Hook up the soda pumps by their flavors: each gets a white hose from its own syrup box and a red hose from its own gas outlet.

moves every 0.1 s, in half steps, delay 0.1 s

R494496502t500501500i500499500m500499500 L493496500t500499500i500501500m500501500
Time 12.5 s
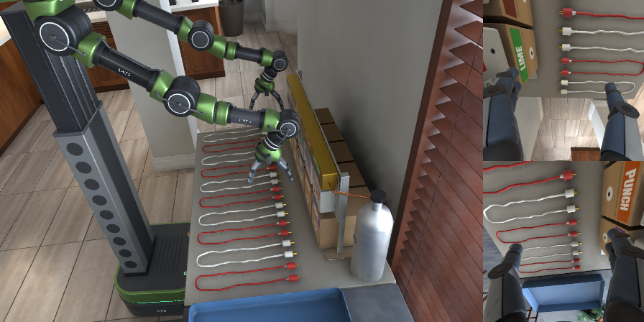C538 R503714496500600500600500499126t500425646i512574647m488574647e439629503 L507714622500600500400500501126t500575645i512426647m488426647e445622621

R497500502501496497500t500509500i500491500m500491500 L493496493501504497500t500491500i500509500m500509500
R500504507503492493500t500512500i500488500m500488500 L494498480502510496500t500488500i500512500m500512500
R500510512504486488500t500511500i500489500m500489500 L492504462503518493500t500489500i500511500m500511500
R500512519506478484500t500510499i500490499m500490499 L495504448505526492500t500489500i500511500m500511500
R501516523507470481500t500511500i500489500m500489500 L495506437502534489500t500489500i500511500m500511500
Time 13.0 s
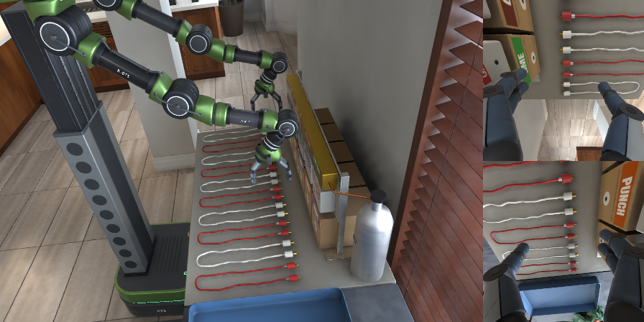C538 R504716498505600502600495507103t500439646i512559647m488559647e436633504 L507715616503600501401503510104t500561646i512440647m488440647e442627618

R501518528508464478500t500511500i500489500m500489500 L494506428503540486500t500489500i500511500m500511500
R498516530508462476500t500512500i500488500m500488500 L493506426502542484500t500489500i500511500m500511500
R493514530508460476500t500511500i500489500m500489500 L491504430501544483500t500489500i500511500m500511500
R487508532506458477500t500511500i500489500m500489500 L486502438498544482500t500489500i500511500m500511500
R485504531505458478500t500511500i500488500m500488500 L483500447495544482500t500489500i500511500m500511500
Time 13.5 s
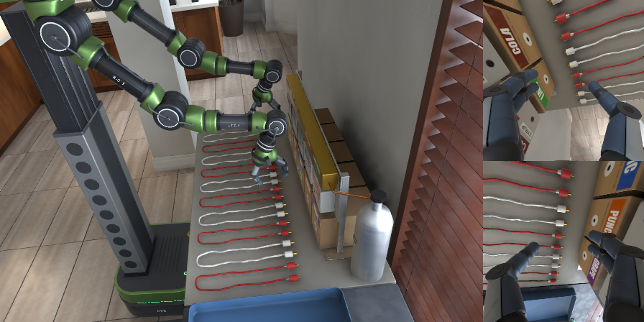C538 R505720504520597512591477533069t500456646i512542647m488542647e424644508 L506717601514599500409513540070t500544646i512457647m488457647e431638609

R479500530504458476500t500512500i500488500m500488500 L480494458495544482500t500489500i500512500m500512500
R475496531502456477500t500512500i500488500m500488500 L479490468494544483500t500488500i500512500m500512500
R469492529500456478500t500503499i500498499m500498499 L475484480493544481500t500498500i500501500m500501500
R465488527499456479500t500509498i500493499m500493499 L472480490493544481500t500493498i500505499m500505499
R461484525497456481500t500503500i500498500m500498500 L468476502493544481500t500495500i500505500m500505500
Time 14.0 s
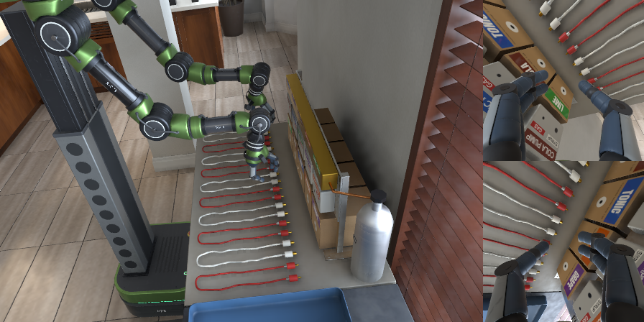C538 R500719510530593521571463560044t500469645i512530646m488530646e409654510 L502714594526596488430527566047t500532646i512468647m488468647e416650609

R456480524497456481500t500509498i500492499m500492499 L464470511494544483500t500494499i500505499m500505499
R453476523495456482500t500501501i500498501m500498501 L461464520494544483500t500488497i500510498m500510498
R448472519494456483500t500505499i500495499m500495499 L456460528495544482500t500497499i500503499m500503499
R445468519491456482500t500498501i500501500m500501500 L451454534498544482500t500493498i500506499m500506499
R440466515489456483500t500498501i500501500m500501500 L444450539501544483500t500505502i500497501m500497501
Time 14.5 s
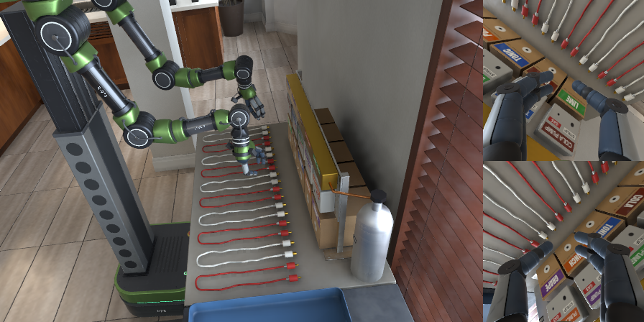C538 R490714515534590528542459581031t500476645i512524646m488524646e392661511 L494707598532591474460538583028t500522644i512477645m488477645e399659614

R438462511489456483500 L436446541505544482500t500505502
R436458508486456483500 L432442542507544481500
R433454507485456484500 L424438542510542482500
R429450505483458485500 L421434539514542484500
R432450501484460486500 L420436535516538485500
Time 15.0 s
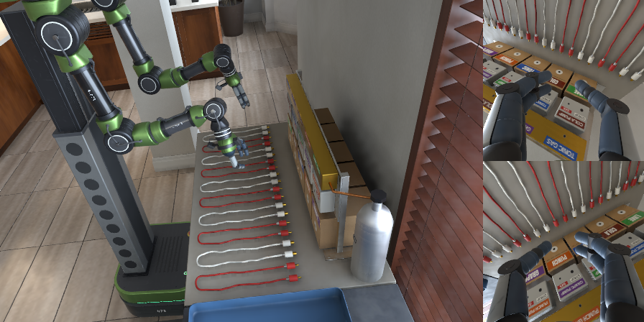C538 R476704518535589530508465593035t500473646i512526646m488526646e373665511 L479694607534588468494536593035t500527646i512474646m488474646e380664619

R437452498482464488500 L425440527517536486500
R446458497486470490500 L435448521517528489500
R457464497487478491500 L446458516513522491500
R470476498491484494500 L462470511508514495500
R484486498 L479484504505508497500
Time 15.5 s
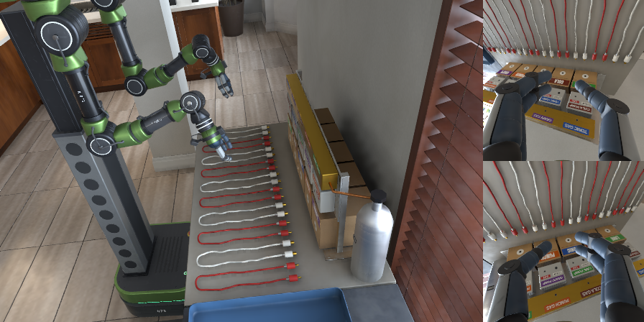C538 R465696517535589528485475596035t500473646i512526646m488526646e360665510 L466683612535589471516525595036t500527646i512474646m488474646e366665621

hold
hold
hold
hold
R496500500
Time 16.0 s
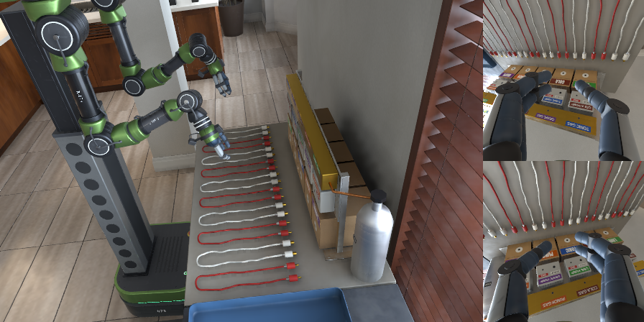C538 R465695517535589528483476596035t500473646i512526646m488526646e360665510 L466683612535589471518524595036t500527646i512474646m488474646e365665621

hold
R494500502 L496498500
L496498500
R496498500
hold
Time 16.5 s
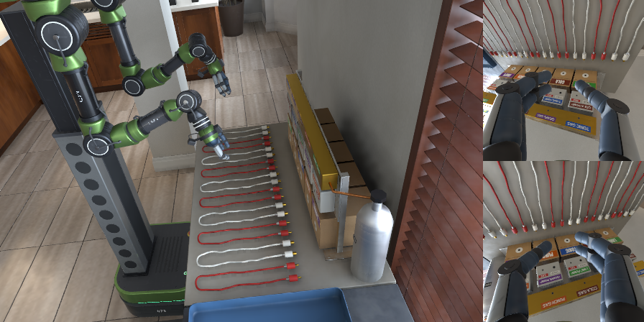C538 R464695517535589528484476596035t500473646i512526646m488526646e359665510 L465683612535589471517524595036t500527646i512474646m488474646e365665621

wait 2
B501497500
B506488502
B512476504
B518464506
B522454507
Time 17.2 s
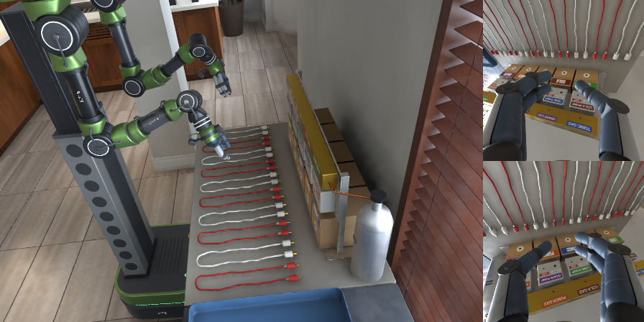C538 R467695513535589528483477596035t500473646i512526646m488526646e364665501 L467682608535589471517525595036t500527646i512474646m488474646e369665612

B526447508
B527444509
R498500501 B527444509
B525448509
B522455508
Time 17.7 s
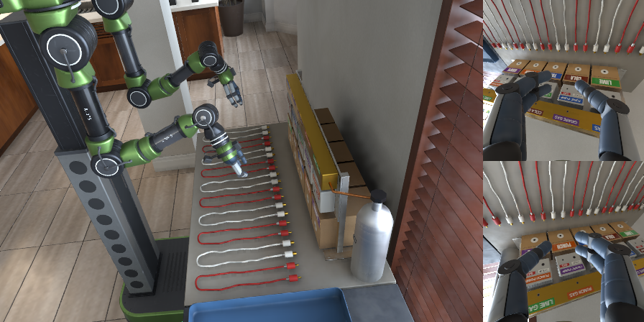C538 R484696486534589530480476595035t500473646i512526646m488526646e380665473 L481683581536589473514524596036t500527646i512474646m488474646e381665584

B517465506
B512476504
B506489502
hold
hold
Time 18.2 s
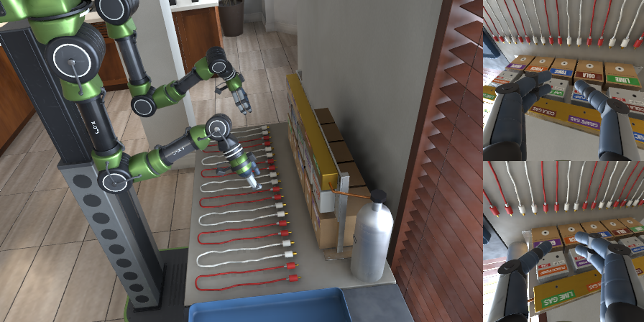C538 R492696474534589531478476595035t500473646i512526646m488526646e386665462 L487683569536589474512524596036t500527646i512474646m488474646e386665574

hold
hold
hold
hold
R498504497 L498504497
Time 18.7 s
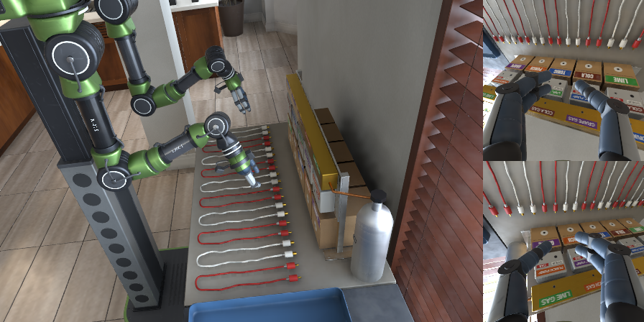C538 R491695476534589530478476595035t500473646i512526646m488526646e387665462 L487683571536589473512524596036t500527646i512474646m488474646e386665574

R496514500e500516500 L496514500e500516500
R495528503e500532500 L495530503e500532500
R497544502e500546500 L495544503e502546499
R498556501e500550500 L498556501e497550499
R499560498e500552500 L499560498e497552499
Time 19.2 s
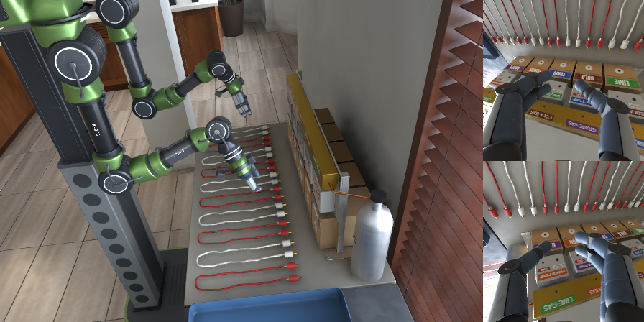C538 R491701476534589530478476595035t500473646i512526646m488526646e386671462 L486688571537589473512524596036t500527646i512474646m488474646e386672574

R499560498e498552501 L499560498e497552499
R497554499e500552500 L497554499e500552500
R497552499e500552500 L497552499e500552500
R497550502e500552500 L497550502e500552500
R498548501e502552499 L498550501e500552500
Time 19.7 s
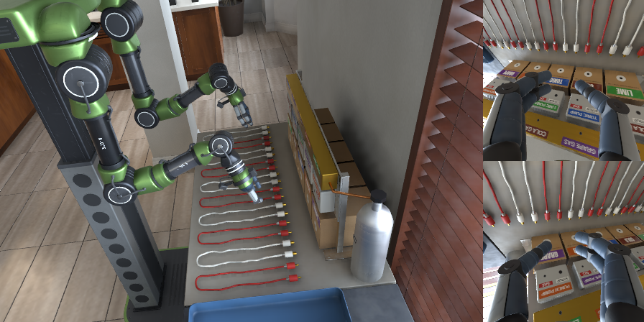C538 R491714475534589530478476595035t500473646i512526646m488526646e386683462 L487701570537589473512524596036t500527646i512474646m488474646e385683574

R498548501e503552501 L498550501e502552499
R499550498e503552501 L497550499e500552500
R499550498e500552500 L497550499e500552500
R497548499e500552500 L497548499e502552499
R497550499e500552500 L497550499e502552499
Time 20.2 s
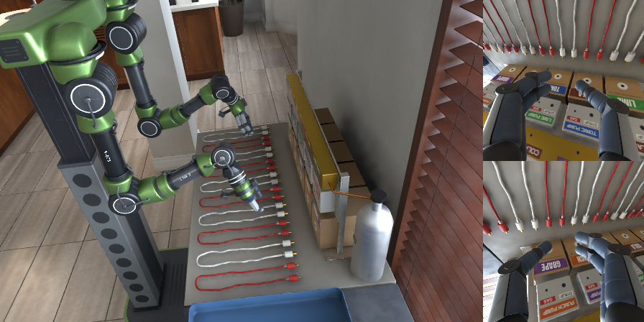C538 R491725475534589530478476595035t500473646i512526646m488526646e386694462 L487712570537589473512524596036t500527646i512474646m488474646e385694574

R498546501e503552501 L497546499e504552500
R498538501e506552501 L497538499e507552500
R498522501e506536501 L500522500e507536500
hold
hold
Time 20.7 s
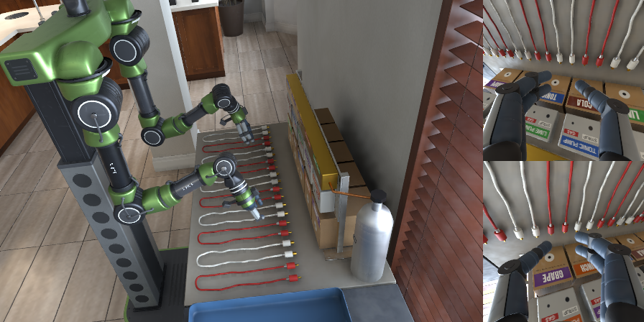C538 R491733475534589530478476595035t500473646i512526646m488526646e386703462 L487720570536589473512524596036t500527646i512474646m488474646e386703574

hold
hold
R510492482 L500504486
R524480463497500499500 L504510469
R541466438 L510520441503500501500
R551458424496500500500 L517528420
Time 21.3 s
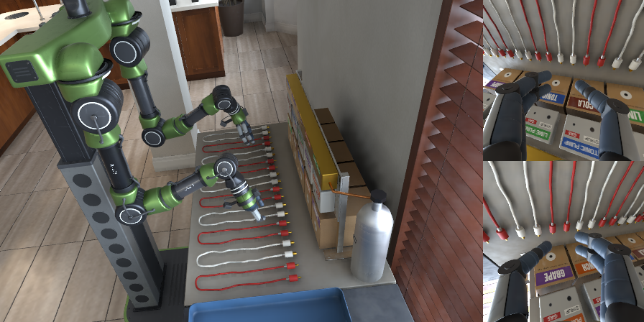C538 R494731472534589530478477595035t500473646i512526646m488526646e390703463 L487721567537589473512524596036t500527646i512474646m488474646e387703574

R558452413496500500500 L520536399504500500500
R556452414494500502500 L523540388504500500500
R546460427494500499500 L522542383506500501500
R533470448 L524540382
R517482470497500499500 L524540382504500500500
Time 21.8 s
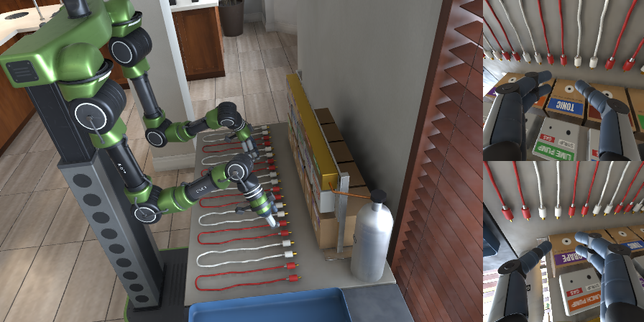C538 R505722454533590527478480595035t500473646i512526646m488526646e404703462 L492730545536590477512520597036t500527646i512474646m488474646e395703570

R507490488 L521540382504500500500
L521540382
L522540383503500501500
L524540382503502501500
L524540382504500500500
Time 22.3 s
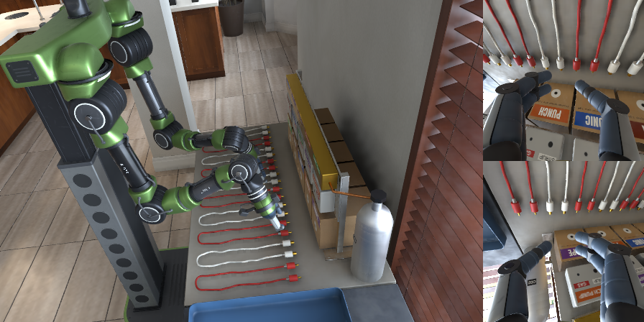C538 R507721452533591526478480596035t500473646i512526646m488526646e406702462 L497739519536591480511517598036t500527646i512474646m488474646e406700560

L524540382504500500500
L523540385503500501500
L522544398503500501500
R498498501 L520550416503500501500
L514554448
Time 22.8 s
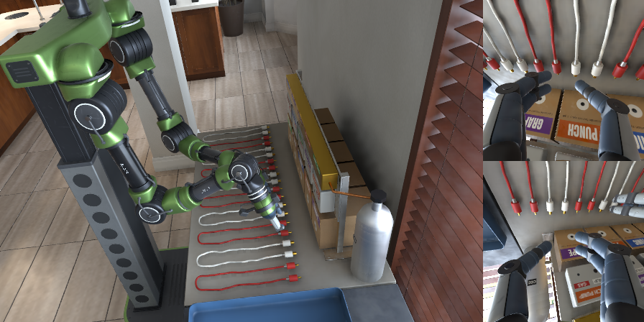C538 R507721452533591526478480596035t500473646i512526646m488526646e406702462 L503749494536592484511513599036t500527646i512474646m488474646e418693544

L508550476
L502534496
hold
L499504503
hold
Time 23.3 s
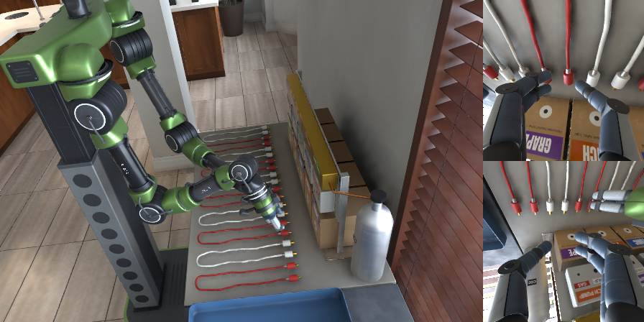C538 R507721452533591526478480596035t500473646i512526646m488526646e406702462 L504757489536592484511512599036t500527646i512474646m488474646e421691541

hold
L498498501
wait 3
L498498504
R500496504
hold
L499498503
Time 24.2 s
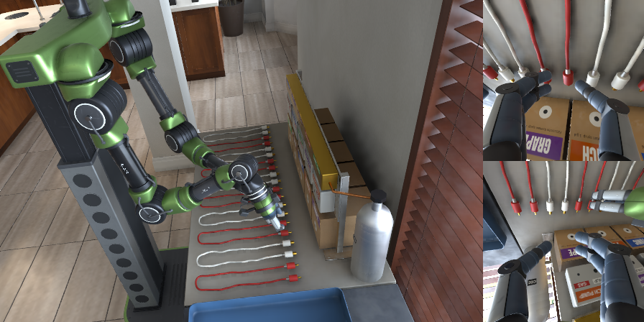C538 R507721452533591526478480596035t500473646i512526646m488526646e406702462 L504757490536592484511513599036t500527646i512474646m488474646e421691541

hold
hold
hold
L509512503500502500500
L521526503t500499500
L525536503i500501500m500501500
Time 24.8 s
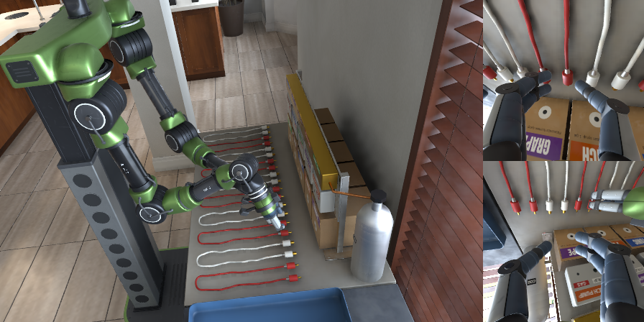C538 R507721452533591526478480596035t500473646i512526646m488526646e406702462 L506759490536592484512512599036t500527646i512474646m488474646e422690540

L520536501498502501500i500499500m500499500
L511534502t500496499i500502500m500502500
R497498502 L505528504t500497500i500503500m500503500
L501518502t500495500i500504500m500504500
L498510501t500496500i500504500m500504500
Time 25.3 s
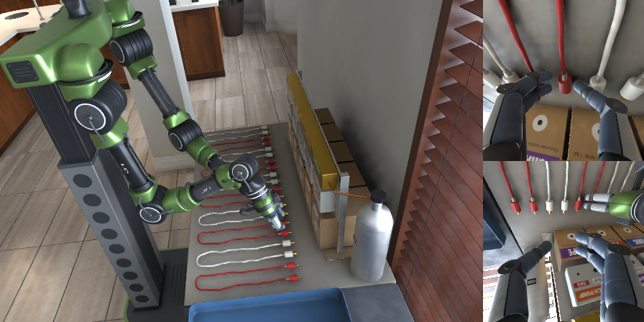C538 R507721452533591526478480596035t500473646i512526646m488526646e406702462 L509766490535592483513513598029t500523645i512477646m488477646e426687538

L498504501t500495500i500504500m500504500
Lt500496500i500504500m500504500
L498502501500500500500t500496500i500504500m500504500
Lt500496500i500504500m500504500
Lt500496500i500504500m500504500
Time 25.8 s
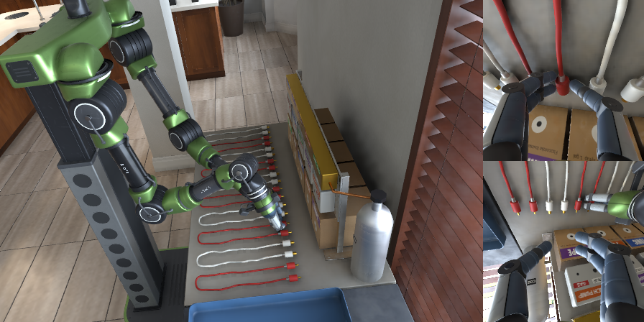C538 R507721452533591526478480596035t500473646i512526646m488526646e406702462 L509766490535592484513513598018t500517645i512482646m488482646e427687538

Lt500501500i500504500m500504500
Lt500499500i500501500m500501500
Lt500495498i500503499m500503499
L497496502t500490497i500506498m500506498
L497486502t500489496i500507497m500507497
L498462504t500493498i500505498m500506498
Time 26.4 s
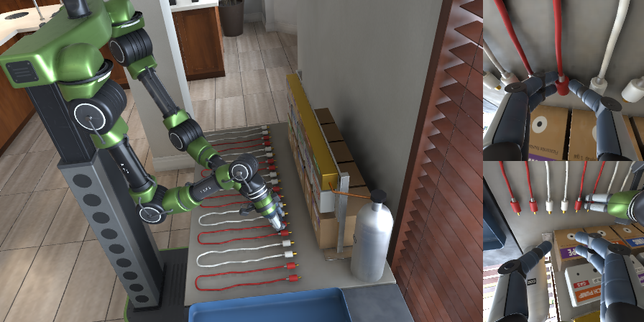C538 R507721452533591526478480596035t500473646i512526646m488526646e406702462 L509766490535592484513513598014t500515645i512484646m488483647e426687538

L498438511497500499500t500494498
L496436545492500498500
R494500502 L491448586486500500500i500506498
R472506501 L490466618480500499500t500492497m500507498
R447518503 L491478627478500500500t500491497i500507498m500508498
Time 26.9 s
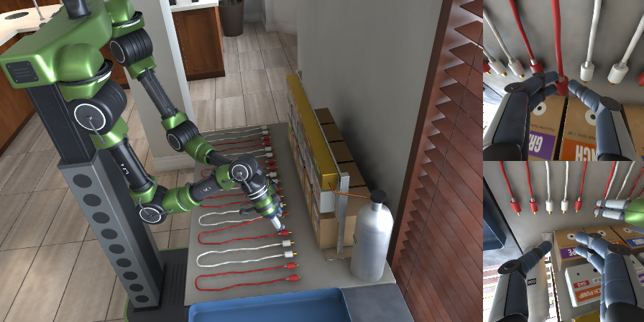C538 R507721452533591526478480596035t500473646i512526646m488526646e405702462 L509755498535591479513518598014t500515645i512484646m488483646e418695550

R429538515497504499500 L492486610482500497500i500508497m500508497
R431558533497506499500 L492490584486498497500t500493497i500507498m500507497
R463572557496510500500 L495494548t500495498i500505498m500506498
R503580579494512499500
R534584593493514500500 L500500507500500500500t500494498
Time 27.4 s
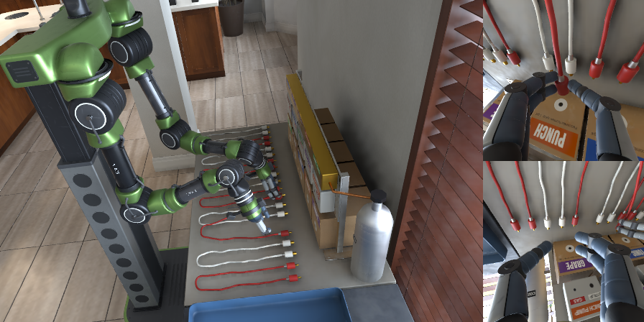C538 R496731458534591523482482597035t500473646i512526646m488526646e391703463 L508753517537588468512529595014t500515645i512484646m488484646e410700561

R545584595493514500500
R542582587493514500500
R533580574494512499500
R521572548
R512560523
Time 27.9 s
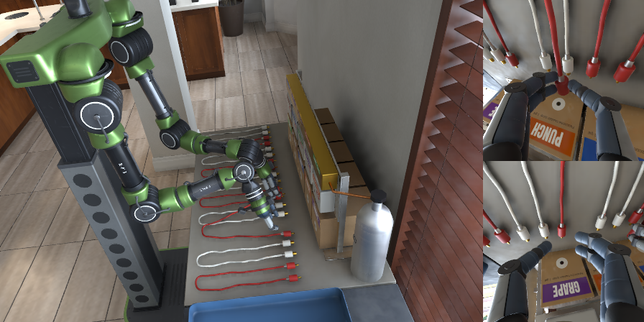C538 R505750476536592514492488599035t500473646i512526646m488526646e400703465 L508753518536588469512529595014t500515645i512484646m488483646e410700561

R506540506
hold
hold
hold
hold
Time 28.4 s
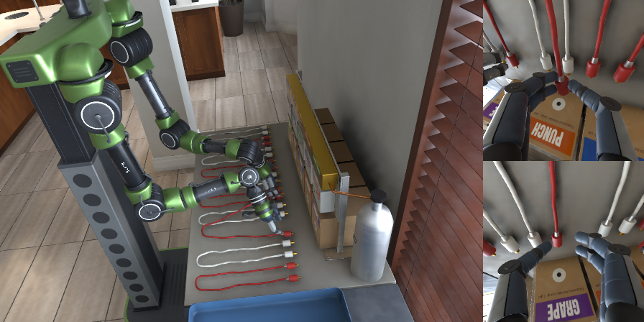C538 R506757478537592514493487599035t500473646i512526646m488526646e401703466 L508753518536588469512529595014t500515645i512484646m488483646e410700561

hold
R497498499
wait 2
R514512496500496500500
R528526492501490502500
R534536490501488502500
R528538492500490500500t500501500
R517536496t500504499i500498500m500498500
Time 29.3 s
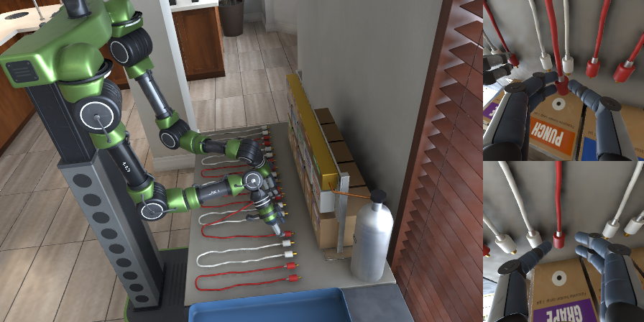C538 R511761477535592517488487598035t500473646i512526646m488526646e405702466 L508753518536588469512529595014t500515645i512484646m488483646e410700561

R506532498t500504500i500497500m500497500
R502520499t500505500i500496500m500496500
R500510500t500504500i500496500m500496500
Rt500505500i500496500m500496500
Rt500504500i500496500m500496500
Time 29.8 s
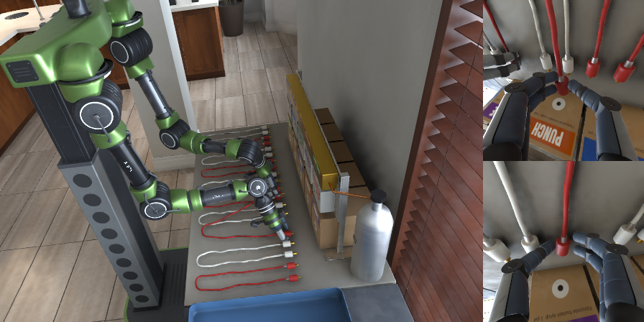C538 R512766476535592517486487598024t500480645i512521646m488521646e406702466 L508753518536588469512529595014t500515645i512484646m488483646e410700561

R498502501t500504500i500496500m500496500
Rt500504500i500496500m500496500
Rt500504500i500496500m500496500
Rt500499500i500495500m500501500
Rt500501499i500499499m500498499
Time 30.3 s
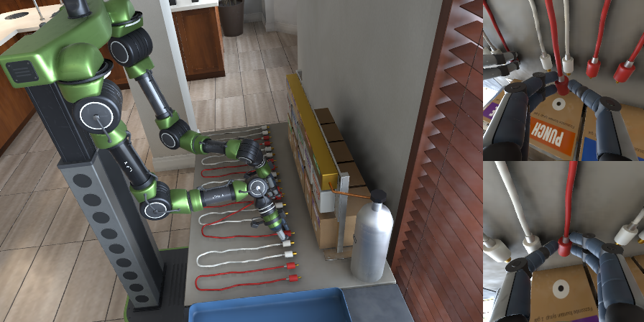C538 R512766476535592517486488598016t500484645i512517647m488518647e406702466 L508753518536588469512529595014t500515645i512484646m488483646e410700561

Rt500506497i500496498m500495498
R498496501t500511496i500494497m500492497
R498486501i500493498
R498468501t500508497i500494498m500494498
R498452501t500505499i500496499m500495499
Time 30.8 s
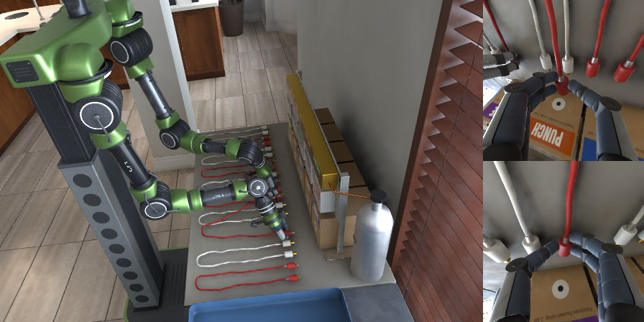C538 R512765476535592517486487598014t500486644i512516646m488517646e406702466 L508753518536588469512529595014t500515645i512484646m488483646e410700561

R498444501
R498448501
R498464501t500506498
hold
hold
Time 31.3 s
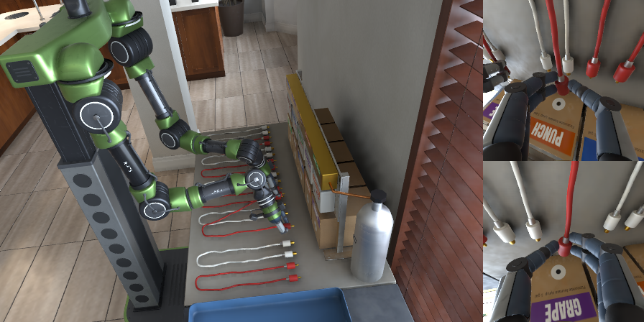C538 R512756476535592517486487598014t500485645i512516646m488517646e406702466 L508753518536588469512529595014t500515645i512484646m488483646e410700561

hold
hold
R501480494500498500500t500509496i500492497m500492497 L498470501t500491497i500508498m500509497
R507460488500496500500t500511496i500491497m500491497 L500440500t500490496i500509497m500510496
R514432481502494499500m500490497 L505404497499500498500t500489496
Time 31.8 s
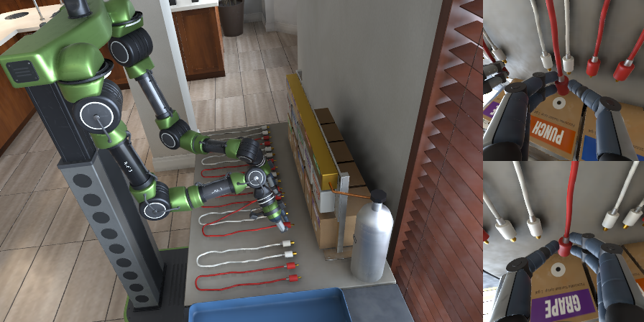C538 R513753475535592517485487598014t500486645i512516646m488517646e406702466 L508749518536588469512529595014t500515645i512484646m488484646e410700561

R518412476503494501500t500511496 L512384492500502496500m500510496
R520398473503494501500 L518370488t500488495i500510496m500511496
R521392470501494502500i500491497 L521366484500502493500t500487495i500511496m500512496
R523388469500494500500 L525364484500502493500t500485494i500513495m500513495
R524390470502492499500 L524366485502502492500m500514495
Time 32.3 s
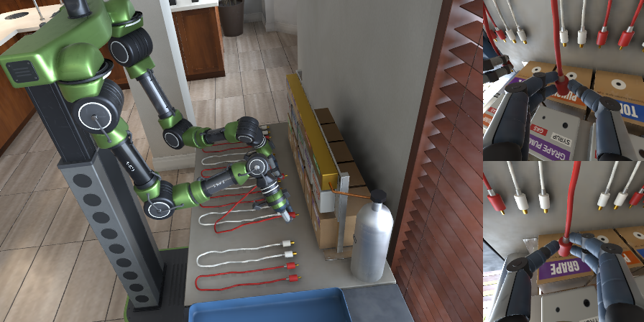C538 R518732469534592520481486597013t500486645i512516646m488517646e412701466 L512722515540586468515529595013t500514645i512485646m488484646e416697557

R530404473 L524366485500502493500t500489496i500509497m500509497
R537424481500494500500 L524368485500502493500
R546454490 L532378487
R547480499500498500500 L541398490501500502500
R532496501 L550434496499500510500
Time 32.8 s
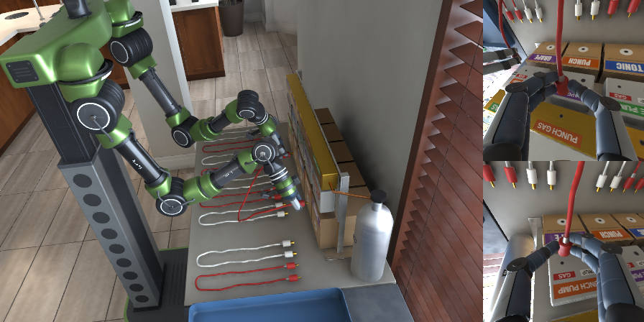C538 R526718466533592522477485596013t500486645i512516646m488517646e424698465 L519695512543585468517528595013t500514645i512484646m488484646e429690549

L550468501498500516500
L535490503
hold
R497498502
L497498502500500500500
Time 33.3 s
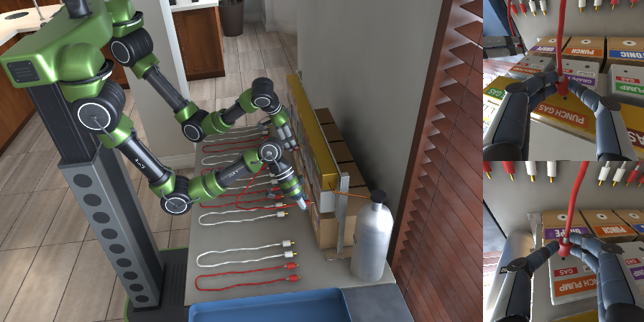C538 R528718465533592522477485596013t500486645i512516646m488517646e425697465 L526692512537587467515529594013t500514645i512484646m488484646e438684547

hold
hold
hold
hold
hold
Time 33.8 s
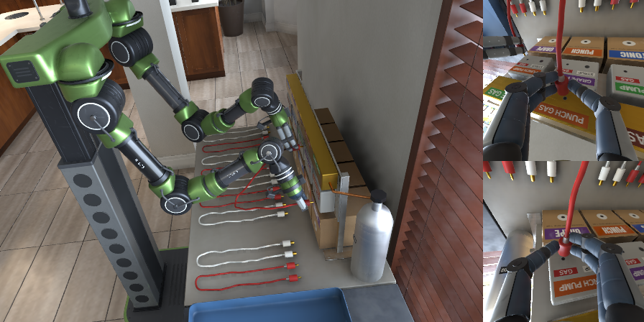C538 R528718466534592522477485596013t500486645i512516646m488517646e425697465 L526692512536587467515529595013t500514645i512484646m488484646e438684547

hold
hold
hold
hold
R504498502 L506500501
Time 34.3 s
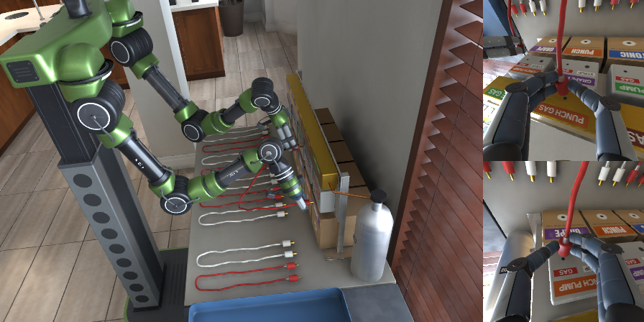C538 R528718466534592522477485596013t500486645i512516646m488517646e425697465 L526692512536587467515529595013t500514645i512484646m488484646e438684547

R512498504 L513500501
R519498504 L520500501
R521500503 L520500501
R520498501 L518500503
R516498502 L517498504
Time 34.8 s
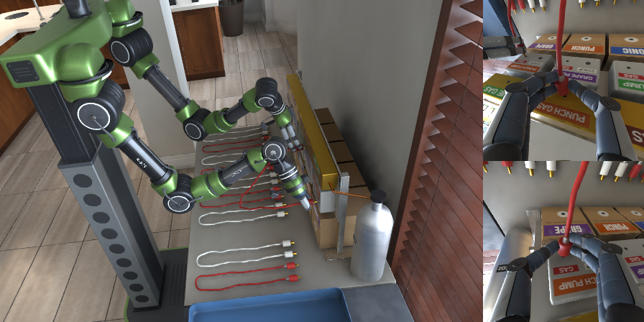C538 R532718466533592522477485596013t500486645i512516646m488517646e429696466 L530692512536587467515529595013t500514645i512484646m488484646e440682547

R511496502
Lt500488495i500510496m500510496
Rt500513494i500489496m500489496 Lt500486494i500511496m500512496
Rt500515494i500488496m500487496 Lt500484493i500513495m500513495
Rt500516492i500487495m500486494
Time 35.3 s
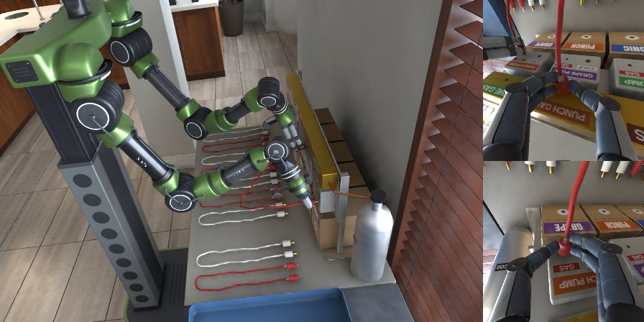C538 R533718466533592522477485596013t500486644i512516646m488517646e430695466 L531692512536587467515529595013t500514644i512484646m488484646e441681547

Rt500516493m500486495 L503498501t500484493
L508498502
L516498502
L524498504
L528498503
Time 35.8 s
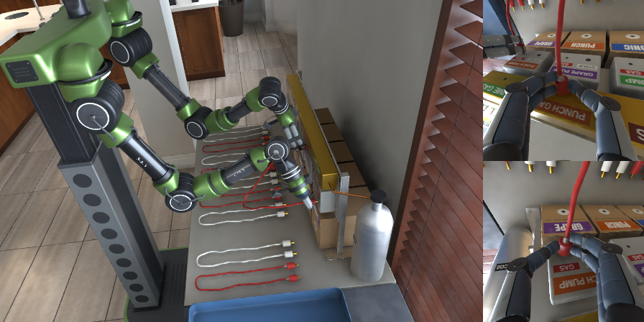C538 R533718466533592522477485596012t500487644i512516646m488517646e430695466 L532692512536588467515529595013t500514644i512484646m488484646e442680546

L530498502
Rt500513494i500489496m500488495 L527498502
Rt500510496i500491497m500490497 L513500501
Rt500512495i500489497m500489496 L498500501
Rt500514494i500488496m500487495 L490500499
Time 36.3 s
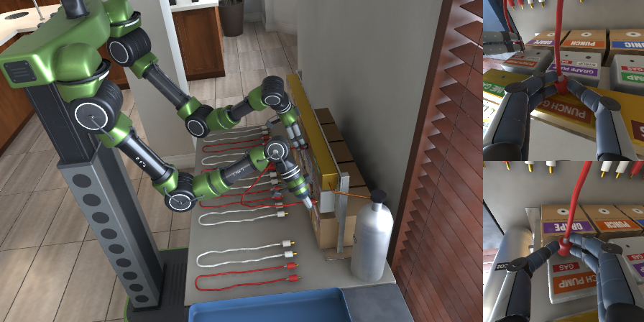C538 R533718466533592522477485596013t500486644i512516646m488517647e431695466 L533692512536588467515529594013t500513644i512484646m488484646e443680547

Rt500512495i500489496m500489496 L490500499
Rt500514494i500488496m500487496
Rt500516493i500487495m500486495
hold
hold
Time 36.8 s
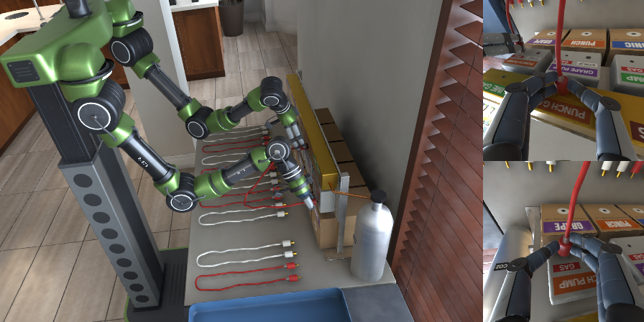C538 R534718466533592522477485596013t500487644i512516646m488517647e430695466 L533692512537587467515529595013t500514644i512484646m488484646e442681547

R506498501t500513495i500489496m500488496 L498500501
R516498502t500511496i500491497m500490497 L501498502t500491496i500508497m500509497
R524498501i500490496m500489496 Lt500502500i500499499m500500499
R530498502t500513495i500489496m500488496 L496496500t500510501i500493500m500494500
R528498503t500515493i500487495m500486495 L486486500t500511501i500492500m500492500
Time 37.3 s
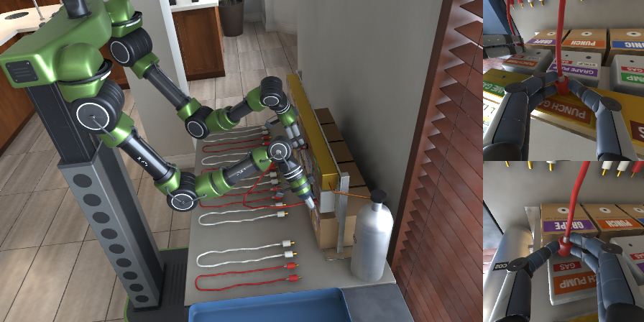C538 R536718466533592522477485596013t500487644i512516646m488517647e433694466 L533692512537587467515529595018t500517645i512483646m488483646e443680546

R518498503t500516493i500486495 L478474500t500509501m500493501
R504496502t500515493 L474468500t500504501
R491496501 L477470501499500498500t500501500i500499500m500499500
R488496500 L486482500t500499500
hold
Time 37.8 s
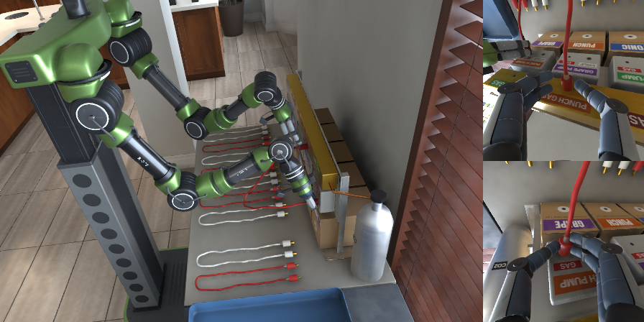C538 R536718466533592522477485596012t500487644i512516646m488517647e432695466 L529686512537587467515529594032t500525645i512476646m488476646e441681546

Rt500513495i500488496m500487496
Rt500510496i500490497m500490496
Rt500511495m500489496 L494496502
Rt500514494i500488495m500487495
Rt500516493i500487495m500486495 L497498502
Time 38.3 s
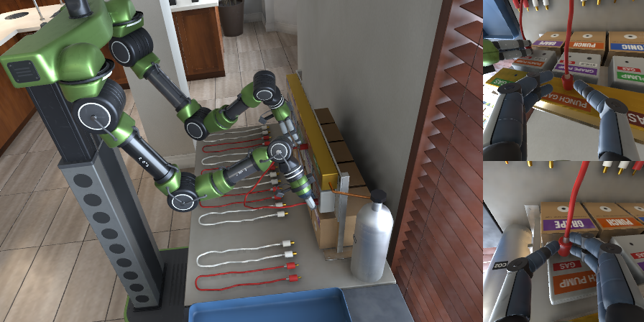C538 R536718466534591522477485596013t500486645i512516646m488517647e431695466 L528686512537587467515529594031t500524645i512476646m488476646e441681546

R496498500t500513494i500489496m500488496 L488496510501500497500t500501500m500499500
R498498501t500504498i500496498m500495498 L471492526501500490500
R499498503t500493500i500505499m500504499 L451490546502500477500t500502500i500498500m500498500
Rt500489501i500508500m500507500 L434492564503500467500
R491488501t500489501i500508500m500507500 L427514568504500466500t500502500
R476474499t500493501i500505501 L431546563506498477500t500501500
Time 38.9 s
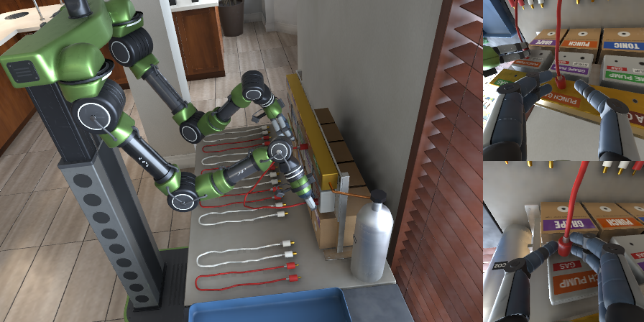C538 R535718466534592522477485596025t500479645i512521646m488521646e432695466 L520685519549581468519526595034t500526646i512475646m488475646e428691552

R457458504 L443580548508498490500
R438450511503500501500 L458604532507498503500
R423448524i500501500 L468616521507498510500
R410450534506500501500 L474622515509498513500
R405454540t500499500i500501500m500501500 L473622513510498515500
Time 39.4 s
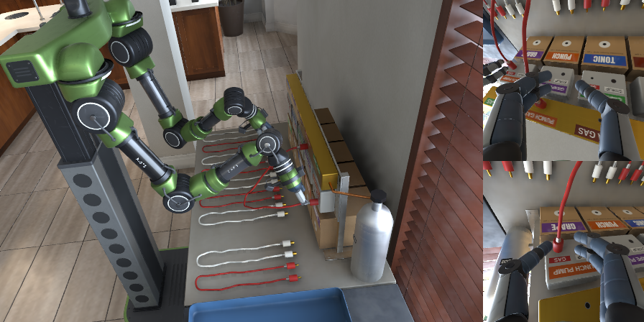C538 R524709468534591523477484596033t500474646i512525647m488524646e425697466 L511704528552581473518521596036t500527646i512474646m488474646e411699561

R406458539506502501500 L473622513508498516500
R418464536t500499500i500501500m500501500 L473622513507498515500
R436472527504500502500t500499500m500501500 L474622512507496515500
R457482518 L473622510507496515500
R478490510 L475620509508498516500
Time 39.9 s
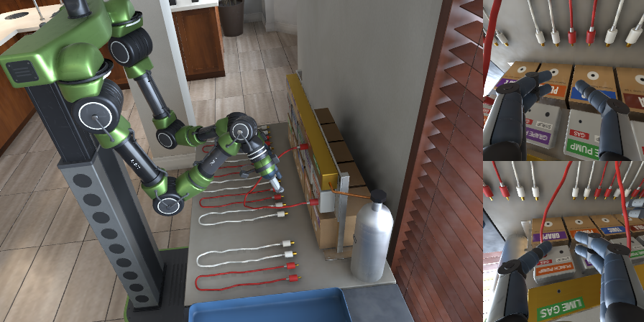C538 R507701476534591526478481596035t500473646i512526647m488526647e417700467 L505731531543588479514516598036t500527646i512474646m488474646e404701565

L478612495507498515500
L483596473507498510500
L488572448504498507500
L493546431
L500526426
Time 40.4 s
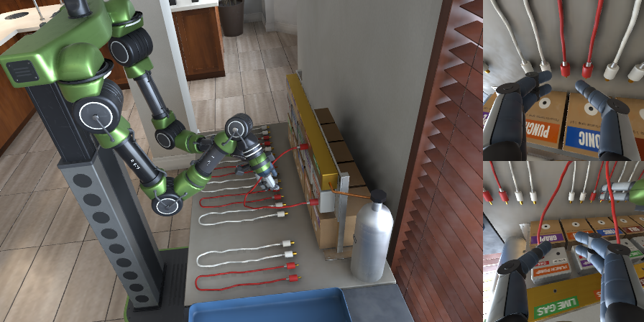C538 R506701477533591526478481596036t500473646i512526647m488526647e416700468 L501753526535592484512513599036t500527646i512474646m488474646e406701562

L502516430
L502510448
L500504471
hold
hold
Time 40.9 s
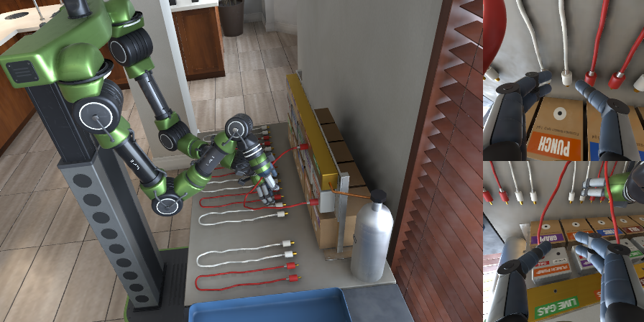C538 R506701477533591526478480596036t500473646i512526647m488526647e417700468 L502756515535592484511512599036t500527646i512474646m488474646e410699557

hold
L512512500
L526528500t500499500
L533540500
L529542500
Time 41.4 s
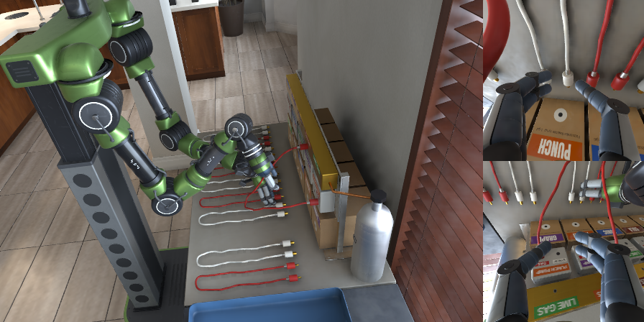C538 R506701477533591526478481596036t500473646i512526647m488526647e416700468 L505759514535592484511513599035t500527646i512474646m488474646e413698555

L517538501499500498500t500496499i500503500m500503500
L507532500t500497500
L501520502t500495500i500505500m500505500
L500510500i500505500m500504500
L498504501t500496500m500504500
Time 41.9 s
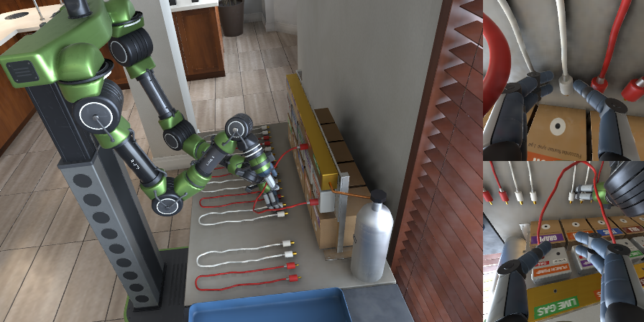C538 R506701477533591526478481596036t500473646i512526647m488526647e416700468 L508766514535592484511513598027t500522645i512478646m488478646e416697554

Lt500496500i500505500m500504500
Lt500496500i500505500m500504500
Lt500496500m500504500
Lt500496500i500505500m500504500
Lt500501500i500501500m500505500
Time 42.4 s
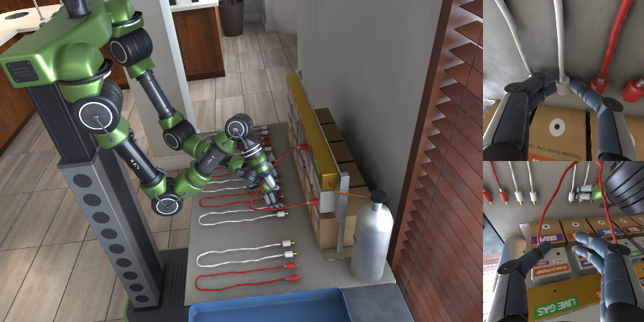C538 R506701477533591526478481596036t500473646i512526647m488526647e416700468 L508766514536592484511513599017t500518645i512484647m488483647e416697554

Lt500498499i500502499m500502499
Lt500494498i500504498m500504498
L498496501t500490496i500507497m500506497
L496486500t500490496
L493466500t500492497i500506498
L487446506t500495499i500505499m500505499
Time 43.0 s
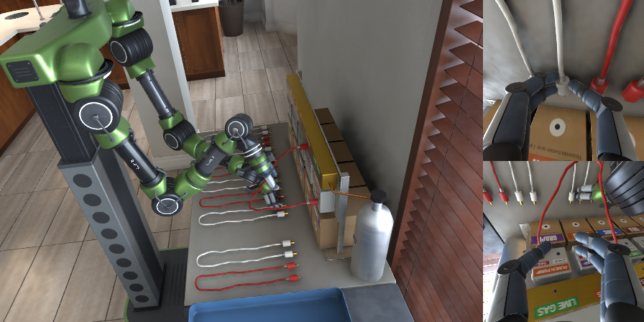C538 R506701477533591526478480596036t500473646i512526647m488526647e417700468 L508765514535592484512513598014t500516644i512485646m488484646e415697554

L478438533
L471442566497500499500m500505498
L474460596487500499500t500493498m500506498
R498502504500502500500 L485478610476500499500t500492497i500506497m500507497
R499520513499504498500 L497490606466500498500t500491496i500507497
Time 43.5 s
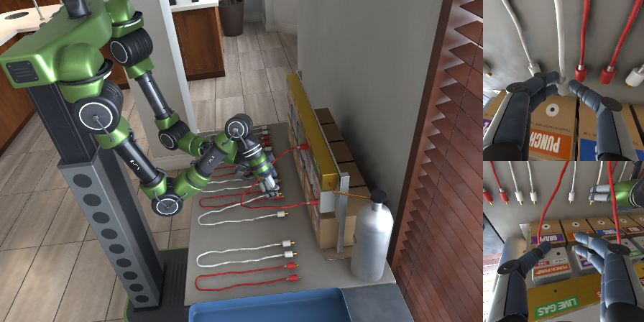C538 R506701477533591526478480596036t500473646i512526647m488526647e416700468 L504754525536591480512517598014t500516645i512485647m488485646e405701564

R498546523497508499500 L506496598460500497500t500494498i500505498m500505498
R497576535494514499500 L509496587459500495500
R497596543493518500500 L509498580462500496500
R496608550492516498500 L506498565469500496500
R496610550493514500500 L505498549476500496500
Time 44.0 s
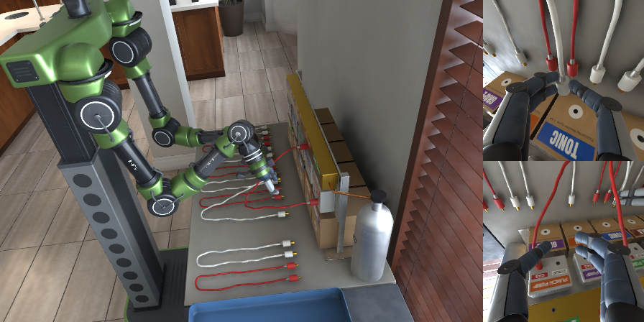C538 R506714483535591520486484598036t500473646i512526647m488526647e410702468 L505754545537581454512544589014t500516645i512485646m488484646e398703572

R496608550494512499500 L503498527484500498500
R495604548 L500498512
R495600548499504498500
R494598547
R494596547
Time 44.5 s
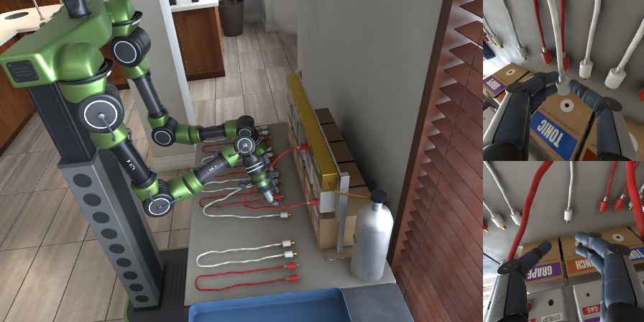C538 R506738494537592515493487599036t500473646i512526647m488526647e406702469 L506753549537576447513552584014t500516645i512485646m488484646e397703573

R494592547
R496578538
R496562531
R496536517
hold
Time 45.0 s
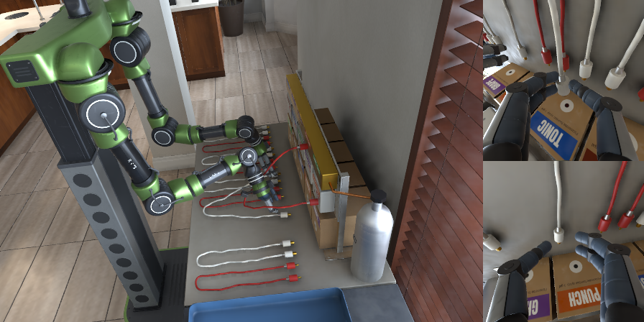C538 R505755502537592515493487599036t500473646i512526647m488526647e407702471 L506753549537576447513552585014t500516645i512485646m488484646e397703573

R498502501
hold
hold
hold
hold
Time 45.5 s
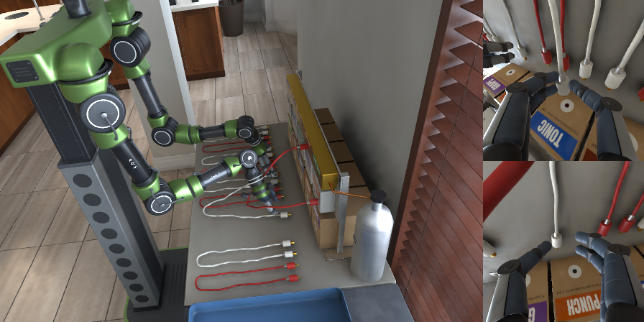C538 R505756503537592515493487599036t500473646i512526647m488526647e407702471 L506753549537576447513552585014t500516645i512485646m488484646e397703573

hold
L499500498
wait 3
R514512496500498500500 Li500506498m500506498
R528526492498496501500t500501500m500499500 Lt500493498m500507498
R537536491 Lt500492498i500507498
R531540492498496501500i500499500 Lt500492497
R520536494t500504499i500496499m500497499
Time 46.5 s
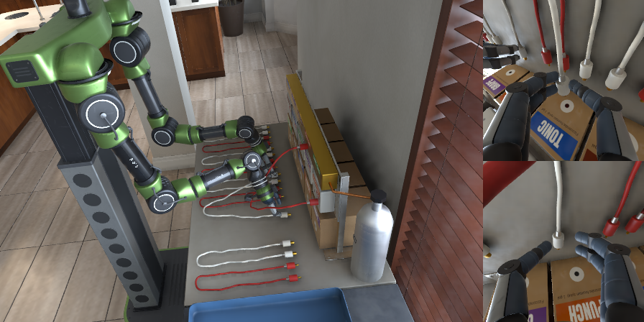C538 R510761502536592515491488599035t500474646i512526647m488525647e411701473 L506754549537576447513552585014t500516645i512485646m488485646e397703573

R508532497500498500500t500505500i500495500m500496500
R502520499t500505500i500495500m500495500
R499512498t500504500i500496500
Rt500505500i500495500m500496500
Rt500505500i500495500m500496500
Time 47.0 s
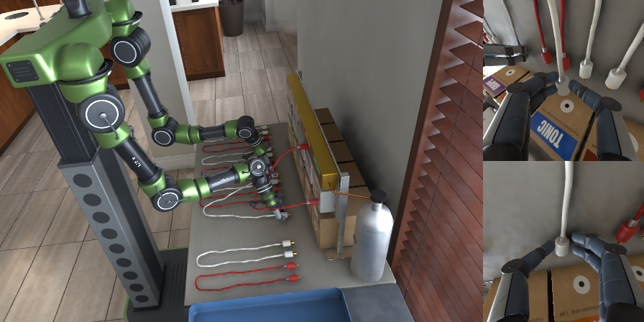C538 R512766501536592515490488599024t500479645i512520646m488520646e413701473 L506753549537576447513552585014t500516645i512485647m488484646e397703573

R498502501i500495500m500496500
Rt500505500i500495500m500496500
Rt500499500i500499500m500495500
Rt500501500i500499500m500499500
Rt500506497i500495498m500496498
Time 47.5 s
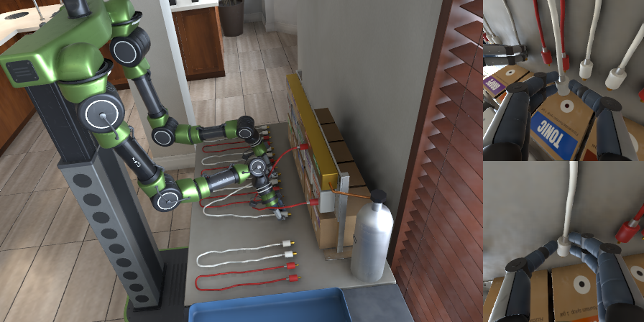C538 R512766501536592515490488599016t500483645i512516647m488516647e413701473 L506754549537576447513552585014t500516645i512485647m488484646e397703573

Rt500512496i500492497m500493497
R497496499t500514494i500489496m500490496
R497486499
R497466499t500510496i500491497m500492497
R496442498t500508497i500493497m500493497
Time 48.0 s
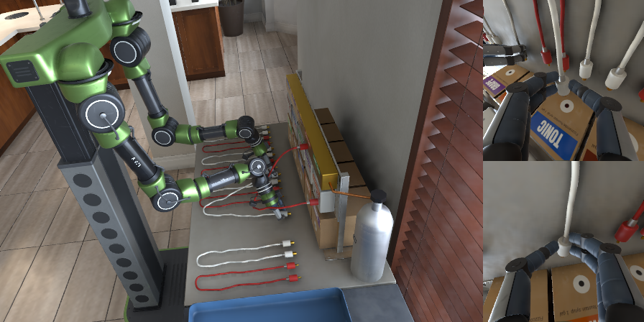C538 R512764501536592515490488599013t500485644i512515646m488516646e412701473 L506754549537576447513552585014t500516645i512485647m488484646e397703573

R485418491500502500500
R474402479m500493498 L501494497
R471394466t500509497i500492498 L511482488498500501500
R479390456t500510496i500491497m500492497 L525466472497500502500
R499392451503496501500t500512496i500490497m500490497 L543456449494500502500
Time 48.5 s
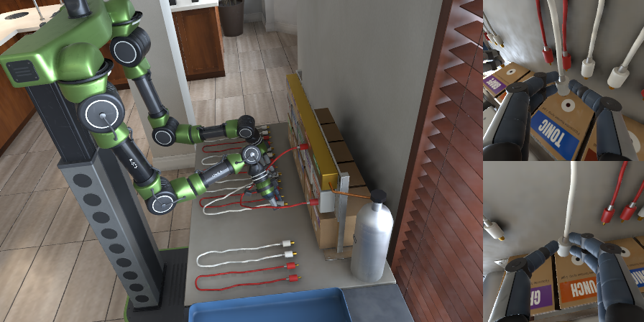C538 R508744496536592515491488599014t500485644i512515647m488516646e408702470 L508751547537576447512553584014t500516645i512485647m488484646e399702572

R520392449503492501500t500512495i500489496 L551458427492502503500
R535394447503490501500 L544482405
R539394446500488500500t500508497i500492497m500493498 L532510394
R541394445500488500500 L520534387
R541402450502488499500 L516542388t500492497i500509496m500509497
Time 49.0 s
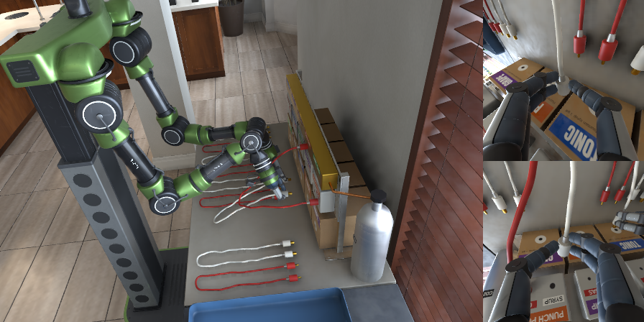C538 R514721485534592519484486598014t500485645i512515647m488516646e415700470 L517749528535575444512556582014t500516645i512485647m488484646e411700567

R547448462502490499500 L520542399t500490496i500510496m500510496
R551500479 L532536417t500489496i500511496m500511496
R553524494 L541526450i500510496
R550520501 L545516478
R535508503t500510496i500491497m500492497 L531506497
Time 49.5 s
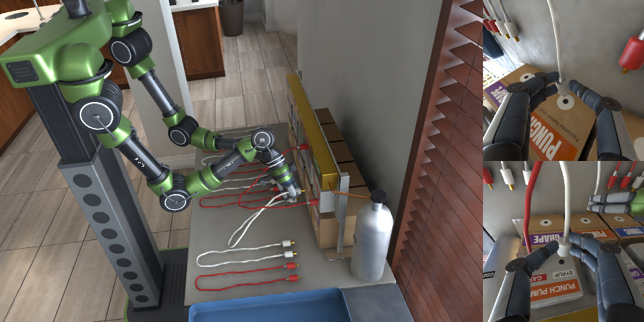C538 R525718480533592522479485597014t500485645i512515647m488516646e425697470 L524757511535575444513556582013t500516645i512486646m488485646e422696560

Rt500511496i500490497m500491497 L516500502
Rt500508497i500492497m500493497 Lt500493498i500507498m500507498
Rm500493498
hold
Lt500492497i500507497
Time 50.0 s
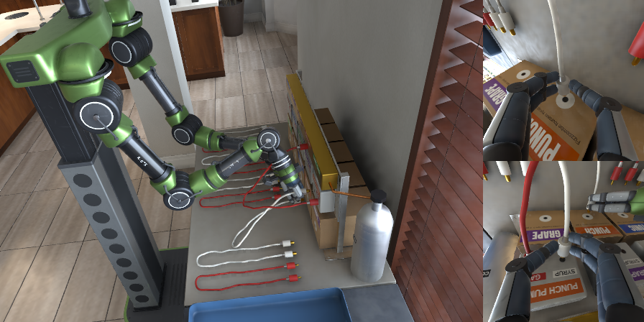C538 R527718480534592521479485597014t500485645i512515647m488516646e426697470 L526757511535575444513556582014t500516645i512486646m488485646e424695559

hold
hold
hold
R506498501498496501500 L506498501
R514498500499494503500t500511496i500491497m500491497 L514498503499500498500t500490497i500508497m500509497
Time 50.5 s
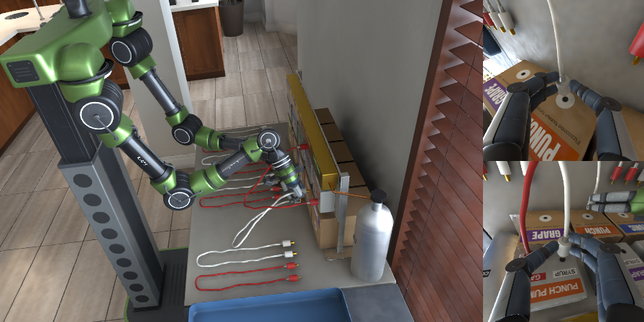C538 R528718480533592521479485597014t500485645i512515647m488516646e426697470 L526757512535575444513556582014t500516645i512486646m488485646e424695559

R522498500499494503500 L521496503t500489496i500509496m500509496
R522500500i500490496 L521498503m500510496
R520498501 L518498503
R517498501 L516498502i500509497
L511496502
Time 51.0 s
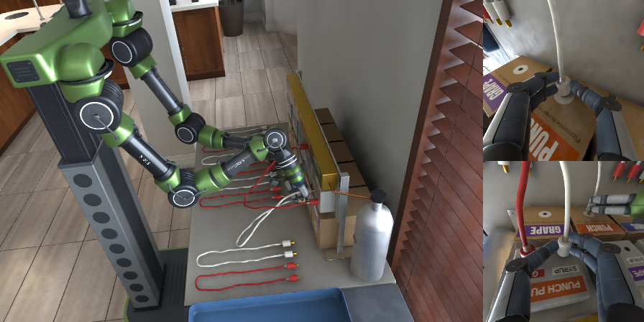C538 R532719480531592522476485596013t500485645i512515647m488516646e431695470 L531757512536574444513556582013t500516645i512486646m488485646e428693559

R507498500t500512495i500489496m500490496 L507498500t500488495i500510496
R506498501t500514494i500488495m500489496 Lt500486495i500512496m500511496
Rt500516493i500487495m500487495 Lt500485494i500513495m500513495
Ri500486494 Lt500484493i500514494m500514494
Rt500516493 Lt500483493i500513495m500513495
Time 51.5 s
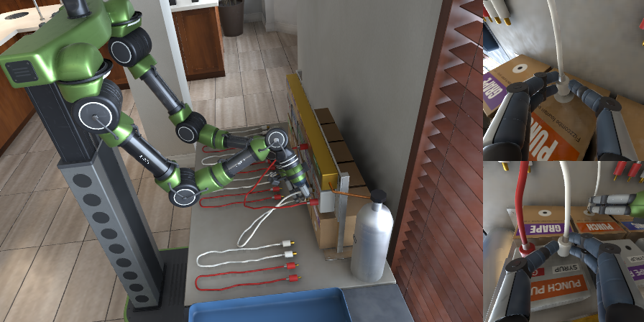C538 R533718480531592522476485596013t500485644i512515646m488516646e432694471 L531757512536574444513556582013t500515645i512486646m488485646e429692558

L506498501
L513496501
L523496502
Rt500514494i500488495m500488496 L534496502
Rt500511496i500490497m500491497 L537496502
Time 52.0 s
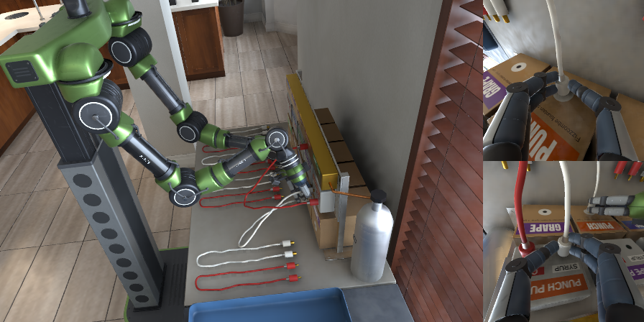C538 R533718480532592522476485596013t500485644i512515646m488515646e432694471 L533757512535575443513556582012t500515644i512485646m488485646e431691558

L530496502
Rt500513495i500489496m500490496 L522496500
Rt500515494i500487495m500488496 L503496498
Rt500514494i500488495m500489496 L489496498
Rt500512495i500490496m500490496 L489496498
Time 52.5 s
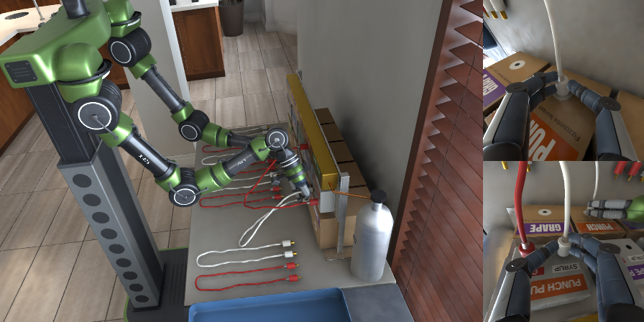C538 R533718480531592522476485596013t500485645i512515647m488516646e432694471 L534757512536574443513556582012t500514644i512485647m488484646e432691558

Rt500514494i500488495m500489496
Rt500516493i500486494m500487495
hold
hold
R508498502 L498498501t500486493i500513495m500513495
R516498502 L501500502500500500500t500494497i500505498m500505498
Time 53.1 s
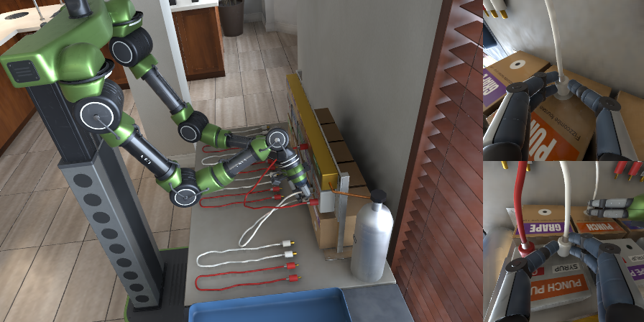C538 R533719480531592522476485596013t500485644i512515647m488516646e432694471 L534757512536574444513556582012t500514645i512485647m488485646e431691558

R525498503 Lt500505500i500495500m500496500
R530498502 L497498502t500510501i500491500m500492500
R530498502 L487486501t500510501i500490500m500491500
R520498501 L478474500i500494500m500494500
R506498501 L473468498t500502500i500498500m500498500
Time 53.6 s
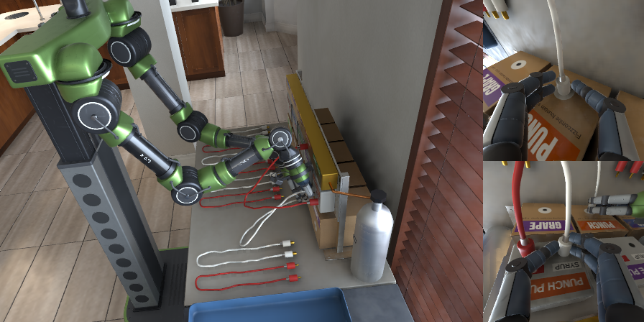C538 R535719480530593522476485596013t500486644i512516646m488516646e435693471 L532756512536574444513556582030t500524645i512477647m488477646e429692558

R493498500 L475468497
R491498501 L480478499
hold
hold
R494498502
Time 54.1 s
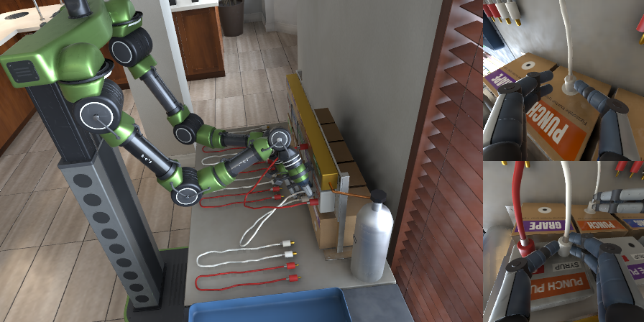C538 R535718480531592522476485596013t500486644i512515646m488516646e433694471 L529751512536574444512556582032t500525645i512476646m488476646e425694560

Rt500513495i500487496m500488496
Rt500511495i500489496m500490496
Rt500513495i500488496m500488496
R498498501t500512495i500490496m500490496 L489498509504500500500
R500498500t500503498i500497498m500497498 L473496525512500500500
R501498502t500494501i500506500m500505500 L450494544522500500500t500501500i500499500m500499500
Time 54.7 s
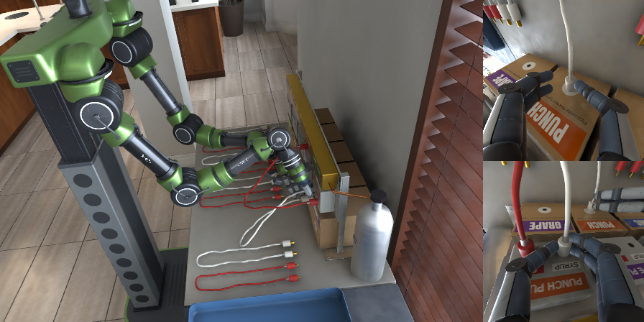C538 R535718480532592522476485596013t500485644i512515647m488516646e433694471 L528751513536575445513555583032t500525645i512476646m488476646e423695560

R498498501t500490501i500508500m500507500 L427494564533498500500
R488488500t500490501i500509500m500508500 L412494578542498502500
R474470500t500494501i500506500m500505501 L405494585546498501500i500499500m500499500
R455448508501500494500i500502500 L407498584546500501500t500501500i500499500m500498500
R439430523503500486500 L411506579543500501500i500499500
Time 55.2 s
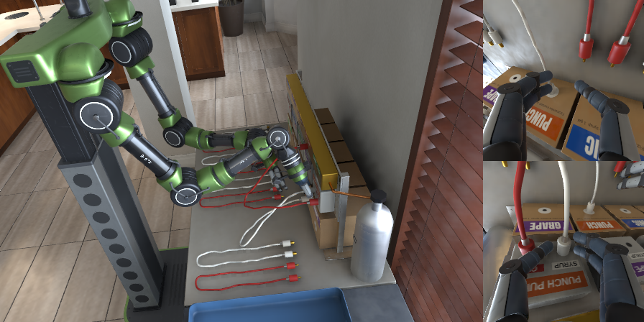C538 R533716480532592522476485596032t500475645i512524646m488524646e431695471 L512750528536587467512531594034t500526645i512475647m488475646e408701565

R428418539505500478500i500501500 L433522562534500502500i500499500
R424414552506500472500 L462538537
R423412557505500468500t500499500m500501500 L488542518
R424412559505500468500
R425414558507500467500i500501500 L501512502
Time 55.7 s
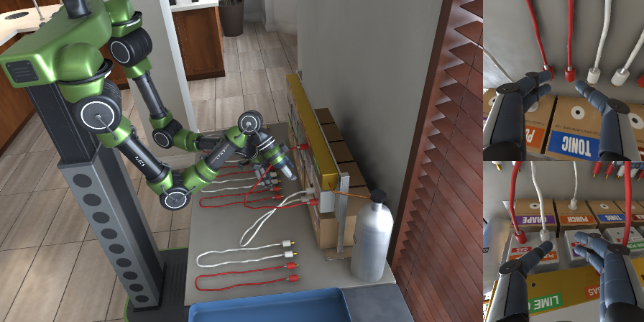C538 R518698490549584525474487596034t500474646i512525646m488525647e418699472 L502756539536592483512513598036t500527645i512474647m488474646e401702567

R429418555507500470500
R438430547506500472500
R453446538506500480500
R470466524504500488500
R484482513
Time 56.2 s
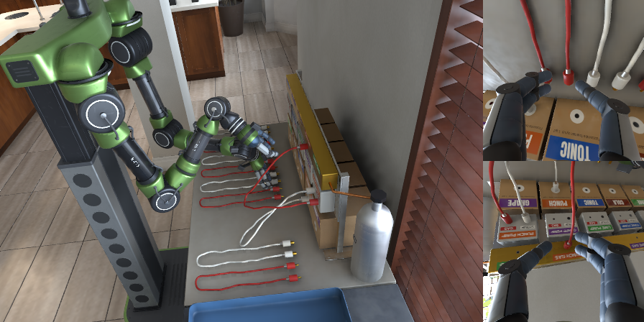C538 R505682501565571527472489595035t500474646i512526647m488525647e410701473 L502757539536592483512513598036t500527645i512474647m488474646e401702567

hold
hold
L497498499
hold
hold
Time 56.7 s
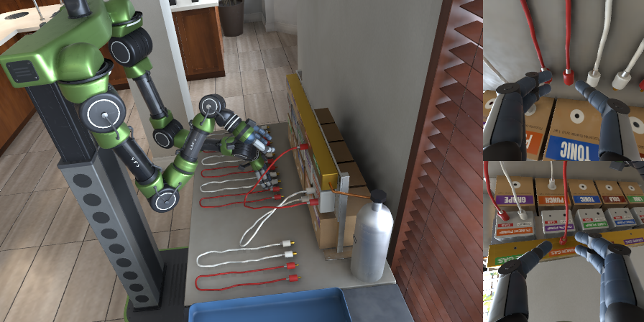C538 R504681502565570528472489595035t500474646i512526647m488525647e410701473 L502757539536592483512513598036t500527645i512474647m488474646e401702567

L510512501
L523526502503500501500i500501500
L527538502t500496499i500503499m500502499
L523538502t500498500i500502500m500502500
L513534501t500498500i500502500
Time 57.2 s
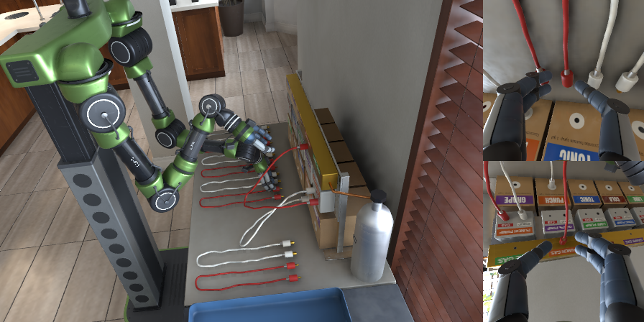C538 R504681501565570528472489595035t500474646i512526647m488525647e410701473 L506762539535592484512512599032t500525645i512476646m488475646e405701566

L506528501t500498501i500502501m500502501
L500520500t500496500i500504500m500504500
Lt500496500i500505500m500504500
Lt500495500i500505500m500505500
Lt500496500i500505500m500504500
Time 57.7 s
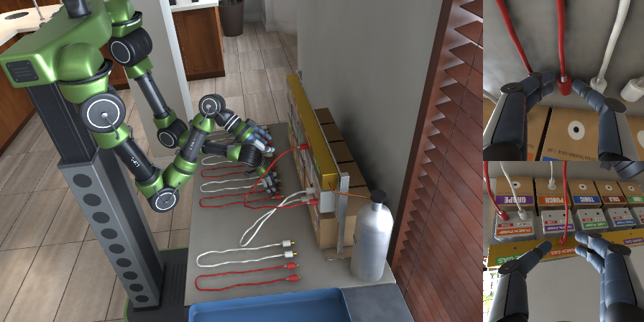C538 R504681502565570528472489595035t500474646i512526647m488525647e410701473 L507766539536592485512512599024t500521645i512481647m488479646e406701565

Lt500496500i500505500m500504500
L497502499t500496500i500505500m500505500
Lt500496500i500505500
Lt500501500i500501500m500505500
Lt500498499i500502499m500501499
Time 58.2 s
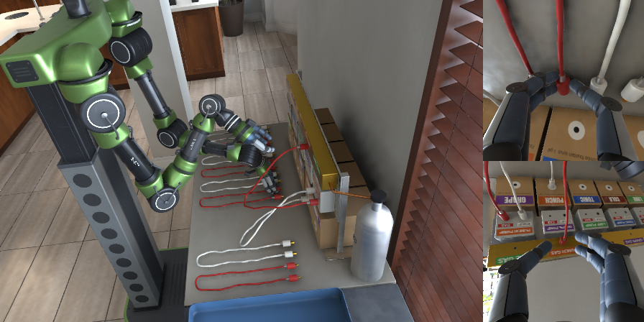C538 R504681501565570528472489595035t500474646i512526647m488525647e410701473 L507766539536592484512512599016t500517646i512484647m488484647e406701565

Lt500494498i500505498m500504499
L498496501t500489496i500508497m500506497
L497488499t500489496i500509497m500507497
L498466501t500492497i500508497
L498446504497500499500t500494498i500507498m500506498
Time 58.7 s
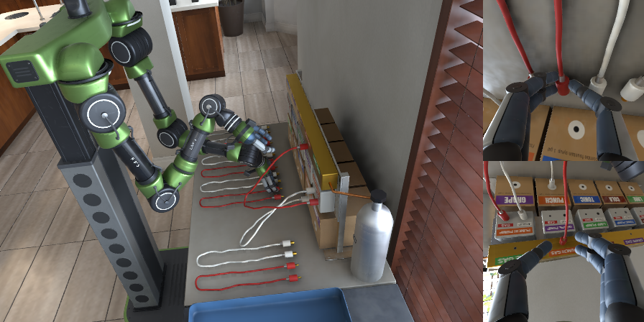C538 R504681502565570528472489595035t500474646i512526647m488525647e410701473 L507764539535592484512512599014t500516645i512485647m488484646e406701565

L496440524486500500500
L494446547473500498500
L495462565465500497500i500506498
R498502504 L494478573459500495500
R496514517498502501500 L494488573460500497500
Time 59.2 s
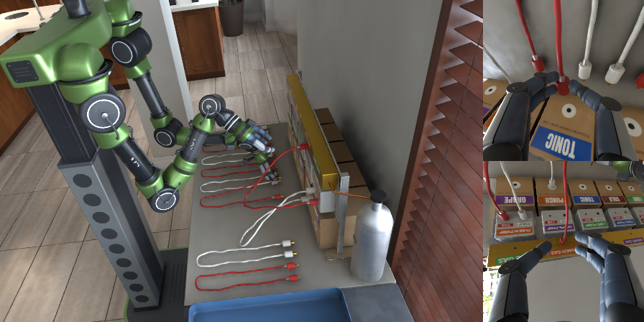C538 R504681502565570528472488595035t500474646i512526647m488525647e410701473 L506755548536587467512531594014t500516645i512485647m488484646e400702571

R496532531499504506500 L494492568460500497500
R494558554499506510500 L494492554467500497500
R494578573499508513500 L495494541477498498500
R493592585498510516500 L496496524487498499500
R492596591496510517500
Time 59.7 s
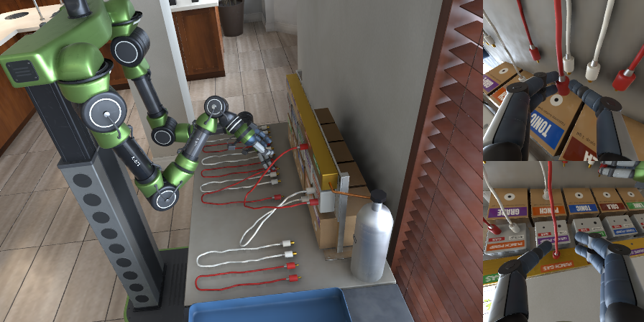C538 R504694514561575524477488597035t500474646i512526647m488525647e409701476 L506753559537577449512551585014t500516645i512485647m488484646e396703574

R492598591496510517500
R492600591496510517500
R493600588497510518500
R491604582497510518500
R493612559499508520500
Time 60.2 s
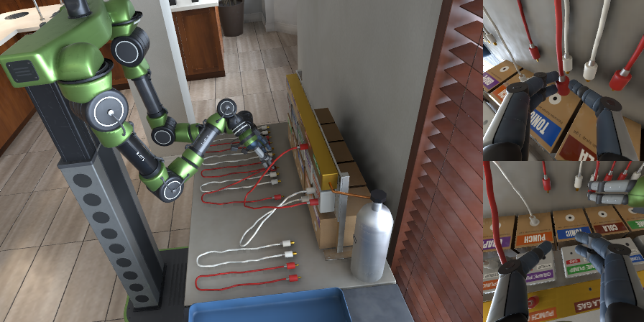C538 R503716533553583517487488598035t500474646i512526647m488525647e413699484 L506753560538577448512551585014t500516645i512485647m488484646e396703574

R496620531499506520500
R501622490500504522500
R502620458499502520500
R504614443499502517500
R504604447500500514500
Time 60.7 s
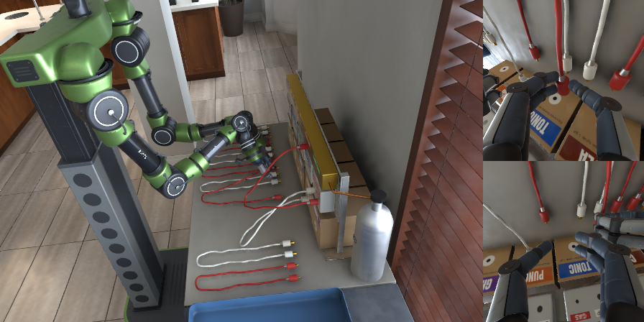C538 R503743532540590514492488599035t500474646i512526647m488525647e415698484 L506753560538577448512551585014t500516645i512485647m488484646e396703574

R505588463
R506570480
R503542493
R501518497
hold
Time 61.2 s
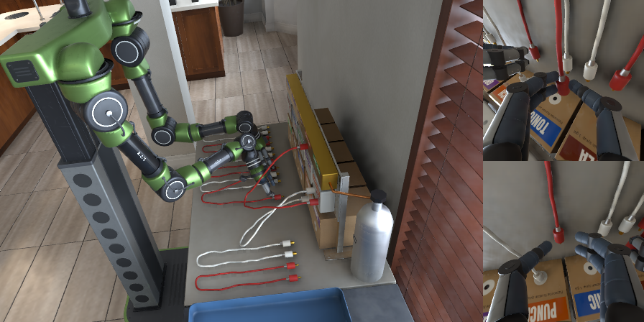C538 R504757527537592514492488599035t500474646i512526647m488525647e415699482 L506753560538577448512551585014t500516645i512485647m488484646e396703574

hold
hold
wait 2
R506508498501490502500
R512520497501482502500
R516532495501476502500
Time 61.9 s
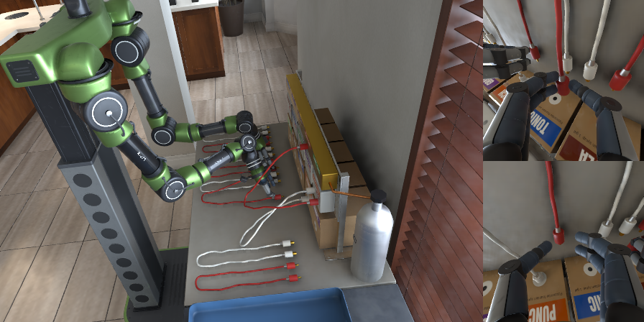C538 R505758527536592516488487598035t500474646i512526647m488525647e415699482 L505753560538577448512551585014t500516645i512485647m488484646e396703574

R516538495500476500500t500501500m500499500
R512538497500482500500i500498500
R508536497t500505500i500496500m500495500
R502524499t500506500i500495500m500494500
R499514498t500506500i500495500m500494500
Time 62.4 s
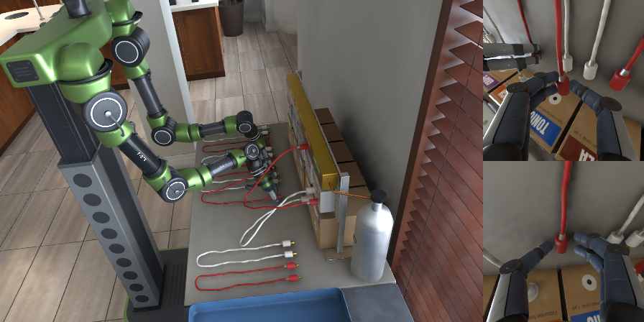C538 R507766527533592520477487596028t500478646i512523647m488522647e416698481 L506753560538577448512551585014t500516645i512485647m488484646e396703574

Rt500506500i500495500m500494500
Rt500506500i500495500m500494500
Rt500506500i500495500m500494500
Rt500501500i500495500m500499500
Ri500495500m500499499
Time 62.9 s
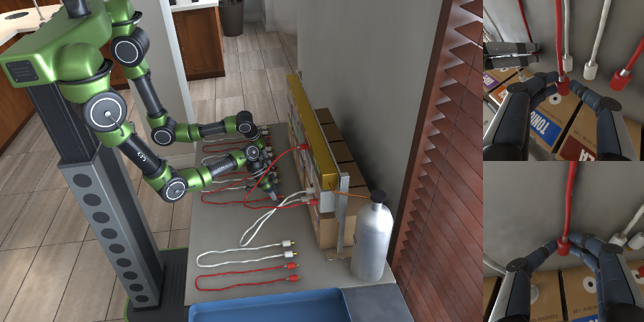C538 R507766526533592520477487596016t500483646i512517647m488516648e416698481 L505753559538577448512551585014t500516645i512485647m488484646e396703574

Rt500504498i500498499m500495498
Rt500509497i500496498m500492497
Rt500513495i500494497m500490496
R498496501i500493497m500489496
R497486499
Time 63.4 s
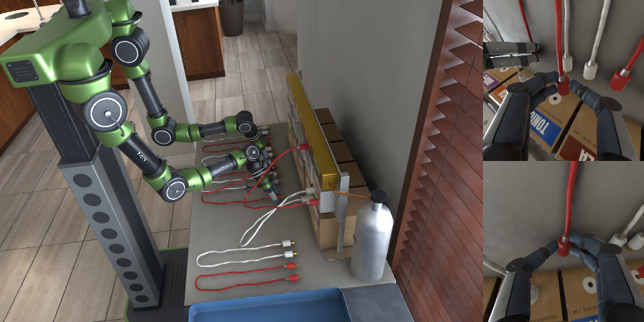C538 R507766527533592520477487596014t500485645i512516646m488516647e416698481 L506753560538577448512551585014t500516645i512485647m488484646e396703574

R497468499t500509497i500494498m500491497
R497452499t500507498i500495499m500492498
R497446499
R497448499i500495498
R499464498
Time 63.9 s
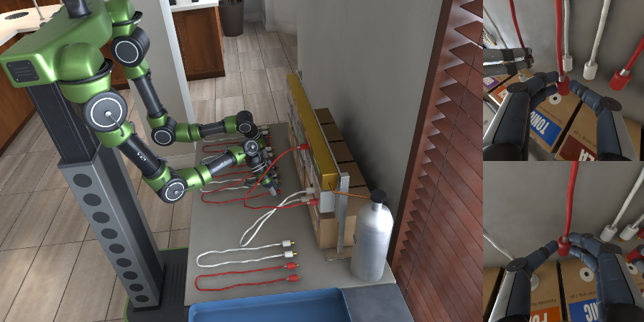C538 R507758527533592520477487596014t500484645i512516647m488516647e415699481 L505753560538577448512551585014t500516645i512485647m488484646e396703574

hold
R500494500
hold
hold
R484478508501500497500t500510497i500494498m500491497 Lt500493498i500508497
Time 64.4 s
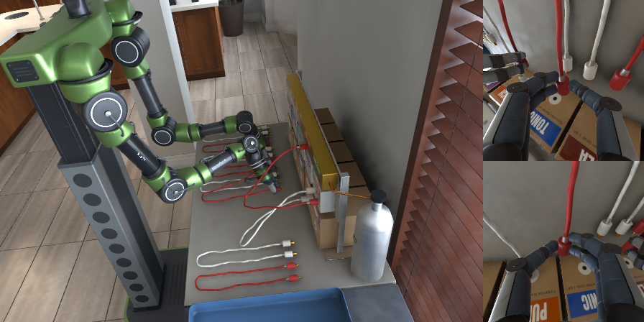C538 R508756527533592520477487596014t500484645i512516646m488516647e416699481 L506753560538577448512551585014t500516645i512485647m488484646e396703574

R469456518501500494500t500513495i500492497m500488496 Lt500490496i500511496m500509497
R448428531502500492500i500491497 Lt500489496
R437410538500500488500 Lm500509497
R430396538501500487500t500513494i500490496m500487495
R430390528501500487500t500515494i500489496m500485495
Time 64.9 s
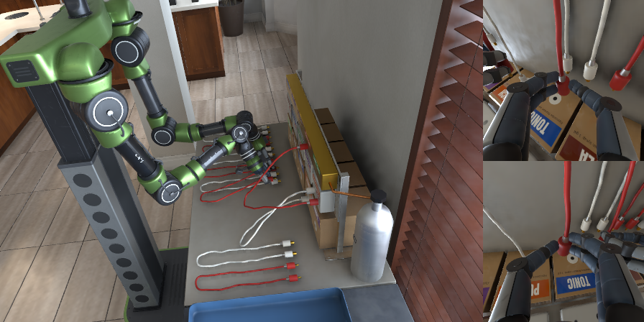C538 R498741533539590521476488596013t500485645i512515646m488516647e409700480 L505753560538577448512551585013t500516645i512486647m488485646e396703574

R438386504503500486500t500517492i500488495m500484493
R450384478502500484500t500517492i500487495
R466390443502500484500
R483398418501498487500 L500496496
R496408398502498489500 L502482489506502501500
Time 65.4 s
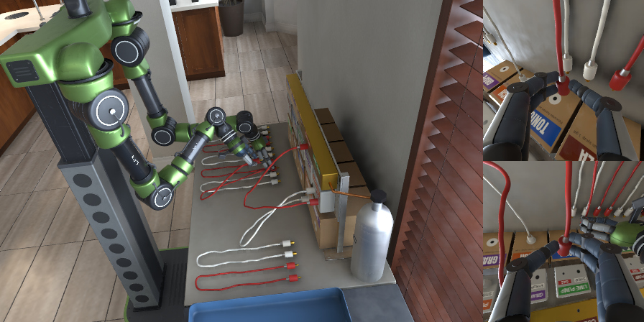C538 R488716528549584522474490596013t500486645i512516646m488516647e402702474 L506753560538577448512551585013t500516645i512486647m488485646e396703574

R505414390501500490500 L510462479512502500500
R516420388500500493500 L518438465520502501500
R527426387 L525418453525500503500
R542436387500500500500 L529404446529502505500
R556444390499500506500t500514494i500489496m500486495 L531398442531502504500
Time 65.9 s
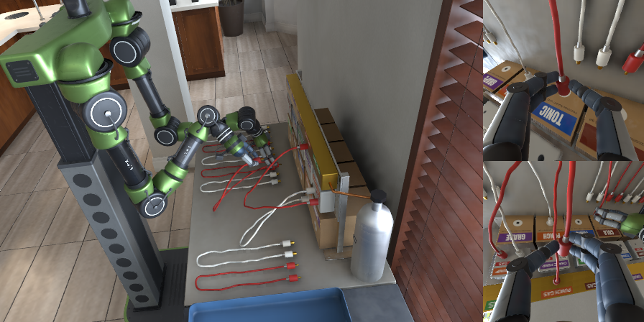C538 R492700504552582524473490596013t500486645i512516646m488516647e401703469 L510740552536584460512539591013t500516645i512486647m488485646e403702571

R572454394499500513500t500513495i500490496m500487495 L530396440532502505500t500488495i500511495m500510496
R585462400499500517500t500514494i500489496m500486495 L531396442531502504500
R593472404499500520500t500516493i500487495m500484494 L537408447528502503500
R598478408497500521500t500517493 L544428457523502502500t500487495i500512495m500511496
R597482418497502521500 L550458475516500502500t500489496i500510496m500509497
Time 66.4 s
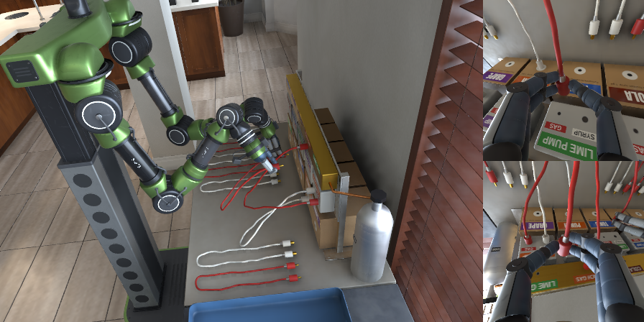C538 R510692482541588524474486596013t500486645i512516646m488516647e421699470 L517720541534592479513518598013t500516645i512486646m488485646e420697562

R594484432497502518500 L548482490
R583492459 L533496500501500502500
R566498481499500506500
R538500497
R516498502
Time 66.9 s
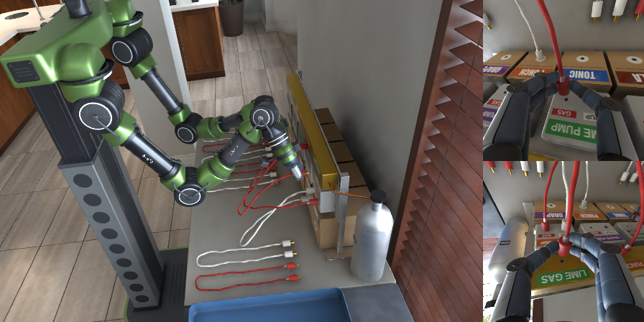C538 R527691472532592523475485596013t500486645i512516646m488516647e438692469 L524718540533593482512515598013t500516645i512486646m488485646e427693560

Rt500514494i500489496m500485495
Rt500512496i500491497m500488496
Rt500512495
hold
hold
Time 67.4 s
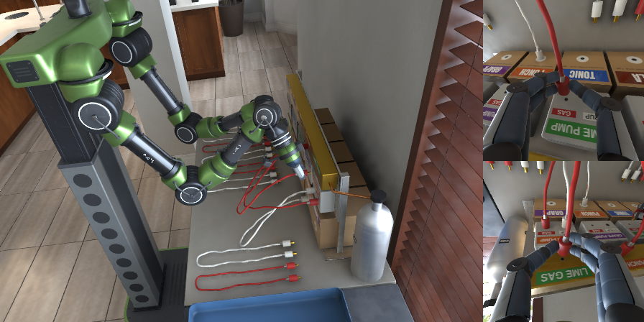C538 R528691473533592523476485596013t500486645i512516647m488516647e438691469 L524718540533593481512515598013t500516645i512486646m488485646e427693560

hold
hold
hold
hold
hold
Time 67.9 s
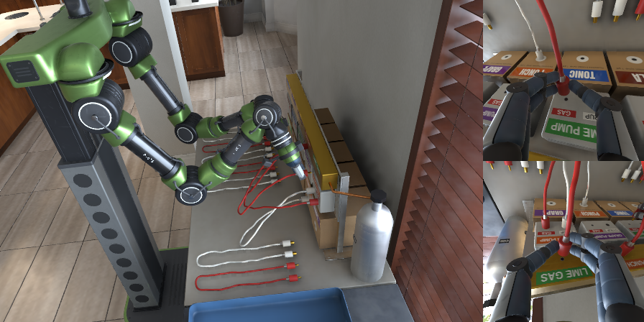C538 R528691473533592523476485596013t500486645i512516647m488516647e438691469 L524718540533593481512515598013t500516645i512486646m488485646e427693560

hold
hold
R506498501500498500500 L507498503501500497500
R516500502 L515498505501500494500
R523500502 L519498504
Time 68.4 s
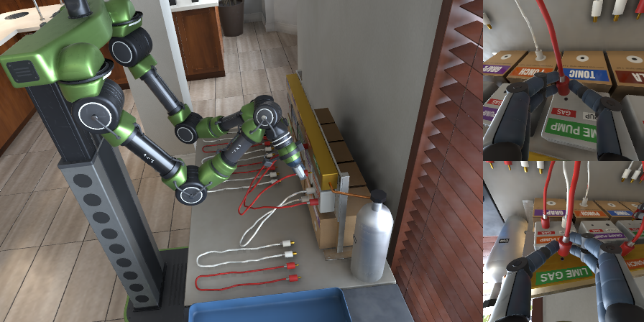C538 R529691473533592523475485596013t500486645i512516647m488516647e439691469 L525718540534592482513515598013t500516645i512486646m488485646e427693560

R523498502498498501500 L521500503
R520496501 L521500503
R516498502 L518498503
R510498501
Ri500490496m500486495 Lt500487495i500511496m500510497
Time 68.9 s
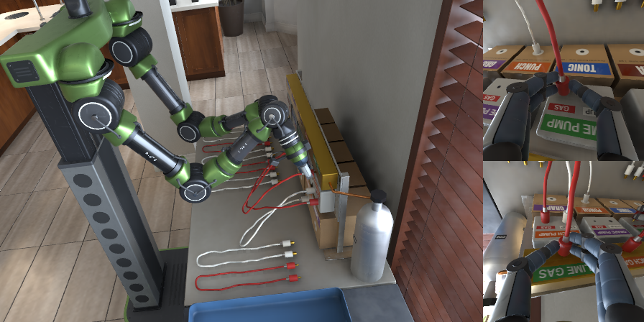C538 R533691473532592523474485595013t500486645i512516647m488516648e442689469 L529718540535592482513514598013t500516645i512486646m488485646e430692559

R504498500t500514494i500488495m500485494 L504498500t500485494i500513496m500512496
Rt500516493i500487495m500484494 Lt500483493i500514495m500513495
Rt500517492m500483493
Li500515494
Ri500486495 L507498500
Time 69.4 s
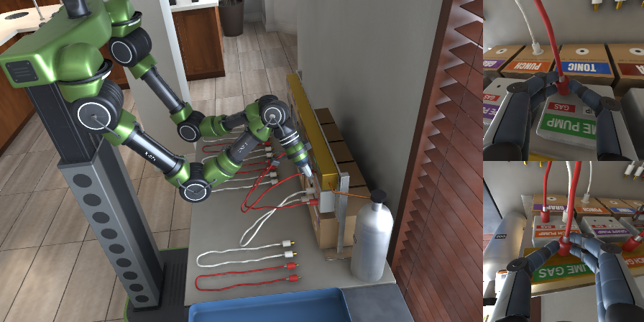C538 R533691473532592523474485595012t500487644i512516646m488516647e442689469 L529718540535592482513514598013t500515644i512485647m488485646e430692559

L514498500
L523498502
L529498500
L530498502
L524498501
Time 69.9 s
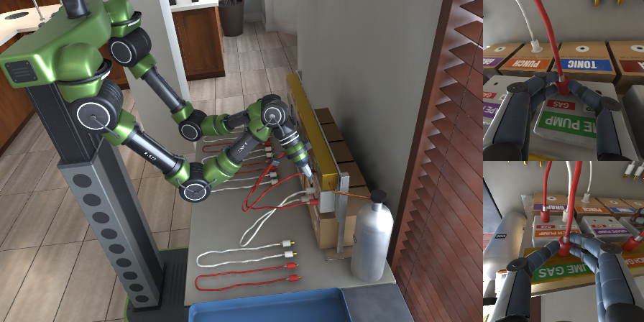C538 R533691473532592523474485595012t500487644i512516647m488516647e442689469 L532718541534592482513514598012t500514644i512485647m488485646e433690559

L514498500
Rt500511495i500490496m500487495 L499498498
R503500501t500511496 L492498498
Rt500513495i500489496m500486495 L492498498
Rt500515494i500488495m500484494
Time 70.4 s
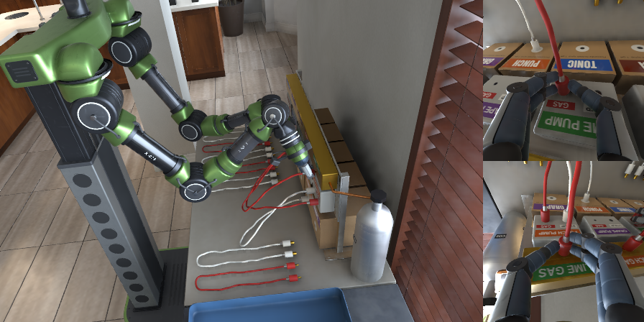C538 R534692473532592523474485595013t500486644i512516647m488516647e442689469 L532718541535592482513514598012t500515644i512485647m488485646e432691559

Rt500516493i500486495m500483493
Lt500486494i500513495m500512496
Lt500488495i500511495m500510496
R503498501 L497498499t500490496i500509496m500508497
R510498501 L500498500t500498498i500502498m500502498
R520498501 Lt500506501i500494500m500494500
R527498502 Lt500509501i500491500m500492500
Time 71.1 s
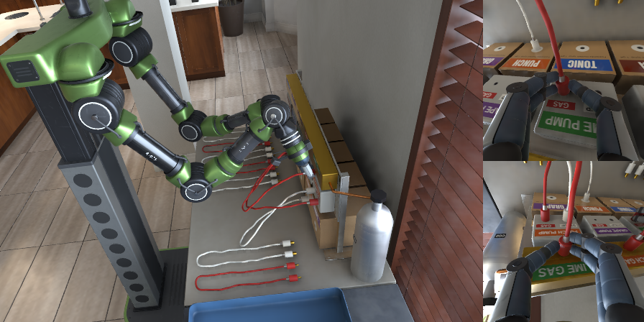C538 R534691473532592523474485595013t500487644i512516647m488516647e443688469 L532718541535592482513514598015t500516644i512485646m488484646e432691559

R530498502 L493492500t500509501i500491500m500492501
R524500501 L484480501i500495500
R513498501 L474470500t500502500m500498500
R497498499 L471468500
R490498499501502497500 L477474498500500500500t500499500
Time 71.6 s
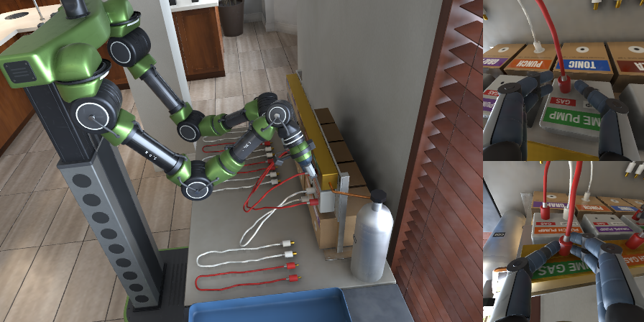C538 R536692473531592523474485595012t500487644i512517647m488517647e444687469 L528714540535592482513514598032t500525645i512476646m488476647e430692559

R490498499
hold
hold
hold
Rt500511496i500490496m500487495
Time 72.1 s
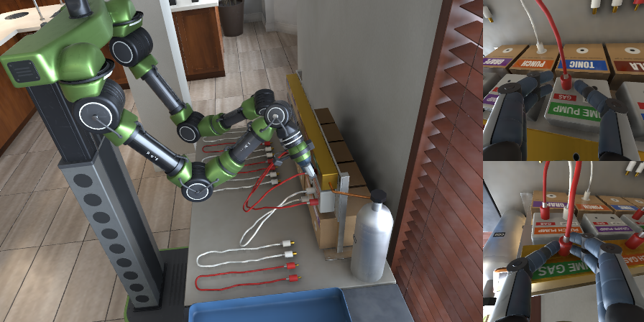C538 R535692473532592523474485595012t500487644i512516647m488516647e443688469 L526712540535592482513514598031t500525645i512476646m488476646e429692559

Rt500513495i500489496m500486495
Rt500514494i500488495m500484494
Rt500516492i500486494m500483493 L497498502
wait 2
R498498501t500514494i500488495m500485494 L486496523t500501500i500499500m500499500
R500498500500500500500t500504498i500496498m500494497 L477500546t500503500i500498500m500498500
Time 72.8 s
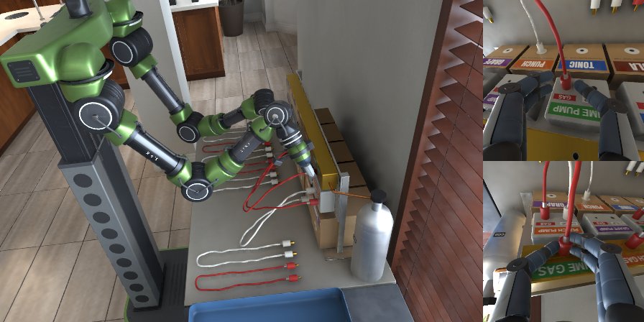C538 R535692473532592523474485596012t500487644i512516647m488516647e443688469 L526712541535592482513514598031t500525645i512476646m488476646e428693559

R498498501t500493501i500504500m500504499 L460522564
R494494502t500489501i500507500m500507499 L451546567502500499500i500498500
R479480501t500488501i500507500m500507499 L441574560
R463464505501500497500t500494501i500504500m500504500 L436588548
R443458530502500489500t500497500i500503500m500502500 L434596538
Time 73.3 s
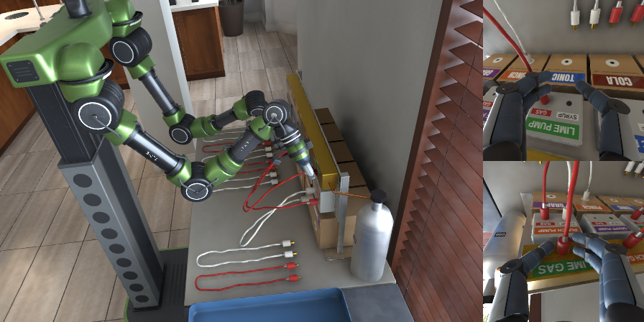C538 R533689473533592523474485596031t500475645i512523647m488523646e443689469 L516722554535592482513514598036t500528645i512474646m488474646e415699567

R428464558504502481500m500502500 L433598536502498499500
R420474587505502475500 L433600536
R419482600505502471500t500499500i500501500 L436600537
R421486606507502470500 L446596530
R421490606508502469500i500501500m500501500 L459590524
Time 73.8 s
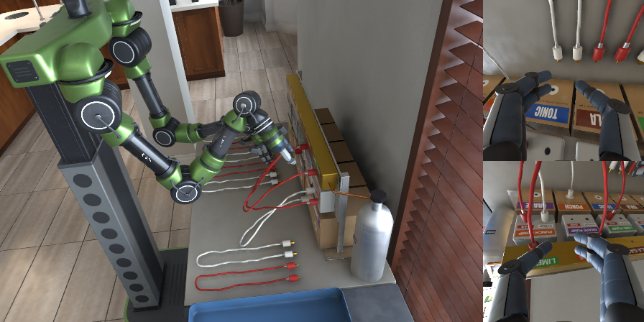C538 R518683491549583525473487596034t500474645i512525647m488525646e428696475 L502744562536592483512513598036t500528645i512474646m488474646e396703572

R425490601508502469500 L478576514502498499500
R431492592508500471500 L493562507
R445492573505500478500 L499538503
R460494552504500483500 L500516500500500500500
R476496530
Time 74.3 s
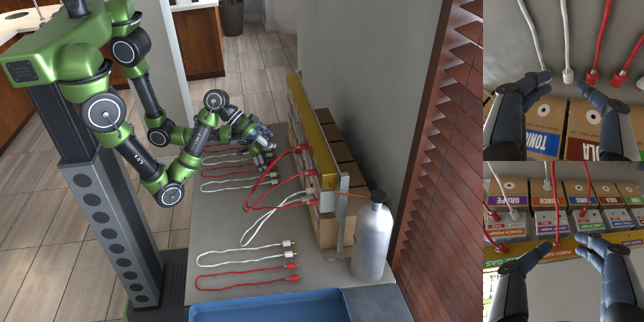C538 R505681510565571527472489595035t500474645i512525647m488526646e413700477 L500756564536592484511512599036t500528645i512474646m488474646e393703572

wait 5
L499500498
hold
hold
L500498500
hold
hold
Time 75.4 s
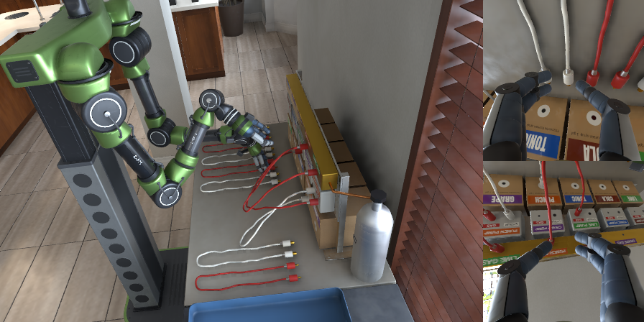C538 R504681511566570528472489595035t500474645i512525647m488526646e412700477 L500756564536592484512513599036t500528645i512474646m488474646e393703572

hold
L512514500
L522528500501500502500t500499500
L526538500t500496499i500503499m500503499
L522540500t500498500i500502500m500501500
L512536500t500497500i500502500m500502500
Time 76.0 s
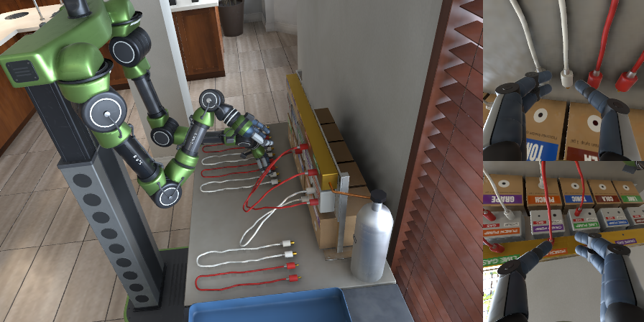C538 R504681511566570528472489595035t500474645i512525647m488526646e412700477 L504762564535592484512512599032t500525645i512475646m488476646e398703572

L504530500i500502501m500502501
L502518499t500496500i500504500m500504500
L500510500t500496500i500504500m500504500
Lt500496500i500505500m500505500
Lt500496500i500505500m500505500
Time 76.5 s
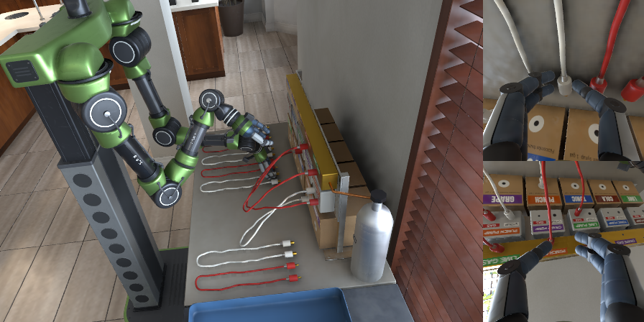C538 R503681511566570528472489595035t500474645i512525647m488526646e412700477 L506766564536592485511512599024t500521645i512480646m488480646e399702571

Lt500496500i500505500m500505500
Lt500496500i500505500m500505500
Lt500496500i500505500m500505500
Lt500499500i500501500m500501500
Lt500496498i500504498m500503498
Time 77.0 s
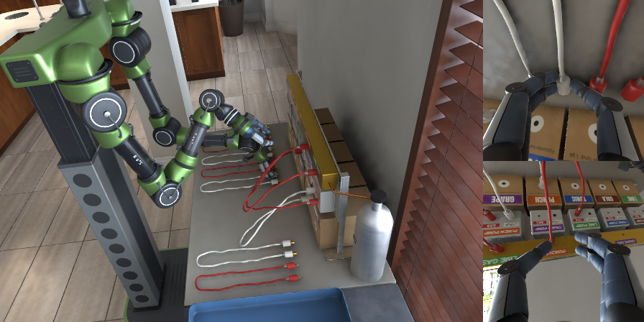C538 R504681511566570528472489595035t500474645i512525647m488526646e412700477 L506766564536592485511512599016t500518646i512484647m488484647e399702571

Lt500491496i500506497m500506497
L497498499t500490496i500508497m500508497
L497488499
L497466499t500493498i500506498m500507498
R497500502 L498444504497500499500t500495499i500504499m500505499
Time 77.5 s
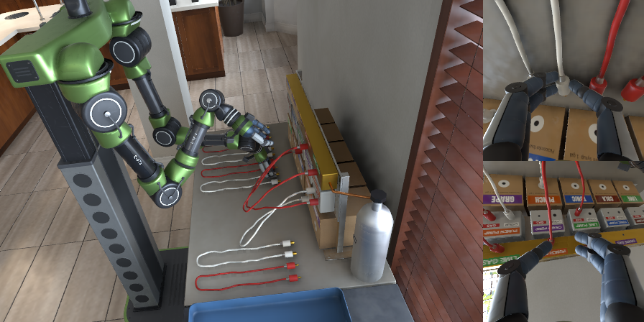C538 R504681511566570528472489595035t500474645i512525647m488526646e412700477 L505765564535592484512512599014t500516644i512485646m488485646e399703571

R495516515501502502500 L498438523484500498500
R496534531500506504500 L496446545473500498500m500505498
R494560554498510508500 L495462565463500498500
R493578571498514511500 L494478573460500497500
R493590581498514511500 L494488573460500497500
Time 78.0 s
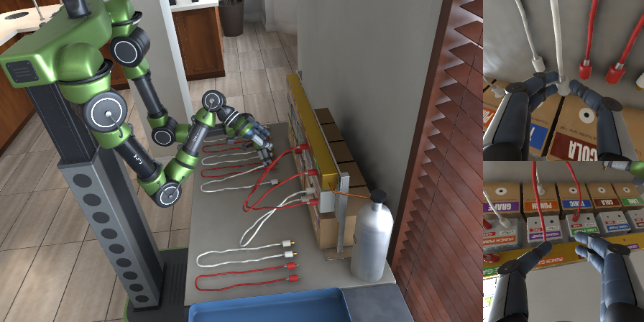C538 R503690519564573524477488597035t500474645i512525647m488526646e411700479 L505755573536587467512531594015t500517645i512485646m488485646e396703574

R492594584499516513500 L494492568462500496500
R491598582499514513500 L495492555469500496500
R492600579498512516500 L494494539477500498500
R492606569497508518500 L497496521487500499500
R494610561499506520500
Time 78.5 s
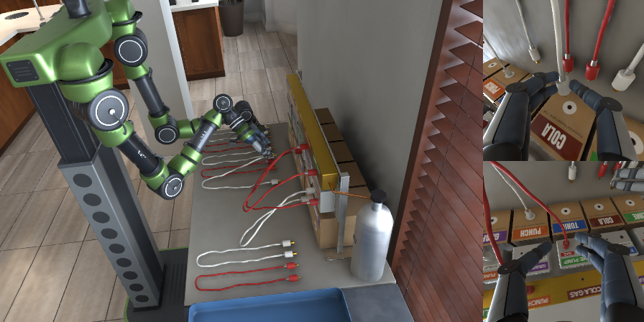C538 R502712537559579516488488599035t500474645i512525647m488526646e413698486 L504753584537577449512551585015t500517645i512485646m488485646e397703576

R496614553500502522500 L498498501
R497616547499500524500
R499618546500500526500
R498618544500500526500
R499612539500500522500
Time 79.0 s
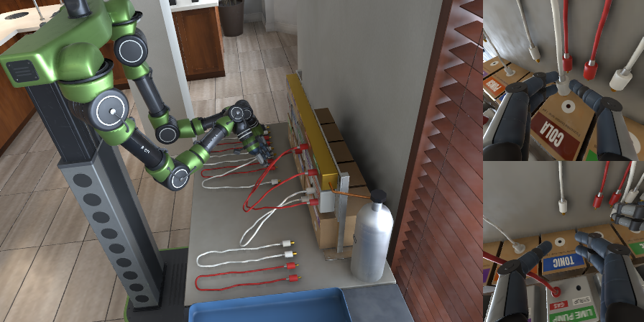C538 R502738548544589515492488599035t500474645i512525647m488526646e419695493 L504753584537577448512551585015t500517645i512485646m488485646e397703576

R498602530499500517500
R501584516
R502566506502500506500
R503538501
R501518497
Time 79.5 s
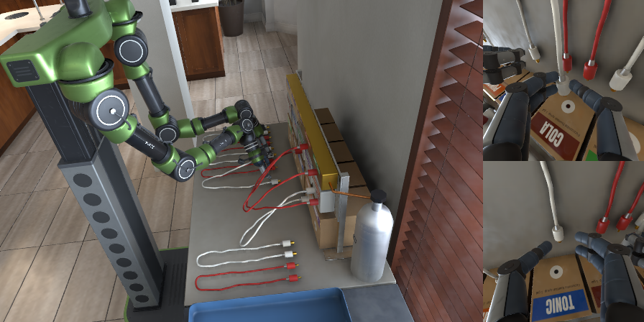C538 R502756552536592514493487599035t500474645i512525647m488526646e423691498 L504753584537577448512551585015t500517645i512485646m488485646e397703576

hold
hold
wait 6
R502504496500492500500
R508512495499486498500
R515520493499480498500
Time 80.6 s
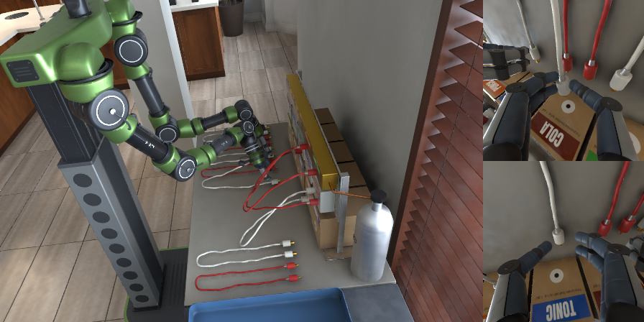C538 R503757552536592515491487599035t500474645i512525647m488526646e423691497 L504753584537577448512551585015t500517645i512485646m488485646e397703576

R515526493499476498500i500499500
R513530494500480500500m500499500
R509532496502484499500m500501500
R508530497t500503499i500497499m500498500
R503526498t500503500i500497500
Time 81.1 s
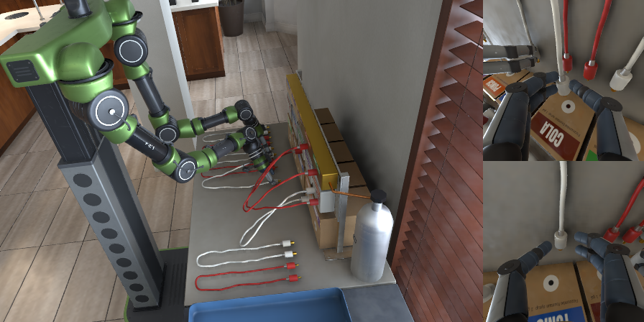C538 R506763551534592520477487597034t500474645i512525647m488526646e424691496 L504753584537577448512551585015t500517645i512485646m488485646e397703576

R501518497t500504500i500495500m500496500
R499510498500500500500t500503501m500496501
Rt500504500i500495500m500496500
Rt500504500i500495500m500495500
Rt500505500i500495500m500495500
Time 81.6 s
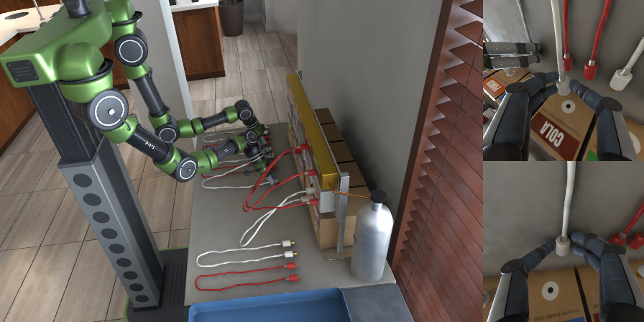C538 R506766551534592520476488596024t500479645i512519646m488521647e425691497 L504753584537577448512551585015t500517645i512485646m488485646e397703576

Ri500495500m500495500
Rt500504500i500495500m500495500
Rt500499500i500500499m500495500
Rm500495500
R499500498t500503499i500497499m500498499
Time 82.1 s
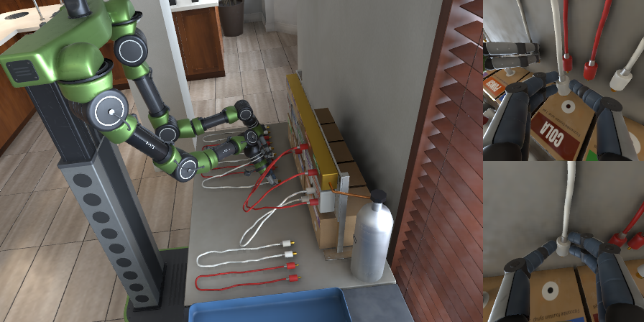C538 R506766551534592520476487596017t500481645i512515647m488515647e425691497 L504753584537577448512551585015t500517645i512485646m488485646e397703576

R499496498t500508498i500493499m500496498
R499486498t500512496i500491498m500493497
R497468499t500509497i500493498m500494497
R497452499t500507498i500494498m500495498
R496446498t500506498
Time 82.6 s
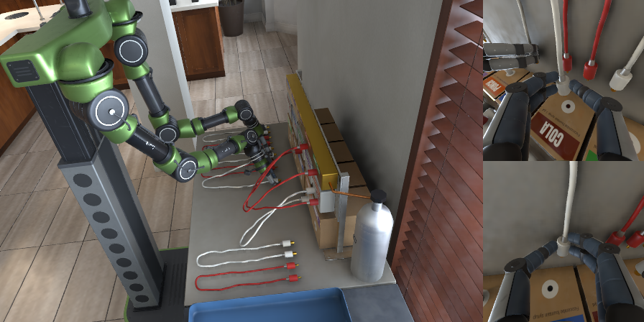C538 R506763552534592520476487596014t500483645i512514647m488515646e424692496 L504753584537577448512551585015t500517645i512485646m488485646e397703576

R498448497
R499462498
R499480498
hold
hold
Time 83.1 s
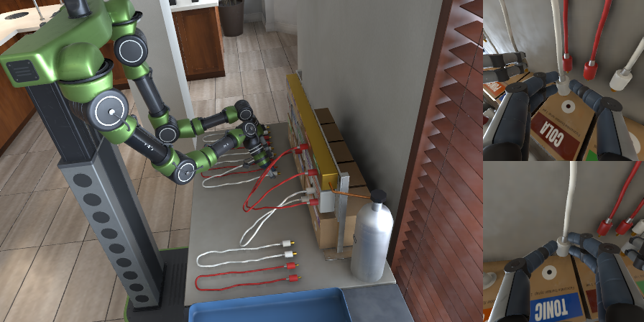C538 R506755551534592520476487596014t500483645i512514647m488515646e423692495 L504753584537577448512551585015t500517645i512485646m488485646e397703576

R489478490501500497500t500508497i500492497m500494498 Lt500493497i500506498m500506498
R479454482500500493500t500511496i500490496m500491497 Lt500490496i500508497m500509497
R467424471501500487500 Lt500489496
R457404463501500483500t500512495i500489495m500490496 Li500509497m500510497
R451390458501500480500t500514495i500488495m500489496
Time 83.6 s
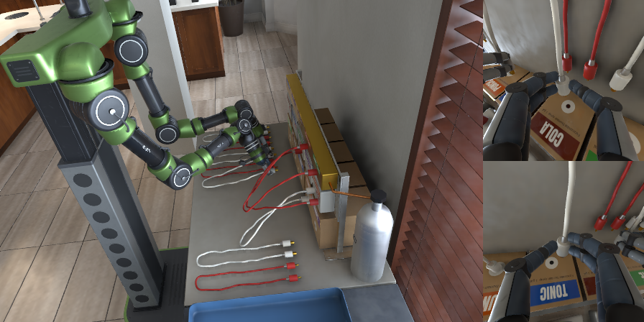C538 R502745548539590521475488596014t500483645i512514646m488514646e417696490 L504753584537577448512551585014t500516644i512485646m488485646e397703576

R449386454501500480500t500516493i500486494m500488495 L498496497
R451384450501500480500m500487495 L499482487
R456386443503500482500t500517493 L500462474
R466392432506500484500 L502438456
R476398418510498486500 L503418441
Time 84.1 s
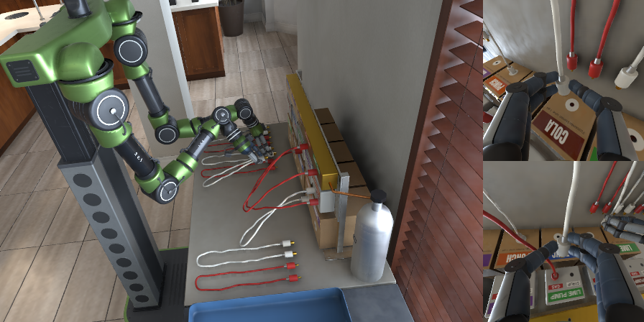C538 R492720537551583523474490596013t500484644i512514646m488514646e406701479 L504748581537577448512551585014t500516644i512485646m488485647e397703576

R490408404512498490500 L503404431
R500418393515496493500 L503396427t500489496i500510497m500511496
R513432384517496496500 L504394426t500487495i500511496m500512495
R523442381518496498500t500514495i500488496m500489496 L504394426t500485494i500512495m500513495
R529450379517496501500t500511496i500491497m500491497 L507398422t500484493i500513494m500514494
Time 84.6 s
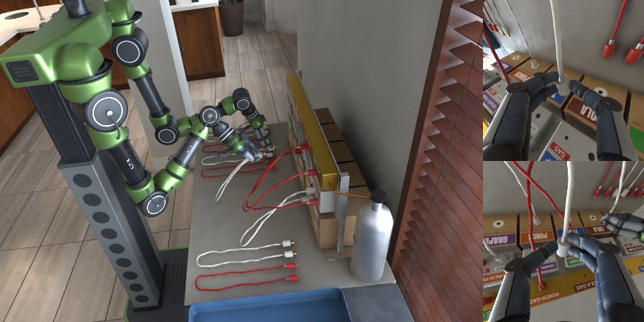C538 R493703514554577534470480593013t500484644i512514646m488514646e399703468 L505727566538577449512551585013t500516644i512485646m488485646e400702574

R530452376518494503500 L510404415501502502500
R530452376518494503500 L522422405504502502500
R530452376520496501500 L530442395507504503500
R532452377519496500500 L539468387509504503500t500487495i500511496m500512496
R532454377520496501500 L543488382511506502500t500489496i500509497m500509497
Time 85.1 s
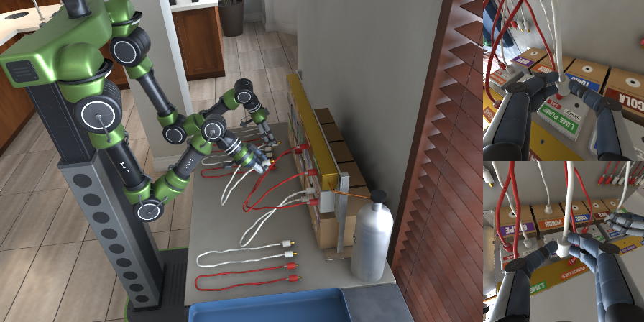C538 R500693488551572547467466588013t500484645i512514647m488514646e401703465 L510711545536580451513548587013t500516644i512486646m488485646e413700569

R531460375518494503500 L542510380509504503500
R531472375519494504500 L537524384507504503500
R528504382517496508500 L537532398t500488495i500511496m500511496
R525540396516496511500 L540534417t500486494i500512495m500513495
R518580424510498512500 L544526450t500484493i500513494m500514494
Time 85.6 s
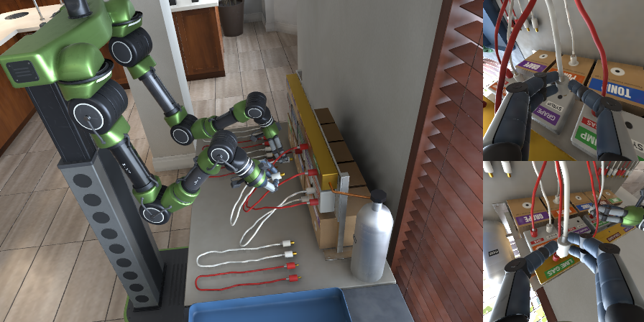C538 R507690462546566559465452581013t500484645i512514647m488514646e411701459 L519716521533583455514543589013t500515644i512485646m488485646e423695560

R511608455506500513500 L545516478
R503624482501500513500t500513495i500489496m500489496 L532506498i500513495
R500630496500500514500t500515494i500487495m500488495 L517500504t500487495i500511496m500511496
R498630501498500516500t500517493i500486494m500487495 Lt500490496i500509497m500509497
R497632502497502514500
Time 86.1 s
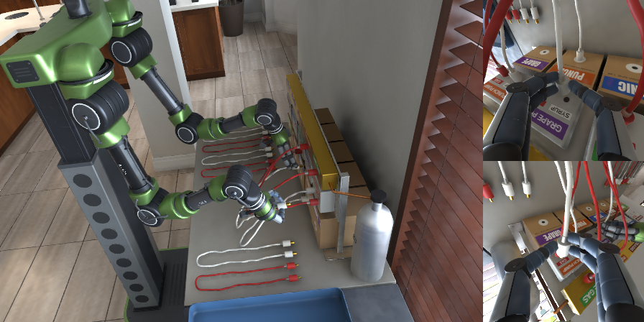C538 R508716456538569562470446579013t500484645i512514646m488514646e405702459 L526718518533582454514544589013t500515644i512486646m488485646e428692558

R497632502497502514500
R499632503497502514500
R504628507497500514500
R512622518499500513500
R531598544499500510500
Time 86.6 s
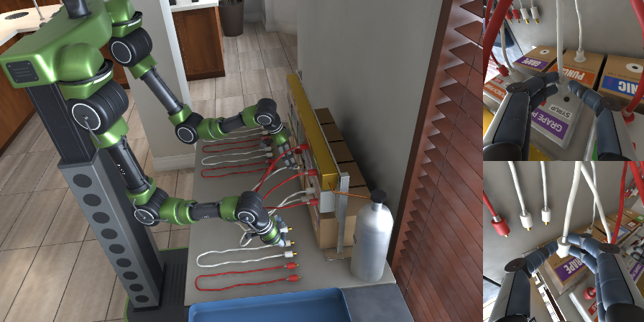C538 R509745457531573561476444579013t500484645i512514646m488514646e404702460 L526718518534582454514544589013t500515644i512485646m488485646e428692558

R552572569
R570542579
R574524574498502501500
R571512552
R561506528
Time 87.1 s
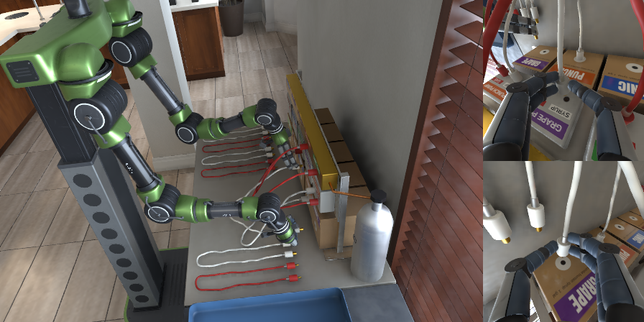C538 R523756471529574561478444580013t500484645i512514646m488514646e417700461 L526718518534582454514544589013t500515644i512485646m488485646e428692558

R538502511
hold
R503498501t500511496i500490497m500491497
hold
hold
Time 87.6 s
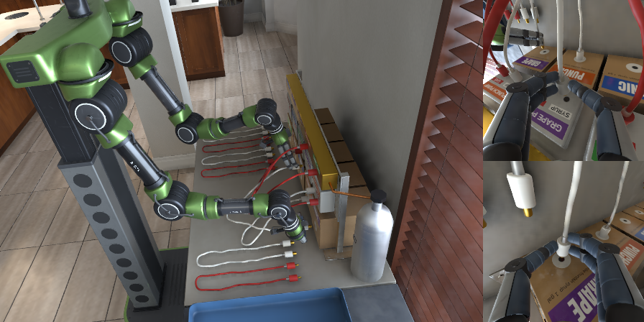C538 R528757472529574561478444580013t500484645i512514647m488514646e422698461 L526718518534582454514544589013t500515644i512485646m488485646e428692558

Ri500490496
hold
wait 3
R498498504
hold
hold
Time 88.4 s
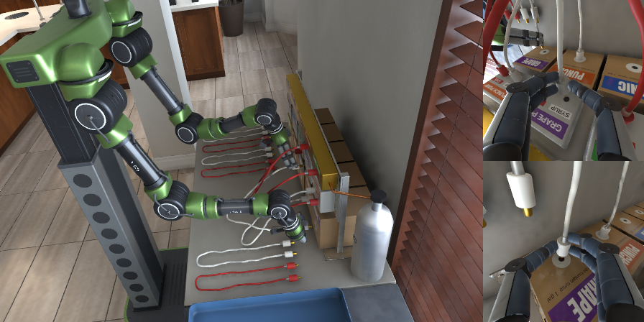C538 R528757472529574560478444580013t500484645i512514647m488514646e422698461 L526718518533582454514544589013t500515644i512485646m488485646e428692558

hold
R506500501499498498500 L505500504
R510502501 L510500505501500497500
R517500501 L518498505
R518500503 L519498504
R521498503 L521496503
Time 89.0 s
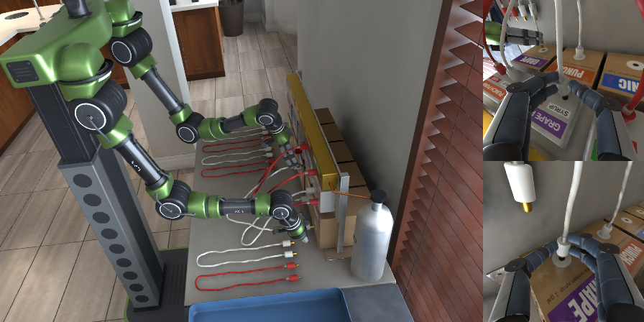C538 R531757473529574560477444580013t500484645i512514647m488514646e425698461 L529719519534582455515543589013t500515644i512485646m488485646e430692558

R518498503 L517498504
L511498502
Lt500489496i500510496m500510496
Rt500513495i500489496m500489496 Lt500487495i500512495m500512495
Rt500515494i500487495m500488495 Lt500485494i500513495m500513495
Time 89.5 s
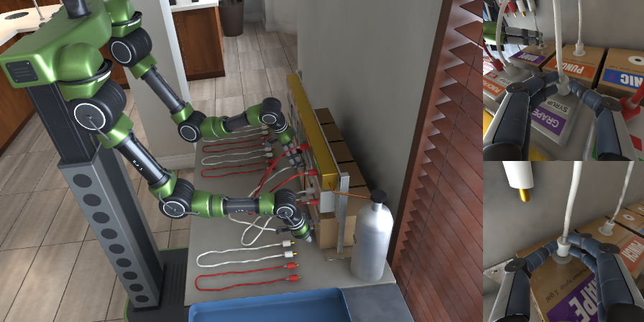C538 R533757473529574560477444580013t500484645i512514647m488514646e427697460 L531718519534582455515543589013t500515644i512485647m488485646e432691557

Rt500517492i500486494m500486494 Lm500514495
R503498501t500516493 Li500514495
R508498502t500516493
R516498502
R525498503
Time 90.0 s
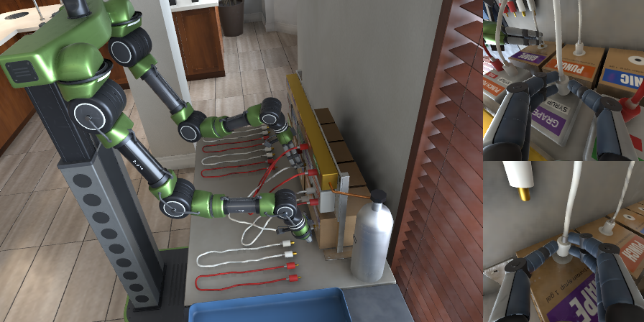C538 R534757473529574560477444580013t500484644i512514646m488514646e428696460 L531718519534582455514543589012t500515644i512485647m488485646e432691557

R534498504
R535496503
R531496504499502498500
R517496501
R500496500
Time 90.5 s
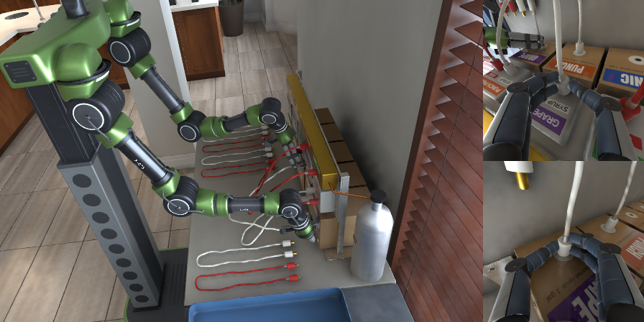C538 R536757473527575560477444580013t500486644i512515646m488516646e432695460 L531718519535582455515543589012t500515644i512486647m488486646e432690557

R493496500
R491496501
R494496502
hold
Rt500510496i500489496m500490496
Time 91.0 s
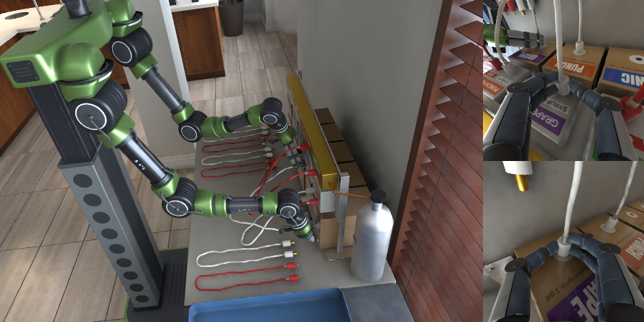C538 R535757473529575560477445580013t500485644i512514646m488515646e429696460 L531718519534582455514543589012t500515644i512486647m488486646e432691557

Rt500511496m500489496
Rt500512495i500488496
R498498501t500508497i500493497m500494497 L506498501
R501498502t500499500i500503500m500502500 L516498502
Rt500492501i500509500m500508500 L525498503
R496496500t500491501i500510500m500509500 L531498504
R488486500t500492501 L530500502
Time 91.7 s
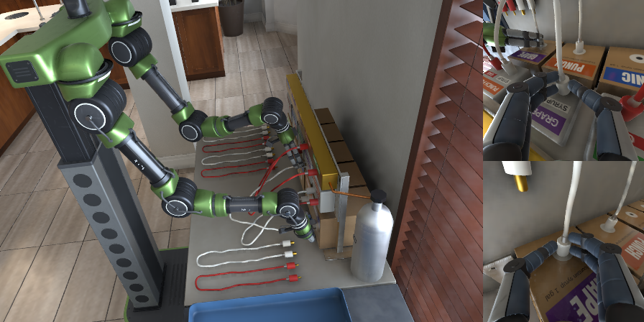C538 R535757473529575560477445580022t500480645i512519646m488519646e429696460 L533718519534582455515543589012t500515644i512486647m488486646e434689557

R477476498t500497500i500503500 L520498501
R473468498m500501500 L506498501
R473470498498498501500t500501500 L493500500
R483478499 L490500499
hold
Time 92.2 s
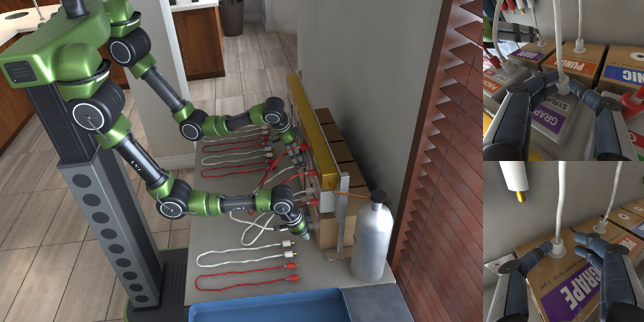C538 R531751472529575560477445580032t500475645i512524646m488524646e424698461 L533718519534582454515543589012t500515644i512486647m488486646e433690557

R494494502
hold
Lt500487495i500512495m500512495
Lt500489496i500510496m500510496
Lt500487495i500511495m500512496
R494494487t500499500 L496500500t500489496i500510496m500510496
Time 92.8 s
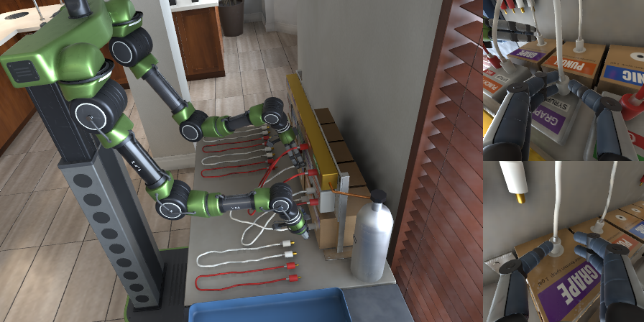C538 R530751473528575560477445580031t500476645i512524646m488524646e423698461 L533718519535582455515543589012t500515644i512486647m488486646e433690557

R486490464 L498500501500500500500t500497498i500502498m500502498
R476482432i500501500m500501500 Lt500506501i500494500m500494500
R466474403t500499500 L498498501t500509501i500491500m500491500
R459462388499502498500t500498500i500502500m500502500 L488488500t500510501i500491500m500491500
R456446391497502495500 L472470501t500506501i500495500m500495500
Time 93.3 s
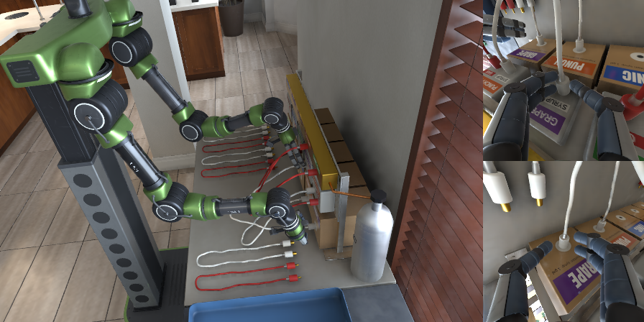C538 R526748460529575560477445580033t500474645i512524646m488525646e420699457 L533718519535582455514543589025t500521645i512480647m488480646e433690557

R454422413490502492500 L455460519i500497500m500497500
R454398447485502488500 L442458550i500499500
R458380479481504486500 L436468582t500501500i500498500
R462370511480504484500 L435476602m500499500
R467366526479504482500 L432480605505498497500t500501500m500499500
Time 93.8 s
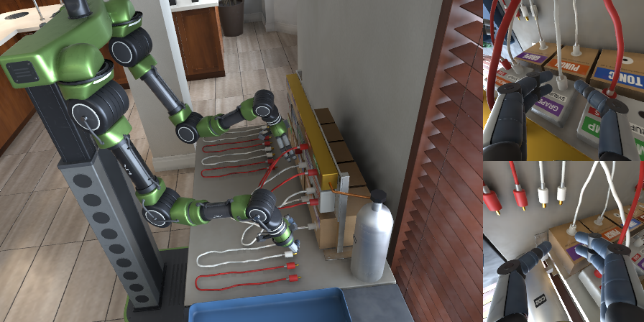C538 R516728446536577552475454585036t500473645i512526646m488526646e412701457 L523711528535582455514543589034t500526646i512475647m488475646e424695562

R467366533478504481500 L426474595515498493500t500501500
R470366534478506481500 L422464574526496488500
R467368533478506481500 L423458550532494484500
R468370532481504481500 L431458530532494484500
R470378531482504483500 L446466516529494486500
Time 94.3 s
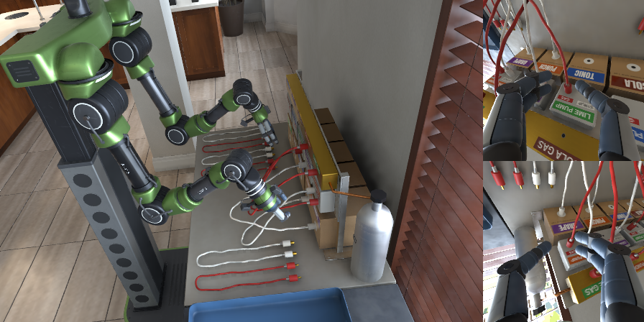C538 R510700452549579537474473593036t500473645i512526646m488526646e410702460 L507705545543584468515529595035t500527646i512474647m488475646e410700567

R475396528484502486500 L463476509521496491500
R482422521488502489500 L482488505511498495500
R488450515493502493500
R493474507
hold
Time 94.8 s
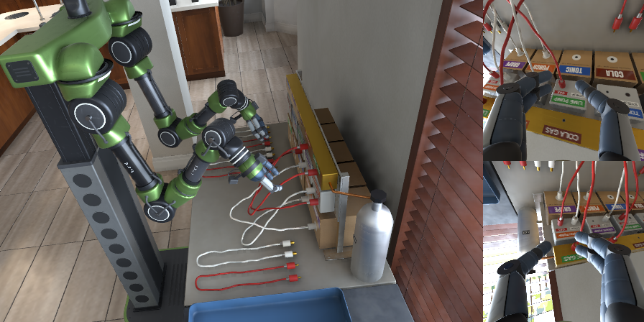C538 R506681456557578528474485595036t500473645i512526646m488526646e414701462 L502701547548585478514517598035t500527646i512474647m488475646e407701566

hold
hold
B500501500
B500506502
B501516506
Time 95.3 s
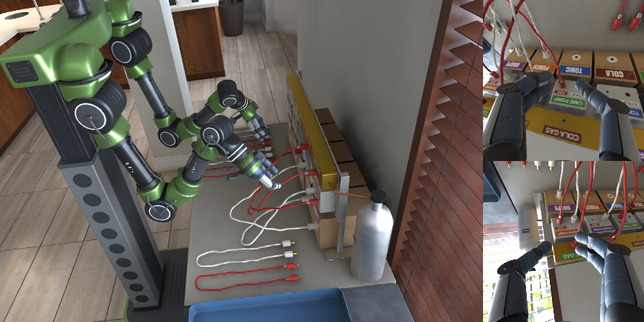C538 R506681457557577528474485595036t500473645i512526646m488526646e414701463 L502701548548585479514517598035t500527646i512474647m488475646e407701567

B501527509
B502538513
B502548516
B502556519
B502561521
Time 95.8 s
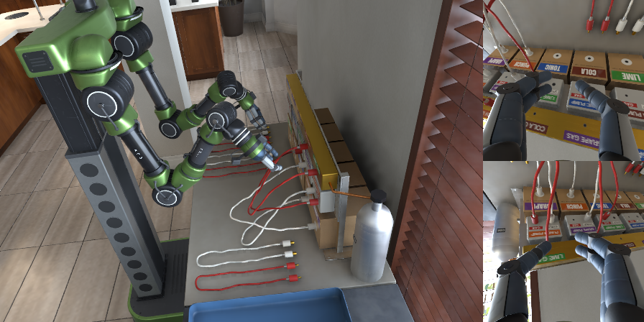C538 R509681486555578531469485594036t500473645i512526646m488526646e417701487 L500701577549585481509517598035t500527646i512474647m488475646e404701591

B503565523
B503567524
B502568524
B502566523
B503562521
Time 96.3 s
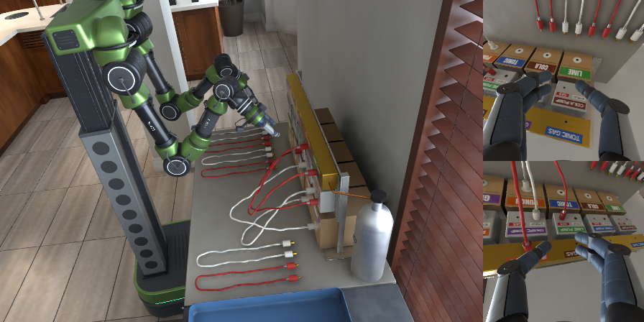C538 R510681534552578535461485591036t500473645i512526646m488526646e418701526 L493701623550585485500517599035t500527646i512474647m488475646e396701629

B503556519
B502548517
R500500493500500500500 B501539514
B501529510
B501518506
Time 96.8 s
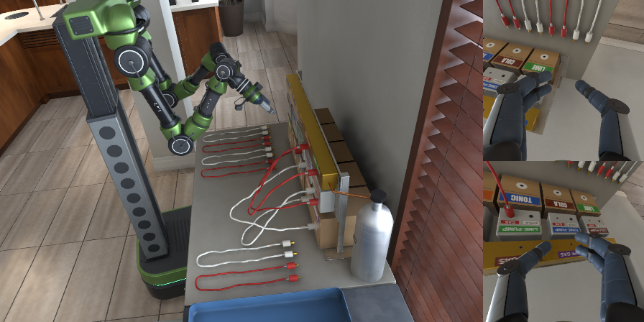C538 R508681566550578538456486589036t500473645i512526646m488526646e417701553 L486701655551585488495517598035t500527646i512474647m488475646e389701654

hold
hold
hold
hold
hold
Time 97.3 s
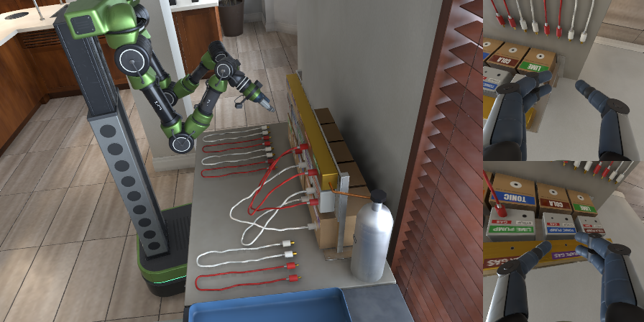C538 R508681567550578538456485588036t500473645i512526646m488526646e417701555 L486701655551585488494517598035t500527646i512474647m488475646e389701656

hold
hold
hold
hold
R496518500499502503500 L503506482501502502500
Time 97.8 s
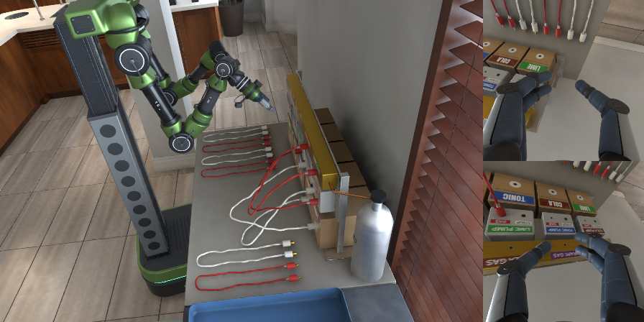C538 R508681568550578538455485588036t500473645i512526646m488526646e417701555 L485701656551585488494517598035t500527646i512474647m488475646e389701656

R492540505498504504500 L511516465499504503500
R488572510495506508500 L518528439499508506500
R484596513495508510500 L525536420497512507500
R484614515494510513500 L530544402498514508500
R481624515494510513500 L533546396498516508500
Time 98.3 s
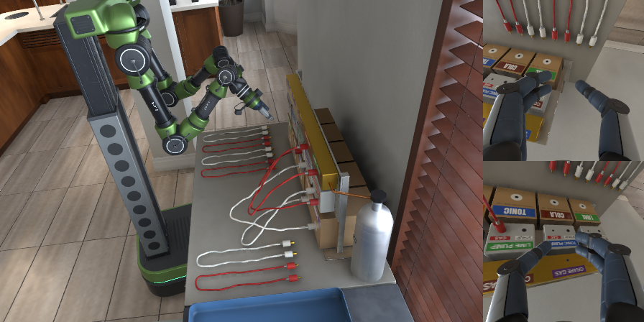C538 R506696570547582534461485591036t500473645i512526646m488526646e407703554 L490707643547587485500517598035t500527646i512474647m488475646e392700652

R481630515494510513500 L532548391498516508500
R479632516494512513500 L533548393497516509500
R480630517493512514500 L530546400497514509500
R480628517493512514500 L527542409498512508500
R480630517493510514500 L519532430499510506500
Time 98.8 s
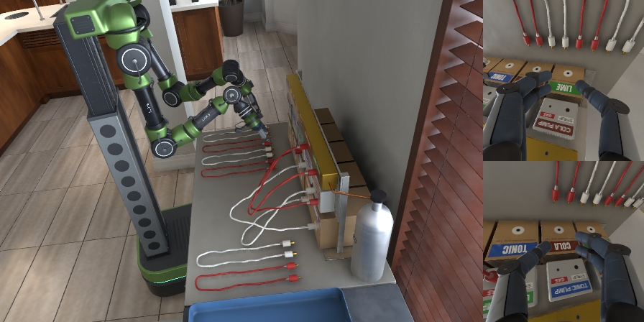C538 R502725573540588526470486594036t500473645i512526646m488526646e397703552 L497718620538590479509519598035t500527646i512474647m488475646e400697645

R480628517494510513500 L514522451498508504500
R484622515496510512500 L507510474
R487612513497508509500 L502502489
R494592509497506507500
R499570503
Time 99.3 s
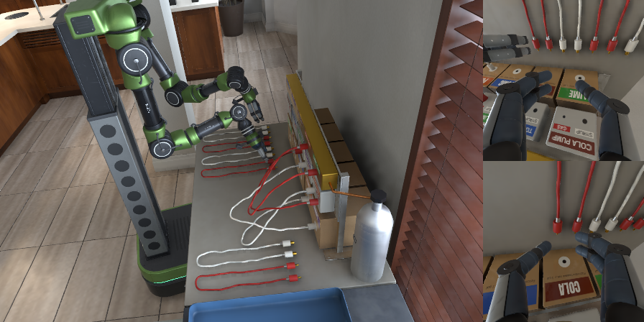C538 R499751576534592520478487597036t500473645i512526646m488526646e395703552 L499721613536591477512520597035t500527646i512474647m488475646e402695643

R501542502
hold
R498504501
hold
hold
R510512501
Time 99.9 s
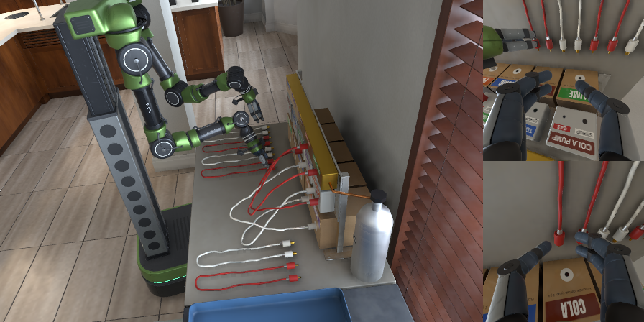C538 R500757576534592520478487597036t500473645i512526646m488526646e396703552 L499721613536590477512520597035t500527646i512474647m488475646e402695643

R521526503500498500500t500501500
R527536504t500504499i500497500m500498500
R521538503t500502500i500499500
R511534502t500503500i500498500m500498500
R504528502499500498500i500497500m500498500
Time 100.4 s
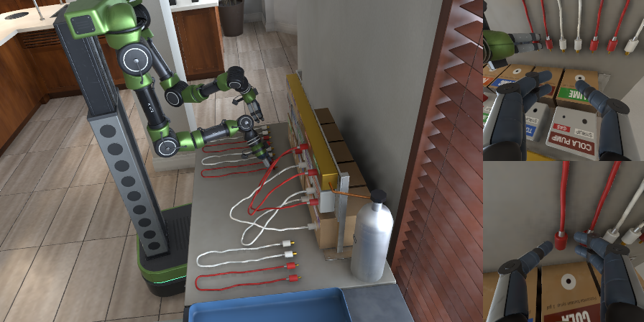C538 R504764576533592520477487597032t500475645i512524646m488524646e400703553 L499721613536591477512520597035t500527646i512474647m488475646e402695643

R501518502t500504500i500495500m500496500
R498510501t500504500
R498504501t500504500i500495500m500496500
Rt500504500i500495500m500496500
Rt500504500i500495500m500496500
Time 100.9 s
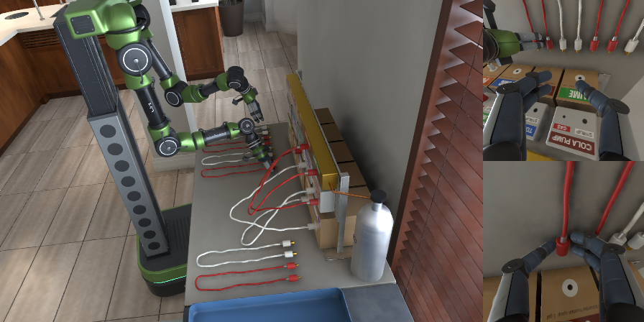C538 R505766576534592520477488597021t500480645i512518646m488519646e401703554 L499721613536590477512520597035t500527646i512474647m488475646e402695643

Rt500504500i500495500m500496500
Rt500501500i500495500m500496500
Rt500499500i500500499m500496500
Ri500501499m500496500
R497500499t500502499i500497499m500500499
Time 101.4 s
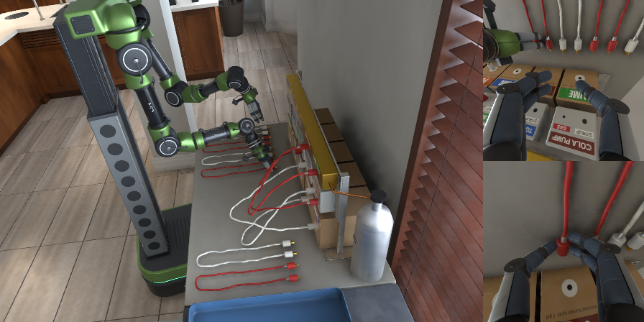C538 R505766576534592520477487597017t500482645i512516646m488515647e401703554 L499721613536590477512520597035t500527646i512474647m488475646e402695643

R497496499t500507498i500494498m500497498
R497486499t500510497i500491498m500494498
R497460499i500493498m500494498
R499438491t500506498i500494498
R501436457507500500500m500495498
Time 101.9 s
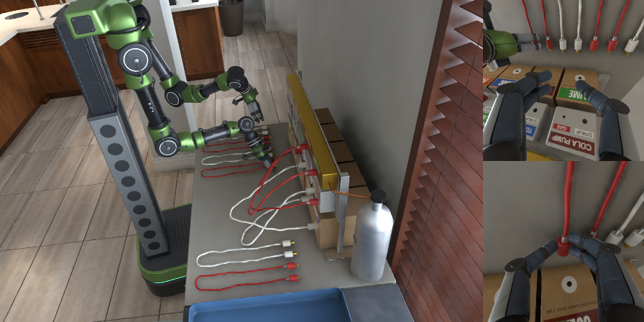C538 R505761576534592520477487597014t500484645i512515646m488515646e400703553 L499721613536590477512520597035t500527646i512474647m488475646e402695643

R504448417516500502500 L493500500
R506466384520500501500 L473508498
R506478377522500500500 L448518493
R506486394517500501500 L432538480503498501500
R503490420514502500500 L436558463503494501500
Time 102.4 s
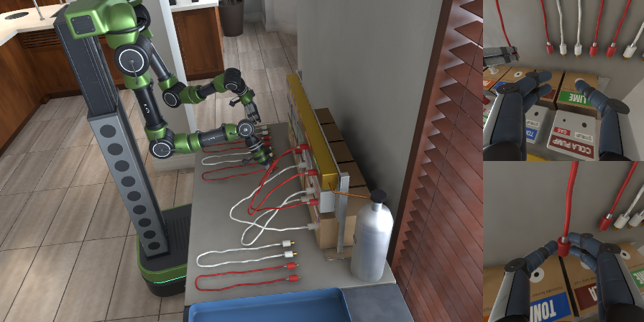C538 R506754555533589532477474594014t500483645i512515646m488515646e397703552 L492724612536591478512519597035t500527646i512474647m488475646e397698644

R501494454 L471574440506490501500
R500496478 L512580426506486501500
L543582415507486500500
L555582415507484500500
L550582423506486501500
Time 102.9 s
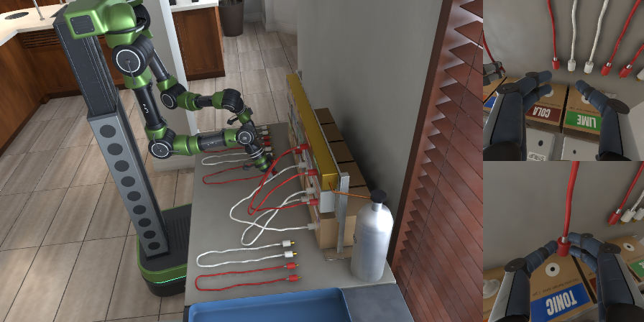C538 R506753549533588535478471593014t500483645i512515646m488515646e398703552 L494741597537592486502514599035t500527646i512474647m488475646e401694636

L543578437504488500500
L529572460
L517560482
L505538497
L501518502
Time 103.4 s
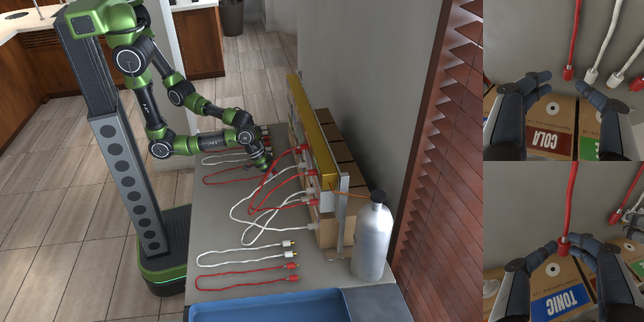C538 R506753549533588535478471593014t500483645i512515646m488515646e398703552 L500756588538592490497512599035t500527646i512474647m488475646e411687627

hold
hold
hold
L505508504500508500500
L512518507498518501500t500499500
L515530509498524501500
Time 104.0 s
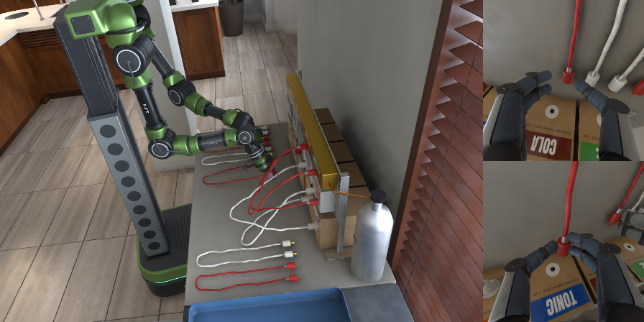C538 R506753549533588535478471593014t500483645i512515646m488515646e398703552 L501758588538592489499512599035t500527646i512474647m488475646e412686627

L514538507498522501500i500501500
L510538505500516500500t500496499i500503500m500503500
Ri500493498 L507534503t500496500
L504522502t500495500i500505500m500504500
L501512502t500496500i500505500m500504500
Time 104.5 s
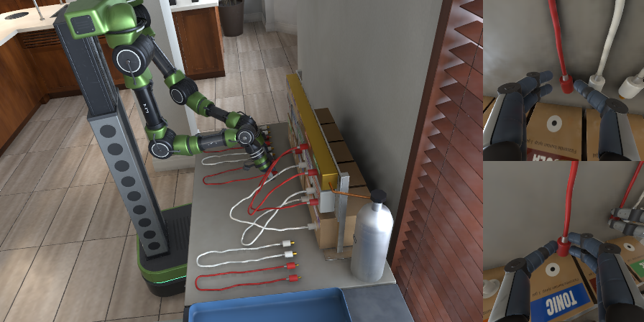C538 R506753549533588535478471593014t500483645i512514646m488515646e398703552 L504766589535592484512513598029t500523645i512477647m488477646e414685627

Lt500495500i500505500m500504500
Lt500496500i500505500m500504500
Lt500496500i500505500m500504500
Lt500496500i500505500m500504500
Lt500496500i500505500m500504500
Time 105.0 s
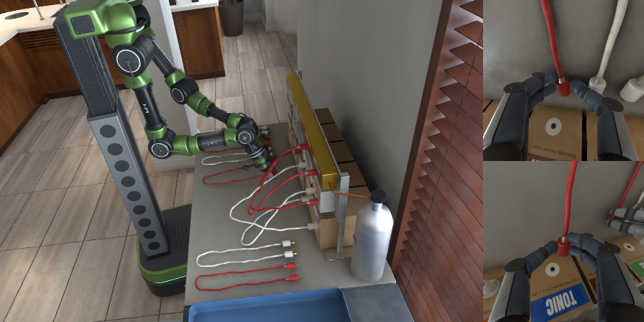C538 R506753549533588535478471593014t500483645i512514647m488515646e398703552 L504766589535592484512513598018t500518645i512484647m488482646e415684627

L496502500t500501500i500500499m500504500
Lt500498499i500502499m500501499
Lt500494498i500505498m500503499
L497496502t500490497i500508498m500506498
Rt500505499i500492497m500496499 L496488500t500489496i500509497m500507497
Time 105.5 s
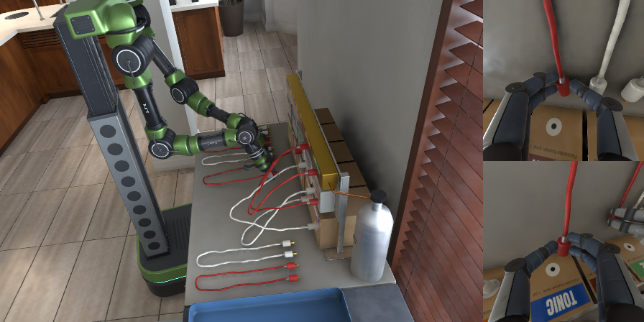C538 R506753549533588535478471593014t500483645i512514647m488515646e398703552 L504766589535592484512513598015t500516645i512485646m488484646e415684627

L496468500t500492497i500507498m500506498
L497452502t500494498i500506498m500505498
L497444502
L498446501
L498464501
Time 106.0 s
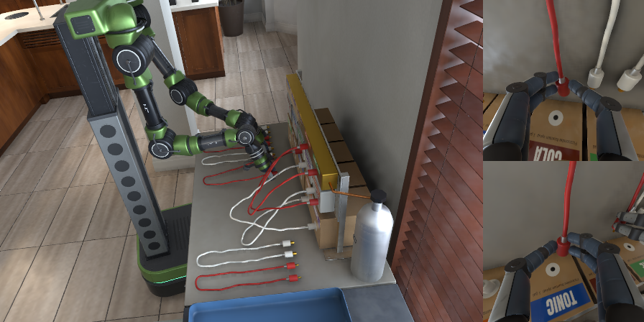C538 R506753549533588535478471593015t500483645i512514646m488515646e398703552 L504759589535592484512513598014t500516645i512485647m488484646e412687629

hold
L498494501
hold
hold
hold
R487476501t500508497i500492497m500496499 L500480500t500492497i500507497m500506498
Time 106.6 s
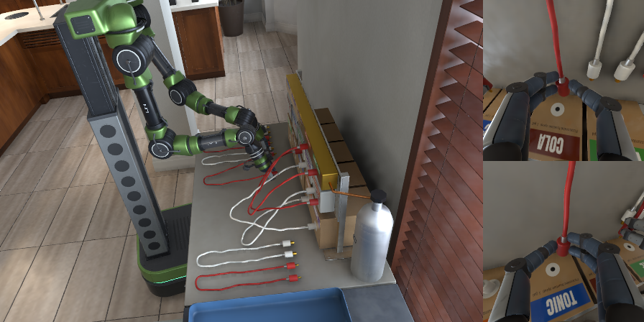C538 R506753549533588535478471593015t500483645i512514646m488515646e398703552 L504755589535592484512513598014t500516645i512485647m488484646e412687629

R477450501t500511496i500490496m500493498 L503460498t500489495i500510496m500509497
R461418499 L508430495
R451396498t500511496i500489495m500492497 L512408492
R443382496t500512496i500488495m500491497 L515388490t500489496
R442378492t500514494i500486494m500490496 L518380491497502499500
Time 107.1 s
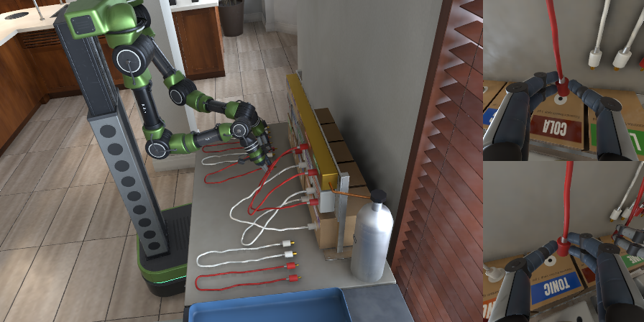C538 R500739548533588535478471593013t500483645i512513646m488514646e392703552 L506743588535592484512513598013t500515644i512485646m488484646e413686628

R444378479501498502500t500516494i500485494m500489496 L518376491t500488495i500511496m500510496
R450382463503498501500t500517492i500486495m500487495 L520374490
R460392438504498502500 L517374489t500489496i500510497m500509497
R472406416507498503500 L518374488
R484424394507498503500 L517374489
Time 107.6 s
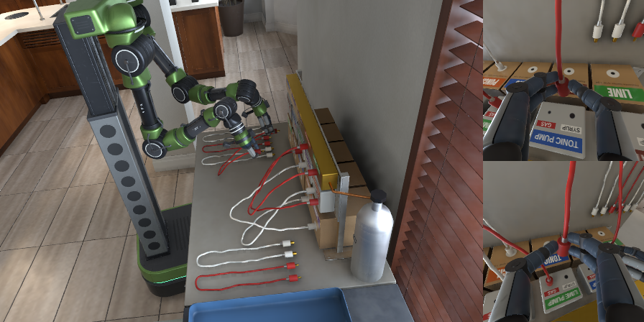C538 R489714541533587537478470593012t500485644i512514647m488514646e395703552 L510717585535592482513514598013t500515644i512485647m488484646e419681625

R494440380508498502500 L520376490i500510496
R500454371508498502500 L526388493499502498500
R504462369508498502500t500511496i500489496m500491497 L534408494
R505466368507498503500t500512495i500488495m500490496 L542442499
R511470369507498503500t500511496i500489496m500491497 L544474502
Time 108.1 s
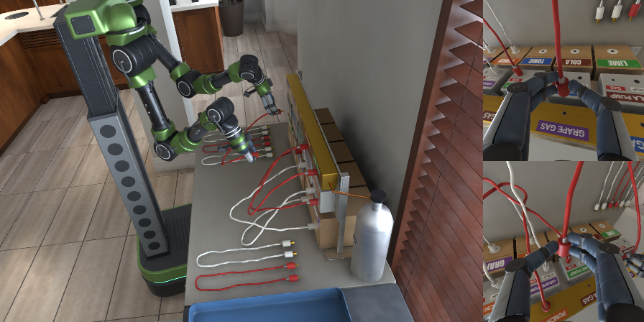C538 R489703514531585543477463590013t500485644i512514647m488515646e411701541 L516693583536591482514514598013t500515644i512486647m488484646e428671620

R528480377508498502500 L534494504
R548496393508498502500
R571524437506500501500m500490496
R587548484t500514495i500487495m500489496
R597566528500500500500t500515494i500486494m500487495
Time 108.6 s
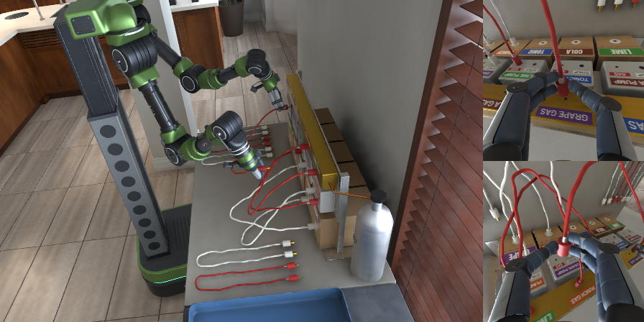C538 R498703492529582549476457587013t500484644i512514647m488515646e424696528 L522692583536592482513514598013t500515644i512486647m488484646e430668620

R598570549t500516493i500485494
R595566555
R589556550
R579538535
R565522520
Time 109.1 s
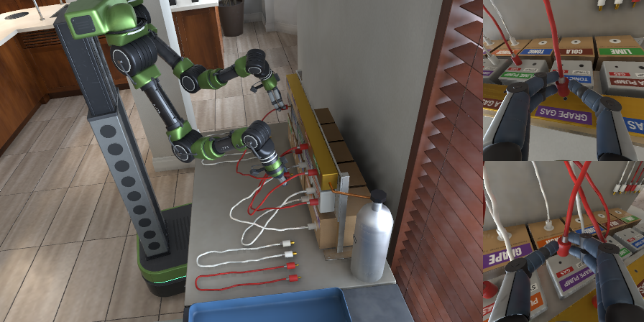C538 R519716500528582549476456587012t500485644i512514647m488515646e431694530 L522692583536591482514514598013t500515644i512486647m488484646e430668620

R541508512
hold
Rt500511496i500489496m500491497
hold
hold
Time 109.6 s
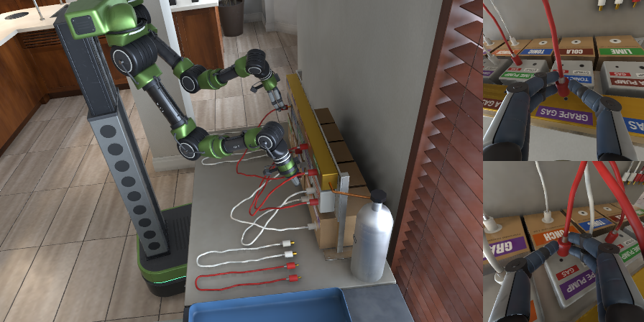C538 R526718502529582549476457587013t500485644i512514647m488515646e434692530 L522692583536591482514514598013t500515644i512486647m488484646e430668620

hold
hold
hold
hold
hold
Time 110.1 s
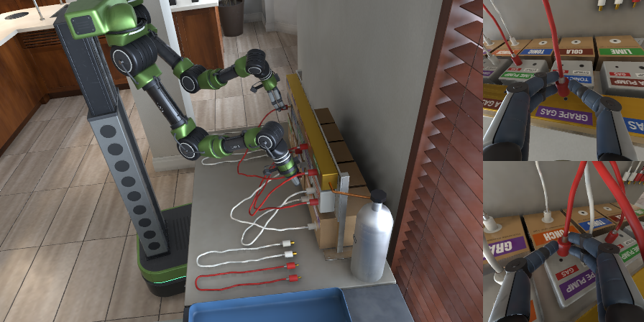C538 R526719502529582549476457587013t500485644i512514647m488515646e434692530 L522692583536591482514514598013t500515644i512486647m488484646e430668620

hold
R498498501
hold
R503498501500502500500 L501498502
R510498501 L509500503498502501500
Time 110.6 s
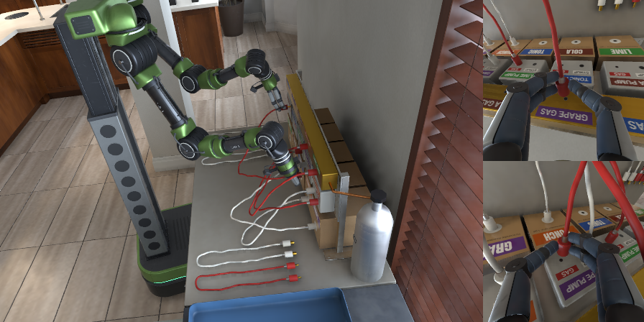C538 R526719502529582549476457587013t500485644i512514647m488515646e434692530 L522692583536591482514514598013t500515644i512486647m488484646e430668620

R517498501 L515500505
R522498500 L519498504
R520498501 L519498504
R518498503 L518496503
R513496501 L512498504
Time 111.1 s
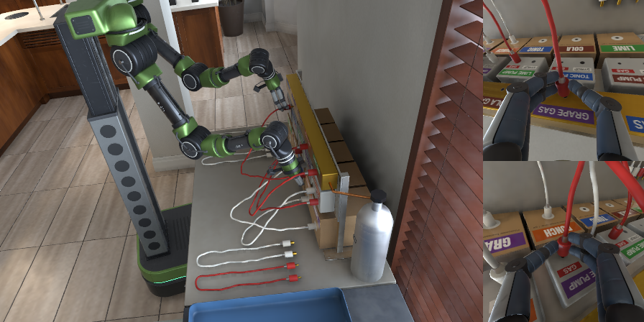C538 R531719502529582549477457587013t500485644i512514647m488515646e437690529 L526692584535592481514515598013t500515644i512485647m488484646e433665620

Rt500512495i500488495m500489496 Lt500488495i500511496m500510497
Rt500514494i500487494m500488495 Lt500486494i500513495m500511496
Rt500516493i500485494m500487495 Lt500484493i500514494m500513495
hold
hold
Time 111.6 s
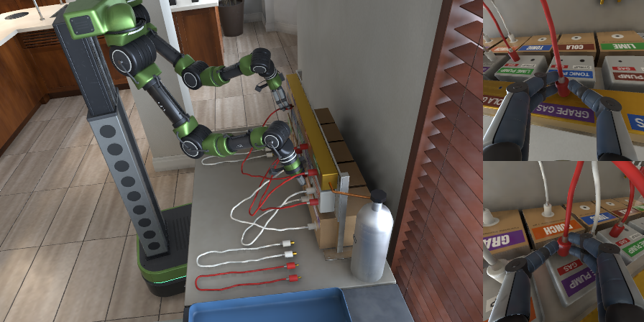C538 R532719502529582549477457587012t500485644i512514647m488515646e438690529 L527692584535592481514515598013t500515644i512486647m488485646e434664620

L508498502500502500500
L516498502
L525496503
Rt500513495i500487495m500488496 L531498504
Rt500511496i500489496m500490496 L531498504
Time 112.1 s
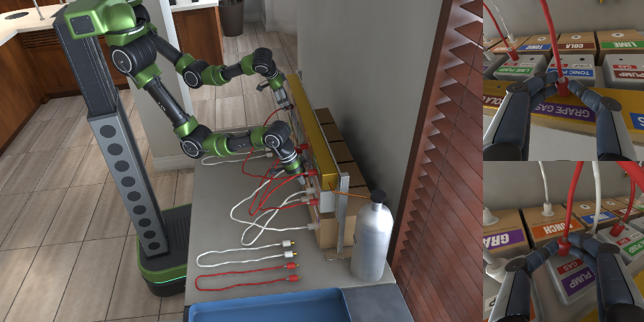C538 R532718502529582548477457587012t500485644i512514647m488515646e438690529 L529692584534592481515515598012t500514644i512485646m488485646e436661619

L520498501
L506500501
Rt500514494i500487495m500489495 L492500498
Rt500516493i500486494m500487495 L490500499
Rt500514494i500487495m500489496 L490500499
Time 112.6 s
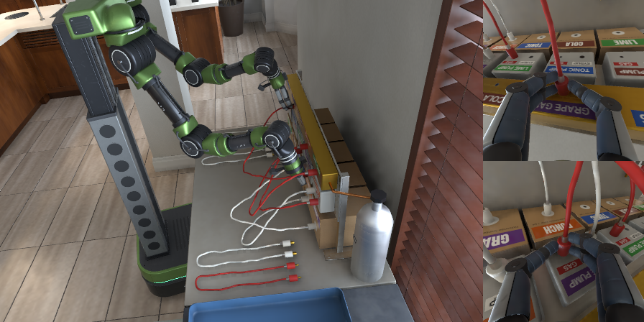C538 R532719502529582548477457587013t500485644i512514647m488515646e438690529 L529692584535592481515515598012t500514644i512485646m488485646e435662620

Rt500515493i500486494m500487495 L492500498500500500500
Rt500516493i500485494
hold
hold
R507498503 L497498499t500486495i500513495m500512496
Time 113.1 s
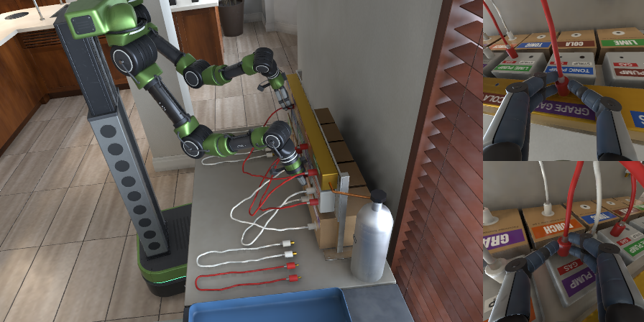C538 R532719502529582549477457587012t500485644i512514647m488515646e438690529 L529692584535592481514515598012t500514644i512485646m488485646e435663620

R516498502 L501498502500500500500t500495498i500505497m500504498
R525498503 Lt500506501i500495500m500496500
R531498504 L497496502t500510501i500491500m500492500
R530496502 L486486500t500510502i500491501m500492501
R518498503 L477474501t500507501i500494500
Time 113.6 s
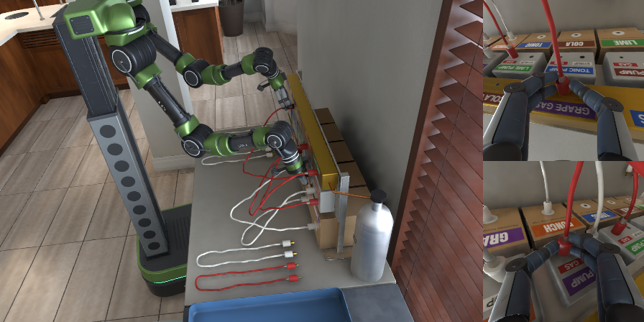C538 R534719502528583549477457587012t500486644i512515647m488516646e441688528 L528691584535592481514515598024t500521645i512480646m488480646e435662619

R506496501 L473466498t500502500i500498500
R491496501 L474468500m500499500
R489498502 L481480500
hold
R492496503 L492494503
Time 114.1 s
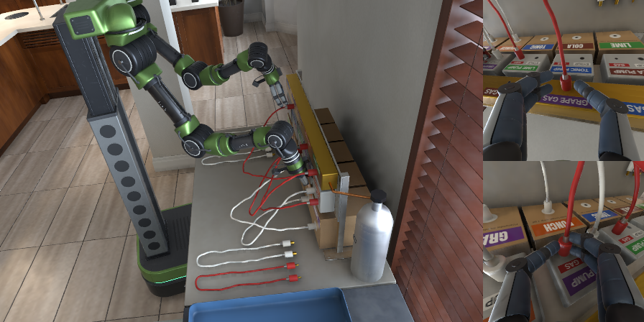C538 R534719502529582549477457587012t500486644i512515647m488516646e439689529 L524686584535592481514515598032t500525645i512476647m488476647e433665619

hold
Rt500512495i500486495m500487496 Lm500501500
Rt500514494i500485494m500486495
Rt500515494i500484494
hold
L494496502
hold
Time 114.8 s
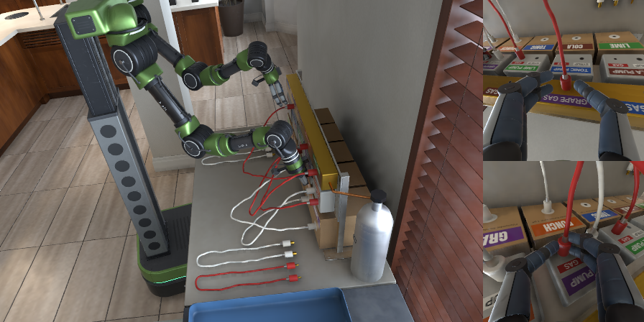C538 R534719502530582548477457587012t500485644i512514647m488515646e439689529 L524685584535592481514515598031t500525645i512476647m488477646e433665619

hold
L497498502
hold
hold
R498498501t500513494i500487494m500488495 L487498528t500501500i500499500m500498500
R500500500t500504498i500496497m500496498 L476504551t500502500i500498500m500497500
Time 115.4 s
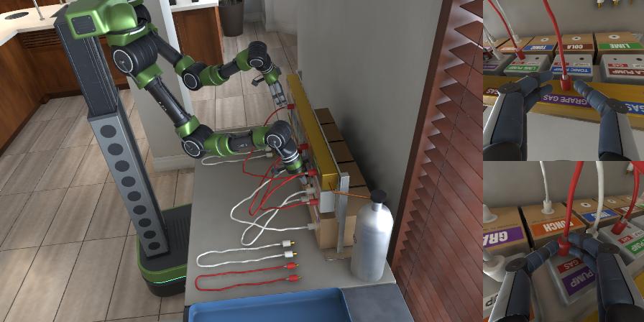C538 R534719502530582548477457587012t500485644i512514647m488515646e439689529 L523685584535592481514515598031t500525645i512476647m488477646e433665619

Rt500494501i500506499m500505500 L458526572
R496496500t500490502i500508500m500508500 L449554576500498500500
R481478500t500489502i500509500m500508500 L440580570t500501500
R466456496t500494501i500505500m500505500 L438596559
R454430484500500496500i500503500 L436602553503498501500
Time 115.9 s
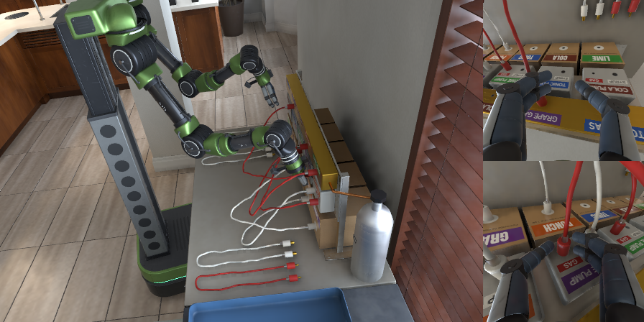C538 R532716502529582548477457587031t500475646i512523646m488524646e438690529 L513697599535592481514515598036t500527645i512474647m488474647e422681630

R451410472500500493500t500499500m500501500 L435604551
R452398459501500490500m500501500 L435604551
R456390454500500488500t500498500i500502500m500502500 L439608549502498499500
R453388461499500487500 L446612542
R449388480496500486500 L456618535
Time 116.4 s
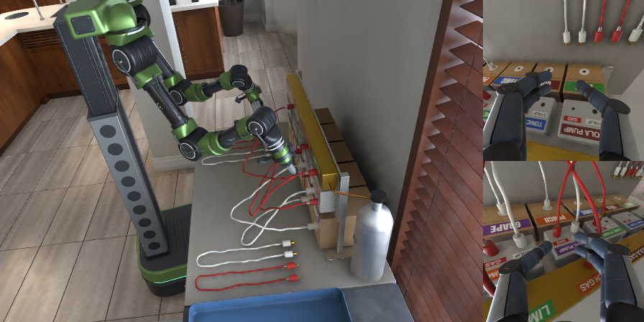C538 R522695494536580548474459588035t500473646i512525646m488525646e437689524 L501721610536592483512514598036t500527645i512474647m488474647e405694640

R443406522490502488500 L470622524500498500500
R438430566485504491500 L481626515
R441460600481504493500 L492622505
R444480617481504496500 L498612504500500500500
R449494621480504499500 L501592502
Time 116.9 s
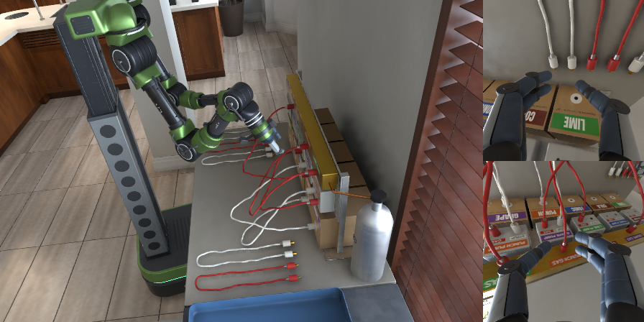C538 R510681506543582537474472592036t500473646i512526646m488526646e431694531 L497747613536592483512513598036t500527645i512474647m488474647e398697644

R455498615482504497500 L503570501
R462498596484502498500 L503540501
R470498572489502498500 L500516500
R482498542
hold
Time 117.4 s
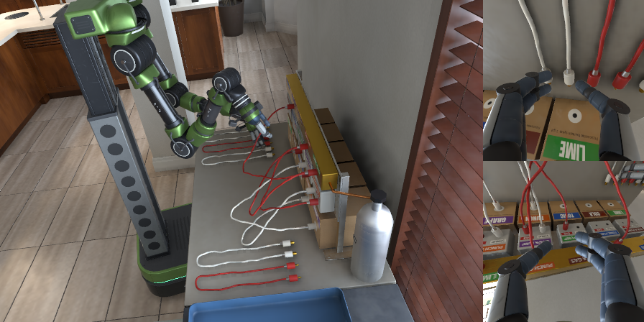C538 R503681525545585527476483596036t500473646i512526646m488526646e424698543 L498757613536592483512513598036t500527645i512474647m488474647e399697643

hold
hold
hold
R497498502
L499500503
R496498505
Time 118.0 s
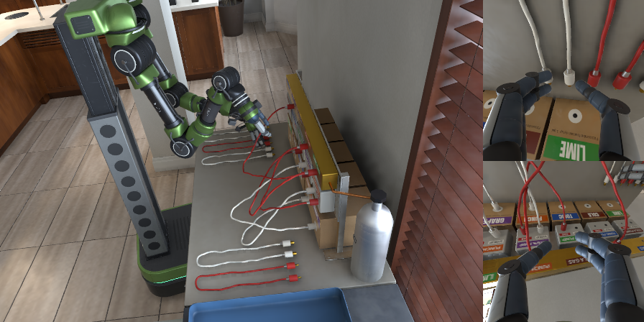C538 R503681526545585527476482596036t500473646i512526646m488526646e424698543 L498757613536592483512513598036t500527645i512474647m488474647e399697643

hold
hold
hold
L511512502
L522526505
L525536505502500499500t500496499i500503499m500503499
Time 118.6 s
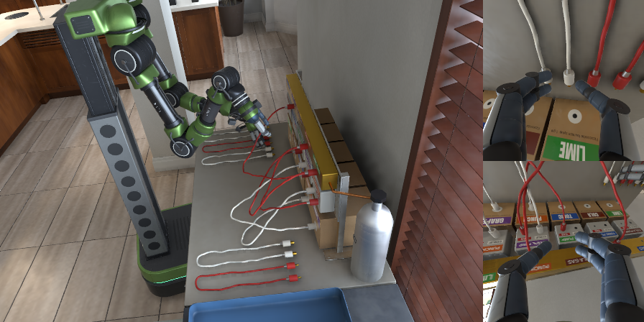C538 R503681526545585527476482596036t500473646i512526646m488526646e424699543 L499758613536592483512513598036t500527645i512474647m488474647e400696643

L519536504t500498500i500501500m500502500
L512532504t500497500i500502500m500502500
L505528504500500500500i500502501m500502501
L499520503t500496500i500504500m500504500
L498510501t500496500i500505500m500505500
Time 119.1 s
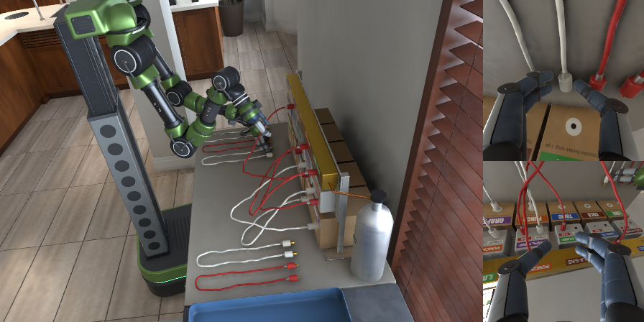C538 R503681526545585527476482596036t500473646i512526646m488526646e424699543 L503766613536592484512513598030t500524645i512477647m488477647e404694642

Lt500496501i500505500m500505500
Lt500496501i500505500m500505500
Lt500496500i500505500m500505500
Lt500495500i500505500m500505500
Lt500499500i500505500m500505500
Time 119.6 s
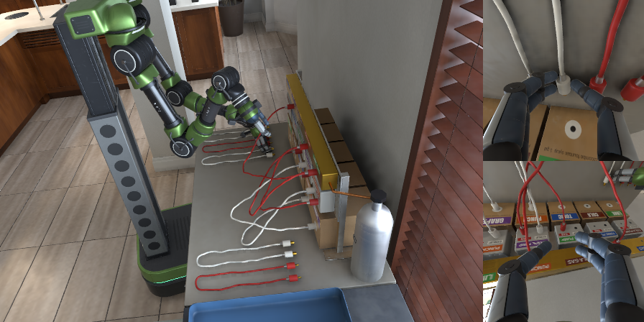C538 R503681526545585527476482595036t500473646i512526646m488526646e424699543 L503766614536592484512512599018t500518646i512483647m488484647e405694641

Lt500499500i500501500m500501500
Lt500495498i500504498m500503498
R498500504 Lt500491496i500506497m500506497
R492506517 L498496501t500488496i500508497m500508497
R487516535499502498500 L498486501i500508497
R476528563498504497500 L497466502t500492497i500507498m500506498
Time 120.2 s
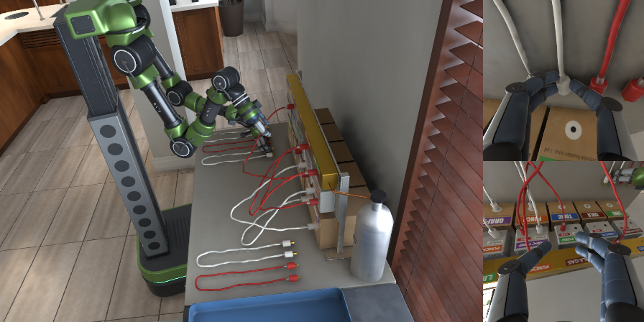C538 R503682527545585527476482596036t500473646i512526646m488526646e422699544 L503766613536592484512513599014t500516645i512485646m488485646e404694641

R469538584498506494500 L497446507497500499500t500494498i500506498
R462548600497508492500 L495438525487500499500m500506498
R461552609497508492500 L495444548473500498500
R460554611497508492500 L493464566463500498500
R459554614500508493500 L494478573457500497500
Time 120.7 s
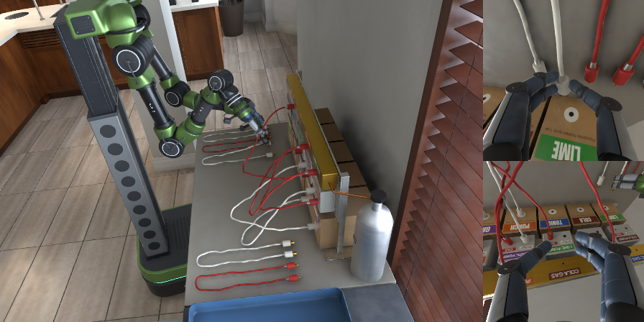C538 R497691546550584523481485597036t500473646i512526646m488526646e402703552 L503756618536590475512522597014t500516645i512485647m488485646e399697648

R461556613500508493500 L494488573459500495500
R460556611500508493500 L494492568462500496500
R462556610497506492500 L495494555467500497500
R462558610498506494500 L495496541477500498500
R468564606500506496500 L498496523487500499500
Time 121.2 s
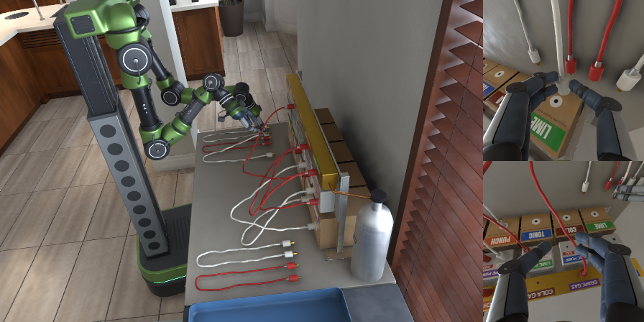C538 R489703571556581518486488598036t500473646i512526646m488526646e389703548 L502753632537579451512548587014t500516645i512485647m488485646e393700656

R480574598500506500500 L498498511
R499588584500504507500
R518600569500502514500
R531608556500500522500
R539610549499500524500
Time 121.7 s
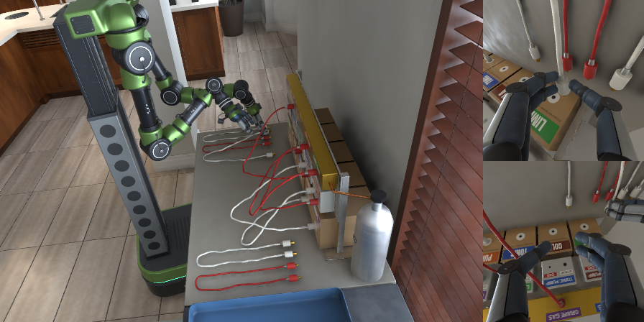C538 R488722590554583515490489599036t500473646i512526646m488526646e394703550 L502753634538577448513551585014t500516645i512485647m488485646e393700656

R539610546499500524500
R539608546500500522500
R535604539500498519500
R529596531501500516500
R521582518
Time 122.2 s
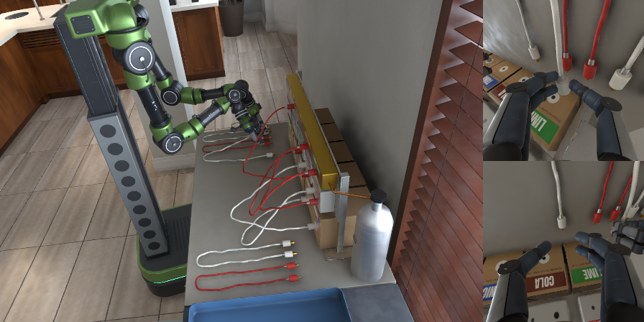C538 R497746600539591514492488599036t500473646i512526646m488526646e405702559 L502753634538577448513551585014t500516645i512485647m488485646e392700656

R513564509500500504500
R504540502
hold
hold
hold
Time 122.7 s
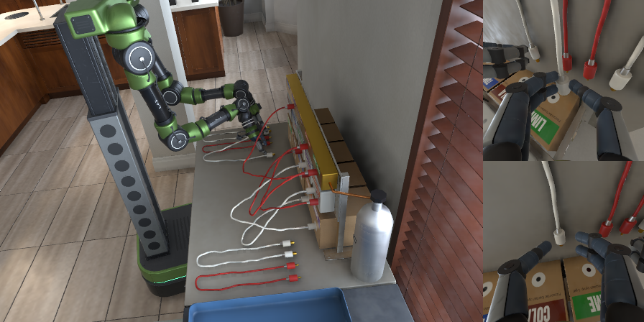C538 R499757601536592514493488599036t500473646i512526646m488526646e407702560 L502753634538577448513551585014t500516645i512485647m488485646e392700656

hold
R499498498
L499498498
R501498494
hold
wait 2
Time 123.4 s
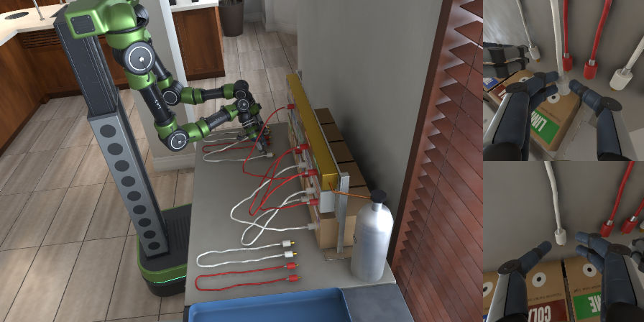C538 R500757601536592514493487599036t500473646i512526646m488526646e407702560 L502753634538577448513551585014t500516645i512485647m488485646e392700656

R504508500500490500500
R512518500500482500500 Lt500493497i500508497m500507497
R518530498500476500500 Lt500492497m500508497
R519536500500476500500t500501500
R514538500502482499500t500505499i500497500m500497500
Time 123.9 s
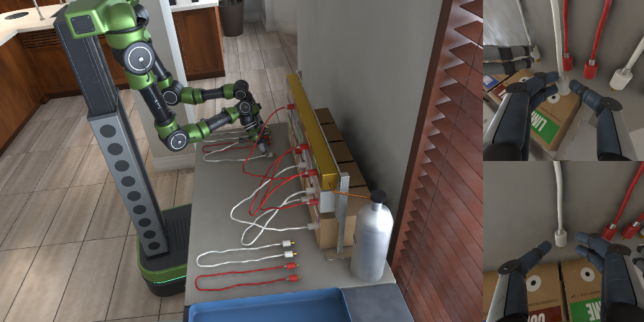C538 R502761601534592518481488597036t500473646i512526646m488526646e408702560 L502753634538577448513551585014t500516645i512485646m488485646e392700656

R507536500t500504500
R502524499t500505500i500495500m500495500
R500514500t500505500i500495500m500495500
Rt500505500i500495500m500495500
Rt500505500i500495500m500495500 L499496498
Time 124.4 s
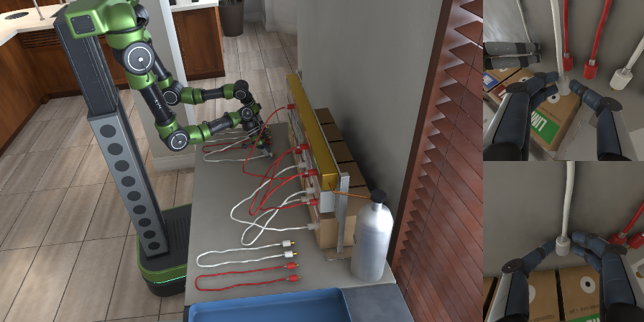C538 R504766601534592520477487596023t500480645i512520646m488520646e408702560 L502753634538577448513551585014t500516645i512485646m488485646e392700656

Rt500505500i500495500m500495500 L506478494506500501500
Rt500505500i500495500m500495500 L514452489513502501500
Rt500499500i500499500m500495500 L524418482525502503500
Rt500503499i500498499m500498499 L530392476533504503500
Rt500509496i500494497m500494497 L534376471538504504500t500491497i500508497
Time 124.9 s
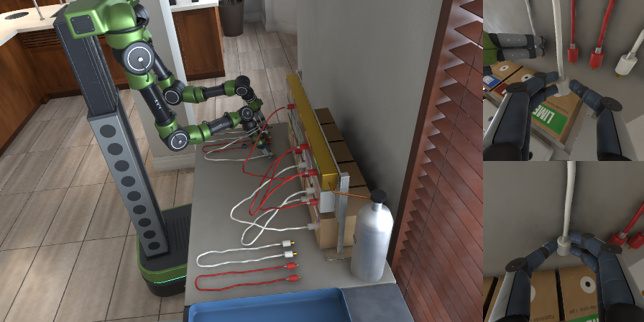C538 R504766601534592520477487596017t500483645i512517647m488516647e409702560 L505742631536583458513540591014t500516645i512485646m488485646e398698654

Rt500514494i500490496m500491496 L538374471538504504500t500490497i500509497m500509497
R497496499t500514494 L544382472537502505500t500489495i500510496m500510496
R497486499t500512495m500490496 L549398476531502504500t500488495i500511496
R497462499t500510497i500492498m500492497 L552434485521502503500
R496440498497500499500t500507498i500494498m500493498 L552468495t500493498i500507498m500507498
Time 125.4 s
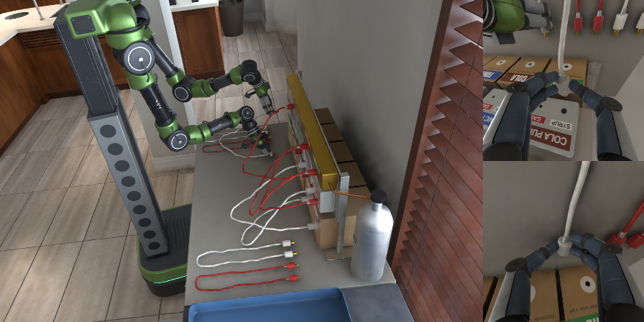C538 R504765601533592520477487596014t500485644i512516646m488516646e408702560 L515719626533592479514517597013t500516645i512486646m488485646e414690645

R489430483486502500500 L535492503
R488436463475504497500 L518498503502500499500i500507497
R515462438476504499500t500509496i500492497m500492497 Lt500492497
R549486421t500511496i500491497m500491497
R577504420t500509497i500493498m500492497
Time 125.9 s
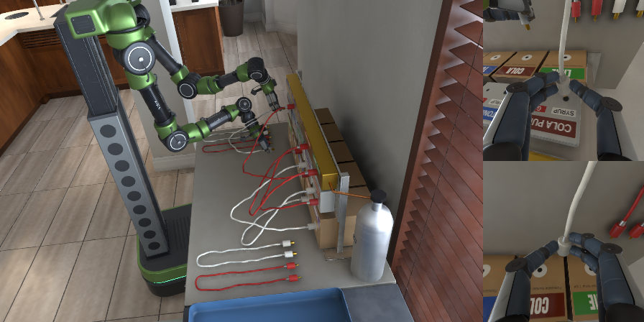C538 R506754591534594508479499598014t500485644i512516646m488516646e408702560 L520718626533592481515515598014t500517645i512486646m488485646e419687644

R584512431497500499500t500508497
R578510459t500509497i500492497m500491497
R563508483t500511496i500490496m500490496
R539502498
Rt500512495m500489496
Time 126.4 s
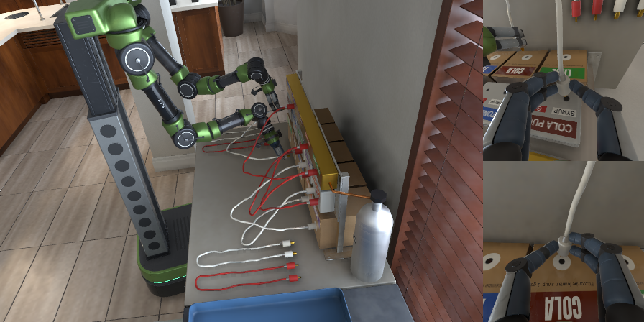C538 R521756582534594507478500598014t500485645i512516646m488516646e419700562 L520718626533592481515515598014t500516645i512485646m488485646e419687644

R503498501t500508498i500493498m500493498
hold
hold
Rt500508497
hold
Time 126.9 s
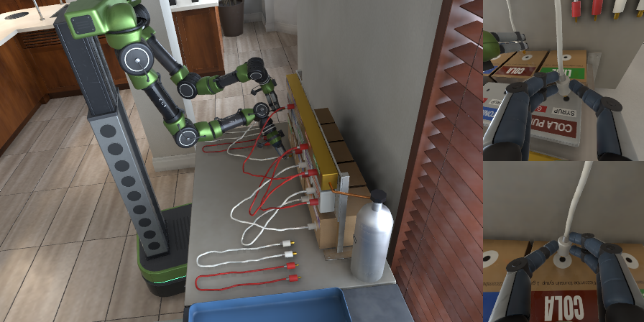C538 R522756582534594507479500598014t500485645i512516646m488516647e419700562 L520718626533592481515515598014t500516645i512485646m488485646e419687644

hold
hold
R497498502
hold
R498498504
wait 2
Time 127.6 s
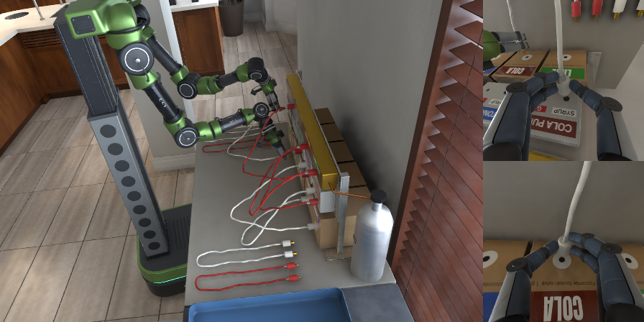C538 R522756582534594507479500598014t500485645i512516646m488516647e419700562 L520718626533592481515515598014t500516645i512485646m488485646e419687644

hold
hold
hold
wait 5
R506498498500496500500t500509496i500492497m500491496 L504498502t500491497i500508497m500509497
R516498495501494502500t500510496i500491497m500490496 L511498502t500490496i500509497m500510496
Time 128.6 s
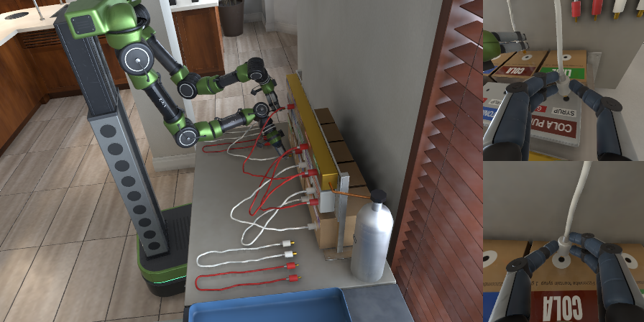C538 R522756583534594507478500598014t500485645i512516646m488516646e419700562 L520718626533592481515515598014t500516645i512485646m488485646e419687644

R521496496 L517498504t500489496
R522498498 L519498504
R522498500 L518498503
R518498503 L518496503
R511496502 L512498500
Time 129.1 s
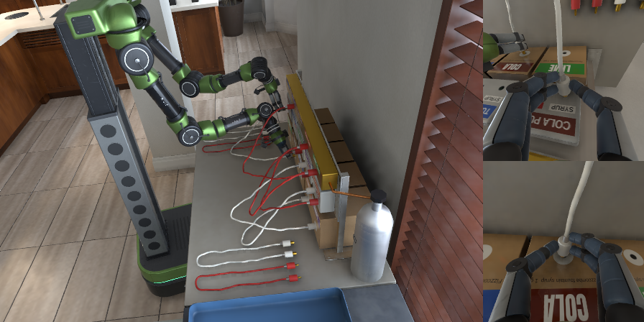C538 R527756582533594509476499597013t500485645i512516646m488516646e424698563 L525718627533592481515515598014t500516645i512486646m488486646e422685643

Rt500511496i500490496m500489496 L506498501t500489496i500510496m500510496
Rt500513495i500488496m500488496 Lt500487495i500512495m500512495
Rt500514494i500487495m500486495 Lt500485494i500513495m500513495
Rt500515493m500485494 Lt500484493m500514494
L503498501
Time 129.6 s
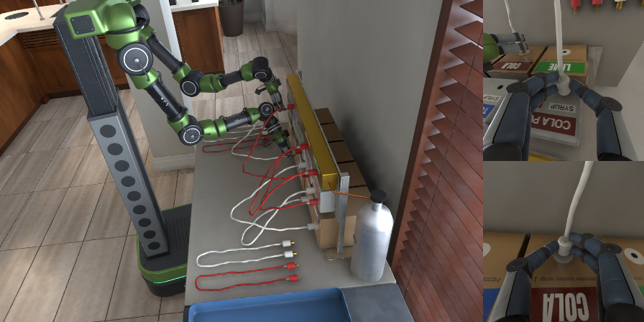C538 R527756582533594509476499597013t500486644i512516646m488516646e424698563 L525718627533592481515515598013t500516645i512486646m488486646e423684643

L510498501t500485494
L518496503
L525496503
L530496502
L528498503
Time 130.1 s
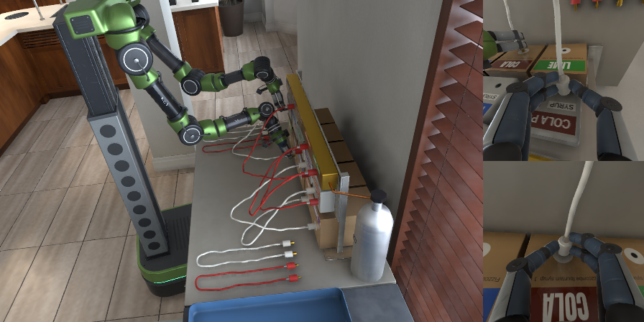C538 R527756582533594509476499597013t500486644i512516646m488516646e424698563 L527718627532593481515515598013t500516644i512485646m488486646e426682643

L518498503t500484493m500513495
L506498501
L493498500
L490498499
L490498499
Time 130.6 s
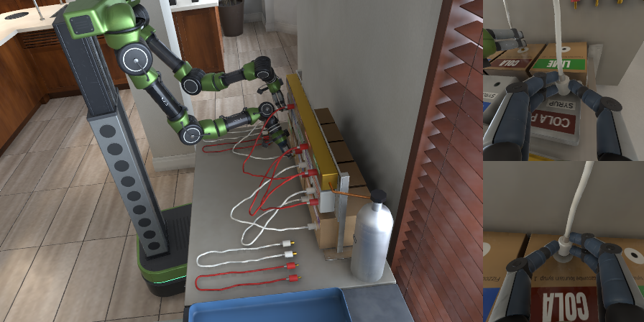C538 R528756582533594509476499597013t500486644i512516646m488516646e425698563 L527718627533592480515515598013t500515644i512485646m488486646e425683643

R499498498
Lt500489496i500509497m500509497
Li500510497m500510497
Lt500488495i500510496
R507498500 L498498501t500492497i500506497m500506498
R516498502t500514495i500486495 L501498502t500502499i500497499m500497499
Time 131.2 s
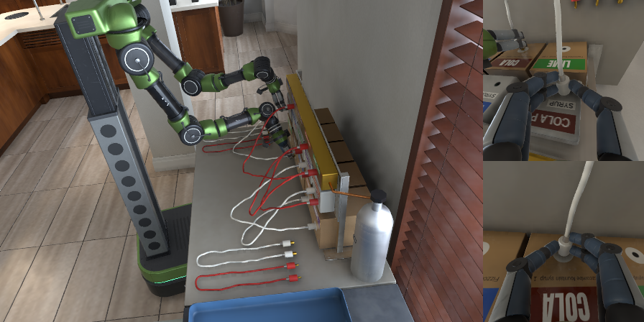C538 R528756582533594509476499597013t500486644i512516646m488516646e425698563 L527718627534592481515515598013t500516645i512485646m488485646e424683643

R527496502 L499498503t500508501i500492500m500492500
R534496502 L496496500t500509501i500491500m500491500
R534496502 L486488500
R524498501t500515493i500487495m500487495 L477476498i500497500m500497500
R507496500 L473468498t500501500
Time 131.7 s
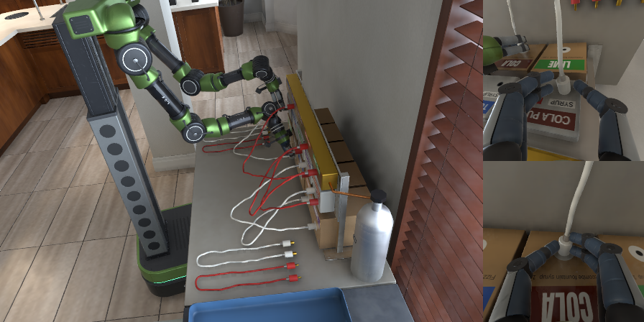C538 R531756582532594509476499597013t500486645i512516646m488516646e428696564 L525716627534592481515515598031t500525645i512476646m488476646e423684643

R490496499 L475466497
R486496500 L480478499
L487488499
Rt500512494i500488496m500488496
Rt500514493i500487495m500487495
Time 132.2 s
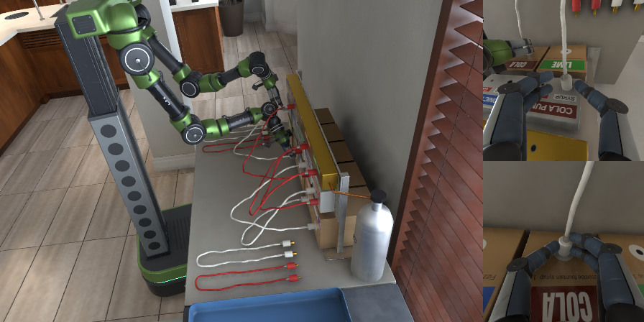C538 R530756582533594509476499597013t500486644i512516646m488516646e426697564 L522712627533592481515515598032t500525645i512476646m488476646e422685643

Rt500515493
Rt500516493m500487495
hold
L497496502
L495496503
hold
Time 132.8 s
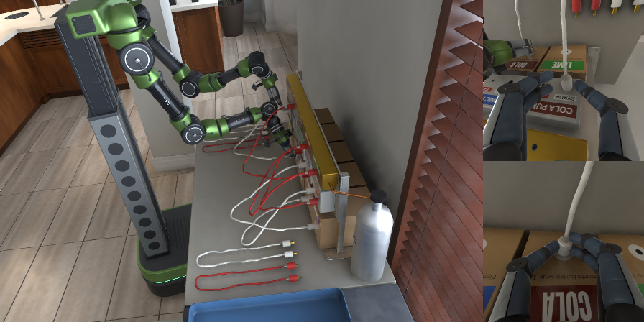C538 R530756582534594509476499597013t500486644i512516646m488516646e426697564 L522712627533592481515515598032t500525645i512476646m488476646e421685643

hold
hold
R496498500t500512495i500490497m500490497 L481494519i500499500m500499500
R498498501500500500500t500504499i500497499m500497499 L461492539t500502500i500498500m500498500
Rt500499500i500501500m500501500 L440496565
R494494502t500498500i500502500m500502500 L428506577
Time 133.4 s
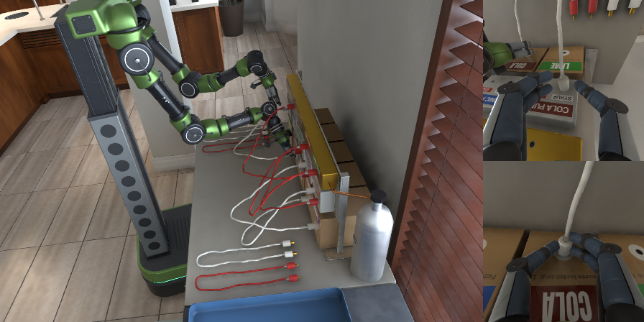C538 R530756582533594509476499597014t500485645i512516647m488517646e426697564 L518711631533592481515515598034t500526645i512475646m488475646e417689646

R481480500t500497500i500503500m500503500 L430538576500498500500m500499500
R464464504t500501500i500499500m500499500 L439570563
R445452521t500495500i500504500m500504500 L449598547502498499500
R430448543t500495500 L454610536
R423446561502500499500t500491501i500507500m500507500 L458616532503498498500
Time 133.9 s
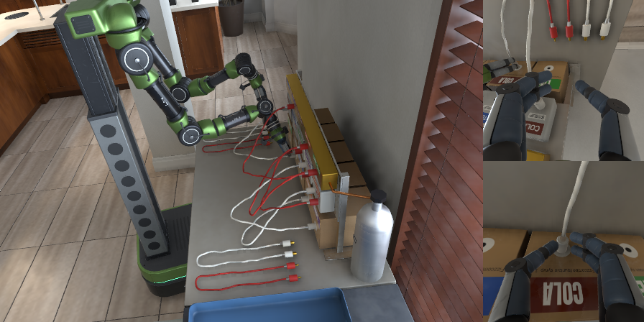C538 R524750584534594509476499597021t500482645i512519647m488519647e420699563 L505723645534592481514515598035t500527645i512474646m488474646e401697653

R421442570504500500500t500495501i500503500m500503500 L460618530
R421430563510502501500t500495501i500504500m500504500 L462618527503496498500
R424416549517502501500t500497500 L465614516
R431406533523502502500 L474594481
R438404521524502504500 L484568446
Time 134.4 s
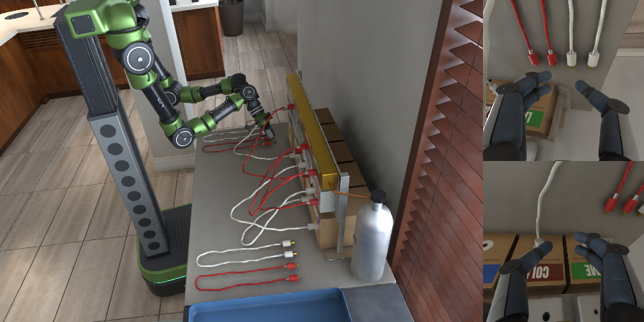C538 R508735597535593514477493597034t500474646i512525647m488525647e411701562 L497749650535592483512513598036t500527645i512474646m488474646e390701655

R449416514521502503500 L494540428
R463436509517500501500 L499522432
R477462505510500501500 L500510455
L500502478
hold
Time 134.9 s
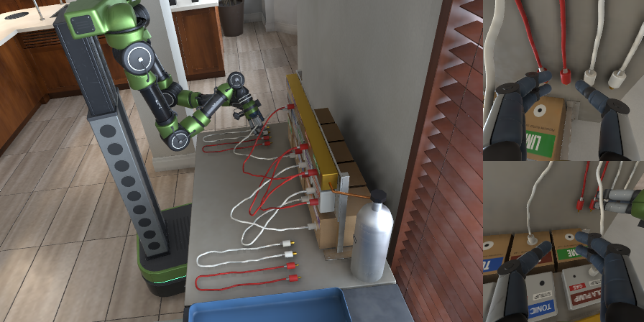C538 R499721600534590526478481596036t500473645i512526647m488526647e409702560 L496757638535592484512513598036t500527645i512474646m488474646e391700652

hold
hold
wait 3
R500498500 L499500498
hold
hold
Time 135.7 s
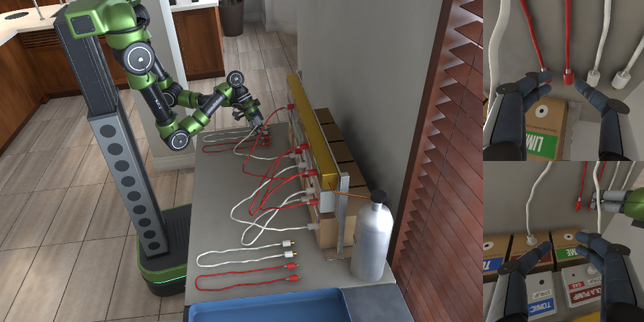C538 R499721600534590526478481596036t500473645i512526647m488526647e409702561 L497757638535592484512513598036t500527645i512474646m488474646e391700652

hold
R497500499 L511512502
L523526502499498498500t500499500
L525538503m500501500
L523538502m500499500
L513534501t500497499i500502500m500502500
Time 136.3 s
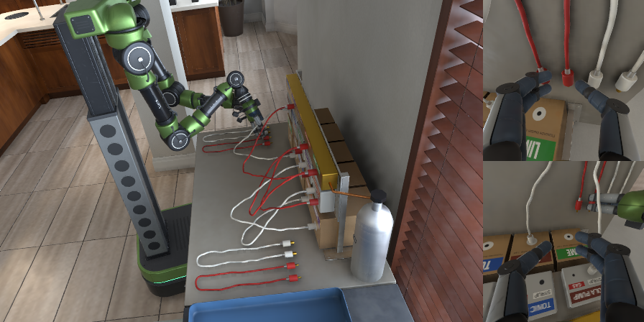C538 R499721600534590526478481596036t500473645i512526647m488526647e409702560 L500761638536592483511513598035t500526645i512474646m488474646e395699652

L506528501502500499500t500497500i500503500m500503500
L500518500t500496500i500504500m500504500
L498510501t500496500i500504500m500504500
L498504501t500496500i500504500m500504500
Lt500496500i500504500m500504500
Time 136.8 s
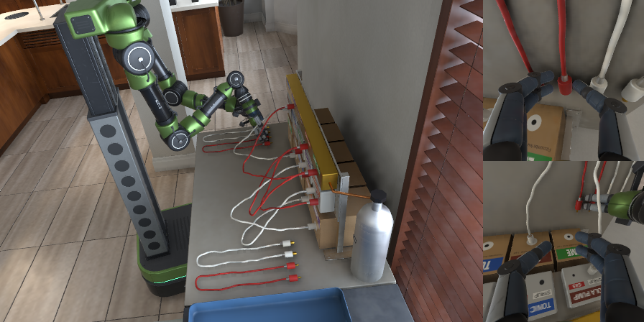C538 R499721600534590526478481596036t500473645i512526647m488526647e409702560 L502766638536592484511512599026t500522645i512479646m488478646e397698651

Lt500496500i500504500m500504500
Lt500496500i500504500m500504500
Lt500496500i500504500m500504500
Lt500499500i500501500m500504500
Lt500501500m500499500
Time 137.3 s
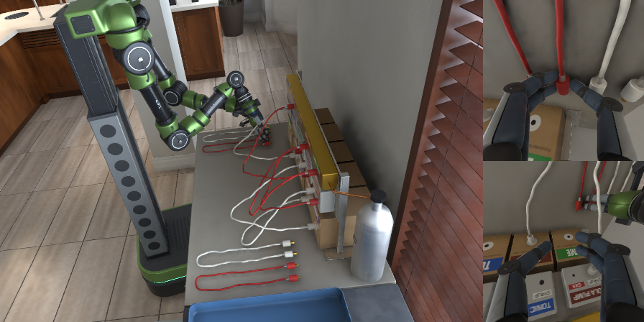C538 R499721600534590526478481596036t500473645i512526647m488526647e409702560 L502766638536592484511512599017t500517645i512483647m488484647e397698651

Lt500497499i500503499m500502499
L497496499t500492497i500506498m500505498
L497486499t500489496i500508497m500508497
L497462499t500492497i500506498m500506498
L497438507497500499500t500495499
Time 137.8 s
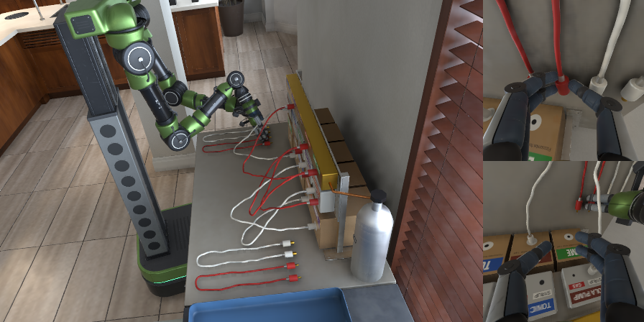C538 R499721600534590526478481596036t500473645i512526647m488526647e409702560 L502764638536592484511513599014t500515644i512484646m488484646e396699651

L494424539486500500500
L494422575473500498500m500505499
L491430608465500497500i500505499
R496500500 L491440622460500497500
R476506499 L490446625459500495500
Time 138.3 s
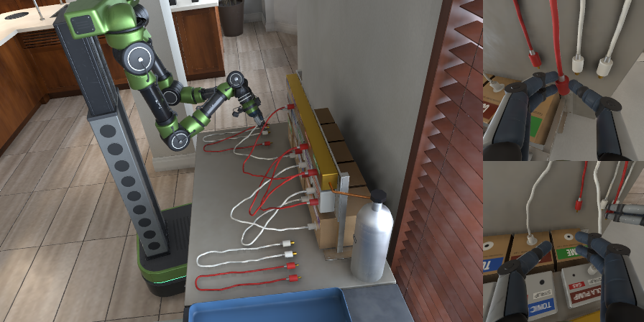C538 R499721600534590526478481596036t500473645i512526647m488526647e409702560 L501749654537587467511531595015t500516645i512484646m488484646e392700658

R452514500 L490450618460500497500
R424524511501502494500 L491458596467500497500
R412526530501504487500 L493468571477500498500
R427520564499508477500 L494482539487500499500
R452512595501510468500
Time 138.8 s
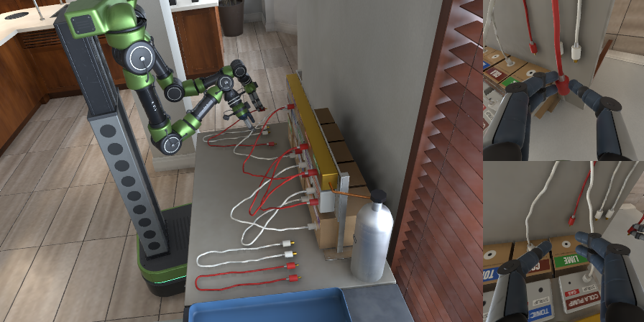C538 R485725605540588525479482596036t500473645i512526647m488526647e398703554 L499741673538577449512551585015t500516645i512484647m488484646e393700665

R476506618501512461500 L499498506
R486504626501512461500
R490506628501512461500
R494514623501512468500
R508534609499510484500
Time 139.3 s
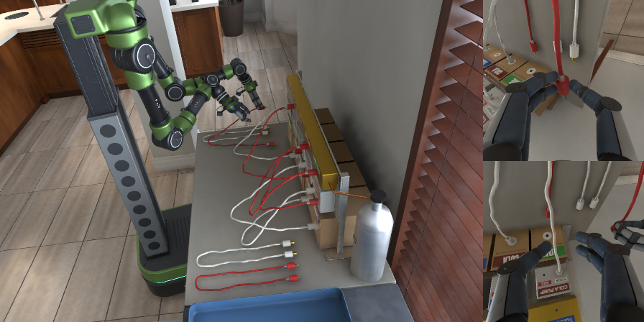C538 R483727632565573519484488598036t500473645i512526647m488526647e402702564 L500741674538577448512552585015t500516645i512484647m488484646e393700665

R524554589499508503500
R541572559498506523500
R547578532498502534500
R550578511498500542500
R547576496499500543500
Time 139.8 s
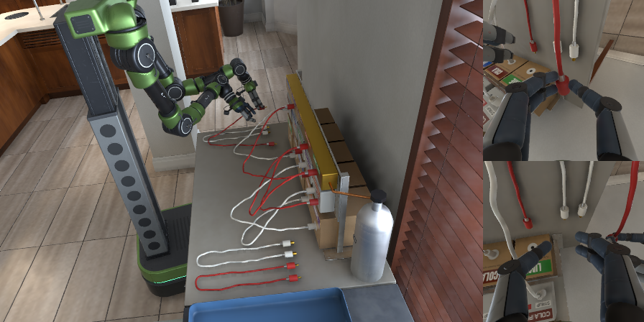C538 R491742645556582515490488599036t500473645i512526647m488526647e413697580 L500741674538577448512552585015t500516645i512484647m488484646e393700665

R543570475499500539500
R536562453499500532500
R525546432500500522500
R514532422
R505520423
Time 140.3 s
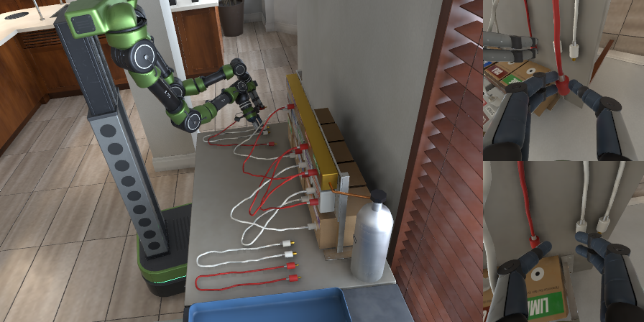C538 R498755635536592515493487599036t500473645i512526647m488526647e419696579 L500741674538577448512552585015t500516645i512484647m488484646e393700665

R503512434
R501506457
L499498498
hold
hold
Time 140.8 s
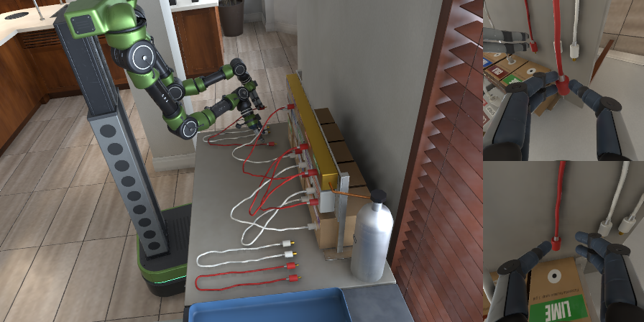C538 R498757626536592515493487599036t500473645i512526647m488526647e416698574 L500741673538577448512552585015t500516645i512484647m488484646e393700665

Rt500499500
hold
L498498497
hold
hold
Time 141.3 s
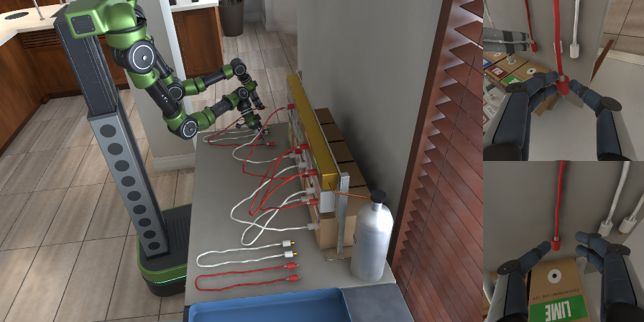C538 R498757626536592515493487599036t500472645i512526647m488526647e416698574 L500741673538577448512552585015t500516645i512484647m488484646e393700665

hold
hold
R517510494
R537522491500502500500t500501500i500499500
R549534487
R546538490
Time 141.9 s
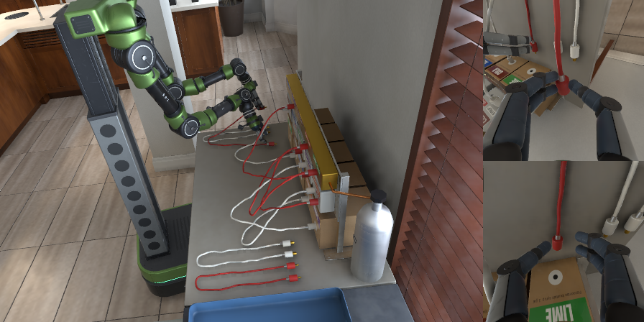C538 R503760625536592514494487599036t500473645i512525647m488526647e420697575 L499741673538577448512552585015t500516645i512484647m488484646e393700665

R531538492500502500500t500504499i500497499m500497499
R516534495t500503500i500496500m500497500
R505522497t500505500i500495500m500496500
R501512497i500496500m500496500
Rt500504500i500495500m500496500
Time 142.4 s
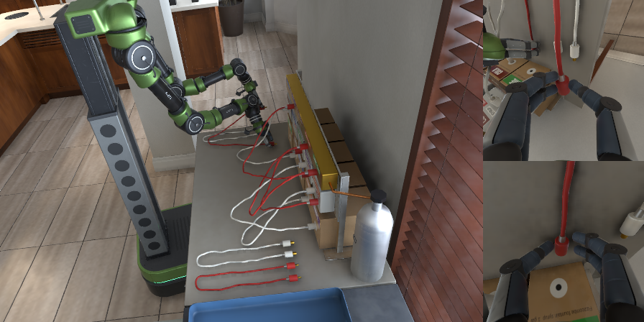C538 R508766624536592513495488599026t500478645i512520647m488522646e423695577 L499741673538577448512552585015t500516645i512484647m488484646e393700665

Rt500504500i500495500m500496500
Rt500504500i500495500m500496500
Rt500504500i500495500m500496500
Rt500504500i500495500m500496500 L499498498
Rt500499500i500499500m500496500
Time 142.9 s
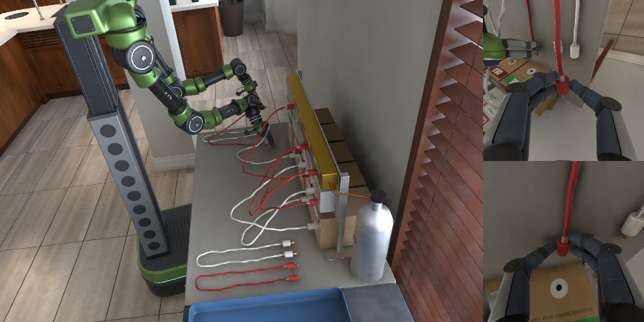C538 R508766624536592513495488599017t500482645i512515647m488516646e424695577 L499741673538577448512552585015t500516645i512484647m488484646e393700665

Rm500496500
Rm500498500
R498498497t500505499i500496499m500498499
R498488497t500509498i500493498m500495498
R498470497t500512496i500490497m500493497
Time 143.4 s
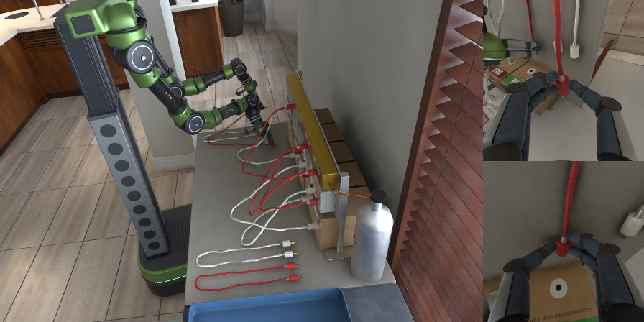C538 R508766624536592513495488599015t500482645i512514647m488515646e423695577 L500741673538577448512552585015t500516645i512484647m488484646e393700665

R499452498t500509497i500492497m500494498
R499444498t500507498i500493498m500495499
R497446499m500495498
R499464498t500509497i500492497m500494498
Rt500510496i500491496m500493497
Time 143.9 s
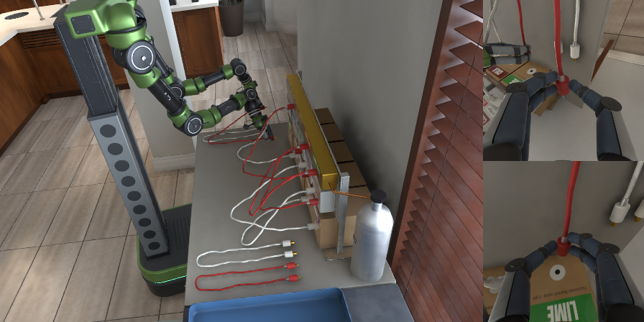C538 R507756624537592514495487599014t500483645i512514647m488514646e422696576 L499741673538577448512552585015t500516645i512484647m488484646e393700665

R499494498t500511496m500492497
hold
Ri500491497
hold
hold
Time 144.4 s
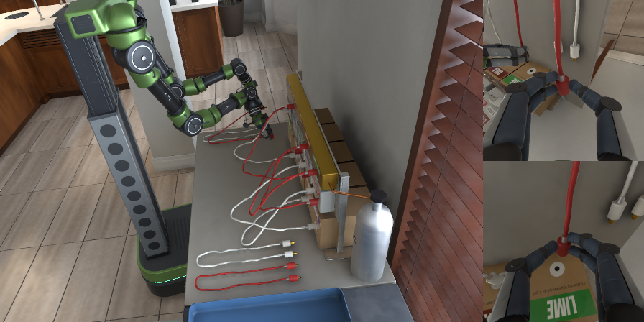C538 R507756624536592514495487599014t500483645i512514647m488514646e422696576 L500741673538577448512552585015t500516645i512484647m488484646e393700665

R484496520500498500500
R467492545t500515494i500487495m500489496 Lt500492497i500508497m500507497
R446484575501496497500t500517493i500485494m500487495 Lt500490496i500509496m500509497
R435474587501496494500 Lt500489496i500510496m500510497
R434448578503496482500
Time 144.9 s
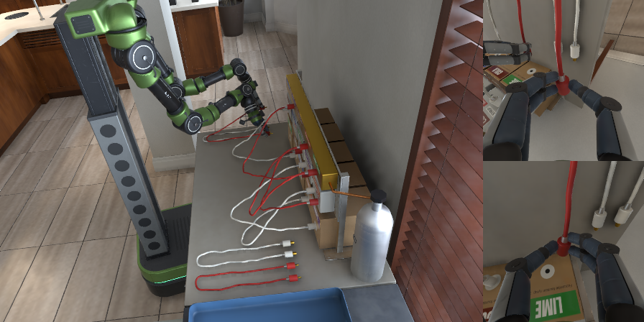C538 R500753635538591514493487599013t500484645i512514647m488514646e420695580 L500741673538577448512552585014t500516645i512485646m488485646e393700665

R442420554502498470500
R453396516504500462500
R461382487503500457500
R466376465503500457500
R466374458502500456500
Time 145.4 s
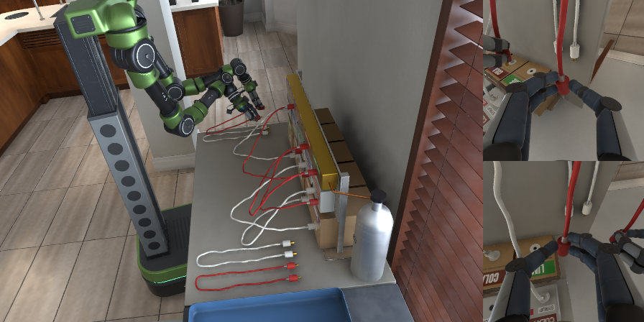C538 R491732639560578516489488599013t500484645i512514647m488514646e410699575 L499741673538576448512552585013t500516645i512485646m488485646e393700665

R469376456502500456500
R471378452503500457500 L500496496
R479380442506498461500 L499484484
R489386428508496469500 L500466467
R505398411509492477500 L501444447
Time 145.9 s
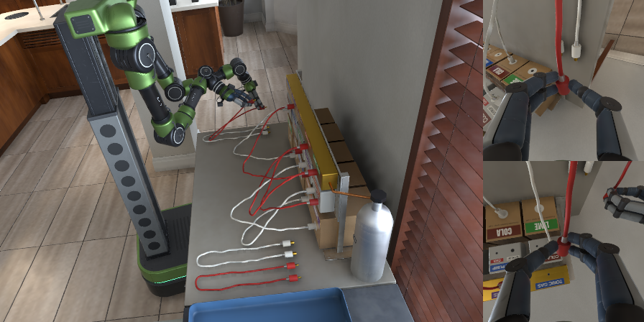C538 R486705629580557520484489598013t500484645i512514647m488514646e401702563 L500739671538577448512552585013t500516645i512485646m488485646e393700665

R521414396511490488500 L502428430
R535434385514486500500 L504418417
R545450378515484509500 L505414411500502500500
R551460377514484515500 L506414410503502501500t500488495i500510496m500510496
R553466375515484519500 L510414413506502501500t500486495i500511496m500511496
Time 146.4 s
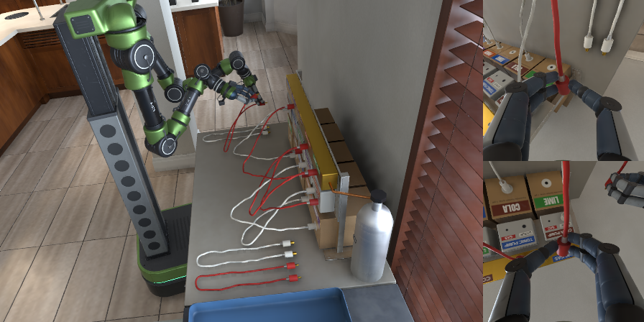C538 R493691605577555534474478594013t500484645i512514647m488514646e394703551 L501722654538577449512551585013t500516645i512485646m488485646e396699661

R554470377515482519500 L515414412510502501500t500489496i500509497m500509496
R554470377516482521500 L519414412516502502500
R556470376515482519500 L525416410524504504500
R557472375516482521500 L531418408529504505500i500510496
R557486375515482524500 L536420408535504503500
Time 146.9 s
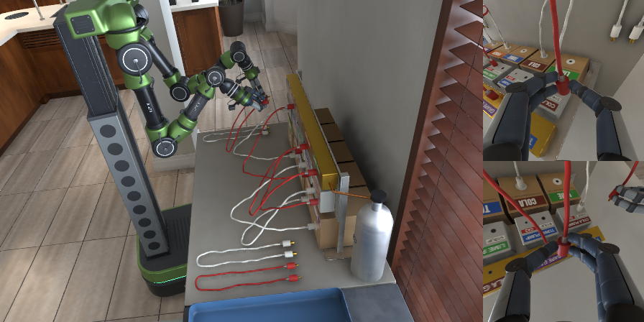C538 R505686579562560551466463586013t500484645i512514647m488514646e402703553 L505704635536584459513539591013t500515645i512485646m488485646e409694653

R555502379513484527500 L540422410538504504500
R544540398511486531500 L545434419535504503500
R531578426507490533500 L551446436528504503500
R516610459504494536500 L552468462518502503500
R507622488500498533500 L548486486
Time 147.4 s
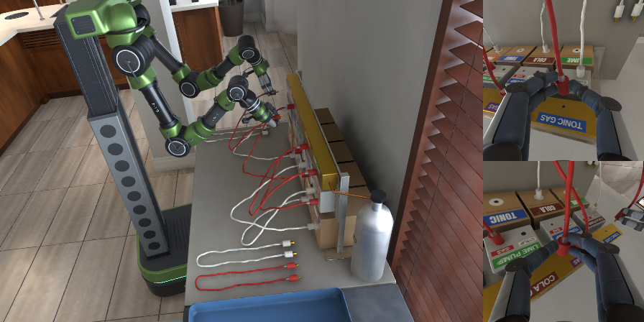C538 R514696558541567561468448579013t500484645i512514647m488514646e416701549 L516691619533592480515516598013t500515645i512485646m488485646e425682639

R504618524497500528500 L532498501
R503604553497500521500
R512574578497500514500
R522544586
R536520567
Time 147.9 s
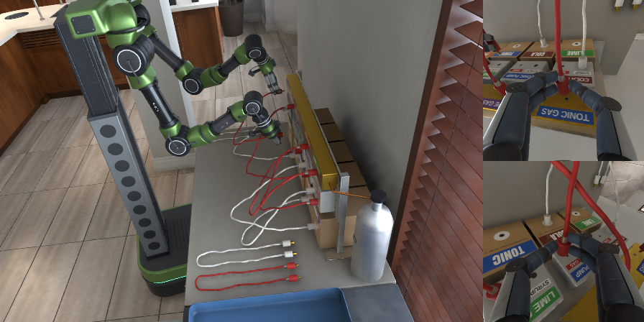C538 R516717569530574561476444579013t500484645i512514647m488514646e416701551 L520691619533592481515515598013t500515645i512485646m488485646e428679638

R544510538
R535504513
hold
hold
hold
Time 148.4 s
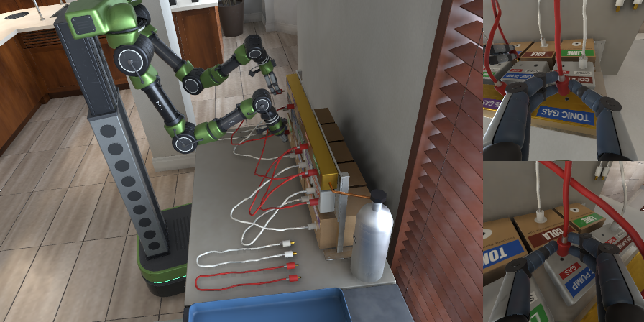C538 R523719574529574561476444579013t500484645i512514647m488514646e421700552 L520691619533592481515515598013t500515645i512485646m488485646e427679638

hold
hold
hold
hold
hold
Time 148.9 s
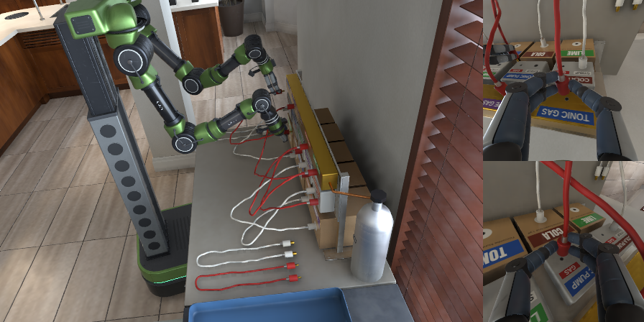C538 R523719574530574561476444579013t500484645i512514647m488514646e421700552 L520691619533592481515515598013t500515645i512485646m488485646e427679638

R498498504 L497498502
L496498505
hold
hold
hold
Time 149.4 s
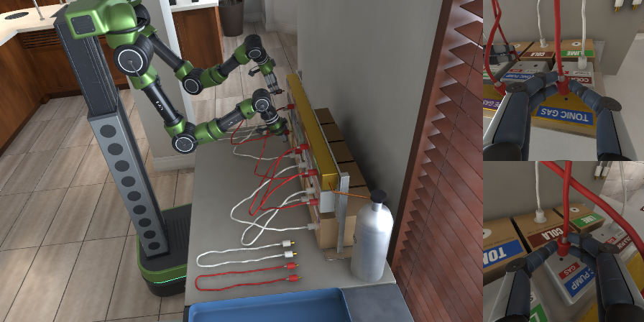C538 R523719574530574561476444579013t500484645i512514647m488514646e421700552 L520691619533592481515515598013t500515645i512485646m488485646e427679638

hold
R504498502500502500500 L507498503
R511498502500504500500 L517498504
R517498504 L522498505
R518498503 L521498503
R518498503 L519498504
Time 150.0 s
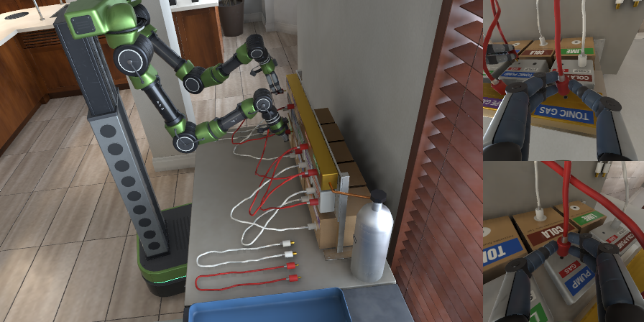C538 R525719574530574560477444580013t500484645i512514647m488514646e424699553 L523691620533592481515515598013t500515645i512485646m488485646e430677638

R518498503 L517498504
R511498502 L509498503
L506496501t500489496i500511496m500510497
Lt500487495i500512495m500511496
Lt500485494i500513495m500513496
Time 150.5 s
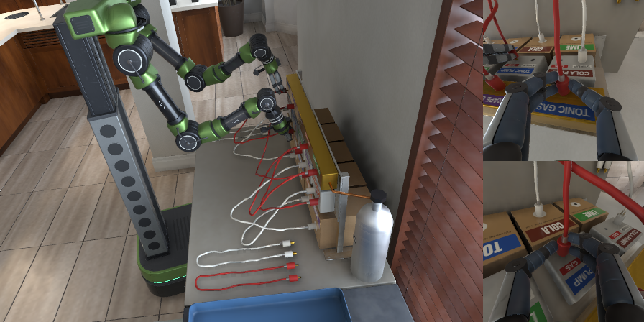C538 R527719574530574560477444580013t500484645i512514647m488514646e426698553 L525691620533592481515515598013t500515645i512485646m488485646e431676638

Lt500484493i500514494m500513495
hold
L506498501t500484493i500514495
L514498503
L521498503
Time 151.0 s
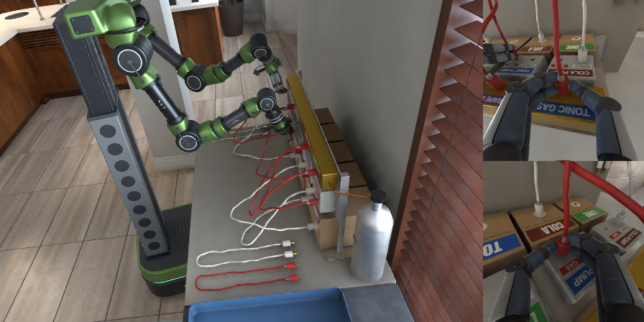C538 R528719574530574560477444580013t500484645i512514647m488514646e426698553 L526691620533592481515515598013t500515644i512485646m488485646e432675638

L528498503
L530498502
L525498503
L516496502
L500498500
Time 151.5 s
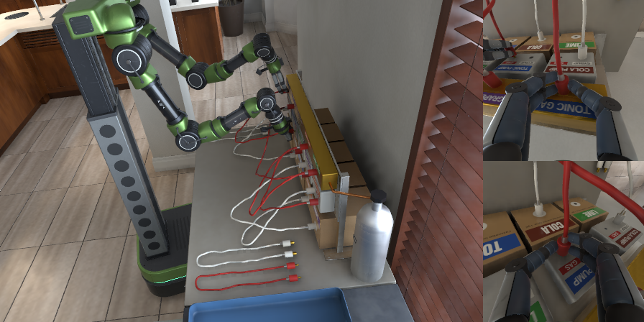C538 R527718574531574560477444580013t500484645i512514647m488514646e426698553 L528691620531593481515515598013t500514644i512484646m488485646e434673638

L491498501
L490498499
hold
hold
Lt500489495i500510496m500510496
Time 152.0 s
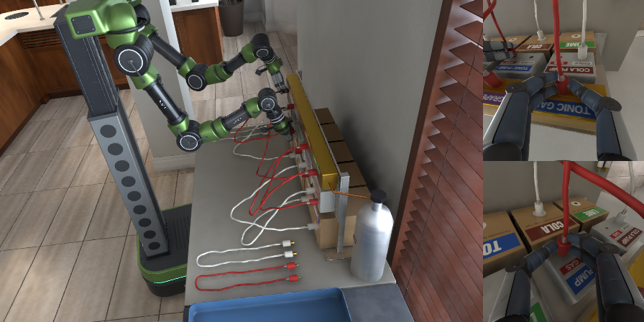C538 R528719574530574560477444580013t500484645i512514647m488514646e426698553 L528691620533592481515515598013t500515644i512485646m488485646e432675638

hold
R498498501 Lt500488495i500511496m500511496
R506498501 L498498501t500492497i500507497m500507497
R513498501 L499498503t500501499i500499499m500499499
R523498502 Lt500508501i500493500m500492500
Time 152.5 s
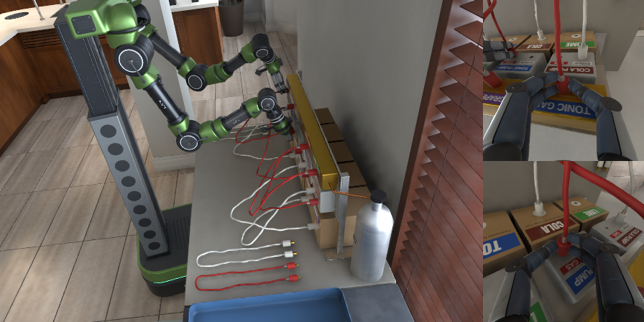C538 R528719574530574560477444580013t500484645i512514647m488514646e427698553 L528691620533592481515515598014t500516644i512485646m488485646e432675638

R530498502 L497496502t500509501i500492500m500491500
R530498502 L488488500t500508502i500492501m500492501
L481476500t500504501i500496501m500497501
R506496501 L473468498t500501500i500499500
R493496500500504496500 L474468500
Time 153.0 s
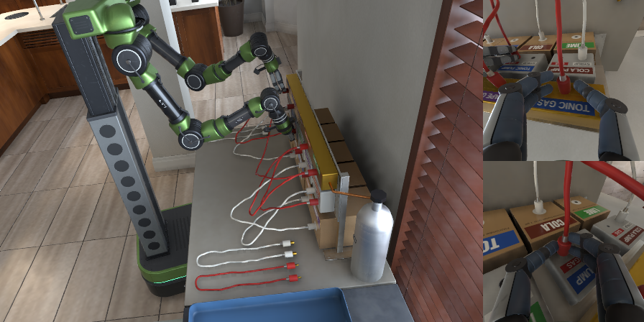C538 R530719574529574561477444580012t500485644i512514647m488515646e429697553 L525688620533592481515515598032t500525646i512476647m488476647e432675638

R488496500 L481478500
L488486500
hold
hold
hold
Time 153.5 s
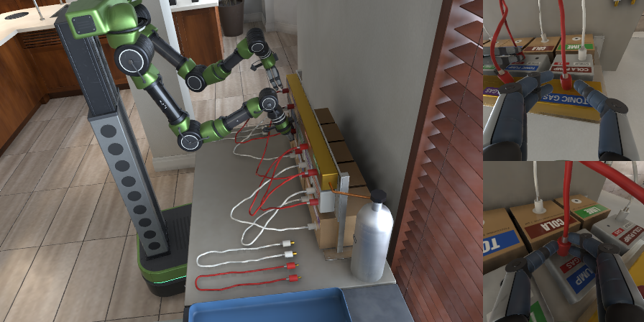C538 R530719574532574560478444580012t500484645i512514647m488514646e427698553 L523685620533592481515515598031t500525645i512477646m488476647e431676637

hold
hold
hold
L494498502
hold
hold
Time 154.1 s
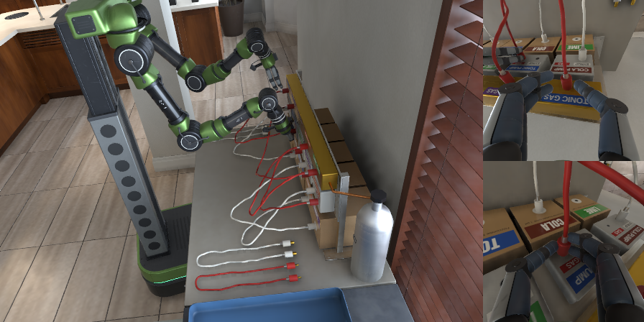C538 R530719574532574560478444580012t500484645i512514647m488514646e427698553 L522685620533592481515515598031t500525645i512477646m488476647e431676637

hold
R496498500 L487498528t500502500i500498500m500498500
R498498501500500500500t500512495i500490496m500491496 L476504556i500497500
Rt500501499i500501499m500501499 L463528579t500502500m500498500
R494494502t500492501i500509500m500508500 L454558584
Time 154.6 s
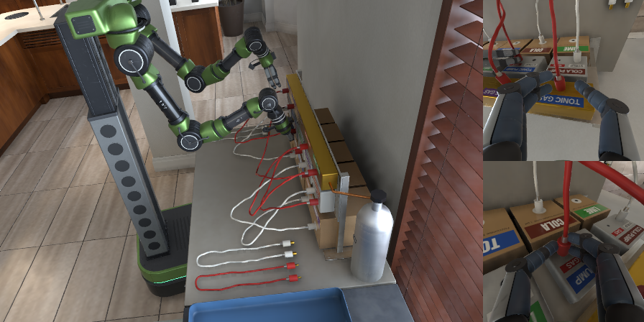C538 R530719574532573560478444580014t500484645i512514647m488515646e427698553 L519686627533592480515515598035t500526645i512475647m488475647e428679641

R480478499t500491501i500510500m500509501 L449586580502498499500
R461462492t500494501i500506500m500506501 L448602571
R442456466t500495500i500505500m500505500 L450610566
R432456439t500496500i500504500m500504500 L449612564502498499500
R432452420501500494500 L450612563
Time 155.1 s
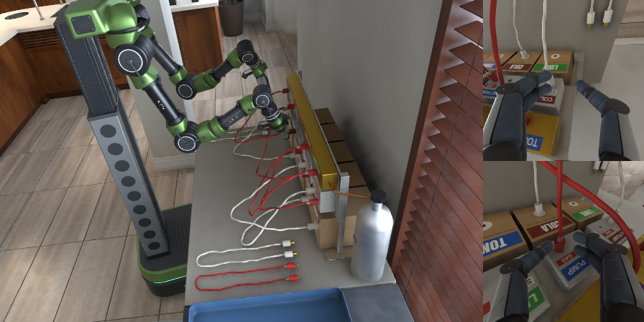C538 R522712570532574560478444580033t500474646i512524647m488524647e422699551 L509708643534592481514515598036t500527645i512474647m488474647e412692650

R439440423500500488500 L450612563501498497500
R451418458497502481500 L450610563502498496500
R463404505492502472500 L450610566
R463408557483504470500 L450612566502498499500
R458426594474506471500 L452612562502498499500
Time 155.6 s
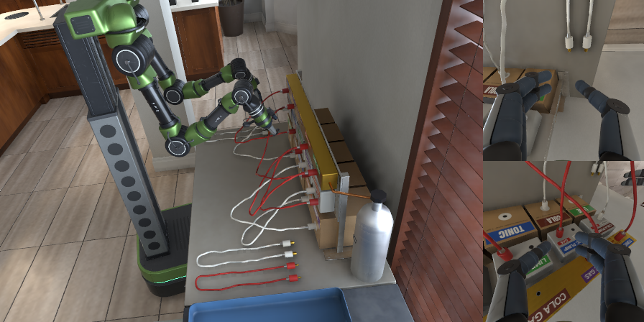C538 R512696563544570556471452583036t500473646i512526647m488526647e414701551 L499732657535592483513513598036t500527645i512474647m488474647e394700656

R451440612470510472500 L465612546
R449448616468510473500 L480606527
R449452613469510475500 L493592512
R454456606470508476500 L500572504
R464464585475506480500 L503544501
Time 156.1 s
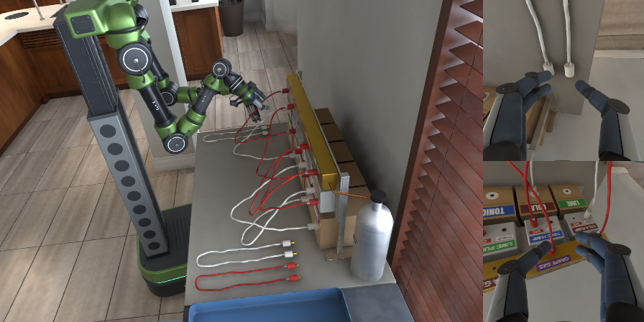C538 R502684587561571535471479593036t500473646i512526647m488526647e408702558 L495754663536592484512513598036t500527645i512474647m488474647e387701658

R474472562483504485500
R482484535
R491492515496502498500
hold
R499500498500500500500
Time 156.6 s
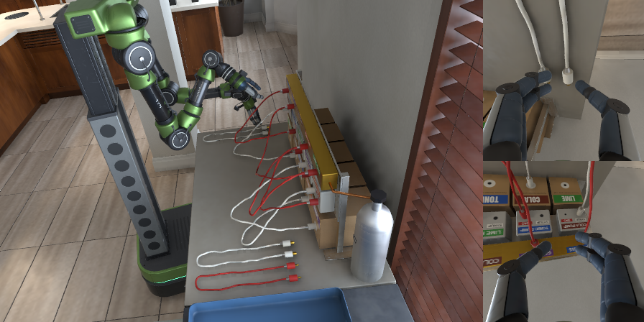C538 R499681595566570527472489595036t500473646i512526647m488526647e409702562 L495756663536592484512513598036t500527645i512474647m488474647e387701658

hold
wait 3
L499498498
hold
L502500499
hold
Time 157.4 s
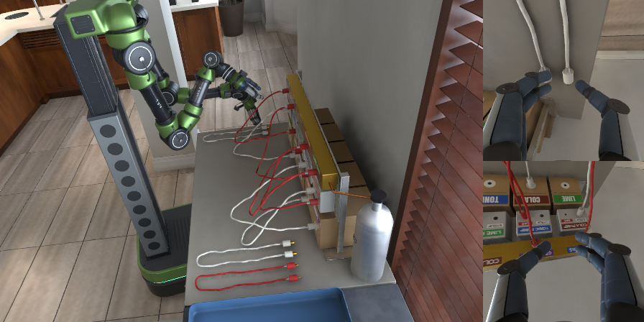C538 R499681595566570528472488595036t500473646i512526647m488526647e409702561 L496757663536592484512513598036t500527645i512474647m488474647e387701658

hold
L497498499
hold
L504506500
L514520500500498500500
R499500498 L522532500t500499500i500501500
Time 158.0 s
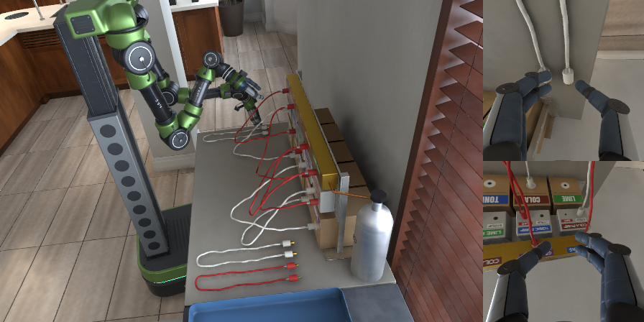C538 R499681595566570528472488595036t500473646i512526647m488526647e409702561 L497758663536592484512513598036t500527645i512474647m488474647e388701658

R499500498 L520538501
L514536500t500498500m500502500
L507532500t500495499i500504499m500505499
L502522499t500495500i500505500m500506500
L499514498t500496500m500505500
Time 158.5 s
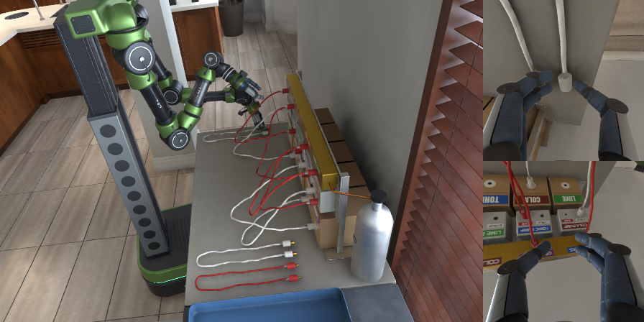C538 R499681595566570528472488595036t500473646i512526647m488526647e408702561 L500766663536592484511513599028t500523645i512477646m488478646e392700658

L497506499t500496500i500504500m500505500
Lt500496500i500504500m500505500
L497502499t500496500i500504500m500505500
Lt500496500i500504500m500505500
Lt500496500i500504500m500502500
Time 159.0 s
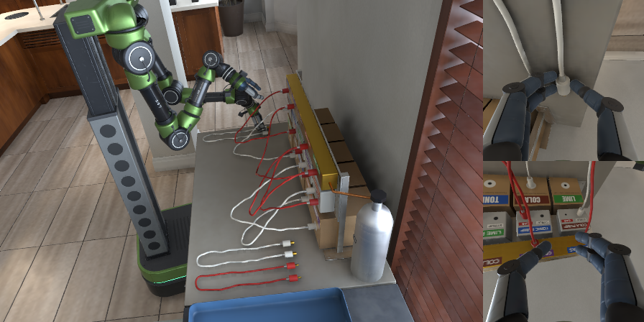C538 R499681595566570528472488595036t500473646i512526647m488526647e408702561 L500766663536592484512512599017t500518645i512483646m488484647e392700658

Lt500501500i500504500m500500499
Li500504500m500500499
Lt500498500i500501500m500504499
L498498501t500493498i500503498m500507498
L498492501t500489496i500506497m500509497
R497498514500502496500 L498476501t500489496i500507497m500509497
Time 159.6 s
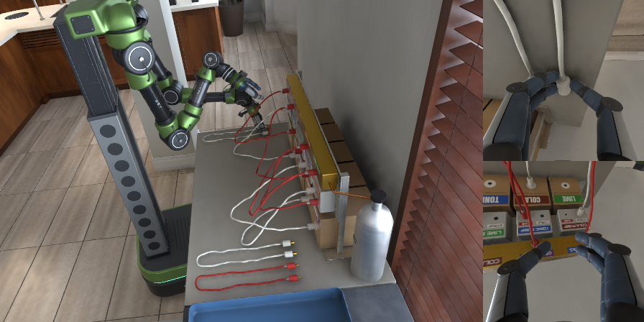C538 R499681595566570528472488595036t500473646i512526647m488526647e409702561 L500766663536592484512513599015t500517645i512485646m488485647e392700658

R494498539501508490500 L498450501t500491497i500506498m500508497
R490502573503514482500 L498422511493500500500t500494498i500504499m500507498
R486506604503518475500 L496400531483500499500
R485520621504518476500 L496390553470500498500t500493498
R486540623502516484500 L496386567462500496500t500492497i500506498m500508497
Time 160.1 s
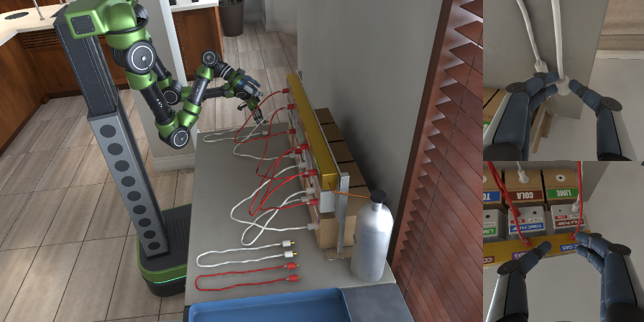C538 R498681608576562522479490597036t500473646i512526647m488526647e408701566 L500753666536591479511518598014t500516645i512485646m488485647e391700660

R489568609502512499500 L494390573457500497500t500491497i500507498m500509497
R494592587499508513500 L494394573457500497500t500492497i500506498m500508497
R496610567499504524500 L493408564463502498500t500493498i500505498
R495618555499500532500 L496426550470502498500t500494498m500507498
R496620553498500534500 L496450531481502500500
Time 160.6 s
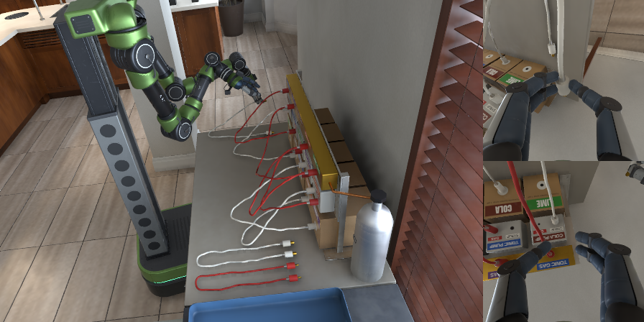C538 R497699629574565516487490599036t500473646i512526647m488526647e410699574 L499730680538580453512546588014t500516645i512485646m488485647e396699668

R496620553498500534500 L498472516490500499500
R498620552498500534500
R498620552498498534500
R498620552498498534500
R498622552499500536500
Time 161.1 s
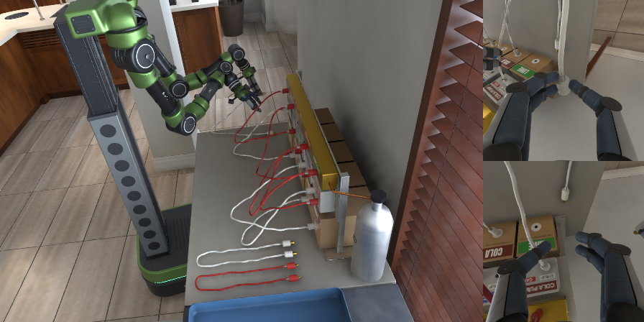C538 R497726641556582515490489599036t500473646i512526647m488526647e416696582 L499726683538576448512552585014t500516645i512485646m488485647e397698669

R497618547500500533500
R498612542500500529500
R500598529501500521500
R503580515500500512500
R502556503
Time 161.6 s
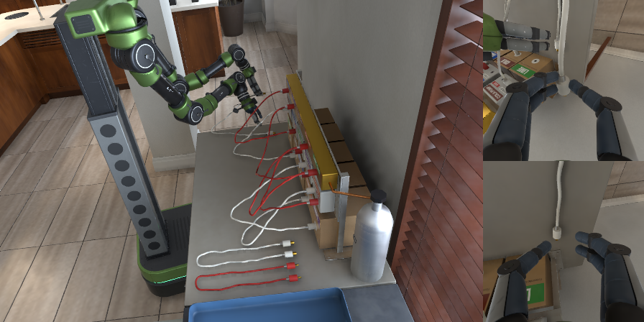C538 R497751650538592514493488599036t500473646i512526647m488526647e424690591 L499726683538576448512552585014t500516645i512485646m488485647e397698669

R502530499
hold
hold
hold
hold
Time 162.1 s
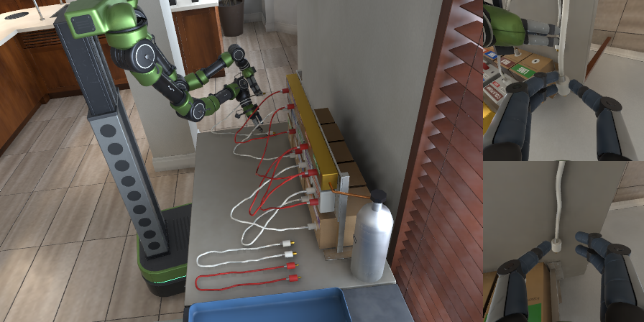C538 R497757651536592514493488599036t500473646i512526647m488526647e425689592 L499726683538576448512552585014t500516645i512485646m488485647e397698669

hold
L498498497
hold
hold
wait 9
Lm500508497
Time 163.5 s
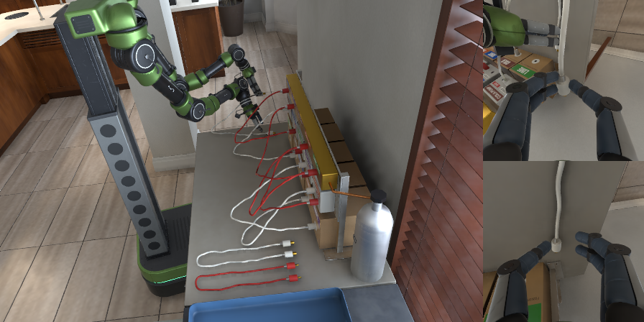C538 R497757651536592514493488599036t500473646i512526647m488526647e425689592 L499726683538576448512552585014t500516645i512485646m488485647e397698669

hold
hold
hold
hold
hold
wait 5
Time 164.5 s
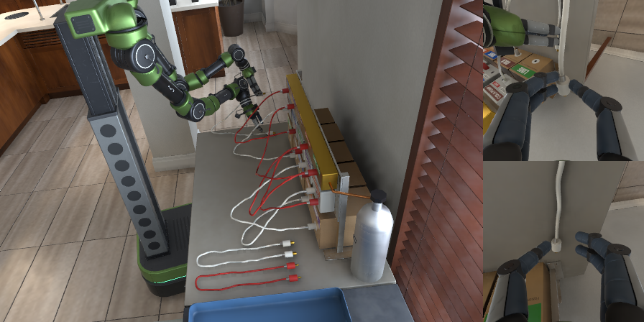C538 R497757651536592514493488599036t500473646i512526647m488526647e425689592 L499726683538576448512552585014t500516645i512486646m488485647e397698669

hold
hold
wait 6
R513506494
R530512490
R545520488
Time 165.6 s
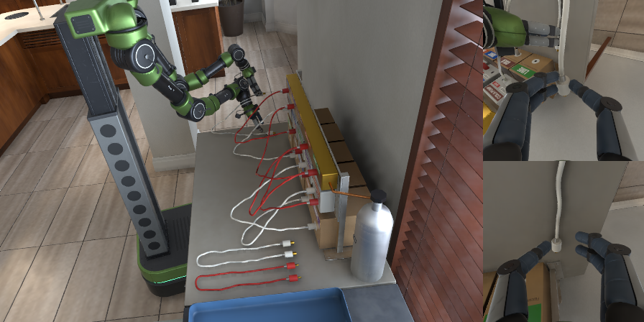C538 R499758650537592514493488599036t500473646i512526647m488526647e426689592 L499726683538576448512552585014t500516645i512486646m488485647e397698669

R547524489t500502500i500499500m500499500
R538528489t500501500
R528528492
R515526493502500499500t500501500i500499500m500499500 L498498497
R507524496t500505500i500496500m500496500
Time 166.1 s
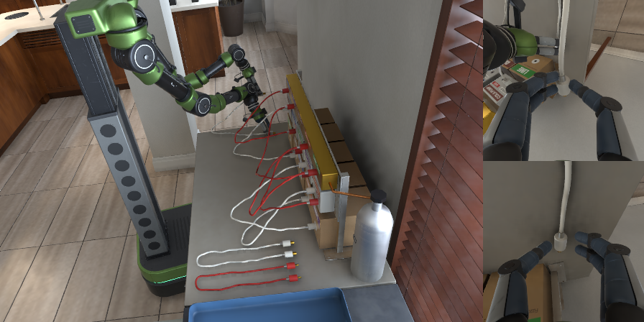C538 R507764649536592514493488599034t500474646i512525647m488525647e432684595 L499726683538576448512552585014t500516645i512486646m488485647e397698669

R501518497i500495500m500495500
Rt500505500i500495500m500495500
Rt500505500i500495500m500495500
Rt500505500i500495500m500495500
R499502498t500505500i500495500m500495500
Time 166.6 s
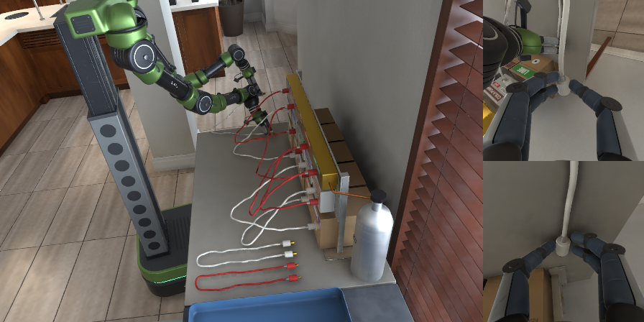C538 R508766648537592514493487599020t500481646i512518647m488518647e433683596 L499726683538576448512552585014t500516645i512486646m488485647e397698669

Rt500505500i500495500m500495500
Rt500501500i500495500m500499500
Rt500502499i500498499m500498499
Rt500507497i500496498m500495498
Rt500511496i500493497m500492497
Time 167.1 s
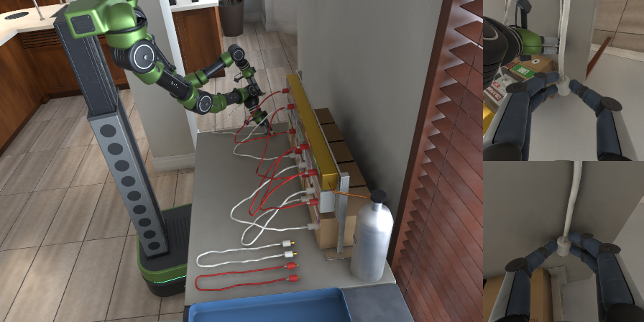C538 R508766649537592515493487599015t500483645i512515647m488516647e433683596 L499726683538576448512552585014t500516645i512486646m488485647e397698669

R496494498t500511496i500492497m500492497
R496486498m500491497
R496468498t500508497i500493497m500492497
R499452498t500506498i500494498m500494498
R499444498
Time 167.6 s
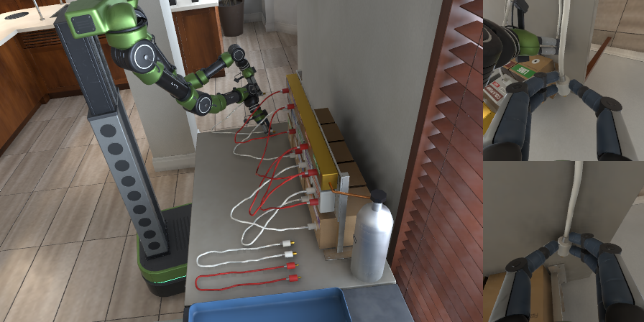C538 R507762649537592515493487599014t500484645i512515646m488516647e431685594 L499726683538576448512552585014t500516645i512486646m488485647e397698669

R498448497i500495498
R498464497
R499480498
hold
hold
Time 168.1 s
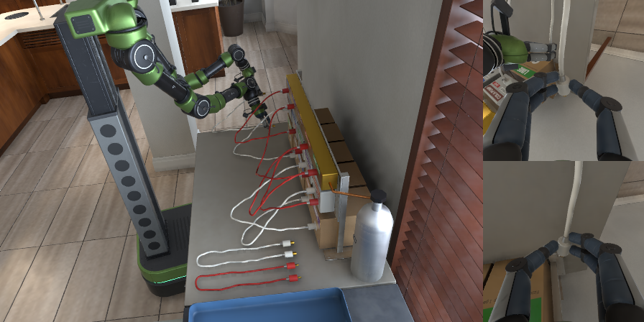C538 R507755649537592515493487599014t500484645i512515646m488516647e430686593 L499726683538576448512552585014t500516645i512486646m488485647e397698669

hold
hold
Lt500494499i500504499m500509497
hold
hold
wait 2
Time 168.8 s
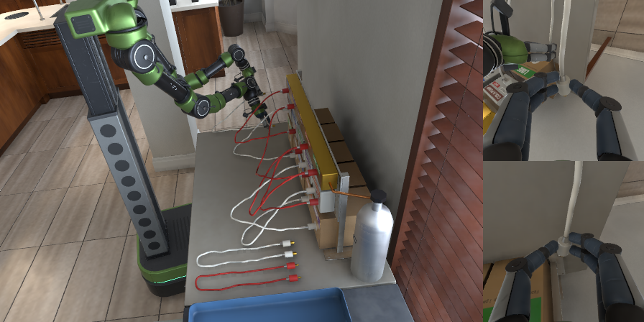C538 R507755649537592515493487599014t500484645i512515646m488516647e430686593 L499726683538576448512552585014t500517646i512486646m488486646e397698669

hold
hold
hold
hold
hold
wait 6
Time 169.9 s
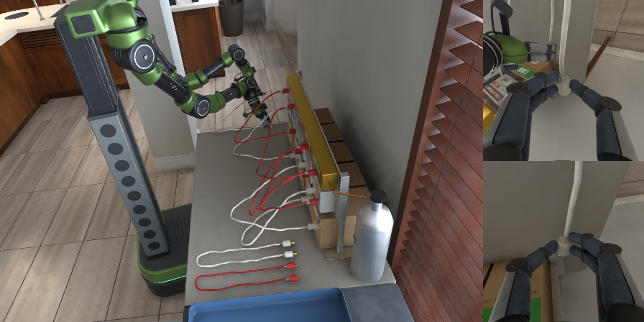C538 R507755649537592515493487599014t500484645i512515646m488516647e430686593 L499726683538576448512552585014t500517646i512486646m488486646e397698669

hold
hold
hold
hold
hold
hold
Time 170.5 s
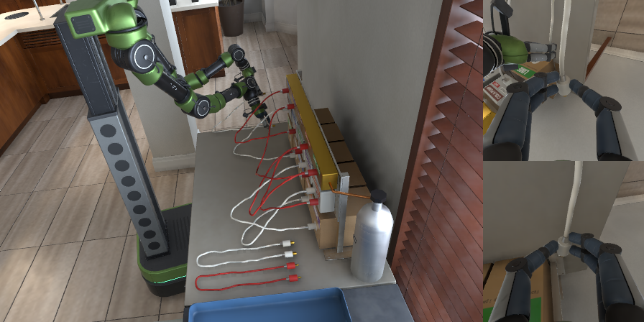C538 R507755649537592515493487599014t500484645i512515646m488516647e430686593 L499726683538576448512552585014t500517646i512486646m488486646e397698669

R493476497501500494500
R489450498500500486500t500510496i500492497m500491496 Lt500489495i500505498m500510496
R481416496503500475500t500511496i500491497m500490496 Lt500488495i500506498m500511496
R476392496503500467500t500512495i500490496m500489496 Lt500487494i500508497m500512495
R472378494504500462500t500514494i500489496m500488496 Lt500487495i500509497m500511497
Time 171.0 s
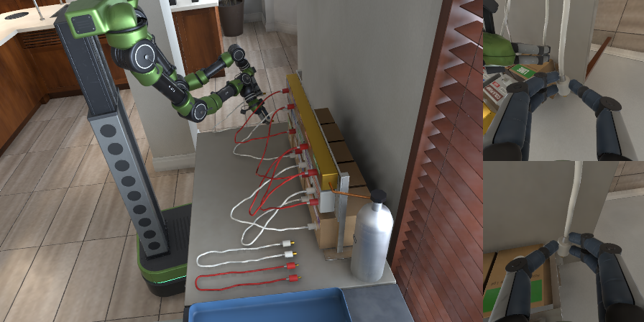C538 R505743648547587516491487599013t500485645i512515646m488515646e424691589 L499726683538576448512552585013t500516645i512486646m488486646e397698669

R471370495502500458500t500516493i500487495m500487495 Lm500511496
R471368495502500458500t500517493m500486495
R472368494502500458500
R472370482501500461500
R471374466501500464500
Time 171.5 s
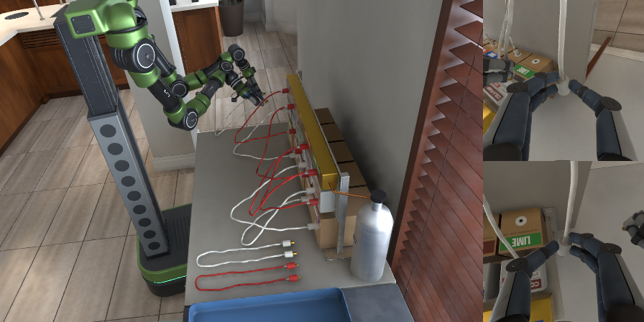C538 R500715648571569517487489599013t500485644i512515646m488515646e414696584 L499726683538576448512552585013t500516645i512486646m488485647e397698669

R471388440499500472500
R474408415496498483500
R478436388493498497500
R483460373493496507500 L498496494
R484480365493496514500 L498486475
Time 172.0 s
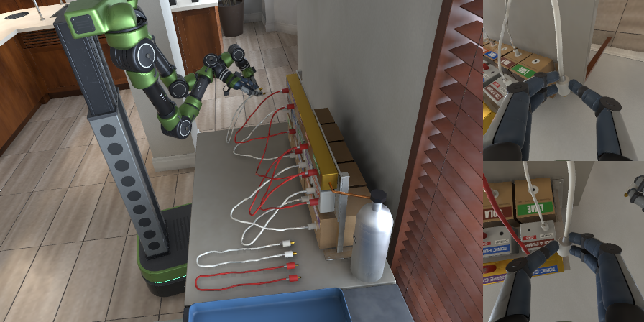C538 R495697629577562517484493599013t500485644i512515646m488515646e408700572 L499726683538576448512552585013t500516645i512486647m488485647e397698669

R486490364490496518500 L496474450
R485496362490498521500 L493460419
R485496362490498521500 L489450395
R485498362491498523500 L488442382
R486498364491498523500 L487440377t500487495i500510496m500512496
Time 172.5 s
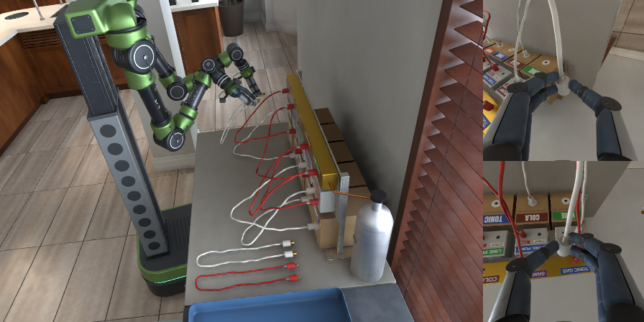C538 R491696600566574515482497598013t500485644i512515646m488515646e401703558 L497718666538577448512551585013t500516645i512486647m488485647e396699664

R486498364490498521500 L484442375502500496500t500485494i500511496m500514495
R487500366490496521500 L480448373503500491500t500483493i500513495m500515494
R493510367490496521500 L471454371506500487500t500485494i500511496m500514495
R500526371490498521500 L469458370506500484500t500487495i500510496m500512496
R513548384491498520500 L466460370507500481500t500488495i500509496
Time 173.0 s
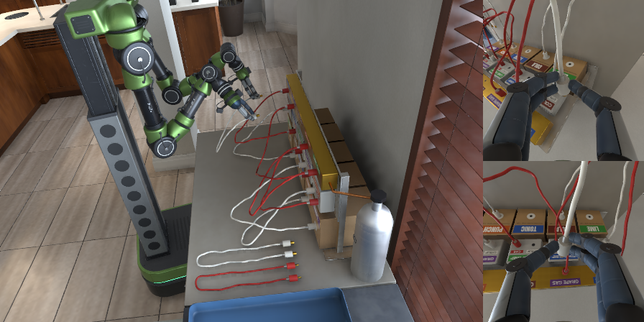C538 R489698571552585511479500598013t500485644i512515646m488515646e395703551 L493707639544576452515547587013t500515645i512486646m488485647e392700657

R528570399493498519500 L464460371507500481500
R541592424494498516500 L465460372509500480500
R549606443496500512500 L470464372507500481500
R555614460497502509500 L492480377507500488500
R559618469497502507500 L519502385505500497500
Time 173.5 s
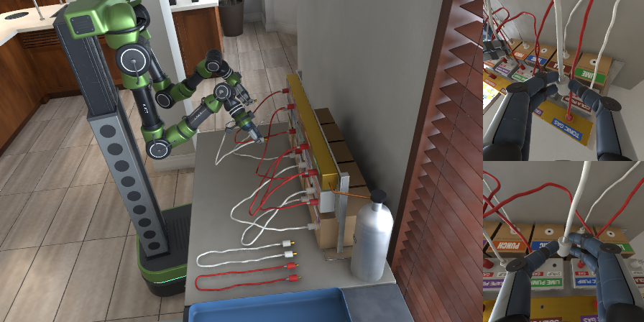C538 R497717554541591509478500598013t500485644i512515646m488515646e393703551 L487699611554572457520539590013t500515645i512486646m488485647e388701649

R560618475499500506500 L556532409501502509500
R561620477499500506500 L584554431500502519500
R561618477499500506500 L601568449497500525500t500486494i500511496m500513495
R560618478499500506500 L605570456497500525500t500484493i500512495m500515494
R562608482499500506500 L600566464496500524500t500483492i500514494m500516493
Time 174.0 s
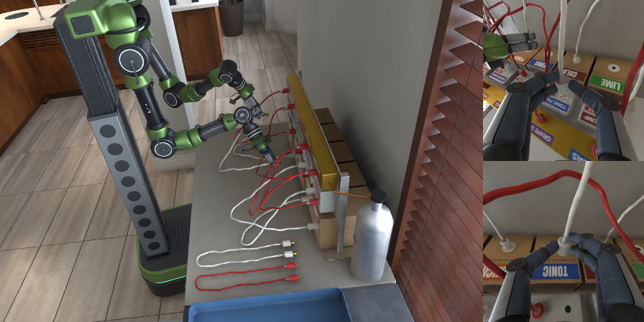C538 R510743547536593508478500598013t500485644i512515646m488515646e401703552 L504710594545579457515541590013t500515645i512486646m488485647e405693639

R564592485 L596554472499500520500
R565562494499500503500 L584536486499500513500
R558532501 L567520497i500513495
R538510504 L542508506
hold
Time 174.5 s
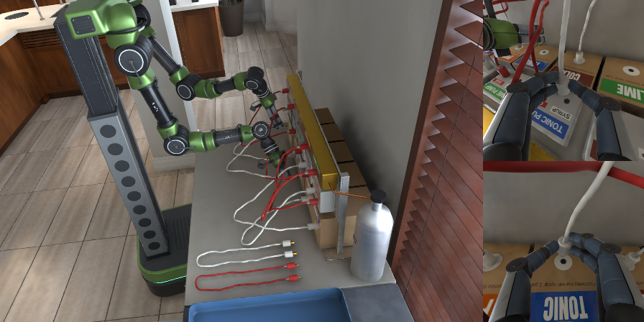C538 R523757545534594508478499598013t500486644i512515646m488515646e414701553 L521719590537582457512542590012t500515644i512486646m488485647e421683634

R504498502 L502498503t500486494i500511496m500514495
Lt500489496i500509497m500512496
hold
hold
hold
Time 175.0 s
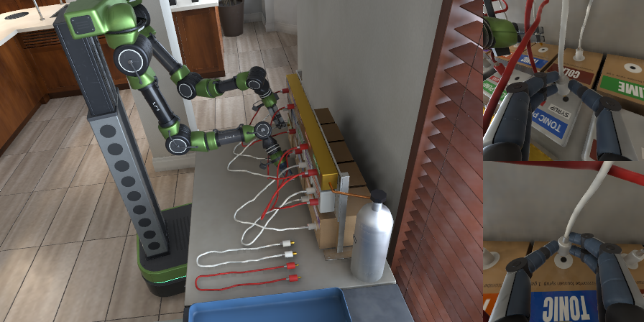C538 R524757545535593508478500598013t500486644i512515646m488515646e414701553 L521719590537582456512542590013t500515645i512485646m488485647e421683634

hold
hold
L498498504
hold
L498498504
hold
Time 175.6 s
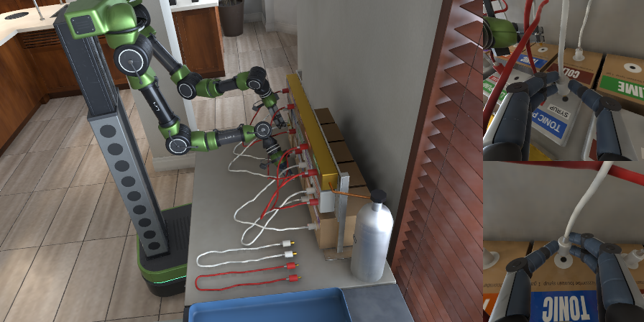C538 R524757545535593508478500598013t500486644i512515646m488515646e414701553 L522719591537582456512542590013t500515645i512485646m488485647e421683634

hold
R505498504499496498500 L505496504498502501500
R513498506499494498500 L513496506498504501500
R520498506499494498500 L520496506498504501500
R522498505 L520498506
R521498503 L519498504
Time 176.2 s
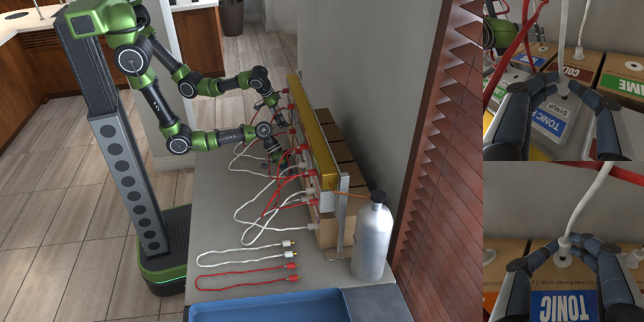C538 R526757546536593509476500597013t500486644i512515646m488515646e416701553 L524718591536582455513543589013t500515645i512485646m488485647e424681635

R518498503 L517498504
L511496502
L507496503500500500500t500487495i500510496m500513495
R506498501 Lt500486494i500512495m500514494
Lt500484493i500513495m500515494
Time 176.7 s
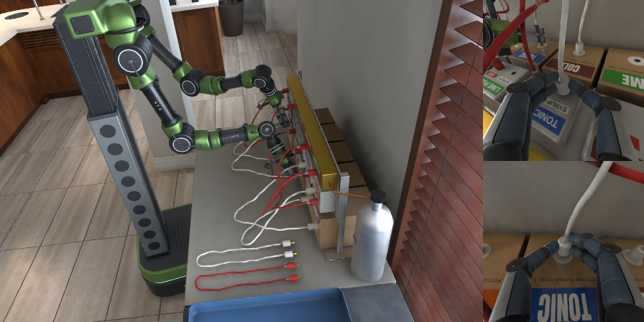C538 R529757546536593509476500597013t500486644i512515646m488515647e419700553 L527718592535582455514543589013t500515645i512486646m488485647e426679634

Lt500483493m500516494
Li500513495
R508498502
R516498502
R525498503
R533498503
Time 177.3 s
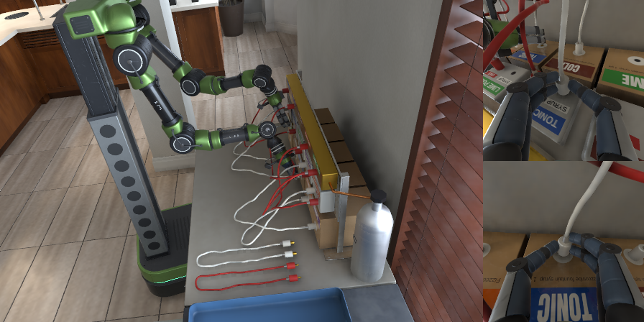C538 R530757546536593509476500597013t500486644i512515646m488516647e420700553 L527718592535582455514543589012t500515645i512486646m488485647e426679634

R538496504
R535496503
R521496503
R504496502 Lt500485493i500512495m500514494
R494496502 Lt500487495i500510496m500513495
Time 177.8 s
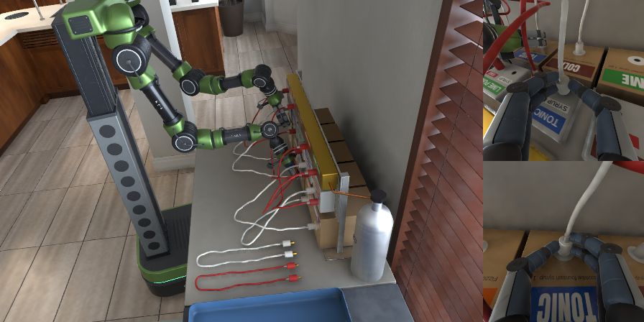C538 R532757546536593509476500597012t500487644i512516646m488516647e421700553 L526718592535582455513543589012t500515645i512486646m488485647e427679634

Lt500486494i500511496
Lt500484493i500513495m500515494
Lt500483493
hold
hold
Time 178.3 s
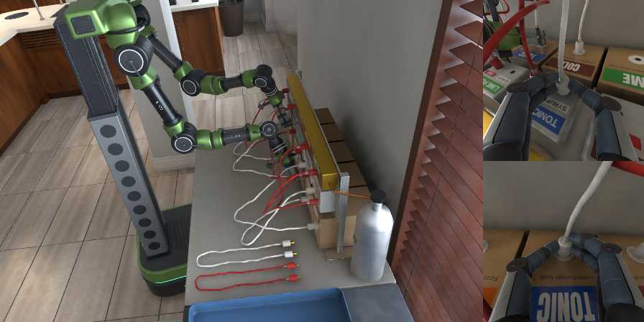C538 R531757546537593509476501597012t500486644i512515646m488516647e420700553 L527718592535582455513543589012t500515645i512486646m488485647e426679634

R499498503 L507498503
R501500502500500500500t500510495i500491496m500490496 L516498502
Rt500499499i500500499m500499499 L524498504
R498498501t500491501i500507500m500506500 L531498504
R488486500t500490501i500508501m500508500 L529498505
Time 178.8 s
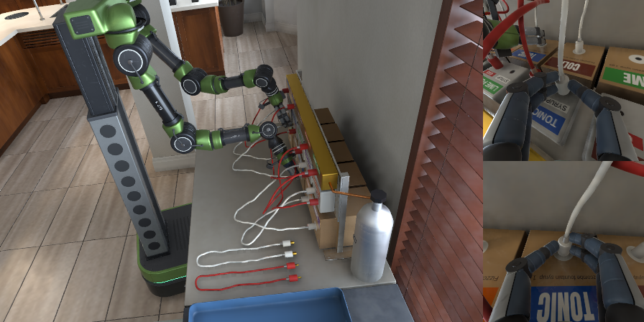C538 R531756546538592509476501597015t500484644i512516646m488517647e420700553 L529718592535582455513543589012t500514644i512485646m488485647e429677634

R478474500t500490501i500508501m500508500
R471466500t500496500i500504500m500504500 L507498503
R474466500t500499500i500501500m500501500 L493498500
R484474501 L491498501
R489484502 L491498501
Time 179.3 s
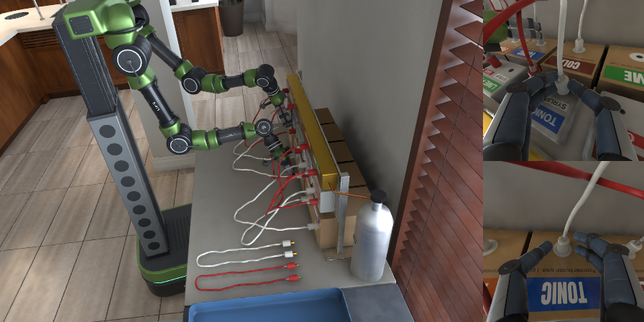C538 R527752546537592509476500597032t500475645i512524646m488524647e415701553 L529718592535582455513543589012t500514644i512485646m488485647e428678634

R494488502
hold
Lt500487494i500512495m500514494
Lt500488495i500511496m500513495
R492492503t500499500i500501500m500501500
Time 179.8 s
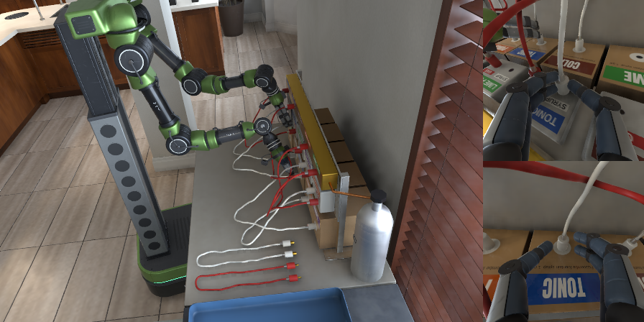C538 R526751546537592510476499597032t500475645i512524647m488524647e414701553 L529718592535582455513543589012t500514644i512485646m488485647e427678634

R472488504497500502500 L497498502t500493497i500506498m500508497
R448480508495502503500t500498500i500502500m500502500 L499498503t500502499i500498499m500499498
R425462513i500502500 Lt500509501i500492500m500493499
R415442519496504500500 L495496503t500510501i500491500m500492499
R428418525498502497500 L481480503t500509501m500493500
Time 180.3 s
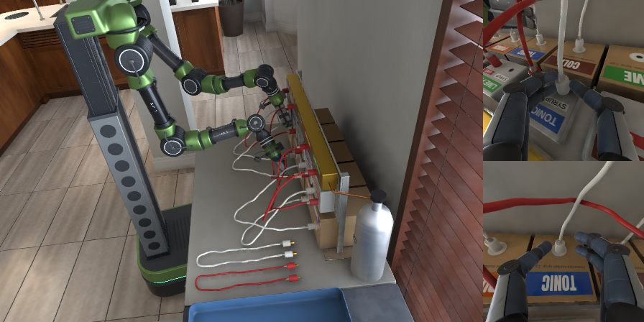C538 R515745548537593508477501597035t500473645i512526647m488526647e405703553 L529718592535582455513543589025t500521645i512479646m488480646e427678634

R447398532500502496500 L463458502t500504500
R462384534500500493500 L444434510500500493500t500501500
R468380535500500493500 L430420521501500487500t500501500i500499500
R471378536500500493500 L422410531501500483500
R471378536500500493500 L418404539500500478500i500499500m500499500
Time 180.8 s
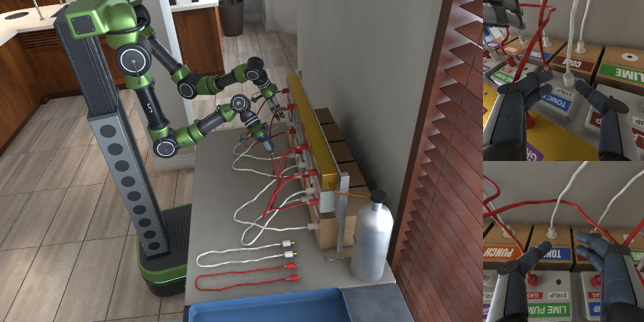C538 R507721554542591507478503598036t500473645i512526647m488526647e400703553 L518705595540580455516542589033t500526645i512476646m488476646e419685636

R471378536502500492500 L418402543502500477500
R472380530503500491500 L418404546502500477500t500501500i500499500m500498500
R477380508508498490500 L422408553508500478500
R484384482516496487500 L429418563513498480500
R492396451522494486500 L448442574525494487500
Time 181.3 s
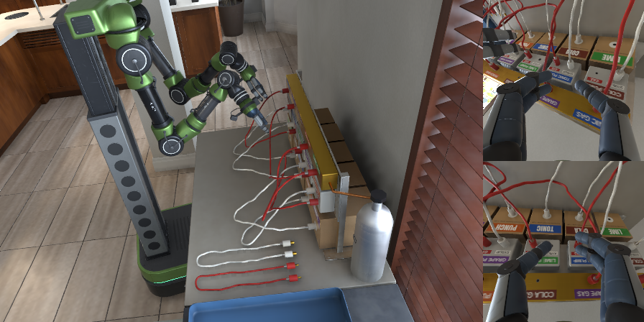C538 R502695558548587511477500597036t500473645i512526647m488526647e407703554 L502685606554573458522536591035t500527645i512475647m488474646e407693641

R498408430526494485500 L468466580533490493500
R499430429525496487500 L484486572534488497500
R501446442518496488500 L492494558528490499500
R499468465510498493500 L496498534
L496498517
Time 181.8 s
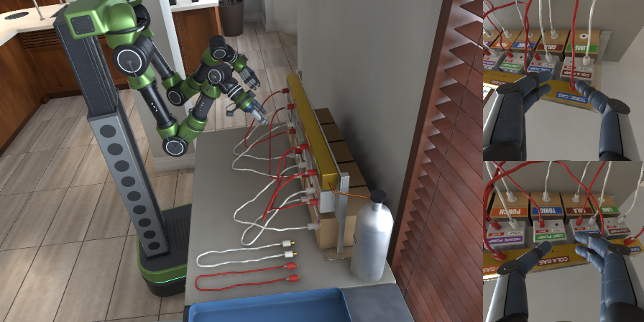C538 R502680546555579526473487596036t500473645i512526647m488526647e413702551 L498681620559578477517516597036t500527645i512474647m488474646e405694642

hold
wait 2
R498500501
hold
hold
R498500504
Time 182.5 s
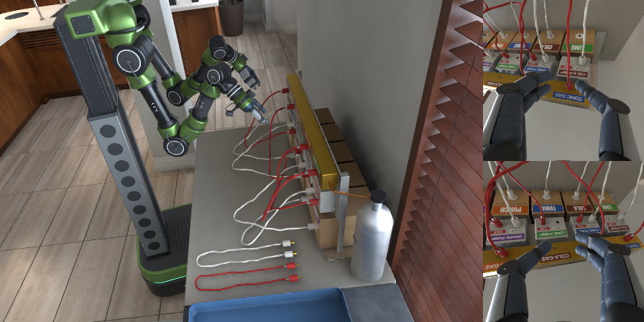C538 R502680545556579526473487596036t500473645i512526647m488526647e413701551 L498681620559578478517515597036t500527645i512474647m488474646e405694642

hold
hold
R498498501
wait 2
B500498500
B499493498
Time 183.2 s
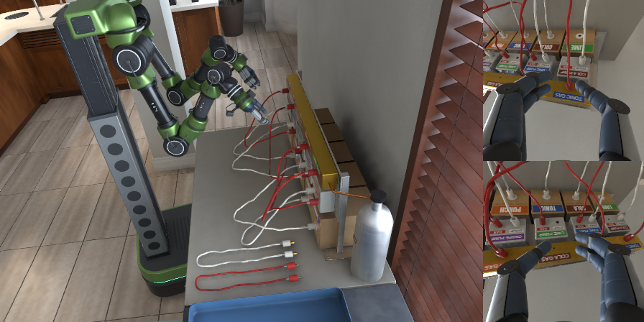C538 R502680546555579526473487596036t500473645i512526647m488526647e413702551 L498681620559578478517515597036t500527645i512474647m488474646e405694641

B499484496
B498475493
B498467491
L499500491503500501500 B497460490
B496454488
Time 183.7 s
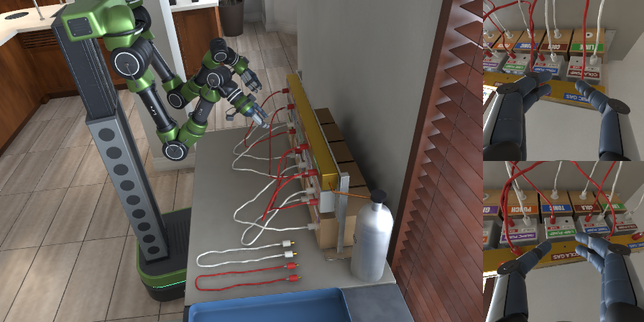C538 R503680531556579525476487596036t500473645i512526647m488526647e415702535 L500681606558578476519515597036t500527645i512474647m488474646e409694626

B495448486
L497498499 B495444485
B495440484
B495437483
B495435483
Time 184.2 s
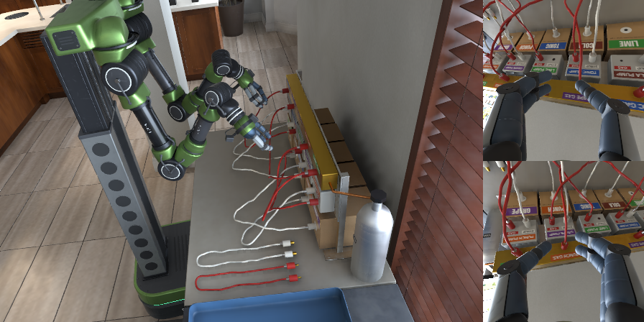C538 R503680494557579522481487597036t500473645i512526647m488526647e415702502 L505681569557578474524515596036t500527645i512474647m488474646e415694593

B495434483
B494435483
B494437483
B495440484
B496444485
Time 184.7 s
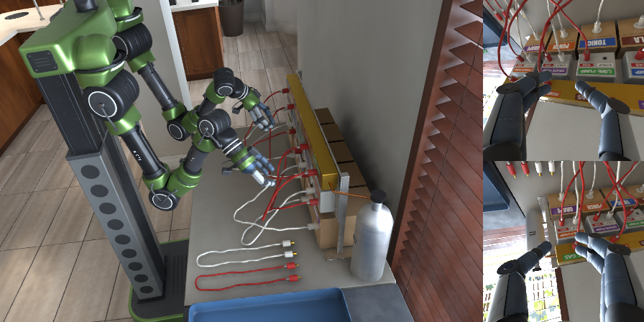C538 R501680451559579518487487598036t500473645i512526647m488526647e414702465 L508681525555578471530514594036t500527645i512474647m488474646e419694556

B496449486
B496455488
B497462490
B498469492
B498477494
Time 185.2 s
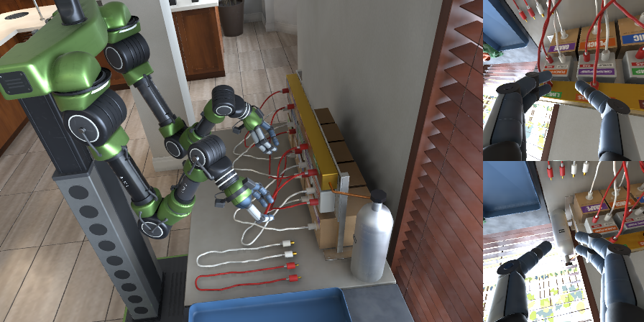C538 R499680420559579516491487599036t500473645i512526647m488526647e412701441 L508681495553578468534514593036t500527645i512474647m488474646e421694531

B498485496
B499493498
hold
hold
hold
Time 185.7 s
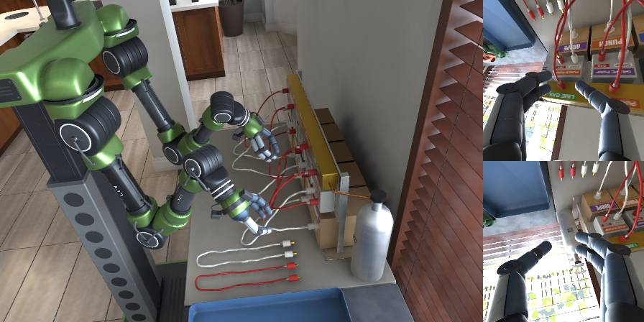C538 R497680414560579515492487599036t500473645i512526647m488526647e411701436 L508681488553578468535514593036t500527645i512474647m488474646e421694527

hold
hold
hold
hold
hold
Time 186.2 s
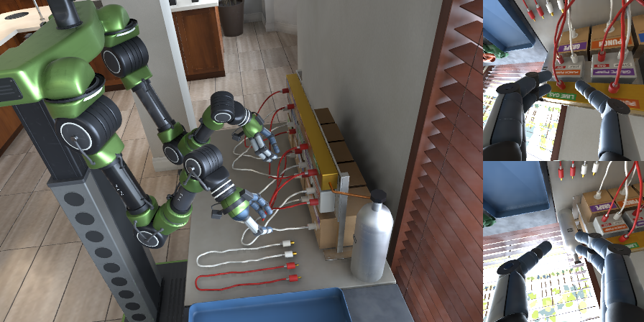C538 R498680414560579515492487599036t500473645i512526647m488526647e411701436 L508681488553578468535514592036t500527645i512474647m488474646e421694527

R500512512498498501500
R501532521499498503500
R504560536499496506500
R507580548498494508500
R508596557498492511500
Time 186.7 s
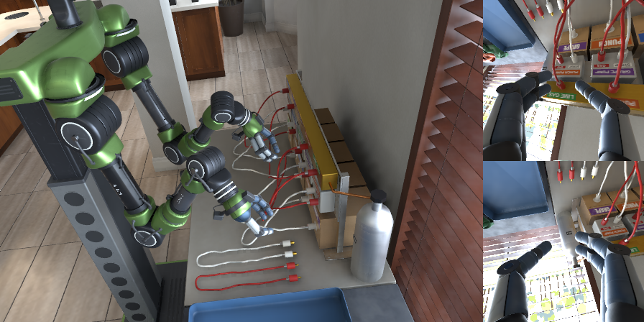C538 R498687418557580516491487599036t500473645i512526647m488526647e405703439 L508681488553578468535514592036t500527645i512474647m488474646e421694527

R510606563498492511500
R511610565498492511500
R512612566498492511500
R512612566499490513500
R510614567499490513500
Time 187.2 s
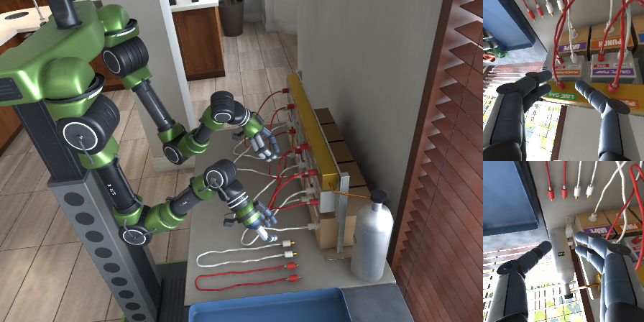C538 R501710431549585517486488598036t500473645i512526647m488526647e396703441 L508681488553578468535514592036t500527645i512474647m488474646e421694527

R511614565499490513500
R511614565498492511500
R511612565498492511500
R511612565498492511500
R511606557499492510500
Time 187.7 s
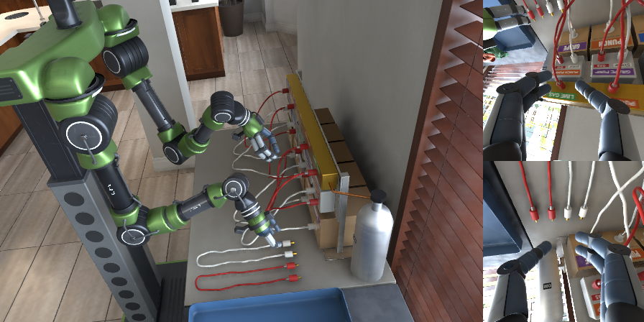C538 R504736445539590519481488597036t500473645i512526647m488526647e396703441 L508681488553578468535514592036t500527645i512474647m488474646e421694527

R509600547499494510500
R507584529
R505566516499498503500
R503540505
hold
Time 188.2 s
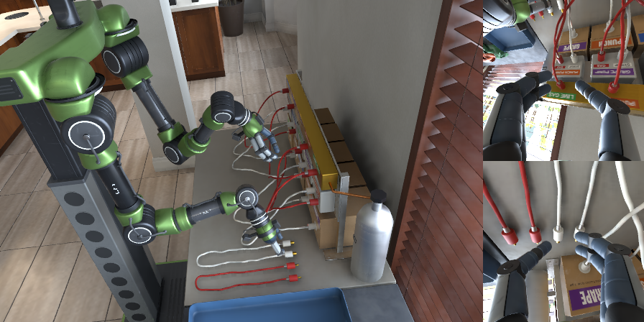C538 R506755453533592519478488597036t500473645i512526647m488526647e399703442 L508681488553578468535514592036t500527645i512474647m488474646e421694527

hold
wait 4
R498496501
hold
hold
hold
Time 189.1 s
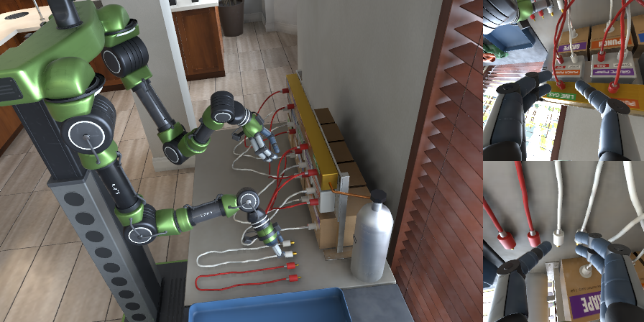C538 R506756453534592519478487597036t500473645i512526647m488526647e399703442 L508681488553578468535514592036t500527645i512474647m488474646e421694527

R510514501
R522528500i500499500
R527538502t500501500
R522540500t500499500
R513536501t500503499i500497499m500497499
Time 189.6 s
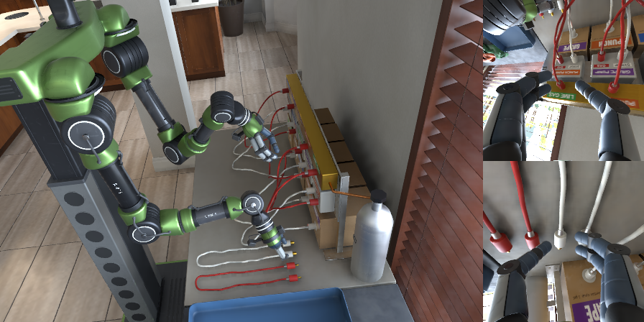C538 R510762453534592520478487597035t500473645i512525647m488526647e403703443 L508681488553578468535514592036t500527645i512474647m488474646e421694527

R506530501t500503500i500497500m500497500
R501520502t500504500i500495500m500495500
R498510501t500503501
R498504501t500504500i500495500m500496500
Rt500504500i500495500m500496500
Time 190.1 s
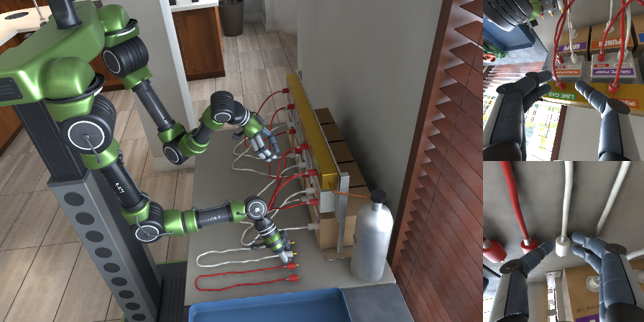C538 R511766453534592519478488597026t500478645i512520646m488521646e404703443 L508681488553578468535514592036t500527645i512474647m488474646e421694527

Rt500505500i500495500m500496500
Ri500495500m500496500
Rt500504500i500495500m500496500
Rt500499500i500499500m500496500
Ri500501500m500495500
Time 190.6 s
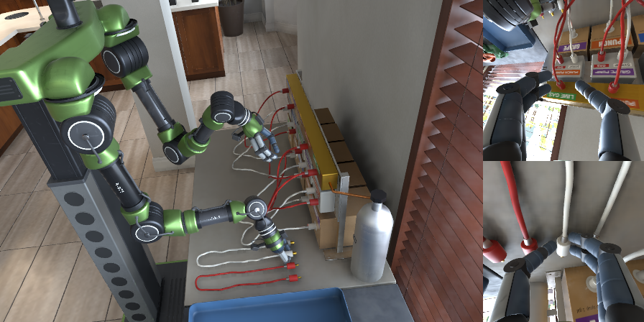C538 R511766453534592519478488597017t500481645i512515647m488515647e404703443 L508681488553578468535514592036t500527645i512474647m488474646e421694527

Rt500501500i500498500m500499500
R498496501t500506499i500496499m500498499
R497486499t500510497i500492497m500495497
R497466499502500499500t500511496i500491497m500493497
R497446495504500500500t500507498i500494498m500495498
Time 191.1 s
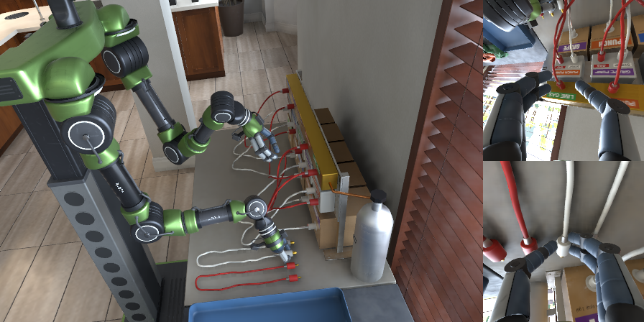C538 R511764453534592520478487597014t500483645i512514647m488515646e404703443 L508681488553578468535514592036t500527645i512474647m488474646e421694527

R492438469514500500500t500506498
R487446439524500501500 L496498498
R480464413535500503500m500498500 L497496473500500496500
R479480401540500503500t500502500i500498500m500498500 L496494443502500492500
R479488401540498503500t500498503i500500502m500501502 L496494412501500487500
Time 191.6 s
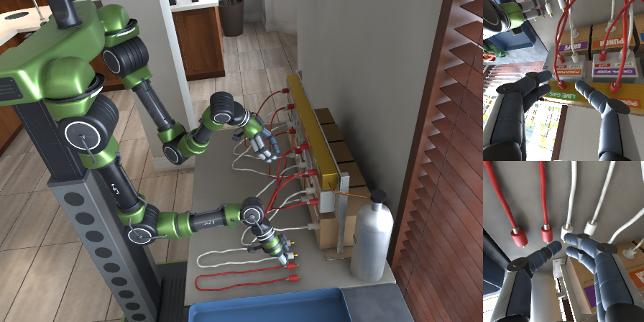C538 R509755440533587537479469593003t500489643i512509645m488510645e400703441 L508680484555577468535514593036t500527645i512474647m488474646e421693525

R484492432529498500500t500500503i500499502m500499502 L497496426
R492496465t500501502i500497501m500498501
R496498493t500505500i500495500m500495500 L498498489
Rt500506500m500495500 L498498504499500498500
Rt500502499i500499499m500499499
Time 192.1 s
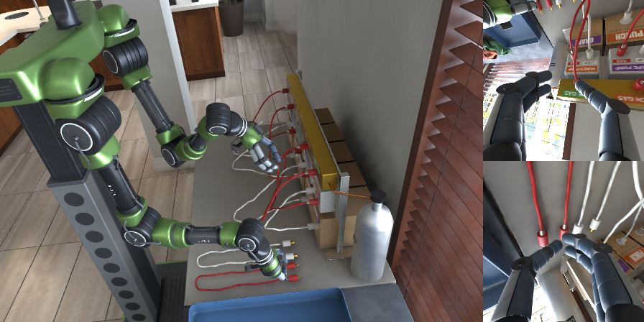C538 R507754432532582548478457588000t500492646i512505647m488507647e400703439 L508680475558575468536512593036t500527645i512474647m488474646e421692521

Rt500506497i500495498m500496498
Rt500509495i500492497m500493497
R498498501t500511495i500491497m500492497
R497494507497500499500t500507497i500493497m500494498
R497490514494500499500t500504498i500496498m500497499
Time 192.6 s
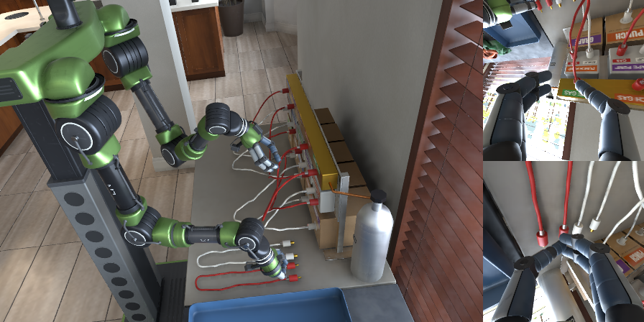C538 R507754432532582547478458588000t500496644i512502646m488503645e400703439 L508680475558575468536512593036t500527645i512474647m488474646e420692521

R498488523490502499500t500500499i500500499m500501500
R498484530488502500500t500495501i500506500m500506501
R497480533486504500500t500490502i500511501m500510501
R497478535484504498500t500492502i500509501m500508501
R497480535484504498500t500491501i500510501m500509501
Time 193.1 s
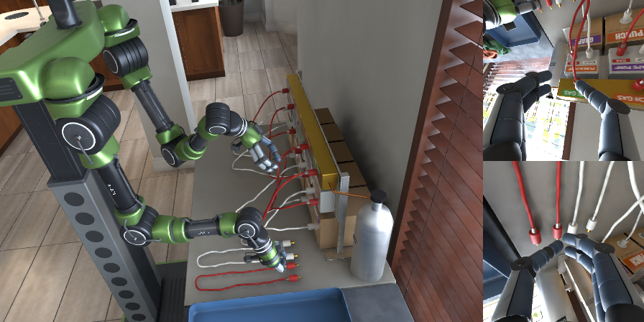C538 R507751437533586539480466592006t500488645i512511646m488511646e399703440 L508680475558575468536512593036t500527645i512474647m488474646e420692521

R497480535484502498500i500506500m500505500
R497480535484502501500t500493500i500507500m500507500
R497480535484502501500
R497480535484504501500t500494500i500506500m500506500
R498480537484504498500t500495500i500505500m500505500
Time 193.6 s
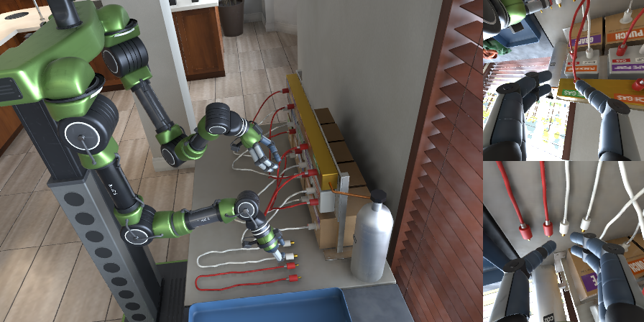C538 R506747444534590528482477596024t500479646i512520646m488520647e398703441 L508680475558575468536512593036t500527645i512474647m488474646e420692521

R498482537484502498500t500495500i500505500m500506500
R498494534486502500500t500496500i500504500
R499526524488502500500i500503500
R501554516
R503566508
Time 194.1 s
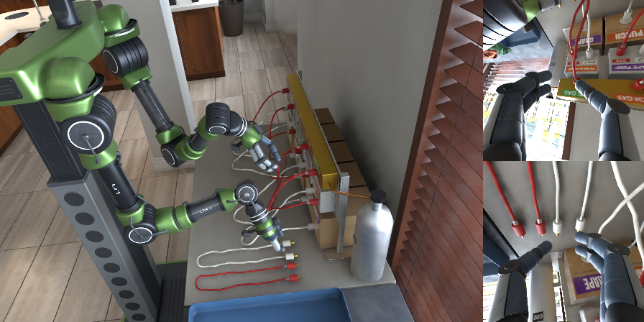C538 R507749450535592518483487598035t500473646i512525647m488525647e400703442 L508680475558575468536512593036t500527645i512474647m488474646e420692521

R502556503
R501534502
hold
hold
R498500501
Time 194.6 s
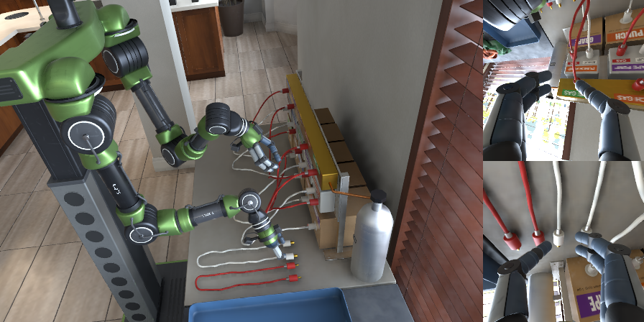C538 R507757451535592518483487598035t500473646i512526647m488526647e400703442 L508680475558575468536512593036t500527645i512474647m488474646e420692521

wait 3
R510512501499498498500
R520526501t500501500i500499500
R524536501
R519538500500498500500
R510534501t500504499i500497500m500497500
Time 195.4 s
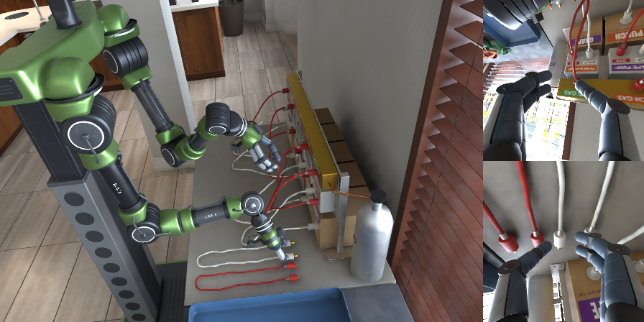C538 R511761451535592518483487598034t500474646i512525647m488526647e403703443 L508680475558575468536512593036t500527645i512474647m488474646e420692521

R503528501t500504500i500496500m500496500
R501518502t500505500i500495500m500495500
R501510502t500504500i500495500m500495500
R498504501t500504500i500495500m500495500
Rt500504500i500495500m500495500
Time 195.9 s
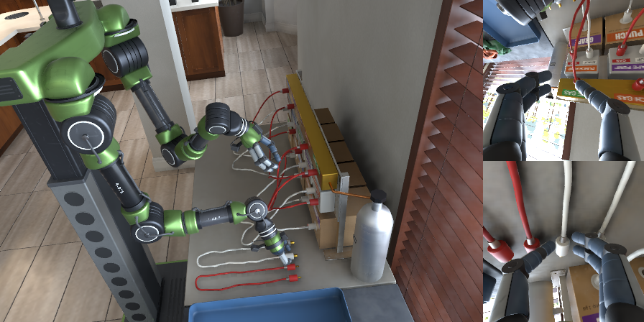C538 R512766451535592518482487598022t500481645i512520647m488520647e405703443 L507680475558575468536512593036t500527645i512474647m488474646e420692521

Rt500504500i500495500m500495500
Rt500504500i500495500m500495500
Rt500499500i500495500m500500499
Rt500501499i500498499m500498499
Rt500506498i500496498m500495498
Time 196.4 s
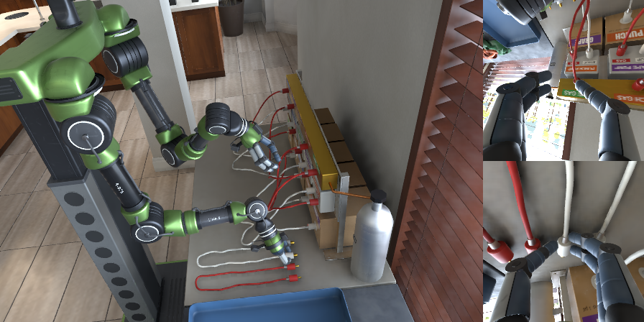C538 R512766451535592518482487598016t500483645i512515647m488517647e404703443 L508680475558575468536512593036t500527645i512474647m488474646e420692521

Rt500511496i500493497m500492498
R498494501t500511496i500492497m500492497
R498486501
R498464501t500507498i500493498m500493498
R498446494502500499500t500505498i500495498m500494498
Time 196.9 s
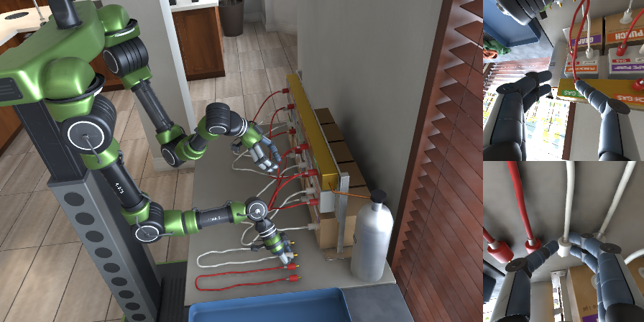C538 R512765450535592518482487598014t500485644i512515646m488516646e404703443 L508680475558575468536512593036t500527645i512474647m488474646e420692521

R501438468512498500500
R501446440524498501500t500506498
R504464414537496502500
R505478404542496502500
R505486401542496502500
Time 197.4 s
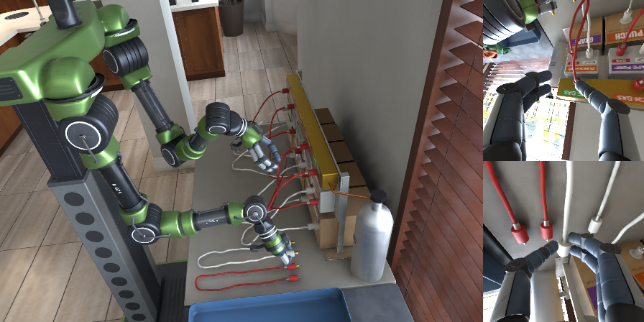C538 R512755440533588533481472594014t500484645i512515646m488516646e404703440 L508680475558575468536512593036t500527645i512474647m488474646e420692521

R504490407538496499500
R503492424531498499500
R500494445522498500500 L497502499
R500494471 L497518485499494498500
R500496488506500501500 L498540468501486497500
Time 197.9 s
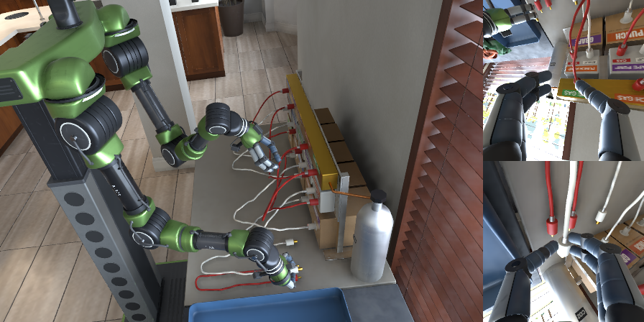C538 R513753424532578554478450584014t500484645i512515646m488516646e409702436 L508680475558575468536512593036t500527645i512474647m488474646e420692521

L499568446500476496500
L499588429500470496500
L498602420500468496500
L500608422501468497500
R498498501 L501614431499472503500
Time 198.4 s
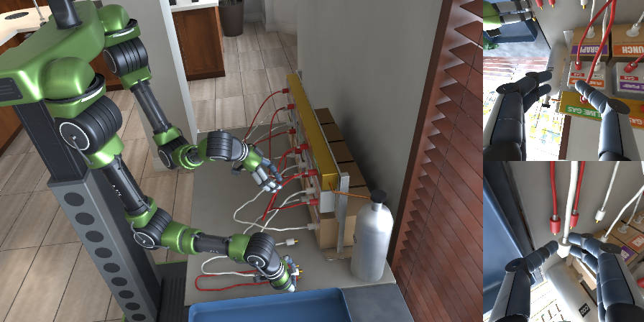C538 R513753423532577555479449583014t500484645i512515646m488516646e410702435 L508697461565573480518511598036t500527645i512474647m488474646e418690514

L501618442500476507500
L501624457498482516500
L499628469498486523500
L499630484497492528500
L500632496497496533500
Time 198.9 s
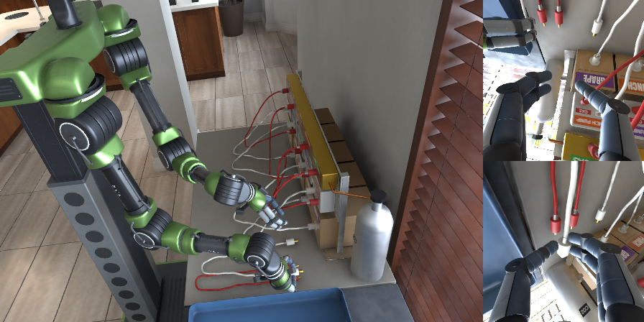C538 R513753423532577555479449583014t500484645i512515646m488516646e410702435 L509724450561579490501511599036t500527645i512474647m488474646e423684506

L499632503497500535500
L500626512497500535500
L497604540497500528500
L493578566497502521500
L491548582
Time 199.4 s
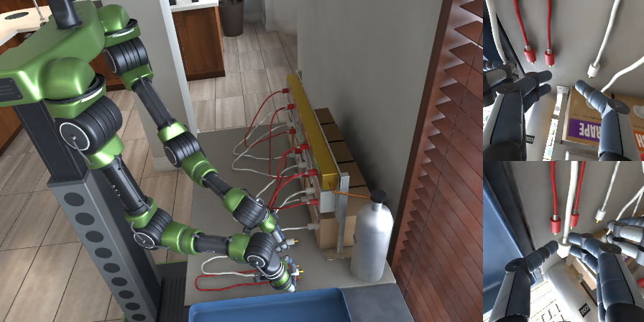C538 R513753423532577555479449583014t500484645i512515646m488516646e410702435 L509752453541591490497512599036t500527645i512474647m488474646e430680505

L492526576
L495510551500500500500
hold
hold
hold
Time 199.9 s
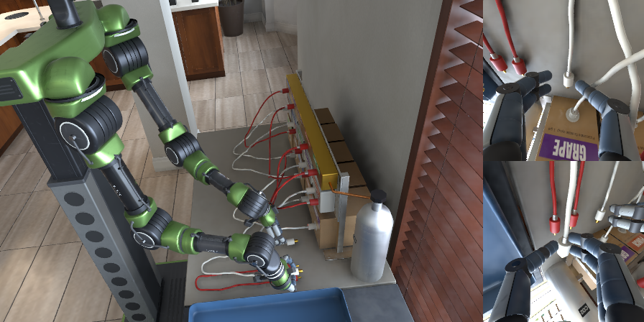C538 R513753423532577555479449583014t500484645i512515646m488516646e410702435 L508757465538592489497513599036t500527645i512474647m488474646e427686513

hold
hold
hold
hold
R497498502
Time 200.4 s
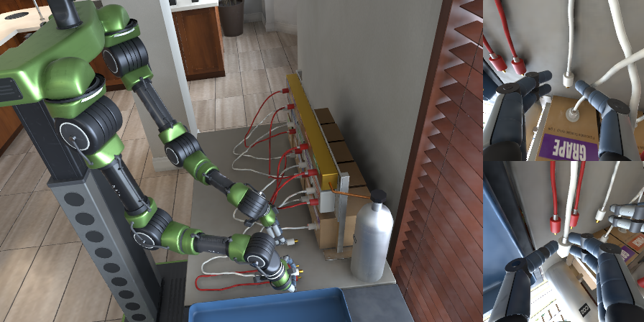C538 R513753423532577555479449583014t500484645i512515646m488516646e410702435 L508757465538592489497513599036t500527645i512474647m488474646e427686513

hold
L497498502
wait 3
L513512506500506500500
L528526510500512500500
L535536511500516500500t500496499i500503499m500502499
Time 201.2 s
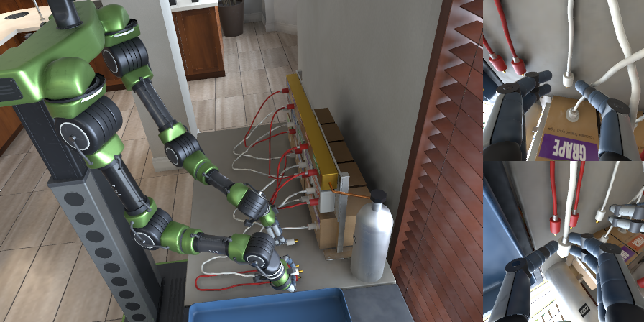C538 R513753423532577555479449583014t500484645i512515646m488516646e410702435 L509758465537592489499513599036t500527645i512474647m488474646e428685513

L531538511499514498500t500499500i500501500m500502500
R499498503 L519536507t500498500i500502500
L509530503t500499501i500502501m500501501
L504520502t500497501i500504501m500504501
L501512502t500496500i500505500m500504500
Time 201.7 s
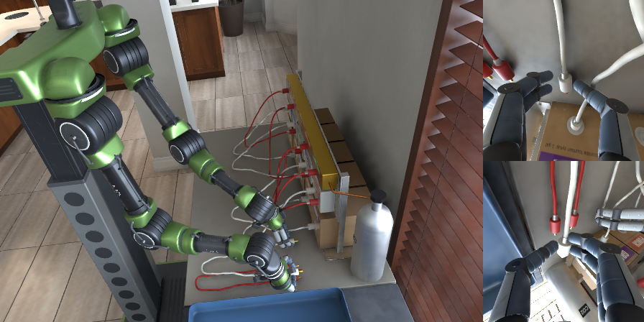C538 R513753423532577555479449583014t500484645i512515646m488516646e410702435 L514766466537592486506513599030t500524645i512477647m488476647e433682511

Lt500495500i500506500m500505500
L497504502t500496500i500506500m500506500
Lt500496501i500506500
Lt500496501i500506500m500505500
Lt500501500i500502499m500506499
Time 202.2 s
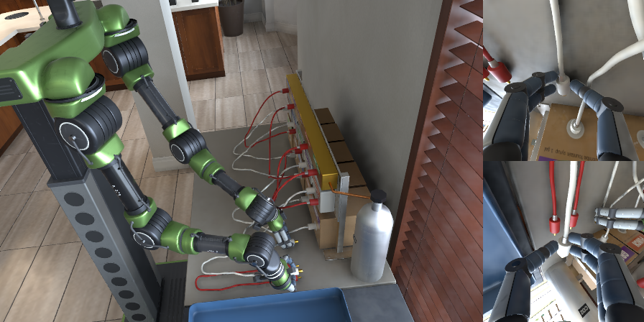C538 R513753423532577555479449583014t500484645i512515646m488516646e410702435 L515766466537592486506513599018t500518646i512483647m488483647e433681510

Li500501499m500506500
Lt500496498i500505498m500502499
Lt500491498i500508498m500505498
L496498505t500487496i500510497m500508497
L496488505i500510497m500508497
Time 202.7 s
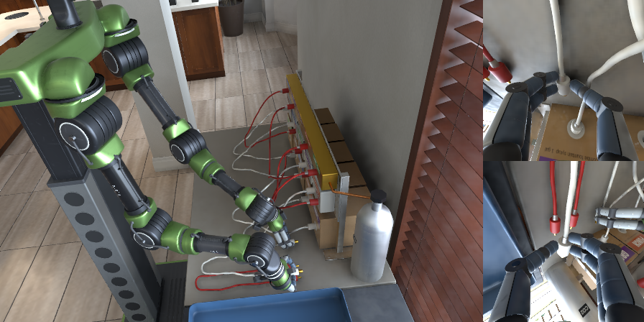C538 R513753423532577555479449583014t500484645i512515646m488516646e410702435 L515766466537592486506513599015t500517645i512485647m488485647e433681511

L498470504
L498452501t500491497i500509497m500507497
L498444501t500492497i500508497
L497448502t500491496
L498464501t500489496i500509497m500508497
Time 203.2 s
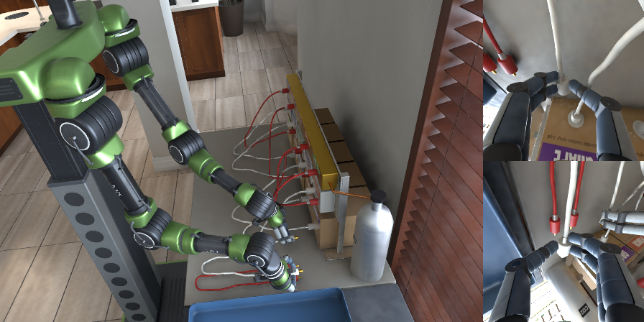C538 R513753423532577555479449583014t500484645i512515646m488516646e410702435 L514759466537592486506513599014t500516645i512485647m488485646e430685513

Lt500492497i500507497m500506498
L498494501i500508497
Lt500491497m500507498
Lt500489496i500509497m500508497
Li500510497
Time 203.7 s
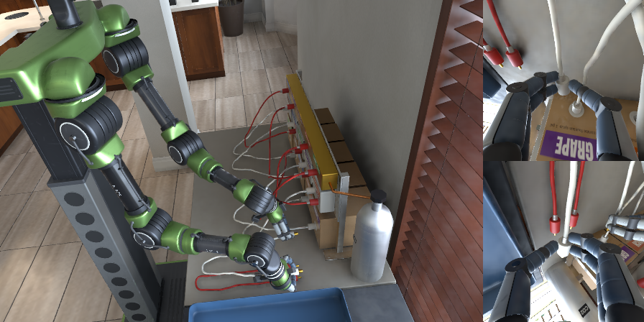C538 R513753423532577555479449583014t500484645i512515646m488516646e410702435 L514756466537592486506513599014t500516645i512485647m488485647e429685514

hold
hold
hold
L488490477500496500500
Rt500510496i500492497m500492497 L479478452501492497500t500484494i500514495m500512496
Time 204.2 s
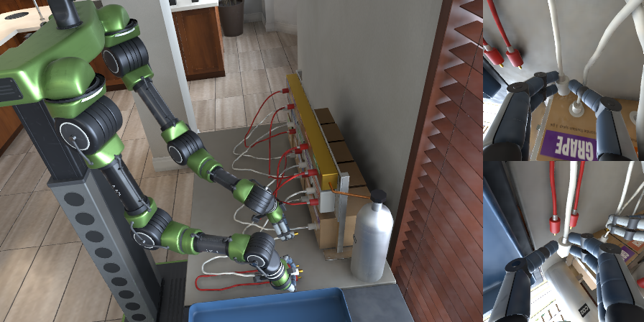C538 R513753423532577555479449583014t500484645i512515646m488516646e410702435 L514755465537592486506513599014t500516645i512485647m488485646e430685513

Rt500511496i500491497m500491497 L463458428500488493500t500482493i500515494m500514495
L453440423500486486500t500482492
Rt500511496m500490497 L444416453501490476500
L441398493502494466500
L440388529502498458500
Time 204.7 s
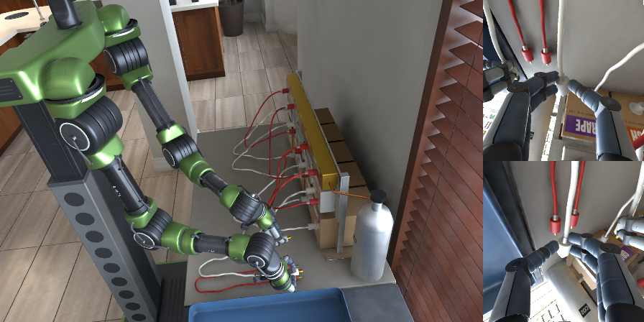C538 R513753423532577555479449583013t500485644i512515646m488516646e410702435 L505742454550586490500512599013t500515645i512485647m488485647e422686509

L440382543502498456500
L443382548503500453500
R497496502 L446386549502500456500
R489482512 L454398565501500464500
R479462526 L464412588499500472500
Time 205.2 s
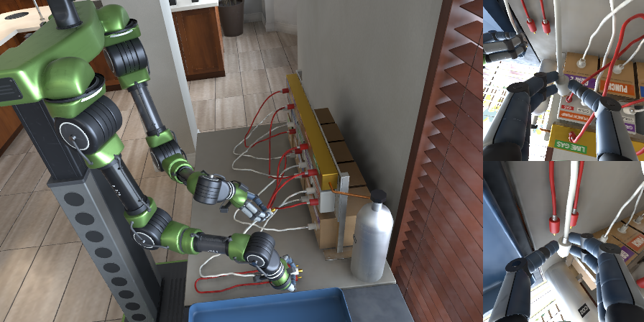C538 R513752423532577555479449583013t500485644i512515646m488516646e409702436 L494717463574566490503511599013t500515645i512485647m488485647e406697522

R465434546 L480436613496502486500
R455414560 L492456631493504497500
R449402569t500512495i500490496m500489496 L501468638493506507500
R446398571t500513495i500489496m500488496 L502474639492506510500
R446398571t500515494i500487495m500487495 L502474637492506510500
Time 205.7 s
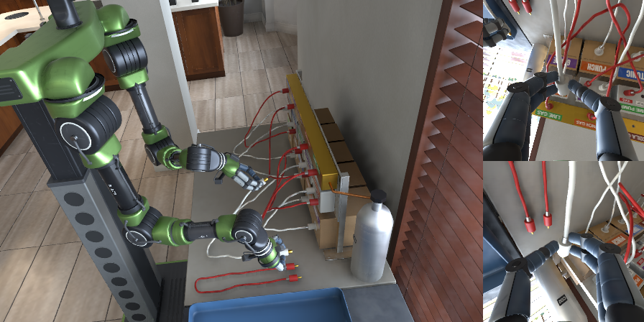C538 R504735435533577555479449584013t500485644i512515646m488516646e400703439 L492706490575564484507516598013t500515645i512485647m488485647e397702541

R448398574502498499500t500516493m500486495 L502476637491506508500
R450402582500498496500 L502476637491506508500
R453410592496500493500i500487495 L502476637489504509500
R457420604492502488500 L502474637490504511500
R464430614490502485500 L502474637492504510500
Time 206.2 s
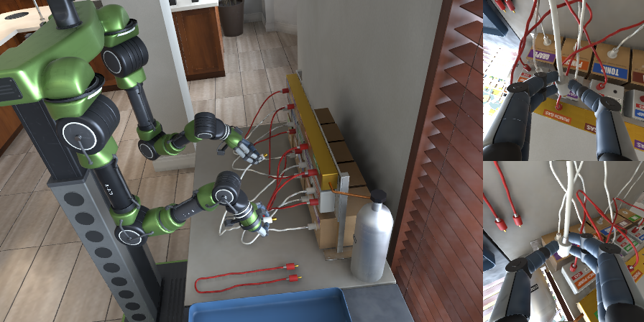C538 R494715454536577552478453585012t500485644i512514646m488516646e393703441 L494702519569568476510525596013t500515645i512485647m488485647e388703551

R471442621487502480500 L502476637492506510500
R477452627487502475500 L504476635492506510500
R481462629484504472500 L504476635492506510500
R483466632483504470500t500513495i500489496m500488496 L504474635492504510500
R487468635482504471500t500515494i500487495m500487495 L501476635492504510500
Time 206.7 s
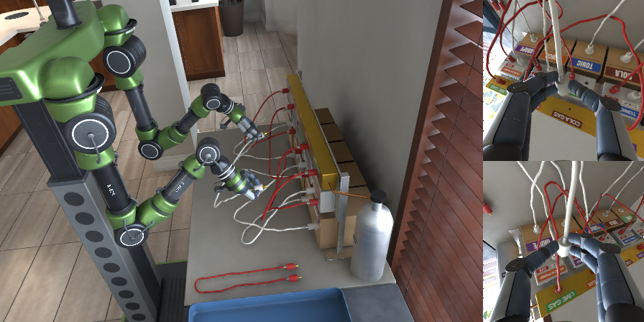C538 R490705481551575541473468591013t500485644i512515646m488516647e392703440 L495697548562572467513532594013t500515645i512485647m488485647e390703551

R487470635482504471500t500510496i500491496m500490496 L502476637492504510500
R490474635483502473500t500511495i500490496m500489496 L502476637492506510500
R494478635482502476500t500510496m500490496 L502476637492506510500
R506488634485502484500i500491497 L501476635492506510500
R519498633486502493500 L503476634492506510500
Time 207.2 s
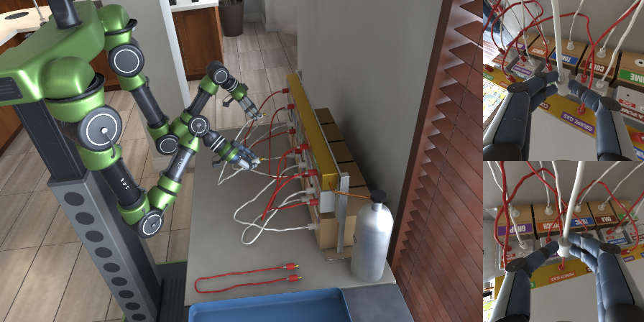C538 R490700510566569529472487595013t500485644i512515646m488516646e402702451 L496692578554574460514539591013t500515645i512485647m488485647e404702558

R535514628487502506500 L503474634492506510500
R548526619489500516500t500512495i500490496m500489496 L503474634490506511500
R560538609494500528500t500513495i500488496m500488496 L503474634490506511500
R570546598496500534500t500515494i500487495m500487495 L503474634492504510500
R576552592497500540500t500516493m500486494 L503474634492504510500
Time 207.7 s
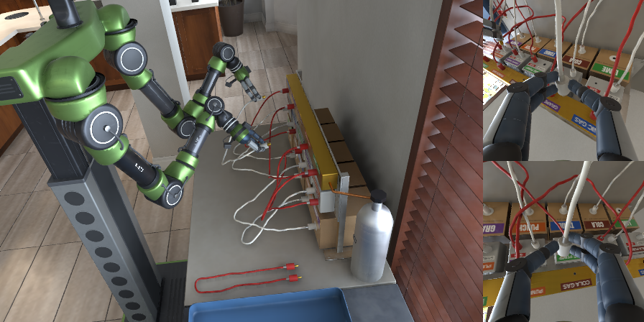C538 R501706536557579523474491596013t500485644i512515646m488516646e418694475 L497687607546574452515547587013t500515645i512485647m488485647e419694577

R578554588498498542500 L502474632492506510500
R580550577499498539500 L502474632492506510500
R579544563500498533500 L502480629492506510500
R574530541501500521500 L501504620492504510500
R561518518502500511500 L501534604494504509500
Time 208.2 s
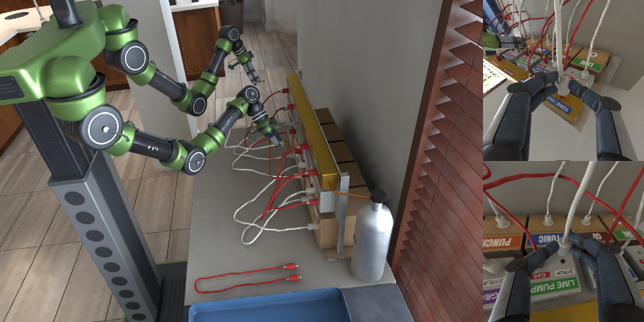C538 R518717552535591521477487596012t500486644i512515646m488515646e438675492 L499684636538574444515554583013t500515645i512485647m488485647e428681598

R538508504 L497574566
L498606530
R502498496t500513495i500489496m500488496 L496628505
Rt500510496i500491496m500490496 L496626498
L497590495
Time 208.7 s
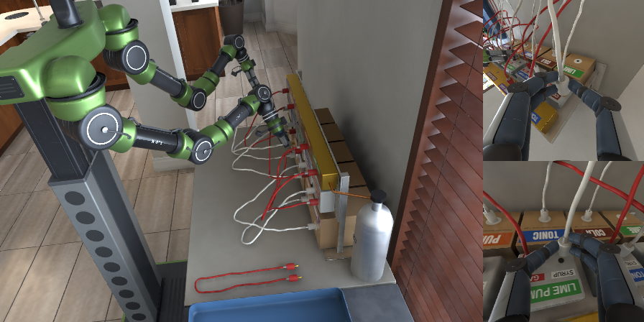C538 R523718553533592522477485596013t500485644i512515646m488516646e442671493 L499705645536574442515556581013t500515645i512485647m488485647e425682598

L498546497
Rm500490497
hold
hold
hold
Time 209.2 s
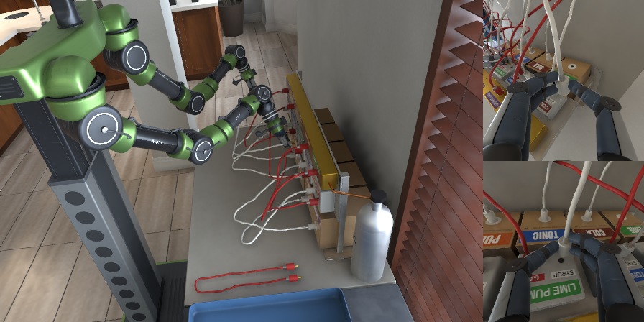C538 R523718553534592522477485596013t500485644i512515646m488516647e442671493 L499711645536574443515556582013t500515645i512485647m488485647e424683597

hold
R500498496 L498496497
R498498494 L498496494
hold
hold
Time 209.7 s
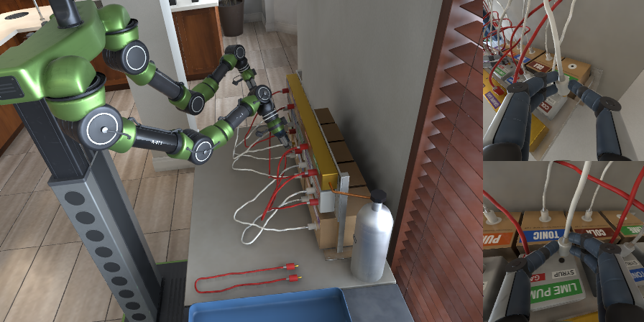C538 R523719552533592522477485596013t500485644i512515646m488516647e442671493 L499711644536574443515556582013t500515645i512485647m488485647e424683596

hold
hold
L496544498
L496588498
L496626498
L496632498
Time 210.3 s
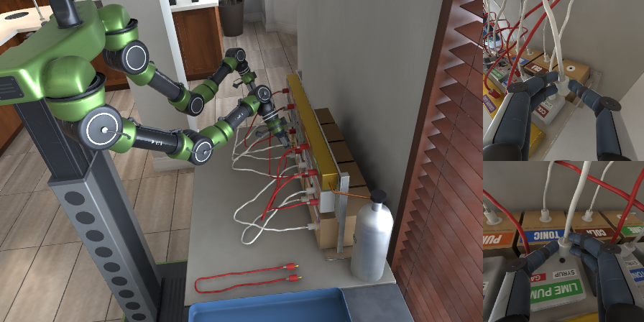C538 R523718552533592522477485596013t500485644i512515646m488516647e442671493 L499720644536574443515556582013t500515645i512485647m488485647e423685595

L498634497
L500630493
L514616470
L530596443
L549562414
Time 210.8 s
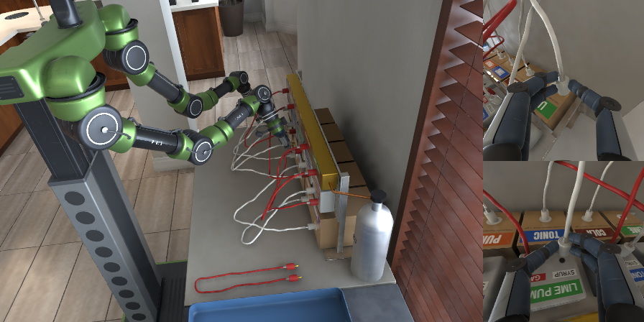C538 R523718553534592522477485596013t500485644i512515646m488516647e442671493 L500749642536574442515556581013t500515645i512485647m488485647e423686592

L560534397
L568516399
L571510411
L567508442
L561506473
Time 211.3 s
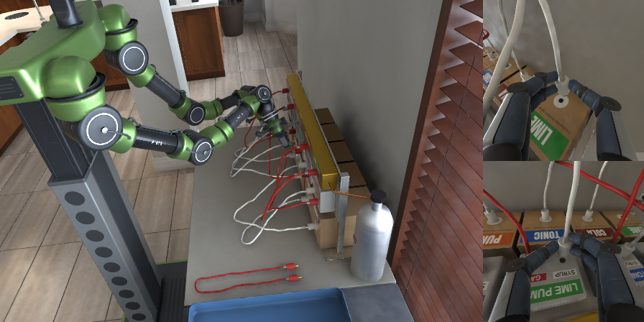C538 R523718552534592522477485596013t500485644i512515646m488516647e442671493 L514756622536574443515556582013t500515645i512485647m488485647e427688584

L540502491
hold
hold
hold
hold
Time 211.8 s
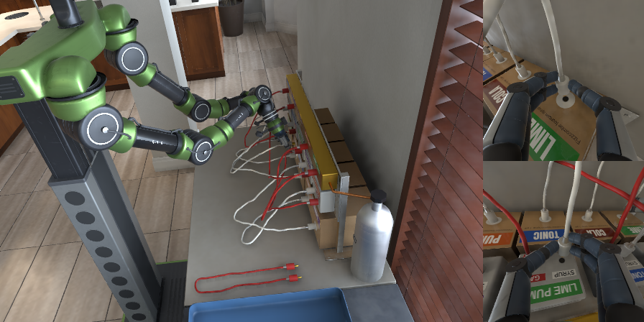C538 R523718553534592522477485596013t500485644i512515646m488516647e442671493 L520757620536574443515556582013t500515645i512485647m488485647e431685585

hold
L499498498
R501498497
R508496497 L504498500
R517496496501500502500 L512498500
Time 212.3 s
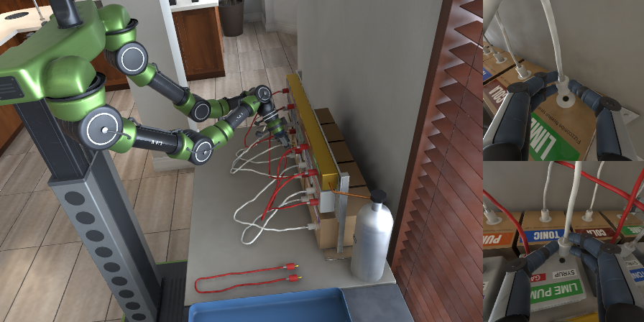C538 R523719552533592522477485596013t500485644i512515646m488516647e442671493 L521757620536574443515556582013t500515645i512485647m488485647e432685585

R522496498 L519498500
R524498496 L521498499500498500500
R523496499 L522496500
R518498498 L517496501
R511496498 L511496498
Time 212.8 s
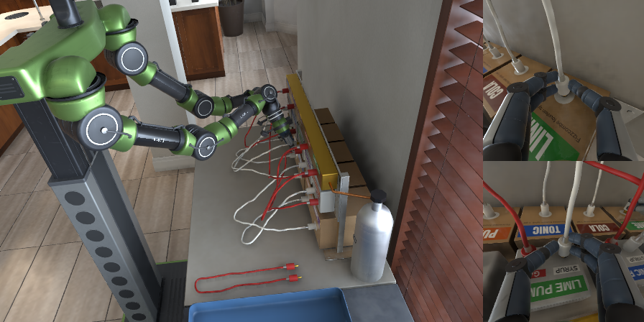C538 R528718553533592522477485596013t500485644i512515646m488516647e446667495 L525757621536574443514556582013t500515645i512485647m488485647e436682588

Rt500511496i500490497m500489496
Rt500513495i500488496m500488496 L503498498502500499500
Rt500515494i500487495m500486495
Rt500515493
R503498498i500486494m500485494
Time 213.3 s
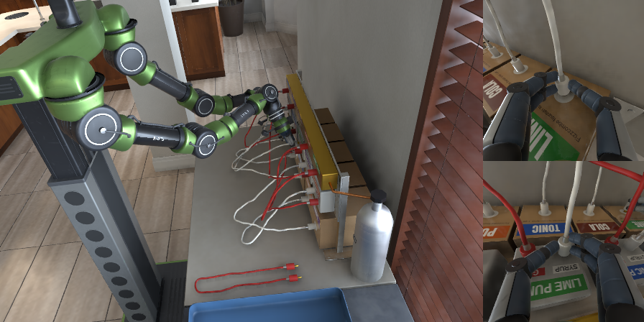C538 R529718553532592522477485596012t500486644i512515646m488516647e446666495 L525757621536574443514556582013t500515645i512485647m488485647e436681588

R511498498
R521498499
R528498499
R532496498
R529498498 L503498498
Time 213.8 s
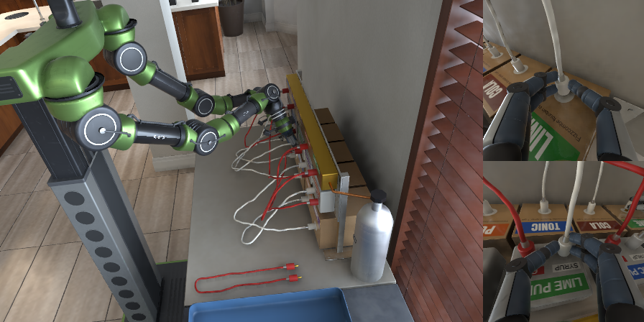C538 R531718553532592522477485596012t500486644i512515646m488516647e449662496 L525757621536574443514555582013t500515645i512485647m488485647e437681588

R519496497
R507496496
R492496495
R490496495501502497500
hold
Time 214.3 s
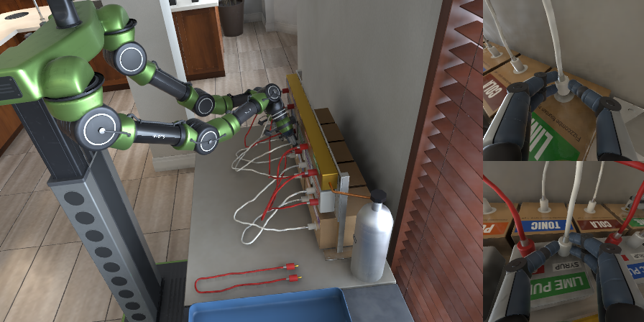C538 R531718553533592522477485596012t500486643i512515646m488516646e448664495 L526757621536574443514556582013t500515645i512485647m488485647e437681588

hold
hold
hold
R498498497i500486495m500486495 L508496497
R501498497t500509497i500491497m500491497 L516496499
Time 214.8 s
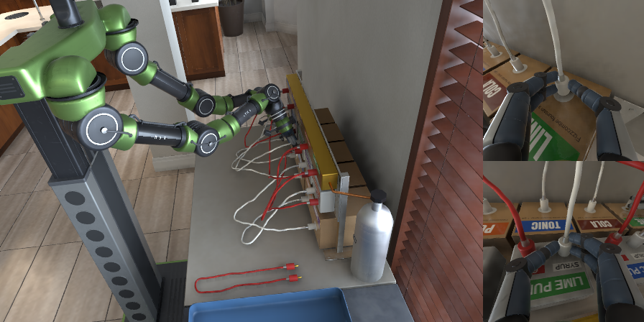C538 R531718553533592522477485596012t500486643i512515646m488516647e447665495 L526757621536574443514556582013t500515644i512485647m488485647e437681588

Rt500498500i500501499m500500499 L529496500
R498496497t500490502i500508500m500506500 L536496501
R486486497t500489502i500509500m500507500 L536496501
R476474496m500507500 L526496500
R472468497t500496500i500503500m500504500 L511494498
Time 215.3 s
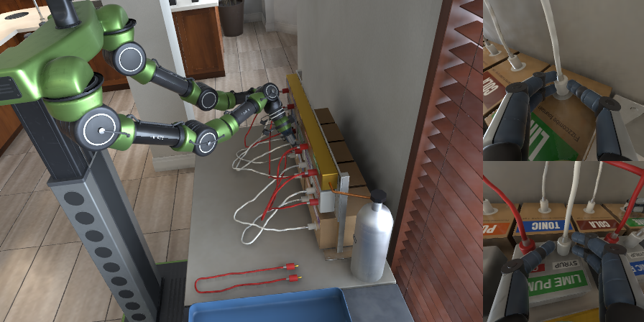C538 R528716553533592522477485596030t500476646i512523647m488522647e446665495 L528757621535574443515556581013t500513644i512484647m488483647e442675591

R475468497t500499500m500501500 L493494497
R482478497 L488496496
hold
hold
R495496496
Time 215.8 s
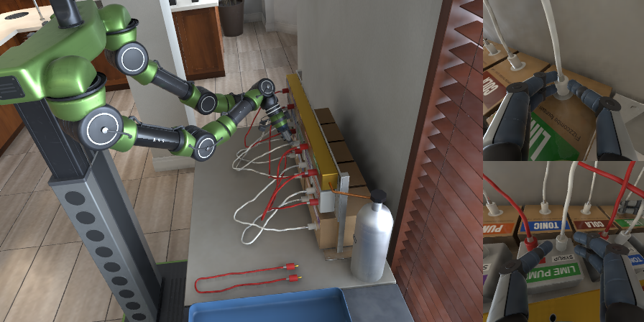C538 R526712552533592522477485596032t500475646i512524646m488524647e444668494 L528757621536574443515555582013t500514644i512485647m488484647e439679589

hold
hold
hold
R491488482501500497500 L498498497t500486494i500514495m500513495
R483478463502500492500m500501500 L502498499t500495497i500505497m500505497
R472462435503500486500 Lt500506500i500495499m500496499
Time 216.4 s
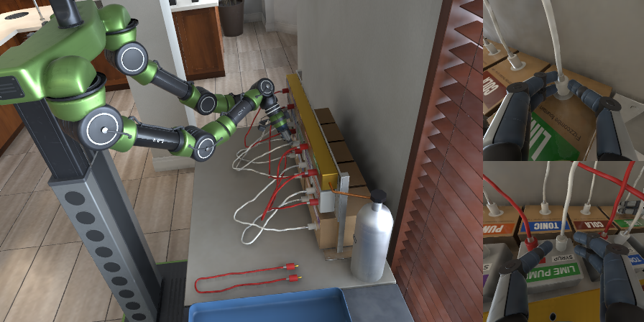C538 R525711551534592522477485596032t500475646i512524646m488524647e442671492 L528757621536574443514555582013t500514644i512485647m488484647e439679589

R464450414504500481500t500499500i500501500 L497496499t500510502i500492500m500493500
R457440399505500478500 L481478500t500511502i500492500m500492500
R454436392504500476500m500501500 L463458505t500507501i500493500
R452434388504500476500i500501500 L445448533i500497500m500497500
R451434387504500476500i500501500 L438448566t500501500i500498500m500498500
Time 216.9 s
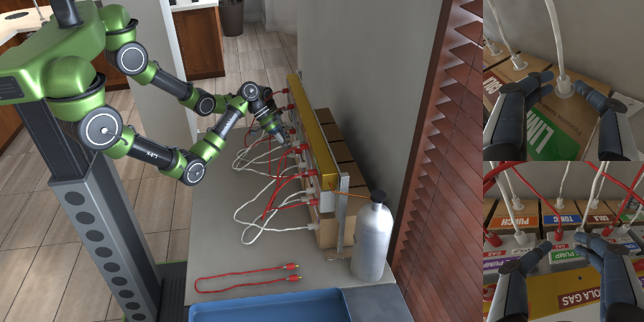C538 R517700532547585525475486596033t500474646i512524646m488525647e430688478 L525754622536574444514555582032t500525646i512476646m488476646e434683587

R451434387503500475500 L436454596500500500500t500501500
R453436390503500475500t500499500i500501500m500501500 L437454605i500499500
R457440397504500476500 L440436591506500501500t500501500
R461446406503500479500 L442414566512500500500
R468458425502500484500 L451392520517500501500
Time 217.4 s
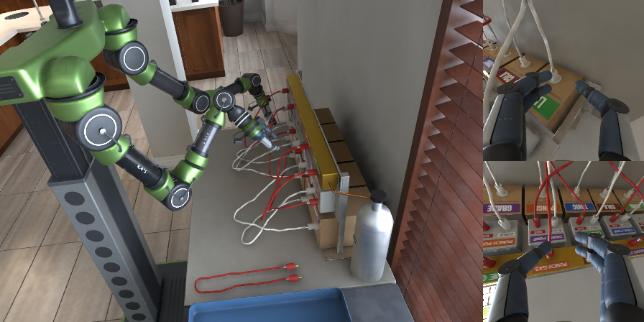C538 R507686510561574528472488595035t500473646i512526647m488526647e418697463 L512742642536575445514554583035t500526646i512475647m488474646e429682595

R478470448502502489500 L461380480520500501500
R489482472 L471374452521500503500
R494492487501500497500 L475374440521498503500
L479376435520500501500
L478376433522500500500
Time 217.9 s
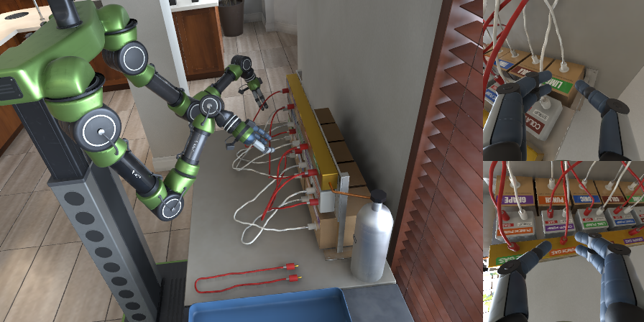C538 R504681501566570528471488595036t500473646i512526647m488526647e415699460 L504717637536583458513540591035t500527646i512474647m488474646e423689586

L480374432522500500500
L478374433520500501500
L480380436518500503500
L484392441518500503500
L487416454514500500500
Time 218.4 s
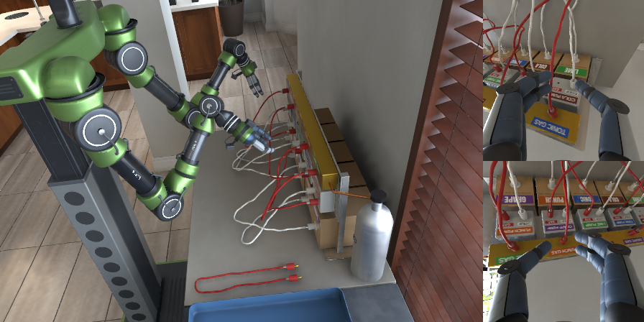C538 R504681501566570528471488595036t500473646i512526647m488526647e415699460 L500691625536589472512525596035t500527646i512474647m488474646e425690580

L490440466510500501500
L494466480
hold
hold
hold
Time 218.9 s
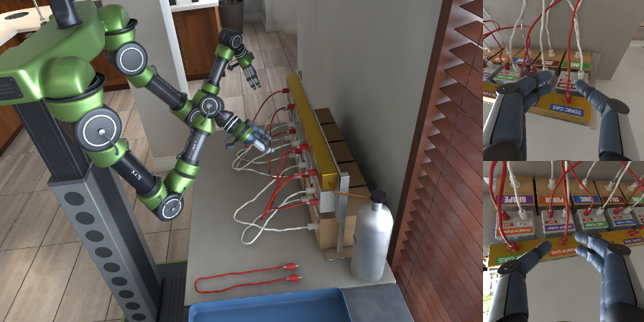C538 R504681501566570528471488595036t500473646i512526647m488526647e415699460 L498681619536591478511520597035t500527646i512474647m488474646e428689580

B500499499
B500493489
L498496497 B500481472
B499469456
B499463447
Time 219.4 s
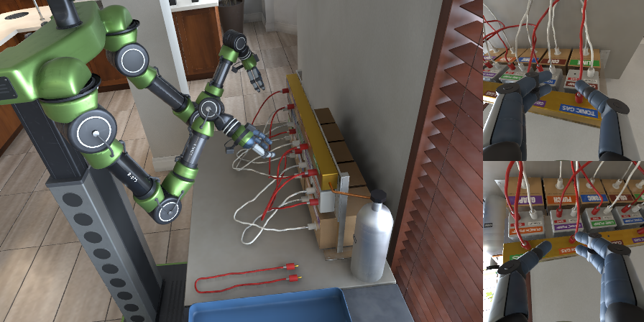C538 R504681486567570523478489597036t500473646i512526647m488526647e413699449 L507682604534590474519520596035t500527646i512474647m488474646e434689568

B499463447
B499470457
B499483474
hold
hold
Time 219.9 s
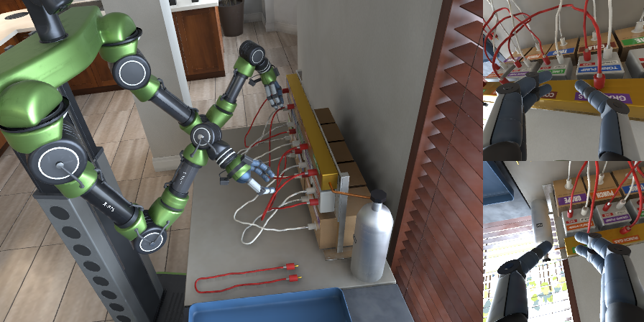C538 R501681453570570515491488599036t500473646i512526647m488526647e407699432 L519680570531591471531519593035t500527646i512474647m488474646e443689547

hold
hold
hold
hold
hold
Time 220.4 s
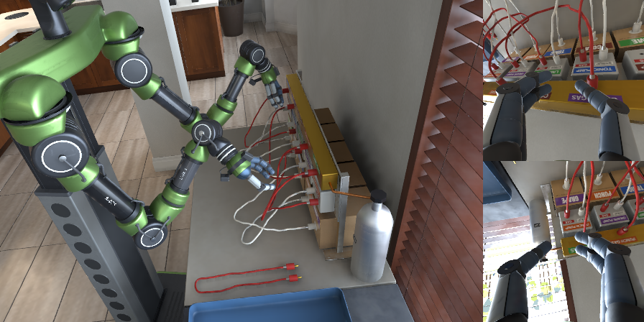C538 R502681455570570515491488599036t500473646i512526647m488526647e407699432 L520681572531591471531520593035t500527646i512474647m488474646e443689548

hold
hold
hold
hold
hold
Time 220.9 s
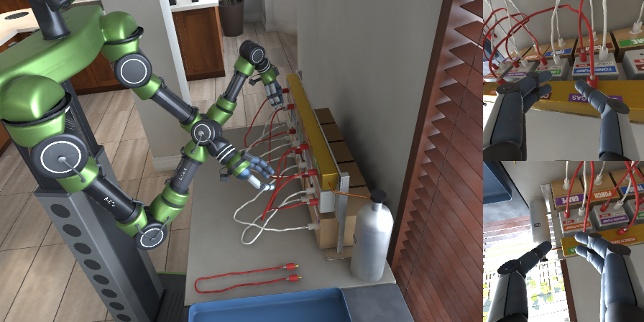C538 R502681456570570515491489599036t500473646i512526647m488526647e407699433 L520681573531591471531520593035t500527646i512474647m488474646e443689548

R498514489499498503500 L490494470500500496500
R500532486499498506500 L486494445500500493500
R503558475499496510500 L479492411501500487500
R503578465499494513500 L473488389502500484500
R505598456498492516500 L471490374500498481500
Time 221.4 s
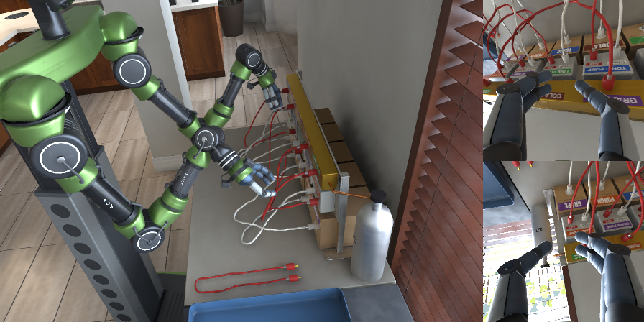C538 R503689452566574516489489599036t500473646i512526647m488526647e404700429 L517680560536589471532517593035t500527646i512474647m488474646e438693541

R506608451497492518500 L471492366500496481500
R506612451497492518500 L471496366499492479500
R506614451499492520500 L471500366499490479500
R507614452497492518500 L471504366497488481500
R507614452497492518500 L472504368497488481500
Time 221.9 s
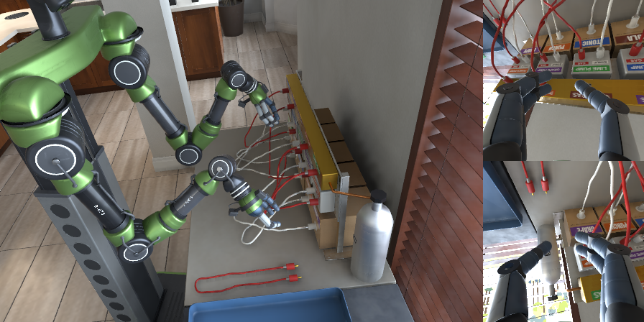C538 R504714442554582518484488598036t500473646i512526647m488526647e397702423 L511679531551582474528513595035t500527646i512474647m488474646e425699528

R507612452496492519500 L472506368497488481500
R506612451496492519500 L472506368497488481500
R507612452496492519500 L473506373497488481500
R507612455497490518500 L476504382496490483500
R508606461498492516500 L480504406497492485500
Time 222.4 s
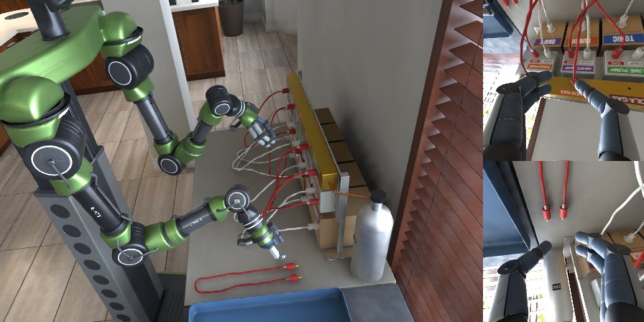C538 R506739431540590520480488597036t500473646i512526647m488526647e397702421 L506680504565573478520511597035t500527646i512474647m488474646e413702521

R508598469499494513500 L486502433498494489500
R507580481 L491502463
R505562492 L495500484
R502536499
R500516500
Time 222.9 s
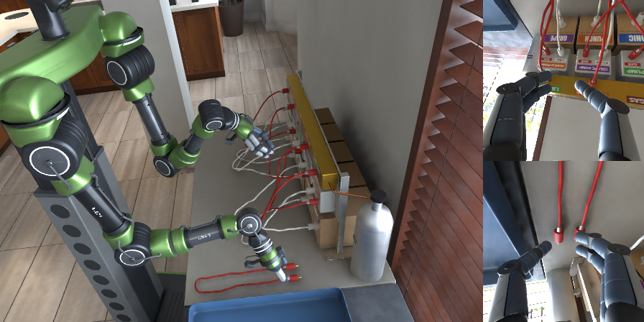C538 R507756427534592520478487597036t500473646i512526647m488526647e399702421 L504681495569570480518511598035t500527646i512474647m488474646e411702519

hold
hold
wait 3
R499500503 L498500501
hold
hold
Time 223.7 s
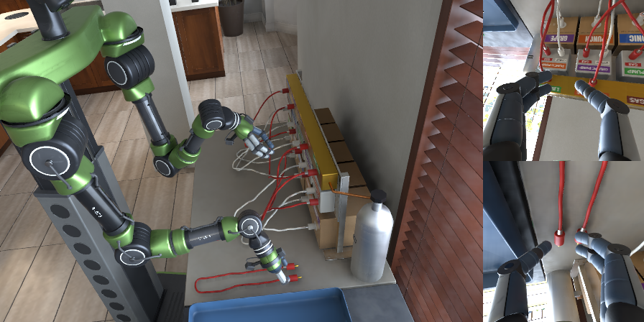C538 R508757428534592520478487597036t500473646i512526647m488526647e399702421 L504681495568570479518511598035t500527646i512474647m488474646e411702519

L498500501
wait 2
R510512501
R521526503t500501500i500499500m500499500
R525536503
R521538503
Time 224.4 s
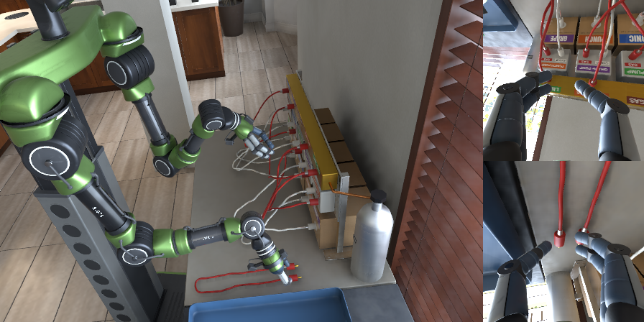C538 R511761428534592520478487597035t500474646i512525647m488525647e402701421 L504681495568570479518511598035t500527646i512474647m488474646e411702519

R513534501t500501500i500499500m500499500
R506528501t500505500i500496500m500496500
R500518500t500505500i500495500m500495500
R500510500t500505500i500495500m500495500
Rt500506500i500495500m500495500
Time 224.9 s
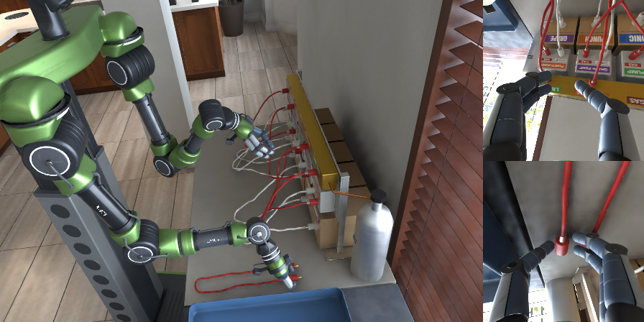C538 R513766428534592520478487597025t500479646i512521647m488521647e405700421 L504681495568570479518511598035t500527646i512474647m488474646e411702519

Rt500505500i500495500m500495500
Rt500505500i500495500m500495500 L498500501
Rt500505500i500495500m500495500
Rt500501500i500499500m500499500
Rt500504498i500497498m500497498
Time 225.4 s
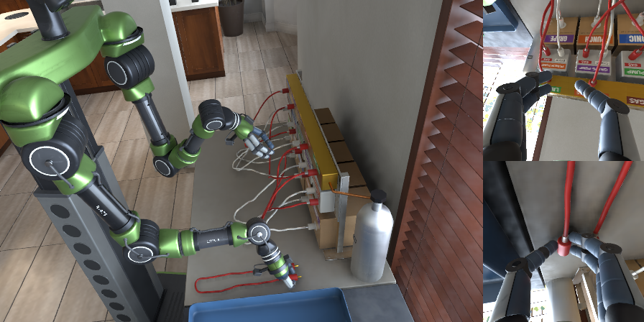C538 R513766428534592520478487597016t500483646i512516647m488517647e405700421 L504681495568570479518511598035t500527646i512474647m488474646e411702520

Rt500508496i500494497m500493497
Rt500511495i500492497m500492497
R498494501t500508497i500494498m500493498
R497484499t500506498i500495498m500494498 L496500498
R497462499 L490514485499496498500
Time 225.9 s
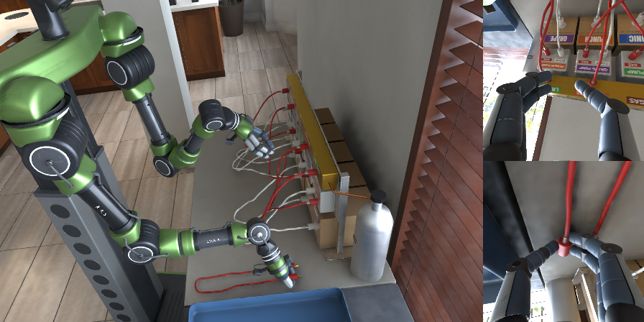C538 R513766428534592520478487597014t500485645i512516646m488516646e405700421 L504681495568570479518511598035t500527646i512474647m488474646e411702520

R498438497503500501500 L482534469500494496500
R500410478513500501500i500495499 L471558447500490493500
R502394458523500502500 L464576433501488490500
R501386440533500503500 L459586422499486491500
R502388430540500503500t500507498i500494498m500493498 L460592419500488493500
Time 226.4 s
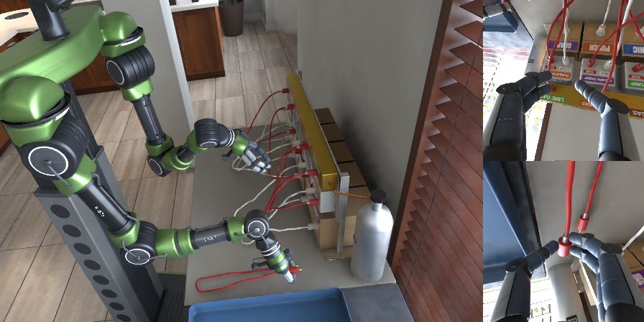C538 R513748423533589530478476595014t500485645i512516647m488516646e404701419 L499693484573566485511510599035t500527646i512474647m488474646e403703523

R504392426543500503500t500508497i500493497m500492497 L469594418499488498500
R504400428542498502500t500509497i500492497 L477596417499490503500
R503418441534498502500 L490596418498490508500
R501438457524500501500t500506498i500495498m500494498 L501596421498494516500
R499464477513500501500 L514596422498496523500
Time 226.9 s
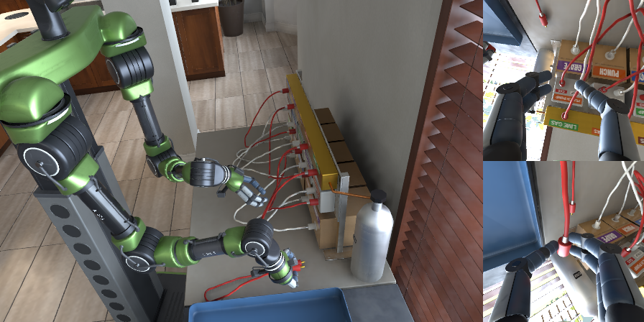C538 R514728409532578554478451584014t500485645i512515646m488516646e410699412 L495715466573568491503511599035t500527646i512474647m488474646e404703519

R499482491506500501500 L525596424498498530500
L533594426497498535500
L540594429496500538500
L542592428496500538500
L541592431496502538500
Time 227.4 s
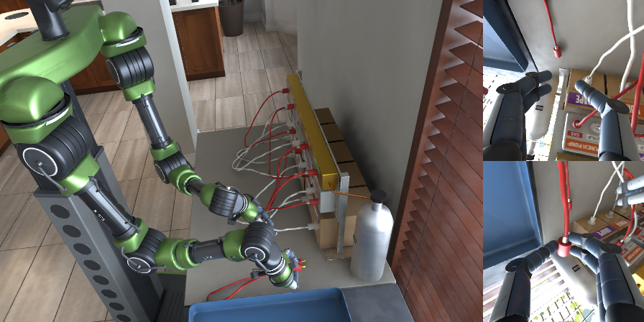C538 R514726408532577556479449583014t500484645i512516646m488516646e411698411 L502736449554584491498512599035t500527646i512474647m488474646e417698503

L536588438497502533500
L533584452496502527500
L522574471497500518500
L512560490
L504538500
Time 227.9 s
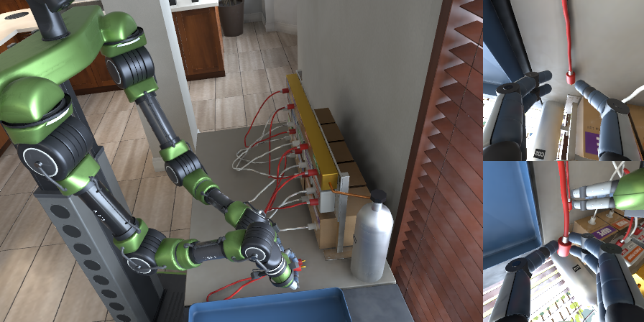C538 R514726408532577556479449583014t500485645i512516646m488516646e411698411 L508754439538592490496512599035t500527646i512474647m488474646e430690492

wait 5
R499498503
hold
hold
hold
hold
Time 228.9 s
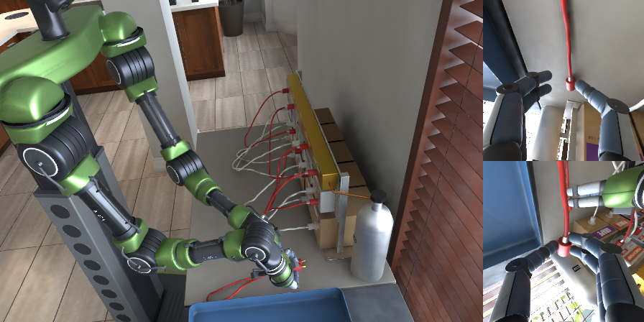C538 R514726408532577556479449583014t500484645i512516646m488516646e411698411 L508757439538592489496513599035t500527646i512474647m488474646e430690491

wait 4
L513506506
L529514512
L541522516499498498500
L544524517t500499500i500501500
L536528515
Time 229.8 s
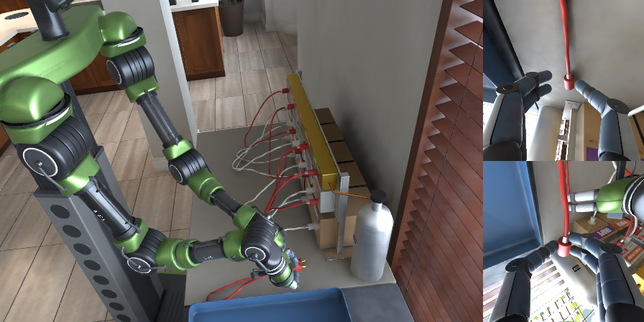C538 R514726408532577556479449583014t500484645i512516646m488516646e411698411 L514760441538592490496513599035t500527646i512474647m488474646e435687490

L526528512500498500500
L514528507t500496499i500503500m500503500
L506524506t500497500i500503500
L499518503t500495500i500505500m500504500
L498510501t500496500i500505500m500504500
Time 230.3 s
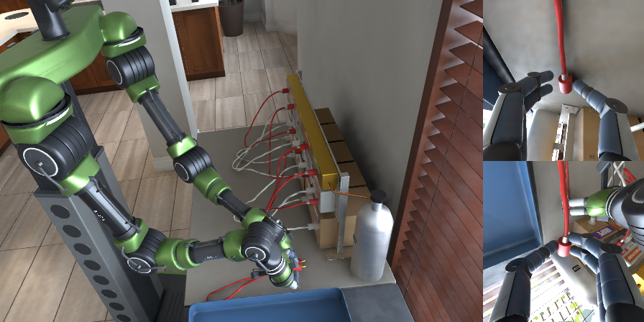C538 R514726408532577556479449583014t500484645i512516646m488516646e411698411 L518766443538592490495513599028t500523645i512478646m488477646e439684488

Lt500496500i500505500m500504500
Lt500496500i500505500m500504500
Lt500496500i500505500m500504500
L498502501t500496500i500505500m500504500
Lt500496500i500505500m500504500
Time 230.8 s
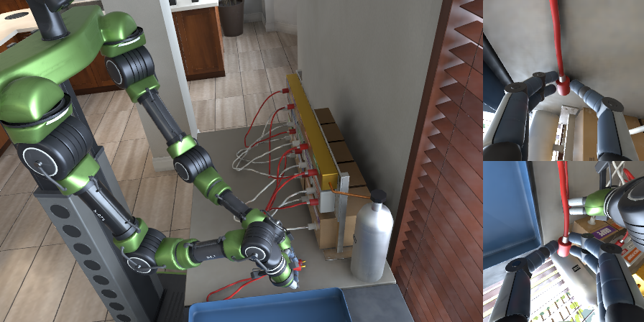C538 R514726408532577556479449583014t500484645i512516646m488516646e411698411 L518766443538592490495513599017t500518645i512484647m488483646e439684487

Lt500501500i500499500m500504500
Lt500502500m500502500
Lt500496499i500504499m500502499
L497496502t500492498i500508498m500505498
L497488502t500489496i500510497m500507497
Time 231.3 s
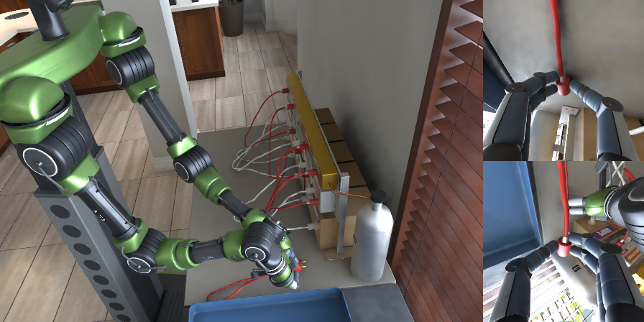C538 R514726408532577556479449583014t500484645i512516646m488516646e411698411 L518766442538592490495513599015t500517645i512485647m488484646e439684487

L497470502
L498452501t500493498i500506498m500505498
L498444501t500494498
L497446502
L498462501
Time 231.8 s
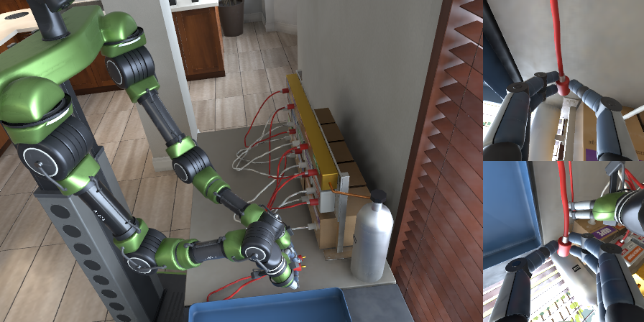C538 R514726408532577556479449583014t500484645i512516646m488516646e411698411 L518758442538592490495513599014t500516645i512486647m488485646e437686490

hold
hold
hold
hold
hold
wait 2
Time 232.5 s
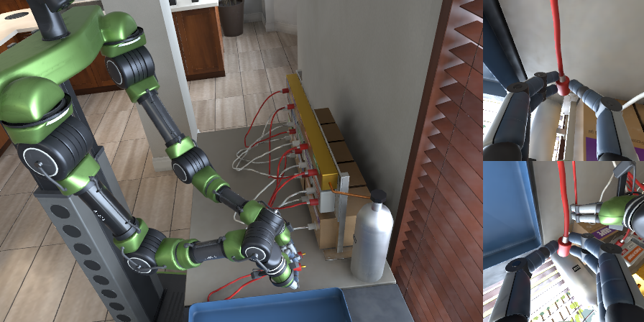C538 R514726408532577556479449583014t500484645i512516646m488516646e411698411 L518755442538592490495513599014t500516645i512486647m488485646e437687490

hold
hold
hold
hold
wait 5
Rt500505499i500494498
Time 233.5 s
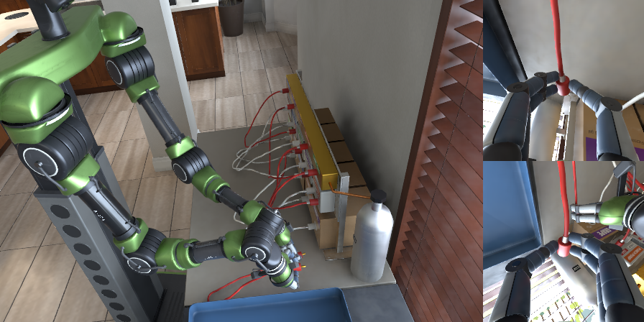C538 R514726408532577556479449583014t500484645i512516646m488516646e411698411 L518755442538592490495513599014t500516645i512486647m488485646e437687490

hold
hold
hold
hold
hold
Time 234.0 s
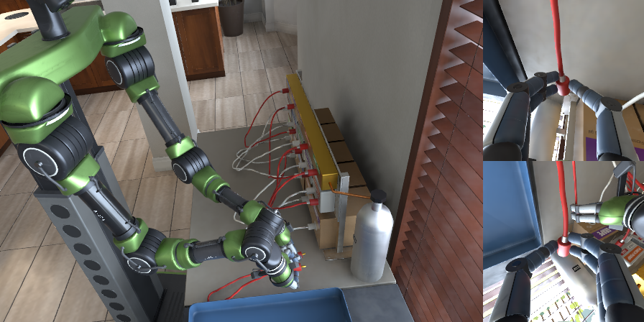C538 R514726408532577556479449583015t500484646i512515646m488516646e411698411 L518755442538592490495513599014t500516645i512486647m488485646e437687490

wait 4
L487480509502500492500
Rt500510496i500493497m500492497 L474460515501500483500t500490496i500510496m500508497
Rt500512495i500492497m500491497 L455430522502500470500t500489496i500511496m500509497
Rt500512495i500491497m500490497 L440410529502500463500t500488495m500510496
L429394534502500456500t500486495i500513495m500511496
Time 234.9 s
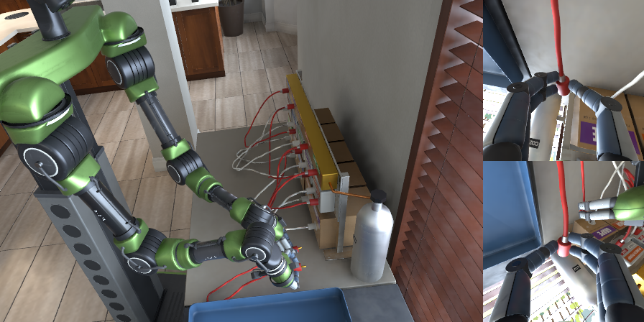C538 R514726408532577556479449583014t500485645i512515646m488516646e411698411 L512746445551586491497513599013t500516645i512486647m488485646e426694497

L426390536503500453500t500484493i500514494m500512495
L426388536503500453500m500513495
L427388538503500453500t500484493
L428390544504500455500
R496498505 L433398555505500459500
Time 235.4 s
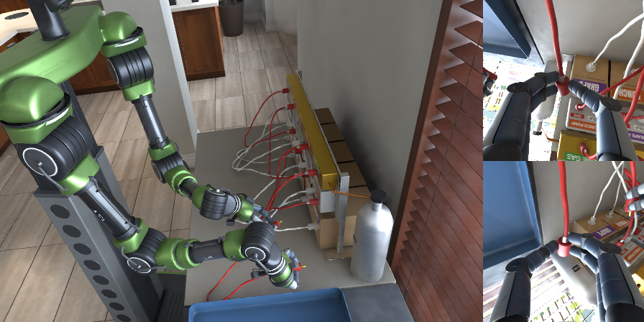C538 R514726408532577556479449583013t500485645i512515646m488516646e412698411 L497722453576564491502511599013t500515644i512486647m488485646e408701511

R484488520 L449424583506500477500
R469478541 L466452610508500495500
R451466565 L479476630511500510500
R440456584 L486488637511502517500
R433450595 L489494638510502520500
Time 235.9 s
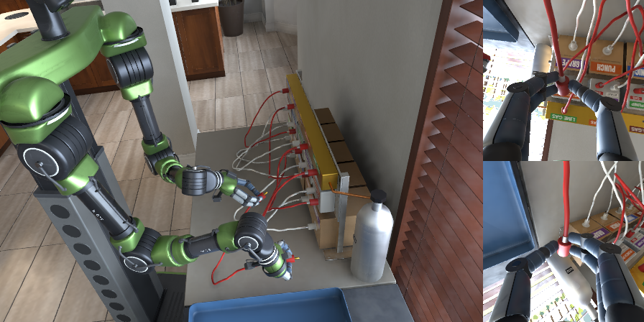C538 R507721417532577555479449583013t500485645i512515646m488515646e406700414 L490711476579561494503505600013t500515644i512486647m488485646e398703528

R434448600t500513495i500489496m500488496 L489496638511502521500
R442450606t500515494i500488495m500487495 L491496637511500521500
R453452611500498500500t500516493i500486494m500486494 L491496637511500521500
R467454619499498498500t500517492i500487495m500486495 L491498637511500521500
R479456623498498497500 L491498637511502521500
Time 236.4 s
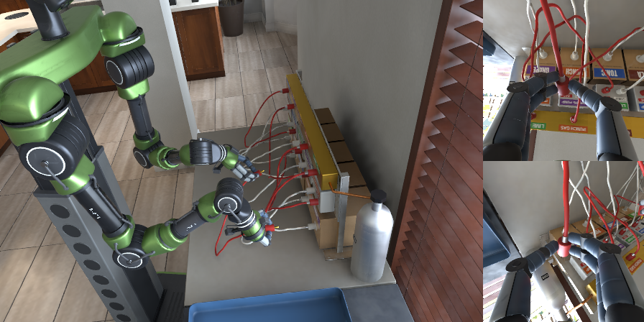C538 R496711440532577555478450584013t500485645i512515646m488515646e399702419 L489711506568574498505498600013t500515644i512486647m488485646e385702537

R495458625498498497500t500515494i500489496m500488496 L491498637513502520500
R505460625498498494500t500511496i500491497m500490497 L491496637513502520500
R512462626498498494500 L491496637513500520500
R512464626497498495500 L491496637512500523500
R514464624497498495500t500513495i500490496m500489496 L491498637512500523500
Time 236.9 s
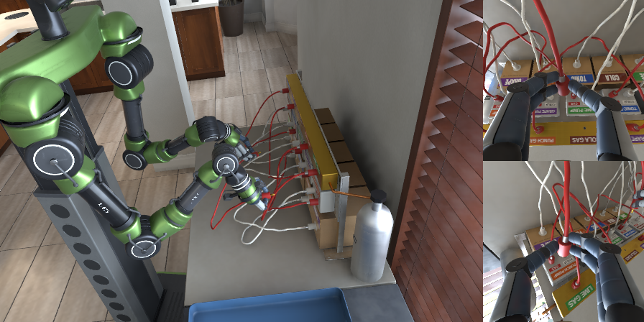C538 R497702468535577553476453585013t500485645i512515647m488516647e407699428 L487711536555584504507491599013t500515644i512486647m488485646e378701531

R514464624497500495500t500512495i500491496m500490496 L492498636511502521500
R514464624497500495500 L492498636513502520500
R515464626497500495500 L492496636513502520500
R514464624497498495500 L495498636511500521500
R514464624497498495500 L502500637511500521500
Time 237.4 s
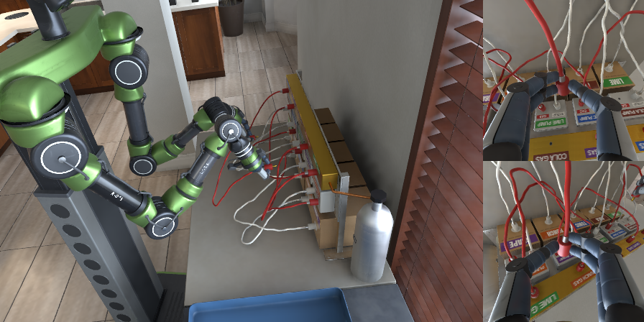C538 R501695495538578550474457586013t500485644i512515646m488516647e417693442 L486711566541591510511484598013t500515644i512486647m488485646e387702524

R516466625i500490496m500489496 L522504631511500517500
R521470625498498497500i500490497 L544508624508500512500
R527478623498498501500t500513495i500489496m500488496 L566512614
R533486621499500506500t500515493i500488495m500487495 L579514608
R540494622499500510500t500517493i500486495m500486495 L586516604
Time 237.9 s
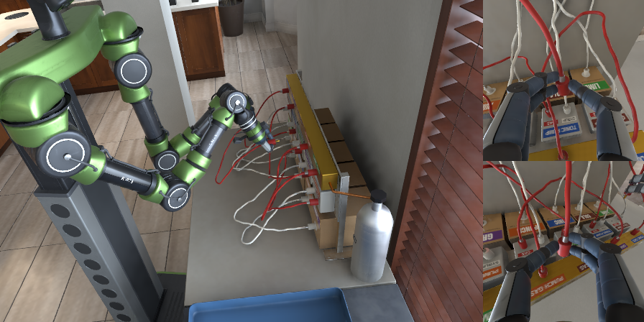C538 R507690522537579549473459587013t500486644i512515646m488516647e426681459 L496713592532594514513481597013t500515644i512486647m488485646e406703532

R547500617499500513500 L590516599502500499500
R553504604500500514500t500516493 L589516590
R558506586500500512500 L586514575
R558506553 L579510549
R553504523502500503500 L567506523
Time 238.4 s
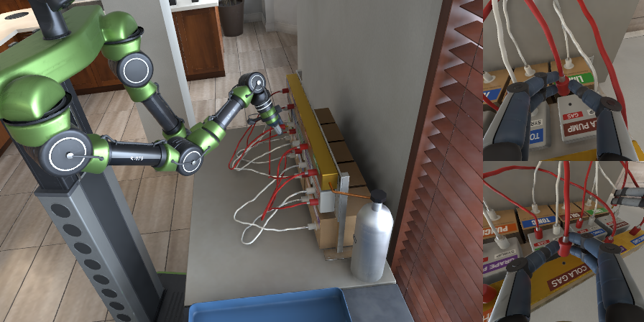C538 R519691545530582548477457587013t500486644i512515647m488516647e438660474 L514717611532594514513481597013t500515644i512486647m488485646e425698544

R537502502 L544502505
hold
Rt500514494i500488495m500487495
Rt500511496i500490496m500490496
hold
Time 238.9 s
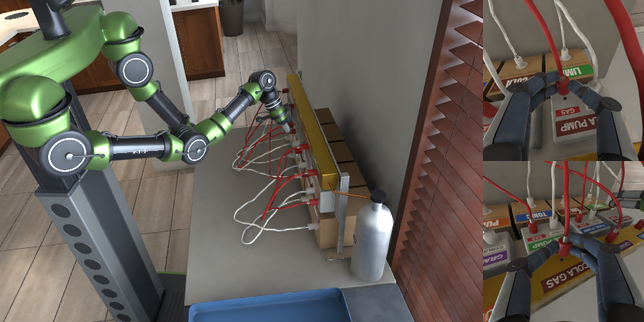C538 R524692545530582549477456587013t500486644i512515647m488516647e442655475 L520718612533593514513480597012t500515644i512486646m488485646e428696545

hold
Lt500489496i500510496m500509497
Lm500508497
Li500511496m500509497
R495498496 Lt500487494i500512495m500511496
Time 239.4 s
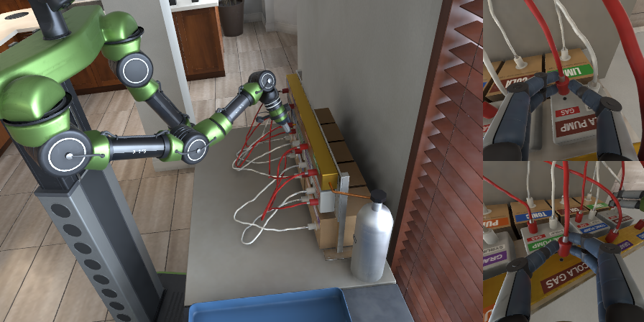C538 R524692545530582549477456587013t500486645i512515647m488516646e442655475 L520718612533593514513480597013t500515644i512486647m488485646e428696545

R494496494 L498496497t500484493i500514494m500513495
Lt500488495i500511496m500510497
Lt500490496i500510496m500508497
R498498497 Lt500488495i500512495m500510496
Lt500486494i500513495m500511496
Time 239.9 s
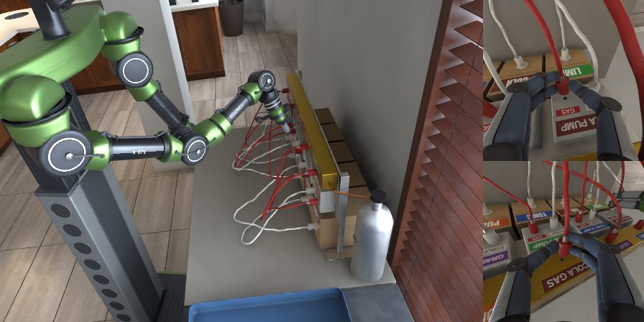C538 R524692545530582549477456587013t500486645i512515647m488516646e441656474 L520718612533593514513481597012t500515644i512486647m488485646e428696545

Lt500484493i500514494m500513495
hold
hold
hold
hold
hold
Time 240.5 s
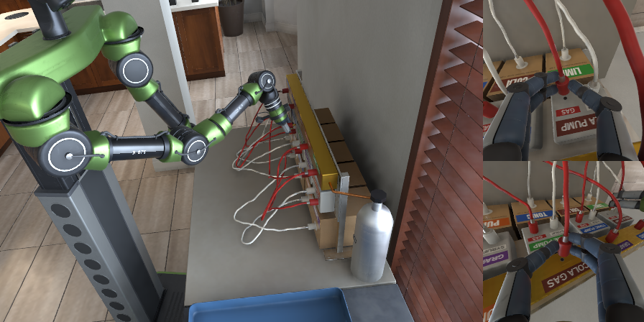C538 R524692545530582549477456587013t500485645i512515647m488516646e441656474 L520718612533593514513481597012t500515644i512486647m488485646e428696545

hold
R506500498 L504498500501502497500
R513502499499502498500 L513498501501502494500
R519500500 L519500500
R521498499500502500500 L522498500
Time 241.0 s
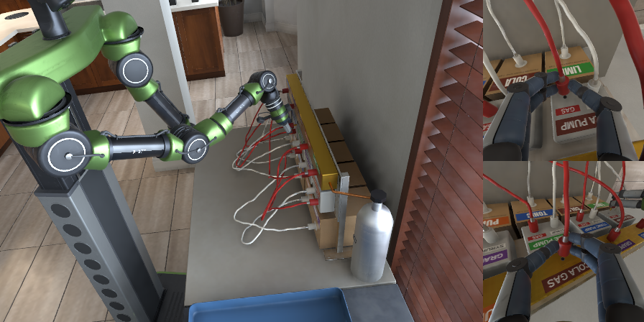C538 R526692545530582548478457587013t500485645i512515647m488516646e442654475 L522718612535592515513480597012t500515644i512486647m488485646e429696545

R521498499 L521498499
R518498498 L519496500t500487495i500512495m500511496
R511498498 Lt500485494i500514495m500512496
Rt500512495m500489496 Lt500484493i500514494m500513495
Rt500514494i500488495m500488495
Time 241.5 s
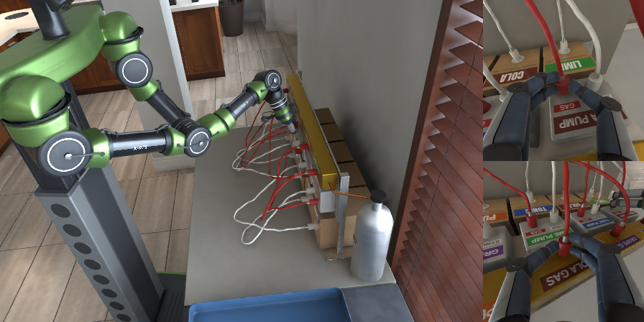C538 R529692545530582548478457587013t500486645i512515647m488516646e445649476 L525718612536592515513480597012t500515644i512486647m488485646e431695546

Rt500516493i500487495m500486495 L504498500498502501500
hold
Rt500516493 L502498499
Ri500486495 L502498499
hold
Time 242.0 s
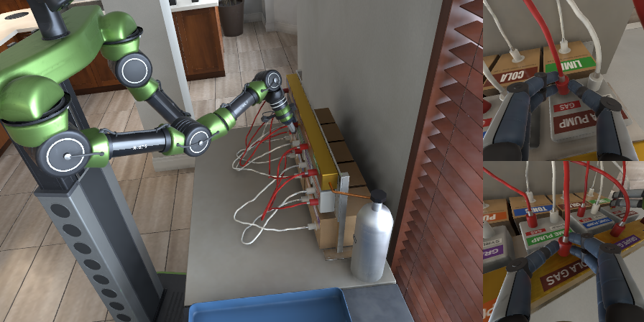C538 R529692545530582548478457587013t500486644i512515646m488516646e445649476 L525718612536592514513480597012t500515644i512486647m488485646e431695546

L506498498
L516498499
L523498499
L531498499
L531496499
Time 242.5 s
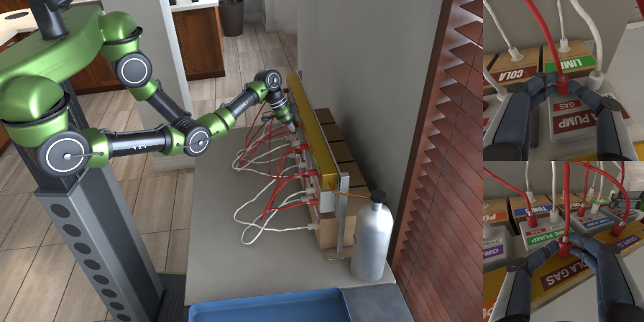C538 R529692545530582548478457587013t500486644i512515647m488516647e445649476 L527718612535593514513480597012t500514644i512485647m488485646e433694547

L529496500
L514498500
L497498499
L490498499
L492498498
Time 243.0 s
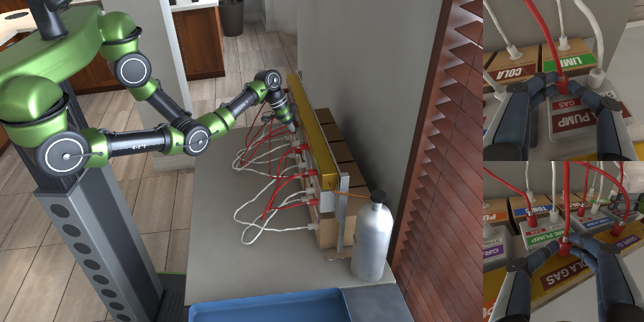C538 R529692545530582548478457587013t500486644i512515647m488516647e445649476 L528718612536592515513480597012t500514644i512485647m488485646e433694547

L493496497
hold
hold
hold
R507498496 L499498498500500500500t500487495i500513495m500511496
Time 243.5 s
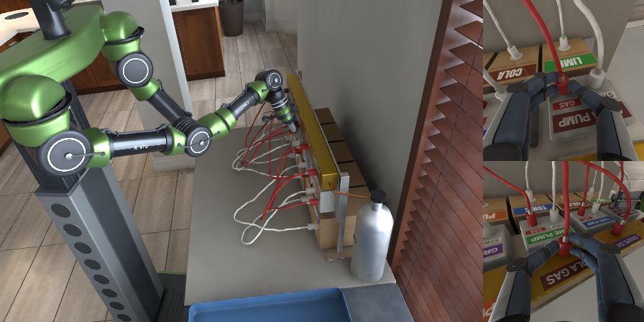C538 R530692545530582548478457587012t500486644i512515647m488516647e445649475 L528718612536592514513480597012t500514644i512486647m488485646e433695546

R515498497 L502498499t500495498i500505498m500504498
R525498498 Lt500506501i500495500m500495500
R531496499 L497496499t500510501i500491500m500492500
R529498498 L487486499t500510502i500491500m500491501
R519498497 L477474498t500506501i500494500m500494501
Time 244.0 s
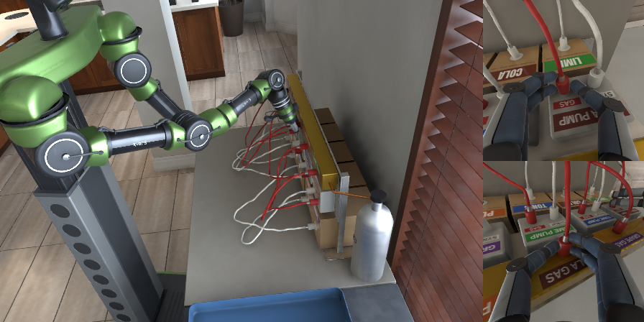C538 R532692545529583548478457587012t500486644i512516647m488516647e448642477 L527717612536592515513479597027t500523645i512479647m488479646e432695546

R505498497 L473466498i500498500m500498500
R492498495 L473466498
R490498495 L480474499
R491498497
hold
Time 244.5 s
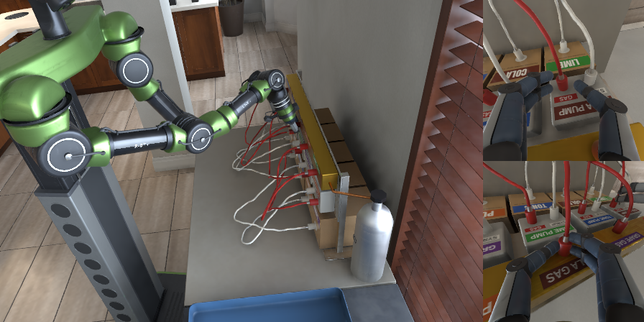C538 R532692545530582548478457587012t500486644i512516647m488516647e446647476 L523713612535593514514480597031t500524646i512476647m488477646e431695546

hold
hold
Rt500511496i500490496m500489496
Lt500501499
R491498497t500511496
hold
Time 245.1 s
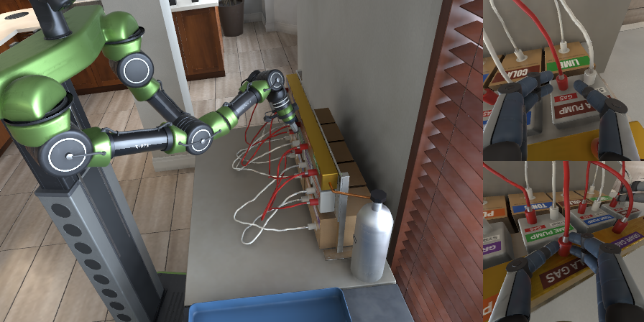C538 R531692545530582548478457587013t500486645i512515647m488516647e446648476 L523712612535593514514480597030t500524645i512476647m488477646e430695546

R489500498t500512495
Rt500514494i500488495m500487495
Rt500516493i500487495m500486495 Lt500502501
Ri500486494m500485494
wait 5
Lt500501500
Lt500499500
Lt500499500
R491498497i500487495 L492492498t500502500i500499500m500498500
R493498497t500511495i500491496m500490496 L476496492
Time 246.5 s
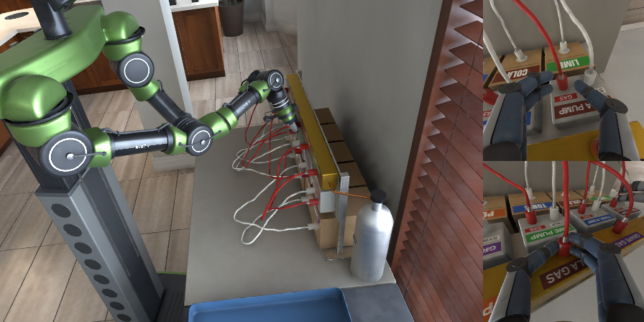C538 R531692545531582548478457587012t500486644i512515646m488516647e445648476 L523712612535593514514480597030t500524646i512476647m488477646e430696546

R496498498t500500499i500500499m500499499 L454500480502500499500t500505500i500497500m500497500
Rt500491501i500507500m500506500 L427500464500498500500t500506500i500496500m500497500
R491496497t500490501i500509500m500508500 L413496447499498503500m500497500
R478480495t500490501i500508500m500508500 L429466431t500504500
R462462493500500496500t500496500i500504500m500504500 L457432423t500503500
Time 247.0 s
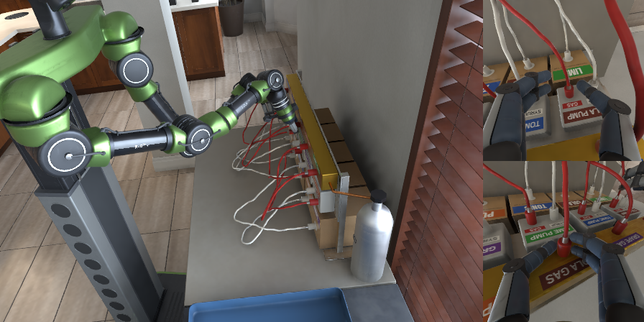C538 R530692545530582548478457587027t500478645i512522646m488522646e445648476 L510712606534593515513480597041t500530646i512472647m488473646e420700540

R440448491496500486500t500497500i500503500m500503500 L476400432493500497500i500499500m500499500
R418444487494502475500t500496500i500504500m500504500 L474386452487502491500t500500499i500498500m500498500
R398444482490504466500 L460386493479502485500t500499500
R390446481488506460500t500497500i500504500m500503500 L441392531470504479500t500501500i500497500m500497500
R389448479486506457500t500497500i500504500m500503500 L429402560463504476500t500501500i500498500
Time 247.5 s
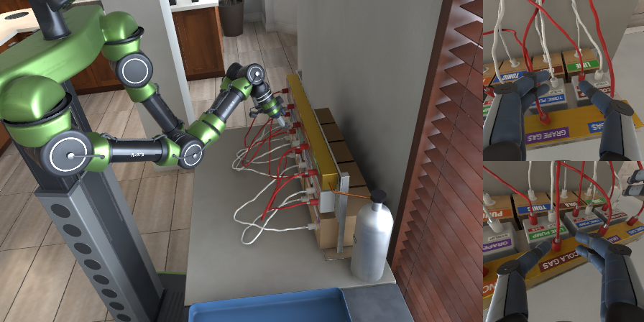C538 R516681543543579544473464589039t500471645i512527646m488527646e431666475 L503691596539592507512487598044t500532645i512470647m488471646e423699543

R392452479486506457500t500496500i500504500m500504500 L425408572462506474500t500502500i500497500m500497500
R396454479486506457500t500496500i500503500m500504500 L426414574464506473500i500498500
R403458479488504460500t500497500i500503500m500504500 L430420569465506475500
R422464482490504466500t500498500 L441434557471504481500i500499500
R444474486494504475500 L455450541479502485500
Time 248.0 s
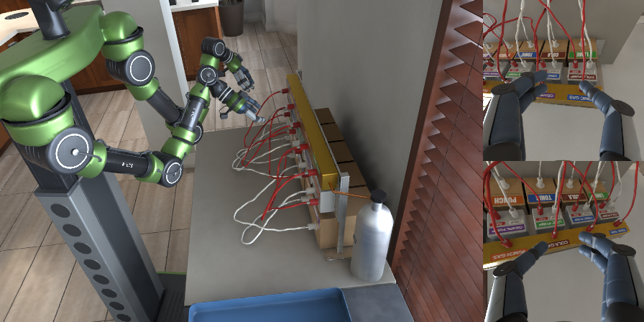C538 R494671539567565536468482593048t500467645i512532646m488532647e413679473 L489673611555581481516512598049t500534645i512468647m488468646e423693563

R467484493496502486500 L472470523487502491500
R485492495
L497494502
R498498497
hold
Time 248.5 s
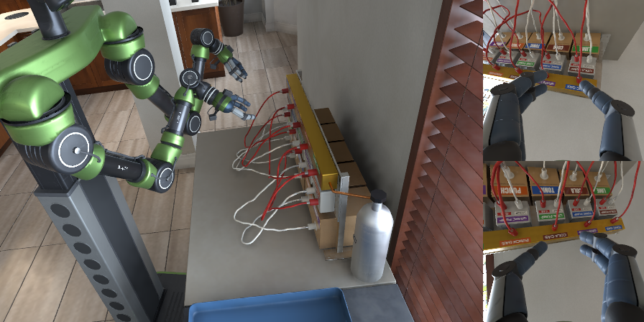C538 R489668538572561533468487594049t500466645i512533646m488533646e410681472 L485668615559576474518519597049t500534645i512467647m488467646e422691568

hold
L496498498
R499498498
hold
R502498499
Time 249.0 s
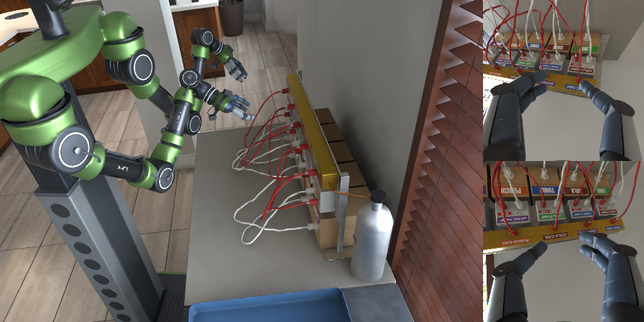C538 R489668538572561533468487594050t500466645i512533646m488533646e410681472 L484668615559577474518519597049t500534645i512467647m488467646e422691568

hold
hold
hold
hold
hold
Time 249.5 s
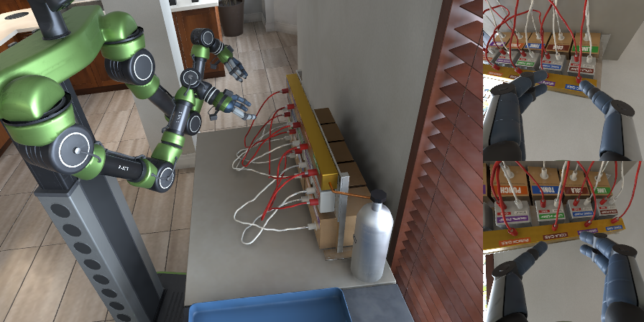C538 R489668538572561533468487594050t500466645i512533646m488533646e410681472 L485668615559577474518519597049t500534645i512467647m488467646e422691568

hold
hold
hold
hold
hold
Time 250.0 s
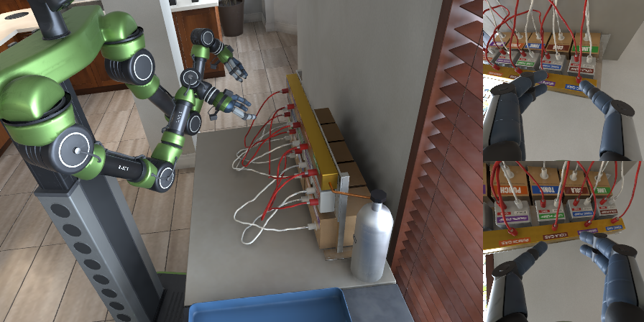C538 R490668538572561533468487594050t500466645i512533646m488533646e410681472 L485668615559577474518519597049t500534645i512467647m488467646e422691568

done
